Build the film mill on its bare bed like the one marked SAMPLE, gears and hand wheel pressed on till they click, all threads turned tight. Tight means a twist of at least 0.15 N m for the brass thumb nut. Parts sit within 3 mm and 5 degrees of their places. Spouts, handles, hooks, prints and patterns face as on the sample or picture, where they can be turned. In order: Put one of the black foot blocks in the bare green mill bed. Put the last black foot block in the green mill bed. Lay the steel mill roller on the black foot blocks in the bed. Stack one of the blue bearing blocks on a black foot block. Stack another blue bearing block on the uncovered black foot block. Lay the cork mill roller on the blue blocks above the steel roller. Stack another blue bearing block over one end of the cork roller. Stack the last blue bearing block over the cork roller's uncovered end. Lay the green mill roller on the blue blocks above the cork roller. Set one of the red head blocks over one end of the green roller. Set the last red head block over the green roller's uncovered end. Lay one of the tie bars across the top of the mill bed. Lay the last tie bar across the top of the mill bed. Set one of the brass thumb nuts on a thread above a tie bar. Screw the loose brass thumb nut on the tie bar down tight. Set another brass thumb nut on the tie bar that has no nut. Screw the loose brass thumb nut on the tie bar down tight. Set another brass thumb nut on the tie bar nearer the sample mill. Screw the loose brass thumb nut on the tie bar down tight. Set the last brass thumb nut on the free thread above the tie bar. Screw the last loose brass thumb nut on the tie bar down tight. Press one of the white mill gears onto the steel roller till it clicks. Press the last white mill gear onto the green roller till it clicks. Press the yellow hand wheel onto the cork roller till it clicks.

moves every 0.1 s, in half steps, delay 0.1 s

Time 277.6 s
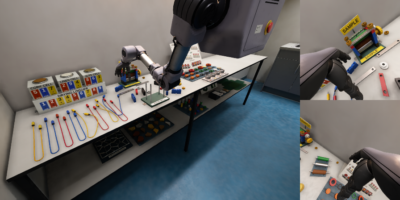C531 R578528551500600500439500579096t515488623i526605624m505606625r484606622l460602603e659442497 L455591482500600500561500421096t515512623i526395624m505394625r484394622l460398603e524567410

hold
B499500503
B498498510
B496496521
B494494532
B492493542
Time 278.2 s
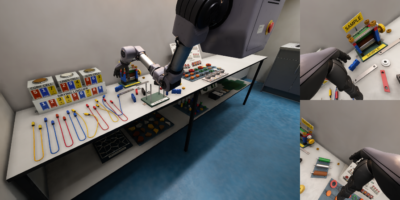C531 R572528550500600500435500576096t515488623i526605624m505606625r484606622l460602603e656442500 L452591475500600500565500424096t515512623i526395624m505394625r484394622l460398603e525567406

B490491552
B489489561
B488488568
B487487573
B485486579
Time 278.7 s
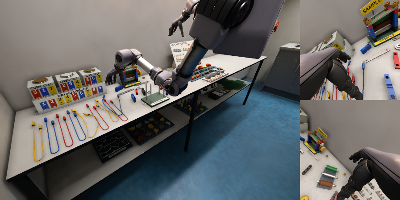C531 R546528543500600500420500560096t515488623i526605624m505606625r484606622l460602603e638442513 L446591443500600500580500440096t515512623i526395624m505394625r484394622l460398603e532568392

B485485582
B485484584
B485484584
B485485583
B485486579
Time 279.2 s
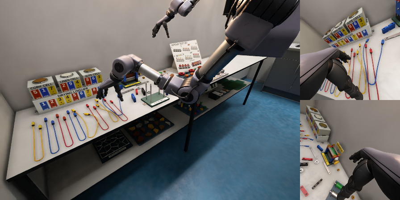C531 R515528524500600500406500533096t515488623i526605624m505606625r484606622l460602603e612442523 L449591399500600500594500467096t515512623i526395624m505394625r484394622l460398603e547568376

B486486576
B487487573
B488488564
B489490558
B491491548
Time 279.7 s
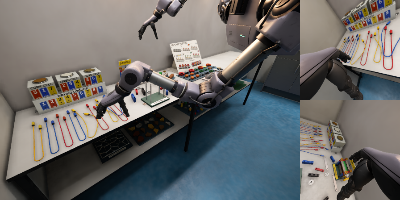C531 R495528503500600500400500509096t515488623i526605624m505606625r484606622l460602603e589442525 L461591365500600500600500491096t515512623i526395624m505394625r484394622l460398603e562568367

B493493539
B495495529
B497497518
B498499508
hold
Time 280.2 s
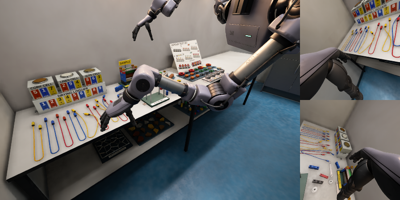C531 R488528493500600500400500500096t515488623i526605624m505606625r484606622l460602603e580442525 L468591353500600500600500500096t515512623i526395624m505394625r484394622l460398603e568568365

hold
hold
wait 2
Rr501492501l500499501
Rr503462496l504480506
Rr505438470l511449497
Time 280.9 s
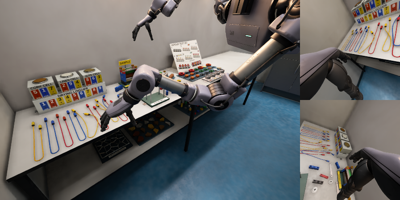C531 R489528494500600500400500500096t515488623i526605624m505606625r484601622l461601604e580442525 L468591353500600500600500500096t515512623i526395624m505394625r484394622l460398603e568567365

Rr504447450l512439470
Rr501474454l507460452
Rr500496474l502486464
Rl500500485
Rr500500496l500500495
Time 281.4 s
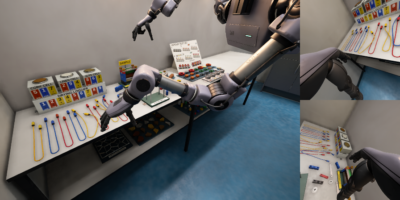C531 R489528494500600500400500500096t515488623i526605624m505606625r489540569l473537564e580442525 L468591353500600500600500500096t515512623i526395624m505394625r484394622l460398603e568567365

R502506502498498500500t500503501i500497501m500497500r500500498l500501496
R505518507496494501500t500507501i499493501m500493500
R513540514494486499500t500509501i499491501m500490500
R518564523489478498500t500510500i499490500m500489500
R524582530486472499500t500510500i499490500m500489500
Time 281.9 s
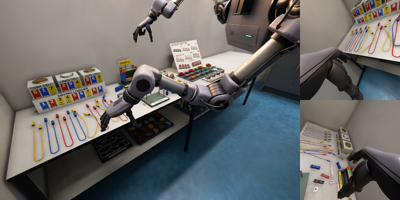C531 R491535496501600495400500491083t515497624i525595626m505596625r489540566l473537559e583453533 L468591353500600500600500500096t515512623i526395624m505394625r484394622l460398603e568567365

R528592534486468499500t500511500i499490500m500489500
R526582530487470498500t500511500i499490500m500489500
R519566525489476498500t500511500i499490500m500489500
R514550520491482497500t500511500i499490500m500489500
R513544516493484497500t500511500i499489500m500489500
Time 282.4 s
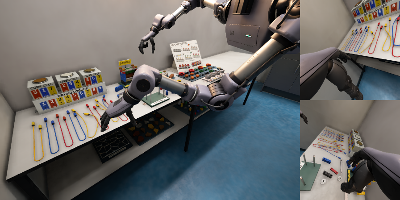C531 R496554502504599485405499470053t515512624i524580626m505580625r489540566l473537559e587470540 L468591353500600500600500500096t515512623i526395624m505394625r484394622l460398603e568567365

R513538514495486497500t500510500i499489500m500489500
R506524511498490498500t500509500i499494500m500495500e442440462
R501510504t500502500i500495500m500496500e456452469
Rt500503500m500498500
Rt500504499i500496499m500497499
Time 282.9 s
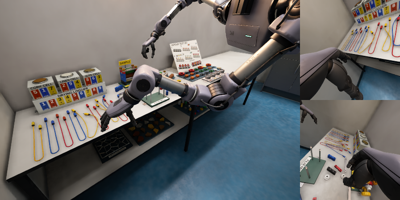C531 R498560505507598482408499461029t515524624i522568626m505569625r489540566l473537559e578460534 L468591353500600500600500500096t515512623i526395624m505394625r484394622l460398603e568568365

Rt499500500i500500499m500499500
Rt500501500
Ri500501500
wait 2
R499500504
R498496513502500502500
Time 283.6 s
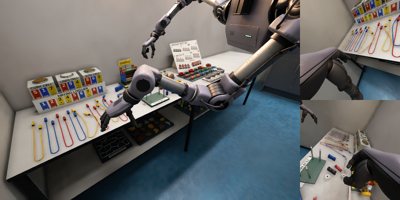C531 R498560504507598482408500461025t515526624i522567625m505567625r489540566l473537559e578460534 L468591353500600500600500500096t515512623i526395624m505394625r484394622l460398603e568568365

R495492527503500504500
R493490542505498505500
R492488556507498507500
R493488572509498506500
R499492584509496506500
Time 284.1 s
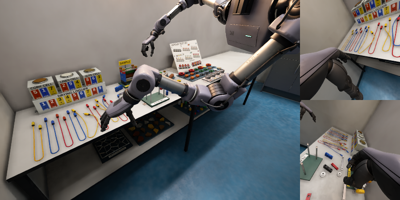C531 R497558517503599487408498460025t515527624i522567625m505567625r489540566l473537559e586469540 L468591353500600500600500500096t515512623i526395624m505394625r484394622l460398603e568568365

R503498595511496504500
R511508596511498502500e540578521
R518520598508498501500e544598519
R526538591506496497500e541616513
R532552578503494493500e525616502
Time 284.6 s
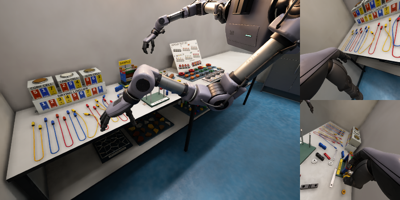C531 R499560539501600494409498458025t515527624i522567625m505567625r489540566l473537559e597491545 L468591354500600500600500500096t515512623i526395624m505394625r484394622l460398603e568568365

R535568561500492490500
R535582538496488489500
R535594514491484485500
R528594489487482484500
R522594464485478482500
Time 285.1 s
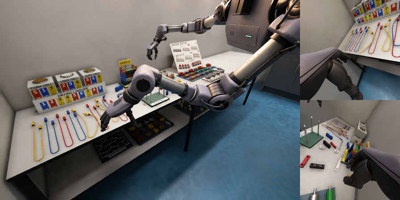C531 R508580550512599490414505448025t515527624i522567625m505567625r489540566l473537559e596523539 L468591353500600500600500500096t515512623i526395624m505394625r484394622l460398603e568568365

R514588445483474483500
R510578431481472485500
R505564424479472487500
R502554422482472489500
R500538429484476491500
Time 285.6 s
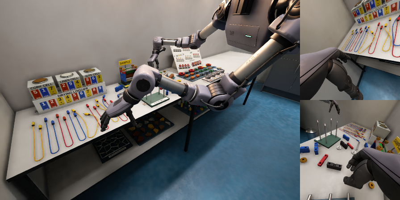C531 R512600533528594478430504429025t515527624i522567625m505567625r489540566l473537559e583543525 L468591353500600500600500500096t515512623i526395624m505394625r484394622l460398603e568568365

R497528438486478492500
R497520452489482494500
R498512468491488495500
R499504484
hold
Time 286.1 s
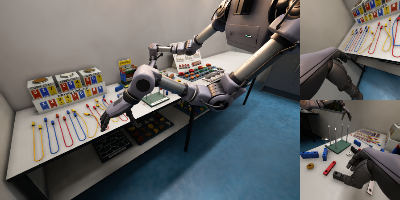C531 R512606520537589474442500419025t515527624i522567625m505567625r489540566l473537559e576548517 L468591353500600500600500500096t515512623i526395624m505394625r484394622l460398603e568568365

R500500500
hold
hold
R500512500
R500528502
R502544500
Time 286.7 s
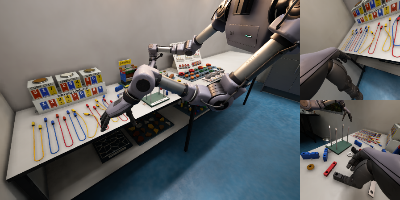C531 R512607520537589474442500419025t515527624i522567625m505567625r489540566l473537559e575549516 L468591354500600500600500500096t515512623i526395624m505394625r484394622l460398603e568568365

R502550500t500501500m500498500
R502544500t500505500i500496500m500495500
R502528500m500495500
R500512502t500504500i500496500m500496500
R500504502i500499500
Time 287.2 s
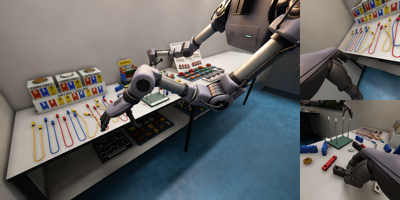C531 R513617520537589473442500419016t515531624i522563625m505562625r489540566l473537559e570550512 L468591353500600500600500500096t515512623i526395624m505394625r484394622l460398603e568568365

Rt501508498i500497499m500495498r500500498l500500499
Rt500502500i500498500m500498500r500500499l500500501
Rt500499500i500497500m500499500
Rt500506499i500498500m500497499l500501500
Rt501516495i500495498m500493497r500500498l500500497
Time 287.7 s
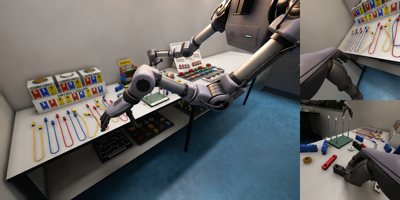C531 R513617520537589474442500419014t515532624i522561625m505560625r489540565l473537560e570550512 L468591353500600500600500500096t515512623i526395624m505394625r484394622l460398603e568568365

Rt502523491i499492497m500490495r500500497
Rt502520492l500500497
Rt502520493i499490497m500488495r500500497l500500498
Rr500500497l500500498
Rl500500498
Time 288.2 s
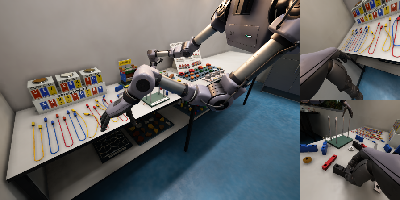C531 R513617520537589474442500419010t515535624i522561625m505560625r489540561l473538556e570550512 L468591353500600500600500500096t515512623i526395624m505394625r484394622l460398603e568568365

R500498498t502520492r500501497l500500498
R500486498
R499472494500502500500r500501498l500501498
R494452477500504500500
R490440453500506500500r500501498l500501498
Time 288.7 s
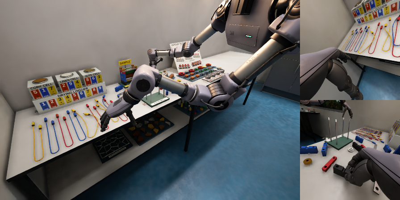C531 R512613519537589474441500419010t515535624i522561625m505560625r488541557l473538553e575551515 L468591353500600500600500500096t515512623i526395624m505394625r484394622l460398603e568568365

R484432432500506500500
R482434422498508500500
R481438418498508500500r500501500l500501499
R481440418498508498500
R479442416498510498500
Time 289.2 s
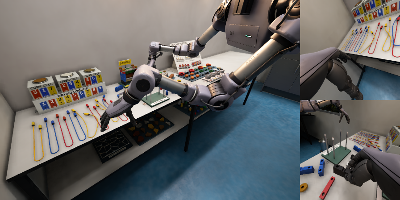C531 R508597501535590472436500423010t515535624i522561625m505560625r488543556l472539551e583553517 L468591353500600500600500500096t515512623i526395624m505394625r484394622l460398603e567568365

R477446417498510500500
R479448414498508500500
R477448415498508500500
R476452411498508500500
R476462411500508500500
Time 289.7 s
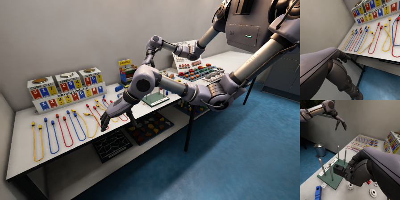C531 R502583478532589468430500428010t515535624i522561625m505560625r488543556l472540551e580559508 L468591353500600500600500500096t515512623i526395624m505394625r484394622l460398603e568568365

R475472407500508500500
R475480403498508500500
R476490409498508500500
R480496424500506500500
R487504448500504500500
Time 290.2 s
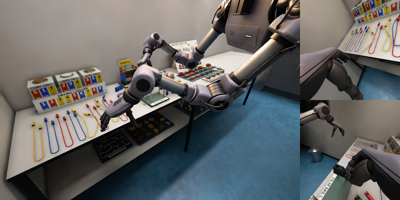C531 R496577455530589466425499434010t515535624i522561625m505560625r488543556l472540551e572568484 L468591353500600500600500500096t515512623i526395624m505394625r484394622l460398603e568568365

R493508471
R496508491500502502500
hold
hold
hold
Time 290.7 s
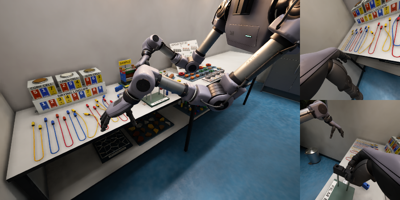C531 R494579449529589465424499435010t515535624i522561625m505560625r488543556l472540551e571569479 L468591353500600500600500500096t515512623i526395624m505394625r484394622l460398603e568568365

R500500502498502502500
R501498504497502505500
R501502504496502503500
R500506502
R500510498
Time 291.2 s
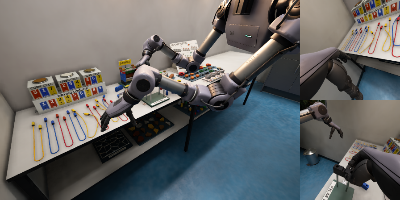C531 R494579450526589463423496436010t515535624i522561625m505560625r488543556l472540551e573569480 L468591353500600500600500500096t515512623i526395624m505394625r484394622l460398603e568568365

R500508498t503519493i499489496
R500508500
R500508500
hold
hold
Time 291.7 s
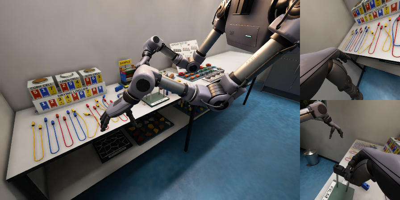C531 R494580449526589463423496436010t517535624i522561625m505559625r488543556l472540551e573569480 L468591353500600500600500500096t515512623i526395624m505394625r484394622l460398603e568568365

hold
R500502502t500520492m500490495
R500498502
R500492502
R500488500
R500490500
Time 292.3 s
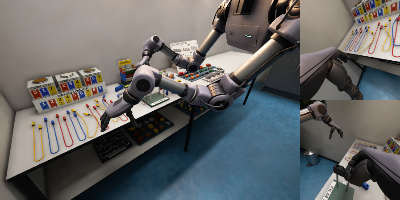C531 R494579450526589463423496436010t515535624i522561625m505559625r488543556l472540551e573569480 L468591353500600500600500500096t515512623i526395624m505394625r484394622l460398603e568568365

hold
hold
R500502500498498500500
R500502498496496503500
R500504498
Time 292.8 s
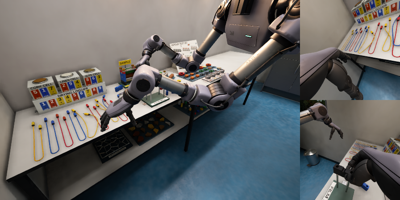C531 R494578450526589463424495435010t515535624i522561625m505559625r488543556l472540551e573569481 L468591353500600500600500500096t515512623i526395624m505394625r484394622l460398603e568568365

R500506500
R500508500
R500508500
R500508500
R500506500
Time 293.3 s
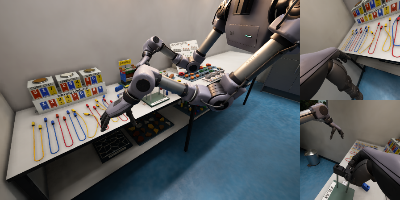C531 R494580449526589462424494435010t515535624i522561625m505559625r488543556l472540551e574569481 L468591353500600500600500500096t515512623i526395624m505394625r484394622l460398603e568568365

hold
hold
hold
R500510500
R500524500
R500546500
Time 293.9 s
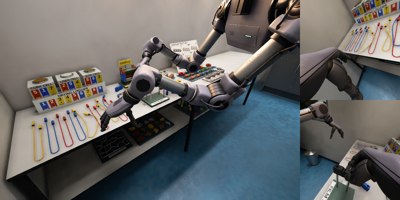C531 R494583449526589462424494435010t515535624i522561625m505559625r488543556l472540551e574570480 L468591353500600500600500500096t515512623i526395624m505394625r484394622l460398603e568568365

R500564500
R500574500
R500580500
R500578500
R500574500
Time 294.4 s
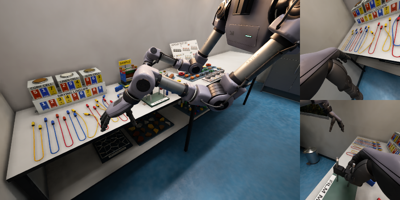C531 R494602449526589462425494435010t515535624i522561625m505559625r488543556l472540551e578572477 L468591353500600500600500500096t515512623i526395624m505394625r484394622l460398603e568568365

R500562500
R500552500t501515495i499492497m500492496
R500534500t500505499i500497499m500497499
R500522500t500499500i500501500m500501500
hold
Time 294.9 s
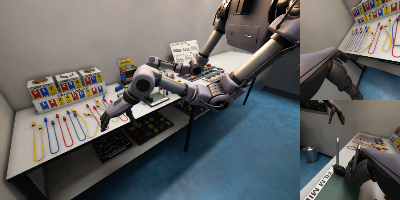C531 R494613449526589462425494435012t515533624i522561625m505560625r488543556l472540551e578572475 L468591353500600500600500500096t515512623i526395624m505394625r484394622l460398603e568568365

R500504502i500501500m500501500
Rt500500499i500501500
Rt500497500i500503500m500503500
Ri500503500
Rt500497500i500502500m500503500
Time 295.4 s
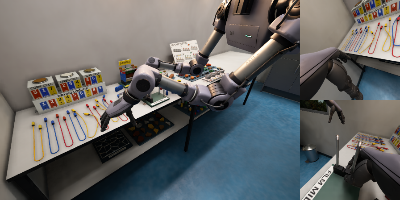C531 R494614449526589462425494435018t515531624i522565625m505563625r488543556l472540551e578573475 L468591353500600500600500500096t515512623i526395624m505394625r484394622l460398603e568568365

Rt500498500r500498504l500499504
Rr500497506l500499505
Rm500501500r500497507l500499505
Rt500499501r500499506l500499505
R500496500t500498501i500502500m500502500
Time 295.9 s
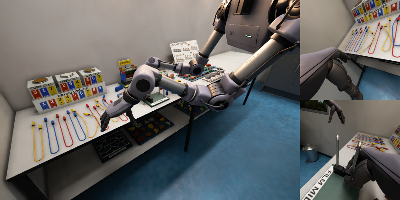C531 R494614450526589462425494435021t515529624i522565625m505565625r489540564l473538557e578573475 L468591353500600500600500500096t515512623i526395624m505394625r484394622l460398603e568568365

R500486500l500499503
R500470500i500501500
R500444500t500499500
R500418500
R498404500500502500500r500500501
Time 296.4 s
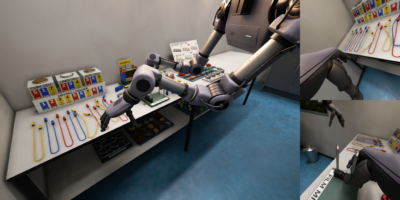C531 R494603449526589462424494435025t515527625i522567625m505567625r489540565l473537560e578572476 L468591353500600500600500500096t515512623i526395624m505394625r484394622l460398603e568568365

R498400502500506498500
R497410515500512498500
R493426532502518498500
R487476555501522496500
R482528570501524496500
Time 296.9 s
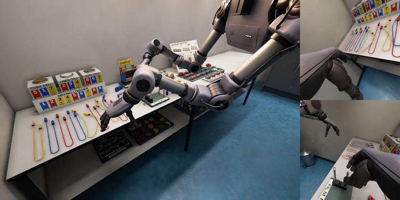C531 R492584456522589461417496444025t515527625i522567625m505567625r489540566l473537560e577569485 L468591353500600500600500500096t515512623i526395624m505394625r484394622l460398603e568568365

R481560578499524496500
R482566580502522498500
R480564581502524498500
R480562579502524500500
R482560570502522500500
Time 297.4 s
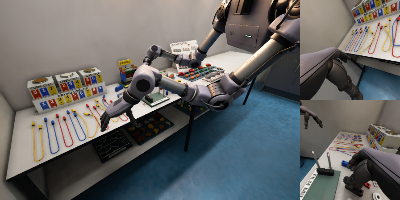C531 R487599476516589457407499463025t515527625i522567625m505567625r489540566l473537560e581566497 L468591353500600500600500500096t515512623i526395624m505394625r484394622l460398603e568568365

R488554557502516500500
R492542534502510500500
R497528515502506500500
R498516502
hold
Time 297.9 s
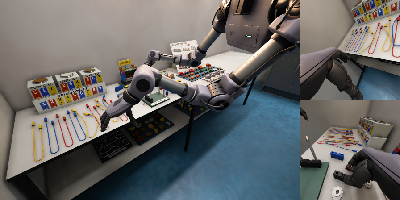C531 R485609484513589456404500471025t515527625i522567625m505567625r489540566l473537560e581565498 L468591353500600500600500500096t515512623i526395624m505394625r484394622l460398603e568568365

R500500500
hold
R500502500
R500510500
R500520500
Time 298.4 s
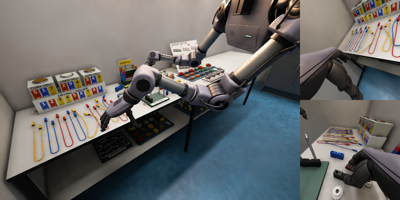C531 R485610484513589457404500471025t515527625i522567625m505567625r489540566l473537560e581565498 L468591353500600500600500500096t515512623i526395624m505394625r484394622l460398603e568568365

R500530500
R500536500t500503500i500499500m500498500
R500532500t500506500i500496500m500495500
R498522500m500495500
R498510500i500496500m500496500
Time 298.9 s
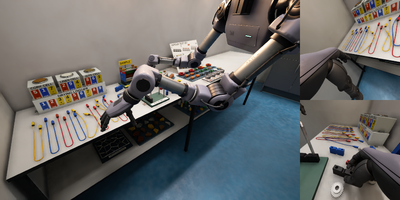C531 R485617484513589456404500471017t515531625i522564625m505563625r489540566l473537560e580566495 L468591353500600500600500500096t515512623i526395624m505394625r484394622l460398603e568568365

Rt500504499i500499500m500498499r500500499
Rt501510497i500496499m500495498r500500497l500500498
Rt501516495i499494498m500493497
Rt502521493i499490497m500490496r500500497l500500497
Rt502520492m500489495r500500497
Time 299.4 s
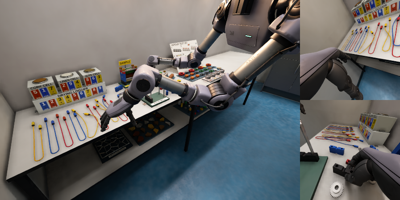C531 R485618484513589456404500471010t515536624i522562625m505561625r489540563l473537557e579566495 L468591353500600500600500500096t515512623i526395624m505394625r484394622l460398603e568568365

Ri499489496r500500497l500500498
Rr500500497l500500498
Rr500500497l500500498
hold
R500496500i499490497r500501498l500501498
R502484500
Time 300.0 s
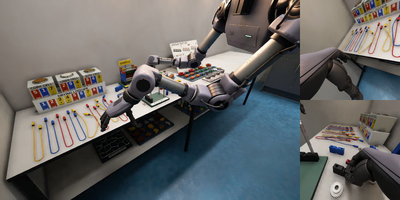C531 R485618484513589456404500471010t515536624i522561625m505561625r489540558l473538554e580566495 L468591353500600500600500500096t515512623i526395624m505394625r484394622l460398603e568568365

R506468497500498500500
R517442491500490500500r500501499l500501498
R531420482500484500500
R544408476500480500500
R552408470498478500500i499489496r500501499l500501499
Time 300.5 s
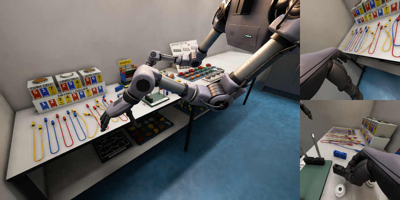C531 R490604482516589458407500464010t515536624i522561625m505561625r488542557l472539551e585565501 L468591353500600500600500500096t515512623i526395624m505394625r484394622l460398603e567568365

R555410468498476498500
R559410467498476498500
R563412466498478498500
R569420465498478498500
R571448465498478498500
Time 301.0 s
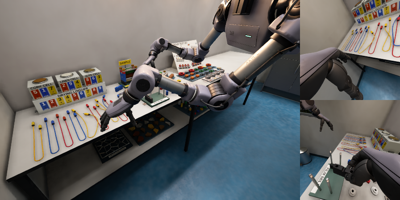C531 R505581473524589462415500447010t515536624i522561625m505561625r488543556l472540551e593557514 L468591353500600500600500500096t515512623i526395624m505394625r484394622l460398603e567568365

R567478468498482500500
R548502475498488498500
R526514487500494498500
R507512495
hold
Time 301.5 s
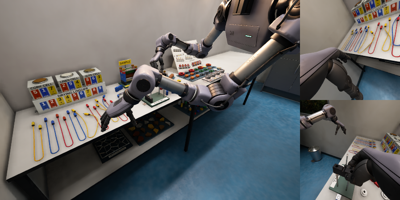C531 R517578468528589465422500437010t515536624i522561625m505561625r488543556l472540551e599555518 L468591353500600500600500500096t515512623i526395624m505394625r484394622l460398603e568568365

hold
hold
R500500502496500503500
R500502502493500505500
R500506502
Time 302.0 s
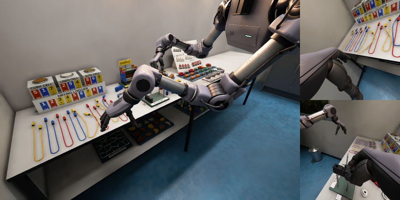C531 R517579468527589463422497437010t515536624i522561625m505561625r488543556l472540551e600554520 L468591353500600500600500500096t515512623i526395624m505394625r484394622l460398603e568568365

R500508500
R500508498
R500508500
R500506502
R500506500
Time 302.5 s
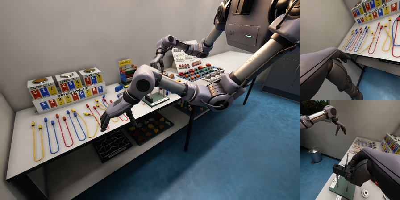C531 R517581468526589462422496437010t515536624i522561625m505561625r488543556l472540551e601554519 L468591353500600500600500500096t515512623i526395624m505394625r484394622l460398603e568568365

hold
hold
hold
R500510500
R500524500
R500546500
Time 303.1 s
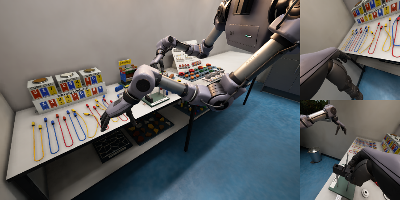C531 R517583468526589462422496437010t515536624i522561625m505561625r488543556l472540551e601556517 L468591354500600500600500500096t515512623i526395624m505394625r484394622l460398603e568568365

R500562500
R500574500
R500578500
R500578500
R500574500
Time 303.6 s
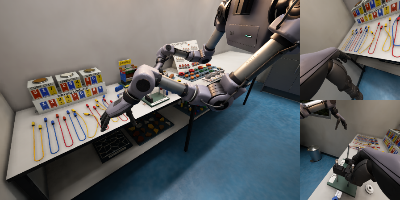C531 R517600468527588462422496437010t515536624i522561625m505561625r488543556l472540551e603565506 L468591353500600500600500500096t515512623i526395624m505394625r484394622l460398603e568568365

R500562500
R500550500t502514495i499492497m500492497
R498534502t501505499i500497499m500497499
R498520502t500499500i500501500m500501500
R500510500
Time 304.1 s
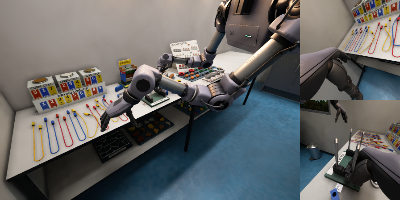C531 R517613468526588462422496437011t515535624i522562625m505561625r488543556l472540551e603568499 L468591353500600500600500500096t515512623i526395624m505394625r484394622l460398603e568568365

Ri500501500m500501500
Rt500500499i500501500m500501500
Rt500498500i500503500m500503500
hold
Rt500498500i500501500m500501500
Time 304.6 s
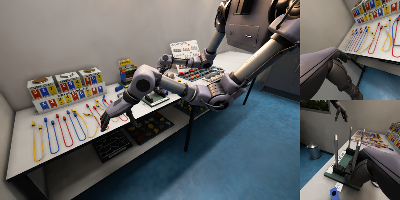C531 R517614468526589462422496437016t515533624i522565625m505564625r488543556l472540551e603569499 L468591353500600500600500500096t515512623i526395624m505394625r484394622l460398603e568568365

Rt500497500r500498505l500499504
Rm500501500r500499505l500499505
Rt500497500m500501500r500499505l500499505
Rr500499505l500499504
R500498502r500499505l500499504
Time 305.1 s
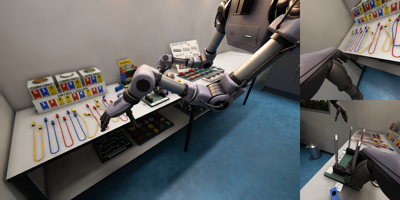C531 R517614468526589462422496437021t515528624i522565625m505565625r489541562l473538556e603569499 L468591353500600500600500500096t515512623i526395624m505394625r484394622l460398603e568568365

R500488500i500501500
R500472500
R500446500
R500424500
R500412502502504500500
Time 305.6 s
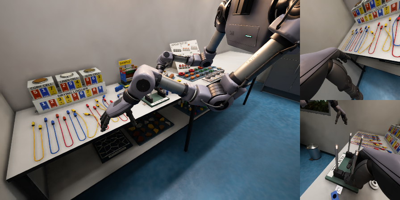C531 R517604468526589462422496437022t515528624i522566625m505566625r489540566l473538559e603566504 L468591353500600500600500500096t515512623i526395624m505394625r484394622l460398603e568568365

R499406504502506502500
R499410516507512503500
R499414531509518505500
R501428540509520506500
R500446545507516507500
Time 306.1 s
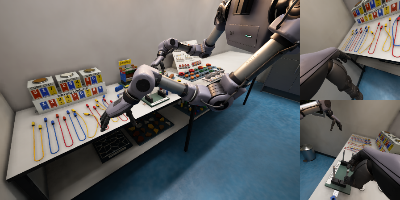C531 R517581474518592466415497448022t515528624i522566625m505566625r489540566l473538559e606549525 L468591354500600500600500500096t515512623i526395624m505394625r484394622l460398603e568568365

R496464537505512503500
R496480525502508502500
R498492511
hold
hold
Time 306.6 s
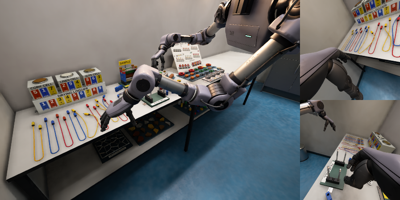C531 R516577479515593467412497452022t515528624i522566625m505566625r489540566l473538559e607533535 L468591353500600500600500500096t515512623i526395624m505394625r484394622l460398603e568568365

hold
B501503498
B504511494
B509522487
R497500494 B515534480
B520545473
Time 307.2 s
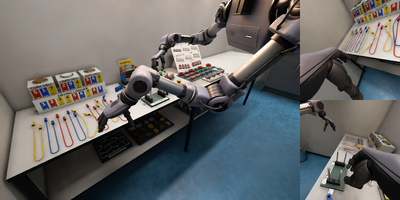C531 R516577475514593466411497455022t515528624i522566625m505566625r489540566l473538559e608533527 L464592351500600500600500497096t515512623i526395624m505394625r484394622l460398603e563568359

B524553468
B526558465
B528562463
B527561463
B526559464
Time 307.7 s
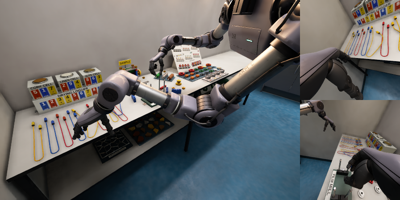C531 R511577457509593465406497466022t515528624i522566625m505566625r489540566l473538559e609533498 L444591340500600500599500484096t515512623i526395624m505394625r484394622l460398603e544568336

B524554467
B521547472
B517539477
B512528483
B506515490
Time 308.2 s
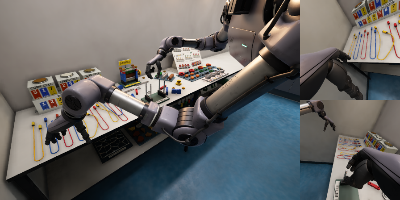C531 R506577443506593464403497476022t515528624i522566625m505566625r489540566l473538559e608534475 L428591334500600500597500475096t515512623i526395624m505394625r484394622l460398603e527568321

hold
hold
hold
hold
hold
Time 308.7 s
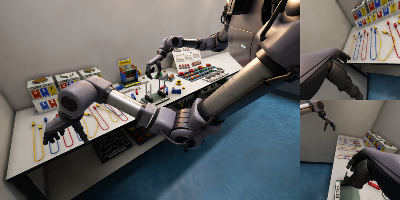C531 R506577444506593464403497476022t515528624i522566625m505566625r489540566l473538559e608534474 L427591335500600500597500475096t515512623i526395624m505394625r484394622l460398603e526568320

hold
R502502510504502497500t500497500i500503500m500503500
R504504522507504493500t500494500i501506500m500506500
R507510541514508487500t500491500i501509500m500509500
R511514561521512482500t500492500m500508500
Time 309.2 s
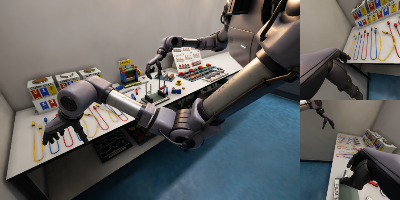C531 R507578448509594468402503479034t515523624i523572625m505571625r489540566l473538559e608533475 L427591335500600500597500474096t515512623i526395624m505394625r484394622l460398603e526568320

R515518574527514479500
R517520582529516479500
R518522588529516481500
R519524594531516480500
R522526600529516483500
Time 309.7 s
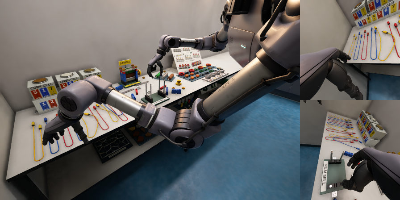C531 R512583471524597490403523496043t515518624i523575625m505576625r489540566l473538559e606534474 L427591335500600500597500474096t515512623i526395624m505394625r484394622l460398603e526568320

R522528600528516487500
R526530603527514489500
R526530599525514493500
R528530601524514498500
R528530603520514500500
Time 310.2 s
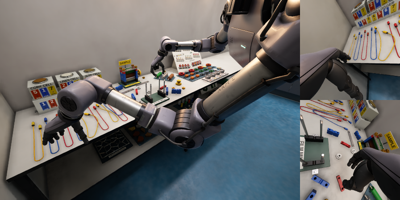C531 R518591497531595507406530515043t515518624i523576625m505576625r489540566l473538559e606534474 L427591334500600500597500474096t515512623i526395624m505394625r484394622l460398603e526568320

R528528603517514503500
R526528601515514505500
R528528603512514510500
R528528603511514514500
R531526604507514517500
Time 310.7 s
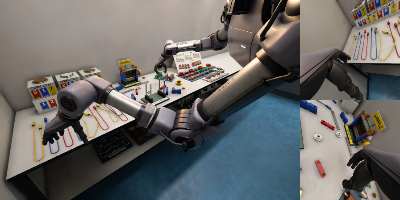C531 R526598524527595514407522530043t515518624i523576625m505576625r489540566l473538559e608531476 L427591335500600500597500474096t515512623i526395624m505394625r484394622l460398603e526568320

R531528604503514518500
R531526606500514522500
R528526603498514525500
R530526598496516525500
R524526579494514521500
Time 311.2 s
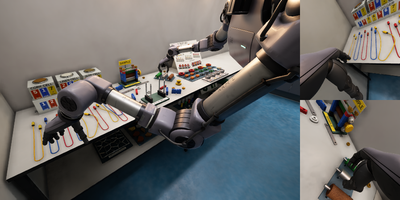C531 R533605550511599510409506542043t515518624i523576625m505576625r489540566l473538559e601534476 L427591335500600500597500474096t515512623i526395624m505394625r484394622l460398603e526568320

R515526552495508515500
R504524524499504508500
R499516506
R498506502500500500500
R498500502
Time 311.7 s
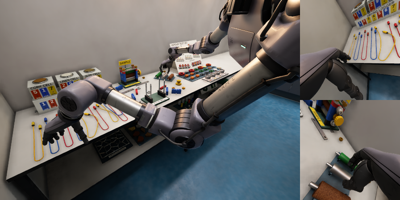C531 R535609557504600507411500545043t515518624i523576625m505576625r489540566l473538559e591536475 L427591334500600500597500474096t515512623i526395624m505394625r484394622l460398603e526568320

hold
R500502498
R500510498
R500520500
R498532500500498500500
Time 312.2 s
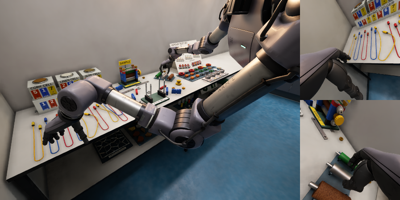C531 R535612557504600507411500545043t515518624i523576625m505576625r489540566l473538559e589537475 L427591335500600500597500474096t515512623i526395624m505394625r484394622l460398603e526568320

R498538500t500501500i500499500m500499500
R498532498500498500500t500505500i500496500m500495500
R500522498
R500510500i500496500m500495500
Rt500503500i500497500m500497500
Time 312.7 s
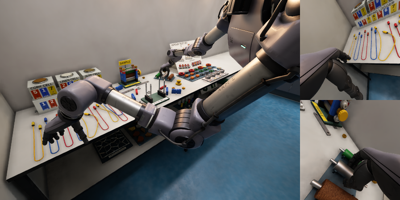C531 R535618557504600507410500544034t515522624i523572625m505571625r489540566l473538559e580538474 L427591335500600500597500474096t515512623i526395624m505394625r484394622l460398603e526568320

hold
Rt501505500i500498500m500497500
Rt502517496i499492498m500491497r500500498l500500498
Rt503529490i499486496m500486494r500500497
Rt503531488i499484495m500484493l500500497
Rt503532488i499483495m500483493r500500497
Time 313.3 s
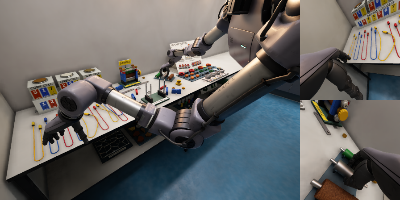C531 R535618557504600507410500544027t515526623i522568625m505569625r489540563l473538557e580538474 L427591334500600500597500474096t515512623i526395624m505394625r484394622l460398603e526568320

Rr500500497l500500498
Rl500500498
Rt504532488m500483494r500500497l500500498
hold
R500498500r500501497l500501498
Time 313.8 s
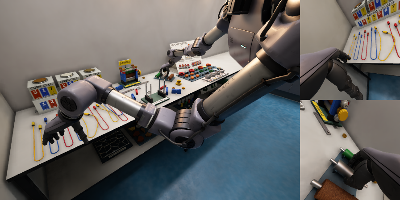C531 R535618557504600507410500544027t514526624i522568625m505568625r489540559l473538554e579538474 L427591334500600500597500474096t515512623i526395624m505394625r484394622l460398603e526568320

R500486500
R497470494
R484452478502504500500r500501499l500501498
R470442459500508500500
R457442439498510502500
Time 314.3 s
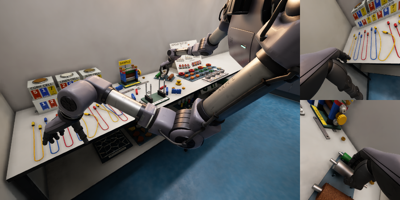C531 R532610552505600508412501547027t514526624i522568625m505568625r488542556l472539551e595538474 L427591335500600500597500474096t515512623i526395624m505394625r484394622l460398603e526568320

R446440424498512502500
R442442417498512502500
R445444410498514502500
R455450405498514500500
R466458402498514500500
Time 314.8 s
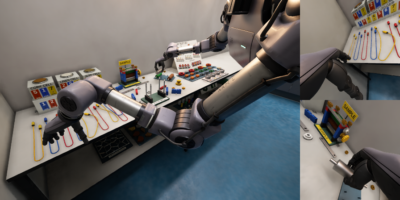C531 R519597531505600507417500556027t514526624i522568625m505568625r488542556l472540551e608533475 L427591334500600500597500474096t515512623i526395624m505394625r484394622l460398603e526568320

R473460395498514500500
R481466392498514500500
R485468391498512500500
R485470391498512500500
R485468391498514500500
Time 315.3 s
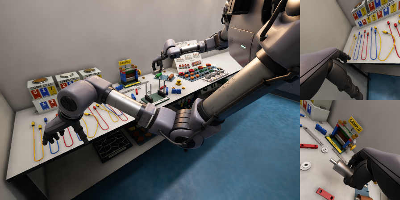C531 R514588504505600507424500565027t514526624i522568625m505568625r488542556l472540551e612533473 L427591335500600500597500474096t515512623i526395624m505394625r484394622l460398603e526568320

R484470389498514500500
R484470389498514500500
R483470391498512498500
R483470391498512498500
R482472387498512498500
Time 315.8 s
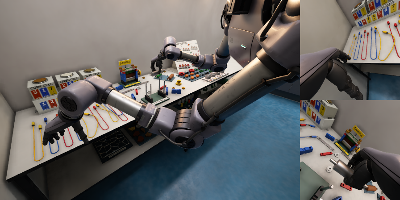C531 R511580476505600505433499574027t514526624i522568625m505568625r488542556l472540551e599565445 L427591335500600500597500475096t515512623i526395624m505394625r484394622l460398603e526568320

R485490391500512498500
R484518401500510498500
R489556425498506498500
R493588461498502498500
R498600490
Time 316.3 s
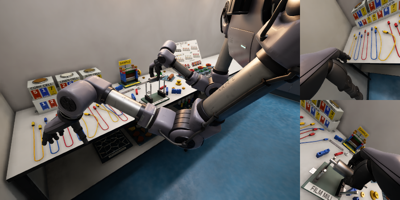C531 R508589454506600504439501580027t514525624i522568625m505568625r488542556l472540551e586578405 L427591334500600500597500475096t515512623i526395624m505394625r484394622l460398603e526568320

R500594500
R498574498
R498548498
R498524500
hold
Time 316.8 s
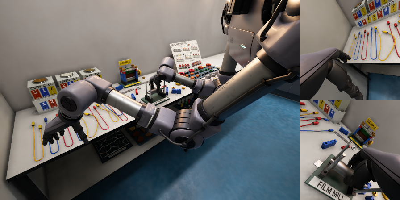C531 R508606454507600504439501579027t514525624i522568625m505568625r488542556l472540551e592578402 L427591334500600500597500474096t515512623i526395624m505394625r484394622l460398603e526568320

hold
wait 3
R498496502
hold
hold
hold
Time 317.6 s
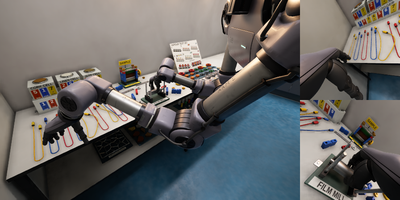C531 R508606455506600504439501579027t514525624i522568625m505568625r488542556l472540551e592578402 L427591334500600500597500474096t515512623i526395624m505394625r484394622l460398603e526568320

R500500500
R500504502
R500512502t504533487i499485496r500501499l500501500
R500516500502502500500
R500518500
R498518500
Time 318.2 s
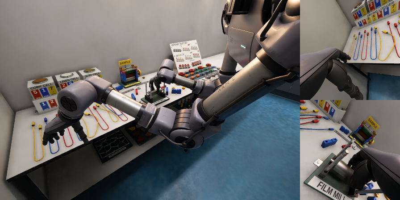C531 R508609455507600505440500580027t514526624i522568625m505568625r488543555l472540551e593578401 L427591335500600500597500474096t515512623i526395624m505394625r484394622l460398603e526568320

R500514502
R500510502
R500506500
R498504500
hold
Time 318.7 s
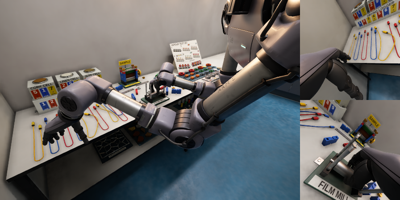C531 R508612455506600505440500580027t514526624i522568625m505568625r488543555l472540551e593578401 L427591335500600500597500474096t515512623i526395624m505394625r484394622l460398603e526568320

R500502500
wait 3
Rt502517495i499492498m500492497
Rt500499500i500499500m500499500
Ri500501500m500501500
hold
Rt500501500i500501500m500501500
Rt500500499i500501500m500501500
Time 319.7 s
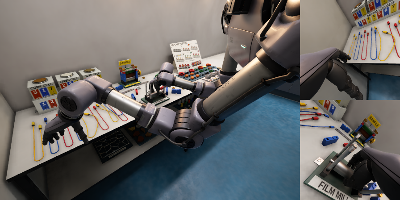C531 R508612455507600505440500580031t514523624i522569625m505569625r488543555l472540551e593578401 L427591334500600500597500474096t515512623i526395624m505394625r484394622l460398603e526568320

Rt500496500i501505500m500505500r500500501
Rt501494500i501506500m500506500r500498505l500498504
Rt501496500m500504500r500499505l500499504
Rt501499500i500501500m500501500r500499505l500499504
Rr500499505l500499504
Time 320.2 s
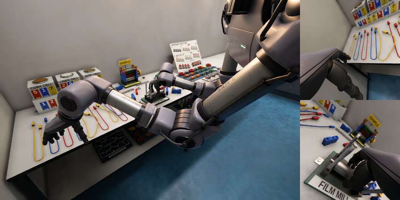C531 R508612455507600505440500580042t515518624i523575625m505575625r488542560l473539554e593578401 L427591335500600500597500474096t515512623i526395624m505394625r484394622l460398603e526568320

Rr500499505l500499504
Rr500499504l500499503
Rl500499502
hold
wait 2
R502486498t500503500i500497500m500496500
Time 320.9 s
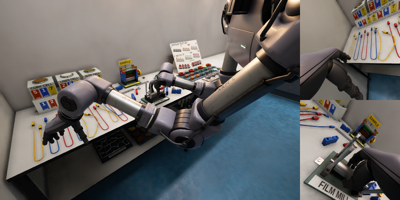C531 R508612455507600505440500580041t515519624i523574625m505575625r489540566l473537559e593578401 L427591335500600500597500474096t515512623i526395624m505394625r484394622l460398603e526568320

R502466498t500504500i500496500m500495500
R500438500498498500500i500496500m500495500
R498420502498494502500t500503500i500496500m500496500
R497422505495482507500t500503500i500496500m500497500
R494434503492470510500
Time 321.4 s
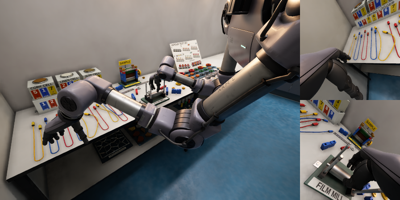C531 R508599455505600504438500578031t515523624i522569625m505568625r489540566l473537559e592578405 L427591335500600500597500474096t515512623i526395624m505394625r484394622l460398603e526568320

R489448506490464510500t500503500
R477456506490464510500i500499500m500498499
R463470509487464508500t501511498i500495499m500494498r500500498l500501498
R453488510485464509500t500501500i500501500m500501500r500499500l500501500
R449500511485464509500t500504500i500498500m500499500r500500499
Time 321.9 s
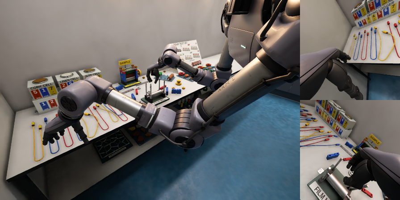C531 R502588456497600495416500555018t516530623i522564625m505564624r489540565l473538558e595573429 L427591335500600500597500474096t515512623i526395624m505394625r484394622l460398603e526568320

R447504511485466509500t499496501i500503501m500503501r500500501l500500501
R445506510485466507500
R443508510485464507500
R445512508485464505500
R445518508485464505500
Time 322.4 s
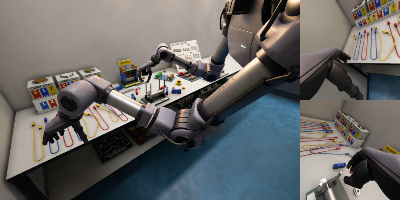C531 R488589458495598481403500525024t515527624i522567626m505567625r489540566l473538559e588567444 L427591334500600500597500474096t515512623i526395624m505394625r484394622l460398603e526568320

R448524507484466503500
R452530506484466503500
R456534506484466501500
R456540506484464501500
R461540507486464499500
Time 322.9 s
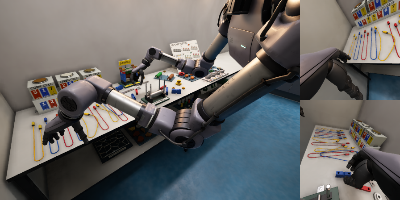C531 R475597459504594465401500490024t515527624i522567626m505567625r489540566l473538559e570563447 L427591335500600500597500475096t515512623i526395624m505394625r484394622l460398603e526568320

R465542506486466499500
R468540504487468498500
R476536502489474498500
R486530500493482497500
R494524501
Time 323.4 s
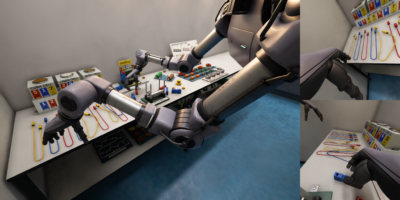C531 R468606459515589457406499466024t515527624i522567626m505567625r489540566l473538559e549555446 L427591334500600500597500475096t515512623i526395624m505394625r484394622l460398603e526568320

R498514500
R500506502502500500500
hold
R500500502500500500500
R500500500
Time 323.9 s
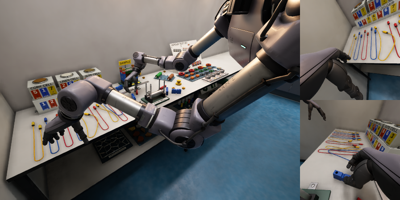C531 R468608460516589458407500464024t515527624i522567626m505567625r489540566l473538559e547554446 L427591335500600500597500474096t515512623i526395624m505394625r484394622l460398603e526568320

hold
R500500500
R500510500
R502520500
R502532500
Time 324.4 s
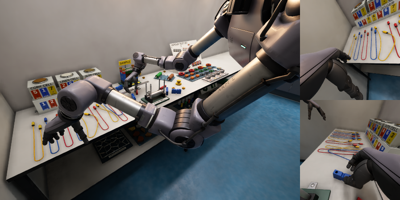C531 R468610460516589457407500464024t515527624i522567626m505567625r489540566l473538559e546554446 L427591335500600500597500474096t515512623i526395624m505394625r484394622l460398603e526568320

R502538500t500501500i500497500m500499500
R500534500t500504500i499494500m500496500
R500522500
Rt500504500m500496500
Rt500501500i500498499m500499500
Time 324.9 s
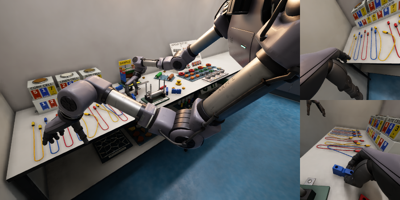C531 R468617460516589457407500464016t515531624i522562626m505563625r489540566l473538559e543552445 L427591335500600500597500474096t515512623i526395624m505394625r484394622l460398603e526568320

Rt501508498i500495498m500496499r500500499l500500499
Rt500501500i500496500m500498500r500500501l500499500
Rt500498500i500501500m500496500
Rt500504499i500499499m500499499r500501500
Rt501514496i500495498m500496498r500500497l500501498
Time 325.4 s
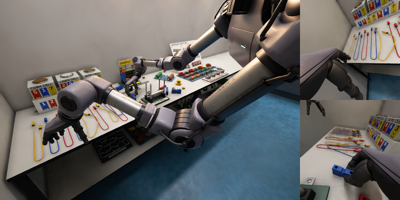C531 R468617460516589457407500464014t515531624i522560625m505560625r489540566l473537559e543552445 L427591335500600500597500474096t515512623i526395624m505394625r484394622l460398603e526568320

Rt502523492i499491497m500493496l500500497
Ri499490497m500491496r500500497
Ri499489496m500490496r500500497l500500498
Rr500500497l500500498
Rr500500497l500500498
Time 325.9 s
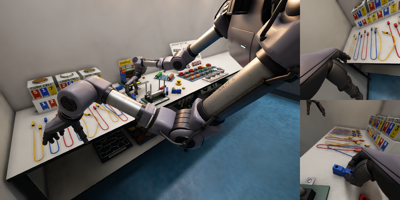C531 R468617460516589457407500464010t515535623i522560625m505560625r489540561l473538556e543553445 L427591335500600500597500474096t515512623i526395624m505394625r484394622l460398603e526568320

Rr500500497l500500498
hold
R500494500t503519493r500501497l500501498
R500480500
R506458497500496500500
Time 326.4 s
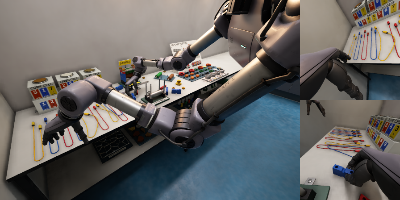C531 R468616459516589457407500464010t515535623i522560625m505560625r488541557l473538553e544553445 L427591334500600500597500474096t515512623i526395624m505394625r484394622l460398603e526568320

R515432493500490500500r500501499l500501499
R527414489500486500500
R534408488498484500500
R540408485498482500500r500501500l500501499
R544410482498482498500
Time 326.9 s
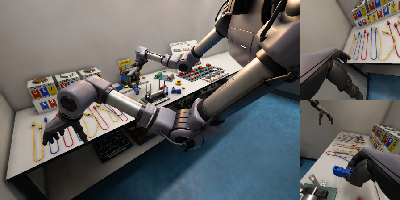C531 R475595457521589460412499453010t515534623i522560625m505560625r488542556l472539551e555556449 L427591335500600500597500474096t515512623i526395624m505394625r484394622l460398603e526568320

R549412477498484498500
R552416474498484498500
R558432473498484498500
R561460475498486498500
R553486480498488498500
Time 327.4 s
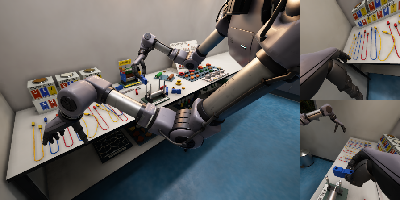C531 R489577451526589463419500442010t515534623i522560625m505559625r488543556l472540551e568555457 L427591335500600500597500474096t515512623i526395624m505394625r484394622l460398603e526568320

R534506488
R513512496498496500500
R504508499498498500500
hold
hold
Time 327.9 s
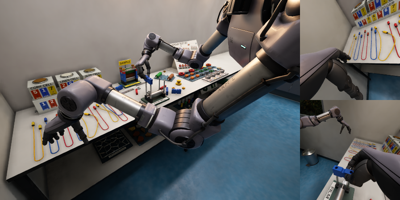C531 R494578449528589463421500439010t515534623i522560625m505560625r488543556l472540551e572555459 L427591335500600500597500474096t515512623i526395624m505394625r484394622l460398603e526568320

hold
R498500502495500495500
R498502502488498492500
R498500502488498492500
R498500502491498494500
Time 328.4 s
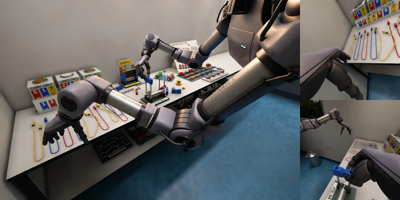C531 R494578449532585458421499438010t515534623i522560625m505559625r488543556l472540551e570555458 L427591335500600500597500474096t515512623i526395624m505394625r484394622l460398603e526568320

hold
R498500500498500498500
hold
hold
R500502500493502495500
R500504502488502492500
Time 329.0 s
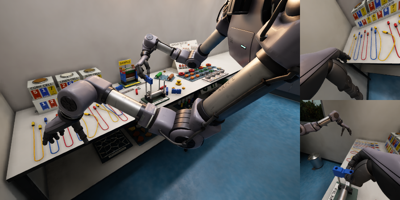C531 R494578449534582455421499438010t515534623i522560625m505559625r488543556l472540551e568554458 L427591335500600500597500474096t515512623i526395624m505394625r484394622l460398603e526568320

R500506502491502494500
R500506500
R500508500
R500508500
R500508500
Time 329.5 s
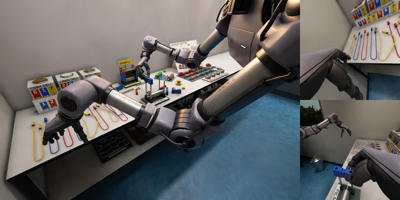C531 R494580449536579451421499439010t515534623i522560625m505559625r488543556l472540551e567554458 L427591334500600500597500474096t515512623i526395624m505394625r484394622l460398603e526568320

R500506500
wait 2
R500500500
hold
R500502500
R500510500
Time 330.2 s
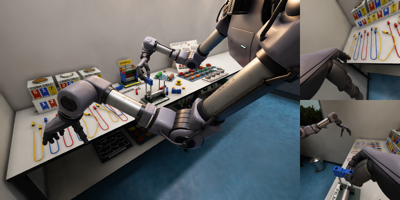C531 R494581449536579451421499439010t515534623i522560625m505559625r488543556l472540551e567555457 L427591335500600500597500474096t515512623i526395624m505394625r484394622l460398603e526568320

R500524500
R500544500
R500564500
R500572500
R500574500
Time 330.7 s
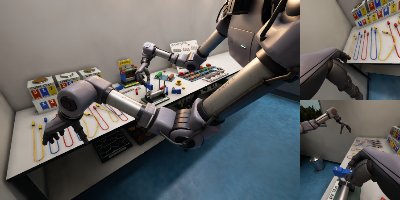C531 R494595449537579451421499439010t515534623i522560625m505559625r488543556l472540551e566558453 L427591335500600500597500474096t515512623i526395624m505394625r484394622l460398603e526568320

R500566500
R500552500t502515495i499492497m500493497
R500536500t501505499i500497499m500498499
R500520500t500499500i500501500m500501500
hold
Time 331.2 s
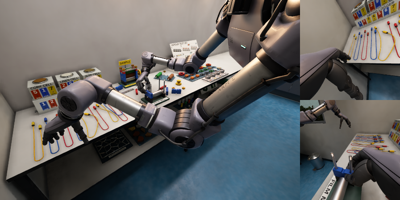C531 R494605449537579451421499439012t515533624i522561625m505560625r488543556l472540551e563560449 L427591335500600500597500474096t515512623i526395624m505394625r484394622l460398603e526568320

R500504500i500501500m500501500
Rt500500499i500501500m500501500
R500500500t500498500i500503500m500503500
Rt500497500
Ri500501500
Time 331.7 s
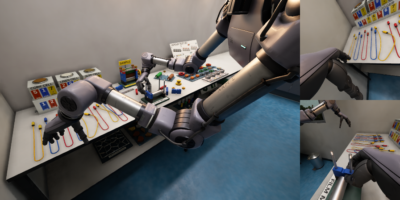C531 R494605449536579451421499439017t515531624i522564625m505563625r488543556l472540551e563560449 L427591335500600500597500474096t515512623i526395624m505394625r484394622l460398603e526568320

Ri500501500m500502500r500498504l500499504
Rr500497506l501498505
Rt500499500i500501500r500497507l501498506
Rt500499501r500499506l500499504
R500498500l500500503
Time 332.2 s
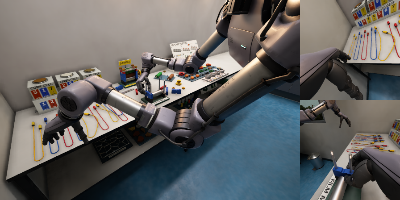C531 R494605449536579451421499439021t515529624i522565625m505565625r489540564l473538557e563560449 L427591335500600500597500474096t515512623i526395624m505394625r484394622l460398603e526568320

R500486500i500501500l500500502
R500470500
R500444500
R502422502500502500500
R503416506502514502500
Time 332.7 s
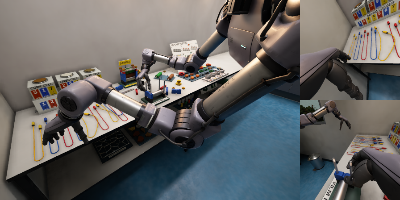C531 R494595449536580452421499439022t515529625i522566625m505565625r489540566l473538559e566558453 L427591334500600500597500474096t515512623i526395624m505394625r484394622l460398603e526568320

R504426511504528501500
R509450527504534501500
R510468543505536503500
R513492559505536503500
R513512563505534503500
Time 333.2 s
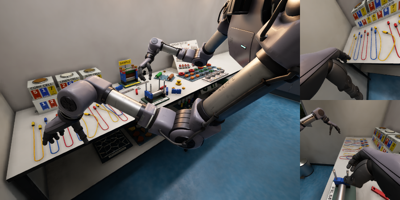C531 R495583458520583448407500463022t515529625i522566625m505565625r489540566l473538559e582551465 L427591335500600500597500474096t515512623i526395624m505394625r484394622l460398603e526568320

R514522567507534503500
R512524565506536501500
R512524567506536501500
R512524565508534501500
R514522565508534501500
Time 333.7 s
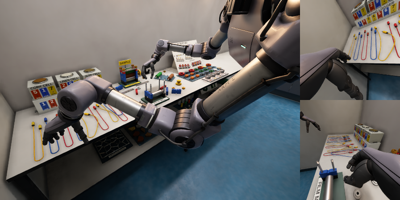C531 R498589475503586449400500494022t515529625i522566625m505565625r489540566l473538559e595543471 L427591335500600500597500474096t515512623i526395624m505394625r484394622l460398603e526568320

R513522561508534501500
R510520557508532499500
R509518549506528499500
R506512535504518499500
R504508524502512500500
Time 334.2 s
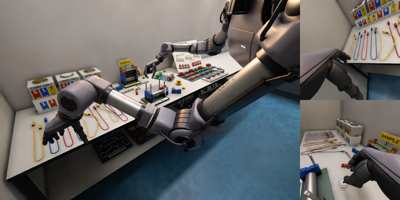C531 R500594489491589454402500519022t515529625i522566625m505565625r489540566l473538559e601538473 L427591335500600500597500474096t515512623i526395624m505394625r484394622l460398603e526568320

R502504510502506500500
R500502502
hold
hold
B499499500
B493497503
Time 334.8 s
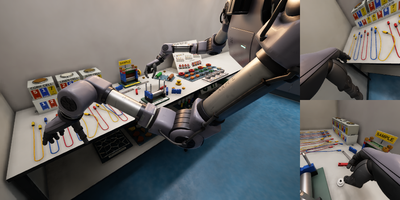C531 R500594490490589455402500522022t515529625i522566625m505565625r489540566l473538559e601538473 L427591335500600500597500474096t515512623i526395624m505394625r484394622l460398603e526568320

B481494507
B466489513
B454485517
B446482520
B441480522
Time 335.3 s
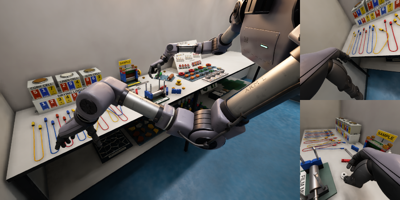C531 R514594487493589455401500516022t515529625i522566625m505565625r489540566l473538559e614538475 L450591328500600500598500480096t515512623i526395624m505394625r484394622l460398603e546568319

B440480522
B443481521
B450484519
B460487515
B472491511
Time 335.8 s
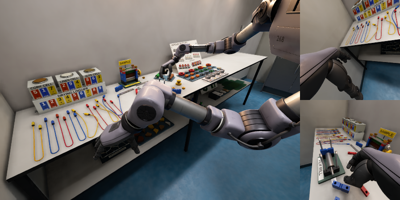C531 R531594484496589455400500510022t515529625i522566625m505565625r489540566l473538559e634538479 L478592321500600500599500486096t515512623i526395624m505394625r484394622l460398603e578568318

B487496505
hold
hold
hold
hold
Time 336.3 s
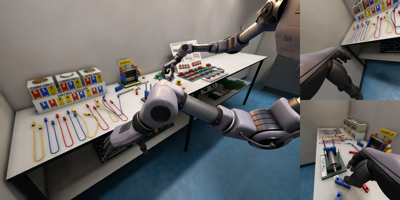C531 R533594484496589455400500509022t515529625i522566625m505565625r489540566l473538559e636538480 L481591320500600500599500487096t515512623i526395624m505394625r484394622l460398603e581568319

hold
hold
R500514500t500498500i500501501m500502501
R498532500
R496552501i500501500m500501500
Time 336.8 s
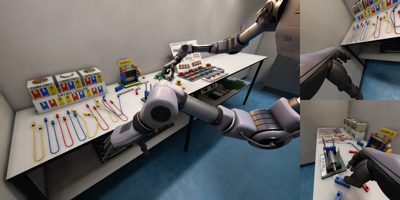C531 R533597484496589454400500509024t515527625i522567626m505567626r489540566l473538559e635541478 L481591321500600500599500487096t515512623i526395624m505394625r484394622l460398603e581568319

R496562501
R498554498
R500538498
R500518500
hold
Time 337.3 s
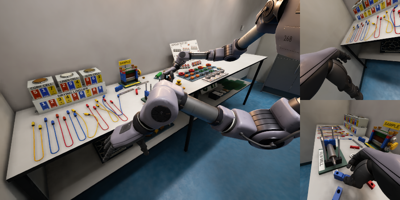C531 R533608484496589454400500509025t515527625i522567625m505567625r489540566l473538559e631549472 L481591320500600500599500487096t515512623i526395624m505394625r484394622l460398603e581568319

hold
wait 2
R500508502
R500520502
R500532500
R500538500t500503500i500499500m500499500
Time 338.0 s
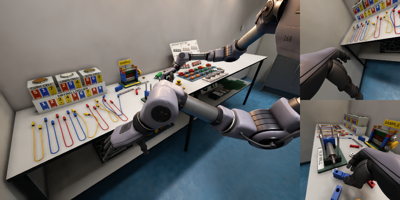C531 R533611484496589454400500509025t515527625i522567625m505567625r489540566l473538559e630551471 L481591320500600500599500487096t515512623i526395624m505394625r484394622l460398603e581568319

R500532502t500506500i500496500m500495500
R500522502
R500510502i500496500m500496500
Rt500504499i500498500
Rt501511497i500495499m500496498r500500498l500500498
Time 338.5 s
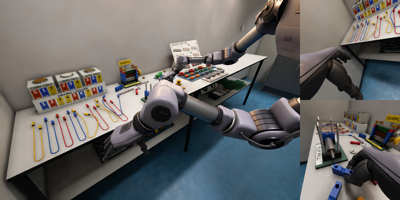C531 R533617484496589454400500509015t515532625i522563625m505562625r489540566l473538559e628553469 L481591320500600500599500487096t515512623i526395624m505394625r484394622l460398603e581568319

Rt502517494i499493497m500493496r500500497
Rt502520492i499490496m500490495l500500497
Rr500500497
Rt502519493i499490497r500500497l500500498
Rm500490496l500500498
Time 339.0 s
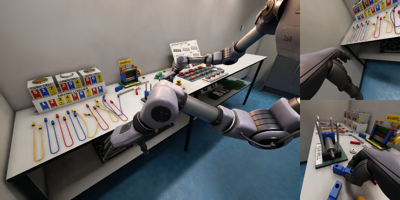C531 R533617484496589454400500509010t515536623i522562625m505561624r489540562l473538556e628553469 L481591320500600500599500487096t515512623i526395624m505394625r484394622l460398603e581568319

Rr500501497l500500498
Rl500501498
R500498500
R500486500r500501498l500501498
R498472498500496500500
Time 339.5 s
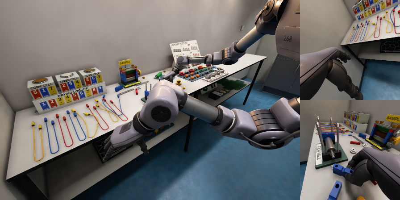C531 R533616484496589454400500509010t515536624i522561625m505561624r488541558l473539553e628552469 L481591320500600500599500487096t515512623i526395624m505394625r484394622l460398603e581568319

R493452495500484500500
R486434490500472500500r500501499l500501499
R483424487500466500500
R481424483500464500500
R480424481498464500500
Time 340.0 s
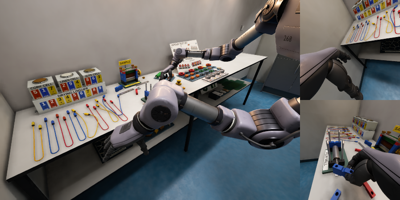C531 R530600482506589455401500486010t515536624i522561625m505561624r488543556l472540551e623547473 L481591320500600500599500487096t515512623i526395624m505394625r484394622l460398603e581568319

R478424478498464500500
R478426478500464500500
R477426474500464500500
R472430470500464500500
R468436467498464498500
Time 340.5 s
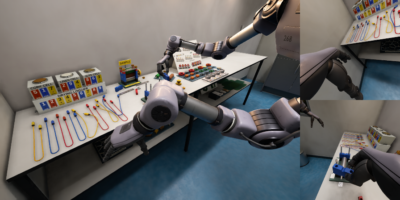C531 R525581475520589459410500456010t515536624i522561625m505561624r488543556l472540551e608544472 L481591320500600500599500487096t515512623i526395624m505394625r484394622l460398603e581568319

R461460464498468498500
R461486462500472500500
R472506468500480500500
R485512482500490500500
R495510497
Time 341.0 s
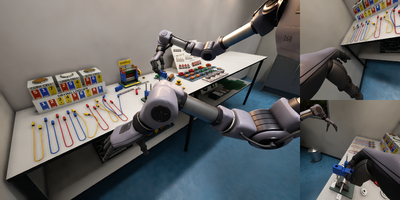C531 R517578468528589464422499437010t515536624i522561625m505561624r488543556l472540551e591544464 L481591320500600500599500487096t515512623i526395624m505394625r484394622l460398603e581568319

R500504500500498500500
hold
hold
R498504500500502498500
R498506500
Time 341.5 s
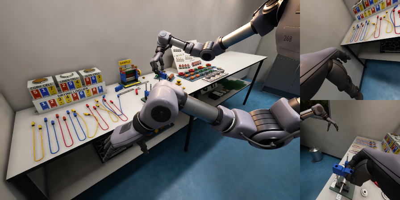C531 R517578468529589464422500437010t515536624i522561625m505561624r488543556l472540551e590544463 L481591320500600500599500487096t515512623i526395624m505394625r484394622l460398603e581568319

R498508500
R500508500498500500500
R500508500
R500506500
R500506500
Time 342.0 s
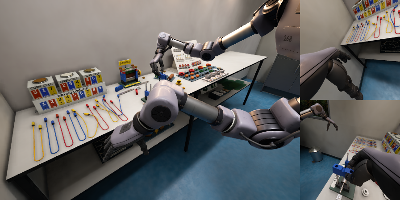C531 R517580468529588463422499437010t515536624i522561625m505561624r488543556l472540551e590544463 L481591320500600500599500487096t515512623i526395624m505394625r484394622l460398603e581568319

R500506500
hold
hold
hold
R500510500
R500524500
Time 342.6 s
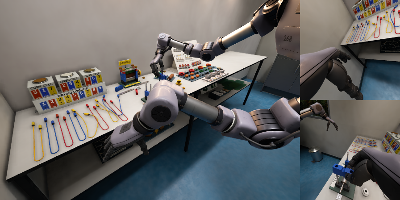C531 R517581468529588463422499437010t515536624i522561625m505561624r488543556l472540551e590544462 L481591320500600500599500487096t515512623i526395624m505394625r484394622l460398603e581568319

R500546500
R500564500
R500572500
R500572500
R500564500
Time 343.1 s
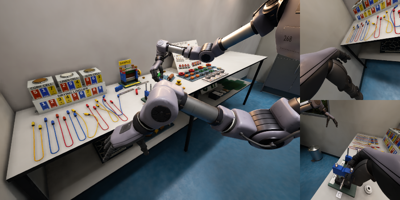C531 R517597468529588462422499437010t515536624i522561625m505561624r488543556l472540551e586545458 L481591320500600500599500487096t515512623i526395624m505394625r484394622l460398603e581568319

R500552502t501514495i499492497m500493497
R498534502t500505498i500497499m500498499
R498520500t500499500i500501500m500501500
R500510500
Ri500501500m500501500
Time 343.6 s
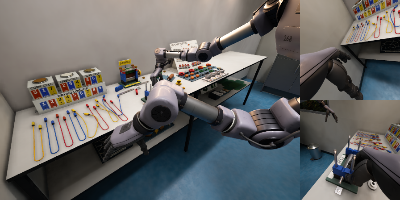C531 R517606468529588463422499437013t515534624i522562625m505562625r488543556l472540551e581543456 L481591320500600500599500487096t515512623i526395624m505394625r484394622l460398603e581568319

Rt500499500i500501500m500501500
Rt500498500i500503500m500502500
R500500500m500502500
Rt500498500i500501500r500500501l500500501
Rt500497500r500499505l500499504
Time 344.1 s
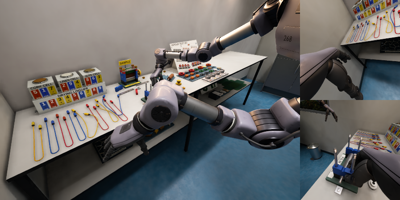C531 R517606468529588463422499437018t515532624i522565625m505565625r488543556l472540551e582543456 L481591320500600500599500487096t515512623i526395624m505394625r484394622l460398603e581568319

Rr500497506l500499504
Rt500498500r500498507l500499505
Rm500501501r500499505l500499504
Rt500499501l500499504
Ri500501500r500500502
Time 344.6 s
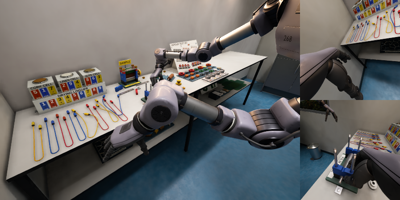C531 R517606468529588463422499437022t515529624i522565625m505566626r489540565l473538559e582543456 L481591320500600500599500487096t515512623i526395624m505394625r484394622l460398603e581568319

hold
R498500500
hold
hold
hold
R500486500502502500500t500498500i500501501m500501500
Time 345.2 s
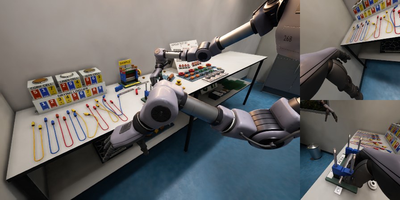C531 R517606468529588463422499437022t515528625i522566625m505566626r489540566l473538560e581543456 L481591320500600500599500487096t515512623i526395624m505394625r484394622l460398603e581568319

R500468500502504502500t500495500i500505501m500504500
R502446502505512503500t500492499i501508500m500508499
R504430501507520505500t500491500i501508500m500509500
R508420513509526506500
R512414532512530508500i500503500m500503500
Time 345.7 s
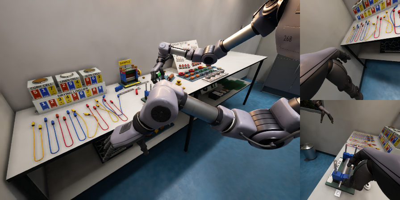C531 R517592469521591465415500448041t515519625i523575626m505575625r489540566l473538560e597549462 L481591320500600500599500487096t515512623i526395624m505394625r484394622l460398603e581568318

R515434562514532508500
R519466586514532508500
R526496599513532506500
R530510602515532503500
R534518600515532503500
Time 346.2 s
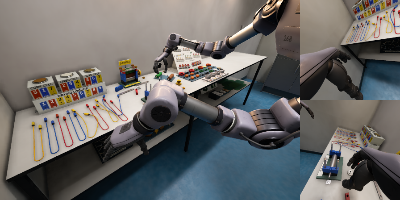C531 R522584490508596473403500474043t515518625i523576625m505576625r489540566l473538560e613543475 L481591320500600500599500487096t515512623i526395624m505394625r484394622l460398603e581568318

R539524595515532503500
R543528594517532503500
R543530592516530501500
R543532592518532501500
R542534590518532499500
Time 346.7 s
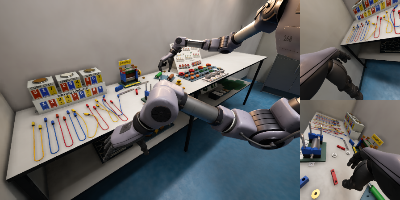C531 R533591515500599486400500502043t515518625i523576625m505576625r489540566l473538560e626537481 L481591320500600500599500487096t515512623i526395624m505394625r484394622l460398603e581568318

R542536588516532499500
R540540590516532497500
R538540587518530497500
R538542587517532495500
R537542581515530495500
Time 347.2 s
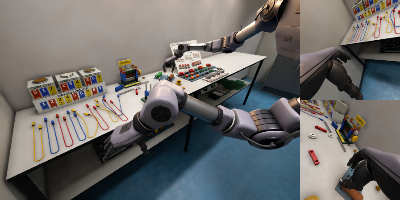C531 R543601538500600500404500530043t515518625i523576625m505576625r489540566l473538560e627538480 L481591320500600500599500487096t515512623i526395624m505394625r484394622l460398603e581568319

R533542573513528496500
R522538553511520496500
R511532527508512497500
R501522508
hold
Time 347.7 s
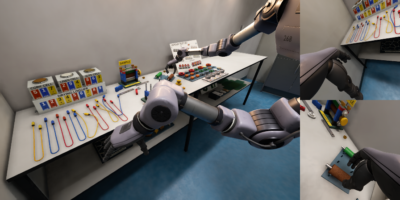C531 R548609550504600507410500544043t515518625i523576625m505576625r489540566l473538560e620542477 L481591320500600500599500487096t515512623i526395624m505394625r484394622l460398603e581568319

hold
hold
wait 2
R500510500
R502520500
R502532498
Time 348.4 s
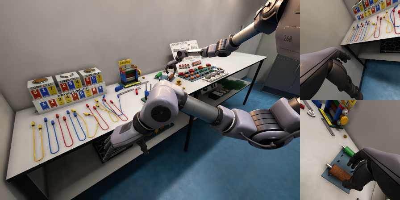C531 R548611550504600507410500544043t515518625i523576625m505576625r489540566l473538560e618542476 L481591320500600500599500487096t515512623i526395624m505394625r484394622l460398603e581568319

R502538498t500504500i500498500m500499500
R500532498t500507500i500495500m500495500
R500522500
R500510500i500495500m500495500
R500504500t501505499i500498500m500499500
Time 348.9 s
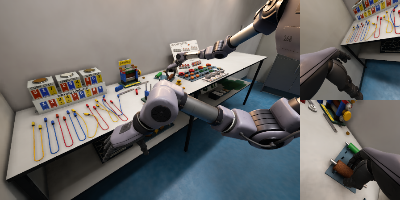C531 R549618550504600507410500544033t515524625i523572625m505572625r489540566l473538560e613544474 L481591320500600500599500487096t515512623i526395624m505394625r484394622l460398603e581568319

Rt501512497i500494499m500496499r500500498l500500498
Rt502520494i499491497m500492497r500500497
Rt503529490i499485496m500486495l500500497
Rt504532488i499483495m500484494r500500497
Rt504532487i499482495m500484494r500500497l500500498
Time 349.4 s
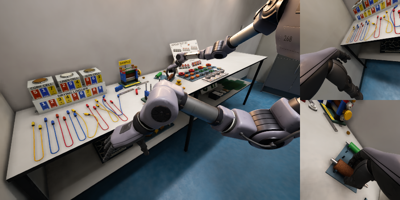C531 R549618550504600507410500544027t515527624i523570625m505570625r489540563l473538557e613544474 L481591320500600500599500487096t515512623i526395624m505394625r484394622l460398603e581568319

Rt504533487m500484494l500500498
Rr500500497l500500498
Rl500500498
R500496500
R498484498r500501498l500501498
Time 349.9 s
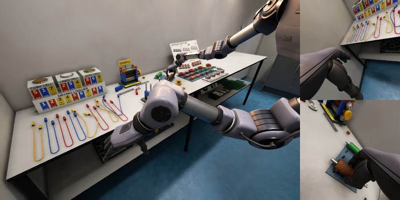C531 R549618550504600507410500544027t515527624i522569625m505570625r489540559l473538554e613544474 L481591320500600500599500487096t515512623i526395624m505394625r484394622l460398603e581568319

R495470493500502500500
R483454471500504500500
R469444441500508500500r500501499l500501499
R459444420500510500500
R453448409498512500500
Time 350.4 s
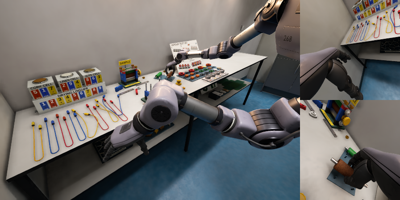C531 R543607539505600508412500548027t514527624i522569625m505570625r488542557l472539552e626545475 L481591320500600500599500487096t515512623i526395624m505394625r484394622l460398603e581568319

R455454406498512500500r500501499l500501499
R455454405498512500500
R458458404498512500500
R458462404498512500500
R458462400498514500500
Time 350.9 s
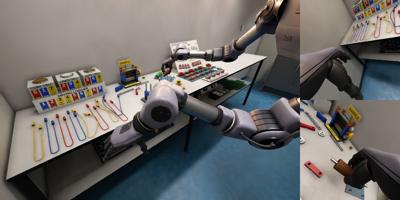C531 R533596517505600507418500557027t514527624i522569625m505570625r488543556l472540551e627552469 L481591320500600500599500487096t515512623i526395624m505394625r484394622l460398603e581568319

R458462400500514500500
R458462400500512500500
R458462400498512500500
R458462400498512498500
R460464401500512498500
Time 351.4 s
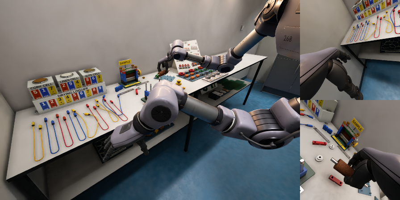C531 R523587492505600506425500566027t514527624i522569625m505570625r488543556l472540551e612564450 L481591320500600500599500487096t515512623i526395624m505394625r484394622l460398603e581568319

R459466398500512498500
R459468396500512500500
R459472396500512500500
R462482399500512498500
R469518418500512498500
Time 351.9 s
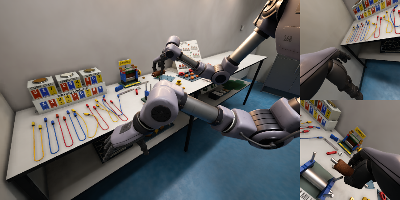C531 R513578465506600505433500574027t514527624i522569625m505570625r488543556l472540551e594568421 L481591320500600500599500487096t515512623i526395624m505394625r484394622l460398603e581568319

R477556437500512500500
R490580465
R498580488
R500562500
R500540502498502500500
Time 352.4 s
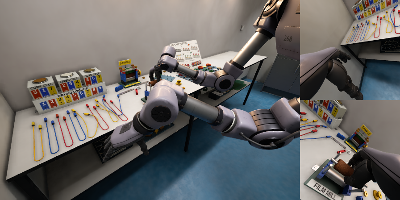C531 R509594454507600505438500578027t514527624i522569625m505570625r488543556l472540551e595571411 L481591320500600500599500487096t515512623i526395624m505394625r484394622l460398603e581568319

R500518500
R498504500500500500500
hold
hold
R500502500
R500506502
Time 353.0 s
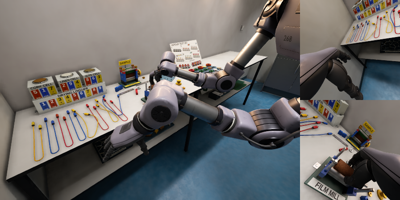C531 R509597454507600504439501579027t514527624i522569625m505570625r488543556l472540551e596571411 L481591320500600500599500487096t515512623i526395624m505394625r484394622l460398603e581568319

R500514502
R498518500
R498520500
R498518500502500502500
R500514500
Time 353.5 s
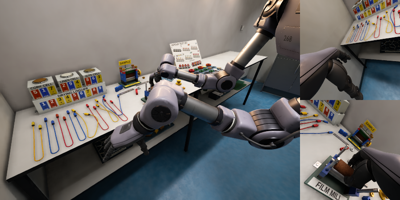C531 R508602455506600505439500579027t514527624i522569625m505570625r488543556l472540551e597571411 L481591320500600500599500487096t515512623i526395624m505394625r484394622l460398603e581568319

R500512500
R500508500
hold
R500502500
hold
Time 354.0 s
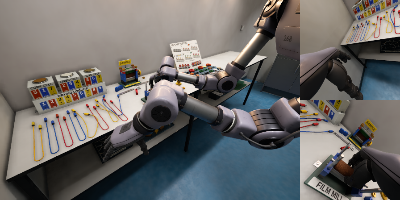C531 R508603454506600505439499579027t514527624i522569625m505570625r488543556l472540551e597571410 L481591320500600500599500487096t515512623i526395624m505394625r484394622l460398603e581568319

hold
Rt502517495i499491498m500492497
R500500500t501500500i500499500m500499500
Rt500499500i500501500m500501500
hold
Rt500501500i500501500m500501500
Rt500500499i500501500m500501500
Rt500496500i500505500m500505500
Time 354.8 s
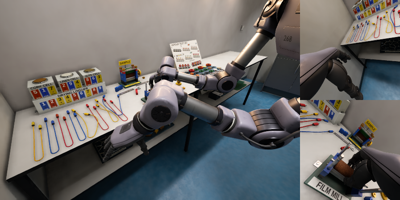C531 R508603454506600505439500579032t515524624i523572625m505572625r488543556l472540551e597571410 L481591320500600500599500487096t515512623i526395624m505394625r484394622l460398603e581568319

Rt500493500m500506500r500498505l500499504
Rm500504500r500499505l501497505
Rt500497500i500501500m500500501r500500506l501498506
Ri500499500m500498500r500499505l500499504
Rt500501500m500498500r500499505l500500503
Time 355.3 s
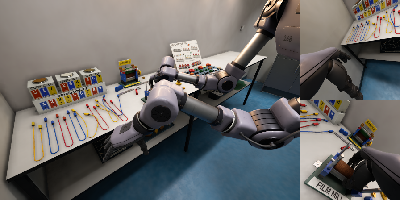C531 R508603454506600505438500579042t515518624i523576625m505576625r489541563l473538557e597571410 L481591320500600500599500487096t515512623i526395624m505394625r484394622l460398603e581568319

R500498500r500499503l500500502
R500488500
R498474502l500500501
R493458516500500498500r500500501
R488450535502498498500
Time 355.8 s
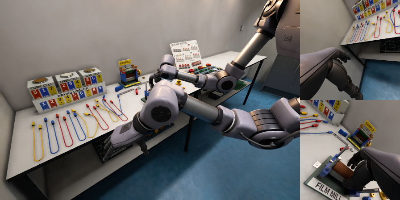C531 R508597456507600505438500579040t515519624i523575625m505575625r489540566l473538559e596571412 L481591320500600500599500487096t515512623i526395624m505394625r484394622l460398603e581568319

R478464559503498495500
R475486576505498493500
R474498580505498493500
R478500571505496495500
R486500547
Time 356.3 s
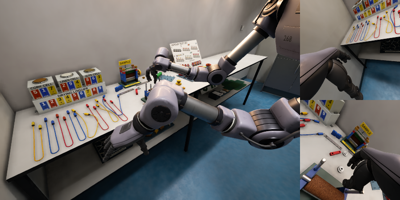C531 R502594474512599509436500577040t515519624i523575625m505575625r489540566l473538560e588565424 L481591321500600500599500487096t515512623i526395624m505394625r484394622l460398603e581568319

R491500528
R496502513
hold
R500500500
hold
hold
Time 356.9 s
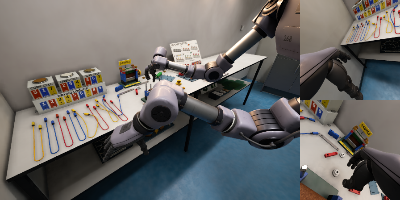C531 R501594477511599510436500577040t515519624i523575625m505575625r489540566l473538560e586563427 L481591320500600500599500487096t515512623i526395624m505394625r484394622l460398603e581568319

hold
B502497502
B507489509
B514477519
B521464529
B527454537
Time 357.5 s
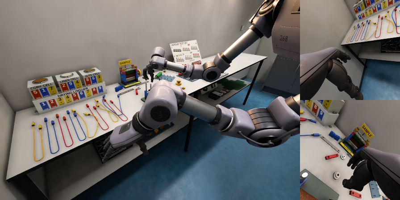C531 R494594478511599510434500575040t515519624i523575625m505575625r489540566l473538560e579563433 L480591321500600500600500490096t515512623i526395624m505394625r484394622l460398603e579568325

B531448543
B533445545
B532446544
R502502500500500498500 B530449542
B526457536
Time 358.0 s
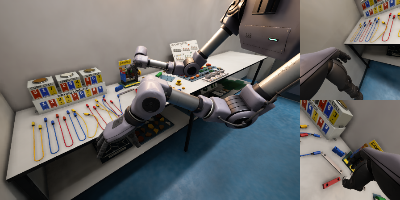C531 R462594484510599512423500564040t515519624i523575625m505575625r489540566l473538560e553563453 L472591327500600500600500506096t515512623i526395624m505394625r484394622l460398603e570568345

B520467528
R501502496 B513478519
B506489509
hold
hold
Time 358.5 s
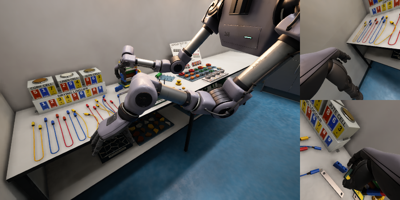C531 R446594485509599513418500558040t515519624i523575625m505575625r489540566l473538560e542563459 L468591329500600500599500513096t515512623i526395624m505394625r484394622l460398603e565568353

hold
hold
hold
hold
R495508509t500501500i500499500m500499500
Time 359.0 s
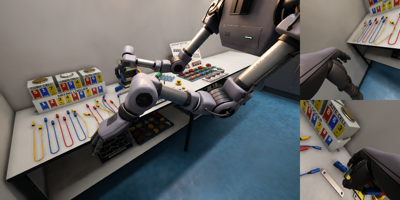C531 R447594485509599513418500558040t515519624i523575625m505575625r489540566l473538560e542563459 L468591328500600500599500513096t515512623i526395624m505394625r484394622l460398603e565568353

R487516521502500500500t500504500i500495500m500496500
R476528539504498497500m500495500
R469540552504498497500t500504500i500495500m500495500
R467544555504498497500t500504500i500496500m500496500
R470544548504498497500t500504500
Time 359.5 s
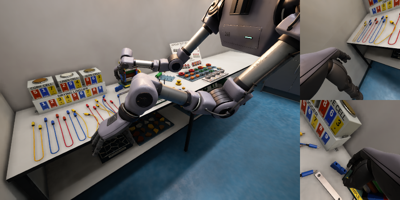C531 R442601493511598515418501557031t515523624i522569625m505569625r489540566l473538560e536558463 L468591328500600500599500513096t515512623i526395624m505394625r484394622l460398603e565568353

R483536527t501507498i500496499m500496499r500500499l500500499
R492528512502500500500t501500500i500499500m500499500r500499500l500499500
R498514502t500503500i500498500m500499500l500499500
Rt501510498i500495499m500495499r500500498l500500498
R500500500t500499500i500501500m500500501r500501500l500501500
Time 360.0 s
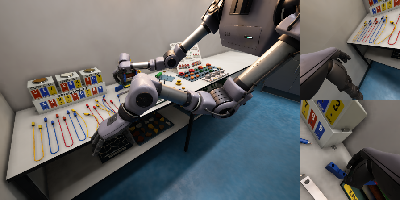C531 R439608499512598516418501557022t515528624i522565625m505566625r489540566l473537559e533555463 L468591328500600500599500513096t515512623i526395624m505394625r484394622l460398603e565568353

Rm500502501
Rt499493502r500500501
hold
hold
R502500500
hold
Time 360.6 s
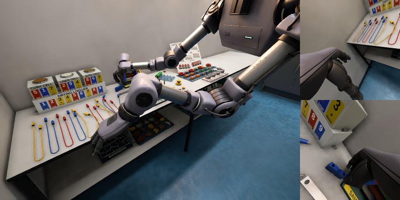C531 R439608499512598516417501557025t515526625i522567625m505567626r489540566l473538559e533555463 L468591328500600500599500513096t515512623i526395624m505394625r484394622l460398603e565568353

hold
hold
R498510500
R498520500
R498532498
R498538498t500504500i500499501m500497500
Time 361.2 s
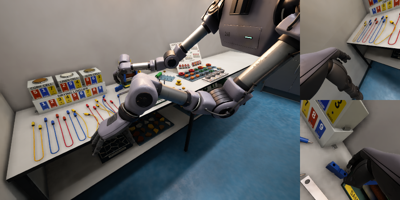C531 R439611499512598517417501556025t515526625i522567625m505567626r489540566l473538559e532555463 L468591328500600500599500513096t515512623i526395624m505394625r484394622l460398603e565568353

R498534498t500507500i500496501m500494500
R498522498i500495500
R500510498500498502500t500505499i500496499m500497499
R500504500t500501500i500497500
R502502502500500500500i500499500m500499500
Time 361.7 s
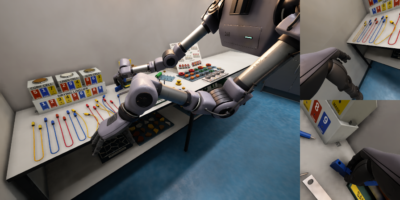C531 R438617498512598517417500556014t515533624i522562625m505562625r489540566l473538559e532554462 L468591328500600500599500513096t515512623i526395624m505394625r484394622l460398603e565568353

R500500500i500498500m500500501
Ri500495499
Ri499494500
Rt501509498i500497499m500496498
Rt502522492i499492496m500490495r500500497l500500498
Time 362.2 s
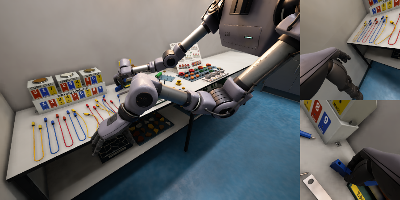C531 R438617498512598517417500556014t515531625i521559626m505562626r489540566l473538559e531554462 L468591328500600500599500513096t515512623i526395624m505394625r484394622l460398603e565568353

Rt504532486i499487494m500485493
Rt504532485i499484493m500485493r500500497l500500497
Rr500500497
Rt504530486l500500498
Rr500500497l500500498
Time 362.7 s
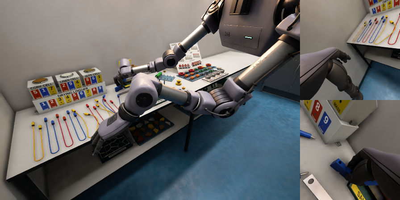C531 R438617498512598517417501556009t514536624i522560625m505560625r489540562l473538556e531554462 L468591328500600500599500513096t515512623i526395624m505394625r484394622l460398603e565568353

Rr500501497l500500498
R500496500
R500484500500498500500r500501497l500501498
R504470497500494500500
R516454487500482500500
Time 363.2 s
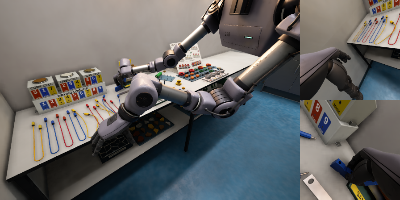C531 R438615498512598517417500555009t514536624i522560625m505560625r488541557l473539553e533555462 L468591328500600500599500513096t515512623i526395624m505394625r484394622l460398603e565568353

R532442472500470500500r500501499l500501498
R547442457500464500500
R554444450500462500500
R558448447500462498500
R560448447500460498500
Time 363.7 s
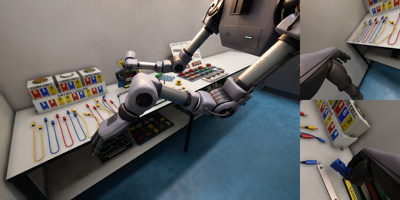C531 R448601489506598520405500530009t514536624i522560625m505560625r488542556l472540551e550567466 L468591328500600500599500513096t515512623i526395624m505394625r484394622l460398603e565568353

R558450447498460498500
R558450447498460498500
R560448447500460498500
R560452447500460498500
R560454447498460498500
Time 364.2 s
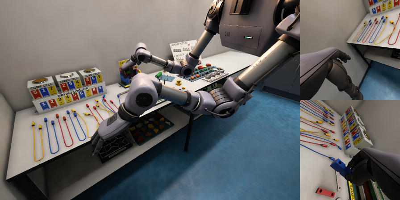C531 R463588475499598521400500496009t514536624i522560625m505560625r488542556l472540551e562572467 L468591328500600500599500513096t515512623i526395624m505394625r484394622l460398603e565568353

R562454446498460498500
R564458446498462500500
R565468444500462498500
R571476441500460498500
R569486443498462498500
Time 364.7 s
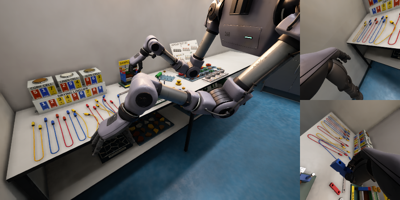C531 R479577461492598520408500462009t514536624i522560625m505560625r488542556l472540551e572575465 L468591328500600500599500513096t515512623i526395624m505394625r484394622l460398603e565568353

R566496448498464498500
R557502453500470498500
R539506467500478498500
R519510482498488498500
R507508495
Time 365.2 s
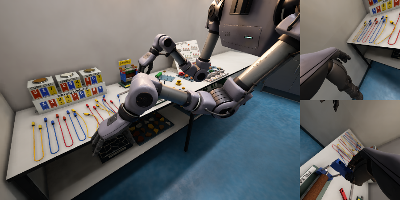C531 R493577450488598517421501439009t514536624i522560625m505560625r488542556l472540551e580577459 L468591328500600500599500513096t515512623i526395624m505394625r484394622l460398603e565568353

R502504498
hold
hold
R500502502t505529486i499483493l500501500
R502504502498502500500
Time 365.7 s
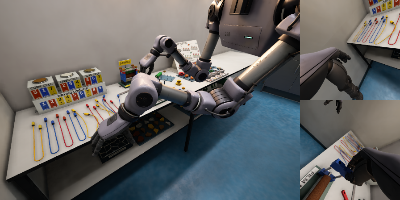C531 R494578449488598516421500438009t514536624i522560625m505560625r488542556l472540551e581578459 L468591328500600500599500513096t515512623i526395624m505394625r484394622l460398603e565568353

R502506502
R500506500
R500508500
R500508500
R500508500
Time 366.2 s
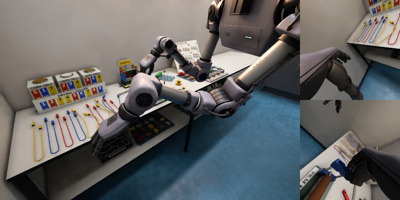C531 R494580450488598515421500439009t515536624i522560625m505560625r488542556l472541551e583578460 L468591328500600500599500513096t515512623i526395624m505394625r484394622l460398603e565568353

R500506500
hold
hold
hold
R500510500
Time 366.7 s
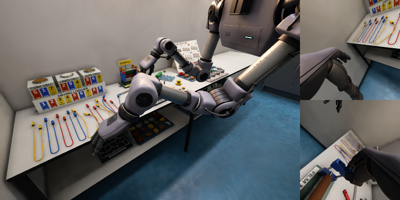C531 R494581450488598515421500439009t515536624i522560625m505560625r488542556l472541551e583578460 L468591328500600500599500513096t515512623i526395624m505394625r484394622l460398603e565568353

R500522500
R500542500
R500556500
R500558500
R500550500t504523491i499487495m500488495
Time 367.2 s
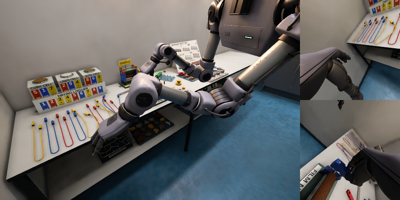C531 R494591450488598515421500439009t515536624i522560625m505560625r488542556l472541551e589578459 L468591328500600500599500513096t515512623i526395624m505394625r484394622l460398603e565568353

R500534500t501508498i500495499m500496499
R500520500t500499500i500501500m500501500
R500510500
R500502500i500501500
Rt500500499i500501500m500501500
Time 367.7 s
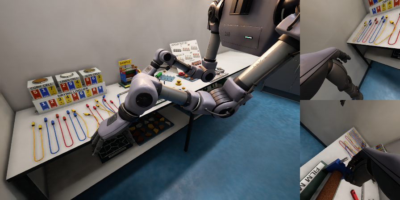C531 R494597450488598515421500439013t515533624i522562625m505562625r488542556l472541551e592578459 L468591328500600500599500513096t515512623i526395624m505394625r484394622l460398603e565568353

Rt500498500i500503500m500503500
Rt500495500i500505500m500505500r500499503l500499502
Ri500503500r500499505l501498505
Rm500501500r500499505l501497506
Rr500499506l500498505
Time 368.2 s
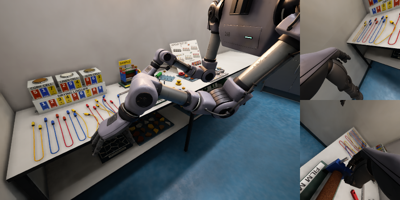C531 R494597450488598515421500439023t515528624i522566625m505566625r488541560l473538555e592578459 L468591328500600500599500513096t515512623i526395624m505394625r484394622l460398603e565568353

Rr500499505l500499504
Rr500499504
R500498500
R500486500
R500472500498496498500
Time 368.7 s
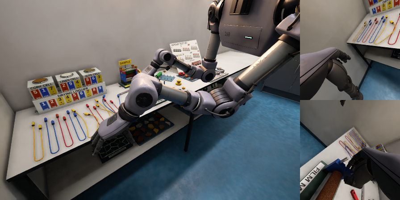C531 R494595450488598515421500439022t515528624i522566625m505565625r489540566l473537559e591578459 L468591328500600500599500513096t515512623i526395624m505394625r484394622l460398603e565568353

R498454502493488495500
R497442509488480490500
R503444528485474484500
R510456545483472483500
R519482560482472481500
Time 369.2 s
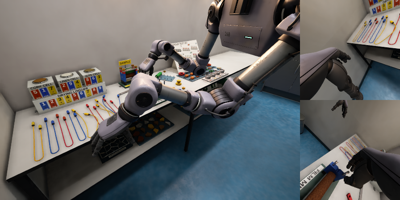C531 R495583454495600504433500426022t515528624i522566625m505565625r489540566l473537559e582569490 L468591328500600500599500513096t515512623i526395624m505394625r484394622l460398603e565568353

R521506563484472478500
R522518565484472478500
R520520568484472478500
R521520569486474478500
R518520568488474480500
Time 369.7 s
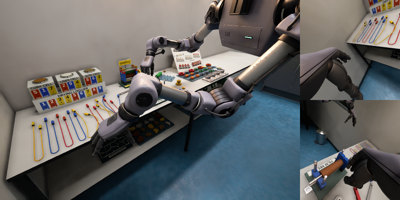C531 R501587470514599493453500412022t515528624i522566625m505565625r489540566l473537559e580540522 L468591329500600500599500513096t515512623i526395624m505394625r484394622l460398603e565568353

R518520566490474479500
R520520566492472477500
R522522565494472477500
R519522564494472477500
R518520558496476478500
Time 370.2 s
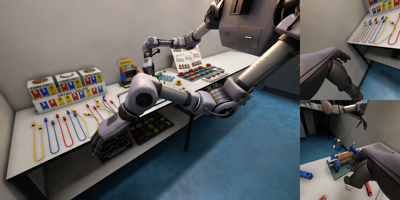C531 R507592487535593491476500403022t515528624i522566625m505565625r489540566l473537559e573541520 L468591328500600500599500513096t515512623i526395624m505394625r484394622l460398603e565568353

R515518548499478482500
R510514535500482486500
R506508521500490490500
R504504509501496496500
hold
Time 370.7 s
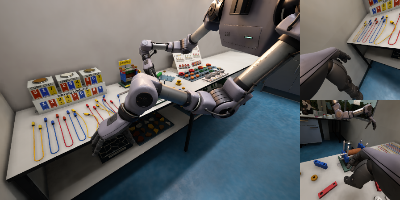C531 R510594495545589494488500401022t515528624i522566625m505565625r489540566l473537559e567545515 L468591328500600500599500513096t515512623i526395624m505394625r484394622l460398603e565568353

hold
hold
B499501500
B493505500
B481513500
B467521500
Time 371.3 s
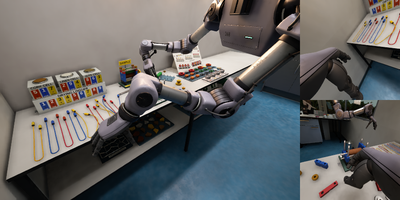C531 R511594495545589495488500401022t515528624i522566625m505565625r489540566l473537559e571545513 L469591328500600500599500513096t515512623i526395624m505394625r484394622l460398603e569568351

B456528500
B451532500
B451532500
B456529500
B464524500
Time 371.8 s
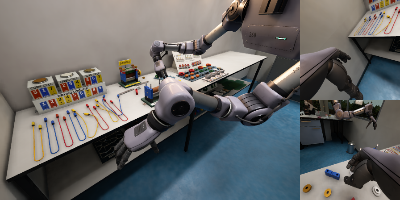C531 R536595483545589495488500401022t515528624i522566625m505565625r489540566l473537559e596545502 L495591316500600500599500513096t515512623i526395624m505394625r484394622l460398603e594568339

B477516500
B490506500
hold
hold
hold
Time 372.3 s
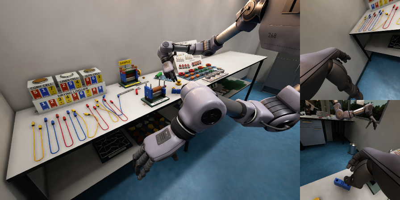C531 R545594479545589495488500401022t515528624i522566625m505565625r489540566l473537559e602545499 L503591312500600500599500513096t515512623i526395624m505394625r484394622l460398603e601568336

hold
hold
hold
hold
R500502500t500499500i500501500m500501500
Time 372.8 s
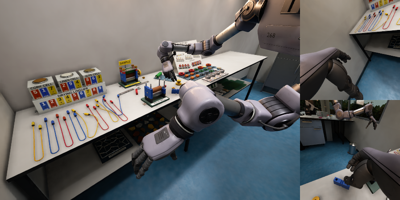C531 R545594479545589495488500401022t515528624i522566625m505565625r489540566l473537559e602545498 L503591312500600500599500513096t515512623i526395624m505394625r484394622l460398603e600568336

R500514500m500502500
R500530500
R502550500
R502564502
R502556500
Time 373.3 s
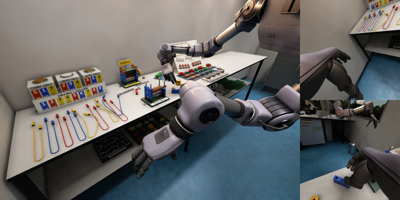C531 R545602479545589495488500401025t515527624i522567625m505567625r489540566l473537559e601550494 L503591312500600500599500513096t515512623i526395624m505394625r484394622l460398603e601568336

R500534500
R498516500
hold
R500502500
hold
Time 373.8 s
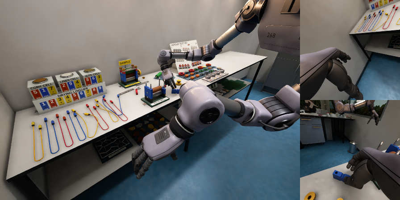C531 R545609479545589495488500401025t515527624i522567625m505567625r489540566l473537559e600552491 L503591312500600500599500513096t515512623i526395624m505394625r484394622l460398603e601568336

hold
R500508500
R500520500
R502532500
R502538500t500501500i500498500m500498500
R500532502t500504500i499495500m500495500
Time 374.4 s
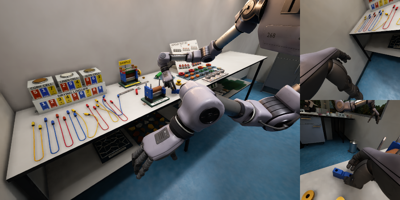C531 R546614479545589495488500401024t515527624i522566625m505567625r489540566l473537559e599555488 L503591312500600500599500513096t515512623i526395624m505394625r484394622l460398603e601568336

R500522500i499495500
R500510502t500504500m500496500
R500504500t501502500i500498500m500499500
Rt501511497i499493498m500494498r500500498l500500499
Rt500501500i500498500m500497500r500500501l500501500
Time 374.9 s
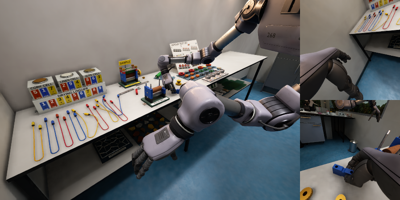C531 R545618479545589495488500401012t515533624i522560625m505561625r489540565l473537559e598556486 L503591312500600500599500513096t515512623i526395624m505394625r484394622l460398603e601568336

Rt500499500m500501500r500500501
Rt501511497i499494498m500496498r500500499l500500499
Rt503524491i499488495m500490495r500500497l500500497
Rt504530486i499484493m500486493
Rt504528488r500500497l500500498
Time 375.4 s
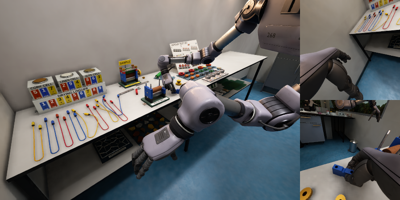C531 R545618479545589495488500401010t515535623i522559625m505560624r489540563l473538557e598556486 L503591312500600500599500513096t515512623i526395624m505394625r484394622l460398603e601568336

Rt504528488i499484494m500486494r500500497l500500498
Rl500500498
Rr500500497l500500498
hold
Rt504528487r500501497l500501498
hold
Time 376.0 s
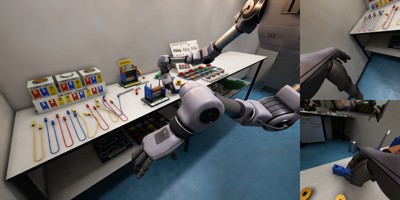C531 R545617479545589495488500401009t515535623i522559625m505559625r489540558l473538553e598556486 L503591312500600500599500513096t515512623i526395624m505394625r484394622l460398603e601568336

R498500502
Rm500486493r500501499l500501498
hold
hold
R500486498500502500500r500501499l500501500
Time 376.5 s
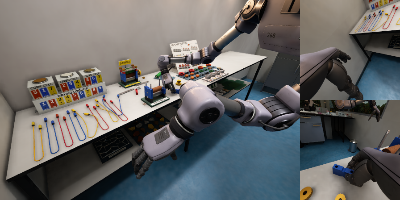C531 R545617479545589495488500401009t515535623i522560625m505560625r488542557l472540551e598556486 L503591312500600500599500513096t515512623i526395624m505394625r484394622l460398603e601568336

R498470500500506500500
R494446503500516500500
R489430506500528500500
R483418505500534500500
R478416502498538500500
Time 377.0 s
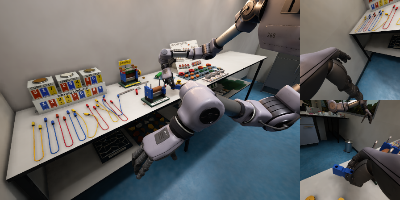C531 R543603480543589488471501404009t515535623i522560625m505560625r488543556l472540551e604547497 L504591312500600500599500513096t515512623i526395624m505394625r484394622l460398603e601568336

R472418493498538498500
R465420488498538498500
R456426479498538500500
R451434476498540500500
R444444471498540500500
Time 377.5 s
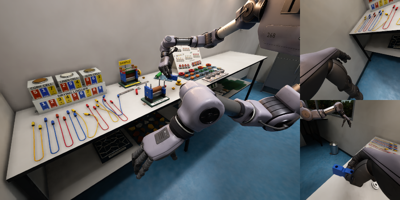C531 R533584475537589473441500419009t515535623i522560625m505560625r488543556l472540551e608532509 L503591312500600500599500513096t515512623i526395624m505394625r484394622l460398603e601568336

R439454468500538500500
R437472468500534500500
R440486472498530500500
R458502481498520502500
R478508492500510502500
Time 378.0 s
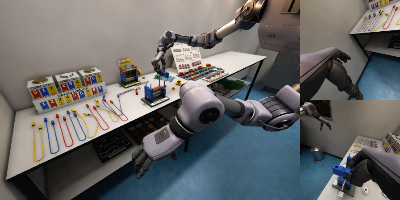C531 R518577468528589464421500438009t515535623i522560625m505560625r488543556l472540551e604536505 L503591312500600500599500513096t515512623i526395624m505394625r484394622l460398603e601568336

R491508497
hold
hold
hold
R500502502498502500500
R500504502
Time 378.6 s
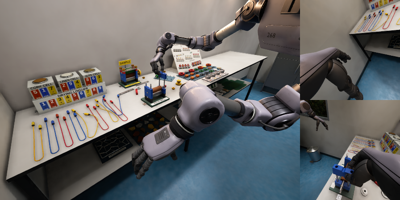C531 R517578467527589463420500440009t515535623i522560625m505560625r488543556l472540551e603538504 L503591312500600500599500513096t515512623i526395624m505394625r484394622l460398603e601568336

R500506502
R500508500
R500508500
R500508500
R500510500
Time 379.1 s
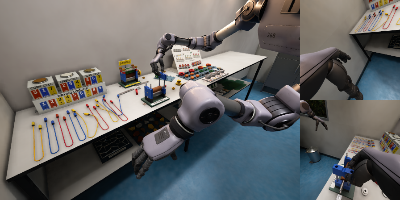C531 R517580468527589462420499440009t515535623i522560625m505559625r488543556l472540551e604539504 L503591312500600500599500513096t515512623i526395624m505394625r484394622l460398603e601568336

R502510500
hold
hold
hold
hold
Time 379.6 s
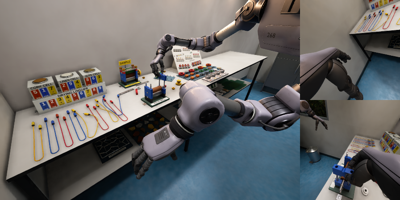C531 R517581467527589462420499440009t515535623i522560625m505560625r488543556l472540551e604539503 L503591312500600500599500513096t515512623i526395624m505394625r484394622l460398603e601568336

R500510502
R500524500
R500544500
R502562502
R506576501
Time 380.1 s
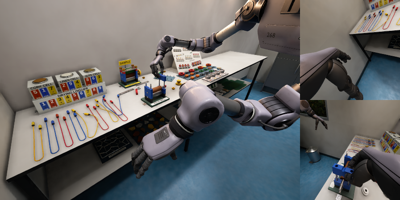C531 R517588468527589462420499440009t517535623i522560625m505560625r488543556l472540551e603544500 L503591312500600500599500513096t515512623i526395624m505394625r484394622l460398603e601568336

R502556500t502521492i499487495m500489495
R500534502t502507498i500496499m500496499
R502522500t501500500i500501500m500501500
R502512500t501500500
Ri500501500
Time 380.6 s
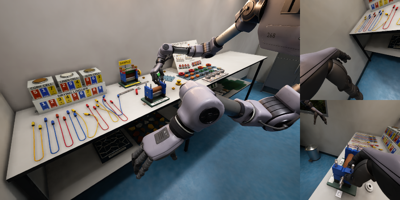C531 R517597467527589462420499440013t517533624i522562626m505562625r488543556l472540551e603549495 L503591312500600500599500513096t515512623i526395624m505394625r484394622l460398603e601568336

Rt501500500i500501500m500501500
Rt501498500i500503500m500502500
Rt501497499m500503500
hold
Rt499498500i500502500r500499504l500498503
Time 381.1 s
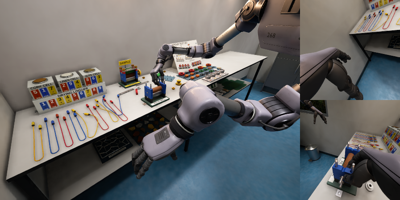C531 R517597467527589463420499440019t518531623i522565626m505565625r488543556l472540551e603549495 L503591312500600500599500513096t515512623i526395624m505394625r484394622l460398603e601568336

Rt498498501r500499505l501498505
Rr500499505l501498506
Rr500499505l500499505
R500498500t499498500i500502499m500503500r500499505
R499486504500502500500t499494500i500505499m500506500r500499504l500500502
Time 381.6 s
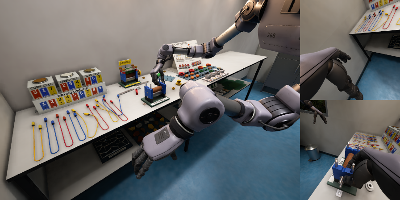C531 R517597467527589463420499440022t516528624i522566626m505565625r489541563l473538558e603549496 L503591312500600500599500513096t515512623i526395624m505394625r484394622l460398603e601568336

R496474513502506502500t499491500i501508500m500509500
R485472543507516505500t500491500i501508500m500508500
R473478574511526506500
R466486595514532508500
R465494600516532507500m500501500
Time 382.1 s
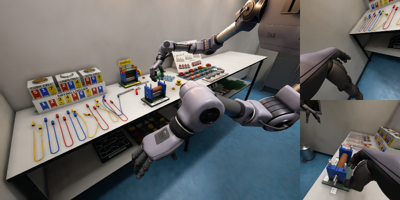C531 R513592478519592465413500452042t515518624i523575625m505575625r489540566l473538559e605541503 L503591312500600500599500513096t515512623i526395624m505394625r484394622l460398603e601568336

R468500603518534507500
R472502605518536507500
R486508606517536505500
R501516606519534503500
R515524607519534503500
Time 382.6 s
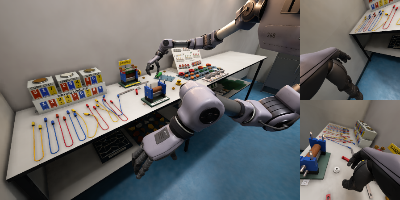C531 R507593509504597476401500483043t515518624i523576625m505576625r489540566l473538559e607535507 L503591312500600500599500513096t515512623i526395624m505394625r484394622l460398603e601568336

R525526603519534503500
R529528607520536500500
R528526601518534499500
R526528601518534499500
R528526601518534497500
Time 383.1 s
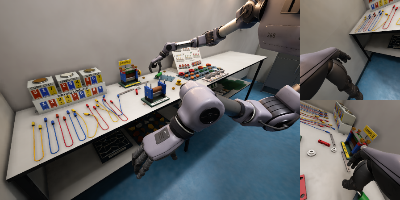C531 R512599533499599490401500511043t515518624i523576625m505576625r489540566l473538559e612531510 L503591312500600500599500513096t515512623i526395624m505394625r484394622l460398603e601568336

R528528603519536495500
R526526601519534495500
R522526591517532495500
R520528578513526496500
R513528549509516496500
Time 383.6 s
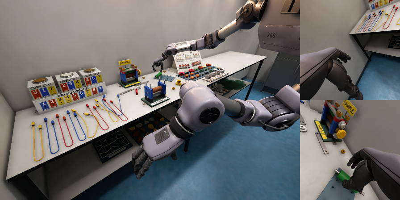C531 R519606559502600505408500539043t515518624i523576625m505576625r489540566l473538559e607537505 L503591312500600500599500513096t515512623i526395624m505394625r484394622l460398603e601568336

R506526523506508497500
hold
R500506500
hold
hold
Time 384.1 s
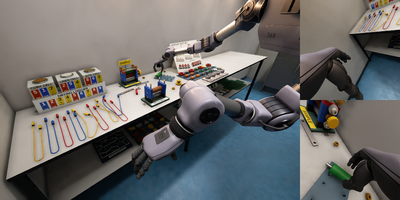C531 R521610564504600508410500544043t515518624i523576625m505576625r489540566l473538559e603540503 L503591312500600500599500513096t515512623i526395624m505394625r484394622l460398603e601568336

R500510498
R500520498
R500532498
R500538500t500501500i500499500m500498500
R500534498t500505500i500496500m500495500
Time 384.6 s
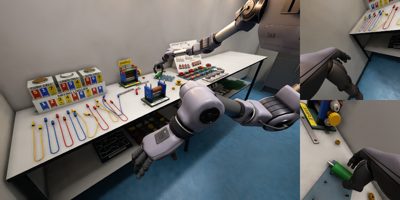C531 R521615564504600508410501544043t515518624i523576625m505576625r489540566l473538559e599542500 L503591312500600500599500513096t515512623i526395624m505394625r484394622l460398603e601568336

R500522498
R502510500i500496500m500495500
Rt500503500i500496500
Ri500499500m500499499
R500500500t501510498i500496499m500495498r500500498l500500498
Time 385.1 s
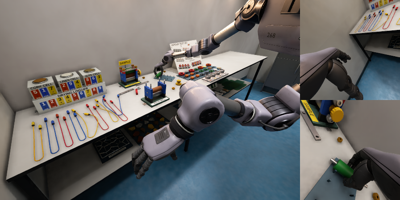C531 R521618564504600508410500544031t515524624i523570625m505570625r489540565l473538559e597543498 L503591312500600500599500513096t515512623i526395624m505394625r484394622l460398603e601568336

Rt502522494i499491498m500489496r500500497
Rt503531489i499485496m500484494l500500497
Rr500500497
Rt503531489i499483496m500482494r500500497l500500498
Rl500500498
Rt503531488r500500497l500500498
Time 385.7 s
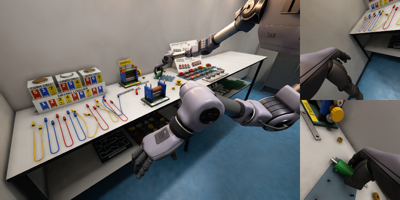C531 R521618564504600508410500544027t515526624i522569625m505569625r489540561l473538555e597543498 L503591312500600500599500513096t515512623i526395624m505394625r484394622l460398603e601568336

R500498500i499484495l500501498
R500486498
R499470492500502500500r500501498l500501498
R495450470500506500500
R492438443500510500500
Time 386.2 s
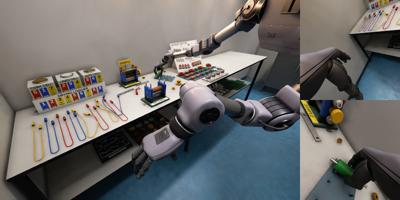C531 R521615562505600508411500545027t515526624i522568625m505569625r488541558l473539553e604542501 L503591312500600500599500513096t515512623i526395624m505394625r484394622l460398603e601568336

R489436415498510500500r500501499l500501499
R489446404498512500500
R488452401498512500500
R488458399498512500500
R488460397498512500500
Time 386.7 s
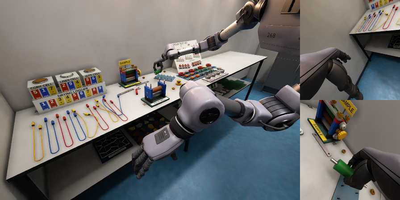C531 R518601540505600507416500554027t515526624i522568625m505569625r488542556l472540551e616538507 L503591312500600500599500513096t515512623i526395624m505394625r484394622l460398603e600568336

R487462395500512498500
R487464395500512498500
R488464397498512500500
R488464397498512500500
R487464395500512498500
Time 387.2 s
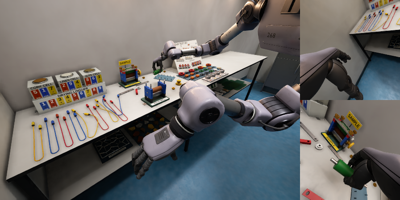C531 R515591513505600507422500563027t515526624i522568625m505569625r488542556l472540551e614550497 L503591312500600500599500513096t515512623i526395624m505394625r484394622l460398603e601568336

R485466393500512498500
R485468391500512498500
R485472393500512498500
R485474391500512498500
R485474391500512500500
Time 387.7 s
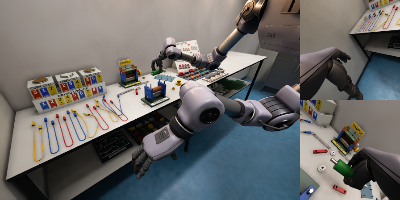C531 R512583486507600506430500571027t515526624i522568625m505569625r488542556l472540551e601568467 L504591312500600500599500513096t515512623i526395624m505394625r484394622l460398603e601568336

R485476391500512500500
R485480391498512498500
R485490395498510498500
R490518421500508498500
R495546448500506500500
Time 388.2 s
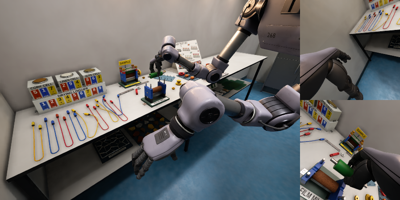C531 R509579459507600505438501578027t515526624i522568625m505569625r488542556l472540551e591571433 L503591312500600500599500513096t515512623i526395624m505394625r484394622l460398603e601568336

R498550478
R499536494
R498516500500500500500t505532488r500501499
hold
hold
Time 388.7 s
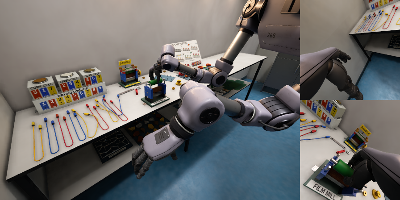C531 R508589454507600505439501579027t515526624i522568625m505568625r488543556l472540551e594572430 L503591312500600500599500513096t515512623i526395624m505394625r484394622l460398603e601568336

hold
R500500500
R498504500
R498510500500498500500
R498514502
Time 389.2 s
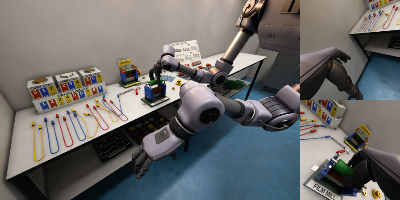C531 R508589454508600505439501579027t516526624i522568625m505568625r488543555l472540551e595573430 L504591312500600500599500513096t515512623i526395624m505394625r484394622l460398603e601568336

R498516502
R498516500
R500514500
R500510500
R500506500
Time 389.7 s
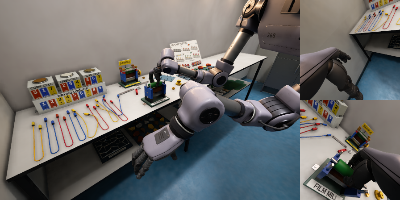C531 R508594455508600505439501579027t516526624i522568625m505568625r488543555l472540551e596573431 L503591312500600500599500513096t515512623i526395624m505394625r484394622l460398603e601568336

R498504500
hold
Rt503532488
hold
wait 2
Rt501518495i499491498m500491497
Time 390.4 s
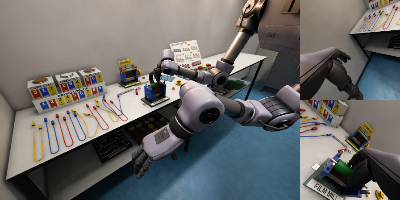C531 R508594455507600505438501579028t515525624i522569625m505569625r488543555l472540551e596573431 L503591312500600500599500513096t515512623i526395624m505394625r484394622l460398603e601568336

Rt500502500i500499500m500499500
R500500500t500499500i500501500m500501500
hold
Rt500500499i500501500m500501500
Ri500501500m500501500
Rt500496500i500504500m500504500
Rt500494501i501505500m500505500r500498504l500499503
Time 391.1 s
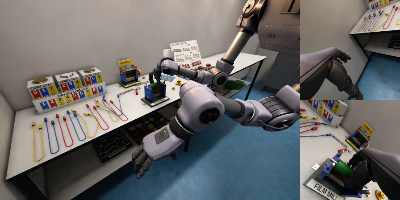C531 R508594455507600505439501579036t515522624i523572625m505572625r488543556l472540551e596573431 L503591312500600500599500513096t515512623i526395624m505394625r484394622l460398603e601568336

Rt500495501m500503500r500499505l500499504
Rt500498500i500501500r500500506l500499505
Rt500501500r500499506l500499504
Rl500499504
R500498500502498500500t500502500i500498500m500498500r500498504
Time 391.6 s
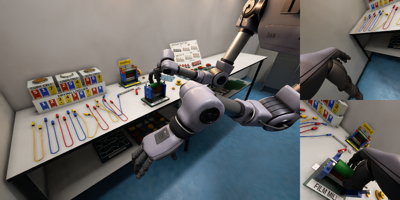C531 R508594455507600505438501579040t515519624i523575625m505574625r489540564l473538559e596573431 L503591312500600500599500513096t515512623i526395624m505394625r484394622l460398603e601568336

R500488502t500505500i500495500m500495500
R497476505500494500500m500495500r500500501
R480472516498484502500t500505500i500495500m500495500
R463476531498472502500t500501500i500499500m500499500
R451486543498466502500t500508498i500497499m500497498r500500499
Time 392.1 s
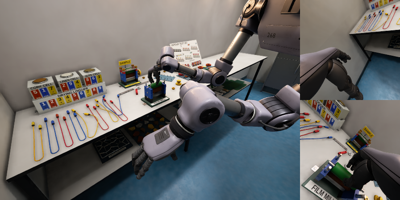C531 R503589458506600505428501569037t514517625i522569625m505568625r489540566l473538559e594572435 L504591311500600500599500513096t515512623i526395624m505394625r484394622l460398603e601568336

R446498548498464502500t501512498m500498499r500500498l500500499
R446514550498462502500t502516498m500498499l500500498
R450520548497462505500t501509499i500498500m500498500r500500498l500500498
R453524543497464505500t500506499i500497500m500497500r500501498l500500498
R455528543496464503500t499496501i500501501m500501501r500500502l500500502
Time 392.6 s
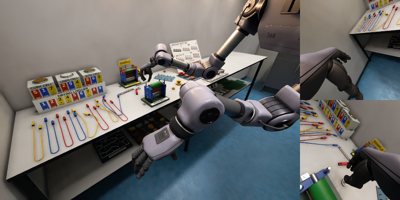C531 R491592469503600505411501545018t516532623i522565625m505565624r489540563l473538557e589568453 L503591312500600500599500513096t515512623i526395624m505394625r484394622l460398603e601568336

R455534545496462503500
R455536547496462503500
R459538546496462503500r500500501
R459538544496462503500
R459540544496462503500
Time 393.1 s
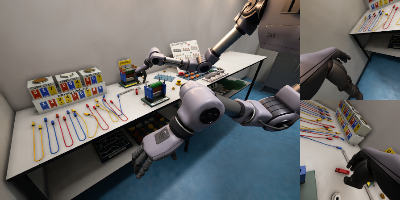C531 R480601480501600502401501513025t515527624i522567625m505567625r489540566l473538559e583561464 L503591312500600500599500513096t515512623i526395624m505394625r484394622l460398603e601568336

R461540542496464503500
R464540539498468500500
R469538532498472500500
R481530520498482502500
R492524510500490502500
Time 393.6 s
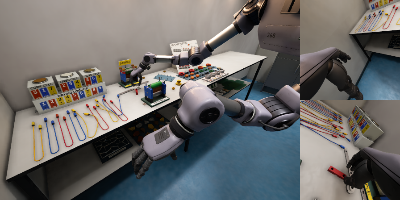C531 R472610489501600500401501486025t515526624i522567625m505567625r489540566l473538559e570550466 L503591312500600500599500513096t515512623i526395624m505394625r484394622l460398603e601568336

R498516502
hold
hold
hold
R500510500
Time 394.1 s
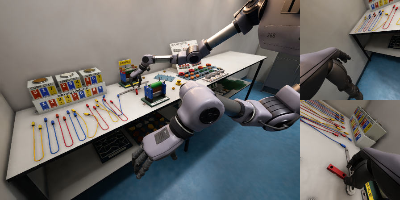C531 R471613489500600500401500485025t515526624i522567625m505567625r489540566l473538559e569549466 L503591312500600500599500513096t515512623i526395624m505394625r484394622l460398603e601568336

R500520500
R502532500
R502536500t500501500i500498500m500499500
R502532500t500505500i500495500m500495500
R498520498
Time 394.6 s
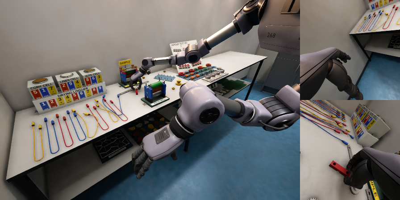C531 R472620489500600500401500485022t515528624i522565625m505565625r489540566l473538559e565546464 L503591312500600500599500513096t515512623i526395624m505394625r484394622l460398603e601568336

R500510500t500504500i500496500m500495500
Rm500499500
Rt501509497i500494498m500496498r500500498l500500499
R500500500t500501500i500497500m500498500r500500501l500499500
Rt500498500i500501500r500500501
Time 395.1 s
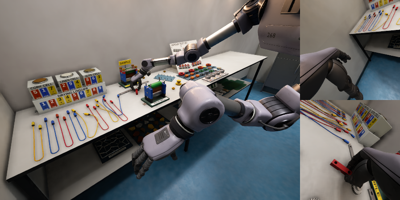C531 R472621489500600500401500485012t515533624i522561625m505561625r489540565l473538559e564546463 L503591312500600500599500513096t515512623i526395624m505394625r484394622l460398603e601568336

Rt501507498i500496499m500497499r500500499l500500499
Rt502518494i499492497m500493497r500500497l500500498
Rt503525491i499488496m500490495l500500497
Rt503522491r500500497
Rt503522492i499487496m500489495r500500497l500500498
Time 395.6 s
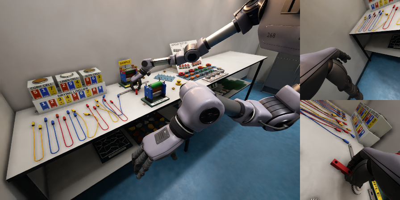C531 R472621489500600500401500485010t515535623i522560625m505560625r489540563l473537557e564546463 L503591312500600500599500513096t515512623i526395624m505394625r484394622l460398603e601568336

Ri499487495l500500498
Rr500500497l500500498
R500498500l500500498
R500486500
R500470500r500501498l500501498
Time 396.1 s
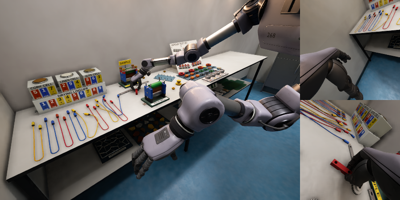C531 R472620489500600500401500485010t515534624i522560625m505559625r489540559l473537554e565546463 L503591312500600500599500513096t515512623i526395624m505394625r484394622l460398603e601568336

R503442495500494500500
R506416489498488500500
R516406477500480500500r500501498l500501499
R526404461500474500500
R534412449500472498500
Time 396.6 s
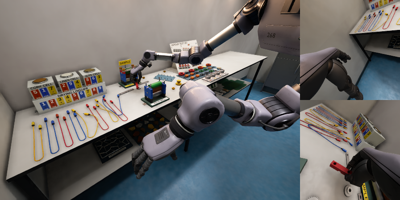C531 R474600484500600501404500473010t515534624i522559625m505559625r488542556l473539552e575552470 L503591312500600500599500513096t515512623i526395624m505394625r484394622l460398603e600568336

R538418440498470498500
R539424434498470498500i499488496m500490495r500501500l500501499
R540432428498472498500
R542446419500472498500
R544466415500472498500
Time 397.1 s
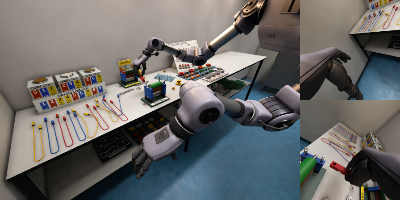C531 R485582467500600501414500450010t515534624i522560625m505559624r488543556l472540551e582556473 L503591312500600500599500513096t515512623i526395624m505394625r484394622l460398603e600568336

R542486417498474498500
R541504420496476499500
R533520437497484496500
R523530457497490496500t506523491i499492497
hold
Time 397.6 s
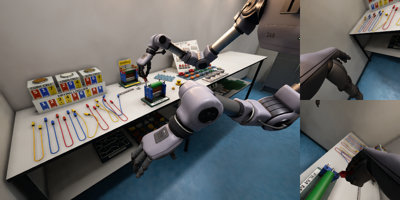C531 R491579453498600502423500437005t512535623i521551622m505559624r488543556l472540551e585560468 L503591312500600500599500513096t515512623i526395624m505394625r484394622l460398603e601568336

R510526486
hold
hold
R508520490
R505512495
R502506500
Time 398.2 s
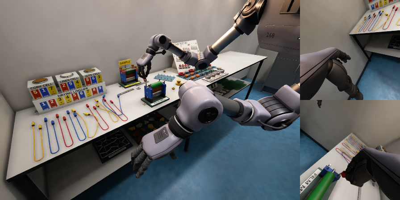C531 R491578452499600502423500436003t514537623i521550622m505560624r488543556l472540551e584560468 L503591312500600500599500513096t515512623i526395624m505394625r484394622l460398603e601568336

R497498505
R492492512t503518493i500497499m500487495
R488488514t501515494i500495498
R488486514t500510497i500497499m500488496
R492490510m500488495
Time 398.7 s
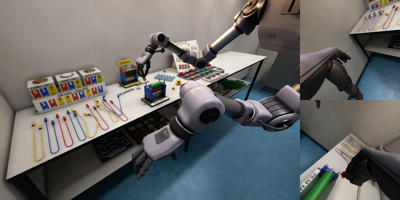C531 R490576455500600501423500436003t515538623i521551623m505561625r488543556l472540551e582557470 L503591312500600500599500513096t515512623i526395624m505394625r484394622l460398603e601568336

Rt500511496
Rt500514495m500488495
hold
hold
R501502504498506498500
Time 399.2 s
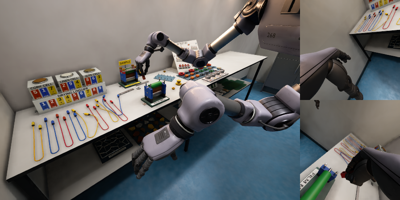C531 R489576455500600501423500436003t515537623i521551623m505561626r488543556l472540551e581557470 L503591312500600500599500513096t515512623i526395624m505394625r484394622l460398603e601568336

R502506510496512499500
R504512520493520497500
R505518528489528496500
R506522533487534494500
R508522535487536496500
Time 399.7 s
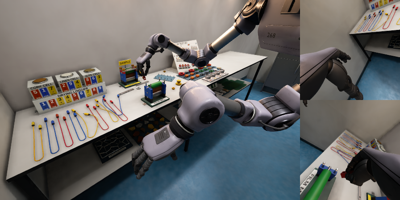C531 R490579460503600493412499452003t515537623i521551623m505561626r488543556l472540551e586557475 L503591312500600500599500513096t515512623i526395624m505394625r484394622l460398603e601568336

R508522535485538497500t499513495m500487494
R508522533486538499500
R508522533486536499500
R508522535486536500500
R508522535486536500500
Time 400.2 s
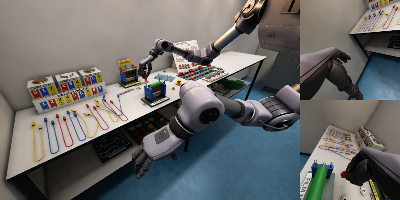C531 R492585469500598479401496484003t514537623i521551622m505561626r488543556l472540551e596557483 L503591312500600500599500513096t515512623i526395624m505394625r484394622l460398603e601568336

R510524535486538502500
R510524533484538503500
R510524533485536505500
R510522535487536504500
R512522534487536506500
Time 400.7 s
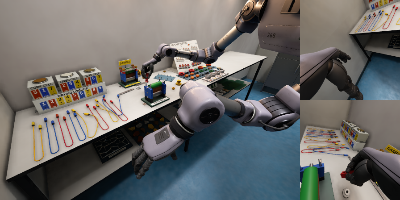C531 R494590477488594468402494518003t513537623i521550622m505561626r488543556l472540551e606556489 L503591312500600500599500513096t515512623i526395624m505394625r484394622l460398603e601568336

R512522532487538506500
R510524531487538506500
R510524531487538508500
R512524530490536510500
R512524530490536510500
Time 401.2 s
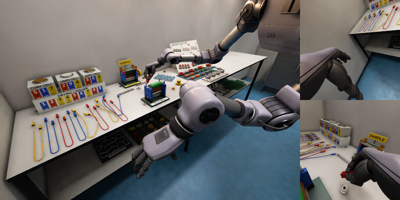C531 R497596486471589465414491549003t513537623i521550622m505561626r488543556l472540551e615558490 L503591312500600500599500513096t515512623i526395624m505394625r484394622l460398603e601568336

R512524530490536510500t500515495m500486493
R510524531490538512500
R512524530490538514500
R511524528492538514500t501517493i500498499m500484492
R512524530492538514500t501519493i500497499
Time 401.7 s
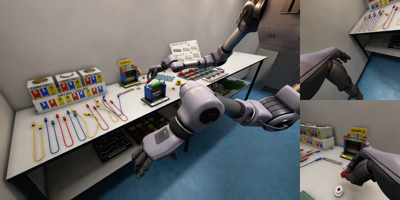C531 R499602494451582470435489575003t513537623i521550622m505561625r488543556l472540551e620562485 L503591312500600500599500513096t515512623i526395624m505394625r484394622l460398603e601568336

R510524531494538513500t502520492m500483491
R509524529494536513500t502520492i500496499
R509524527497536515500i500497499
R511524528497538515500
R509522527499538514500
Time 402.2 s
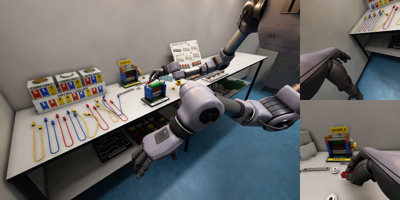C531 R501608502434574486465486593002t513537623i521549622m505561625r488543556l472540551e622566479 L503591312500600500599500513096t515512623i526395624m505394625r484394622l460398603e601568336

R509524529499538516500
R509524527499538516500
R509524527500536514500
R506524523502534512500
R505524519502530512500
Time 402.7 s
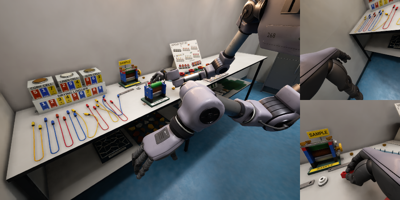C531 R503613510424564509498484599002t513537623i521549622m505561625r488543556l472540551e617570471 L503591312500600500599500513096t515512623i526395624m505394625r484394622l460398603e601568336

R504520511501520508500
R503518506501510504500
R501514504
R500510502t501515494i500498499m500486493
Rt500505499i500499500m500495498
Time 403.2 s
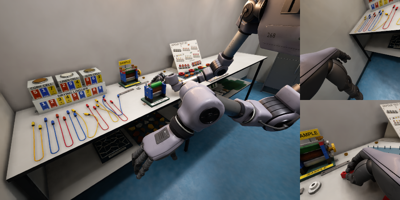C531 R503618512423561517508483598003t513537623i521549622m505561625r488543556l472540551e614571468 L503591312500600500599500513096t515512623i526395624m505394625r484394622l460398603e601568336

R500502500t500499500i500501500m500501500
hold
Ri500502500m500501500
Rt500500499i500502500
Rt500498500i500504501m500502500
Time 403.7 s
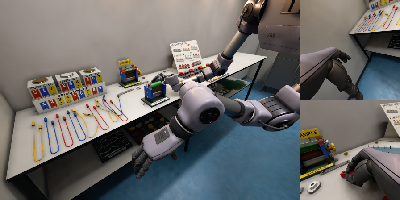C531 R503618512423561517508483598007t513535624i521551622m505563626r488543556l472540551e614571468 L503591312500600500599500513096t515512623i526395624m505394625r484394622l460398603e601568336

Rt501493500i501510501m500506499r500499503l500499502
Rt502490501i501515502m500509499r500499505l501498505
Ri501513502m500506500r500499505l501498507
Ri501509501m500501500r500499505l500499505
Ri500504501r500499505l500500504
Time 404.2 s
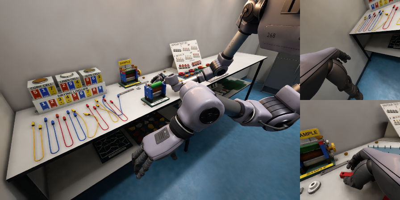C531 R503618512423561517508483598029t515525624i522568625m505570625r489541562l473538558e614571468 L503591312500600500599500513096t515512623i526395624m505394625r484394622l460398603e601568336

Rr500499504
hold
Rr500499501
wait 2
R500490500t500497500i500504500m500503500
R500480500500496498500t500493500i501507500m500507500
R499478504499484492500t500490500i501510500m500510500
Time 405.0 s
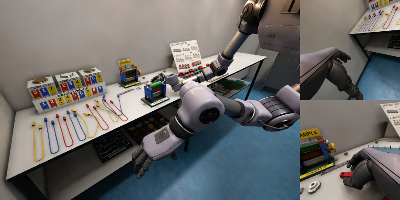C531 R503617511423562517508483598033t515523624i523571625m505571625r489540566l473538559e615571469 L503591312500600500599500513096t515512623i526395624m505394625r484394622l460398603e601568336

R499482506498472486500t500489500i501511500m500511500
R499482504497466484500t500489500i501511500m500511500
R498482502497464484500t500489500i501511500m500511500
R498482502499464484500t500488500i501511500m500511500
R499482504501464484500t500490500i501509500m500509500
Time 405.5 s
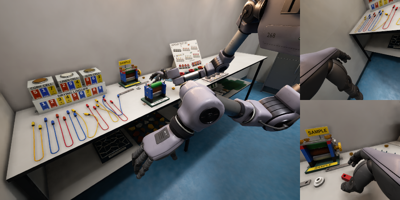C531 R503612512429571496480486597067t515506624i524588626m505588625r489540566l473538559e621566480 L503591312500600500599500513096t515512623i526395624m505394625r484394622l460398603e601568336

R497482505501464482500m500505500
R497482505503464481500i500502500
R497482505503464483500
R499484504505464483500
R496482503507464482500
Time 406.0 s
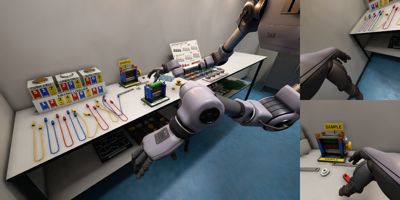C531 R503608512446581477449490585082t515498624i525595626m505595625r489540566l473538559e622557491 L503591312500600500599500513096t515512623i526395624m505394625r484394622l460398603e601568336

R496482501507464484500
R496482501507464484500
R496486503509464484500
R496490503512464486500
R496498503512464486500
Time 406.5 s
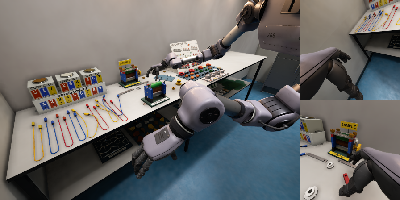C531 R503604512466589469423493564082t515498624i525595626m505595625r489540566l473538559e618549499 L504591312500600500599500513096t515512623i526395624m505394625r484394622l460398603e601568336

R498506502512464486500
R496510503512462488500
R496514501514462489500
R498514500514464489500
R498514498515464491500
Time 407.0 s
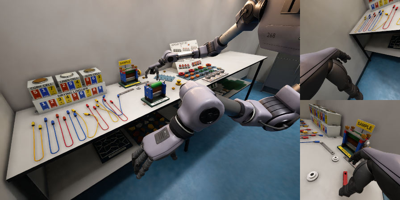C531 R503607513488595472405497532082t515498624i525595626m505595625r489540566l473538559e610547499 L503591312500600500599500513096t515512623i526395624m505394625r484394622l460398603e601568336

R498514500515464491500
R498514500515468493500
R498512500513474496500
R500514498509482496500
R500516498
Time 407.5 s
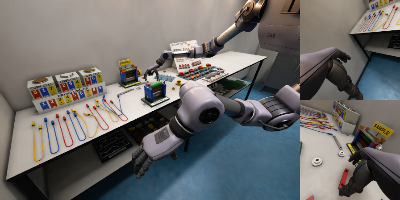C531 R503611513499598482400500507082t515498624i525595626m505595625r489540566l473538559e604548496 L503591312500600500599500513096t515512623i526395624m505394625r484394622l460398603e601568336

R500512500502496500500
hold
R500500502
hold
hold
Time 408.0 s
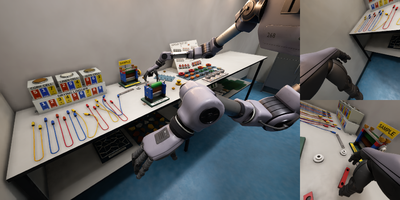C531 R503612513499598483400500505082t515498624i525595626m505595625r489540566l473538559e603549495 L503591312500600500599500513096t515512623i526395624m505394625r484394622l460398603e601568336

hold
R500508500
R500520500
R500534498
R500538498t500501500i500499500m500498500
R500532500t500505500i500496500m500495500
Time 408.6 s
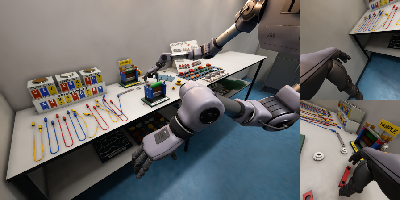C531 R503617513499598482400500505082t515498624i525595626m505595625r489540566l473538559e601551492 L503591312500600500599500513096t515512623i526395624m505394625r484394622l460398603e601568336

R500522500
Rt500504500i500496500m500495500
Rt500501500i500499500m500499500
Rt501508500i500496500m500496500r500500499l500500499
Rt501518500i499492500m500491499r500500497l500500497
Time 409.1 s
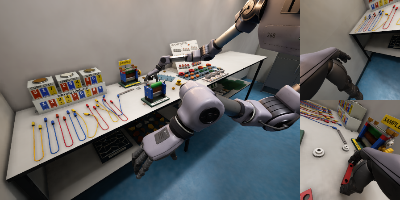C531 R503621513499598483400500505072t515503624i524591626m505590625r489540566l473538559e600552491 L503591312500600500599500513096t515512623i526395624m505394625r484394622l460398603e601568336

Rt501527498i499487500m500486498
Rm500486498r500500497
Rt501526497i499486500m500484498r500500497l500500498
Rl500500498
Rt502526497r500500497l500500498
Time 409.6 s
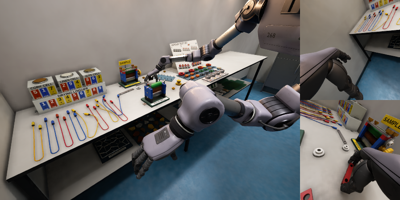C531 R503621513499598483400500505066t515507625i524587626m505588625r489540560l473538555e600552491 L503591312500600500599500513096t515512623i526395624m505394625r484394622l460398603e601568336

Rl500501498
R500492500r500501497l500501498
R500478498
R495458485500506500500r500501498l500501498
R493440459500516500500
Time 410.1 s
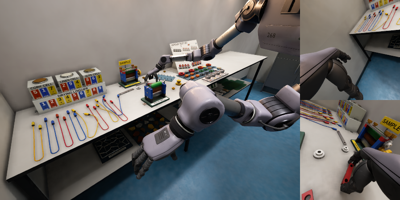C531 R502617512499598483400500507066t515507625i524587626m505588625r488541557l473539552e602551493 L503591312500600500599500513096t515512623i526395624m505394625r484394622l460398603e601568336

R488426433500526500500
R488424421500532500500r500502499l500501499
R485424415498534500500
R487426413498536498500
R488430413498536498500
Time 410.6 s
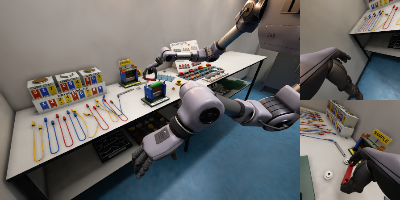C531 R499597492494599484406500533066t515507625i524587626m505588625r488543556l472540551e607556489 L503591312500600500599500513096t515512623i526395624m505394625r484394622l460398603e601568336

R490432410500536500500
R493440406500534500500
R494446399500536500500
R495460393500536498500
R496474389500534498500
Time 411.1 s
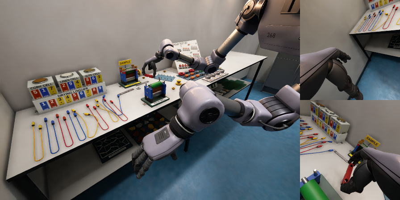C531 R497582468489598486421499562066t515507625i524587626m505588625r488543556l472540551e597569461 L503591312500600500599500513096t515512623i526395624m505394625r484394622l460398603e601568336

R497486391500532498500
R498496399500530498500
R498504423500522498500
R499510449500512498500
R500510476500506500500
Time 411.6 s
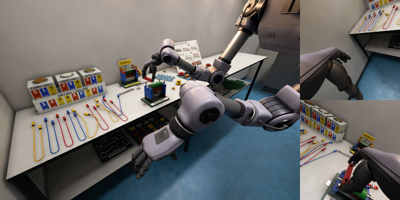C531 R497581447487598489437500578066t515507625i524587626m505588625r488543556l472540551e592571429 L503591311500600500599500513096t515512623i526395624m505394625r484394622l460398603e601568336

R499506492500502500500
hold
hold
hold
R498500502
R498502502
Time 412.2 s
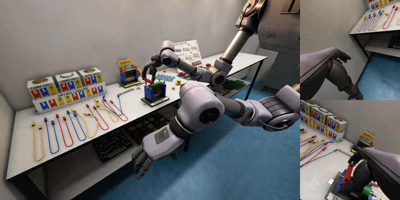C531 R497582446486598489438500579066t515507625i524587626m505588625r488543556l472540551e592571428 L503591312500600500599500513096t515512623i526395624m505394625r484394622l460398603e601568336

R498504502
R500508500
R500510500
R500510500
R500508500
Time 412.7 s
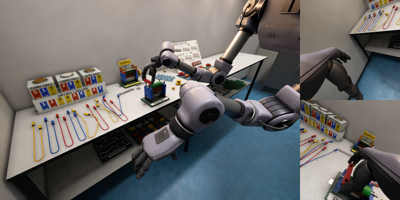C531 R497584446486598489438500579066t515507625i524587626m505588625r488543556l472540551e592571428 L503591312500600500599500513096t515512623i526395624m505394625r484394622l460398603e601568336

R500506500
hold
hold
hold
R500508500
R500516500
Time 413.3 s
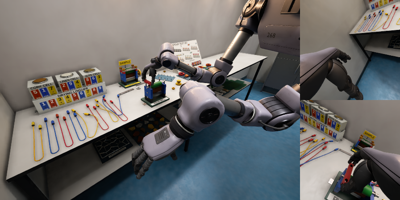C531 R497585446486598489438500578066t515507625i524587626m505588625r488543556l472540551e593572428 L503591312500600500599500513096t515512623i526395624m505394625r484394622l460398603e601568336

R500528500
R500534500t502520499i500491500m500489499
R502538500t501508500i500498500m500497500
R504536499t500502500i500503500m500502501
R504520501502500500500t499500500i501506500m500503500
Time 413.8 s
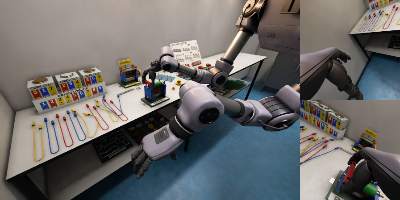C531 R497591446487598489438500578064t515507624i524587626m505586625r488543556l472540551e595572429 L504592312500600500599500513096t515512623i526395624m505394625r484394622l460398603e601568336

Rt499497500i500503500m500505500
Ri500503500m500503500
Rt500495500i500504500m500504500r500499502l500499502
Rt500495500i500505500m500504500r500498506l501498505
Rr500497507l501497506
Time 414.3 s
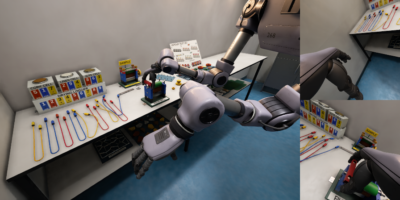C531 R497592446486599490438500578074t514502625i525592626m505592625r488542558l473539553e595573429 L503591312500600500599500513096t515512623i526395624m505394625r484394622l460398603e601568336

Rt501498500r500498506l500499505
Rr500499504l500500504
Rr500500503
hold
Rt500497500i500502500m500502500
Rt500495500i500505500m500505500
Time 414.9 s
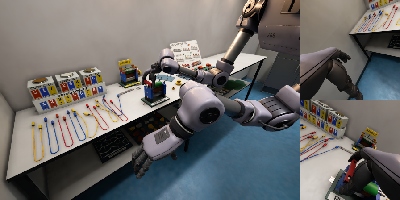C531 R497592446486599490438500578079t515500625i525594626m505594625r489540566l473538559e595573429 L503591312500600500599500513096t515512623i526395624m505394625r484394622l460398603e601568336

Rt500495500m500505500
hold
hold
hold
R500494500t500501500m500498500
R500486500500502500500t500505500i500496500m500495500
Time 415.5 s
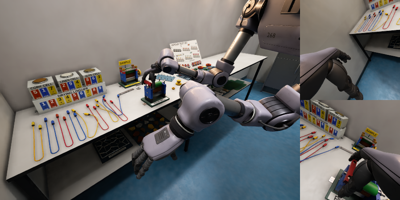C531 R497591446486599490438500578088t515495625i525598626m505598625r489540566l473538559e595573429 L503591312500600500599500513096t515512623i526395624m505394625r484394622l460398603e601568336

R498478500500504498500
R498474500500506498500t500504500i500496500m500496501
R500478500t500504500i500497500m500495501
R500486500498502498500t500504500i500497500m500495500
R500494500t500504500i500497500
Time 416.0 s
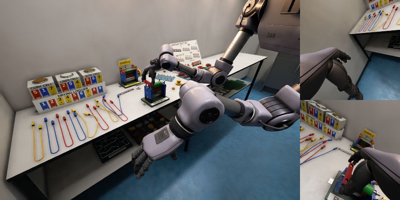C531 R497586446487599489441501580074t515502625i525592626m505590626r489540566l473538559e592571428 L503591312500600500599500513096t515512623i526395624m505394625r484394622l460398603e601568336

Rt500503500i500497500
Rt500499500i500501500
Rt500505500i500499500m500497500
Rt500501500i500500499m500499500
Rt500504500i500497500m500496500
Rt500504500i500496500m500495500
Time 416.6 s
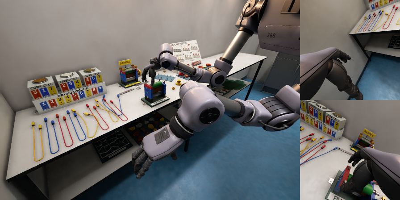C531 R497586446487599489441502580067t515506625i524590625m505587625r489540566l473538559e592571428 L503591312500600500599500513096t515512623i526395624m505394625r484394622l460398603e601568336

Ri499495500m500495500
Rt500504500i500496500m500495500
Rt500504500i500495500m500495500
Ri500495500m500495500
Rt500499500i500495500m500495500
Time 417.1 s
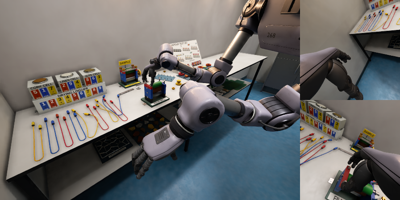C531 R497586446488599489441502580054t515511625i524582625m505579625r489540566l473538559e592571428 L503591312500600500599500513096t515512623i526395624m505394625r484394622l460398603e601568336

Ri500495500m500495500
Ri500495500m500495500
Ri500495500m500495500
Ri500495500m500495500
Ri500500499m500494500
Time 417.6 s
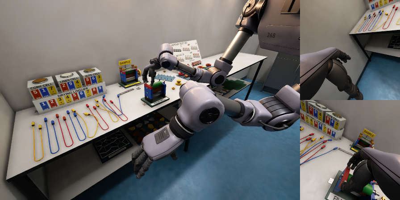C531 R497586446487599489441501580049t515509625i523576626m505572626r489540566l473538559e592571428 L503591312500600500599500513096t515512623i526395624m505394625r484394622l460398603e601568336

R502500500i500501500m500494500
Rm500494500
Rm500494499
Rm500494500
Rm500494500
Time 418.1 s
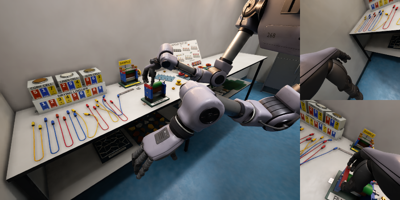C531 R497586446487599489441502580045t515510625i523578626m505563625r489540566l473538559e592571428 L503591312500600500599500513096t515512623i526395624m505394625r484394622l460398603e601568336

Rm500495500
Rm500494500
Rm500494500
Rm500494500
Rt500504500i500498500m500499499
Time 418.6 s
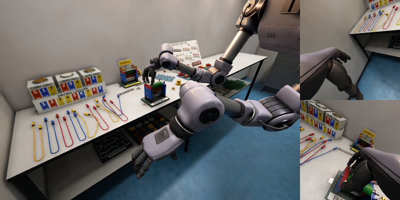C531 R497586446487599489441502580041t515510625i523578626m505554626r489540566l473538559e592571428 L503591312500600500599500513096t515512623i526395624m505394625r484394622l460398603e601568336

Rt500512499i500495499m500497497r500500499l500500499
Rt500515498i499493499m500496497r500500497l500500497
hold
Rt501514498i500494499m500497499r500500497
Rt501516498i500493499m500498499r500500497l500500498
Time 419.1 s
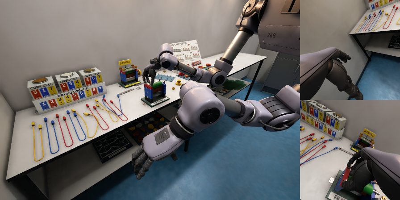C531 R497586445488599488440502580031t515515624i523574625m505549622r489540563l473538556e592571428 L504591311500600500599500513096t515512623i526395624m505394625r484394622l460398603e601568336

Rt501518498i500493499m500497499l500500498
Rt501520497i500494499m500497498r500500497l500500498
Rt501520496l500500498
R495492507t501511499i501505501m500510503r500501500l500501500
R495486509502500502500t500494501i502519502m500528506r500500504l500500503
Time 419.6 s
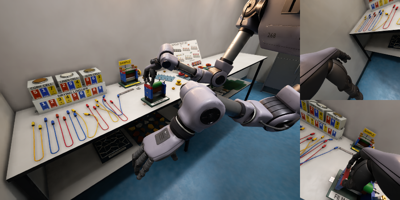C531 R497586445488599488441502580024t515518624i522567624m505548621r489540559l473538554e592571428 L504591311500600500599500513096t515512623i526395624m505394625r484394622l460398603e601568336

R495476517502496502500t500482500i503527501m500546504r500499506l500499505
R496474523502488500500t500481499i502524500m500536501r500500506l500499505
R498480535500478500500m500522498
R498486547500470500500t500495500i500504500m500508499
R498490559500464500500m500503500
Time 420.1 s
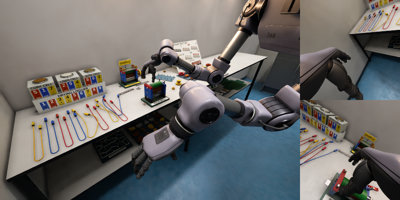C531 R496581452489599488430501571082t515498624i525596625m505594625r489540566l473537560e591571438 L503591312500600500599500513096t515512623i526395624m505394625r484394622l460398603e601568336

R499490561500462500500i500499500
R499490561500462502500
R499490561498462502500
R499492561498462500500
R501492561500462500500
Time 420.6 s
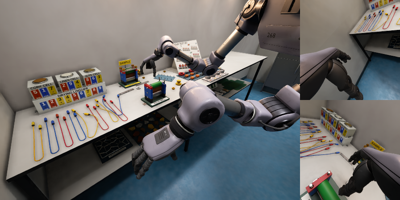C531 R496579468494599485410501544082t515498625i525595625m505595625r489540566l473538560e596566468 L503591312500600500599500513096t515512623i526395624m505394625r484394622l460398603e601568336

R505498560500462500500
R510506557498464500500
R518516556498462500500
R523524551498462502500
R528530544498462502500
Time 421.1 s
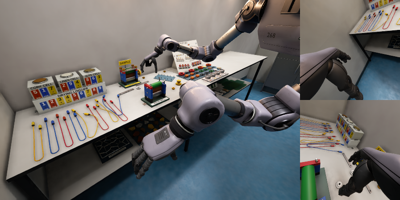C531 R500582483499599483400501507082t515498625i525595625m505595625r489540566l473538560e605550495 L503591312500600500599500513096t515512623i526395624m505394625r484394622l460398603e601568336

R533534537498462500500
R534538532500462500500
R534540531500462500500
R536540528498462500500
R537540526498462500500
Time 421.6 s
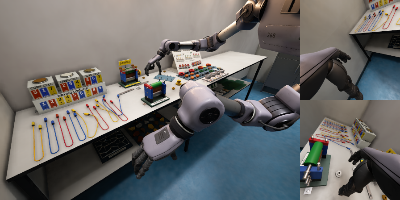C531 R509590491505599484403501477082t515498625i525595625m505595625r489540566l473538560e611538506 L503591312500600500599500513096t515512623i526395624m505394625r484394622l460398603e601568336

R537540524500462500500
R539542524500462500500
R536540522500464500500
R537540524500462500500
R536540522500462500500
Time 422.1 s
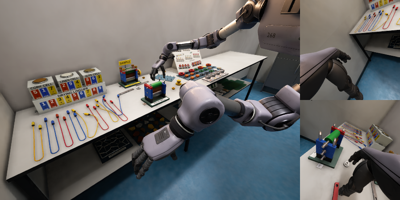C531 R518601497510599486416500446082t515498625i525595625m505595625r489540566l473538560e611535508 L503591312500600500599500513096t515512623i526395624m505394625r484394622l460398603e601568336

R536542522500462500500
R532540521500464500500
R525534516500470500500
R516530509500480500500
R509524505502490498500
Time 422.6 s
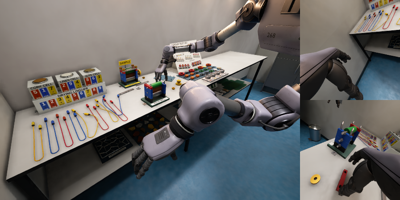C531 R526610501513599488434500425082t515498625i525595625m505595625r489540566l473538560e607540504 L503591312500600500599500513096t515512623i526395624m505394625r484394622l460398603e601568336

hold
R500504500
hold
hold
R500510500
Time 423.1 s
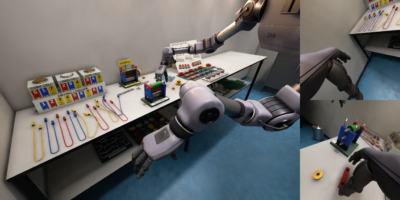C531 R526612502514598489435501424082t515498625i525595625m505595625r489540566l473538560e606542502 L503591312500600500599500513096t515512623i526395624m505394625r484394622l460398603e601568336

R500520500
R500532498
R502538500t500501500i500497500m500498500
R502534500t500504500i499494500m500495500
R500522500
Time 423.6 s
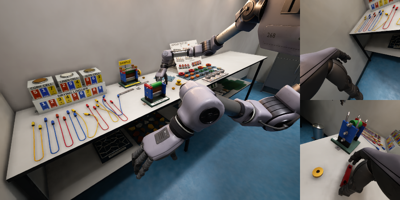C531 R527620501514598489435501424075t515501625i524590625m505592625r489540566l473538560e604546498 L503591312500600500599500513096t515512623i526395624m505394625r484394622l460398603e601568336

R500510500t500504500i500496500m500495500
Rt500504500
Rt500502500i500497500
R500502502500500500500t500512500i499492500m500493499r500500498l500500498
Rt501522499i499488500m500488499r500500497
Rt501526498i499486500m500487499l500500497
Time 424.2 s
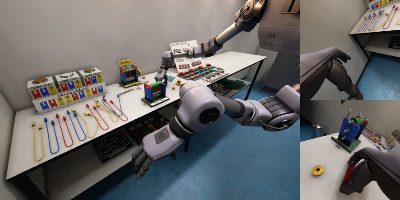C531 R526621501513598489435500424067t515505625i524587625m505588625r489540565l473538559e603547497 L503591312500600500599500513096t515512623i526395624m505394625r484394622l460398603e601568336

R502500500t501527497i499485499m500486498r500500497
Rt501527497m500484498r500500497l500500498
Rm500482498l500500498
Ri500492500r500500497l500500498
R500500500
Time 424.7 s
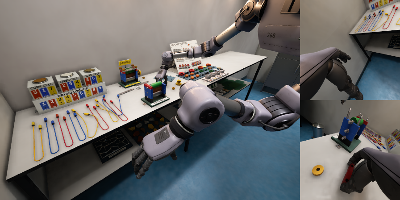C531 R527621501514598489435500424061t515508625i523580625m505589625r489540561l473538555e603547497 L503591312500600500599500513096t515512623i526395624m505394625r484394622l460398603e601568336

R500490500500502500500r500501497l500501498
R500476498500506500500
R495464497500516500500
R491460494500528500500i500493499m500482497r500501498l500501498
R486458488500534500500
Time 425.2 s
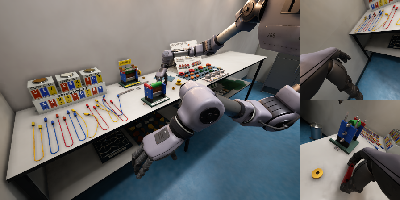C531 R526616501513598488429500429061t515508625i523580626m505589625r488542557l473539553e609542503 L503591312500600500599500513096t515512623i526395624m505394625r484394622l460398603e601568336

R483458485500536500500
R480458481500538500500
R480458481500538500500
R480460481498538500500
R478460482498538500500
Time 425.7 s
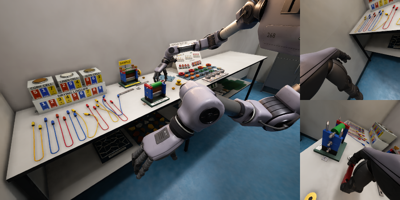C531 R521605497508599485410501456061t515508625i523580625m505589625r488542556l472539551e616534510 L503591312500600500599500513096t515512623i526395624m505394625r484394622l460398603e601568336

R480460481498538500500
R480458479500538500500
R480460479500538500500
R480460479500538500500
R480460477498538500500
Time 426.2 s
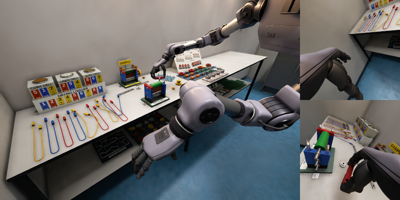C531 R516594492503599483401501488061t515508625i523580625m505589625r488542556l472539551e618531511 L503591312500600500599500513096t515512623i526395624m505394625r484394622l460398603e601568336

R481460475498538500500
R483464473500538500500
R487466470500538500500
R491470463500538500500
R497474458500538500500
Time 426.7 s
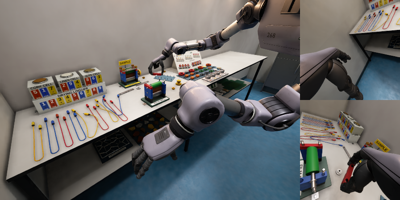C531 R511584485497598483402501521061t515508625i523580625m505589625r488542556l472539551e617542505 L503591312500600500599500513096t515512623i526395624m505394625r484394622l460398603e601568336

R504480455500538500500
R510486454500536500500
R516490452500536500500
R520494454500536500500
R524498455502538498500
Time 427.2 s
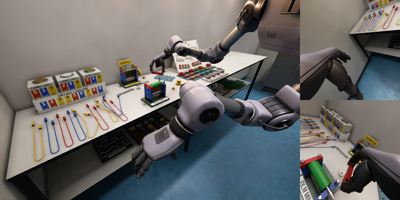C531 R514580472490598485417500555061t515508625i523580625m505589625r488542556l472539551e614563482 L503591312500600500599500513096t515512623i526395624m505394625r484394622l460398603e601568336

R527502457502536498500t500526496i500493499r500501500l500501499
R527504459500534498500
R525508467500528498500
R515510479502518500500
R508512488502510500500
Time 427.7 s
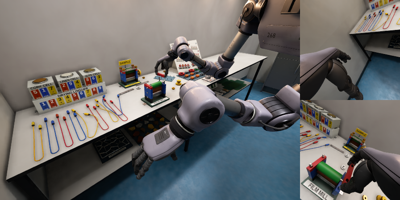C531 R519580464487598488434500575061t514508624i523579625m505589625r488543556l472540550e613575456 L503591312500600500599500513096t515512623i526395624m505394625r484394622l460398603e601568336

R503510495
hold
hold
hold
R498502500500502500500
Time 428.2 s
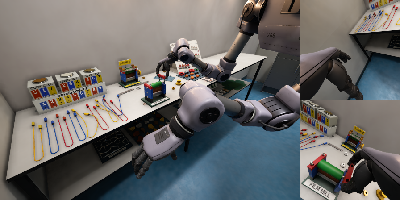C531 R520582463486598489436500577061t514508624i523579625m505589625r488543556l472540550e613575453 L503591312500600500599500513096t515512623i526395624m505394625r484394622l460398603e601568336

R496504501
R498506500500502500500
R500508500
R500510500
R500510500t502526497i501494500m499482497
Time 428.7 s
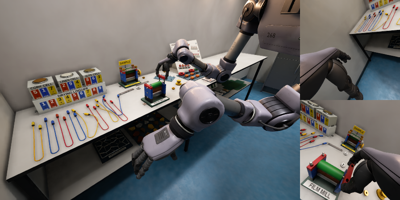C531 R519583463486598489437500578060t514508624i523578625m505589625r488543556l472540550e613576453 L504591312500600500599500513096t515512623i526395624m505394625r484394622l460398603e601568336

R500512500
R500512500
R500512500
R500512500
Ri501496499m499481497
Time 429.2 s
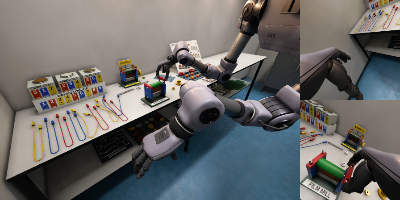C531 R520586463486598489437500578060t515508624i523577625m505589625r488543556l472540550e615576452 L503591312500600500599500513096t515512623i526395624m505394625r484394622l460398603e601568336

hold
Ri501498500m499481497
hold
hold
R500504500i501498499m499481497
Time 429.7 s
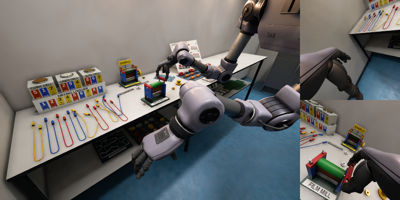C531 R519586463486598489437500578060t515508624i523577625m505589625r488543556l472540550e615576452 L503591312500600500599500513096t515512623i526395624m505394625r484394622l460398603e601568336

R500500500i501498499m499481497
Ri501498500m499481497
R500502500t502526497i501498500m499481497
R500506500i501498500m499481497
R502508500i501498500m499481497
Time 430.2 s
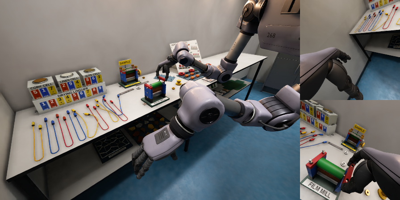C531 R520586463486598489437500578059t515508624i523577625m505589625r488543556l472540550e615576453 L503591312500600500599500513096t515512623i526395624m505394625r484394622l460398603e601568336

R502508500i501498500m499481497
Ri501498500m499481497
Ri501498500m499481497
Ri501498500m499481497
Ri501498500m499481497
R500502500i501498500m499481497
R500498500i501498500m499481497
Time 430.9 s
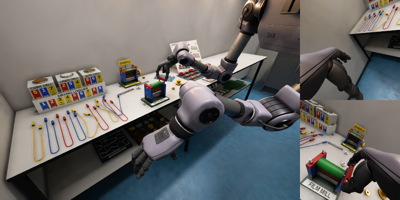C531 R520586463486598489437500578060t515508624i523577625m505589625r488543556l472540550e615576453 L503591312500600500599500513096t515512623i526395624m505394625r484394622l460398603e601568336

R502498500i501497499m499481497
R502498502500498500500i501497499m499481497
R500500502i501497500m499480497
R500504500i501497500m499480497
R500508500i501497500m499480497
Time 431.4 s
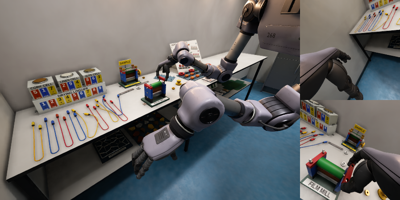C531 R520586463487598489436500577059t515509624i523577625m505590625r488543556l472540550e615576453 L503591312500600500599500513096t515512623i526395624m505394625r484394622l460398603e601568336

R500510500i501497500m499480497
Ri501497500m499480497
Ri501497500m499480497
Ri501497499m499480497
Ri502497499m499480497
R500502502i502497500m499480497
R500506502i502497500m499480497
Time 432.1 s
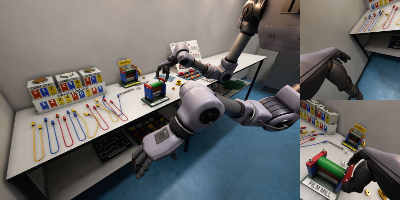C531 R520587463486598489436500577059t515509624i523577625m505590625r488543556l472540550e616576453 L503591312500600500599500513096t515512623i526395624m505394625r484394622l460398603e601568336

R500512500i502497500m499480497
R500518500i502497500m499480497
R500522502t501519498i501498499m499485498
R500518502t500506500i500499500m499495500
R500510502t500499500i500501500m500501500
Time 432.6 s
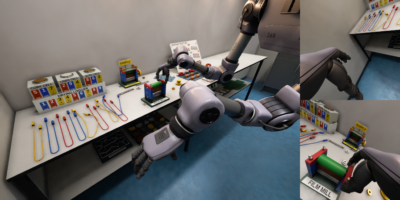C531 R520591463486598489436500577061t515508624i523577625m505590625r488543556l472540550e618576453 L503591312500600500599500513096t515512623i526395624m505394625r484394622l460398603e601568336

R502506502
Ri500502500m500501500
R502502502t500499500i500502500m500501500
Rt500498500i500504500m500503500
Rt500494500i501510500m500507500r500499503l500499503
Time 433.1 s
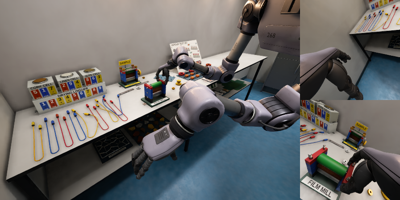C531 R520592463486598489436500577065t515505624i523579625m505592625r488543556l472540550e618576452 L503591312500600500599500513096t515512623i526395624m505394625r484394622l460398603e601568336

Rt500493500i502518500m500507500r500498506l501498505
Rt500495500i502519499m500504500r500497507l501498506
Rt500499500i501513499m500500501r500498506l500499505
Ri500501500m500498500r500499504l500500504
Ri500495501m500497500r500500503
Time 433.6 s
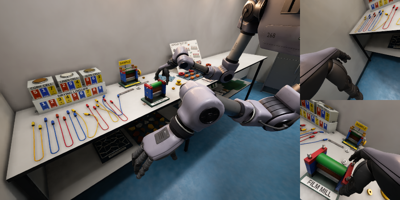C531 R520592463487598489436500577083t515500624i525598625m505597625r489540565l473538558e618576453 L503591312500600500599500513096t515512623i526395624m505394625r484394622l460398603e601568336

Rm500497500
R500490498i500497500m500497500e500490500 L500490500e500490500
R500474498e500474500 L500474500e500474500
R498458500e498460500 L498458500e500460500
R498448500e496454503 L500448500e498454500
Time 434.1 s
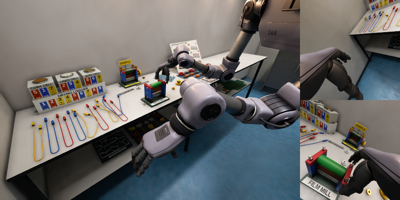C531 R520587463487598489436500577079t515500624i525594625m505594625r489540566l473538559e618572452 L503586312500600500599500513096t515512623i526395624m505394625r484394622l460398603e600563336

R500446500e496454503 L500446500e496454501
R500450500e498456500 L500450500e498454500
R500454500e500456500 L500456500e500456500
R500464500e504458499 L500466500e504458499
R500480500e506466499 L500480500e506468499
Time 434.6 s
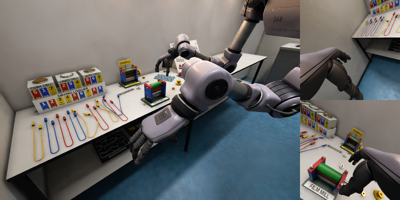C531 R520574463486598489436500577079t515500624i525594625m505594625r489540566l473538559e617560453 L503574312500600500599500513096t515512623i526395624m505394625r484394622l460398603e600551336

hold
hold
hold
L500498500
hold
B506500502
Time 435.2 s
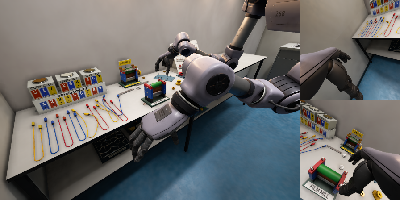C531 R520574463487598489436500577079t515500624i525594625m505594625r489540566l473538559e618558452 L503573312500600500599500513096t515512623i526395624m505394625r484394622l460398603e601550336

B518500508
B534500516
B548500522
R496498499 B557501525
B559501526
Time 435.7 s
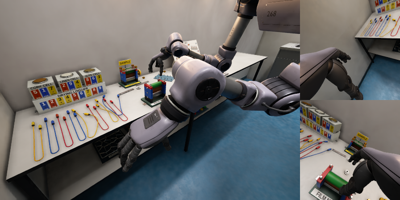C531 R497574453487598488432500573079t515500624i525594625m505594625r489540566l473538559e596558448 L490573301500600500598500519096t515512623i526395624m505394625r484394622l460398603e585550331

B556501526
B546501522
B533500515
B517500508
hold
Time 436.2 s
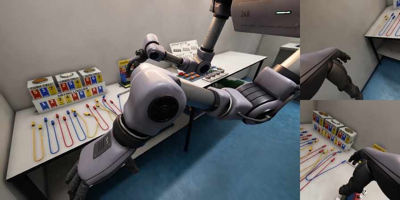C531 R472574440488598487427500569079t515500624i525594625m505594625r489540566l473538559e570558441 L474573288500600500597500525096t515512623i526395624m505394625r484394622l460398603e568550324

hold
hold
hold
hold
hold
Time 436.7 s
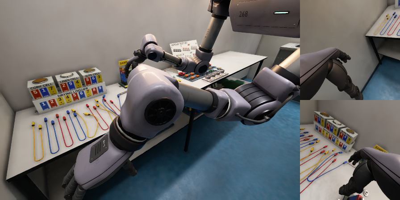C531 R472574440488598487427500569079t515500624i525594625m505594625r489540566l473538559e571558442 L475573288500600500597500525096t515512623i526395624m505394625r484394622l460398603e568550324

hold
Rt500499500i500501500m500497500
Rt499496500i500504501m500480495
Rt500492499i501508500m500461479
Rt500490499i501509499m500459461
Rt500492499m500472460
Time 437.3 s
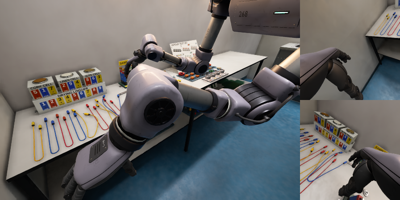C531 R472574440488598487427500569072t515494624i525600626m505562612r489540566l473538559e571558441 L475573288500600500597500525096t515512623i526395624m505394625r484394622l460398603e568550324

hold
hold
Rm500499494
Ri500497501
R497506507t500503501i499492501
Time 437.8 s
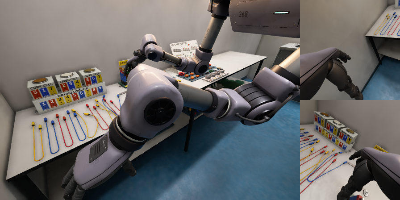C531 R472574440488598487427500569070t515488623i526604625m505544576r489540566l473538559e571558441 L475573288500600500597500525096t515512623i526395624m505394625r484394622l460398603e568550324

R495512515502502498500t500507501i499489501m500500499
R487526531502506498500t500510501i499489500
R480540546504510497500t500511500i499490495
R474552559503512495500t500510498i499490491
R473554564505512495500t500510492i499490487
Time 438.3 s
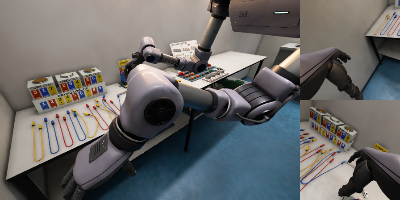C531 R469580447490599490431500572050t515500624i524587623m505544575r489540566l473538559e569556448 L475573288500600500597500525096t515512623i526395624m505394625r484394622l460398603e568550324

R471554564505512495500t500510488i499491489
R473554564505512495500t500510486i499491493
R472552562503512495500t500510491i499490497
R473554564505512495500t500510496i499494499
R473554564505512495500t500510499i499495500
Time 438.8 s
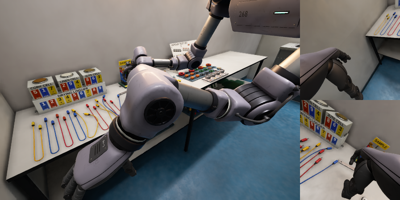C531 R462595464494600494439501579025t515517609i523571610m505544575r489540566l473538559e561553454 L475573288500600500597500526096t515512623i526395624m505394625r484394622l460398603e568550324

R472554562505512495500t501502499i500496499m500500499
R472554562505512495500t500497500i500499500
R472552562505512495500t500499500i500499500
R474552558506512497500t500504500
R478548549504510497500t500504500
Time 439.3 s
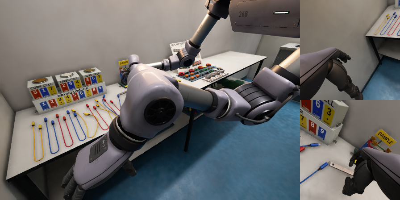C531 R455609481499600498448501585019t516521609i523567609m505544574r489540566l473538559e549549453 L475573288500600500597500526096t515512623i526395624m505394625r484394622l460398603e568550324

R487540531504508497500t500506498i499494498m500500499r500500499l500500499
R493528516t500501500i500501500m500500501r500500501l500499501
R496518503m500500501r500500501
Rt500499501i500503501
hold
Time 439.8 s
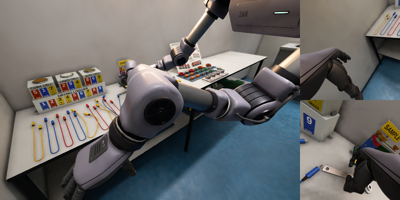C531 R453617486500600500452500587015t516525608i523567609m505544574r489540567l473537560e543547450 L475573288500600500597500526096t515512623i526395624m505394625r484394622l460398603e568550324

Rr500500499
hold
hold
R502500500
hold
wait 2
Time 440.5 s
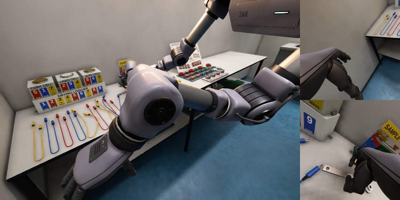C531 R453617486500600500451500587015t516525609i523567609m505544574r489540566l473537560e543547450 L475573288500600500597500525096t515512623i526395624m505394625r484394622l460398603e568550324

R500510502
R500520502
R500532500
R498536498t500502500i500498500
R500532500t500505500i500495500
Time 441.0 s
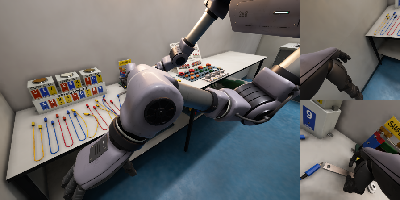C531 R453623486500600500451500587014t516526609i523567609m505544574r489540566l473537560e540547448 L475573288500600500597500526096t515512623i526395624m505394625r484394622l460398603e568550324

R500520500
R500510502i500495500
Rt500502500
hold
Rt500497500
Rt501502498i500496498m500500499l500500499
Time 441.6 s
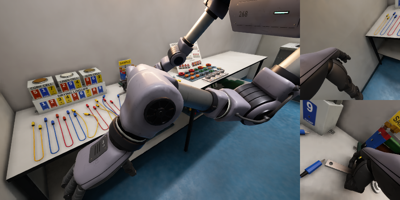C531 R453625487500600500451500587007t516529608i522560610m505544574r489540566l473537560e538546447 L475573288500600500597500525096t515512623i526395624m505394625r484394622l460398603e568550324

Rt501507497i500492496m500500497r500500497l500500497
Rt501512495i499489494
Rm500500497r500500497l500500497
Rt501511496i499489495m500500497r500500497l500500498
Rm500500497l500500498
Ri499489494m500500497r500500497l500500498
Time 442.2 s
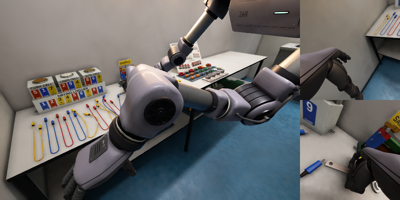C531 R453625487500600500451500587005t515531608i522559609m505544570r489540561l473537556e538546447 L475573288500600500597500525096t515512623i526395624m505394625r484394622l460398603e568550324

Rm500500497r500501497l500500498
R500498500
R500488500m500500497r500501498l500501498
R502472500
R515448493m500500497r500501498
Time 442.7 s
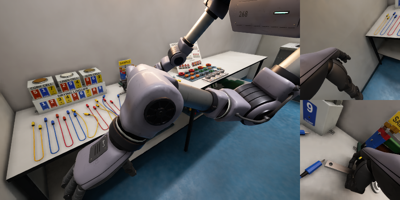C531 R453624486500600500451500587005t515531608i522558610m505544565r488541558l473538553e540547448 L475573288500600500597500525096t515512623i526395624m505394625r484394622l460398603e568550324

R532428486500502500500
R553422476m500501498r500501499l500501499
R564428470500504498500
R570434469500504498500
R571436467498506498500
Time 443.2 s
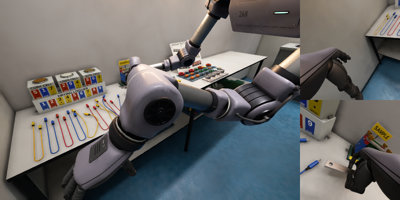C531 R464606481500600500454499589005t515531608i522558610m505545562r488543556l473539551e560551458 L475573288500600500597500525096t515512623i526395624m505394625r484394622l460398603e568550324

R575440466t502511496l500501499
R577444464500504498500
R580448461500504498500
R582456459500506498500
R586462456500506500500
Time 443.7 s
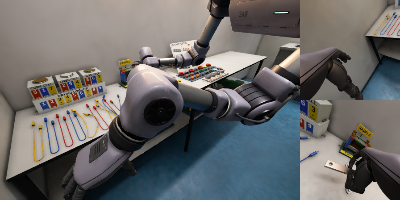C531 R485590471500600500457500591005t515531608i522558610m505545562r488543556l472540550e577551464 L475573288500600500597500525096t515512623i526395624m505394625r484394622l460398603e568550324

R587470454
R578480458498504498500
R567488464498504498500
R546498473500504498500
R528508485
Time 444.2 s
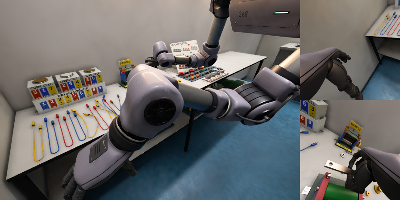C531 R503585462500600500460500592005t515531608i522558610m505545562r488543556l472540550e592553457 L475573288500600500597500525096t515512623i526395624m505394625r484394622l460398603e568550324

hold
hold
hold
R500504500498500502500
R500508502497498505500
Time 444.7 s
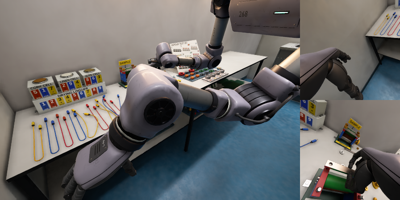C531 R505586461500600500461500592005t515531608i522558610m505545562r488543556l472540550e594553456 L475573288500600500597500525096t515512623i526395624m505394625r484394622l460398603e568550324

R500508502
R498506502
R498508500
R500510500
R500512500
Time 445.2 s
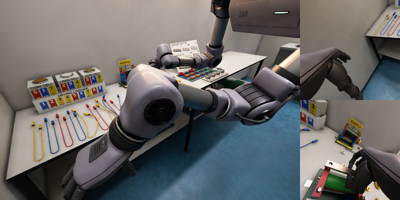C531 R505588461498600498460501592005t515531608i522558610m505545562r488543556l472540550e595553457 L475573288500600500597500526096t515512623i526395624m505394625r484394622l460398603e568550324

R500514500
hold
R500504500
hold
hold
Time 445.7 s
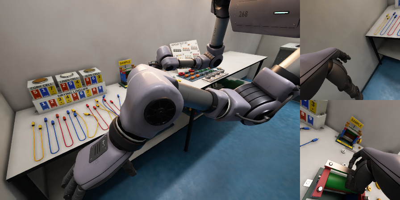C531 R505591461498600498460501592005t515531608i522558610m505545562r488543556l472540550e595553456 L475573288500600500597500525096t515512623i526395624m505394625r484394622l460398603e568550324

R500502500
R500506500
R500508500
R500508500
hold
hold
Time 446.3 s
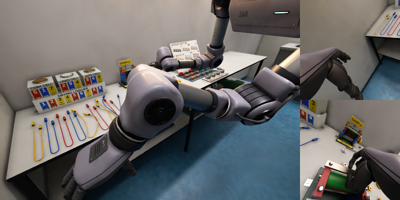C531 R505592461498600498460501592005t515531608i522558609m505545562r488543556l472540550e596553455 L475573288500600500597500525096t515512623i526395624m505394625r484394622l460398603e568550324

Rt502508497i499491495
Rt501503499i500497498
R500502500t500499500i500501500
hold
R500502500t500499500i500501500
Rt500499500i500501500
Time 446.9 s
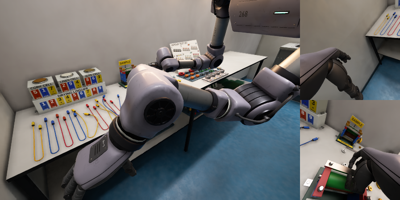C531 R505592461498600498460501592008t515529608i522560609m505545562r488543556l472540550e596553455 L475573288500600500597500525096t515512623i526395624m505394625r484394622l460398603e568550324

Rt500497500i500503500
hold
Rm500500501
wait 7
R500486500t500496500i500504500m500499503r500499503l500499503
R497474507m500499507r500499505l501498505
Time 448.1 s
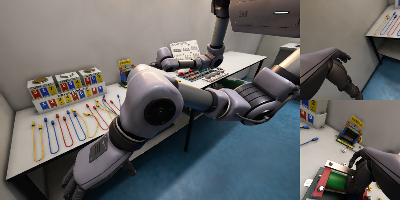C531 R505592461498600498460501592011t515527608i522563609m505545563r488543556l472540551e596553456 L475573288500600500597500525096t515512623i526395624m505394625r484394622l460398603e568550324

R482478534502500498500t500498500i500504500m500498507r500499505l501498506
R467494565503502495500t500501500m500500506r500499506l500499505
R458514585503502495500t501502500m500500504r500499505l500500504
R457530589503502495500r500499504
R461540588505502495500m500500502
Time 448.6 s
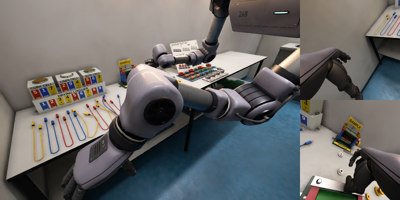C531 R497592476502600500461500592015t515525608i523567610m505543573r489540565l473538559e586545473 L475573288500600500597500525096t515512623i526395624m505394625r484394622l460398603e568550324

R461544588505502495500
R467544591505502495500
R472544594503502495500
R476542596503502495500
R476540596505502495500
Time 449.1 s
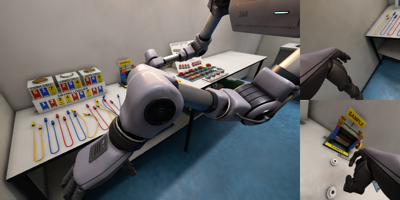C531 R490602498506600503463499593014t516526608i523567610m505543574r489540566l473538559e577540480 L475573288500600500597500525096t515512623i526395624m505394625r484394622l460398603e568550324

R476540596506502497500
R480538591506502497500
R483538584505500495500
R484538570
R490534545504500497500
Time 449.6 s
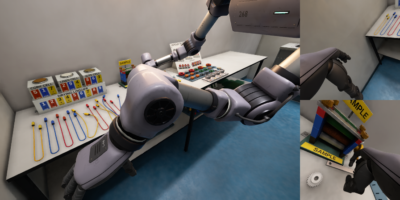C531 R485612522511599506464498593014t516526608i523567610m505543574r489540566l473538559e564540478 L475573288500600500597500526096t515512623i526395624m505394625r484394622l460398603e568550324

R495526519
R501516508
hold
hold
hold
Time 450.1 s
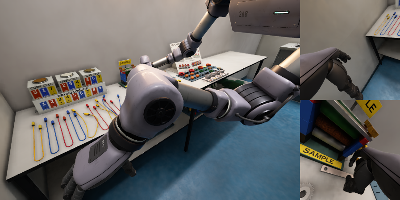C531 R483616526511599508464497593014t516526608i523566609m505543574r489540566l473538559e561541475 L475573287500600500597500526096t515512623i526395624m505394625r484394622l460398603e568550324

R506514499
R504524497
R504536499i500502500
R500540500t500501500i500499500
R500534498t500504500i500495500
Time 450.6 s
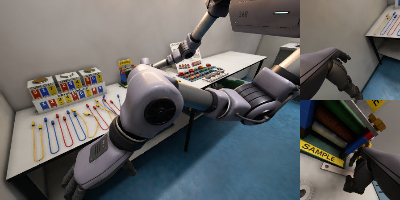C531 R484622526512599508464497593014t516526608i523568609m505543574r489540566l473538559e557543471 L475573288500600500597500525096t515512623i526395624m505394625r484394622l460398603e568550324

R500522498t500504500
R502512498t500504500i500495500
Ri500497500
Ri500498500
R500500500t500502500
Rt500500499i500498499
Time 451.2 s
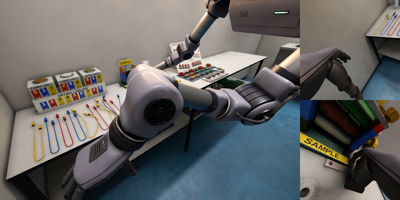C531 R484625526512599508464497593006t516531608i522561609m505543574r489540566l473538559e556544469 L475573288500600500597500525096t515512623i526395624m505394625r484394622l460398603e568550324

Rt500504498i499494497m500500498r500500498l500500499
Rt501509496i499490495m500500497r500500497l500500497
Rt501511496i499490495m500500497
Rt502512496i499489495m500500497r500500497
Rm500500497r500500497l500500498
Rt502512495i499488494m500500497l500500498
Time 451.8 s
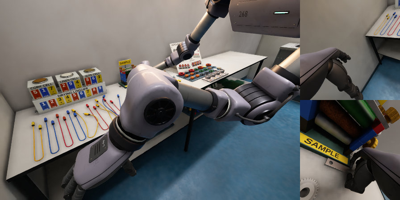C531 R484625526512599508464497593004t515532608i522559609m505543570r489540561l473538556e556544469 L475573288500600500597500526096t515512623i526395624m505394625r484394622l460398603e568550324

Rm500500497r500500497l500500498
R502500498m500500497l500501498
R505490493
R511476484m500500497r500501498l500501498
R520458464
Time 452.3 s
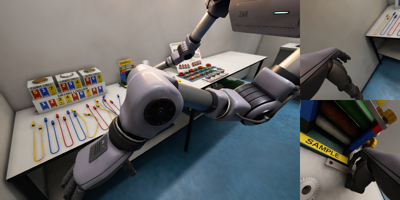C531 R485623524512599508464497593004t515532608i522559610m505544565r488540558l473539553e559544471 L475573288500600500597500525096t515512623i526395624m505394625r484394622l460398603e568550324

R530442440
R535436423m500501499r500501499l500501499
R536434416
R534438417
R534438417i499488493m500501499r500501499
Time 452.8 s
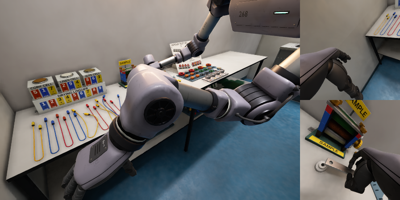C531 R493607506511599508464496593005t515532608i522559610m505544563r488542556l472540551e577541480 L475573288500600500597500525096t515512623i526395624m505394625r484394622l460398603e568550324

R534440415498498498500
R533444413
R535446410
R535448410500500498500
R536448408
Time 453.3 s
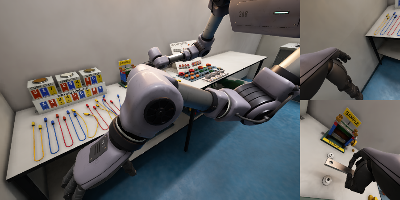C531 R503591481511599508463497593005t515532608i522559610m505545562r488543556l472540551e586543476 L475573288500600500597500525096t515512623i526395624m505394625r484394622l460398603e568550324

R536454408
R536464404
R535476400
R531490403
R528500416
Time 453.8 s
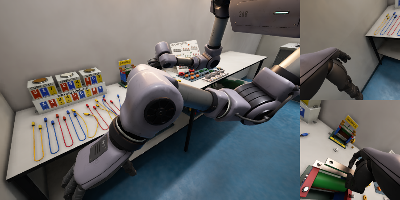C531 R511584459512599508463497593005t515532608i522559610m505545562r488543556l472540551e593556448 L475573288500600500597500526096t515512623i526395624m505394625r484394622l460398603e568550324

R518508442
R509512468
R502510489
hold
hold
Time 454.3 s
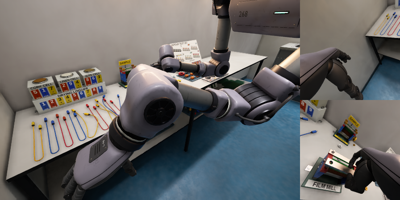C531 R514586451512599508463497593005t515532608i522559610m505545562r488543556l472540551e596559433 L475573288500600500597500525096t515512623i526395624m505394625r484394622l460398603e568550324

hold
R500502500500498500500
R500506500500496500500
R500506500
R500506500
R498508500
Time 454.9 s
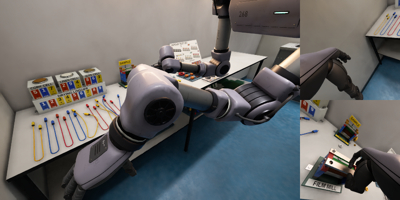C531 R514587451512599508462497592005t515532608i522559610m505545562r488543556l472540551e596558434 L475573288500600500597500525096t515512623i526395624m505394625r484394622l460398603e568550324

R500510500
R500512500
R500514500
hold
hold
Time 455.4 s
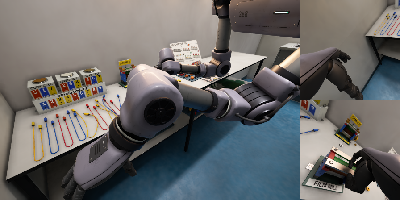C531 R514590451512599508462497592005t515532608i522559610m505545562r488543556l472540551e597558434 L475573288500600500597500526096t515512623i526395624m505394625r484394622l460398603e568550324

hold
R500504500
R500508500
R500508500
R500506500
hold
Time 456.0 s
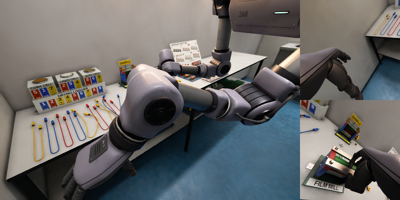C531 R514591451512599508462497592005t515532608i522559610m505545562r488543556l472540551e597558434 L475573288500600500597500526096t515512623i526395624m505394625r484394622l460398603e568550324

hold
hold
Rt501506498i499494497
R500502500t501500500i500499500
Rt500499500i500501500
Rt500499500
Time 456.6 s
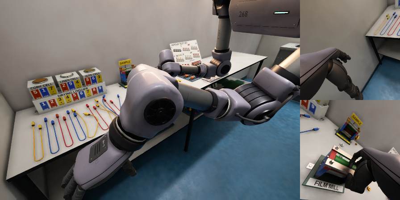C531 R514592451512599508462497592007t516531608i522560610m505545562r488543556l472540551e598558434 L475573288500600500597500525096t515512623i526395624m505394625r484394622l460398603e568550324

Rt500499500i500501500
Rt500499500i500502500
Rt500498500i500503500
hold
Ri500501500
Rt500501500
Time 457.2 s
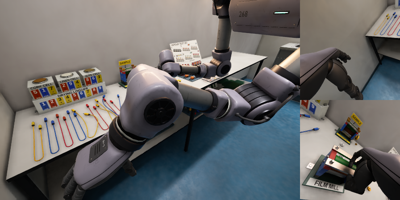C531 R514592451512599508462497592010t515528608i522563610m505545562r488543556l472540551e598558434 L475573288500600500597500526096t515512623i526395624m505394625r484394622l460398603e568550324

hold
hold
hold
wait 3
R498488502500498500500
R495476505500496500500
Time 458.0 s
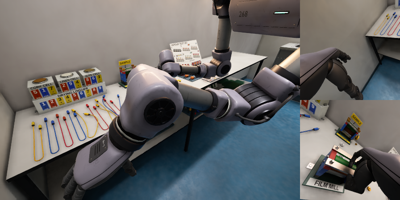C531 R514591451512599508461497592009t516530608i522563610m505545562r488543556l472540551e597558434 L475573288500600500597500525096t515512623i526395624m505394625r484394622l460398603e568550324

R473472521500488500500i500501500m500499504r500499504l500499503
R450478539498480502500m500498507r500499505l501498505
R437488556498474502500m500499508r500499505l501498506
R434498563496472503500m500500507r500499505
R438510564496470503500m500500505r500499505l500500503
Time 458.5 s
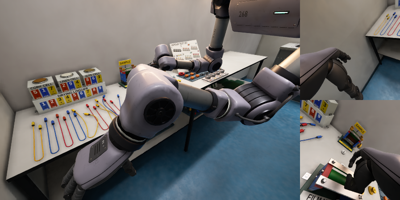C531 R501587461509599508446498584009t515530608i522564610m505544571r488541562l473538557e589555454 L475573288500600500597500525096t515512623i526395624m505394625r484394622l460398603e568550324

R443516565496470503500r500499504l500500502
R450520560496474503500
R455518555497478505500
R470514538499484504500
R482508524498490502500
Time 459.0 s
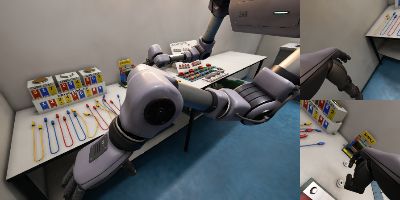C531 R489592476505600508428498570009t515530608i522564610m505543574r489540566l473538559e584543476 L475573288500600500597500525096t515512623i526395624m505394625r484394622l460398603e568550324

R492504510
hold
hold
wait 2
B499500500
B495498502
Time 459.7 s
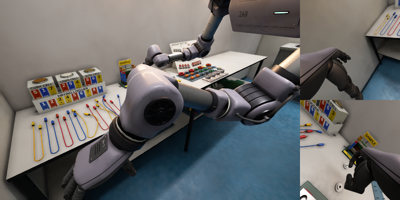C531 R488592477505600507428498569009t515530608i522564610m505543574r489540566l473538559e584542478 L475573288500600500597500525096t515512623i526395624m505394625r484394622l460398603e568550324

B488493505
B480488508
B472484511
B464479514
B456475518
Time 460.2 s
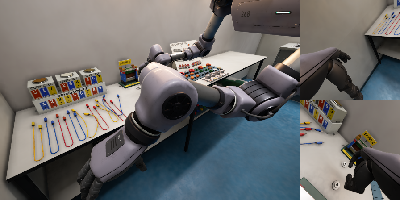C531 R493592482505600507426499567009t515530608i522564610m505543574r489540566l473538559e589542486 L486573292500600500596500528096t515512623i526395624m505394625r484394622l460398603e579550332

B450471520
B446468522
B443466523
B439464526
B438463526
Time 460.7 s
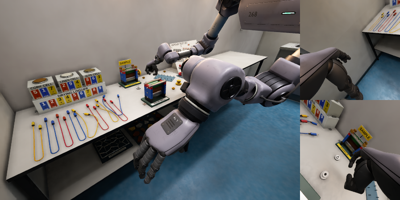C531 R506592495504600508421498561009t515530608i522564610m505543574r489540566l473538559e603542508 L512573305500600500594500535096t515512623i526395624m505394625r484394622l460398603e605550353

B438463526
B438463525
B441465524
B443466523
R500500500 B448469522
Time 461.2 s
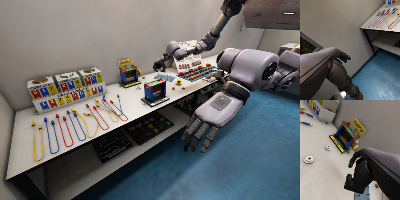C531 R523592514503600508415499553009t515530608i522564610m505543574r489540566l473538559e616542534 L548574326500600500590500544096t515512623i526395624m505394625r484394622l460398603e632550380

B453472519
B460477517
B467481514
B474485511
B482489507
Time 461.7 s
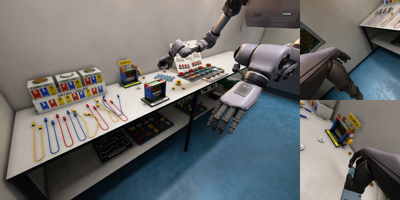C531 R530592525503600508413499549009t515530608i522564610m505543574r489540566l473538559e623542551 L565573339500600500587500549096t515512623i526395624m505394625r484394622l460398603e647550398

B491495503
hold
hold
hold
hold
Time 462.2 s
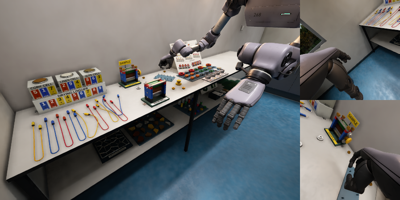C531 R531592527503600508412498548009t515530608i522564610m505543574r489540566l473538559e624542553 L568573341500600500587500550096t515512623i526395624m505394625r484394622l460398603e649550400

hold
hold
R500502500 L500502500
R500510500e500512500 L500512500e500512500
R500526500e500528500 L500528500e500528500
R500544500e502542498 L500544500e500542500
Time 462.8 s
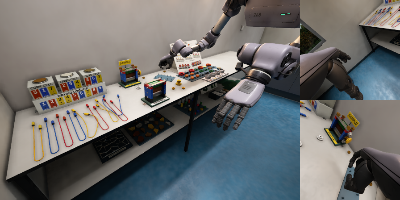C531 R531593527503600508412498548009t515530608i522564610m505543574r489540566l473538559e624545553 L568575341500600500587500550096t515512623i526395624m505394625r484394622l460398603e649552400

R500554500e503548493 L500552500e502546500
R500552500e503548495 L500550500e502546502
R500546500e502544500 L500546500e502544500
R500542500e500542502 L500542500e500544500
R500534500e497538507 L500534500e498542500
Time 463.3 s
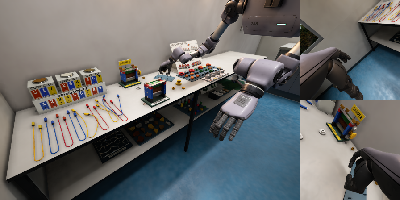C531 R532607527503600508412499548009t515530608i522564610m505543574r489540566l473538559e624557552 L568589341500600500587500550096t515512623i526395624m505394625r484394622l460398603e649564400

R500518500e495524509 L500518500e496530499
hold
hold
hold
hold
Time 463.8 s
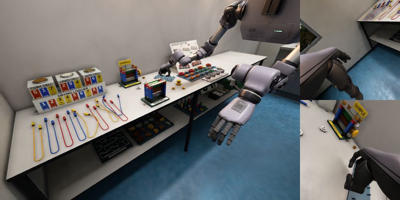C531 R531609527503600508412498548009t515530608i522564610m505543574r489540566l473538559e624560553 L568591341500600500587500550096t515512623i526395624m505394625r484394622l460398603e649567400

hold
Rt500498503i500503504m500500503
R500500500t499489511i501514513m500503518
Rt500476516i502530516m500519539
Rt500468512i503534509m500552546
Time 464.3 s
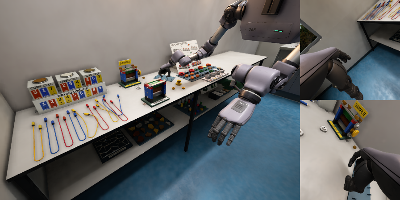C531 R532610527503600508412499548042t515512623i524588626m505553605r489540566l473538559e624560553 L568591341500600500587500550096t515512623i526395624m505394625r484394622l460398603e649567400

Rt501471504i502526501m500554532
Rm500542511
Rt500491498m500519500
hold
Rt500503500i500499500m500501499
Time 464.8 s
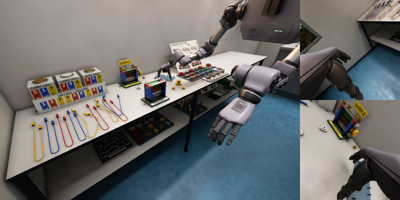C531 R531609527503600508412498548096t515488623i526604625m505605626r489540566l473538559e624560553 L568591341500600500587500550096t515512623i526395624m505394625r484394622l460398603e649567400

R491500506t500508501i500495501m500495500
R480498512500498500500t500511501i499493500m500492500
R459494523498490500500t500511500i499493499m500490500
R441492535498480500500t500511500i499494499m500489500
R427490546496474501500t500510500i499494499m500489500
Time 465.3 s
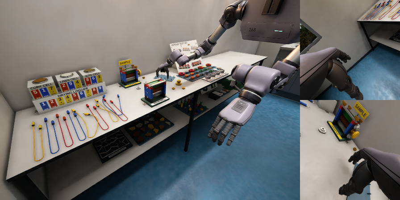C531 R522609533502600507408499539072t516505624i525592626m505592625r489540566l473538559e618555558 L568591341500600500587500550096t515512623i526395624m505394625r484394622l460398603e649567400

R423490548496472501500t499511500i499492500m500489500
R422490551496470503500t499511500i499490500m500489500
R423490548494470503500t500511500i499490500m500489500
R421490549494470501500t500509500i499489500m500489500
R419490549496470501500t500502500i499490500m500495500
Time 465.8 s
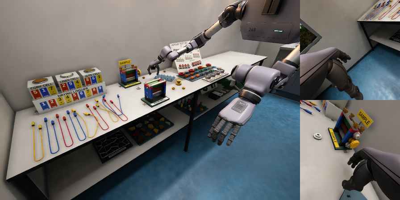C531 R502606545501600503401500514040t515520624i523577626m505575625r489540566l473538559e605543564 L568591341500600500587500550096t515512623i526395624m505394625r484394622l460398603e649567400

R421494545496470501500t500502500i500495500m500496500
R421498545496470501500t500499500i500499500
R428510539496472501500t501507499i500497499m500495499r500500499l500500499
R442524529498476500500t500501500i500498500m500499500r500500501l500500501
R468532514500484500500t500504499i500497499m500498499r500500501l500500501
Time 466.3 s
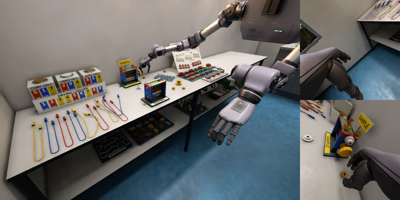C531 R485608555501600500400501491032t515523624i523571625m505570625r489540565l473538559e589544553 L568591341500600500587500550096t515512623i526395624m505394625r484394622l460398603e649567400

R488528502500492500500t500498500i500501500m500501500
R500518500i500501500
Rt500498501
hold
hold
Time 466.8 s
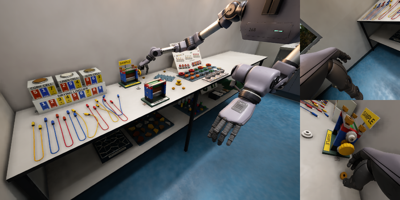C531 R484612555501600500401501488035t515522625i523572625m505571625r489540566l473538560e586545548 L568591341500600500587500550096t515512623i526395624m505394625r484394622l460398603e649567400

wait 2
R500510500
R500520500
R500532498
R502540500t500503499i500499500m500499500
R502534500t500506499i500496500m500496500
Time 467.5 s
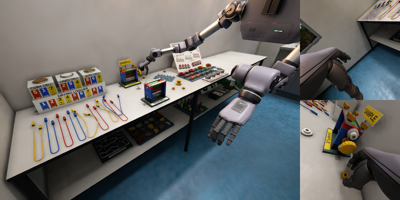C531 R484618555501600500401501488034t515522624i523572625m505571625r489540566l473538560e584547544 L568591341500600500587500550096t515512623i526395624m505394625r484394622l460398603e649567400

R500522500t500505500
Ri500496500m500496500
Rt500503500i500496500m500497500
Ri500498500r500500499l500500499
Rt499500500r500499500
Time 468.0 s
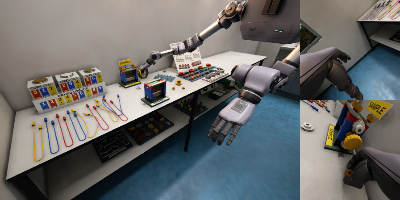C531 R484621555501600500401501488023t515528624i522566625m505566625r489540566l473538560e583547542 L568591341500600500587500550096t515512623i526395624m505394625r484394622l460398603e649567400

R500500500t500503500i500497500m500497500r500499500
Rt500504500i500496500m500496500
Ri500496500m500496500r500501500
Rt500501500i500501500m500499500
Rt500506498i500498499m500498498r500501499
Rt501512497i500495499m500495498r500500497l500500498
Rt501515495i499493498m500493497
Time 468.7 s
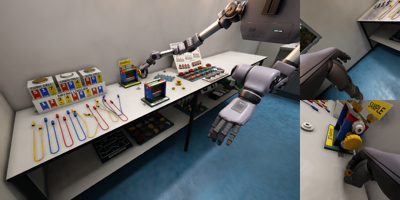C531 R484621555501600500401501488019t515530624i522564625m505564625r489541566l473538559e583547542 L568591341500600500587500550096t515512623i526395624m505394625r484394622l460398603e649567400

Rt501513496r500500497l500500497
Rt501513496m500492497r500500497
Rl500500498
Rt501508498i500496499m500494498r500500497l500500498
Rl500500498
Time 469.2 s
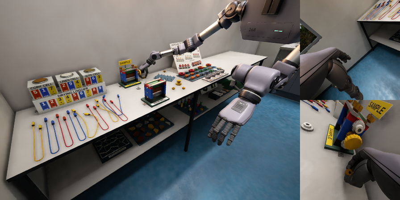C531 R484621555501600500401501488017t515531624i522563625m505564625r489540561l473538555e583547542 L568591341500600500587500550096t515512623i526395624m505394625r484394622l460398603e649567400

Rt501509498r500501497l500501498
Rr500501497l500501498
R498500500
hold
Rm500495498r500501499l500501499
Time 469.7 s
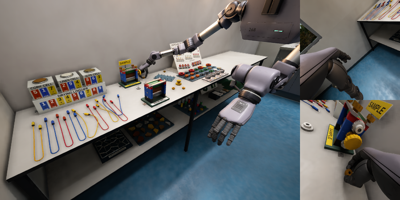C531 R484621555501600500401501488017t515530624i522563625m505563625r488541557l473539552e582547542 L568591341500600500587500550096t515512623i526395624m505394625r484394622l460398603e649567400

hold
hold
R500486500
R500466500
R500436502
R499412496500498500500
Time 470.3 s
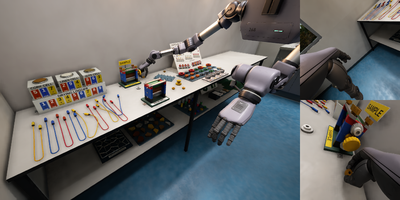C531 R484616555501600500401501488017t515530624i522563625m505563625r488542556l472540552e585546547 L568591341500600500587500550096t515512623i526395624m505394625r484394622l460398603e649567400

R502400479500490500500t500511497i500495499m500494498r500501500l500501499
R505406459500482500500t500513497
R510422431498476498500t500514496i500494498m500493497
R511442413498472498500t501514496
R511454401500470498500
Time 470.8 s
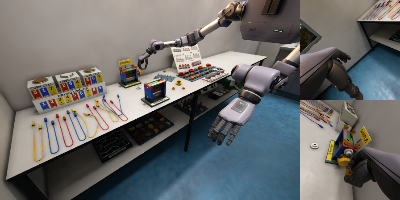C531 R485594545501600500403501475017t514531624i522562625m505564625r488543556l472540551e589538558 L568591341500600500587500550096t515512623i526395624m505394625r484394622l460398603e649567400

R512460396500470500500
R512464396498470500500
R512470394498468498500
R511476392500468498500
R511484390500470500500
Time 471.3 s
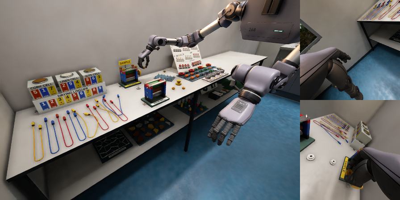C531 R488584518501600501414501450015t515532624i522560624m505564625r488543556l472540551e586544550 L568591341500600500587500550096t515512623i526395624m505394625r484394622l460398603e649567400

R511490392500470500500
R511494392500470500500
R509492391498470498500
R509492391498470498500i500498500m500491497
R509494391500472500500
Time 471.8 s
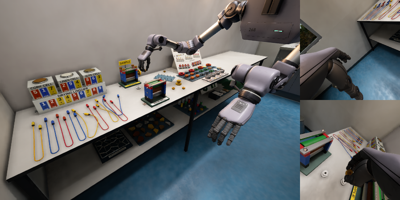C531 R491581487501600500432501427015t515532624i522561624m505564625r488543556l472540551e580553528 L568591341500600500587500550096t515512623i526395624m505394625r484394622l460398603e649567400

R509494389500470500500
R507494391500470500500
R505492393500472500500
R505496402500474500500
R505498412500476500500
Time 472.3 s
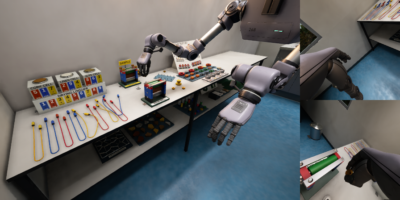C531 R493580461501600501451501413015t515532624i522561625m505565626r488543556l472540551e575555502 L568591341500600500587500550096t515512623i526395624m505394625r484394622l460398603e649567400

R502504443500484500500
R500508467500492500500
R502508489
R502504498
hold
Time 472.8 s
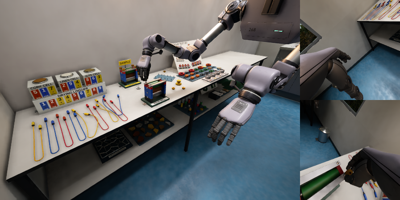C531 R493581451501600501460501408015t515532624i522561625m505565626r488543556l472540551e575553494 L568591341500600500587500550096t515512623i526395624m505394625r484394622l460398603e649567400

hold
R502502500500498500500
R504506501498498502500i500497499m500490496
R502508502
R502508502500500500500
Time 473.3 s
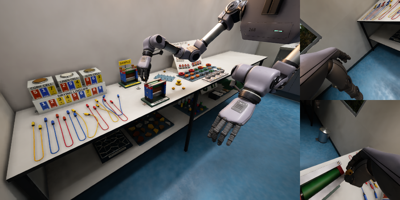C531 R494582451500600500461500408015t515532624i522561625m505565626r488543556l472540551e575554495 L568591341500600500587500550096t515512623i526395624m505394625r484394622l460398603e649567400

R500506500
R500508498
R500508500
R500504500500502500500
R498500500500516500500
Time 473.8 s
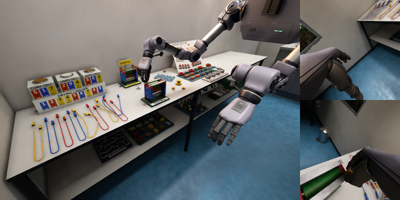C531 R494584450500600501461501408015t515532624i522561625m505564625r488543556l472540551e576555495 L568591341500600500587500550096t515512623i526395624m505394625r484394622l460398603e649567400

R498500498500534500500
R498502498500568500500
R495502497500596500500
R495502497500610500500
R496502499502616500500
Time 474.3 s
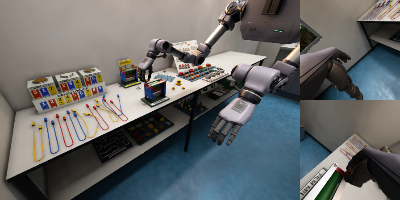C531 R493584450501600500414501449015t516532624i522561625m505564625r488543556l472540551e585561488 L568591341500600500587500550096t515512623i526395624m505394625r484394622l460398603e649567400

R496502499502616500500
R496500501502608500500
R496498501502586502500
R498496500502556502500
R498496500502528500500
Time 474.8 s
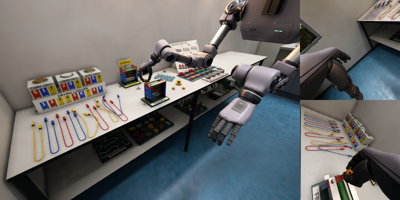C531 R493584450500600499404500528015t516532624i522561625m505564625r488543556l472540551e589559472 L568591341500600500587500550096t515512623i526395624m505394625r484394622l460398603e649567400

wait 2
Rt500509497i500498499m500493497
Rt500503499i500499500m500498499
Rt500499500i500501500m500501500
hold
Ri500501500m500501500
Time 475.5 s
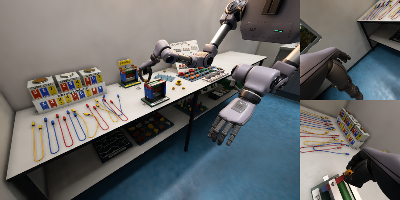C531 R492584450501600500405501532019t516530624i522562625m505565625r488543556l472540551e588558471 L568591341500600500587500550096t515512623i526395624m505394625r484394622l460398603e649567400

Rt500499500i500501500m500501500
Rt500497500i500503500m500503500
Rt500494500i501506500m500505500r500499503l500499502
Ri501506500m500503500r500498506l501498505
Rt499497500r500497507l501497506
R502500500500498500500r500498506l500498505
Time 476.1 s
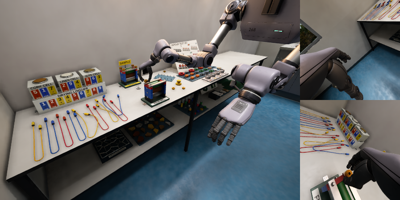C531 R492583450501600500405501532030t516524624i522568625m505570625r488542560l473539554e588558471 L568591341500600500587500550096t515512623i526395624m505394625r484394622l460398603e649567400

R502500500500484500500t499498500i500503501m500502500r500499504l500500504
R502500500500466500500t500498500
R502500502500434500500i500502500l500500502
R503500504500404500500r500500501
R503500504500388500500
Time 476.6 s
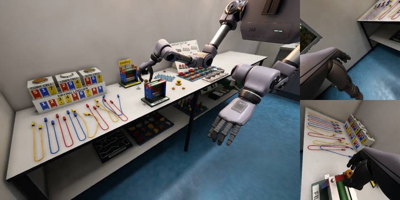C531 R493583449501600500400501499034t515522624i523571625m505572625r489540565l473538559e589561478 L568591341500600500587500550096t515512623i526395624m505394625r484394622l460398603e649567400

R503498504498384500500t500499500i500502500m500501500
R503498504498384500500t500495500i500505500m500505500
R501498504498390500500
R497502505498414500500
R494504499498444500500t500499500
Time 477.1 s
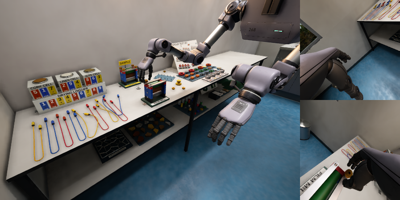C531 R493584450500600501445501416043t515518624i523576625m505576625r489540566l473537560e578556494 L568591341500600500587500550096t515512623i526395624m505394625r484394622l460398603e649567400

R498506478498472498500
R502506455
R501504447
R494500454
R473500464t499507500
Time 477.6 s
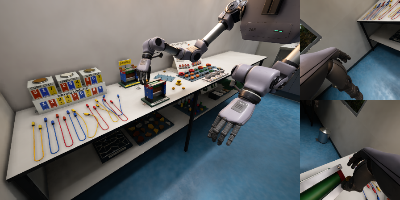C531 R493585443501600500461501408050t517511625i523576625m505577625r489540566l473537560e575552487 L569591341500600500587500550096t515512623i526395624m505394625r484394622l460398603e649567400

R455498474t498508499
R450496507t495506499
R462498535
R492502546t499499500
R520502541t501498500
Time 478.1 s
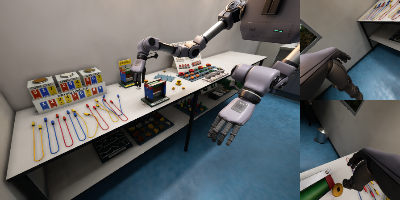C531 R484585443501600500461501408042t514520624i523576625m505577625r489540566l473537560e569545486 L568591341500600500587500550096t515512623i526395624m505394625r484394622l460398603e649567400

R536502522
R540502505
R534502488t503499501
R526502475
R512500463t504504501
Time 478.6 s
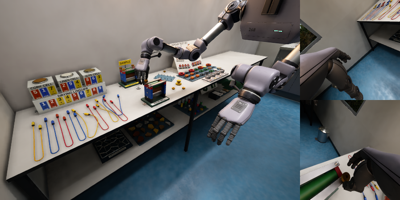C531 R493585446500600501461501408050t514511625i523576625m505577625r489540566l473537560e575553490 L568591341500600500587500550096t515512623i526395624m505394625r484394622l460398603e649567400

R497500460t503507500
R475500462t501510500
R457500473t499510499
R450498505t496508499
R461498531t497503499
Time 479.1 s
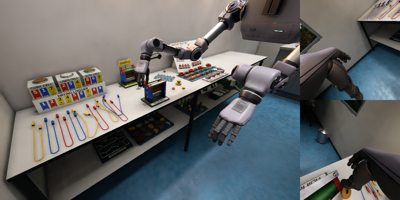C531 R488585439501600500461501408042t517520625i523576625m505577625r489540566l473537560e570546483 L568591341500600500587500550096t515512623i526395624m505394625r484394622l460398603e649567400

R492500544t498498500
R521500539t499496500
R537502524
R538502505t501497500
R534502486t503498500
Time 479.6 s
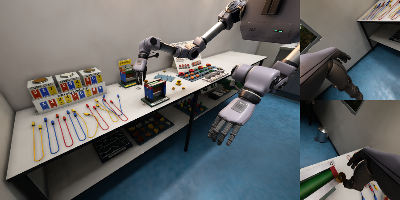C531 R489585448500600500461500408044t512517624i523576625m505577625r489540566l473537560e573551491 L568591341500600500587500550096t515512623i526395624m505394625r484394622l460398603e649567400

R528502473
R514502463t504503500
R497500460t503507500
R475498462t501509500
R457498473t499510500
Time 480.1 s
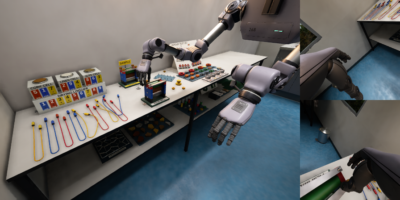C531 R493586441501600500461501408049t518513624i523576625m505577625r489540566l473537560e574551485 L569591341500600500587500550096t515512623i526395624m505394625r484394622l460398603e649567400

R450498505t497506500
R461498533t497502500
R492502544t498498500
R521502539t499497500
R536502522
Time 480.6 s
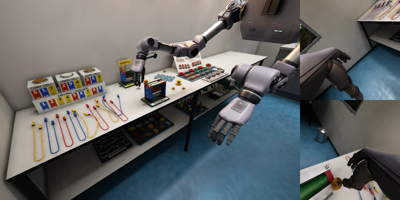C531 R485585445500600500461500408042t515520624i523576625m505577625r489540566l473537560e570548488 L568591341500600500587500550096t515512623i526395624m505394625r484394622l460398603e649567400

R538502507
R526502497t503499500
hold
hold
Rt503504500
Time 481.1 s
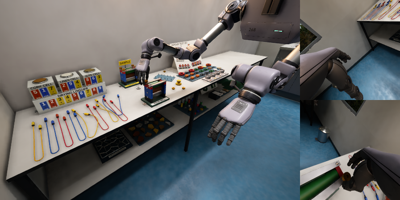C531 R491586447500600500461501408047t514514624i523576625m505577625r489540566l473537560e574552491 L568591341500600500587500550096t515512623i526395624m505394625r484394622l460398603e649567400

R503500495
R510500486t502505500
R514500475t502506500
R510502466t502507500
R497500460t501510499
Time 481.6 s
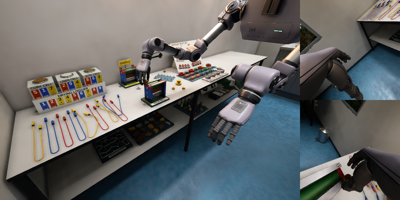C531 R493586445501600500461501408049t516512625i523576625m505577625r489540566l473537560e575553489 L568591341500600500587500550096t515512623i526395624m505394625r484394622l460398603e649567400

R473500464t499510499
R455498476
R454498506t498502500
R463498533t498497500
R492502546t499496500
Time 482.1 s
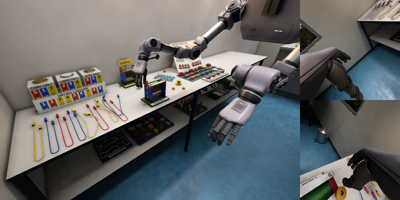C531 R485586440501600500461500408039t516522624i523576625m505577625r489540566l473537560e569545484 L568591341500600500587500550096t515512623i526395624m505394625r484394622l460398603e649567400

R520500541t499496500
R538502522 L502500500
R540502505
R532502488t503499501
R526502475t505501501
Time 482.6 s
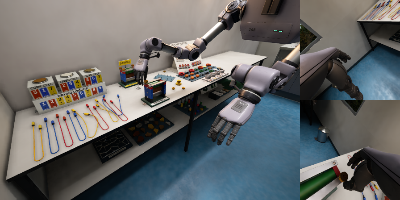C531 R491586447500600501461501408047t512514624i523576625m505577625r489540566l473537560e574552491 L568591341500600500587500550096t515512623i526395624m505394625r484394622l460398603e649567400

R512500463t505504500
R499502458t504507500
R477500461t501510499
R457498473t498510499
R450496505
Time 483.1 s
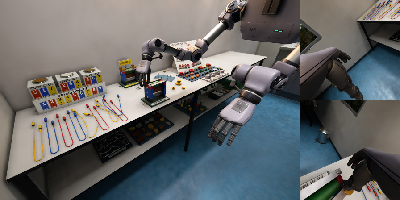C531 R490586439501600500461501408043t519518624i523576625m505577625r489540566l473537560e572548483 L569591341500600500587500550096t515512623i526395624m505394625r484394622l460398603e649567400

R461498531t497501500
R492500546t498498500
R523500541t499497500
R539502524t500497500
R540502505
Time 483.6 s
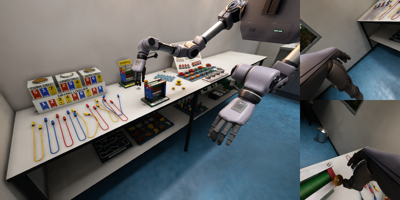C531 R487585447500600500461500408042t513519624i523576625m505577625r489540566l473537560e572550490 L568591341500600500587500550096t515512623i526395624m505394625r484394622l460398603e649567400

R532502486
R526502473t504501501
R512500463t504504501
R504502463t503507500
R513500479t502510500
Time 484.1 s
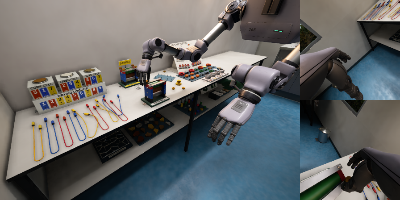C531 R493586443500600501461501408053t516509625i523576625m505577625r489540566l473537560e575553487 L568591341500600500587500550096t515512623i526395624m505394625r484394622l460398603e649567400

R525498504t500513499
R518500533t499506499
R499502549t499500500
R481498542t499497500
R477498529t499497500
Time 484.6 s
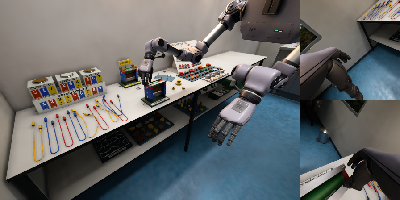C531 R495586449500600500461500408042t516519624i523576625m505577625r489540566l473537560e577555494 L568591341500600500587500550096t515512623i526395624m505394625r484394622l460398603e649567400

R484498513
R494500503
hold
hold
R502502500t500502500i500499500m500498500
Rt500505500i500496500m500495500
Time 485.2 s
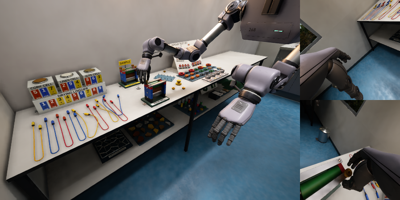C531 R493586451500600500461500408043t515518624i523576625m505576625r489540566l473537560e575554495 L568591341500600500587500550096t515512623i526395624m505394625r484394622l460398603e649567400

Rm500495500
Rt500504500i500496500m500495500
Rt500504500i500496500m500495500
Ri500496500m500495500
Rt500504500i500496500m500495500
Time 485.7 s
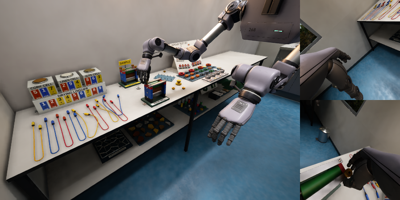C531 R493586451500600500461500408031t515524624i523570625m505569625r489540566l473537560e575554495 L568591341500600500587500550096t515512623i526395624m505394625r484394622l460398603e649567400

Rt500504500i500496500m500495500
Rt500504500i500496500m500495500
Rt500504500i500496500m500494500
Rt500504500i500496500m500499499
Rt500499500i500496500m500500499
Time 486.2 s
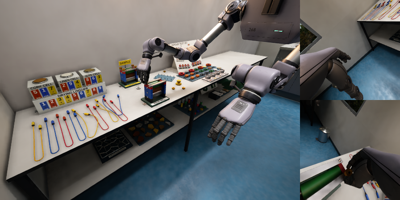C531 R493586451500600500461500408020t515528625i522564625m505563626r489540566l473537560e575554495 L568591341500600500587500550096t515512623i526395624m505394625r484394622l460398603e649567400

Rt500501500i500500499m500498499
Rt501516495i499493498m500490497r500500499l500500499
Rt503529490i499487496m500484494r500500497l500500497
Rt503530488i499486495m500484493
Ri499486495m500484493r500500497l500500497
Rt504530488i499485495r500500497l500500498
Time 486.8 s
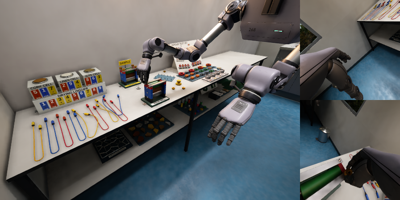C531 R493586451500600500461500408016t514531624i522563625m505561625r489540563l473538557e575554495 L568591341500600500587500550096t515512623i526395624m505394625r484394622l460398603e649567400

Rt504528489i499486495l500500498
Rt505530488i499485495r500500497l500500498
R502500500500502500500t504528489i499486495l500501498
R502500500500516500500t505532486i499484494m500483492r500501497l500501498
R502500500500530500500t506535483i499482493m500481490l500501498
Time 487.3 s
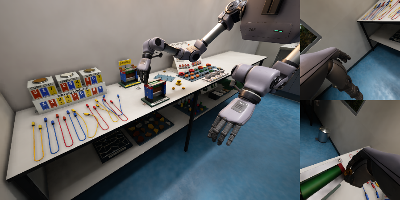C531 R493586451500600500458500409015t514531624i522563625m505561626r489540559l473538553e576555495 L568591341500600500587500550096t515512623i526395624m505394625r484394622l460398603e649567400

R502500500500544500500t507539480i498480492m500480489r500501498l500501498
R502502498500552500500r500501498
R502500498500556500500t508538481l500501499
R502500498500558500500r500501499l500501499
R502500498500556500500
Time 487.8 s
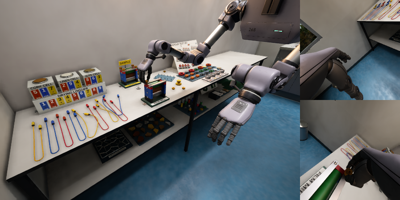C531 R493586451500600500423500437015t513532624i522563625m505561625r488542556l472540551e584561491 L568591341500600500587500550096t515512623i526395624m505394625r484394622l460398603e649567400

R502500498502556500500
R500500498502556500500
R500502498500558500500
R500500498500558500500
R500500498500558500500
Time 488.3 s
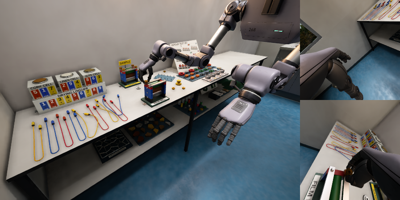C531 R493586451501600500402500481014t511532624i522562625m505561625r488542556l472540551e589562482 L568591341500600500587500550096t515512623i526395624m505394625r484394622l460398603e649567400

R500500498502558500500t512538481i498480492r500501500
R500500500502556500500
R500502500500542500500
R500502500500528500500
R502500502502522500500
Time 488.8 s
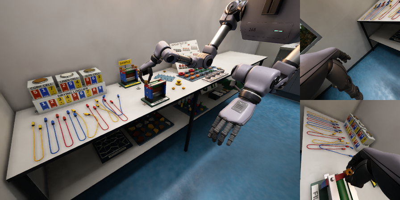C531 R493586450500600499402500520015t512531624i522561625m505561625r488543556l472540551e590560474 L568591341500600500587500550096t515512623i526395624m505394625r484394622l460398603e649567400

R500500502502520500500t512539480
R500502502500520500500
R502500500500494500500
hold
Rt513539480
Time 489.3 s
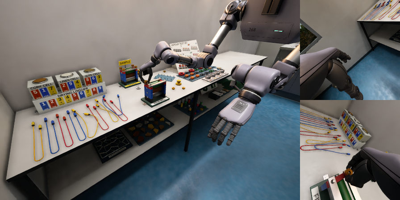C531 R493586451500600500403500524015t513532624i522562625m505561625r488543556l472540551e590560473 L568591341500600500587500550096t515512623i526395624m505394625r484394622l460398603e649567400

R500500500
hold
R500500500500508500500
R500500500500522500500
R500500500500530500500
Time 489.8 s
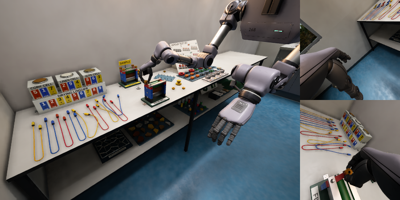C531 R493586450500600500404500529015t515532624i522562625m505561625r488543556l472540551e590559472 L568591341500600500587500550096t515512623i526395624m505394625r484394622l460398603e649567400

hold
R502500500500508500500
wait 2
Rt506525491i499488496m500487495
Rt501504499i500498499m500498499
Rt500499500i500501500m500500499
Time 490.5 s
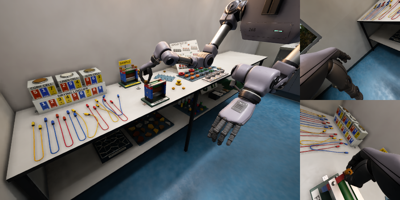C531 R493586450500600500407500537016t514531624i522562625m505562626r488543556l472540551e589559471 L568591341500600500587500550096t515512623i526395624m505394625r484394622l460398603e649567400

Rm500500499
Rt501500500i500501500m500500499
Rt501500500
Rt501496500i500503500m500503500
Rt501492500i501508500m500507500r500498504l500499503
R500500500t500492500i501511500m500509500r500499505l501498505
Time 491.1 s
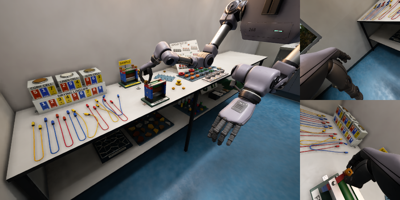C531 R493586450500600500407500538026t515526624i522567625m505567625r488543557l472540551e589559471 L568591341500600500587500550096t515512623i526395624m505394625r484394622l460398603e649567400

Rt500496500i501507500m500505500r500499505l501498506
Ri500501500r500499505l500499505
Ri500497500r500499505l500500504
Rr500499504
Ri500499500l500500501
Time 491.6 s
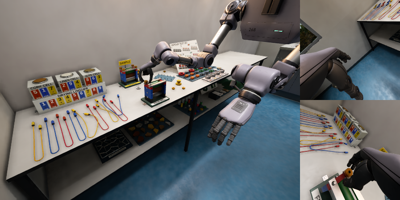C531 R493586450500600500407500538035t515522624i523572625m505572625r489540566l473538559e589559471 L568591341500600500587500550096t515512623i526395624m505394625r484394622l460398603e649567400

hold
hold
R503486504
R510474508
R532472533500496500500
R557482557500492500500
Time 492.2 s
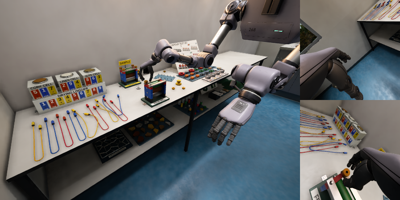C531 R496582453500600500407500537035t515522624i523572625m505572625r489540566l473538559e591560472 L568591341500600500587500550096t515512623i526395624m505394625r484394622l460398603e649567400

R576492576500490500500
R583500577500490498500
R584510574502490498500
R584522570502490498500
R585540566500490500500
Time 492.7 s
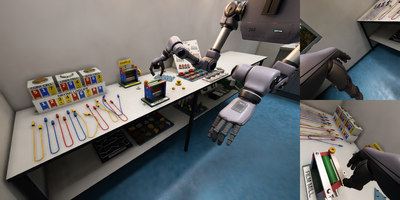C531 R516583472500600500404500528035t515522624i523572625m505572625r489540566l473538559e607573490 L568591341500600500587500550096t515512623i526395624m505394625r484394622l460398603e649567400

R580552559500490500500
R579562557500490498500
R575562558500490498500
R575564558500490500500
R575566556500490500500
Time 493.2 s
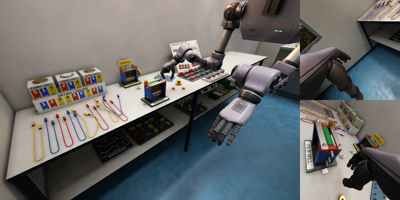C531 R536597487500600500402500520035t515522624i523572625m505572625r489540566l473538559e631577514 L568591341500600500587500550096t515512623i526395624m505394625r484394622l460398603e649567400

R565566547500492498500
R549562536500494500500
R526550520500496500500
R512536508
R500516502
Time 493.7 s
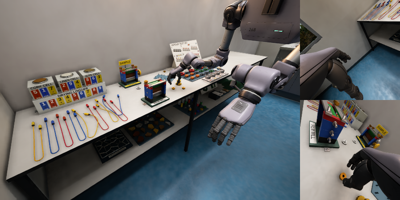C531 R547611495500600500401500515035t515522624i523572625m505572625r489540566l473538559e645574527 L568591341500600500587500550096t515512623i526395624m505394625r484394622l460398603e649567400

hold
hold
hold
R500510498500498500500
R498522500
R500532500500498500500
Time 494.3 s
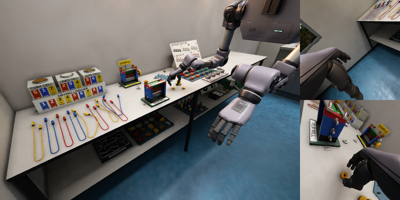C531 R547614495500600500401500514035t515522624i523572625m505572625r489540566l473538559e645574527 L568591341500600500587500550096t515512623i526395624m505394625r484394622l460398603e649567400

R498536500t500501500i500499500m500498500
R500532500500498500500t500505500i500496500m500495500
R498522500m500495500
R500510500t500504500i500496500m500495500
Rt500501500i500500501m500499500
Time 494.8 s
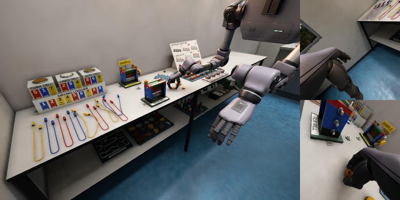C531 R547621495500600500401500513026t515526624i522568625m505567625r489540566l473538559e646574526 L568591341500600500587500550096t515512623i526395624m505394625r484394622l460398603e649567400

Rt500505499i500498500m500497499r500500499
R500500500t500501500m500498500r500500501
Rt500503500i500495499m500495500
Rt500503500i500495500
Rt500501500m500498500
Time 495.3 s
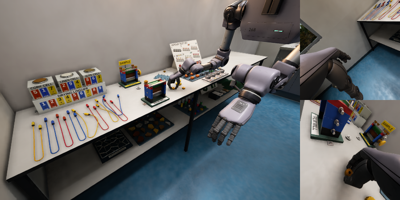C531 R547621495500600500401500513019t515529624i522564625m505563626r489540566l473538559e646574526 L568591341500600500587500550096t515512623i526395624m505394625r484394622l460398603e649567400

Rt500499500i500496500m500501500
Rt500503499i500499499m500498499r500500499
Rt501510498i500498499m500495498r500500498l500500499
Rt501512497i500497499m500494498r500500497l500500497
Rr500500497
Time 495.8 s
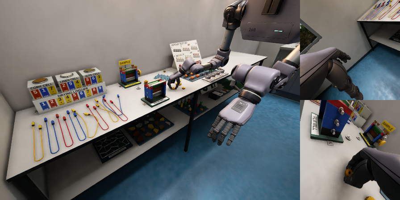C531 R547621495500600500401500513017t515530624i522563625m505562625r489540565l473538558e646574526 L568591341500600500587500550096t515512623i526395624m505394625r484394622l460398603e649567400

Ri500495499r500500497
Rr500500497l500500498
Rm500494498r500500497l500500498
Rr500500497l500500498
R500498500r500501497l500501498
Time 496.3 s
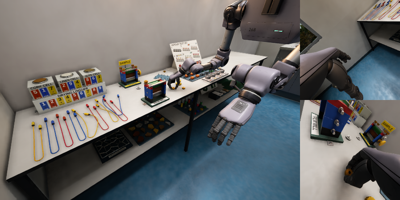C531 R547621495500600500401500513017t515530624i522562625m505562625r489541560l473538554e646574526 L568591341500600500587500550096t515512623i526395624m505394625r484394622l460398603e649567400

R500486500r500501497l500501498
R500468500500498500500t500510497l500501498
R495438497500488500500
R490412492500478500500t500511497i500494498r500501499l500501498
R477400476500468500500t501512497m500493497
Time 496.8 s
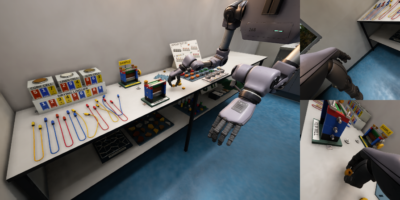C531 R546609494500600500400500505017t515530624i522562625m505562625r488542557l472539552e642573530 L568591341500600500587500550096t515512623i526395624m505394625r484394622l460398603e649567400

R462410460500464500500t501513497i500493498m500492497r500501499l500501499
R447420444500462500500
R440432436500462500500
R437440430500462500500t502514496i500494498m500493497
R437442430500462500500
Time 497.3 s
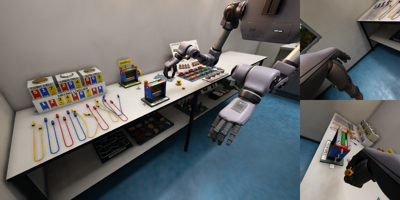C531 R533589480500600500404500472017t515530624i522562625m505562625r488543556l472540551e621574524 L568591341500600500587500550096t515512623i526395624m505394625r484394622l460398603e649567400

R434444428500462500500
R432450425500462500500
R433464421500462500500
R432478417498462500500
R432492415498462500500
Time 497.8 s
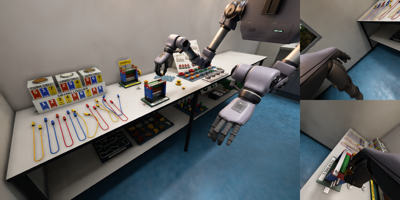C531 R516579460500600501419501441016t515530624i522562625m505562625r488543556l472540551e599570503 L568591341500600500587500550096t515512623i526395624m505394625r484394622l460398603e649567400

R432502413500462500500
R439508419500466500500
R449510432500472502500
R466514455498482502500
R481516475498490502500
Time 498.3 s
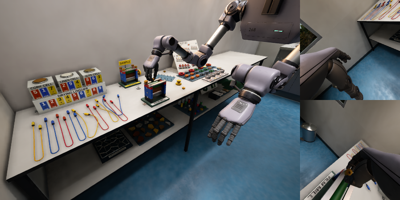C531 R502580441500600501439501421016t515530624i522562625m505562625r488543556l472540551e585561486 L568591341500600500587500550096t515512623i526395624m505394625r484394622l460398603e649567400

R493512493
hold
hold
hold
R500506502
R500508500
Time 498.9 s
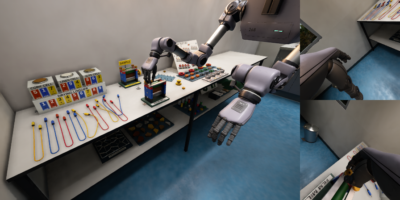C531 R501582441500600500440500420016t515530624i522562625m505562625r488543556l472540551e585561486 L568591341500600500587500550096t515512623i526395624m505394625r484394622l460398603e649567400

R500510500
R500508500
R500508500
R500508500
R500506500
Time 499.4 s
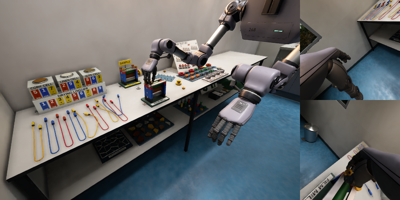C531 R501584441500600500440500420016t515530624i522562625m505562625r488543556l472540551e586561486 L568591341500600500587500550096t515512623i526395624m505394625r484394622l460398603e649567400

R500504500500504500500t500511497i500495499m500494498
R500502500500516500500
R500502500500534500500
R500502500500566500500t501512496m500493497
R498502500502598500500t501513496i500494498
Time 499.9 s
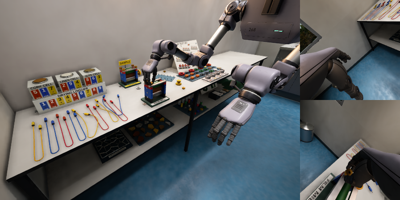C531 R501585440500600500427500431017t515530624i522562625m505562625r488543556l472540551e590563482 L568591341500600500587500550096t515512623i526395624m505394625r484394622l460398603e649567400

R500502500502612500500
R500502500502616500500
R500502502500614500500
R500502502502608500500
R500498502502586500500
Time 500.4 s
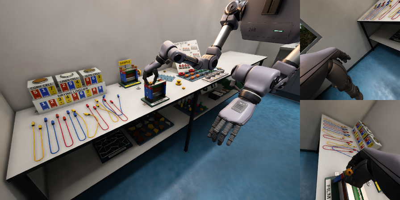C531 R501585440500600499403501523016t515530624i522562625m505562625r488543556l472540551e595559464 L568591341500600500587500550096t515512623i526395624m505394625r484394622l460398603e649567400

R500496502502554502500
R500496502502526502500
R500496500502510500500
hold
R500496502
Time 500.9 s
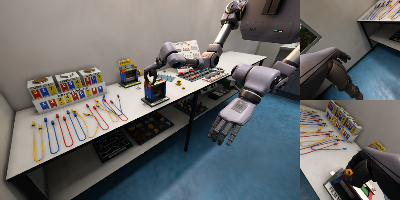C531 R500584440500600501416500555017t515530624i522562625m505562625r488543556l472540551e593556461 L568591341500600500587500550096t515512623i526395624m505394625r484394622l460398603e649567400

R500500500500500500500
hold
hold
hold
R500500500500500500500
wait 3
Rt501512497
Rt500506499i500497499m500497499
Rt500499500i500501500m500500501
Rm500501500
Ri500501500
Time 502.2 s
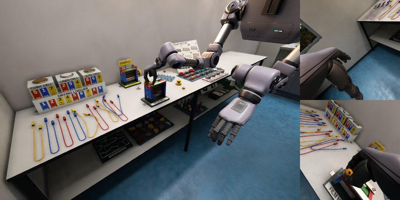C531 R500584440500600501417500555020t515528624i522564625m505563626r488543556l472540551e593556460 L568591341500600500587500550096t515512623i526395624m505394625r484394622l460398603e649567400

Rt500499500i500501500m500501499
Ri500502500m500502500
Rt500495500i501506500m500506500r500500501l500500501
Rm500506500r500499505l500499504
Rt500497500r500497506l500499504
Rt500501500i500500501m500501500r500498507l500499504
R500498500500490500500t500498500i500502500m500502500r500499505l500499504
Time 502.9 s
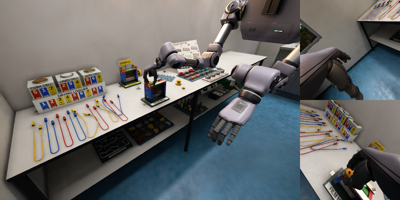C531 R500584440500600501417500555031t515524624i523570625m505570625r489541561l473539554e593556460 L568591341500600500587500550096t515512623i526395624m505394625r484394622l460398603e649567400

R500496502500474500500l500499504
R502498502500444498500r500500502l500499503
R502500502500414498500
R500500502498394500500
R500498502498388502500
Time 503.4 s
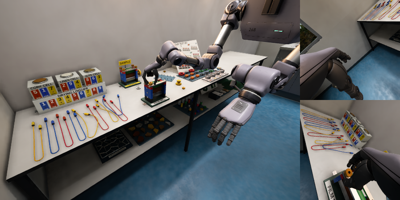C531 R501584440501600501400501502034t515522624i523572625m505572625r489540566l473538559e596562469 L568591341500600500587500550096t515512623i526395624m505394625r484394622l460398603e649567400

R500498500498386502500t500496500i500504500m500504500
R500498500498386500500t500495500i500505500m500505500
R500500502498404500500
R498502502498432500500
R497506484500462498500
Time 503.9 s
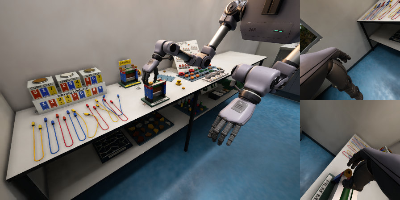C531 R501584441499600501431500428043t515518624i523576625m505576626r489540566l473538559e587562485 L568591341500600500587500550096t515512623i526395624m505394625r484394622l460398603e649567400

R491504461500486498500
R489502447
R486500454
R474500466t500506500
R454500480t499508500
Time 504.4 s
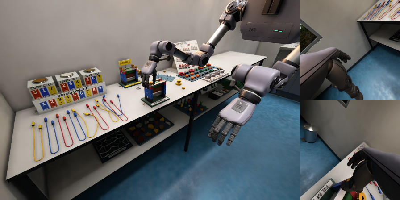C531 R499585432500600500439500420049t517512625i523577625m505577626r489540566l473538559e583557477 L569591341500600500587500550096t515512623i526395624m505394625r484394622l460398603e649567400

R450498507t497507500
R460498538t496505500
R490500548t499500500
R523502541t500498500
R540502519
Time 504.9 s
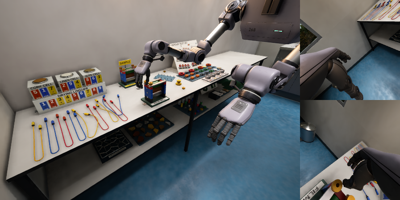C531 R491585437500600500439500420042t514519625i523577625m505577626r489540566l473538559e579555482 L568591341500600500587500550096t515512623i526395624m505394625r484394622l460398603e649567400

R541502501
R532502484t503498500
R524502473
R510500466t505503500
R495500462t504506500
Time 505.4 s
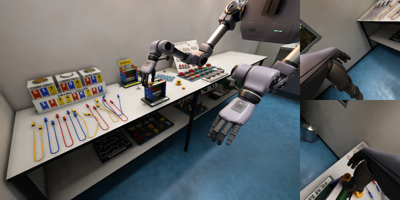C531 R499585436500600501439500420050t514512624i523577625m505577626r489540566l473538559e585559480 L568591341500600500587500550096t515512623i526395624m505394625r484394622l460398603e649567400

R474500466t503508500
R455498477t500509499
R450498503t498508499
R459498534t496504499
R490500546t498499500
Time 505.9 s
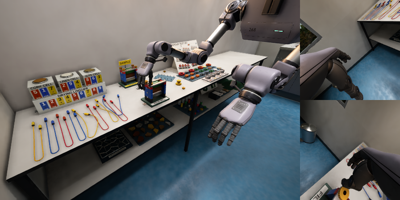C531 R491585433500600500439500421040t517521624i523577625m505577626r489540566l473538559e578553478 L568591341500600500587500550096t515512623i526395624m505394625r484394622l460398603e649567400

R523502541t498497501
R540502519
R541502501t500497500
R534502484
R523502471t504500500
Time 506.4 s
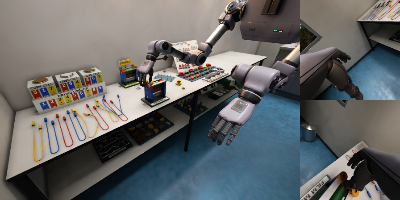C531 R498586438499600501439500421047t512514624i523577625m505577626r489540566l473538559e584559483 L568591341500600500587500550096t515512623i526395624m505394625r484394622l460398603e649567400

R508500466t505503500
R493500463t504506500
R476498466t502508500
R457498475t500510500
R450496503t498509500
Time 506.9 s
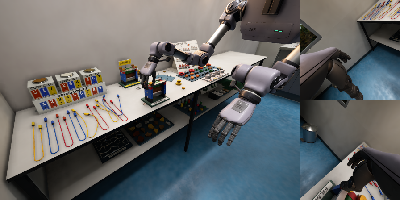C531 R497586430500600500439500421046t519515625i523577625m505577626r489540566l473538559e582555476 L569591341500600500587500550096t515512623i526395624m505394625r484394622l460398603e649567400

R460498536t497505499
R490500546t498499500
R523502541t498497500
R540502519t499496500
R539502501
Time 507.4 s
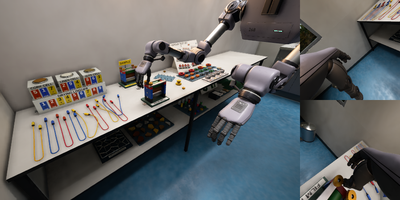C531 R493586438499600500439500421041t514520624i523577625m505577626r489540566l473538559e581557483 L568591341500600500587500550096t515512623i526395624m505394625r484394622l460398603e649567400

R529502491t502497500
Rt504499500
R505500493
Rt504503500
hold
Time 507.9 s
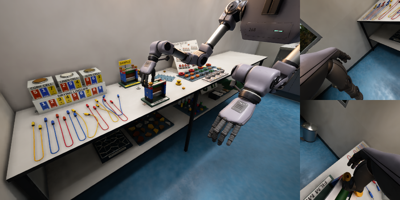C531 R498586438500600500439500420048t514513624i523577625m505577626r489540566l473538559e584559483 L568591341500600500587500550096t515512623i526395624m505394625r484394622l460398603e649567400

Rt503505500
Rt502506500
hold
Rt501507500
R502498489
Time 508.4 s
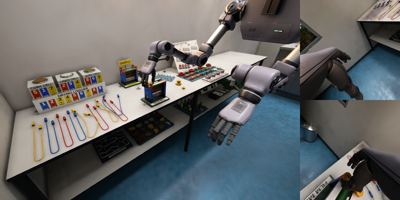C531 R498586438500600500439500421047t516514624i523577625m505577626r489540566l473538559e584559483 L568591341500600500587500550096t515512623i526395624m505394625r484394622l460398603e649567400

R506498479t501508500
R505500469
R493500463t501510500
R474498466t500511499
R454498480
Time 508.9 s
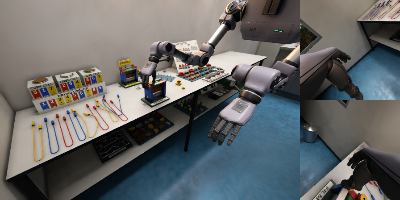C531 R498586431500600500439500421041t517520625i523577625m505577626r489540566l473538559e583557477 L569591341500600500587500550096t515512623i526395624m505394625r484394622l460398603e649567400

R452498506t498504499
R464500535t498497500
R492500546t499494500
R523500539
R540502521t500496500
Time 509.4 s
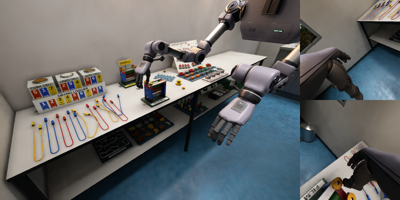C531 R492586437500600500439500421042t515519624i523577625m505577626r489540566l473538559e580555482 L568591341500600500587500550096t515512623i526395624m505394625r484394622l460398603e649567400

R541502501
R534502484
R523502471
R510500466t504503501
R495500462t504506500
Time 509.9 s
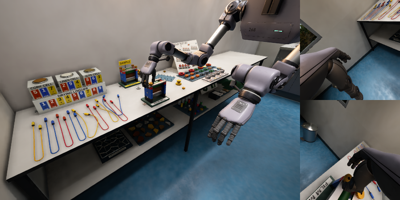C531 R499586435500600501439500421051t514510624i523577625m505577626r489540566l473538559e585559480 L568591341500600500587500550096t515512623i526395624m505394625r484394622l460398603e649567400

R476498466t503509500
R455498476t501511500
R450496503t498509500
R460496536t497505499
R490500546t498499500
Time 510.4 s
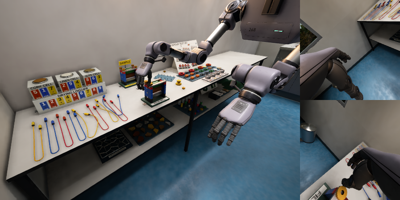C531 R491586433500600500439500421040t517521625i523577625m505577626r489540566l473538559e578553478 L568591341500600500587500550096t515512623i526395624m505394625r484394622l460398603e649567400

R523502539t498496500
R540502519
R539502501
R532502484t503497500
R523500471
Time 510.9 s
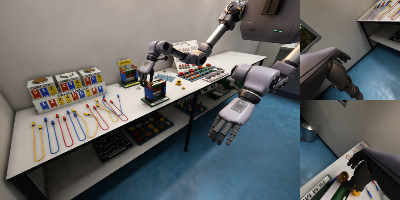C531 R497586438499600501439500421047t512514624i523577625m505577626r489540566l473538559e584559483 L568591341500600500587500550096t515512623i526395624m505394625r484394622l460398603e649567400

R510500466t505502500
R497498462t504506500
R501498471t503508500
R518498489t500510500
R526500522t499507499
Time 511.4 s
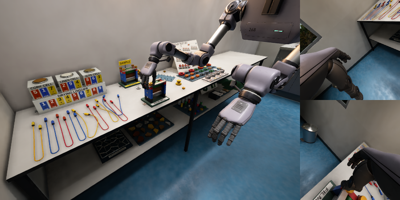C531 R500586431500600500439500421044t517518625i523577625m505577626r489540566l473538559e586559478 L568591341500600500587500550096t515512623i526395624m505394625r484394622l460398603e649567400

R517502552t498501500
R486500559t498498500
R455498543
R450498513
R469498483
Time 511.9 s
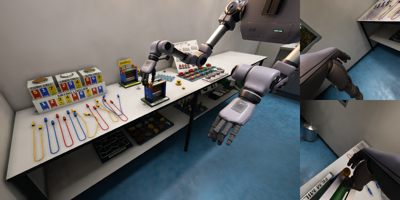C531 R496586442500600500439500421043t515518624i523577625m505577626r489540566l473538559e582559486 L568591341500600500587500550096t515512623i526395624m505394625r484394622l460398603e649567400

R499502474
R520502478
R527502481
R526502473t504502500
R512500465
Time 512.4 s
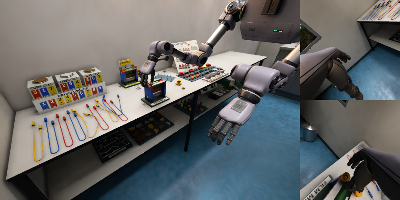C531 R499586436500600501439500421050t513511625i523577625m505577626r489540566l473538559e585559482 L568591341500600500587500550096t515512623i526395624m505394625r484394622l460398603e649567400

R497498462t505507500
R501498473t503510500
R519498491t500511499
R527500517t499506499
R522502541t498499500
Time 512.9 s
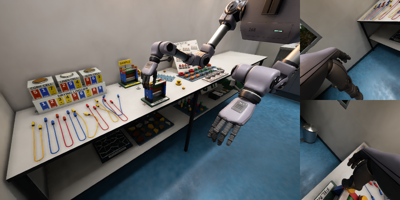C531 R502586432500600500439500421040t517521624i523577625m505577626r489540566l473538559e587560479 L568591341500600500587500550096t515512623i526395624m505394625r484394622l460398603e649567400

R501500549t498497500
R487498541
R486498525t499498500
hold
hold
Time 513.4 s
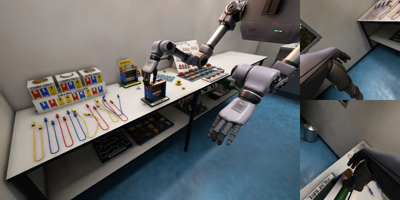C531 R501586441500600500439500421044t515518624i523577625m505577626r489540566l473538559e586562486 L568591341500600500587500550096t515512623i526395624m505394625r484394622l460398603e649567400

hold
Rm500499500
R498502498t500504500i500496500m500496500
Rt500505500i500495500m500495500
Ri500495500m500495500
Rt500504500i500495500m500495500
Rt500503500i500495500m500495500
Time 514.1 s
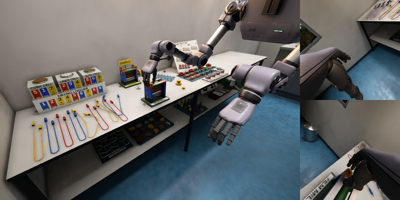C531 R501586441500600500439500421034t515522624i523571625m505571625r489540566l473538559e586561486 L568591341500600500587500550096t515512623i526395624m505394625r484394622l460398603e649567400

Rt500504500i500495500m500495500
Rt500504500i500495500m500494500
Rt500504500i500495500m500494500
Rt500504500i500495500m500494500
Rt500504500i500495500m500494500
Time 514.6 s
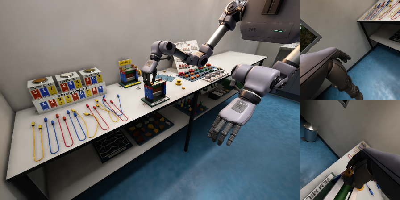C531 R501586441500600500439500421020t515527624i522564626m505562626r489540566l473538559e586561486 L568591341500600500587500550096t515512623i526395624m505394625r484394622l460398603e649567400

Rt501506499i500496499m500496498
Rt502522493i499489496m500490494r500500498l500500498
Rt504536484i499482492m500483490r500500497
Rt505539481i498480492m500481490l500500497
Rt506539481i498479491m500480490r500500497
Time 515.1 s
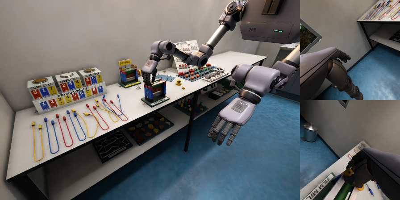C531 R501586441500600500439500421015t514531624i522562625m505561625r489540563l473538557e586561486 L568591341500600500587500550096t515512623i526395624m505394625r484394622l460398603e649567400

Rr500500497l500500498
Rl500500498
Rr500500497l500500498
R500500500500502500500
R500500500500514500500r500501497l500501498
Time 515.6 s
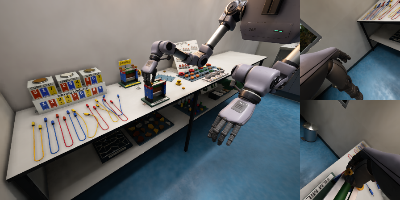C531 R500586441500600500439500421015t514531624i522562625m505560625r489540559l473538554e586562486 L568591341500600500587500550096t515512623i526395624m505394625r484394622l460398603e649567400

R502500500500530500500
R502500498500544500500
R502500498500552500500t507535484i498480493m500483492r500501499l500501498
R502500498500556500500t508538481i498478491m500481490
R502500498500556500500r500501499l500501499
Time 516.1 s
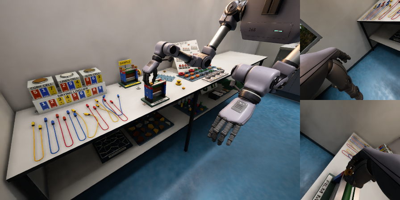C531 R500586441500600500412500453015t514531624i522562626m505560625r488542556l472540551e592564480 L568591341500600500587500550096t515512623i526395624m505394625r484394622l460398603e649567400

R502500498500558500500r500501499
R502500498500558500500
R502500498500556500500
R502500498502556500500
R501500496502556500500
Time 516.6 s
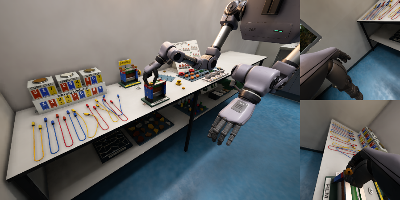C531 R501586441500600500400500496015t514531624i522562626m505560625r488543556l472540551e597563471 L568591341500600500587500550096t515512623i526395624m505394625r484394622l460398603e649567400

R500500498500558498500
R500500498500556498500
R500500498500556500500
R499500496500556500500
R499500496500556500500
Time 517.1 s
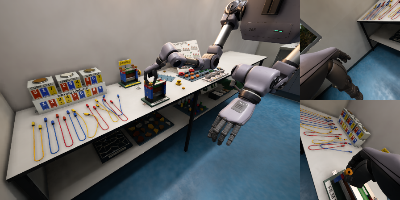C531 R501586441500600500410500544015t514531624i522562626m505559625r488543556l472540551e595558463 L568591341500600500587500550096t515512623i526395624m505394625r484394622l460398603e649567400

R499500496500556500500
R499500496500556500500
R500500498500558498500
R500500498500558498500
R500500498500556498500
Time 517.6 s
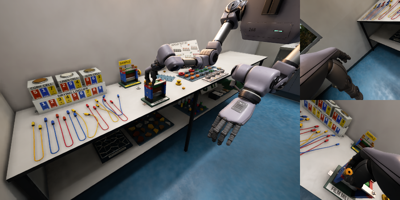C531 R501586441500600500443500582015t515531624i522562626m505559625r488543556l472540551e587549457 L568591341500600500587500550096t515512623i526395624m505394625r484394622l460398603e649567400

R499502496500554500500
R497502496500548500500
R500500498500540498500
R500500498500526498500
hold
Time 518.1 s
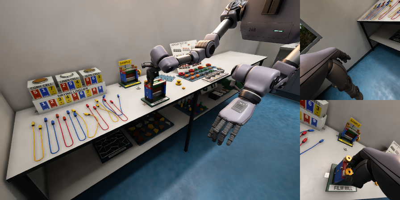C531 R501586441500600501477499597015t514531624i522562626m505560625r488543556l472540551e579537453 L568591341500600500587500550096t515512623i526395624m505394625r484394622l460398603e649567400

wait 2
Rt505530488i499482493m500486494
Rt502511497i499494498m500495498
Rt500499500i500501500m500500499
Rm500500499
Rm500500499
Rt500500499i500501500
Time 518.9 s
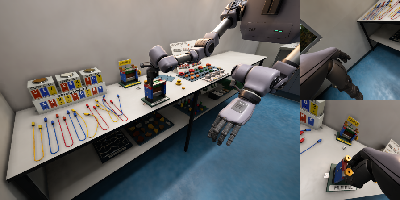C531 R501586441500600500478500598020t514529624i522564626m505563625r488543556l472540551e578536453 L568591341500600500587500550096t515512623i526395624m505394625r484394622l460398603e649567400

Rt500498500i500502500m500502500
Rt500494500i501506500m500506500r500499503l500499502
Rt501492500i501509499m500511500r500499505l500498505
Rt501495501i501506500m500509500r500499505l501498505
Ri500502500m500504500r500499506l500499505
Rr500499505l500500504
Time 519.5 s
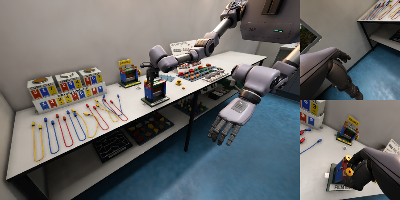C531 R501586440501600500478500598036t515521624i523573625m505573625r488542561l473538556e578536453 L568591341500600500587500550096t515512623i526395624m505394625r484394622l460398603e649567400

Rm500499500r500499504l500500503
hold
hold
R498500502500484500500t500501500i500499500m500499500r500500501
R498500502498464500500
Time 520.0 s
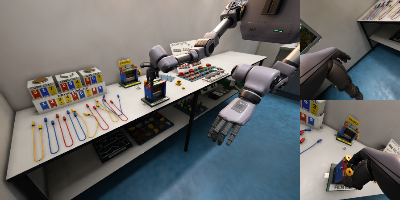C531 R500586440500600500475500597035t515522625i523572626m505572625r489540566l473538559e579537453 L568591341500600500587500550096t515512623i526395624m505394625r484394622l460398603e649567400

R500502502498432500500i500499500m500499500
R500500500500406500500
R502500502500392502500
R498498500500388502500
R494500501500386502500m500506502
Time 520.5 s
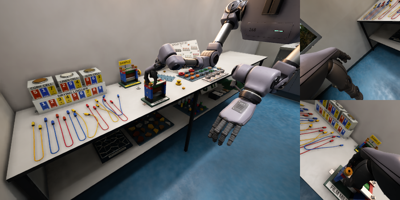C531 R501586440501600500413501550031t515522625i523571626m505565624r489540566l473538559e594557462 L569591341500600500587500550096t515512623i526395624m505394625r484394622l460398603e649567400

R494500503500386502500m500508502
R498500502498386500500m500503501
R500498500498386500500m500500499
R498498500498386500500m500499500
R498498500498394500500m500499500
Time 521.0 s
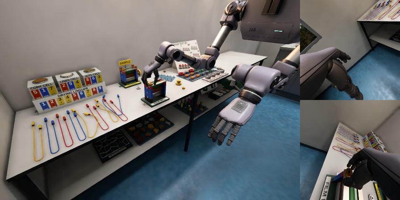C531 R501586441500600501411500454034t515522625i523571626m505572625r489540566l473538559e593564478 L568591341500600500587500550096t515512623i526395624m505394625r484394622l460398603e649567400

R498498500498416498500
R498500500498446498500
R500502500498472498500
R500500500
hold
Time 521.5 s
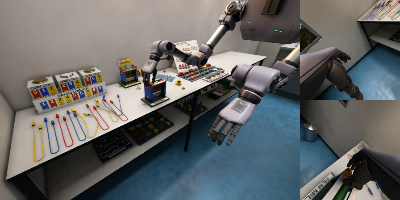C531 R500586441499600500440500420034t515522625i523571626m505571625r489540566l473538559e586561486 L568591341500600500587500550096t515512623i526395624m505394625r484394622l460398603e649567400

hold
hold
Rt500505500i500496500m500496500
Rt500507500i499494500m500495500
Ri499494500m500495500
Rt500506500i499494500m500495500
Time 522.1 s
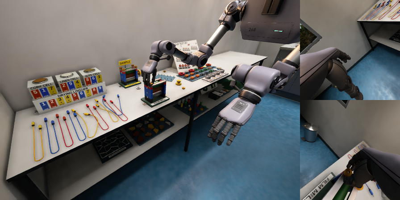C531 R500586441500600500440500420023t515528625i522566626m505567625r489540566l473538559e586561486 L568591341500600500587500550096t515512623i526395624m505394625r484394622l460398603e649567400

Rt500505500i499494500m500495500
Rt500500499i500499500m500494500
Ri500499499m500494500
Rt500503499i500497499m500499500
Rt501520495i499488497m500494497r500500499l500500499
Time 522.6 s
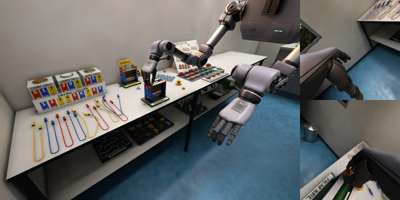C531 R500586441500600500440500420019t515528624i522564626m505561626r489540566l473538559e586561486 L568591341500600500587500550096t515512623i526395624m505394625r484394622l460398603e649567400

Rt503531489i499483495m500488494r500500497l500500497
Rt504532487i499482494m500486493
Rt504532487i498482493m500486493r500500497
Ri498481493r500500497l500500498
Rt505533486m500486493l500500498
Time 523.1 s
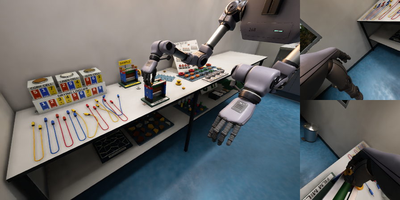C531 R500586441500600500440500420015t514531625i522563626m505560625r489540562l473538556e586561486 L568591341500600500587500550096t515512623i526395624m505394625r484394622l460398603e649567400

Rt505534485m500485492r500500497l500500498
R500500500500508500500t505535484i498480492l500501498
R500500500500524500500m500484492r500501497l500501498
R500500500500538500500t506536484i498479492r500501497l500501498
R500500500500548500500t506537483l500501498
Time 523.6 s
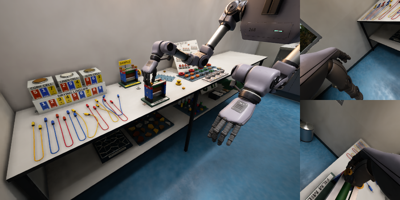C531 R500586441500600500429500430015t514531624i522563626m505560625r488541558l473539553e588563484 L568591341500600500587500550096t515512623i526395624m505394625r484394622l460398603e649567400

R500500500500554500500r500501498
R500500500502556500500l500501499
R500500498502556500500t506538481i498478491m500483491r500501499l500501499
R498500498502556500500t507540480i498477490m500482490
R498500500500554500500t507541479i498476490
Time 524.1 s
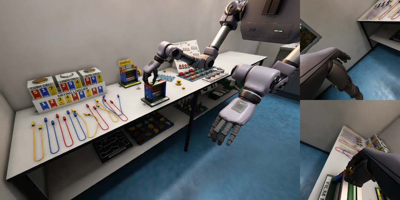C531 R501586441500600500404500472015t514531624i522562626m505560625r488543556l472540551e595564475 L568591341500600500587500550096t515512623i526395624m505394625r484394622l460398603e649567400

R498500500500554500500t508541479
R500500500500556500500i498477490
R500500498502556500500
R498500498502556500500t510538481i498478491m500484492
R498500500500556500500t510532486i498482493m500487494r500501500
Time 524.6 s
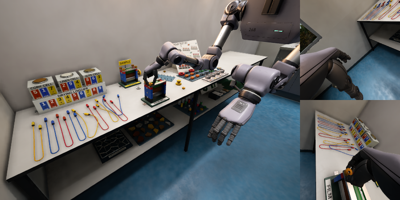C531 R501586441501600500402500521014t511532624i522562625m505559624r488543556l472540551e596561466 L568591341500600500587500550096t515512623i526395624m505394625r484394622l460398603e649567400

R498500500500556500500t512536483i498480492m500485493
R498502500500556500500t512540480i498478491m500483491
R498500500500556500500t513542479i498477491
R498500500500558500500
R498500500502550500500t514542478
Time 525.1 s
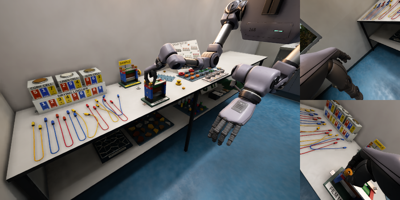C531 R500586441500600500424500565013t510532624i522561626m505559624r488544556l472540551e591554460 L568591341500600500587500550096t515512623i526395624m505394625r484394622l460398603e649567400

R498500500502534500500t515542478i498478490
R500500500500500500500
Rt517542478
hold
hold
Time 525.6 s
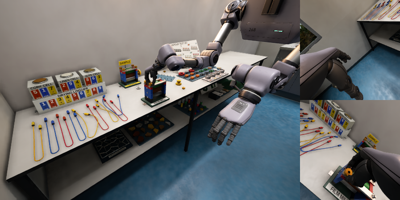C531 R501586441500600500429499570013t510532624i522562626m505559624r488544556l472540551e591553459 L568591341500600500587500550096t515512623i526395624m505394625r484394622l460398603e649567400

Rt517542478i498477490
Rt516541479i498478490
Rt508521493i499489496m500492496
Rt499500500i500499500m500500501
Rt499500500i500501500m500501500
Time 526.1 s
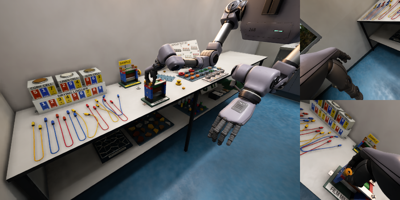C531 R501586441500600500429500570015t510531624i522562626m505560625r488544556l472540551e591553459 L568591341500600500587500550096t515512623i526395624m505394625r484394622l460398603e649567400

Rt501500500
Rt501500499m500501499
Ri500501500m500501500
Rt502495500i500505500m500505500r500499501l500500501
Rt505492500i501509499m500510500r500498505l500499504
Rt505492500i501509499m500511500r500499505
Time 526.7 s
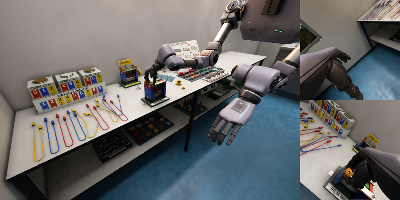C531 R500586441500600500429500571023t510526624i522566626m505563624r488543556l472540551e590553459 L568591341500600500587500550096t515512623i526395624m505394625r484394622l460398603e649567400

Rt503496500i500504500m500512501r500499505l500499504
Rt501499500m500513501r500499505l500499504
Rt501501500m500513502r500499504l500499504
Rm500514502r500499504l500499503
Rm500514503l500499502
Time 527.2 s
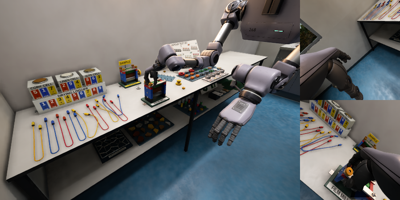C531 R501586440500600500429500571033t515521624i523572625m505568623r489541564l473538558e591553458 L569591341500600500587500550096t515512623i526395624m505394625r484394622l460398603e649567400

Rm500515503
Rm500516503
Rm500516503
R493488507m500517503
R494474509500496500500
R500462524500486500500m500516502
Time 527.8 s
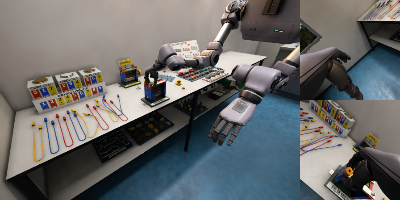C531 R501584440500600500429500570038t515522624i523572625m505579626r489540566l473537559e590552458 L568591341500600500587500550096t515512623i526395624m505394625r484394622l460398603e649567400

R520460543500476500500
R540470562500466500500m500496500
R550488574500462500500m500488499
R553500582500462500500m500487498
R553506582502464500500
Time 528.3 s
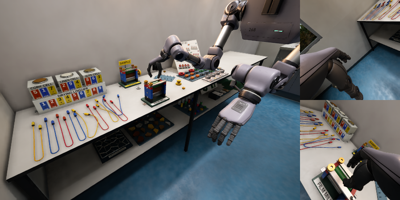C531 R510578456499600500412500548037t515522624i523572625m505576626r489540566l473537559e601565470 L568591341500600500587500550096t515512623i526395624m505394625r484394622l460398603e649567400

R553512582502462500500
R555520580500462498500
R555532571500462498500
R554544565500462500500
R552552554500464500500
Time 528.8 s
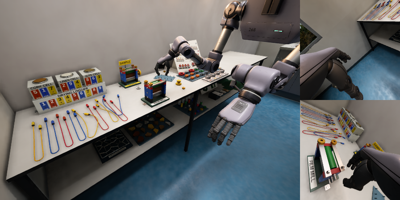C531 R524585475500600500401500515035t515522624i523572625m505572625r489540566l473537559e615576498 L568591341500600500587500550096t515512623i526395624m505394625r484394622l460398603e649567400

R547552545500468498500
R534542531500476498500
R520530521500484500500
R510516510500492500500
R505506503
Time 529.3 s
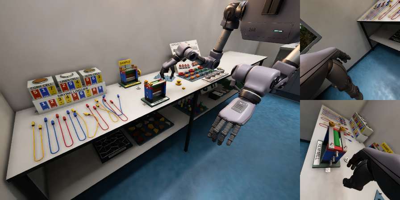C531 R532594483500600500400500496035t515522624i523572625m505572625r489540566l473537559e624576517 L568591341500600500587500550096t515512623i526395624m505394625r484394622l460398603e649567400

hold
hold
hold
B497504496
B491516487
B484530476
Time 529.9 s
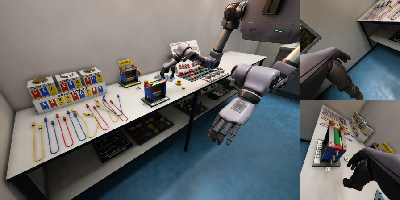C531 R534594484500600500400500497035t515522624i523572625m505572625r489540566l473537559e628576517 L568591342500600500587500549096t515512623i526395624m505394625r484394622l460398603e650567399

B478542467
B475546464
B477542467
B483531475
B491517486
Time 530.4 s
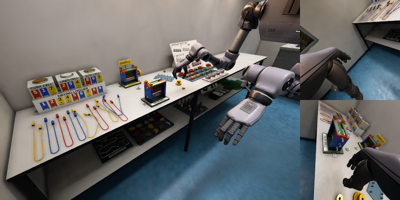C531 R560594486500600500400500509035t515522624i523572625m505572625r489540566l473537559e654576509 L577591340500600500592500538096t515512623i526395624m505394625r484394622l460398603e663567389

hold
R494498503500498500500
hold
hold
hold
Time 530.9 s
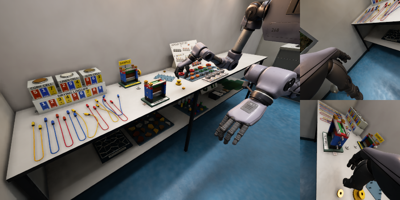C531 R559594486500600500400500508035t515522624i523572625m505572625r489540566l473537559e655576509 L576591341500600500593500538096t515512623i526395624m505394625r484394622l460398603e664567389

hold
R505510507500496500500
R513522514500492500500
R527542526500484500500
R535556534500478500500
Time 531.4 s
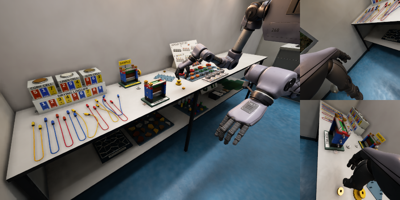C531 R562599489500600500400500502035t515522624i523572625m505572625r489540566l473537559e659574516 L576591341500600500593500538096t515512623i526395624m505394625r484394622l460398603e664567389

R535560538500476500500
R530556533500480500500
R520544521500486500500
R510530508
R500516500
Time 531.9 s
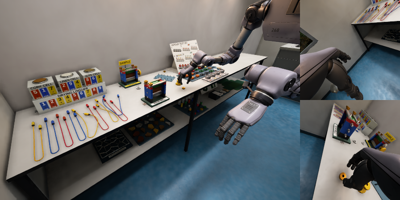C531 R568611496501600501401501487035t515522624i523572625m505572625r489540566l473537559e668569530 L576591341500600500593500538096t515512623i526395624m505394625r484394622l460398603e664567389

hold
hold
R500498500
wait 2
R500510500
R500522500498500500500
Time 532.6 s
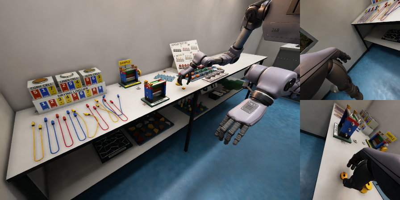C531 R568612496501600501401501488035t515522624i523572625m505572625r489540566l473537559e668569529 L576591341500600500593500538096t515512623i526395624m505394625r484394622l460398603e664567389

R500532500
R500538500i500498500m500498500
R498532500t500503500i499495500m500495500
R498522500500498502500i499495500
Rt500504500i500495500m500495500
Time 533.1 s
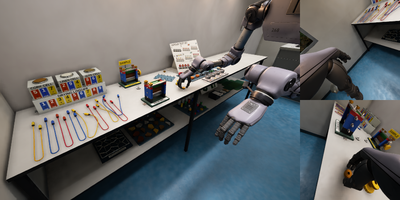C531 R568620496500600500401500487029t515524624i522568626m505568625r489540566l473537559e669570526 L576591341500600500593500538096t515512623i526395624m505394625r484394622l460398603e664567389

Rt500503500
R500500500t500503500
Rt500503500i500496500m500495500
Rt500504500i499494500m500495500
Rt500504500m500495500
Rt500501500i500498500m500499500
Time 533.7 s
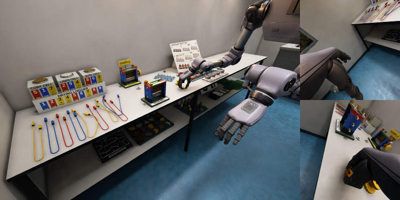C531 R568621496500600500401500487020t515527624i522562626m505562626r489540566l473537559e669570526 L576591341500600500593500538096t515512623i526395624m505394625r484394622l460398603e664567389

Rt501507498i500497498m500498498r500500498l500500499
Rt501513496i500495497m500495497r500500497l500500497
Rt501515496i500494497m500494497
Ri499493498r500500497l500500497
Rm500493498r500500497l500500498
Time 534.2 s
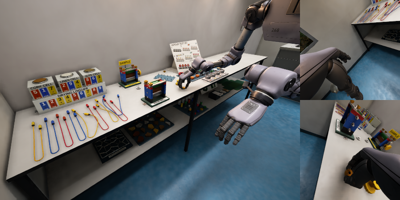C531 R568621496500600500401500487017t515529624i522562625m505562625r489540563l473537556e669570526 L576591341500600500593500538096t515512623i526395624m505394625r484394622l460398603e664567389

Rl500500498
Rr500500497l500500498
R500492500
R500480498r500501497l500501498
R489462494500496500500
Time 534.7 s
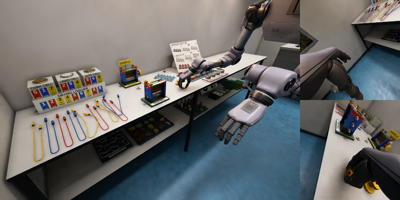C531 R568619496500600500401500487017t515529624i522561625m505562625r488541559l473538553e669570527 L576591341500600500593500538096t515512623i526395624m505394625r484394622l460398603e664567389

R469440483500486500500
R449426477500476500500r500501498l500501499
R440424472500470500500
R437428467500468500500
R437432465500466500500r500501500l500501499
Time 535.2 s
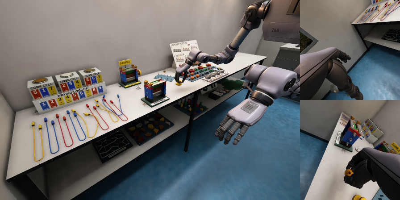C531 R556602490500600500406500467017t515529624i522561625m505562625r488542556l472539552e653568529 L576591341500600500593500538096t515512623i526395624m505394625r484394622l460398603e664567389

R434434461500466500500
R432436459500468500500
R429438454498468500500
R426444452498468500500
R421454455500466500500
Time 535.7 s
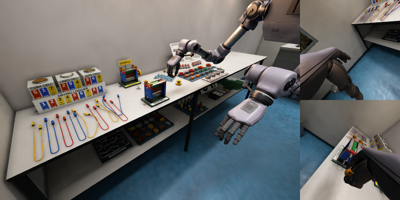C531 R538586478500600499419500441017t515529624i522561625m505562625r488543556l472540551e629566519 L576591341500600500593500538096t515512623i526395624m505394625r484394622l460398603e664567389

R417464456500466500500
R418474460500470500500
R421484465500472500500
R441496476500480500500
R463506484500488502500
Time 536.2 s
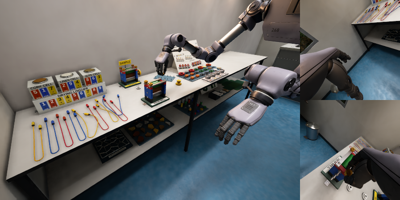C531 R519580469501600500437500422017t515529624i522561625m505562625r488543556l472540551e607556502 L576591341500600500593500538096t515512623i526395624m505394625r484394622l460398603e664567389

R484510493500494502500
R495506497
hold
hold
hold
R500504502
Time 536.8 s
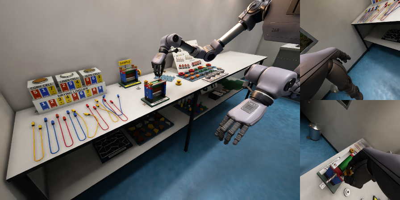C531 R516581468500600500440500420017t515529624i522561625m505562625r488543556l472540551e605555500 L576591341500600500593500538096t515512623i526395624m505394625r484394622l460398603e664567389

R500506502500502500500
R500508502
R500508502
R500508500
R500506500
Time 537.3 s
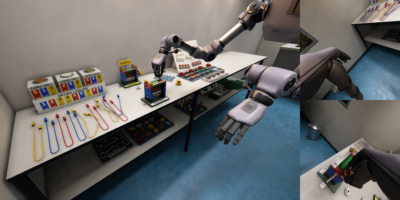C531 R516583468500600500439500421017t515529624i522561625m505562625r488543556l472540551e606556500 L576591341500600500593500538096t515512623i526395624m505394625r484394622l460398603e664567389

R500506500
R500504500500502500500
R500502500500516500500
R500500500500534500500
R498500500500566500500
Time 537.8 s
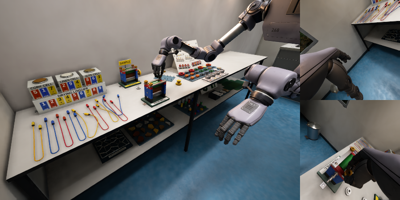C531 R516584468500600500433500425017t515529624i522562625m505562625r488543556l472540551e608557499 L576591341500600500593500538096t515512623i526395624m505394625r484394622l460398603e664567389

R498500500500596500500
R498500500500612500500
R498500500502614500500
R498500500502614500500
R500500500502610500500
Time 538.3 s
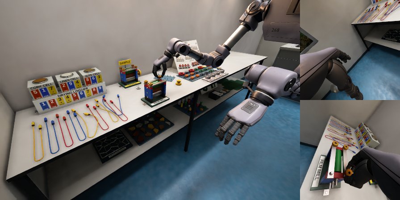C531 R516584468500600499400500503017t515529624i522562625m505562625r488543556l472540551e615563481 L576591341500600500593500538096t515512623i526395624m505394625r484394622l460398603e664567389

R500496500502586500500
R500494500502554500500
R500494502502528500500
Rm500492496
hold
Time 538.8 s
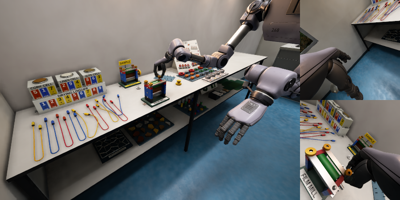C531 R516584468499600500417500555017t515530624i522562625m505562626r488543556l472540551e613560472 L576591341500600500593500538096t515512623i526395624m505394625r484394622l460398603e664567389

hold
R500500500500500500500
hold
hold
hold
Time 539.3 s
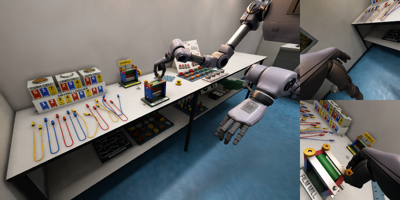C531 R516584468499600500417499556017t515530624i522562625m505561625r488543556l472540551e613560472 L576591341500600500593500538096t515512623i526395624m505394625r484394622l460398603e664567389

R500500500500500500500
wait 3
Rt500509498i500495499m500495498
Rt500503500i500499500m500498500
Rt500499500i500501500m500501500
hold
Rt500499499m500501499
Ri500501500
Rt500497500i500503500m500503500
Rt500495500i501508499m500506500r500499503l500499503
Ri501506499r500498506l500499504
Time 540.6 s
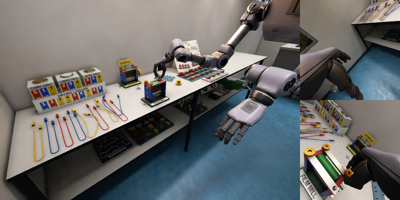C531 R516584468499600500417499556026t515525624i522567625m505566625r488543557l472540552e613560472 L576591341500600500593500538096t515512623i526395624m505394625r484394622l460398603e664567389

Rt500499500i500503500r500497507l500499504
R500500500500496500500t500499500i500502500m500503500r500499506l500499505
R500496500500482500500
R498494500500462500500r500500502l500499503
R500496502500430498500m500501500
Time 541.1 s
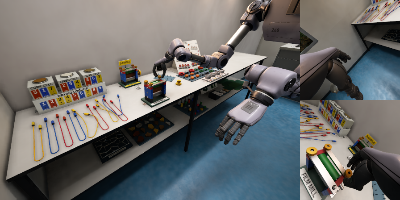C531 R516584468500600500408500539033t515523624i523572625m505571625r489540565l473538559e614561474 L576591341500600500593500538096t515512623i526395624m505394625r484394622l460398603e664567389

R502500502500402498500
R502500502500388500500r500500501l500500501
R500498500498384502500t500496500i500503500m500503500
R500498500498382500500t500495500i500505500m500505500
R500498502498392500500m500504500
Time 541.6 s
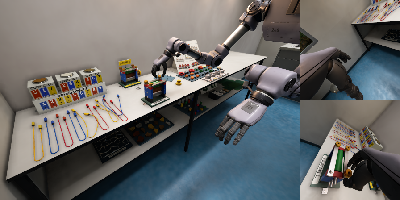C531 R516584468500600500412501453039t515520624i523574625m505574625r489540566l473538560e612561494 L576591341500600500593500538096t515512623i526395624m505394625r484394622l460398603e664567389

R500500502498418500500
R500504498498448500500
R495508474498474498500
R490506453
R485502448
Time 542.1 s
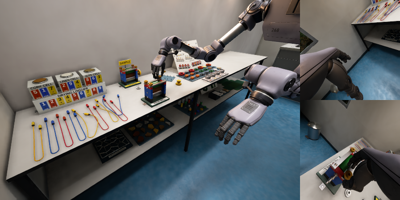C531 R515585463501600500439500421049t515512624i523577625m505576625r489540566l473538560e605555495 L576591341500600500593500538096t515512623i526395624m505394625r484394622l460398603e664567389

R480500459t500502500
R463498474t499507500
R450498491500500502500t497509500
R453498523t495507500
R474500545t497503500
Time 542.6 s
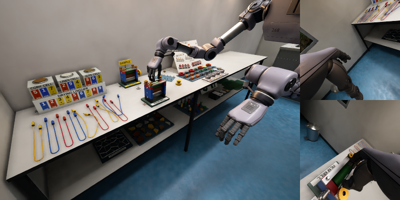C531 R506585461501600500439500421041t514520624i523577625m505576625r489540566l473538560e598548488 L576591341500600500593500538096t515512623i526395624m505394625r484394622l460398603e664567389

R508502547t500499500
R532500531t501497500
R543502511
R537502493
R529502479
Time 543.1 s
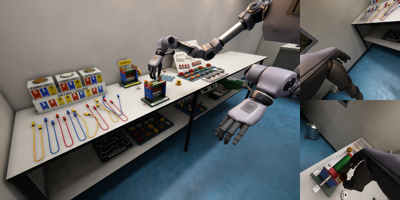C531 R512585466500600500439500421046t512515624i523577625m505576625r489540566l473538560e603553496 L576591341500600500593500538096t515512623i526395624m505394625r484394622l460398603e664567389

R517502469t504502500
R502500463t504504500
R485500462t504508500
R464498470t502510500
R449498487t499510499
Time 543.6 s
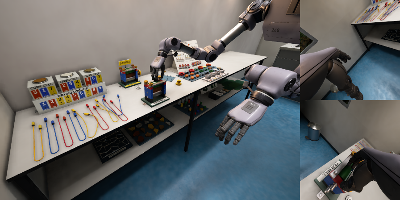C531 R512586458501600499439500421046t520515625i523577625m505576625r489540566l473538560e602553489 L577591340500600500593500538096t515512623i526395624m505394625r484394622l460398603e664567389

R453496519t496507499
R473498543t497501500
R508502545t498497500
R534502531
R542502509
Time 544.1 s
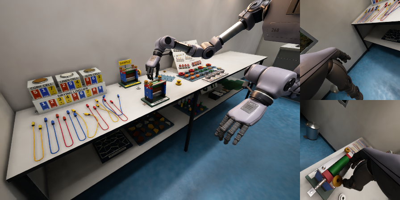C531 R509585466500600500439500421042t514519624i523577625m505576625r489540566l473538560e600550494 L576591341500600500593500538096t515512623i526395624m505394625r484394622l460398603e664567389

R537502493
R529502479t503499501
R519502468t504501501
R501500461t505504500
R485500462t504507500
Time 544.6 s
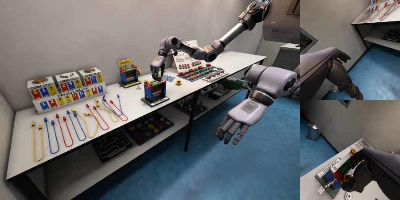C531 R515585462500600500439500421051t515510625i523577625m505576625r489540566l473538560e605555493 L576591341500600500593500538096t515512623i526395624m505394625r484394622l460398603e664567389

R464500470t502510499
R449498487t499510499
R453496519t496507499
R473498543t497501500
R508502545t498498500
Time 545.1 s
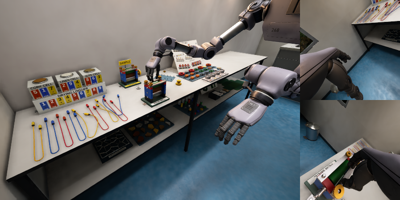C531 R506585462501600500439500421040t516521624i523577625m505576625r489540566l473538560e598548490 L576591341500600500593500538096t515512623i526395624m505394625r484394622l460398603e664567389

R534502531t499497500
R542502509
R536502496t501497500
R523502490t503498501
Rt504501501
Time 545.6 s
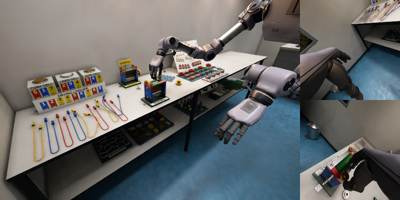C531 R513586466500600500439500421047t513515624i523577625m505576625r489540566l473538560e604554496 L576591341500600500593500538096t515512623i526395624m505394625r484394622l460398603e664567389

hold
Rt503504500
R501500494t503505500
R505500485t503506500
R508502474
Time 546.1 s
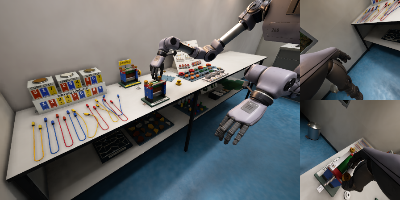C531 R514585465500600500439500421048t515513625i523577625m505576625r489540566l473538560e604554495 L576591341500600500593500538096t515512623i526395624m505394625r484394622l460398603e664567389

R500502464t502508499
R485500462t501510499
R464498472t499510499
R452496490t497507499
R457498522t497501500
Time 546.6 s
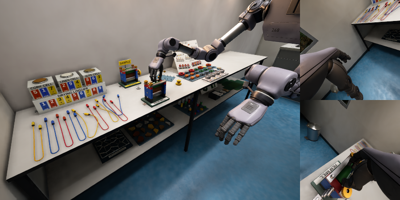C531 R508586458501600499439500421039t516522624i523577625m505576625r489540566l473538560e600550488 L576591341500600500593500538096t515512623i526395624m505394625r484394622l460398603e664567389

R475500543t498497500
R508502545t499495500
R532500531t500496500
R543502511
R537502493
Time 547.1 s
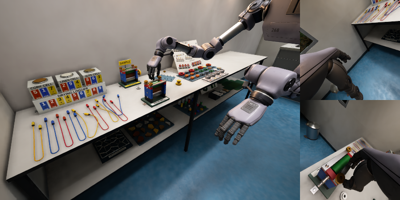C531 R510585466500600500439500421043t512518624i523577625m505576625r489540566l473538560e602552495 L576591341500600500593500538096t515512623i526395624m505394625r484394622l460398603e664567389

R529502479t503499501
R519502468
R501500461t504505500
R485500460
R464498470t502511499
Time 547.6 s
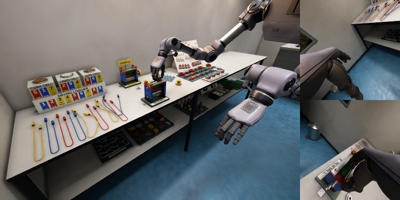C531 R514586460501600500439500421050t518511625i523577625m505576625r489540566l473538560e604554491 L577591341500600500593500538096t515512623i526395624m505394625r484394622l460398603e664567389

R451498486t499511499
R455496520t497507500
R473498543t497500500
R506502546t498497500
R532500531t499496500
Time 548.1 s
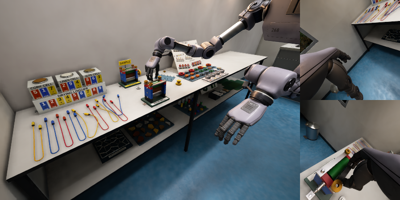C531 R506586465500600500439500421041t516520624i523577625m505576625r489540566l473538560e598548492 L576591341500600500593500538096t515512623i526395624m505394625r484394622l460398603e664567389

R543502511
R537502493
R528502477
R519502468
R504500463t504505500
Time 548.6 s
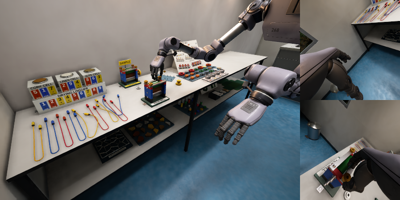C531 R515586464500600500439500421050t513511624i523577625m505576625r489540566l473538560e605555495 L576591341500600500593500538096t515512623i526395624m505394625r484394622l460398603e664567389

R496498464t503507500
R506498479t502509500
R522498500t500509500
R526500530t499504500
R512500547t498499500
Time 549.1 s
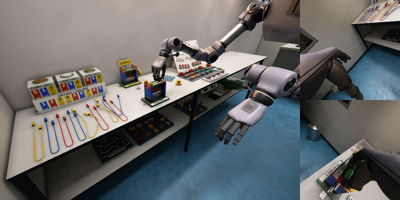C531 R518586463500600500439500421041t516520624i523577625m505576625r489540566l473538560e607557494 L576591341500600500593500538096t515512623i526395624m505394625r484394622l460398603e664567389

R492500546
R483500531
R488500514
hold
hold
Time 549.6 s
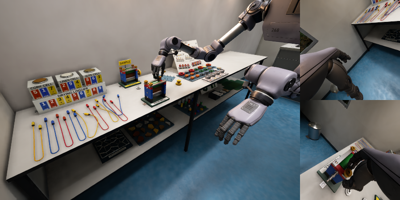C531 R516586469500600500439500421043t515518624i523577625m505576625r489540566l473538560e606556500 L576591341500600500593500538096t515512623i526395624m505394625r484394622l460398603e664567389

hold
Ri500501500
Rt500504500i500497500m500496500
Rt500505500i500496500m500495500
R502502500t500505500
Rt500504500i500496500m500495500
Rt500504500i500496500m500495500
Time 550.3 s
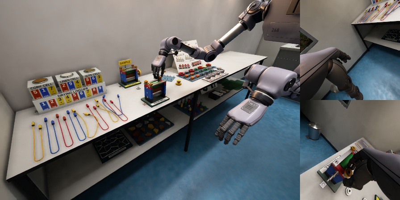C531 R516586469500600500439500421033t515523624i523572625m505571625r489540566l473538560e607556500 L576591341500600500593500538096t515512623i526395624m505394625r484394622l460398603e664567389

Rt500504500m500495500
Rt500504500i500497500m500495500
Rt500504500i500497500m500495500
Rt500505500i500497501m500495500
Rt500505500i500497501m500495500
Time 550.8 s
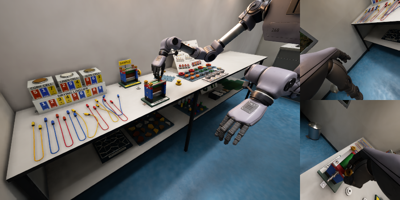C531 R516586469500600500439500421021t515529625i522567625m505563626r489540566l473538560e606556500 L576591341500600500593500538096t515512623i526395624m505394625r484394622l460398603e664567389

Rt500500499i500496500m500501500
R500500500i499494500
Rt500499499i499494499m500501499
Rt500508498i500496498m500495498
Rt502523494i499491497m500489496r500500497l500500498
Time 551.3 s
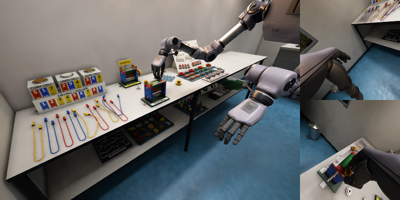C531 R516586468500600499439500421020t515528624i522563625m505563625r489540566l473538560e606556500 L576591341500600500593500538096t515512623i526395624m505394625r484394622l460398603e664567389

Rt504534486i499485494m500484493
Rt503529489i499486495m500486494r500500497l500500497
Rr500500497
Rr500500497l500500498
Rr500500497l500500498
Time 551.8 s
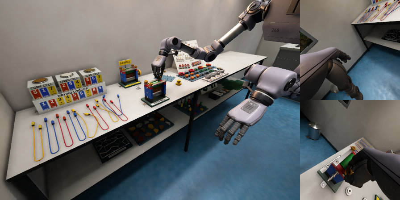C531 R516586469500600500439500421016t515531624i522563625m505562625r489540561l473538556e606556500 L576591341500600500593500538096t515512623i526395624m505394625r484394622l460398603e664567389

hold
Rr500501497l500500498
R500498500500502500500
R500498500500516500500r500501498l500501498
R500500498500532500500
R500500498500544500500m500486494r500501498l500501498
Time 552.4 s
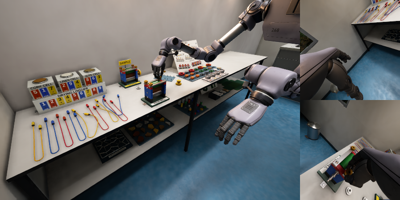C531 R516586469500600500433500425016t515531624i522563625m505562625r488541557l473538553e608558499 L576591341500600500593500538096t515512623i526395624m505394625r484394622l460398603e664567389

R500500498500550500500
R500500500500554500500t504529488i499485495m500485494r500501499l500501499
R500500500500556500500t504528489m500486494l500501499
R498500500500556500500t504531486i499484494m500484492l500501499
R500500500502556500500t503529488m500485493
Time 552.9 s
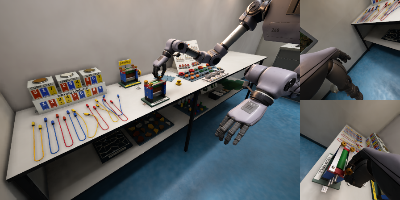C531 R516586468500600499407500463016t515531624i522563625m505562625r488543556l472540551e614563492 L576591341500600500593500538096t515512623i526395624m505394625r484394622l460398603e664567389

R500500500502556500500t503528489i499486495m500486494
R500500498502556500500t503527489
R500500500500554500500
R500500500500556500500
R500500500502556500500t504531486i499484494m500484492
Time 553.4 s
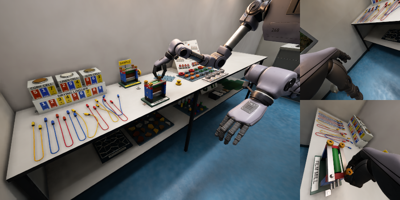C531 R516586468500600499401500517016t515531624i522563625m505562625r488543556l472540551e616563480 L576591341500600500593500538096t515512623i526395624m505394625r484394622l460398603e664567389

R500500500502554500500t503527489i499486495m500486493
R500500500500554500500
R500500500500556500500t504527489
R500500500500556500500
R500500500500554500500
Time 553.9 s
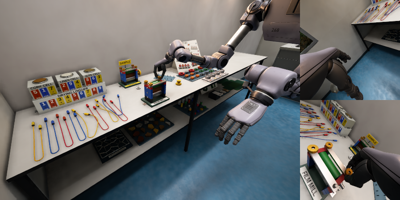C531 R516586468499600500419500558016t514532624i522563625m505562625r488543556l472540551e613559471 L576591341500600500593500538096t515512623i526395624m505394625r484394622l460398603e664567389

R500500502500554500500t505531487i499484494m500483492
R500500502502558498500t506535484i499482493m500482491
R500500500502556498500t506534484
R500500502500556500500t505529488i499485495m500485493
R502500502500550500500t507532486i499484494m500483492
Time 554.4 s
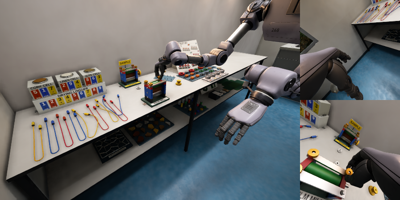C531 R516586468500600500456500590015t513532624i522562625m505562625r488543556l472540551e605550464 L576591341500600500593500538096t515512623i526395624m505394625r484394622l460398603e664567389

R502500502500542500500t509536482i499482493m500481490
R502500502500524498500t510538481i498481493m500480490
hold
Ri498481492
hold
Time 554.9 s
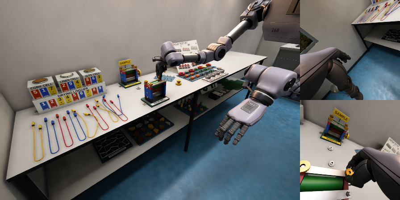C531 R516586468499600501478499598015t512532624i522561625m505562625r488543556l472540551e601544463 L576591341500600500593500538096t515512623i526395624m505394625r484394622l460398603e664567389

R502500500500500500500
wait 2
Rt511538480m500480489
Rt510533485i499484494m500482492
Rt504515496i499493498m500492497
Rt499500500i500499500m500500501
Rt499499500i500501500m500501500
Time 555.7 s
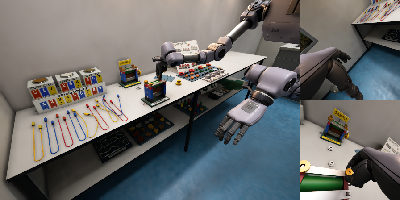C531 R516586468499600501478499598016t512531624i522562625m505562625r488543556l472540551e601544462 L576591341500600500593500538096t515512623i526395624m505394625r484394622l460398603e664567389

R502502500
Rt501500499i500501499m500500499
Rt501499499i500502499m500502499
Rt501494500i501506500m500506500r500499502l500499502
R500500500t502491500i501510500m500509500r500499505l500499504
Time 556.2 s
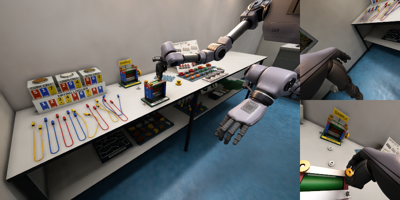C531 R516586468499600501478499598023t512528623i522566625m505566625r488542556l472540551e601545462 L576591341500600500593500538096t515512623i526395624m505394625r484394622l460398603e664567389

Rt502494500i501507500m500506500r500497506l501498505
Rt502497500i500502500r500498506l500498505
Rr500499505l500499504
Rt501500501l500500503
Rr500500502l500500502
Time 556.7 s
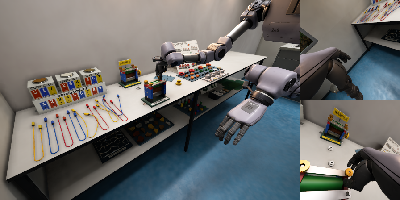C531 R516586468499600500478499598036t515521624i523572625m505572625r489540565l473538558e601545462 L576591341500600500593500538096t515512623i526395624m505394625r484394622l460398603e664567389

hold
Rr500500501
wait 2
R500488502
R503474504
R506470532
R512480565
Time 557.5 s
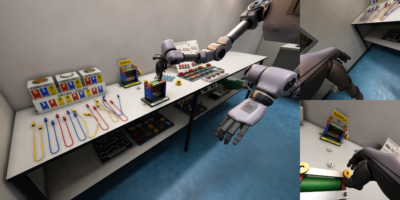C531 R516582470499600500478500598035t515521625i523572625m505572625r489540566l473537559e601545464 L576591340500600500593500538096t515512623i526395624m505394625r484394622l460398603e664567389

R517498595500498500500
R519514606500496500500
R519524608500496498500
R519524604500496500500
R519522604500496500500
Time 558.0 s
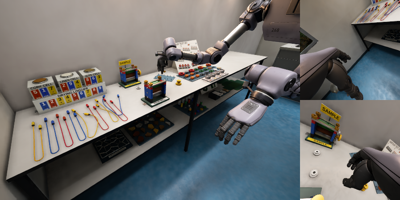C531 R521585496499600500475500597035t515521625i523572625m505572625r489540566l473537559e606556483 L576591341500600500593500538096t515512623i526395624m505394625r484394622l460398603e664567389

R519524606500496500500
R520526610500496500500
R521526606500496500500
R521524608502494500500
R521524604
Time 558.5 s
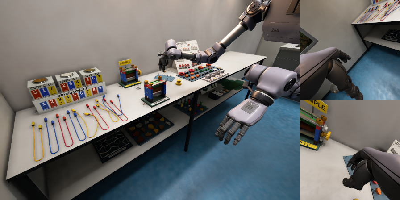C531 R526591524500600500471500596035t515521625i523572625m505572625r489540566l473537559e614560507 L576591341500600500593500538096t515512623i526395624m505394625r484394622l460398603e664567389

R519524604500496500500
R521524608500496500500
R522524610500496500500
R521524606500496500500
R521524606500496500500
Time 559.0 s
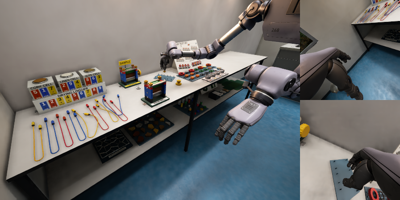C531 R531598551500600500468500595035t515521625i523572625m505572625r489540566l473537559e622556530 L576591341500600500593500538096t515512623i526395624m505394625r484394622l460398603e664567389

R519524606500496502500
R517526607500496502500
R517526607500496500500
R515526607500496500500
R515526607500496502500
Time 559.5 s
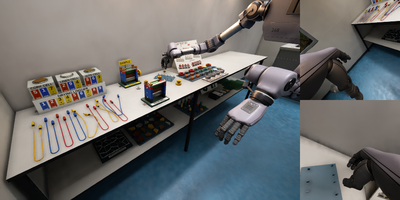C531 R536604579500600500464500593035t515522625i523572625m505572625r489540566l473537559e627547545 L576591341500600500593500538096t515512623i526395624m505394625r484394622l460398603e664567389

R513526595500496502500
R511526585
R506526558502498500500
R503524528
R501518508
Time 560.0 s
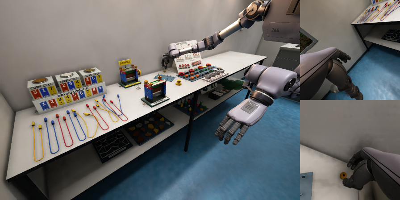C531 R538611597500600500462500592035t515522625i523572625m505572625r489540566l473537559e624545546 L576591341500600500593500538096t515512623i526395624m505394625r484394622l460398603e664567389

hold
hold
hold
R500512500
R498522500
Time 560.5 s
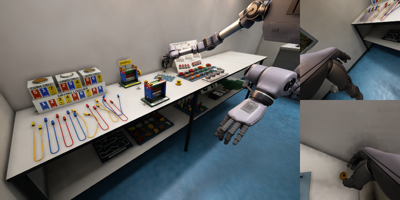C531 R538612598500600500462500592035t515522625i523572625m505572625r489540566l473537559e623546545 L576591341500600500593500538096t515512623i526395624m505394625r484394622l460398603e664567389

R498534500
R498538500t500502500i500499500m500499500
R500534500t500505500i500496500m500496500
R498522500t500505500
R498510500t500505500i500496500m500496500
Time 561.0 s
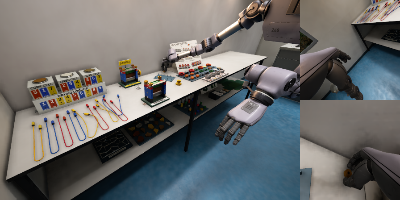C531 R538621598500600500462500592028t515525625i522569625m505569625r489540566l473537559e617547537 L576591341500600500593500538096t515512623i526395624m505394625r484394622l460398603e664567389

Ri500496500m500496500
Rt500504499i500499500m500498500
Rt500509498i500497499m500496499r500500497l500500498
Rt501513496i500495498m500495498
Rt501512497i500494499m500494498r500500497l500500497
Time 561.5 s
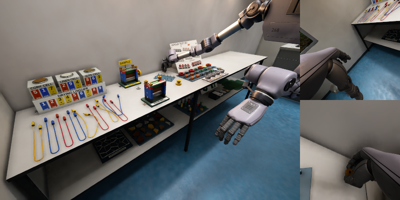C531 R538621598500600500462500592018t515532623i522565624m505566625r489540564l473537558e616547537 L576591341500600500593500538096t515512623i526395624m505394625r484394622l460398603e664567389

Rr500500497
Rm500494498r500500497l500500498
Rt501511497i500494499m500493498r500500497l500500498
Rr500501497l500500498
Rl500501498
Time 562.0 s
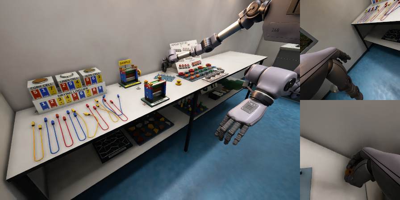C531 R538621598500600500462500592017t515532624i522564625m505565625r489540559l473537554e616547537 L576591341500600500593500538096t515512623i526395624m505394625r484394622l460398603e664567389

hold
R500498500r500501498l500501498
R500486498500498500500
R499472492500494500500
R496460468500482500500r500501499l500501499
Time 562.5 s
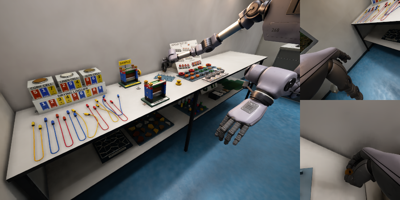C531 R538618597500600500460500592017t515532624i522564625m505565625r488542557l473539552e620547540 L576591341500600500593500538096t515512623i526395624m505394625r484394622l460398603e664567389

R494456442500472500500
R494460420500464500500
R492464412498460500500
R492464410498460500500
R490464410498460500500
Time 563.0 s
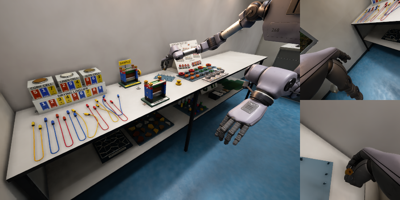C531 R536608578499600501435499576017t515532624i522564625m505565625r488543556l472539551e634545552 L576591341500600500593500538096t515512623i526395624m505394625r484394622l460398603e664567389

R490466410498460498500
R490464410498460498500
R490464410498460500500
R488464413500460500500
R490466412500460500500
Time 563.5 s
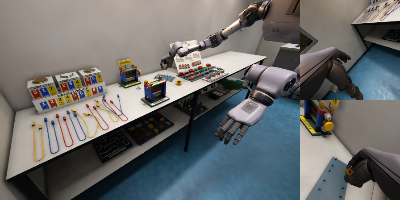C531 R534598553500600500411500546017t515532624i522564625m505565625r488543556l472539551e637542556 L576591341500600500593500538096t515512623i526395624m505394625r484394622l460398603e664567389

R490466410498460500500
R490468410498460500500
R490468410498462500500
R490466410500462500500
R490466412500462500500
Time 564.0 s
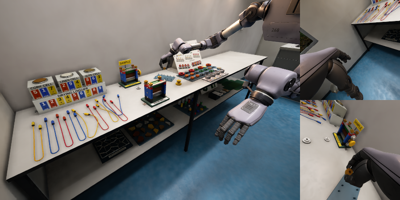C531 R532591532500600500401500516017t515532624i522564625m505565625r488543556l472539551e635545552 L576591341500600500593500538096t515512623i526395624m505394625r484394622l460398603e664567389

R490466410498460500500
R490468410498460500500
R490468412500462498500
R490468410500462498500
R490474410500462500500
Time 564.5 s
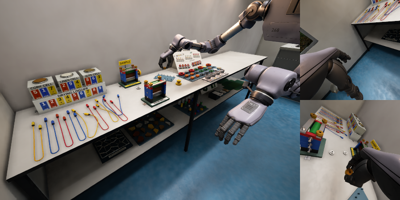C531 R529582509500600500402500481017t515532624i522564625m505565625r488543556l472539551e628553540 L576591341500600500593500538096t515512623i526395624m505394625r484394622l460398603e664567389

R492480408500460500500
R491488406500462500500
R491494406498462500500
R491498404498460500500
R491500406500460500500
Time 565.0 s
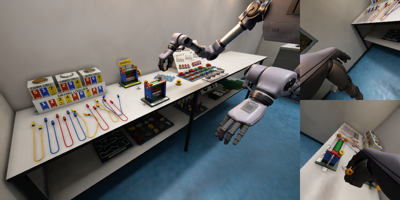C531 R527579482500600499417500445017t515532624i522564625m505565625r488543556l472539551e619560519 L576591341500600500593500538096t515512623i526395624m505394625r484394622l460398603e664567389

R489502406500462500500
R491502406500462500500
R493504414500466500500
R493506428500470500500
R496510452500480500500
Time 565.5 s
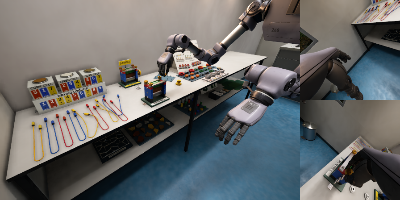C531 R525581460500600500437500422017t515532624i522564625m505565625r488543556l472539551e612561497 L576591341500600500593500538096t515512623i526395624m505394625r484394622l460398603e664567389

R497510474500490500500
R498508490500496500500
hold
Ri500494498l500501500
hold
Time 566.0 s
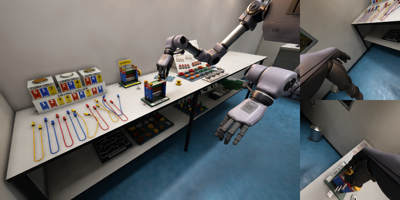C531 R524582458500600500439500421017t515532624i522564625m505565625r488543556l472540551e611560494 L576591341500600500593500538096t515512623i526395624m505394625r484394622l460398603e664567389

hold
R500502502t500507499i500496499m500496499
R501504504
R500506502t501507498
R500508500
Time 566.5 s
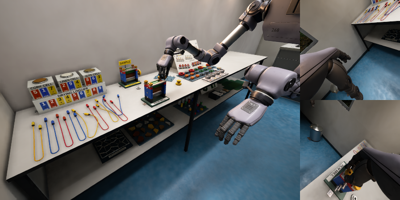C531 R524583459500600500439500421017t515531624i522564625m505565625r488543556l472540551e611561494 L576591341500600500593500538096t515512623i526395624m505394625r484394622l460398603e664567389

R500508500
R500508500
R500506502
R500504500500502500500
R500502500500516500500
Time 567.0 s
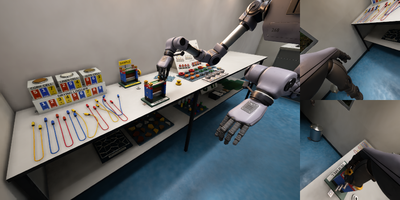C531 R524584459500600500439500421017t515532624i522564625m505565625r488543556l472540551e612561494 L576591340500600500593500538096t515512623i526395624m505394625r484394622l460398603e664567389

R500500500500536500500
R500500500500568500500
R500502500500596500500
R502502498502610500500
R500502498502612500500t500510497i500495498m500495498
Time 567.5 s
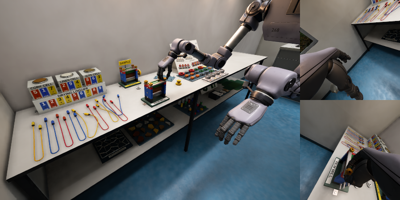C531 R524585458500600499403500474017t515532624i522564625m505565625r488543556l472540551e620566482 L576591341500600500593500538096t515512623i526395624m505394625r484394622l460398603e664567389

R500502498502612500500t500511497i500494498m500494497
R500500500502610500500
R500496500502586500500t501511497m500494498
R500494500502556500500
R500494500502528500500
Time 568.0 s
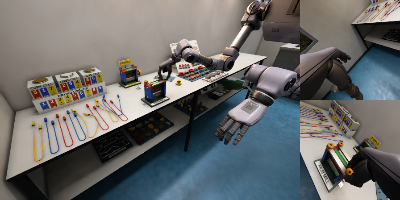C531 R524584458500600499416500554017t515533624i522565625m505565625r488543556l472540551e620562465 L576591341500600500593500538096t515512623i526395624m505394625r484394622l460398603e664567389

R500496502502510500500
R500496502
hold
R500500500500500500500
hold
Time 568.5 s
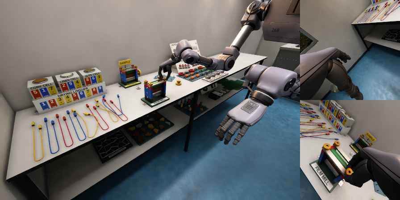C531 R524584458499600500417500556017t515533624i522564625m505565625r488543556l472540551e620562464 L576591341500600500593500538096t515512623i526395624m505394625r484394622l460398603e664567389

hold
hold
R500500500
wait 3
Rt501510497
Rt500505499i500497499m500497499
Rt500499500i500501500m500500501
Rm500501500
Ri500501500
Rt500499500i500501500m500501499
Ri500502500m500502500
Rt500496500i500504500m500505500
Ri500503500m500504500
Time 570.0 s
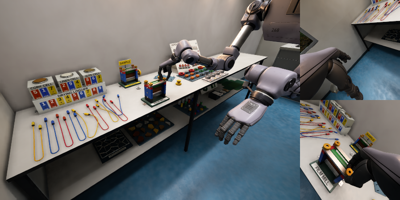C531 R524584458499600500417500556022t515530624i522567625m505568625r488543556l472540551e620562464 L576591341500600500593500538096t515512623i526395624m505394625r484394622l460398603e664567389

Rt500495500m500501500r500498504l500498504
Rt500498500i500499500m500498500r500499505l500499504
R500498500500490500500t500495500i500502500m500501500r500499505l500499505
R500496502500474500500r500499506l500499504
R501496504500444500500l500499504
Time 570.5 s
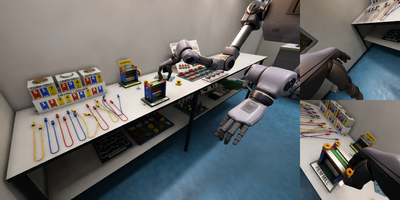C531 R524584458500600500414500552031t515524624i523570625m505570625r489541561l473539556e621562465 L576591341500600500593500538096t515512623i526395624m505394625r484394622l460398603e664567389

R503498504500412500500r500499504
R503500504500392500500
R501498504500386500500i500501500m500501500r500500501
R498496502498388500500t500496500i500504500m500504500l500499500
R498496502498386500500i500505500m500505500
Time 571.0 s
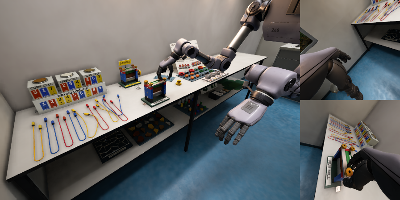C531 R524584458500600500407501463036t515521624i523573625m505573625r489540566l473538559e619566484 L576591341500600500593500538096t515512623i526395624m505394625r484394622l460398603e664567389

R498500502498404500500t500496500
R496502503498432500500
R495504483498462500500
R491506459
R487504448
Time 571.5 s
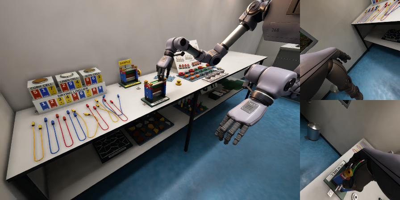C531 R524584457500600500439500421044t515517624i523576625m505577625r489540566l473537559e611561490 L576591341500600500593500538096t515512623i526395624m505394625r484394622l460398603e664567389

R484502454
R474498466500500500500t500506500
R456498479t498508500
R450498507t497507500
R460498538t496505500
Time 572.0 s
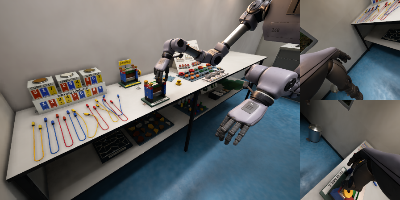C531 R517585447500600500439500421044t516517624i523577625m505577625r489540566l473537559e605555482 L576591340500600500593500538096t515512623i526395624m505394625r484394622l460398603e664567389

R492500548t499500500
R523502541t500498500
R540502519
R539502503t501498500
R532502486
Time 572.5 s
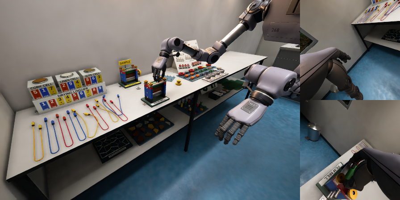C531 R518585456500600500439500421044t511518624i523577625m505577625r489540566l473537559e608558490 L576591341500600500593500538096t515512623i526395624m505394625r484394622l460398603e664567389

R524502473t505500500
R510502464t505503500
R495500460t504506500
R476498466t502508500
R455498477t500509500
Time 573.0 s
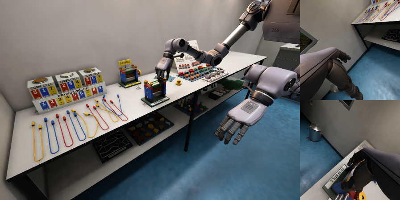C531 R522585450500600500439500421049t518513625i523577625m505577625r489540566l473537559e609559484 L577591341500600500593500538096t515512623i526395624m505394625r484394622l460398603e664567389

R452498504t498506499
R464498535t497503499
R492500546t498499500
R523502539t499497500
R538502520
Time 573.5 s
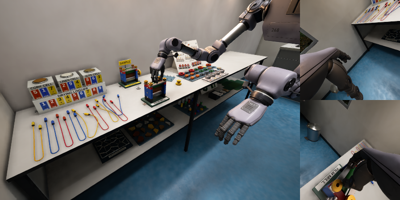C531 R514585455500600500439500421042t516520624i523577625m505577625r489540566l473537559e605556488 L576591341500600500593500538096t515512623i526395624m505394625r484394622l460398603e664567389

R539502501t500497500
R534502484
R525502471t504500501
R510502466
R493500463t504506500
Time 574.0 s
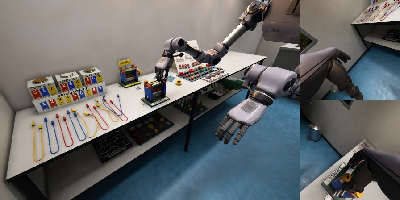C531 R522585453500600500439500421050t514511625i523577625m505577625r489540566l473537559e611560487 L576591341500600500593500538096t515512623i526395624m505394625r484394622l460398603e664567389

R474500468t502508500
R457498475t500510500
R452498503t497508499
R461498533t496504499
R490500546t498499500
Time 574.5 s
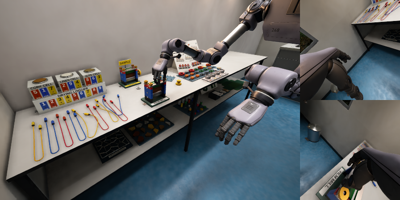C531 R514585451500600500439500421041t516521624i523577625m505577625r489540566l473537559e604554484 L576591341500600500593500538096t515512623i526395624m505394625r484394622l460398603e664567389

R523500539t499497500
R540502519
R541504503t500497500
R531504492
Rt504500500
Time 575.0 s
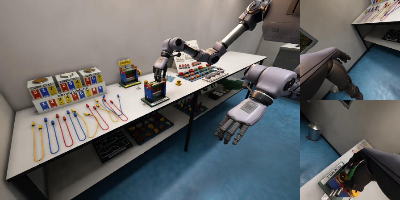C531 R520585456500600500439500421046t512516624i523577625m505577625r489540566l473537559e610559490 L576591341500600500593500538096t515512623i526395624m505394625r484394622l460398603e664567389

hold
Rt503503500
Rt503504500
R504500489t503505500
R508500478t502506500
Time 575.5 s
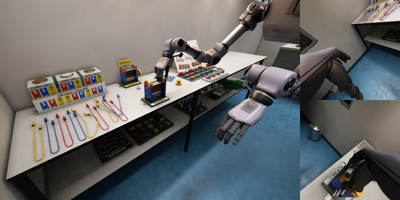C531 R521586455500600500439500421048t515514624i523577625m505577625r489540566l473537559e610560489 L576591341500600500593500538096t515512623i526395624m505394625r484394622l460398603e664567389

R505500469
R493500463t501508500
R474498468t500509500
R455496477t499509499
R452498504t498505499
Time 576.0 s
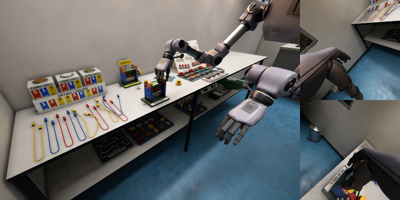C531 R520586448501600500439500421042t518519625i523577625m505577625r489540566l473537559e607557482 L576591340500600500593500538096t515512623i526395624m505394625r484394622l460398603e664567389

R463500533t498499500
R492502546t498496500
R523500541t499496500
R540500521t499497500
R541502503
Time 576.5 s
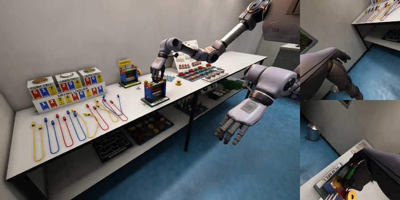C531 R516585456500600500439500421042t514520624i523577625m505577625r489540566l473537559e607557489 L576591341500600500593500538096t515512623i526395624m505394625r484394622l460398603e664567389

R534502486
R525502471t504500500
R508500464t505502500
R493500461t505505500
R474498466t503508500
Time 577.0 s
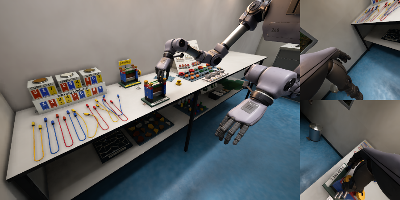C531 R522586452500600500439500421051t516511624i523577625m505577625r489540566l473537559e610560485 L576591341500600500593500538096t515512623i526395624m505394625r484394622l460398603e664567389

R457498477t500509500
R452498504t498507500
R464498535t497503500
R492500546t498499500
R523500539t498497500
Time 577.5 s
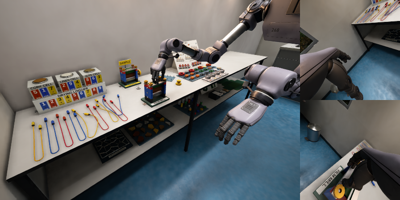C531 R513585452500600500439500421041t516520625i523577625m505577625r489540566l473537559e604554486 L576591341500600500593500538096t515512623i526395624m505394625r484394622l460398603e664567389

R540502519
R541502501
R532502486t503498500
R524502473
R508500466t505503500
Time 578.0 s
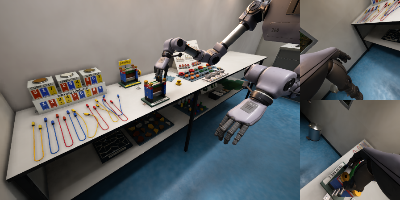C531 R522586455500600500439500421048t513513624i523577625m505577625r489540566l473537559e610560489 L576591341500600500593500538096t515512623i526395624m505394625r484394622l460398603e664567389

R497500460
R501500471t502508500
R518498489t500509500
R527500517t499505500
R520502541t498500500
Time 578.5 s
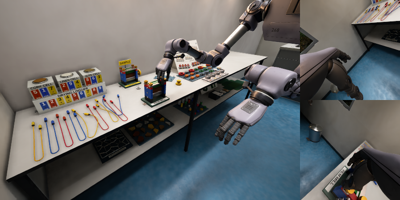C531 R524585449500600500439500421043t517519625i523577625m505577625r489540566l473537559e613562486 L576591341500600500593500538096t515512623i526395624m505394625r484394622l460398603e664567389

R501500549
R487498539
R486498523
Rt500499500
R498500502
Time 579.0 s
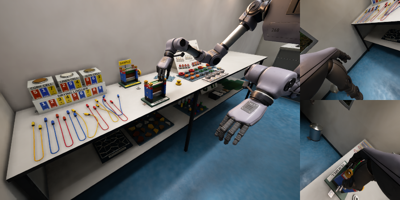C531 R524585459500600500439500421043t515518625i523577625m505577625r489540566l473537559e612561494 L576591341500600500593500538096t515512623i526395624m505394625r484394622l460398603e664567389

hold
Rt500501500m500499500
Rt500504500i500497501m500496500
R500502498t500505500i500496501m500495500
Rt500505500i500495500m500495500
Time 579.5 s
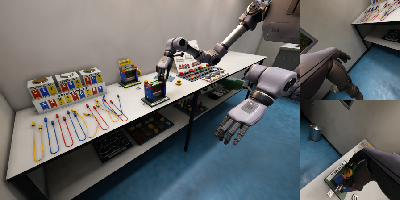C531 R524586459500600500439500421038t515520625i523574626m505573625r489540566l473537559e612561494 L576591341500600500593500538096t515512623i526395624m505394625r484394622l460398603e664567389

Rt500505500i499494500m500495500
Rt500505500i499494500m500495500
Rt500505500i499494500m500495500
Rt500505500i499493500m500495500
Rt500505500i499493500m500495500
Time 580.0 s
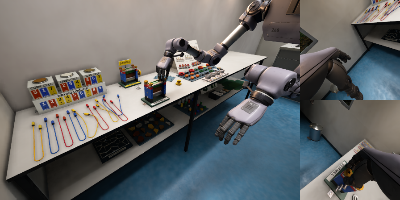C531 R524586458500600500439500421023t515528625i522565626m505566625r489540566l473537559e612561493 L576591341500600500593500538096t515512623i526395624m505394625r484394622l460398603e664567389

Rt500505500i499494500m500495500
Rt500500499i500499499m500495500
Rt500504499i500495499m500499500
Rt502520494i499488496m500492496r500500498l500501499
Rt504534486i498481493m500486492r500500497l500500497
Rt504532487m500487493r500500497
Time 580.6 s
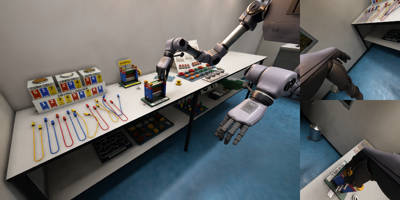C531 R524586458500600500439500421016t515531624i522562626m505561625r489540564l473538557e612561493 L576591341500600500593500538096t515512623i526395624m505394625r484394622l460398603e664567389

Rt504530488m500487494r500500497l500500498
Rr500500497l500500498
Rr500500497l500500498
Rr500500497l500500498
hold
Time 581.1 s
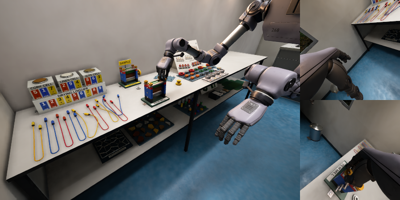C531 R524586458500600500439500421016t515531624i522562626m505561625r489540560l473537554e612561493 L576591341500600500593500538096t515512623i526395624m505394625r484394622l460398603e664567389

R500500500500510500500r500501497l500501498
R500500500500524500500
R500500500500538500500
R500500500500550500500t504531487i498481493r500501499l500501499
R500500500500554500500
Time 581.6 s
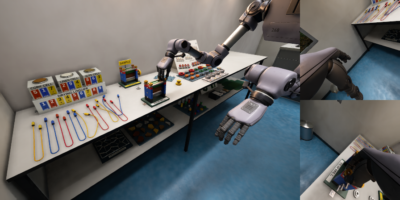C531 R524586458500600500421500438015t515531624i522562626m505561625r488541557l473539552e616564490 L576591341500600500593500538096t515512623i526395624m505394625r484394622l460398603e664567389

R500500500500554500500
R500500500500554500500t505534485i498479492m500485493r500501499l500501499
R500500500500556500500
R500500500502556500500t505536483i498478491m500484492
R500500500502554500500t505538482i498477491m500483492
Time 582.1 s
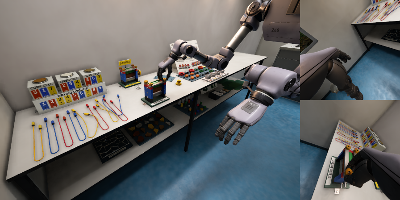C531 R524586458500600499401500489015t515531624i522562626m505561625r488543556l472540551e621566479 L576591341500600500593500538096t515512623i526395624m505394625r484394622l460398603e664567389

R500502500502554500500
R500500500500556500500t506539481i498476490m500482491
R500502500502556500500t506540480
R500502500502556500500
R500502500500554500500
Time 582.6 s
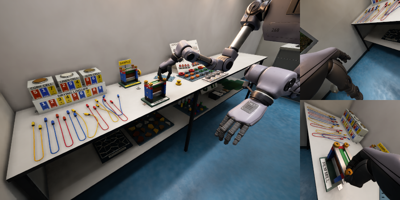C531 R524586458500600500407500537015t514531624i522561626m505561625r488543556l472540551e622564469 L576591341500600500593500538096t515512623i526395624m505394625r484394622l460398603e664567389

R500502500500554500500
R500502500500554500500
R500502500502556498500
R502502502500556498500t509540480
R500502500500556500500
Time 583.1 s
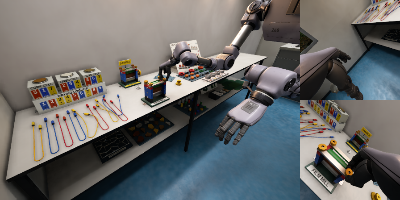C531 R524586458499600499436500577015t510531624i522561626m505561625r488543556l472540551e617559461 L576591341500600500593500538096t515512623i526395624m505394625r484394622l460398603e664567389

R500502500500556500500t512537483i498478491m500483492
R502500500500556498500t513540480i498476490m500482491
R502500502500544498500m500481490
R502502502500528500500i498477490
R502502502500518500500
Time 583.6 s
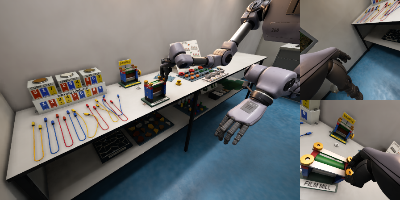C531 R523586458499600500467500594015t512531624i522561626m505561625r488543556l472540551e610551458 L576591341500600500593500538096t515512623i526395624m505394625r484394622l460398603e664567389

R502500500500500500500
hold
hold
Rt512541479
hold
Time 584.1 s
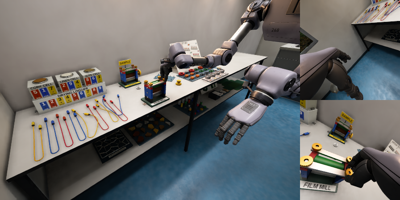C531 R523586458499600500466499594015t513531624i522561626m505561625r488543556l472540551e610551458 L576591341500600500593500538096t515512623i526395624m505394625r484394622l460398603e664567389

Rt511537483i498479491m500483492
Rt505518495i499490497m500492497
Rt499500500i500501500m500499500
Rt499500500m500501500
R502502500t500500499i500501500
Rt500500499m500500499
Rt500499499i500501499m500501499
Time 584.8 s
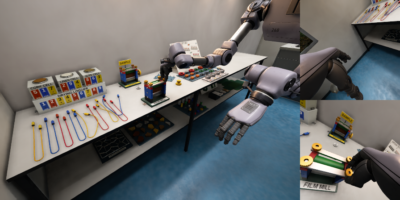C531 R523586458499600500467500594019t512529624i522563626m505563626r488543556l472540551e610551458 L576591341500600500593500538096t515512623i526395624m505394625r484394622l460398603e664567389

Rt501495500i501506499m500505499r500499502l500499501
Rt502493500i501510499m500510500r500499505l500499504
Ri501509499r500499506l500499504
Ri500504500m500504500r500499506l500499505
Rr500499505l500499504
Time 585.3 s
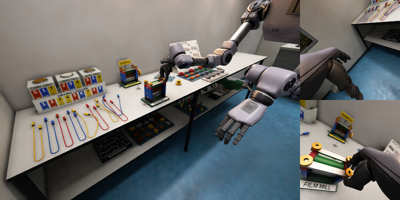C531 R524586458499600500467500594036t514522624i523573625m505573625r488541561l473539555e610551458 L576591341500600500593500538096t515512623i526395624m505394625r484394622l460398603e664567389

Rm500499500r500499504l500499504
Ri500499500
hold
Rt501501500
hold
Rt501500500
R500500500500488498500t500501500
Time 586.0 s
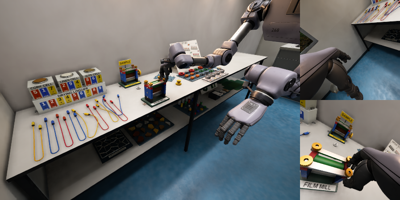C531 R524586458499600500466500594035t515522624i523572625m505572625r489540566l473538559e610551458 L576591341500600500593500538096t515512623i526395624m505394625r484394622l460398603e664567389

R500500502500472498500t500508499i500496499m500496499r500500499l500500499
R500500502500444498500t500501500i500499500m500499500r500500501l500500501
R500500500500418500500t500505500i500497500m500498500r500500499l500500499
R500500500500402500500t500497501i500501501m500501501r500500501l500500501
R498500500500396500500
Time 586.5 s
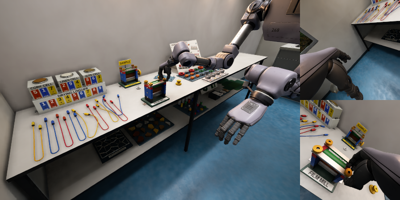C531 R524586458501600500417501556027t515525624i523570625m505565624r489540566l473538559e618560463 L577591341500600500593500538096t515512623i526395624m505394625r484394622l460398603e664567389

R496500499498394500500m500507502
R498500502498394500500m500508502
R500500502498396500500m500503501
R500500500498394500500m500499500
R498498498498396500500
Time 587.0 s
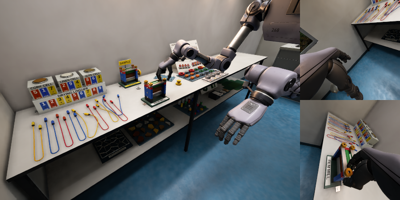C531 R524586459501600501403501476033t515523625i523571626m505572626r489540566l473538560e620566480 L576591341500600500593500538096t515512623i526395624m505394625r484394622l460398603e664567389

R500498500498394500500
R500498500498412500500
R500498500498438498500
R500500500498468498500
R500500500498488498500
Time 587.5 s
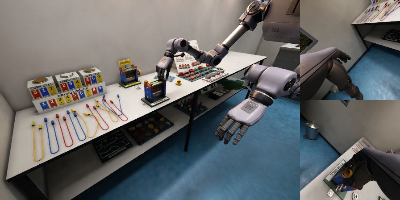C531 R524586459500600501438500421032t515523625i523571626m505571626r489540566l473538560e612561493 L576591341500600500593500538096t515512623i526395624m505394625r484394622l460398603e664567389

hold
hold
R500500500500500500500t500501500i500498500m500499500
Rt500505500i499495500m500495500
Ri499494500m500495500
Rt500505500i499494500m500494500
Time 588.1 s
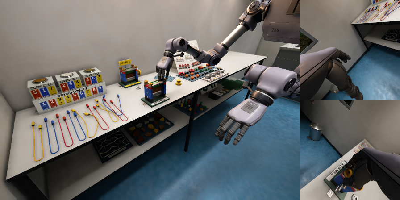C531 R524586459500600501439500421027t515526625i522567626m505568626r489540566l473538560e612561493 L576591341500600500593500538096t515512623i526395624m505394625r484394622l460398603e664567389

Rt500505500i499494500m500494500
Rt500505500i499493500m500494500
Rt500499500i500498500m500494500
Rt501511497i499492498m500495498r500500499l500500499
R500502502t503527490i499485494m500489494r500500497l500500497
Rt504538482i498479491m500484490
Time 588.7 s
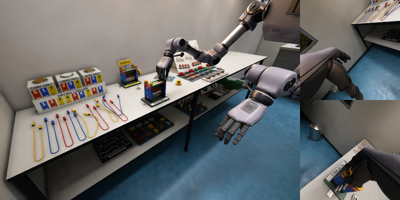C531 R524586458500600500439500421017t515529625i522562626m505561626r489540566l473538559e612561493 L576591341500600500593500538096t515512623i526395624m505394625r484394622l460398603e664567389

Rt503531487i499483493m500487493r500500497l500500497
Rt503529488m500488494r500500497l500500498
Rr500500497l500500498
Rr500500497l500500498
hold
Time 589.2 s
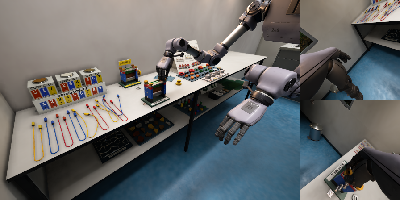C531 R524586458500600500439500421015t515531624i522562626m505560625r489540561l473538555e612561493 L576591341500600500593500538096t515512623i526395624m505394625r484394622l460398603e664567389

Rr500501497l500501498
R500500500500512500500
R500500500500526500500
R500500500500540500500t504530488m500487494r500501498l500501498
R498500500500550500500t505528489
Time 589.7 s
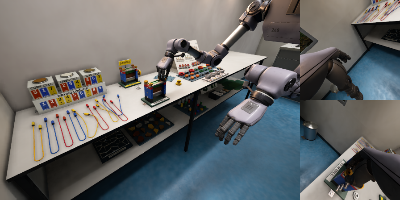C531 R524586458500600500427500432015t513531624i522561626m505561625r488541557l473539553e615563491 L576591341500600500593500538096t515512623i526395624m505394625r484394622l460398603e664567389

R498500500500554500500t507532487i499482493m500485493r500501499
R498500502502554500500t509535484i498480492m500482491r500501500l500501499
R498500502502546500500t511539480i498479491m500480490r500501500
R499500504502532502500t513540480
R499500504502524502500
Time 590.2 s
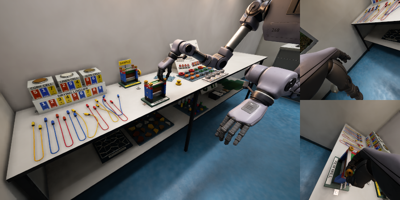C531 R524586458500600500406500466014t508531624i522560625m505562625r488543556l472540551e620566483 L576591340500600500593500538096t515512623i526395624m505394625r484394622l460398603e664567389

R499500504502520500500t515540480
R500500500500520500500
R500500500500520500500
R500500500500520500500
R500500500500518500500t516539480i498478491m500483491
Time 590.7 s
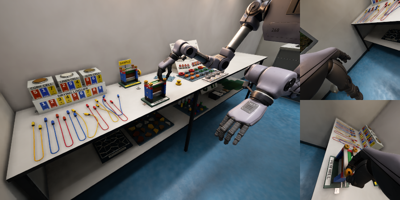C531 R524586458500600500402500483013t509532624i522561625m505560625r488543556l472540551e621566479 L576591341500600500593500538096t515512623i526395624m505394625r484394622l460398603e664567389

R500500500500520500500
R500500500500520500500t517540479i498478490
R500500500500494500500
hold
hold
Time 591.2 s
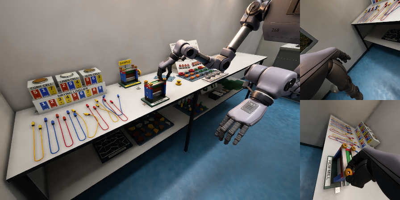C531 R524586459500600500401500486013t511532624i522562626m505559624r488543556l472540551e621566479 L576591341500600500593500538096t515512623i526395624m505394625r484394622l460398603e664567389

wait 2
Rt511526490i499485495m500490495
Rt502505499i500497499m500498499
Rt500499500i500501500m500501500
hold
Rt501500500i500501500
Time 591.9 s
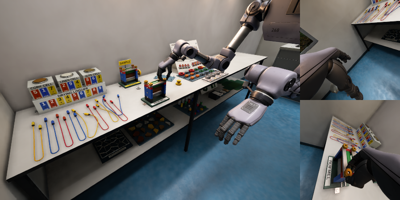C531 R524586459500600500401500486018t510529624i522563626m505561625r488543556l472540551e621566479 L576591341500600500593500538096t515512623i526395624m505394625r484394622l460398603e664567389

Rt501500500i500501500m500501500
Rt502497500i500504500m500504500
Rt504493500i501507500m500509500r500498504l500499503
Rt505491500i501508500m500511500r500497506l501498505
Rt503495500i500505499m500507500r500497507l501498506
Rt501499500r500499506l500499505
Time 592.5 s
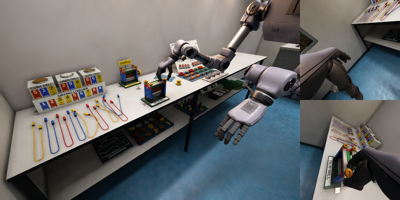C531 R524586458500600500401500486036t515521624i523572626m505572625r489540562l473538556e621566478 L576591341500600500593500538096t515512623i526395624m505394625r484394622l460398603e664567389

hold
Rl500500502
Rr500500501
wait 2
R500488500
R502476498502496502500
R504468487507486505500
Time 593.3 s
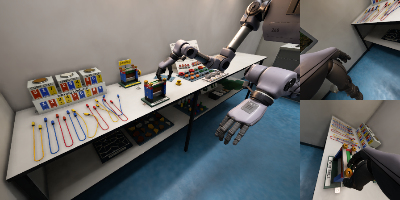C531 R524584459500600500401500486035t515521624i523572625m505572625r489540566l473538559e621566478 L576591341500600500593500538096t515512623i526395624m505394625r484394622l460398603e664567389

R509466472509476506500
R514472463512472508500
R514480465512474508500
R512488474507480505500
R507492482505488503500
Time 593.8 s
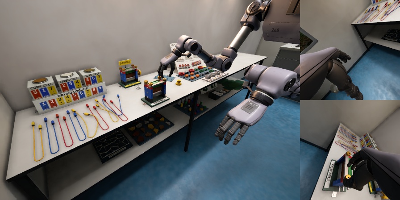C531 R526578452492599508406496466035t515521624i523572625m505572625r489540566l473538559e623566472 L576591341500600500593500538096t515512623i526395624m505394625r484394622l460398603e664567389

R503496493502494502500
R500498498
R500500500
hold
hold
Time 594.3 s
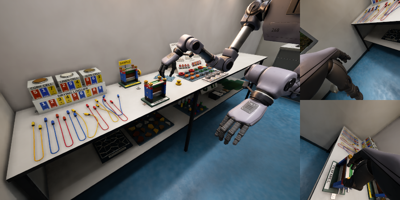C531 R527577450491599509407495462035t515521624i523572625m505572625r489540566l473538559e623565471 L576591341500600500593500538096t515512623i526395624m505394625r484394622l460398603e664567389

hold
B502501498
B506506491
B514512481
B522519470
B529524460
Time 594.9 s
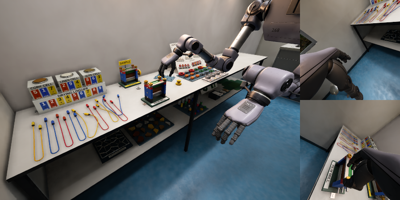C531 R525577452492599509406495466035t515521624i523572625m505572625r489540566l473538559e621566468 L571591341500600500594500535096t515512623i526395624m505394625r484394622l460398603e659567384

B536530451
B542534443
B547538437
B550540432
B554543426
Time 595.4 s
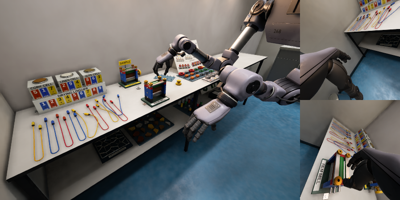C531 R516577462494599511401495485035t515521624i523572625m505572625r489540566l473538559e613566459 L539591344500600500599500516096t515512623i526395624m505394625r484394622l460398603e632567369

B556544425
B557545424
B556544424
B555543425
B553542428
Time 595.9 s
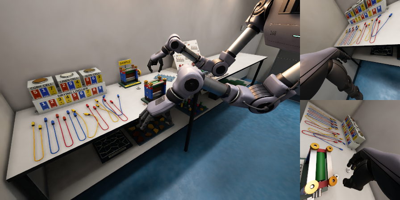C531 R508577478497599512401495512035t515521624i523572625m505572625r489540566l473538559e601566449 L498591358500600500599500488096t515512623i526395624m505394625r484394622l460398603e594567357

B548538435
B545536440
B538531449
B531526457
B524520466
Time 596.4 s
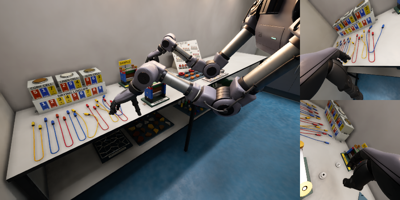C531 R504577492499599512406495533035t515521624i523572625m505572625r489540566l473538559e589565444 L468591377500600500594500467096t515512623i526395624m505394625r484394622l460398603e564567356

B517515475
B510509486
hold
hold
hold
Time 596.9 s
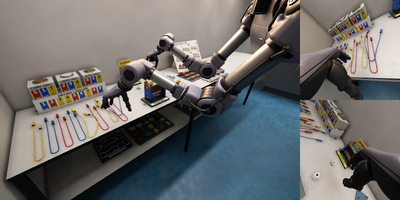C531 R504577497500599513408495539035t515521624i523572625m505572625r489540566l473538559e586565443 L462591384500600500592500461096t515512623i526395624m505394625r484394622l460398603e558567356

hold
hold
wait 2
Ri500501501m500499500
Rt500493501i501508502m500491495
Rt500482502i502520502m500476479
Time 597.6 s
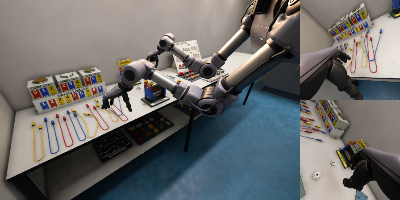C531 R504577497500599513408495539036t515521624i523573626m505571625r489540566l473538559e586565443 L462591384500600500592500462096t515512623i526395624m505394625r484394622l460398603e558567356

Rt500472500i502525500m500475464
Rt500474498i502523498m500483460
Rm500494475
Rm500498489
Rm500500495
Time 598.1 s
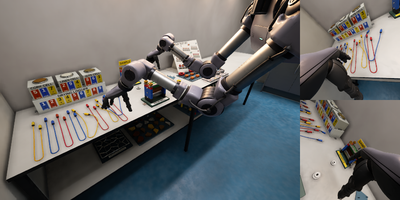C531 R504577497500599513408495539068t515490624i526603625m505543579r489540566l473538559e586565443 L462591384500600500592500462096t515512623i526395624m505394625r484394622l460398603e558567356

Rm500500496
hold
Rm500500499
Rt500505501i500499500
R500504498502496500500t501508501i500496500
R499508496504492499500t500511501i499494500
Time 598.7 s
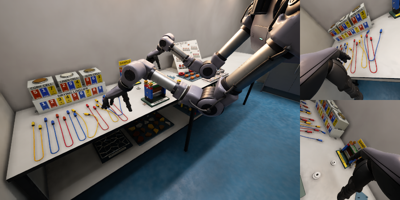C531 R504577497500599513408495539065t515491624i525600626m505543575r489540566l473538559e586566443 L462591384500600500592500462096t515512623i526395624m505394625r484394622l460398603e558567356

R496518491508484501500t500511500i499494499
R493528485513476502500t500511500i500495499
R495536481514470501500t500510500i499494499
R495540481517468503500t500511500i499492500
R495540481517466505500t500511500i499490500
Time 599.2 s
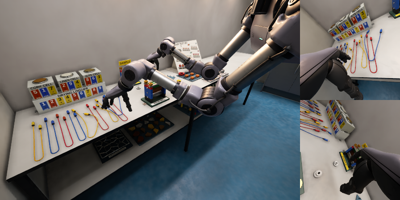C531 R502583494496598522402492520043t515508624i524590626m505543575r489540566l473538559e591568440 L462591384500600500592500462096t515512623i526395624m505394625r484394622l460398603e558567356

R495540481515466505500t500511500i499489500
R495540481515466505500t500509500i499489500
R495538483516466507500t500507500i499489500
R495538483516466509500t500501499i499494499m500500499
R497540482514466510500t500497500i500498500
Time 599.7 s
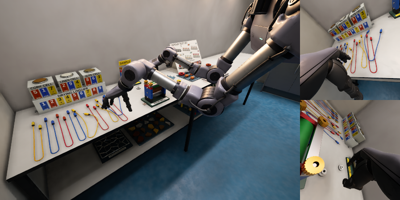C531 R500593489483593533402486488020t515522624i523573626m505543575r489540566l473538559e598572437 L461591384500600500592500462096t515512623i526395624m505394625r484394622l460398603e558567356

R497540484514466510500t500499500i500498500
R495540485512466510500t500504500i499495499
R495540483512466512500t501522495i498479494m500500498r500501498l500500498
R495540485510466512500t500501500i500499500m500500501r500500501l500500501
R498538486510468512500t500496501i501506502m500500501r500500501
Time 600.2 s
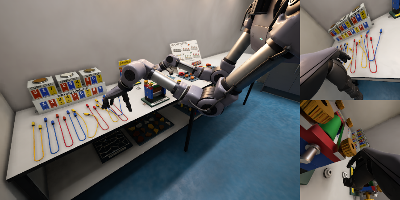C531 R498603485464586536412481457004t515532622i522559623m505543573r489540565l473538558e604574439 L461591384500600500592500462096t515512623i526395624m505394625r484394622l460398603e558567356

R498534490508472511500i501511503
R499528494506480509500
R499524496
R500516498500496502500
hold
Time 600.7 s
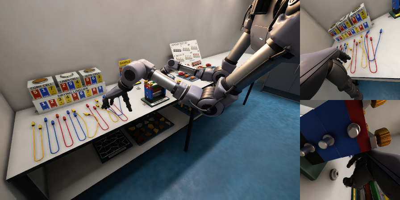C531 R498611483452581533422478441018t515523624i522569626m505543574r489540566l473538560e607574442 L462591384500600500592500462096t515512623i526395624m505394625r484394622l460398603e558567356

hold
R500508502
R502520500
R502532500500498500500
R502538498t500503500i500498500
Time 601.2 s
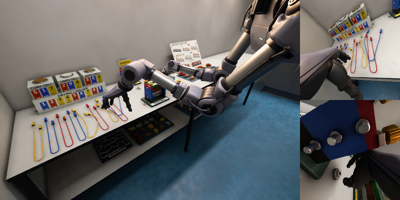C531 R498613483452581532423477441018t515523624i522569626m505543574r489540566l473538560e607574443 L462591384500600500592500462096t515512623i526395624m505394625r484394622l460398603e558567356

R502532500t500506500i500495500
R502522500500500498500i500495500
R502512500t500502500
Rt500506498i499494498m500500499r500500499l500500499
Rt502514496i499486495m500500497r500500497l500500497
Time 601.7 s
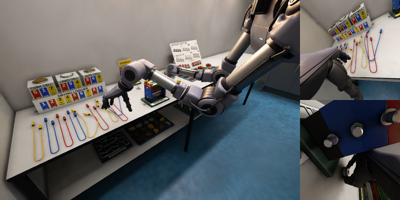C531 R498619483452582532423478440010t514529624i522565626m505543574r489540566l473538560e607574443 L461591384500600500592500462096t515512623i526395624m505394625r484394622l460398603e558567356

Rt502521493i498479492
Rt503517495i499482494m500500497r500500497l500500497
Rt503514496i499485495m500500497r500500497l500500498
Rt503508498i499492497m500500497r500500497l500500498
Rt503506498i499493497m500500497r500500497l500500498
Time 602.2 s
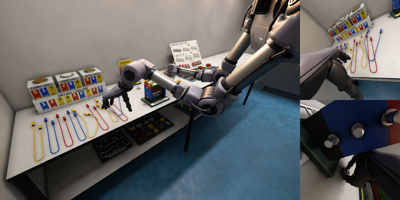C531 R498620483452582532423478440005t512532623i522562625m505543569r489540562l473538556e607574443 L462591384500600500592500462096t515512623i526395624m505394625r484394622l460398603e558567356

Rm500500497r500501497l500500498
R500498500m500500497l500501498
R500488502t503508499i499492498m500500497r500501498l500501498
R502476502500502498500
R505472505497512492500t502508498m500501498r500501498l500501498
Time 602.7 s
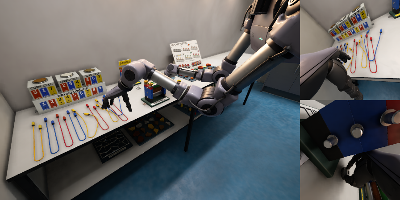C531 R498618483452582532423478440006t513532624i522562625m505543565r488541558l473539553e607574443 L462591384500600500592500462096t515512623i526395624m505394625r484394622l460398603e558567356

R509474506491522485500
R514478508489528482500t501509498i499490497r500501499l500501499
R514480510487530482500
R516484511485532482500t502510498m500501499
R517484513485532482500t502509497i499491497
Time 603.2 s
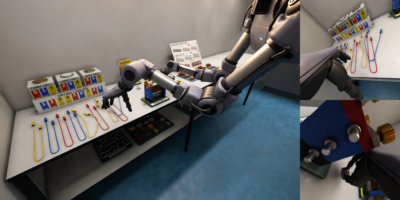C531 R502612485470590532410485460006t512532624i522561625m505544563r488542556l472540551e605574439 L462591384500600500592500462096t515512623i526395624m505394625r484394622l460398603e558567356

R519484513485530482500r500501500
R516484511485530482500
R519486513483530485500t503509498
R519486513481530487500
R521488515481532487500
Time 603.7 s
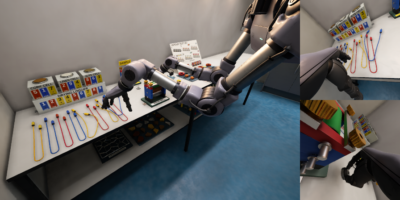C531 R507609488492597523401494488006t513532624i522561625m505545562r488543556l472540551e602573440 L461591384500600500592500462096t515512623i526395624m505394625r484394622l460398603e558567356

R519488515481530487500
R519488513479530487500
R521488515478530490500
R523490514478530490500
R524490512478530492500
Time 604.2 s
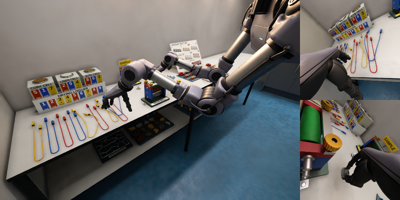C531 R513606491506600505401505515006t513532624i522561625m505545562r488543556l472540551e601572445 L461591384500600500592500462096t515512623i526395624m505394625r484394622l460398603e558567356

R524490512478530492500
R524492510479530494500
R526494510479530494500
R527496505477530496500
R529498501477530496500
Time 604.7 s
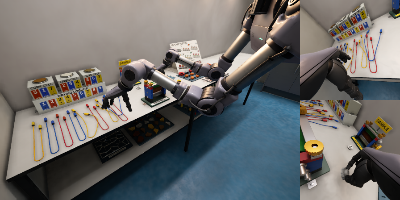C531 R520604492511598483410516539006t513532624i522561625m505545562r488543556l472540551e604572451 L462591384500600500592500462096t515512623i526395624m505394625r484394622l460398603e558567356

R528500497477530498500
R525504493476530500500
R522506488476530500500
R520510484476530500500
R517510481476530502500
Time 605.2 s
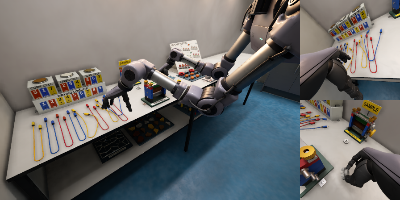C531 R526604490503592461423527558006t513532624i522561625m505545562r488543556l472540551e612573454 L462591384500600500592500461096t515512623i526395624m505394625r484394622l460398603e558567356

R517512481476530504500
R515512481479530506500
R513514479479530506500
R512514478477530508500
R512516476477530508500t501509497i499492497
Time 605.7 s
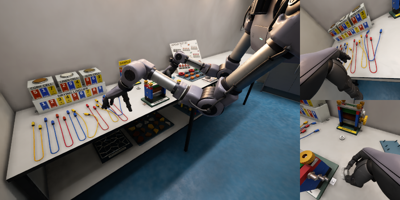C531 R529607484486582444439538570006t513532624i522561625m505545562r488543556l472540551e622575453 L461591384500600500592500462096t515512623i526395624m505394625r484394622l460398603e558567356

R512514478479530510500
R510514476479530510500
R510514476480532512500
R510514476480530514500
R510514476480530514500
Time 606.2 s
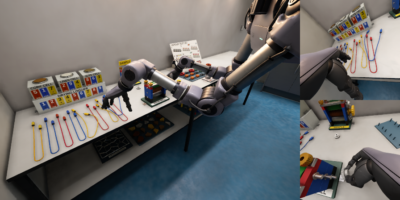C531 R531610477460567437457547577006t512532623i522561625m505545562r488543556l472540551e633576447 L462591384500600500592500462096t515512623i526395624m505394625r484394622l460398603e558567356

R508514476482528513500
R504512479486524511500
R501508484491516508500
R496504487495508505500
R495502493498504502500
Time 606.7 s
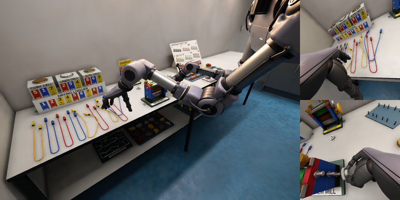C531 R532613472444556439467553578006t512532623i522561625m505545562r488543556l472540551e638577440 L462591384500600500592500462096t515512623i526395624m505394625r484394622l460398603e558567356

R498500498
Rt504508498
hold
hold
R498500500
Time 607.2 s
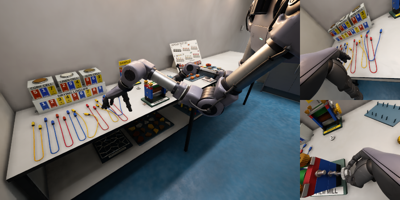C531 R531613472443556439467553579006t513532623i522562625m505545562r488543556l472540551e638577439 L462591384500600500592500462096t515512623i526395624m505394625r484394622l460398603e558567356

R496500501
hold
R495498497
R495500495
R493500495502500500500
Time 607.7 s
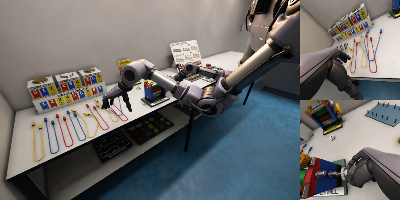C531 R531612472443556439467553579006t513532623i522562625m505545562r488543556l472540551e637577438 L462591384500600500592500462096t515512623i526395624m505394625r484394622l460398603e558567356

R493500495
R493500495
hold
hold
hold
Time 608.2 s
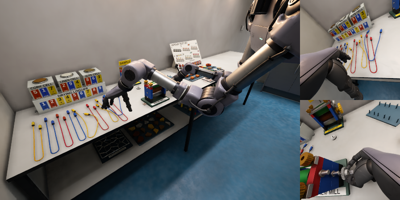C531 R529613471444556440468552579006t513532623i522562625m505545562r488543556l472540551e635578437 L462591384500600500592500462096t515512623i526395624m505394625r484394622l460398603e558567356

R500500500
Rt501509498
R498500498
R495500495
R493500493
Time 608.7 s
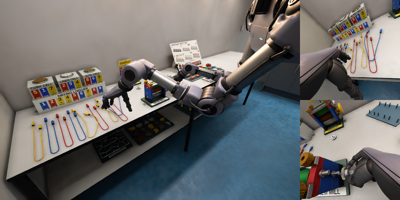C531 R529613470444556440468552579006t512533624i522562625m505545562r488543556l472540551e635578436 L462591384500600500592500462096t515512623i526395624m505394625r484394622l460398603e558567356

R490500492
R491500494
R491500494
R493500493
R491500494t503509497i499490497
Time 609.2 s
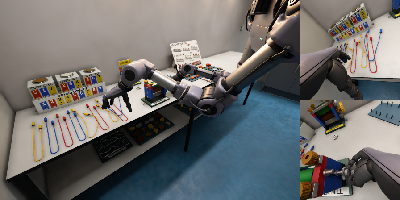C531 R527612469444556440468552579005t511533624i522562625m505545562r488543556l472540551e632578434 L462591384500600500592500462096t515512623i526395624m505394625r484394622l460398603e558567356

R488500490
R483500487t504512497i499488496
R481502485t505514496i499486495
R478502482t506516496i499483494
R478502482t507518494i499481492
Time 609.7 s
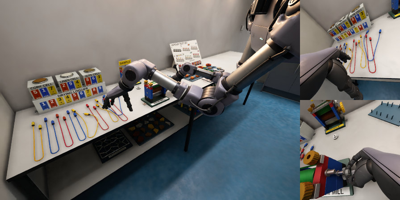C531 R526612469444557440468552579005t510533623i522561625m505545562r488543556l472540551e630578433 L462592385500600500592500461096t515512623i526395624m505394625r484394622l460398603e558567356

Rt507520493i498479491
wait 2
R485502486
R490502490
R495502495
R500502498
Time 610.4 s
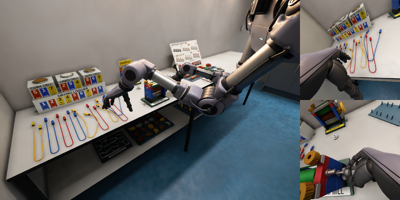C531 R526612469444557440468552579005t510533623i522561625m505545562r488543556l472540551e631578433 L462591385500600500592500462096t515512623i526395624m505394625r484394622l460398603e558567356

R504502501498498500500
R509502505
Rt506517495i499482493
R507502505t505515495i499484494
Rt505517494i498482493
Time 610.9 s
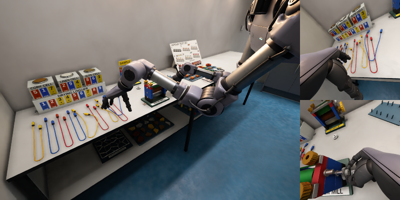C531 R527612469444556439467552579005t512533623i522561625m505545562r488543556l472540551e633578435 L461591384500600500592500462096t515512623i526395624m505394625r484394622l460398603e558567356

Rt505519493i498480492
Rt505521493
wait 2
R500500500
R498500498t504516495i499484494
R497502496t501505498i499495498
Rt500499500i500501500
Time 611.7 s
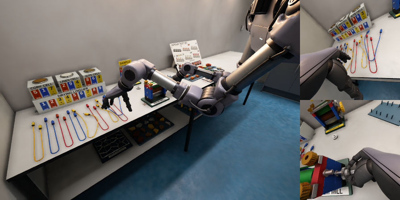C531 R527612469444556439467552579005t512533624i522561625m505545562r488543556l472540551e633578435 L462591384500600500592500461096t515512623i526395624m505394625r484394622l460398603e558567356

hold
Rt500499500i500501500
Rt501499500i500501500
Rt501496500i501503500
Rt502492500i501507500m500499503r500499503l500499502
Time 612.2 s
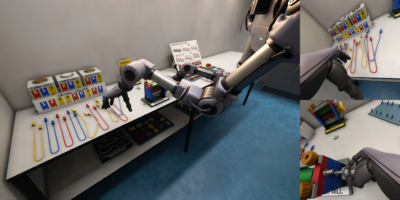C531 R527613469444556439467552579008t511531623i522563625m505545562r488543556l472540551e633578435 L462591384500600500592500462096t515512623i526395624m505394625r484394622l460398603e558567356

Rt503490501m500498507r500498506l500498505
Rt503491501i500503500m500498507r500497507l501498506
Rt503495501m500499507r500498506l500499505
Rt501501500m500500505r500499504l500500503
Rt500503500l500500502
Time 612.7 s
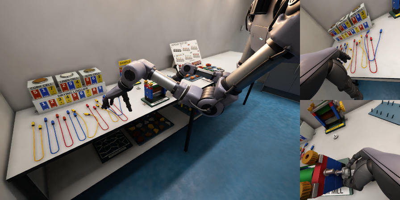C531 R527613469444556439467553579020t515521624i522569625m505543571r489540564l473538558e632578435 L462591384500600500592500462096t515512623i526395624m505394625r484394622l460398603e558567356

hold
Rm500500501r500500501
R502498502
R510498508i500501500
R515498516504496497500
R508496523509486492500
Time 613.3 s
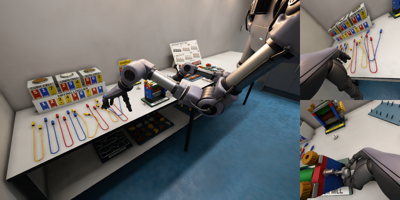C531 R529613470445557439467552579017t515524624i522569625m505543574r489540566l473538559e634578437 L462591384500600500592500462096t515512623i526395624m505394625r484394622l460398603e558567356

R497492527512476490500
R485490531516472487500
R481490530518470487500
R476490527520470486500
R474490523520470488500
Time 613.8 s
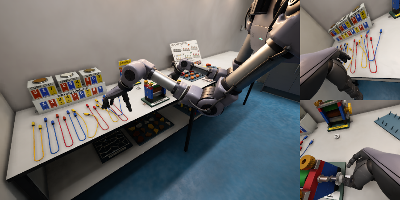C531 R527611477464569437455546576017t515524624i523570625m505543574r489540566l473538559e624576446 L462591384500600500592500462096t515512623i526395624m505394625r484394622l460398603e558567356

R474490523521468490500
R473490521521468490500
R473492521523470490500
R469492518523470492500
R470492515523470494500
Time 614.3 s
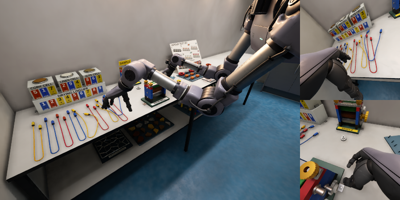C531 R521609483488583445438537570017t515524624i523570625m505543574r489540566l473538559e609573450 L462591384500600500592500462096t515512623i526395624m505394625r484394622l460398603e558567356

R470492515524470496500
R468494514524470496500
R466494512524470498500
R468494512524470498500
R467496510524470500500
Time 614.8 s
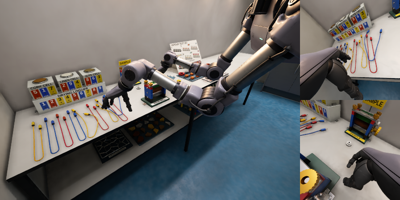C531 R513608487504593462422527557017t515524624i523570625m505543574r489540566l473538559e597570449 L461591384500600500592500462096t515512623i526395624m505394625r484394622l460398603e558567356

R467496510524470500500
R467496508523470502500
R469498508523470502500
R471500507523470504500
R469498508523470506500
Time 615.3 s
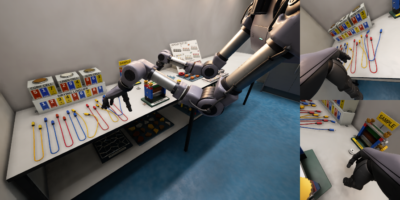C531 R504607491511599487408515536017t515524624i523570625m505543574r489540566l473538559e589566447 L462591384500600500592500462096t515512623i526395624m505394625r484394622l460398603e558567356

R469498508523470506500
R469500508521470506500
R469500508522470508500
R471500507522470510500
R473500507520470511500
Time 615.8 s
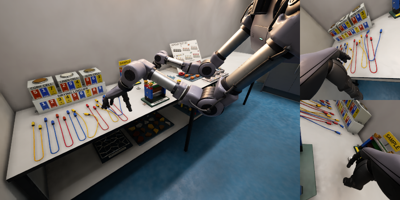C531 R497607493506600507401505514017t515524624i523570625m505543574r489540566l473538559e586564446 L461591384500600500592500462096t515512623i526395624m505394625r484394622l460398603e558567356

R471500509520470511500
R471500509521470513500
R471502509519470515500
R473502509519470515500
R473502511519470515500
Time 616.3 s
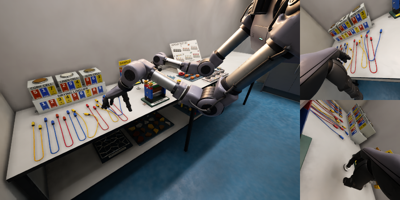C531 R489607496491597524401494486017t515524624i523570625m505543574r489540566l473538559e584563448 L462591384500600500592500462096t515512623i526395624m505394625r484394622l460398603e558567356

R473500511517470515500
R473502511515470516500
R472502511515470518500
R473504511513470518500
R473508511514468520500
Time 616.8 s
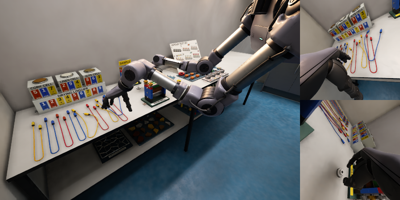C531 R481607499470590533410485459017t515524624i523570625m505543574r489540566l473538559e583561453 L462591384500600500592500462096t515512623i526395624m505394625r484394622l460398603e558567356

R478508512511472518500
R481510509509476515500
R487512506506484511500
R494514503503492506500
hold
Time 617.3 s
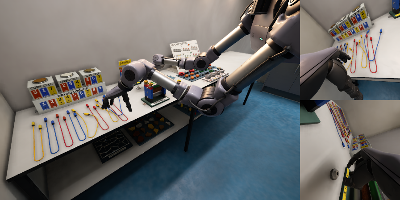C531 R475610501452582532423478441017t515524624i523570625m505543574r489540566l473538559e581557459 L461591384500600500592500462096t515512623i526395624m505394625r484394622l460398603e558567356

R500504500
hold
hold
R500510498
R502522498
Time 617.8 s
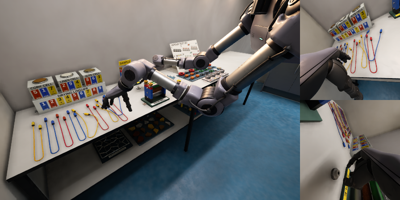C531 R475611501452582532423478440017t515524624i523570625m505543574r489540566l473538559e581557459 L462591384500600500592500462096t515512623i526395624m505394625r484394622l460398603e558567356

R502534498
R502538498t500501500
R502532498t500504500i500496500
R502522498
R502512498t500504500i500496500
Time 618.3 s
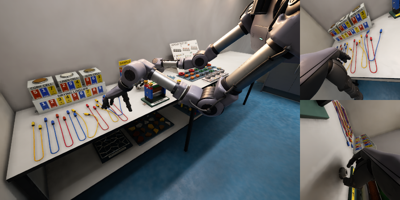C531 R475619501452582532423478440014t515526624i522568625m505543574r489540566l473538559e579554460 L462591384500600500592500462096t515512623i526395624m505394625r484394622l460398603e558567356

Rt500501500i500496500
Ri500499500
Rt501505499i500495499m500500499r500500498l500500499
Rt501507498i500494498m500500497r500500497l500500498
Rt501508498i499493498l500500497
Rt501508499i499492498m500500497r500500497
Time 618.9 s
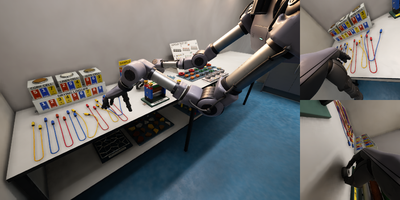C531 R476620501452582532423478440009t514529624i522564625m505543572r489540564l473538558e578554460 L462591384500600500592500462096t515512623i526395624m505394625r484394622l460398603e558567356

Rt501508498i499491497m500500497r500500497l500500498
R500502500t502508498i499491497m500500497l500500498
Rt502508498i499490497m500500497r500500497l500500498
Rt503510498i499489497m500500497l500501498
R500500500t503511497i499488496m500500497r500501498l500501498
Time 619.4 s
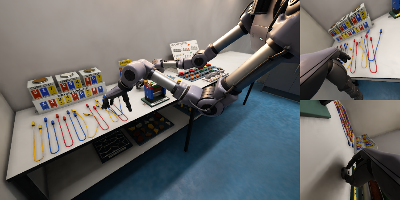C531 R475620501452582532423478440005t513532623i522562625m505543567r489540560l473538554e578554460 L461591384500600500592500462096t515512623i526395624m505394625r484394622l460398603e558567356

R502490500t504513496i499486495m500501498
R502480500500504498500t504514496i499484495r500501499l500501499
R508476497494514491500t504513496i499486495m500501499r500501499l500501499
R515476493489522486500t502508498i499491497m500501498r500501498l500501499
R521480494489528482500t503509498i499491497l500501499
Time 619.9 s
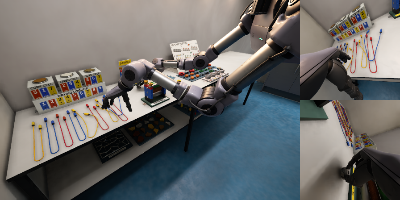C531 R477616500458585533418480446005t514532623i522562625m505544565r488542558l472540552e581558456 L462591384500600500592500462096t515512623i526395624m505394625r484394622l460398603e558567356

R526482495489530482500t502508498i499492497r500501499
R528484495487532482500t503510498i499491497r500501499
R529486493485532482500t502508498i499492497
R530488495483532485500t502511497i499489497
R528490495483530485500t502508497i499492497
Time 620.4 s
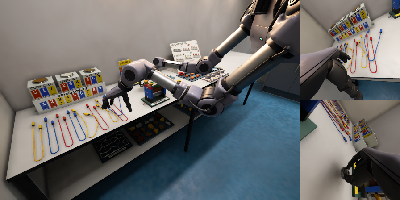C531 R485612499480593530405489472006t514532624i522562625m505545563r488543556l472540551e584563450 L462591384500600500592500462096t515512623i526395624m505394625r484394622l460398603e558567356

R528490495481530485500
R528490495481530485500t503508498
R530492495481530487500
R532492494481530487500
R532490494479530487500
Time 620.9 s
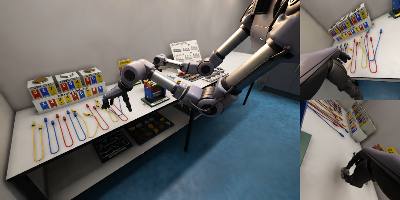C531 R493610497499599517400499499006t514532624i522562625m505545563r488543556l472540551e586564448 L462591384500600500592500462096t515512623i526395624m505394625r484394622l460398603e558567356

R530488495478530490500
R529490493478530490500
R529492493478530492500
R529490491478530492500
R531490490479530494500
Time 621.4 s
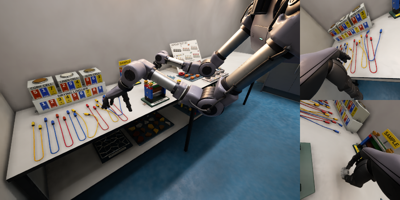C531 R501607494509600496404509526006t514532624i522562625m505545563r488543556l472540551e588565449 L462591384500600500592500462096t515512623i526395624m505394625r484394622l460398603e558567356

R530490488477530494500
R530490488477530496500
R528490489477530496500
R528490487477530498500
R530490485476530500500
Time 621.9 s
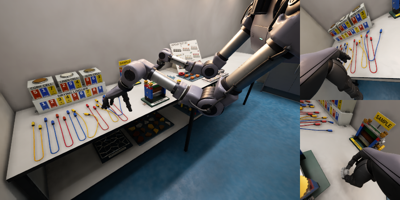C531 R510604490508596472416522549006t514532624i522562625m505545563r488543556l472540551e594568449 L462591384500600500592500462096t515512623i526395624m505394625r484394622l460398603e558567356

R532492484476530500500
R530492487476530500500
R530490487476530502500
R530490485476530504500
R532492484476530504500
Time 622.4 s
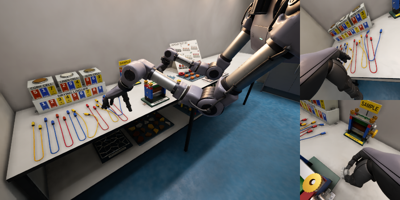C531 R516602486497589454429531564006t514532624i522562625m505545563r488543556l472540551e604571451 L461591384500600500592500461096t515512623i526395624m505394625r484394622l460398603e558567356

R531492482477530506500
R531492482477530508500
R529490481477530508500
R529492481477530510500t501508498
R529492481479530510500
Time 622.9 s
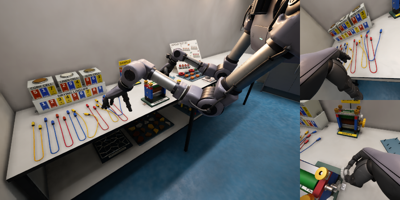C531 R524599481477577440446541574006t514532624i522562625m505545563r488543556l472540551e618575451 L462591384500600500592500461096t515512623i526395624m505394625r484394622l460398603e558567356

R531492480480530512500t501510497i499491497
R531492478480530512500t502508498i499492498
R529492479480528514500
R525494479484526513500
R519494480486524511500
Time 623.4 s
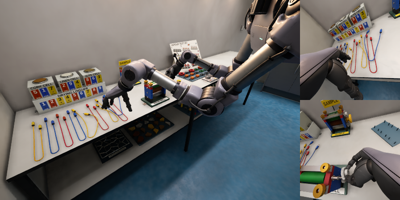C531 R530596475453562437461549578006t513532624i522562625m505545563r488543556l472540551e635576447 L462591384500600500592500461096t515512623i526395624m505394625r484394622l460398603e558567356

R509496482489516508500
R500498486495508505500
hold
R498500498
R500500500
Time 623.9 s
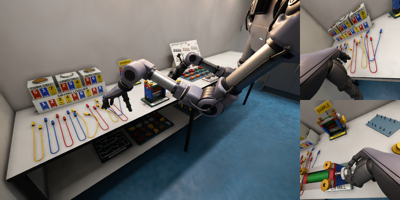C531 R531595472443556439467552579006t513532624i522562625m505545563r488543556l472540551e638577443 L461591384500600500592500462096t515512623i526395624m505394625r484394622l460398603e558567356

hold
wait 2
R498498502
R496498503498502500500
R496498501
R496500499
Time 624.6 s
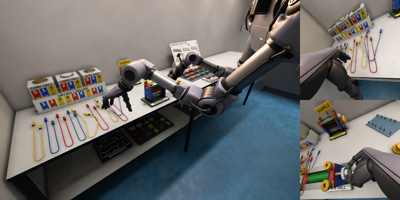C531 R531595472443555439467553578006t513532624i522562625m505545563r488543556l472540551e637577443 L462591384500600500592500462096t515512623i526395624m505394625r484394622l460398603e558567356

R495500495
R493500495
R493498495
R493500495
hold
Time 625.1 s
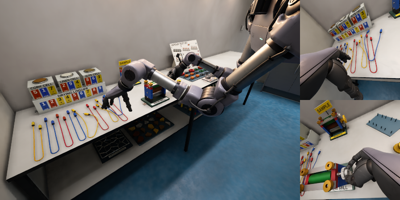C531 R529595471443555439468553578006t513532624i522562625m505545563r488543556l472540551e635577441 L462591384500600500592500462096t515512623i526395624m505394625r484394622l460398603e558567356

hold
Rt503508498
hold
hold
R498500498
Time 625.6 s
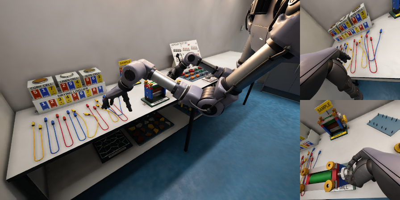C531 R529595471443555439468553578006t514532624i522562625m505545563r488543556l472540551e635577441 L462591384500600500592500462096t515512623i526395624m505394625r484394622l460398603e558567356

R493500497
R491500494
R491498494
R491500494
R491500494
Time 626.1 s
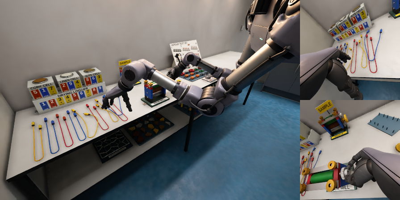C531 R528595470443555439467553578006t514532624i522562625m505545563r488543556l472540551e632578438 L462591384500600500592500462096t515512623i526395624m505394625r484394622l460398603e558567356

R491500494
R491500494
R488500492t503511497i499490496
R484500489t504513496i499487495
R481500485t505515495i499485494
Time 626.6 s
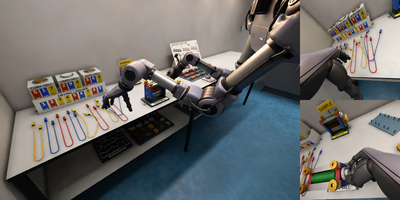C531 R526595469443556439468553579005t512533623i522562625m505545563r488543556l472540551e630578436 L462591385500600500592500461096t515512623i526395624m505394625r484394622l460398603e558567356

R478502482t506517494i498483493
R479502483t505519494i498481492
R479502483i498480492
hold
hold
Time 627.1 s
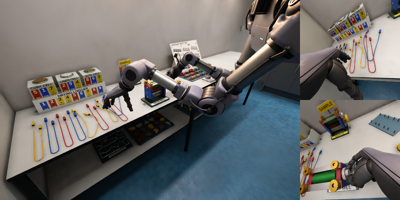C531 R526595469443556440469553579005t510533623i522562625m505545563r488543556l472540551e628578435 L462592385500600500592500461096t515512623i526395624m505394625r484394622l460398603e558567356

R485502486
R490502490
R495502495
R500502498
R502502502
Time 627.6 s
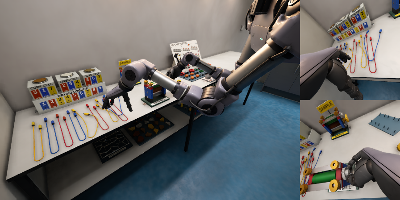C531 R526595469443556440468553579005t510533623i522562625m505545563r488543556l472540551e630578437 L462591384500600500592500462096t515512623i526395624m505394625r484394622l460398603e558567356

R507502503
R507502503t506516495i499483494
R507502505t504510497i499490496m500500499l500500499
Rt503507498i499492497
Rt502509498i499491497
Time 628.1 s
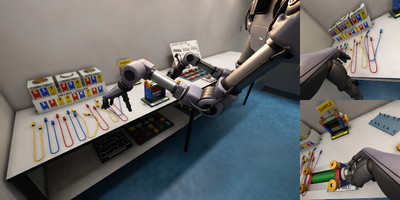C531 R527595469443555439467553578005t513532624i522561625m505545563r488543556l472540551e632578438 L461591384500600500592500462096t515512623i526395624m505394625r484394622l460398603e558567356

Rt502512496i499489496
Rt502514495i499487495
R500500500t503518494i499484494
Rt503520493i499482493
R498500498t502516495i499486495
Rt501505499i500495499
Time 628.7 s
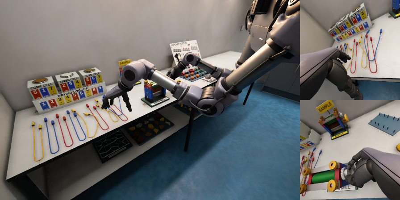C531 R527595469443555439468553579005t512532623i522561625m505545562r488543556l472540550e632578438 L462591384500600500592500461096t515512623i526395624m505394625r484394622l460398603e558567356

Rt501500500i500501500
Rt501499500
Rt501499500i500501500
Rt501498500i500501500
Rt500496500i500503500
Rt500494500i500504500
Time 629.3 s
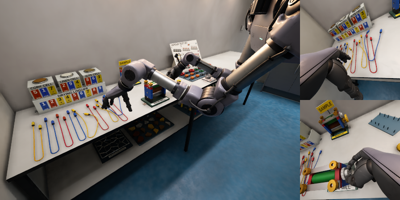C531 R527595469443555439468553578008t512531623i522563625m505545562r488543556l472540550e632578438 L462591384500600500592500462096t515512623i526395624m505394625r484394622l460398603e558567356

hold
Ri500501500
Rt501499500m500500501
Rt502499500i500501500m500499505r500498505l500499504
Ri500502500m500499506r500497506
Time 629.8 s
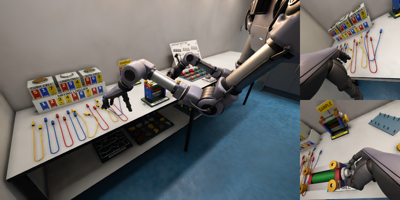C531 R527595469443555439468553578015t513525623i522566625m505545564r488542557l472540551e631578438 L462591384500600500592500462096t515512623i526395624m505394625r484394622l460398603e558567356

Rt501499501m500500506r500498506l500499504
Rt501500501m500499505r500500504l500499504
Rt501497500i500503500m500499504r500500503l500499504
R510500508502498502500t501494500i501506500m500500503r500500503l500499503
R522502520502496502500t501491500i501508500m500500503l500499502
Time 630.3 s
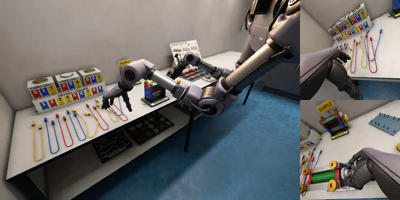C531 R527595470443555439467552579020t514522624i523571625m505543572r489540564l473538558e632578439 L461591384500600500592500462096t515512623i526395624m505394625r484394622l460398603e558567356

R536506542505486505500t501494500
R543510561510476508500t500497500r500500501l500500501
R548514577512468512500
R547516579511466514500
R547516579511466514500
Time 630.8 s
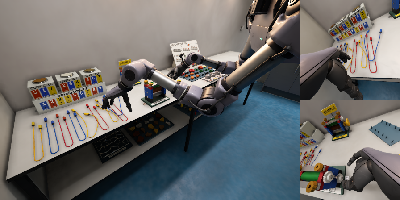C531 R539598486454556431444542572029t515516624i523577625m505543574r489540566l473538559e651567466 L462591384500600500592500461096t515512623i526395624m505394625r484394622l460398603e558567356

R547516583511466514500
R547516581509468515500
R545516583507468517500
R545516581507468517500
R545516581507466517500
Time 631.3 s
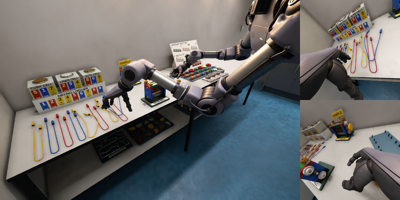C531 R551602505466556425423529557029t515516624i523577625m505543574r489540566l473538559e656548488 L462591384500600500592500462096t515512623i526395624m505394625r484394622l460398603e558567356

R545516581505466517500
R542514578503466518500
R541518570503470516500
R535520557502474514500
R524522530501482508500
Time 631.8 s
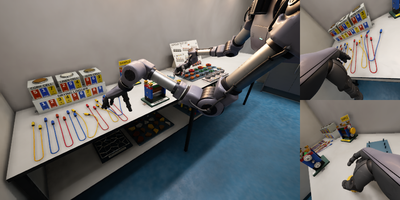C531 R562607524479554419407514534029t515516624i523577625m505543574r489540566l473538559e638546495 L462591384500600500592500462096t515512623i526395624m505394625r484394622l460398603e558567356

R510520510501490504500
R506516499
hold
hold
hold
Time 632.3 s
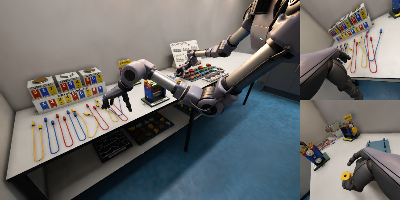C531 R564609525482554418405513529029t515516624i523577625m505543574r489540566l473538559e632546495 L462591384500600500592500462096t515512623i526395624m505394625r484394622l460398603e558567356

R497508494
R496518489
R495528483
R496530480t500503500i500499500
R497526482t500506500i499496500
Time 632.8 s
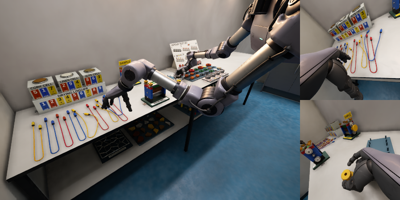C531 R563614522482554418405513530028t515516624i523577625m505543574r489540566l473538559e630549494 L461591384500600500592500462096t515512623i526395624m505394625r484394622l460398603e558567356

R498518488
R499508496t500504500i499496500
Rt500503500i500496500
R500500500
Rt501510498i499490498m500500498r500500498l500500498
Rt500501500i500499500m500501500r500499500l500500501
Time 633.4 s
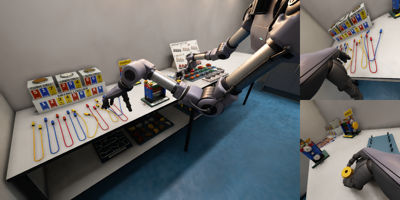C531 R563616521482554418405513530018t515523624i523570625m505543574r489540566l473538559e630550493 L462591384500600500592500462096t515512623i526395624m505394625r484394622l460398603e558567356

Rt500502500i500498500l500500501
Rt501512497i499488497m500500499r500500499l500500499
Rt502523493i498477492m500500497r500500497
Rt503526491i498475490l500500497
Rt504526491i498474490m500500497r500500497l500500498
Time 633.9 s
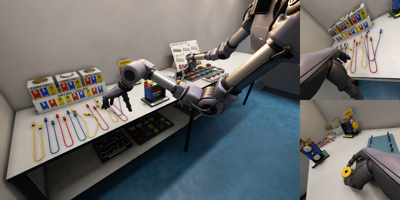C531 R563616521482554418405513530014t514527623i522567625m505544571r489540563l473538557e630550493 L462591384500600500592500462096t515512623i526395624m505394625r484394622l460398603e558567356

Rm500500497r500500497l500500498
Rm500500497l500500498
Rm500500497r500500497l500500498
hold
R500496500502500500500m500500497r500501497l500501498
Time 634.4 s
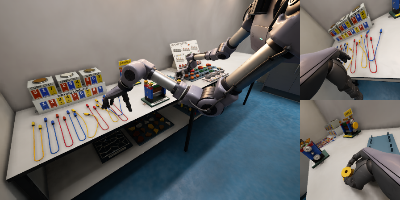C531 R563616521482554418405513530013t514527623i522568625m505544567r489540559l473538554e630550493 L462591384500600500592500462096t515512623i526395624m505394625r484394622l460398603e558567356

R500488500506502499500
R498482500514502498500m500500497l500501498
R497480496523502494500t506525492m500501498r500501499l500501498
R495480493531504492500
R494478491537504491500
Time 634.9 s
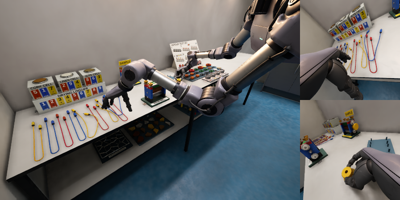C531 R562612520483570430407512534014t512527623i522567625m505545563r488541556l472540551e643549492 L461591384500600500592500461096t515512623i526395624m505394625r484394622l460398603e558567356

R492478491537504491500t507526491r500502499l500501499
R490478490537504491500
R488480488539504491500
R489484486537504491500
R487486484537504491500
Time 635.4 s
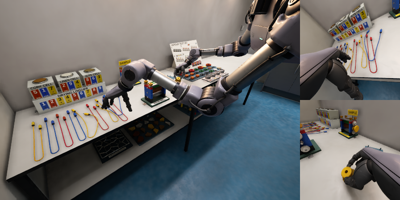C531 R560609519488589456409507540014t513527624i522567625m505545563r488543555l472540550e657545490 L462591384500600500592500462096t515512623i526395624m505394625r484394622l460398603e558567356

R487488482537504491500
R487492482539504489500
R489494482539504489500
R489498482538504487500
R489502482538504487500
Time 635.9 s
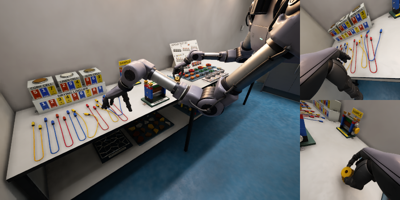C531 R557607515496599488411502545014t513527624i522567625m505545563r488543555l472540550e656557479 L462591384500600500592500462096t515512623i526395624m505394625r484394622l460398603e558567356

R486506480538504487500t507526491
R489510482538504487500
R489512484538504487500
R491514485538504487500
R491516485538504485500
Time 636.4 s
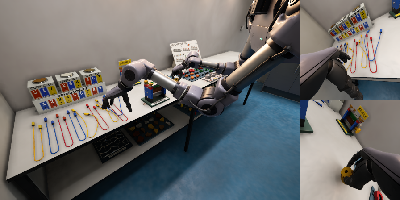C531 R555609512507598521412496548014t515527624i522567625m505545563r488543555l472540550e645573455 L462591384500600500592500462096t515512623i526395624m505394625r484394622l460398603e558567356

R491518485538504485500
R491516485538504485500
R492516487538504485500
R492518487538506483500
R494518489538506483500
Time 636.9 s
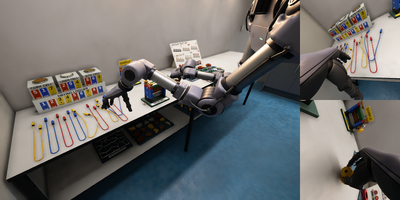C531 R553613510521584551414492550014t515526624i522567625m505545563r488543555l472540550e634578434 L462591384500600500592500462096t515512623i526395624m505394625r484394622l460398603e558567356

R494518489536504485500
R494518491532502486500
R495514495525502490500
R498512498515500493500
R500512500508500497500
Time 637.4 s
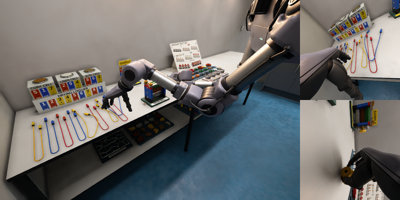C531 R552617508530566568414489549014t515526624i522567625m505545563r488543555l472540550e630578428 L461591384500600500592500462096t515512623i526395624m505394625r484394622l460398603e558567356

R502512500
R500508500t503514496i499487496
Rt501500500i500499500
Rt500499500i500501500
hold
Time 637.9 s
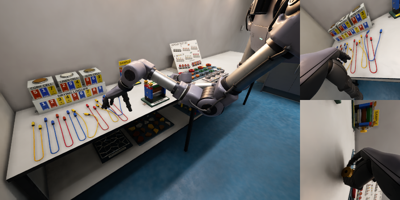C531 R552618508531565569414489549017t515524624i522569625m505545563r488543555l472540550e630578428 L462591384500600500592500462096t515512623i526395624m505394625r484394622l460398603e558567356

Rt501500500
Rt501499500i500501500
Rt501495500i500504500m500500501
Rt501489500i501510500m500499505r500498504l500499504
Rt500492500i501508500m500498507r500499505
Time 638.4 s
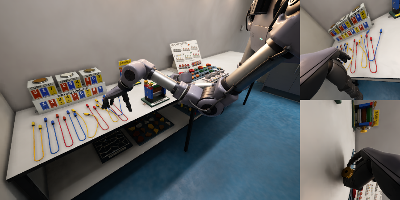C531 R552618508531565569414489549025t515519624i523574625m505544565r488543556l472540551e630578428 L462591384500600500592500462096t515512623i526395624m505394625r484394622l460398603e558567356

Ri501504500m500499507r500499505l500499504
Rm500500506r500499506l500499504
Ri500499500l500499504
Rm500500503r500499504l500499504
Rr500499502
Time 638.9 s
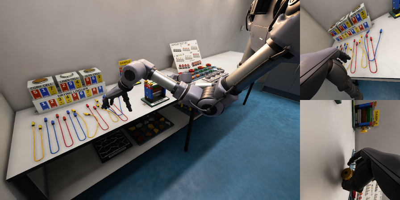C531 R552618508531565569414489549031t515515624i523578625m505543574r489540566l473538559e630578428 L462591384500600500592500462096t515512623i526395624m505394625r484394622l460398603e558567356

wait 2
R500492500
R500484500
R500482500
R500484500
R500490500
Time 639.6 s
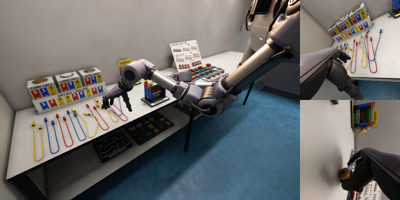C531 R552615508531565569414489549031t515515624i523578625m505543574r489540566l473538559e630578427 L462591384500600500592500462096t515512623i526395624m505394625r484394622l460398603e558567356

hold
hold
Rt500500501i500501501m500500501
Rt500494502i501508502m500501512
Rt500485501i502516501m500515534
Rt500478499i502523499m500537546
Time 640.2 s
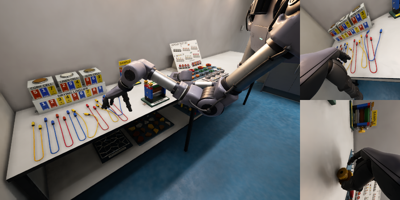C531 R552615508531565569414489549042t515508626i524586627m505545590r489540566l473538559e630578427 L462591384500600500592500462096t515512623i526395624m505394625r484394622l460398603e558567356

Rt500480497m500557536
Ri501511497m500547516
Rm500528502
hold
Rt500499500
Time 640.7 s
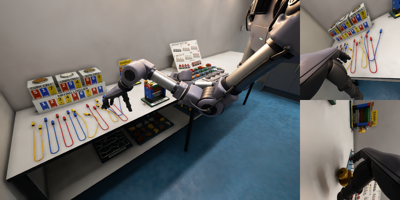C531 R552615508531565569414489549096t515488623i526602626m505605625r489540566l473538559e630578427 L462591384500600500592500462096t515512623i526395624m505394625r484394622l460398603e558567356

hold
Rm500501500
R500500500498500500500t500508502i500501500m500498500
R500498502494500503500t500511502i500497500m500494500
R503496506489500506500t500513501i499494500m500491500
R506494509481498509500t500512500i499491499m500489500
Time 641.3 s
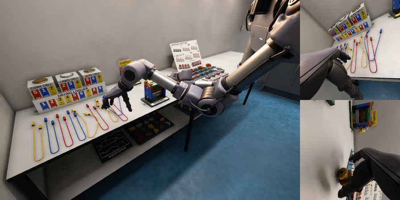C531 R552614508529569566414489550085t515498625i525598626m505600625r489540566l473538559e630578428 L462591384500600500592500462096t515512623i526395624m505394625r484394622l460398603e558567356

R506492511474498515500t500510499i499490499m500489500
R506492511468498516500t500504500i499490500m500489500
R506492513466498516500t500504500i500495500m500495500
R508492513466496516500i500496500m500495500
R508492513467496518500t500507500i500499500m500499500
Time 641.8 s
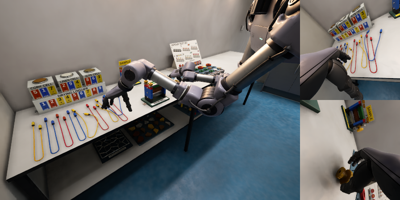C531 R554613511517587546414490550063t515508624i524586625m505587625r489540566l473538559e636578437 L461591384500600500592500461096t515512623i526395624m505394625r484394622l460398603e558567356

R508492513467496518500t501515499i500494500m500495499r500500498l500500498
R506492513464498517500t500501500i500499500m500499500r500500501l500499500
R506492513466498516500t500495500m500499500r500500501
R506494513466498516500r500500501l500500501
R508496513466496516500
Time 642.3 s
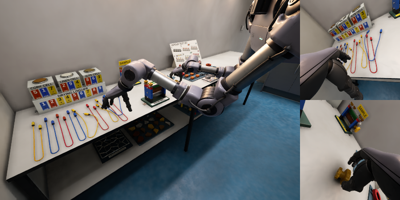C531 R555612513501599515414493551058t515510624i524584625m505584625r489540566l473537559e647572456 L462591384500600500592500461096t515512623i526395624m505394625r484394622l460398603e558567356

R508494513464496517500
R509494515464498517500
R509496515465498518500
R507496515465498518500
R508496513466498516500
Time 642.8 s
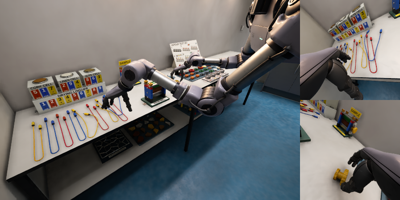C531 R556611515487598488414495550059t515510624i524584625m505584625r489540566l473538559e658559475 L462591384500600500592500461096t515512623i526395624m505394625r484394622l460398603e558567356

R506496513464496517500
R508498513464496517500
R507498515464498517500
R509498515466498516500
R506498513466498516500
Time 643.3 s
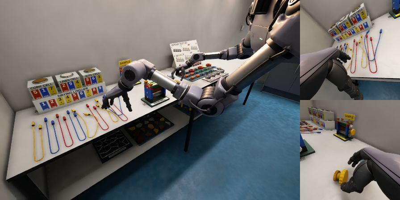C531 R558610518475587459413498549059t515510624i524584625m505584625r489540566l473538559e660547488 L462591384500600500592500462096t515512623i526395624m505394625r484394622l460398603e558567356

R506498513464498517500
R506498513464498517500
R506498511466498516500
R506500509470498515500
R503502506474498513500
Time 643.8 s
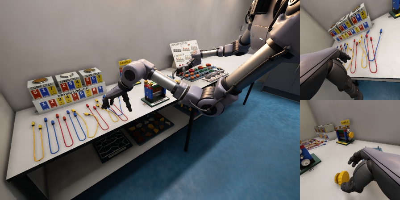C531 R559609520464565434412499548059t515510624i524584625m505584625r489540566l473538559e654544492 L462591384500600500592500462096t515512623i526395624m505394625r484394622l460398603e558567356

R500508500483498507500
R497512494491498504500
R497510494
hold
hold
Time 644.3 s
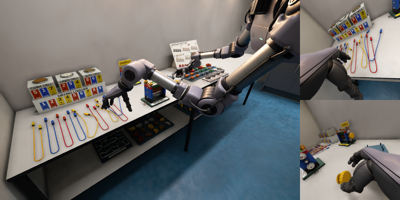C531 R559611520463560429412500547059t515510624i524584625m505584625r489540566l473538559e650547491 L462591384500600500592500462096t515512623i526395624m505394625r484394622l460398603e558567356

hold
R499508494
R498516488502502500500
R495526483502506500500
R495532481502506498500t500503500i500498500m500498500
R497528482500504498500t500506500i500495500m500495500
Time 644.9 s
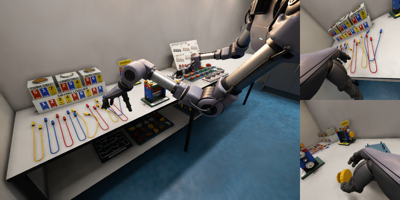C531 R558614517461561431413500549059t515510624i524584625m505584625r489540566l473538559e650550489 L462591384500600500592500462096t515512623i526395624m505394625r484394622l460398603e558567356

R498518488
R499508496500502500500t500504500i500496500m500495500
Rt500509499i500495500m500496500r500500499
Rt501522496i499489499m500490498r500500497l500500498
Rt502533491i499483497m500485496
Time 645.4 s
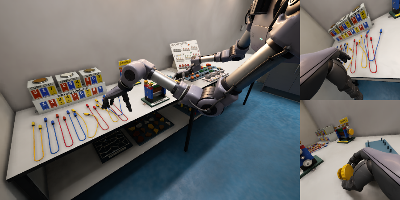C531 R558618515460561431414500550045t515518624i523578625m505578625r489540566l473538559e650552487 L462591384500600500592500462096t515512623i526395624m505394625r484394622l460398603e558567356

R500500500t504540486i498478495m500481494r500500497l500500497
Rm500481493r500500497
Rt505541484i498475493m500477492l500500498
Rr500500497l500500498
Ri498475494l500500498
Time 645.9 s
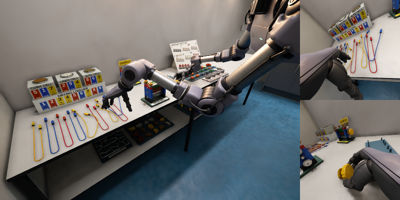C531 R558618515460561431414500550041t514520624i523577625m505576625r489540561l473538556e650552487 L462591384500600500592500462096t515512623i526395624m505394625r484394622l460398603e558567356

Rt506541484m500479493r500501497l500501498
R500498498
R500488498t506542484r500501498l500501498
R497476494498502498500
R488470478491510494500
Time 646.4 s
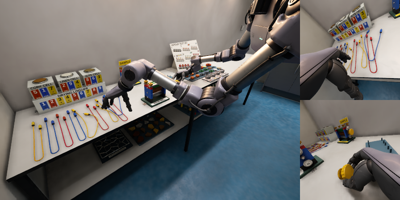C531 R558616515460561431414500550041t514520624i523576625m505576625r488541557l473539553e652550488 L462591384500600500592500462096t515512623i526395624m505394625r484394622l460398603e558567356

R478472457482518489500r500501499l500501499
R469478441478520490500
R466484433476522490500
R463486431474524490500
R466486433474524490500
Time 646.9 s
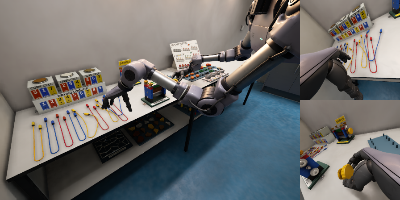C531 R551610502454553429424517562041t514520624i523576625m505576625r488542556l472540551e659553481 L462591384500600500592500462096t515512623i526395624m505394625r484394622l460398603e558567356

R466486433474522492500
R464486433474522492500
R464486433472524493500
R466486435475524494500
R469488441477520496500t507542483r500501500
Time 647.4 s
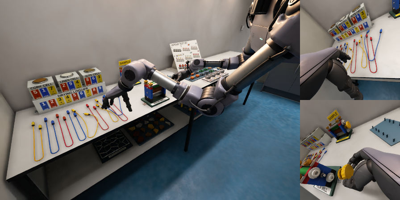C531 R541606485443540429439538570041t514520624i523576625m505576625r488542556l472540551e658565465 L462591384500600500592500462096t515512623i526395624m505394625r484394622l460398603e558567356

R472492448479518496500
R475494464485512497500
R482496477492506499500
R490498492
hold
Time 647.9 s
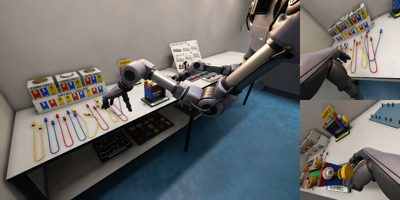C531 R535604475435532431448548571041t516520624i523577625m505576625r488543556l472540551e653571454 L461591384500600500592500462096t515512623i526395624m505394625r484394622l460398603e558567356

hold
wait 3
R502502500
hold
hold
hold
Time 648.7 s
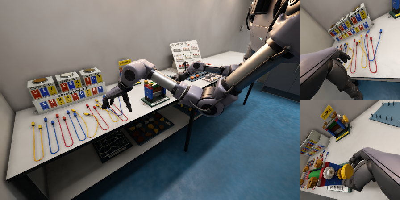C531 R535604475436532431448548571041t516520624i523577625m505576625r488543556l472540551e653571454 L462591384500600500592500462096t515512623i526395624m505394625r484394622l460398603e558567356

R498498500498502502500
R496498499497504505500
R496500499
R493500497498502502500
R493498495
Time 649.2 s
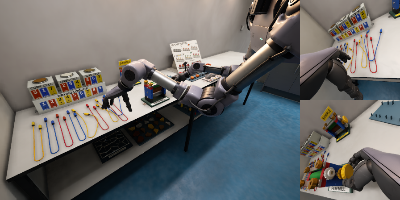C531 R534604474434530432448548571041t516520624i523577625m505576625r488543556l472540551e653571453 L462591384500600500592500462096t515512623i526395624m505394625r484394622l460398603e558567356

R493498495
R495500495
R493500497
R495500497
hold
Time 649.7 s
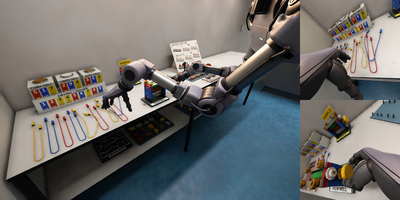C531 R532604473433530432448548571041t516520624i523577625m505576625r488543556l472540551e651572451 L462591384500600500592500462096t515512623i526395624m505394625r484394622l460398603e558567356

hold
hold
R498500498
R493500497
R491498494
R491498494
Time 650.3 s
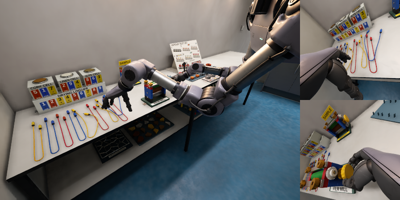C531 R531604472433530432449548571041t516520624i523577625m505576625r488543556l472540551e650573450 L462591384500600500592500462096t515512623i526395624m505394625r484394622l460398603e558567356

R491500494
R491500494
R493500493
R493500495
R488498492
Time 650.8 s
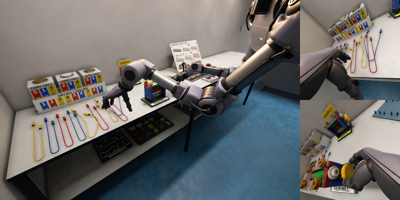C531 R530604471433530432449548571041t515520624i523577625m505576625r488543556l472540551e648574447 L462591384500600500592500461096t515512623i526395624m505394625r484394622l460398603e558567356

R484498489
R479498485
R476498482
Rt505542483i498477494
hold
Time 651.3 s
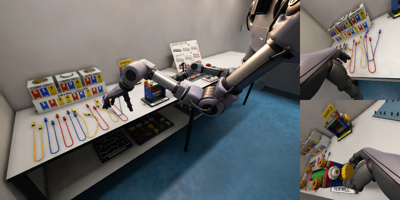C531 R529604471434531432449548571041t514520624i523576625m505576624r488543556l472540551e646575446 L463592385500600500592500461096t515512623i526395624m505394625r484394622l460398603e558567356

R479500483
hold
R481500483
R485500486
R490500492
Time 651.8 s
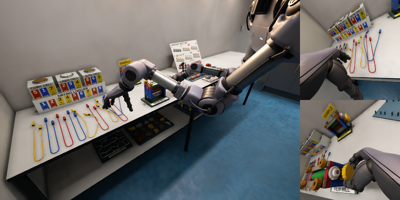C531 R529604471434531432449548571041t513519624i523575625m505575624r488543556l472540551e647575446 L462592385500600500592500461096t515512623i526395624m505394625r484394622l460398603e558567356

R495500495
R500500498
R504500501
R507500503
R507500505
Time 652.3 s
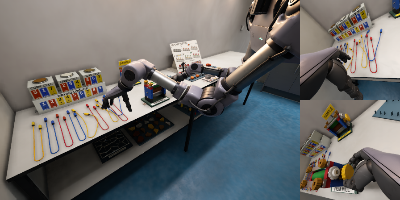C531 R530604471433530432449548571041t513519624i523576625m505575625r488543556l472540551e649574448 L461591384500600500592500462096t515512623i526395624m505394625r484394622l460398603e558567356

hold
R502500502
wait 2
R502500500
R500500500t504533490i499483496m500484495
R500500500t501512498i500494499m500494499
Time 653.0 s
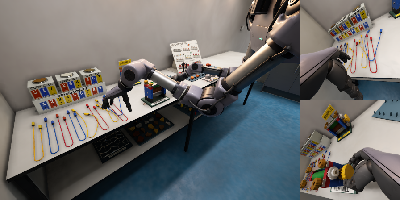C531 R530604472433530432449548571041t513519624i523576625m505576625r488543556l472540551e649574448 L462591384500600500592500462096t515512623i526395624m505394625r484394622l460398603e558567356

Rt500499500i500501500m500500501
Rm500501500
Ri500501500
R500500498t500500499m500501500
Rt500498500i500503500m500503500
Rt501493500i501507500m500507500r500499503l500499502
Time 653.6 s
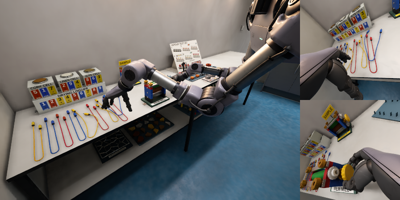C531 R530604472433530432449548571049t513516624i523580625m505579625r488543556l472540551e649574448 L462591384500600500592500462096t515512623i526395624m505394625r484394622l460398603e558567356

Rt501491500i501509500m500509500r500499505l500499504
Rt501494500i500505500m500505500r500499505l500499505
Rt501498500i500501500m500501500r500499505l500499505
Ri500498500m500498500r500499504l500499504
Ri500498500r500498504
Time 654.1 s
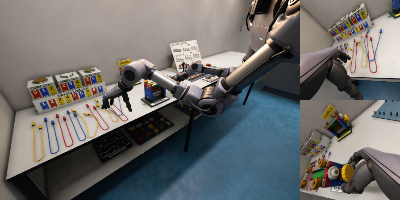C531 R530604472433530432449548571061t515509624i524586625m505585625r489541563l473538558e649574448 L462591384500600500592500462096t515512623i526395624m505394625r484394622l460398603e558567356

Rt500501500i500498500
hold
hold
R510500508
R522496518
R538478530
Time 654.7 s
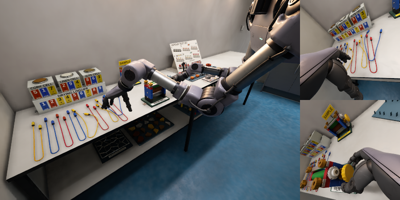C531 R531604473433530432449548571059t515509624i524584625m505584625r489540566l473538559e651572451 L461591384500600500592500462096t515512623i526395624m505394625r484394622l460398603e558567356

R549460538
R549452536
R542452531
R528462521
R519476513
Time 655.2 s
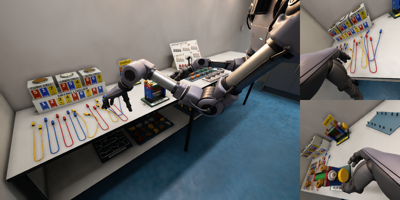C531 R543594481433530432449548571059t515509624i524584625m505584625r489540566l473538559e666559468 L462591384500600500592500461096t515512623i526395624m505394625r484394622l460398603e558567356

R507488507
R502496502
hold
hold
hold
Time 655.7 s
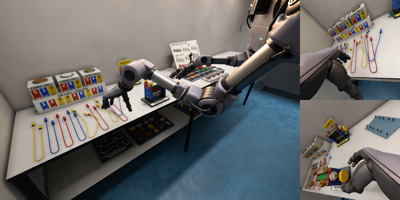C531 R544591482433530432449548571059t515509624i524584625m505584625r489540566l473538559e667557471 L462591384500600500592500462096t515512623i526395624m505394625r484394622l460398603e558567356

hold
hold
hold
hold
hold
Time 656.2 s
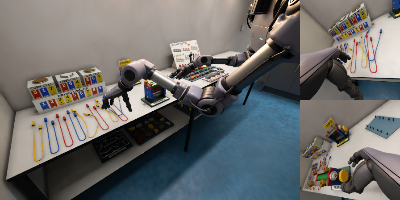C531 R544591482433530432449548571059t515509624i524584625m505584625r489540566l473538559e667557471 L462591384500600500592500462096t515512623i526395624m505394625r484394622l460398603e558567356

done
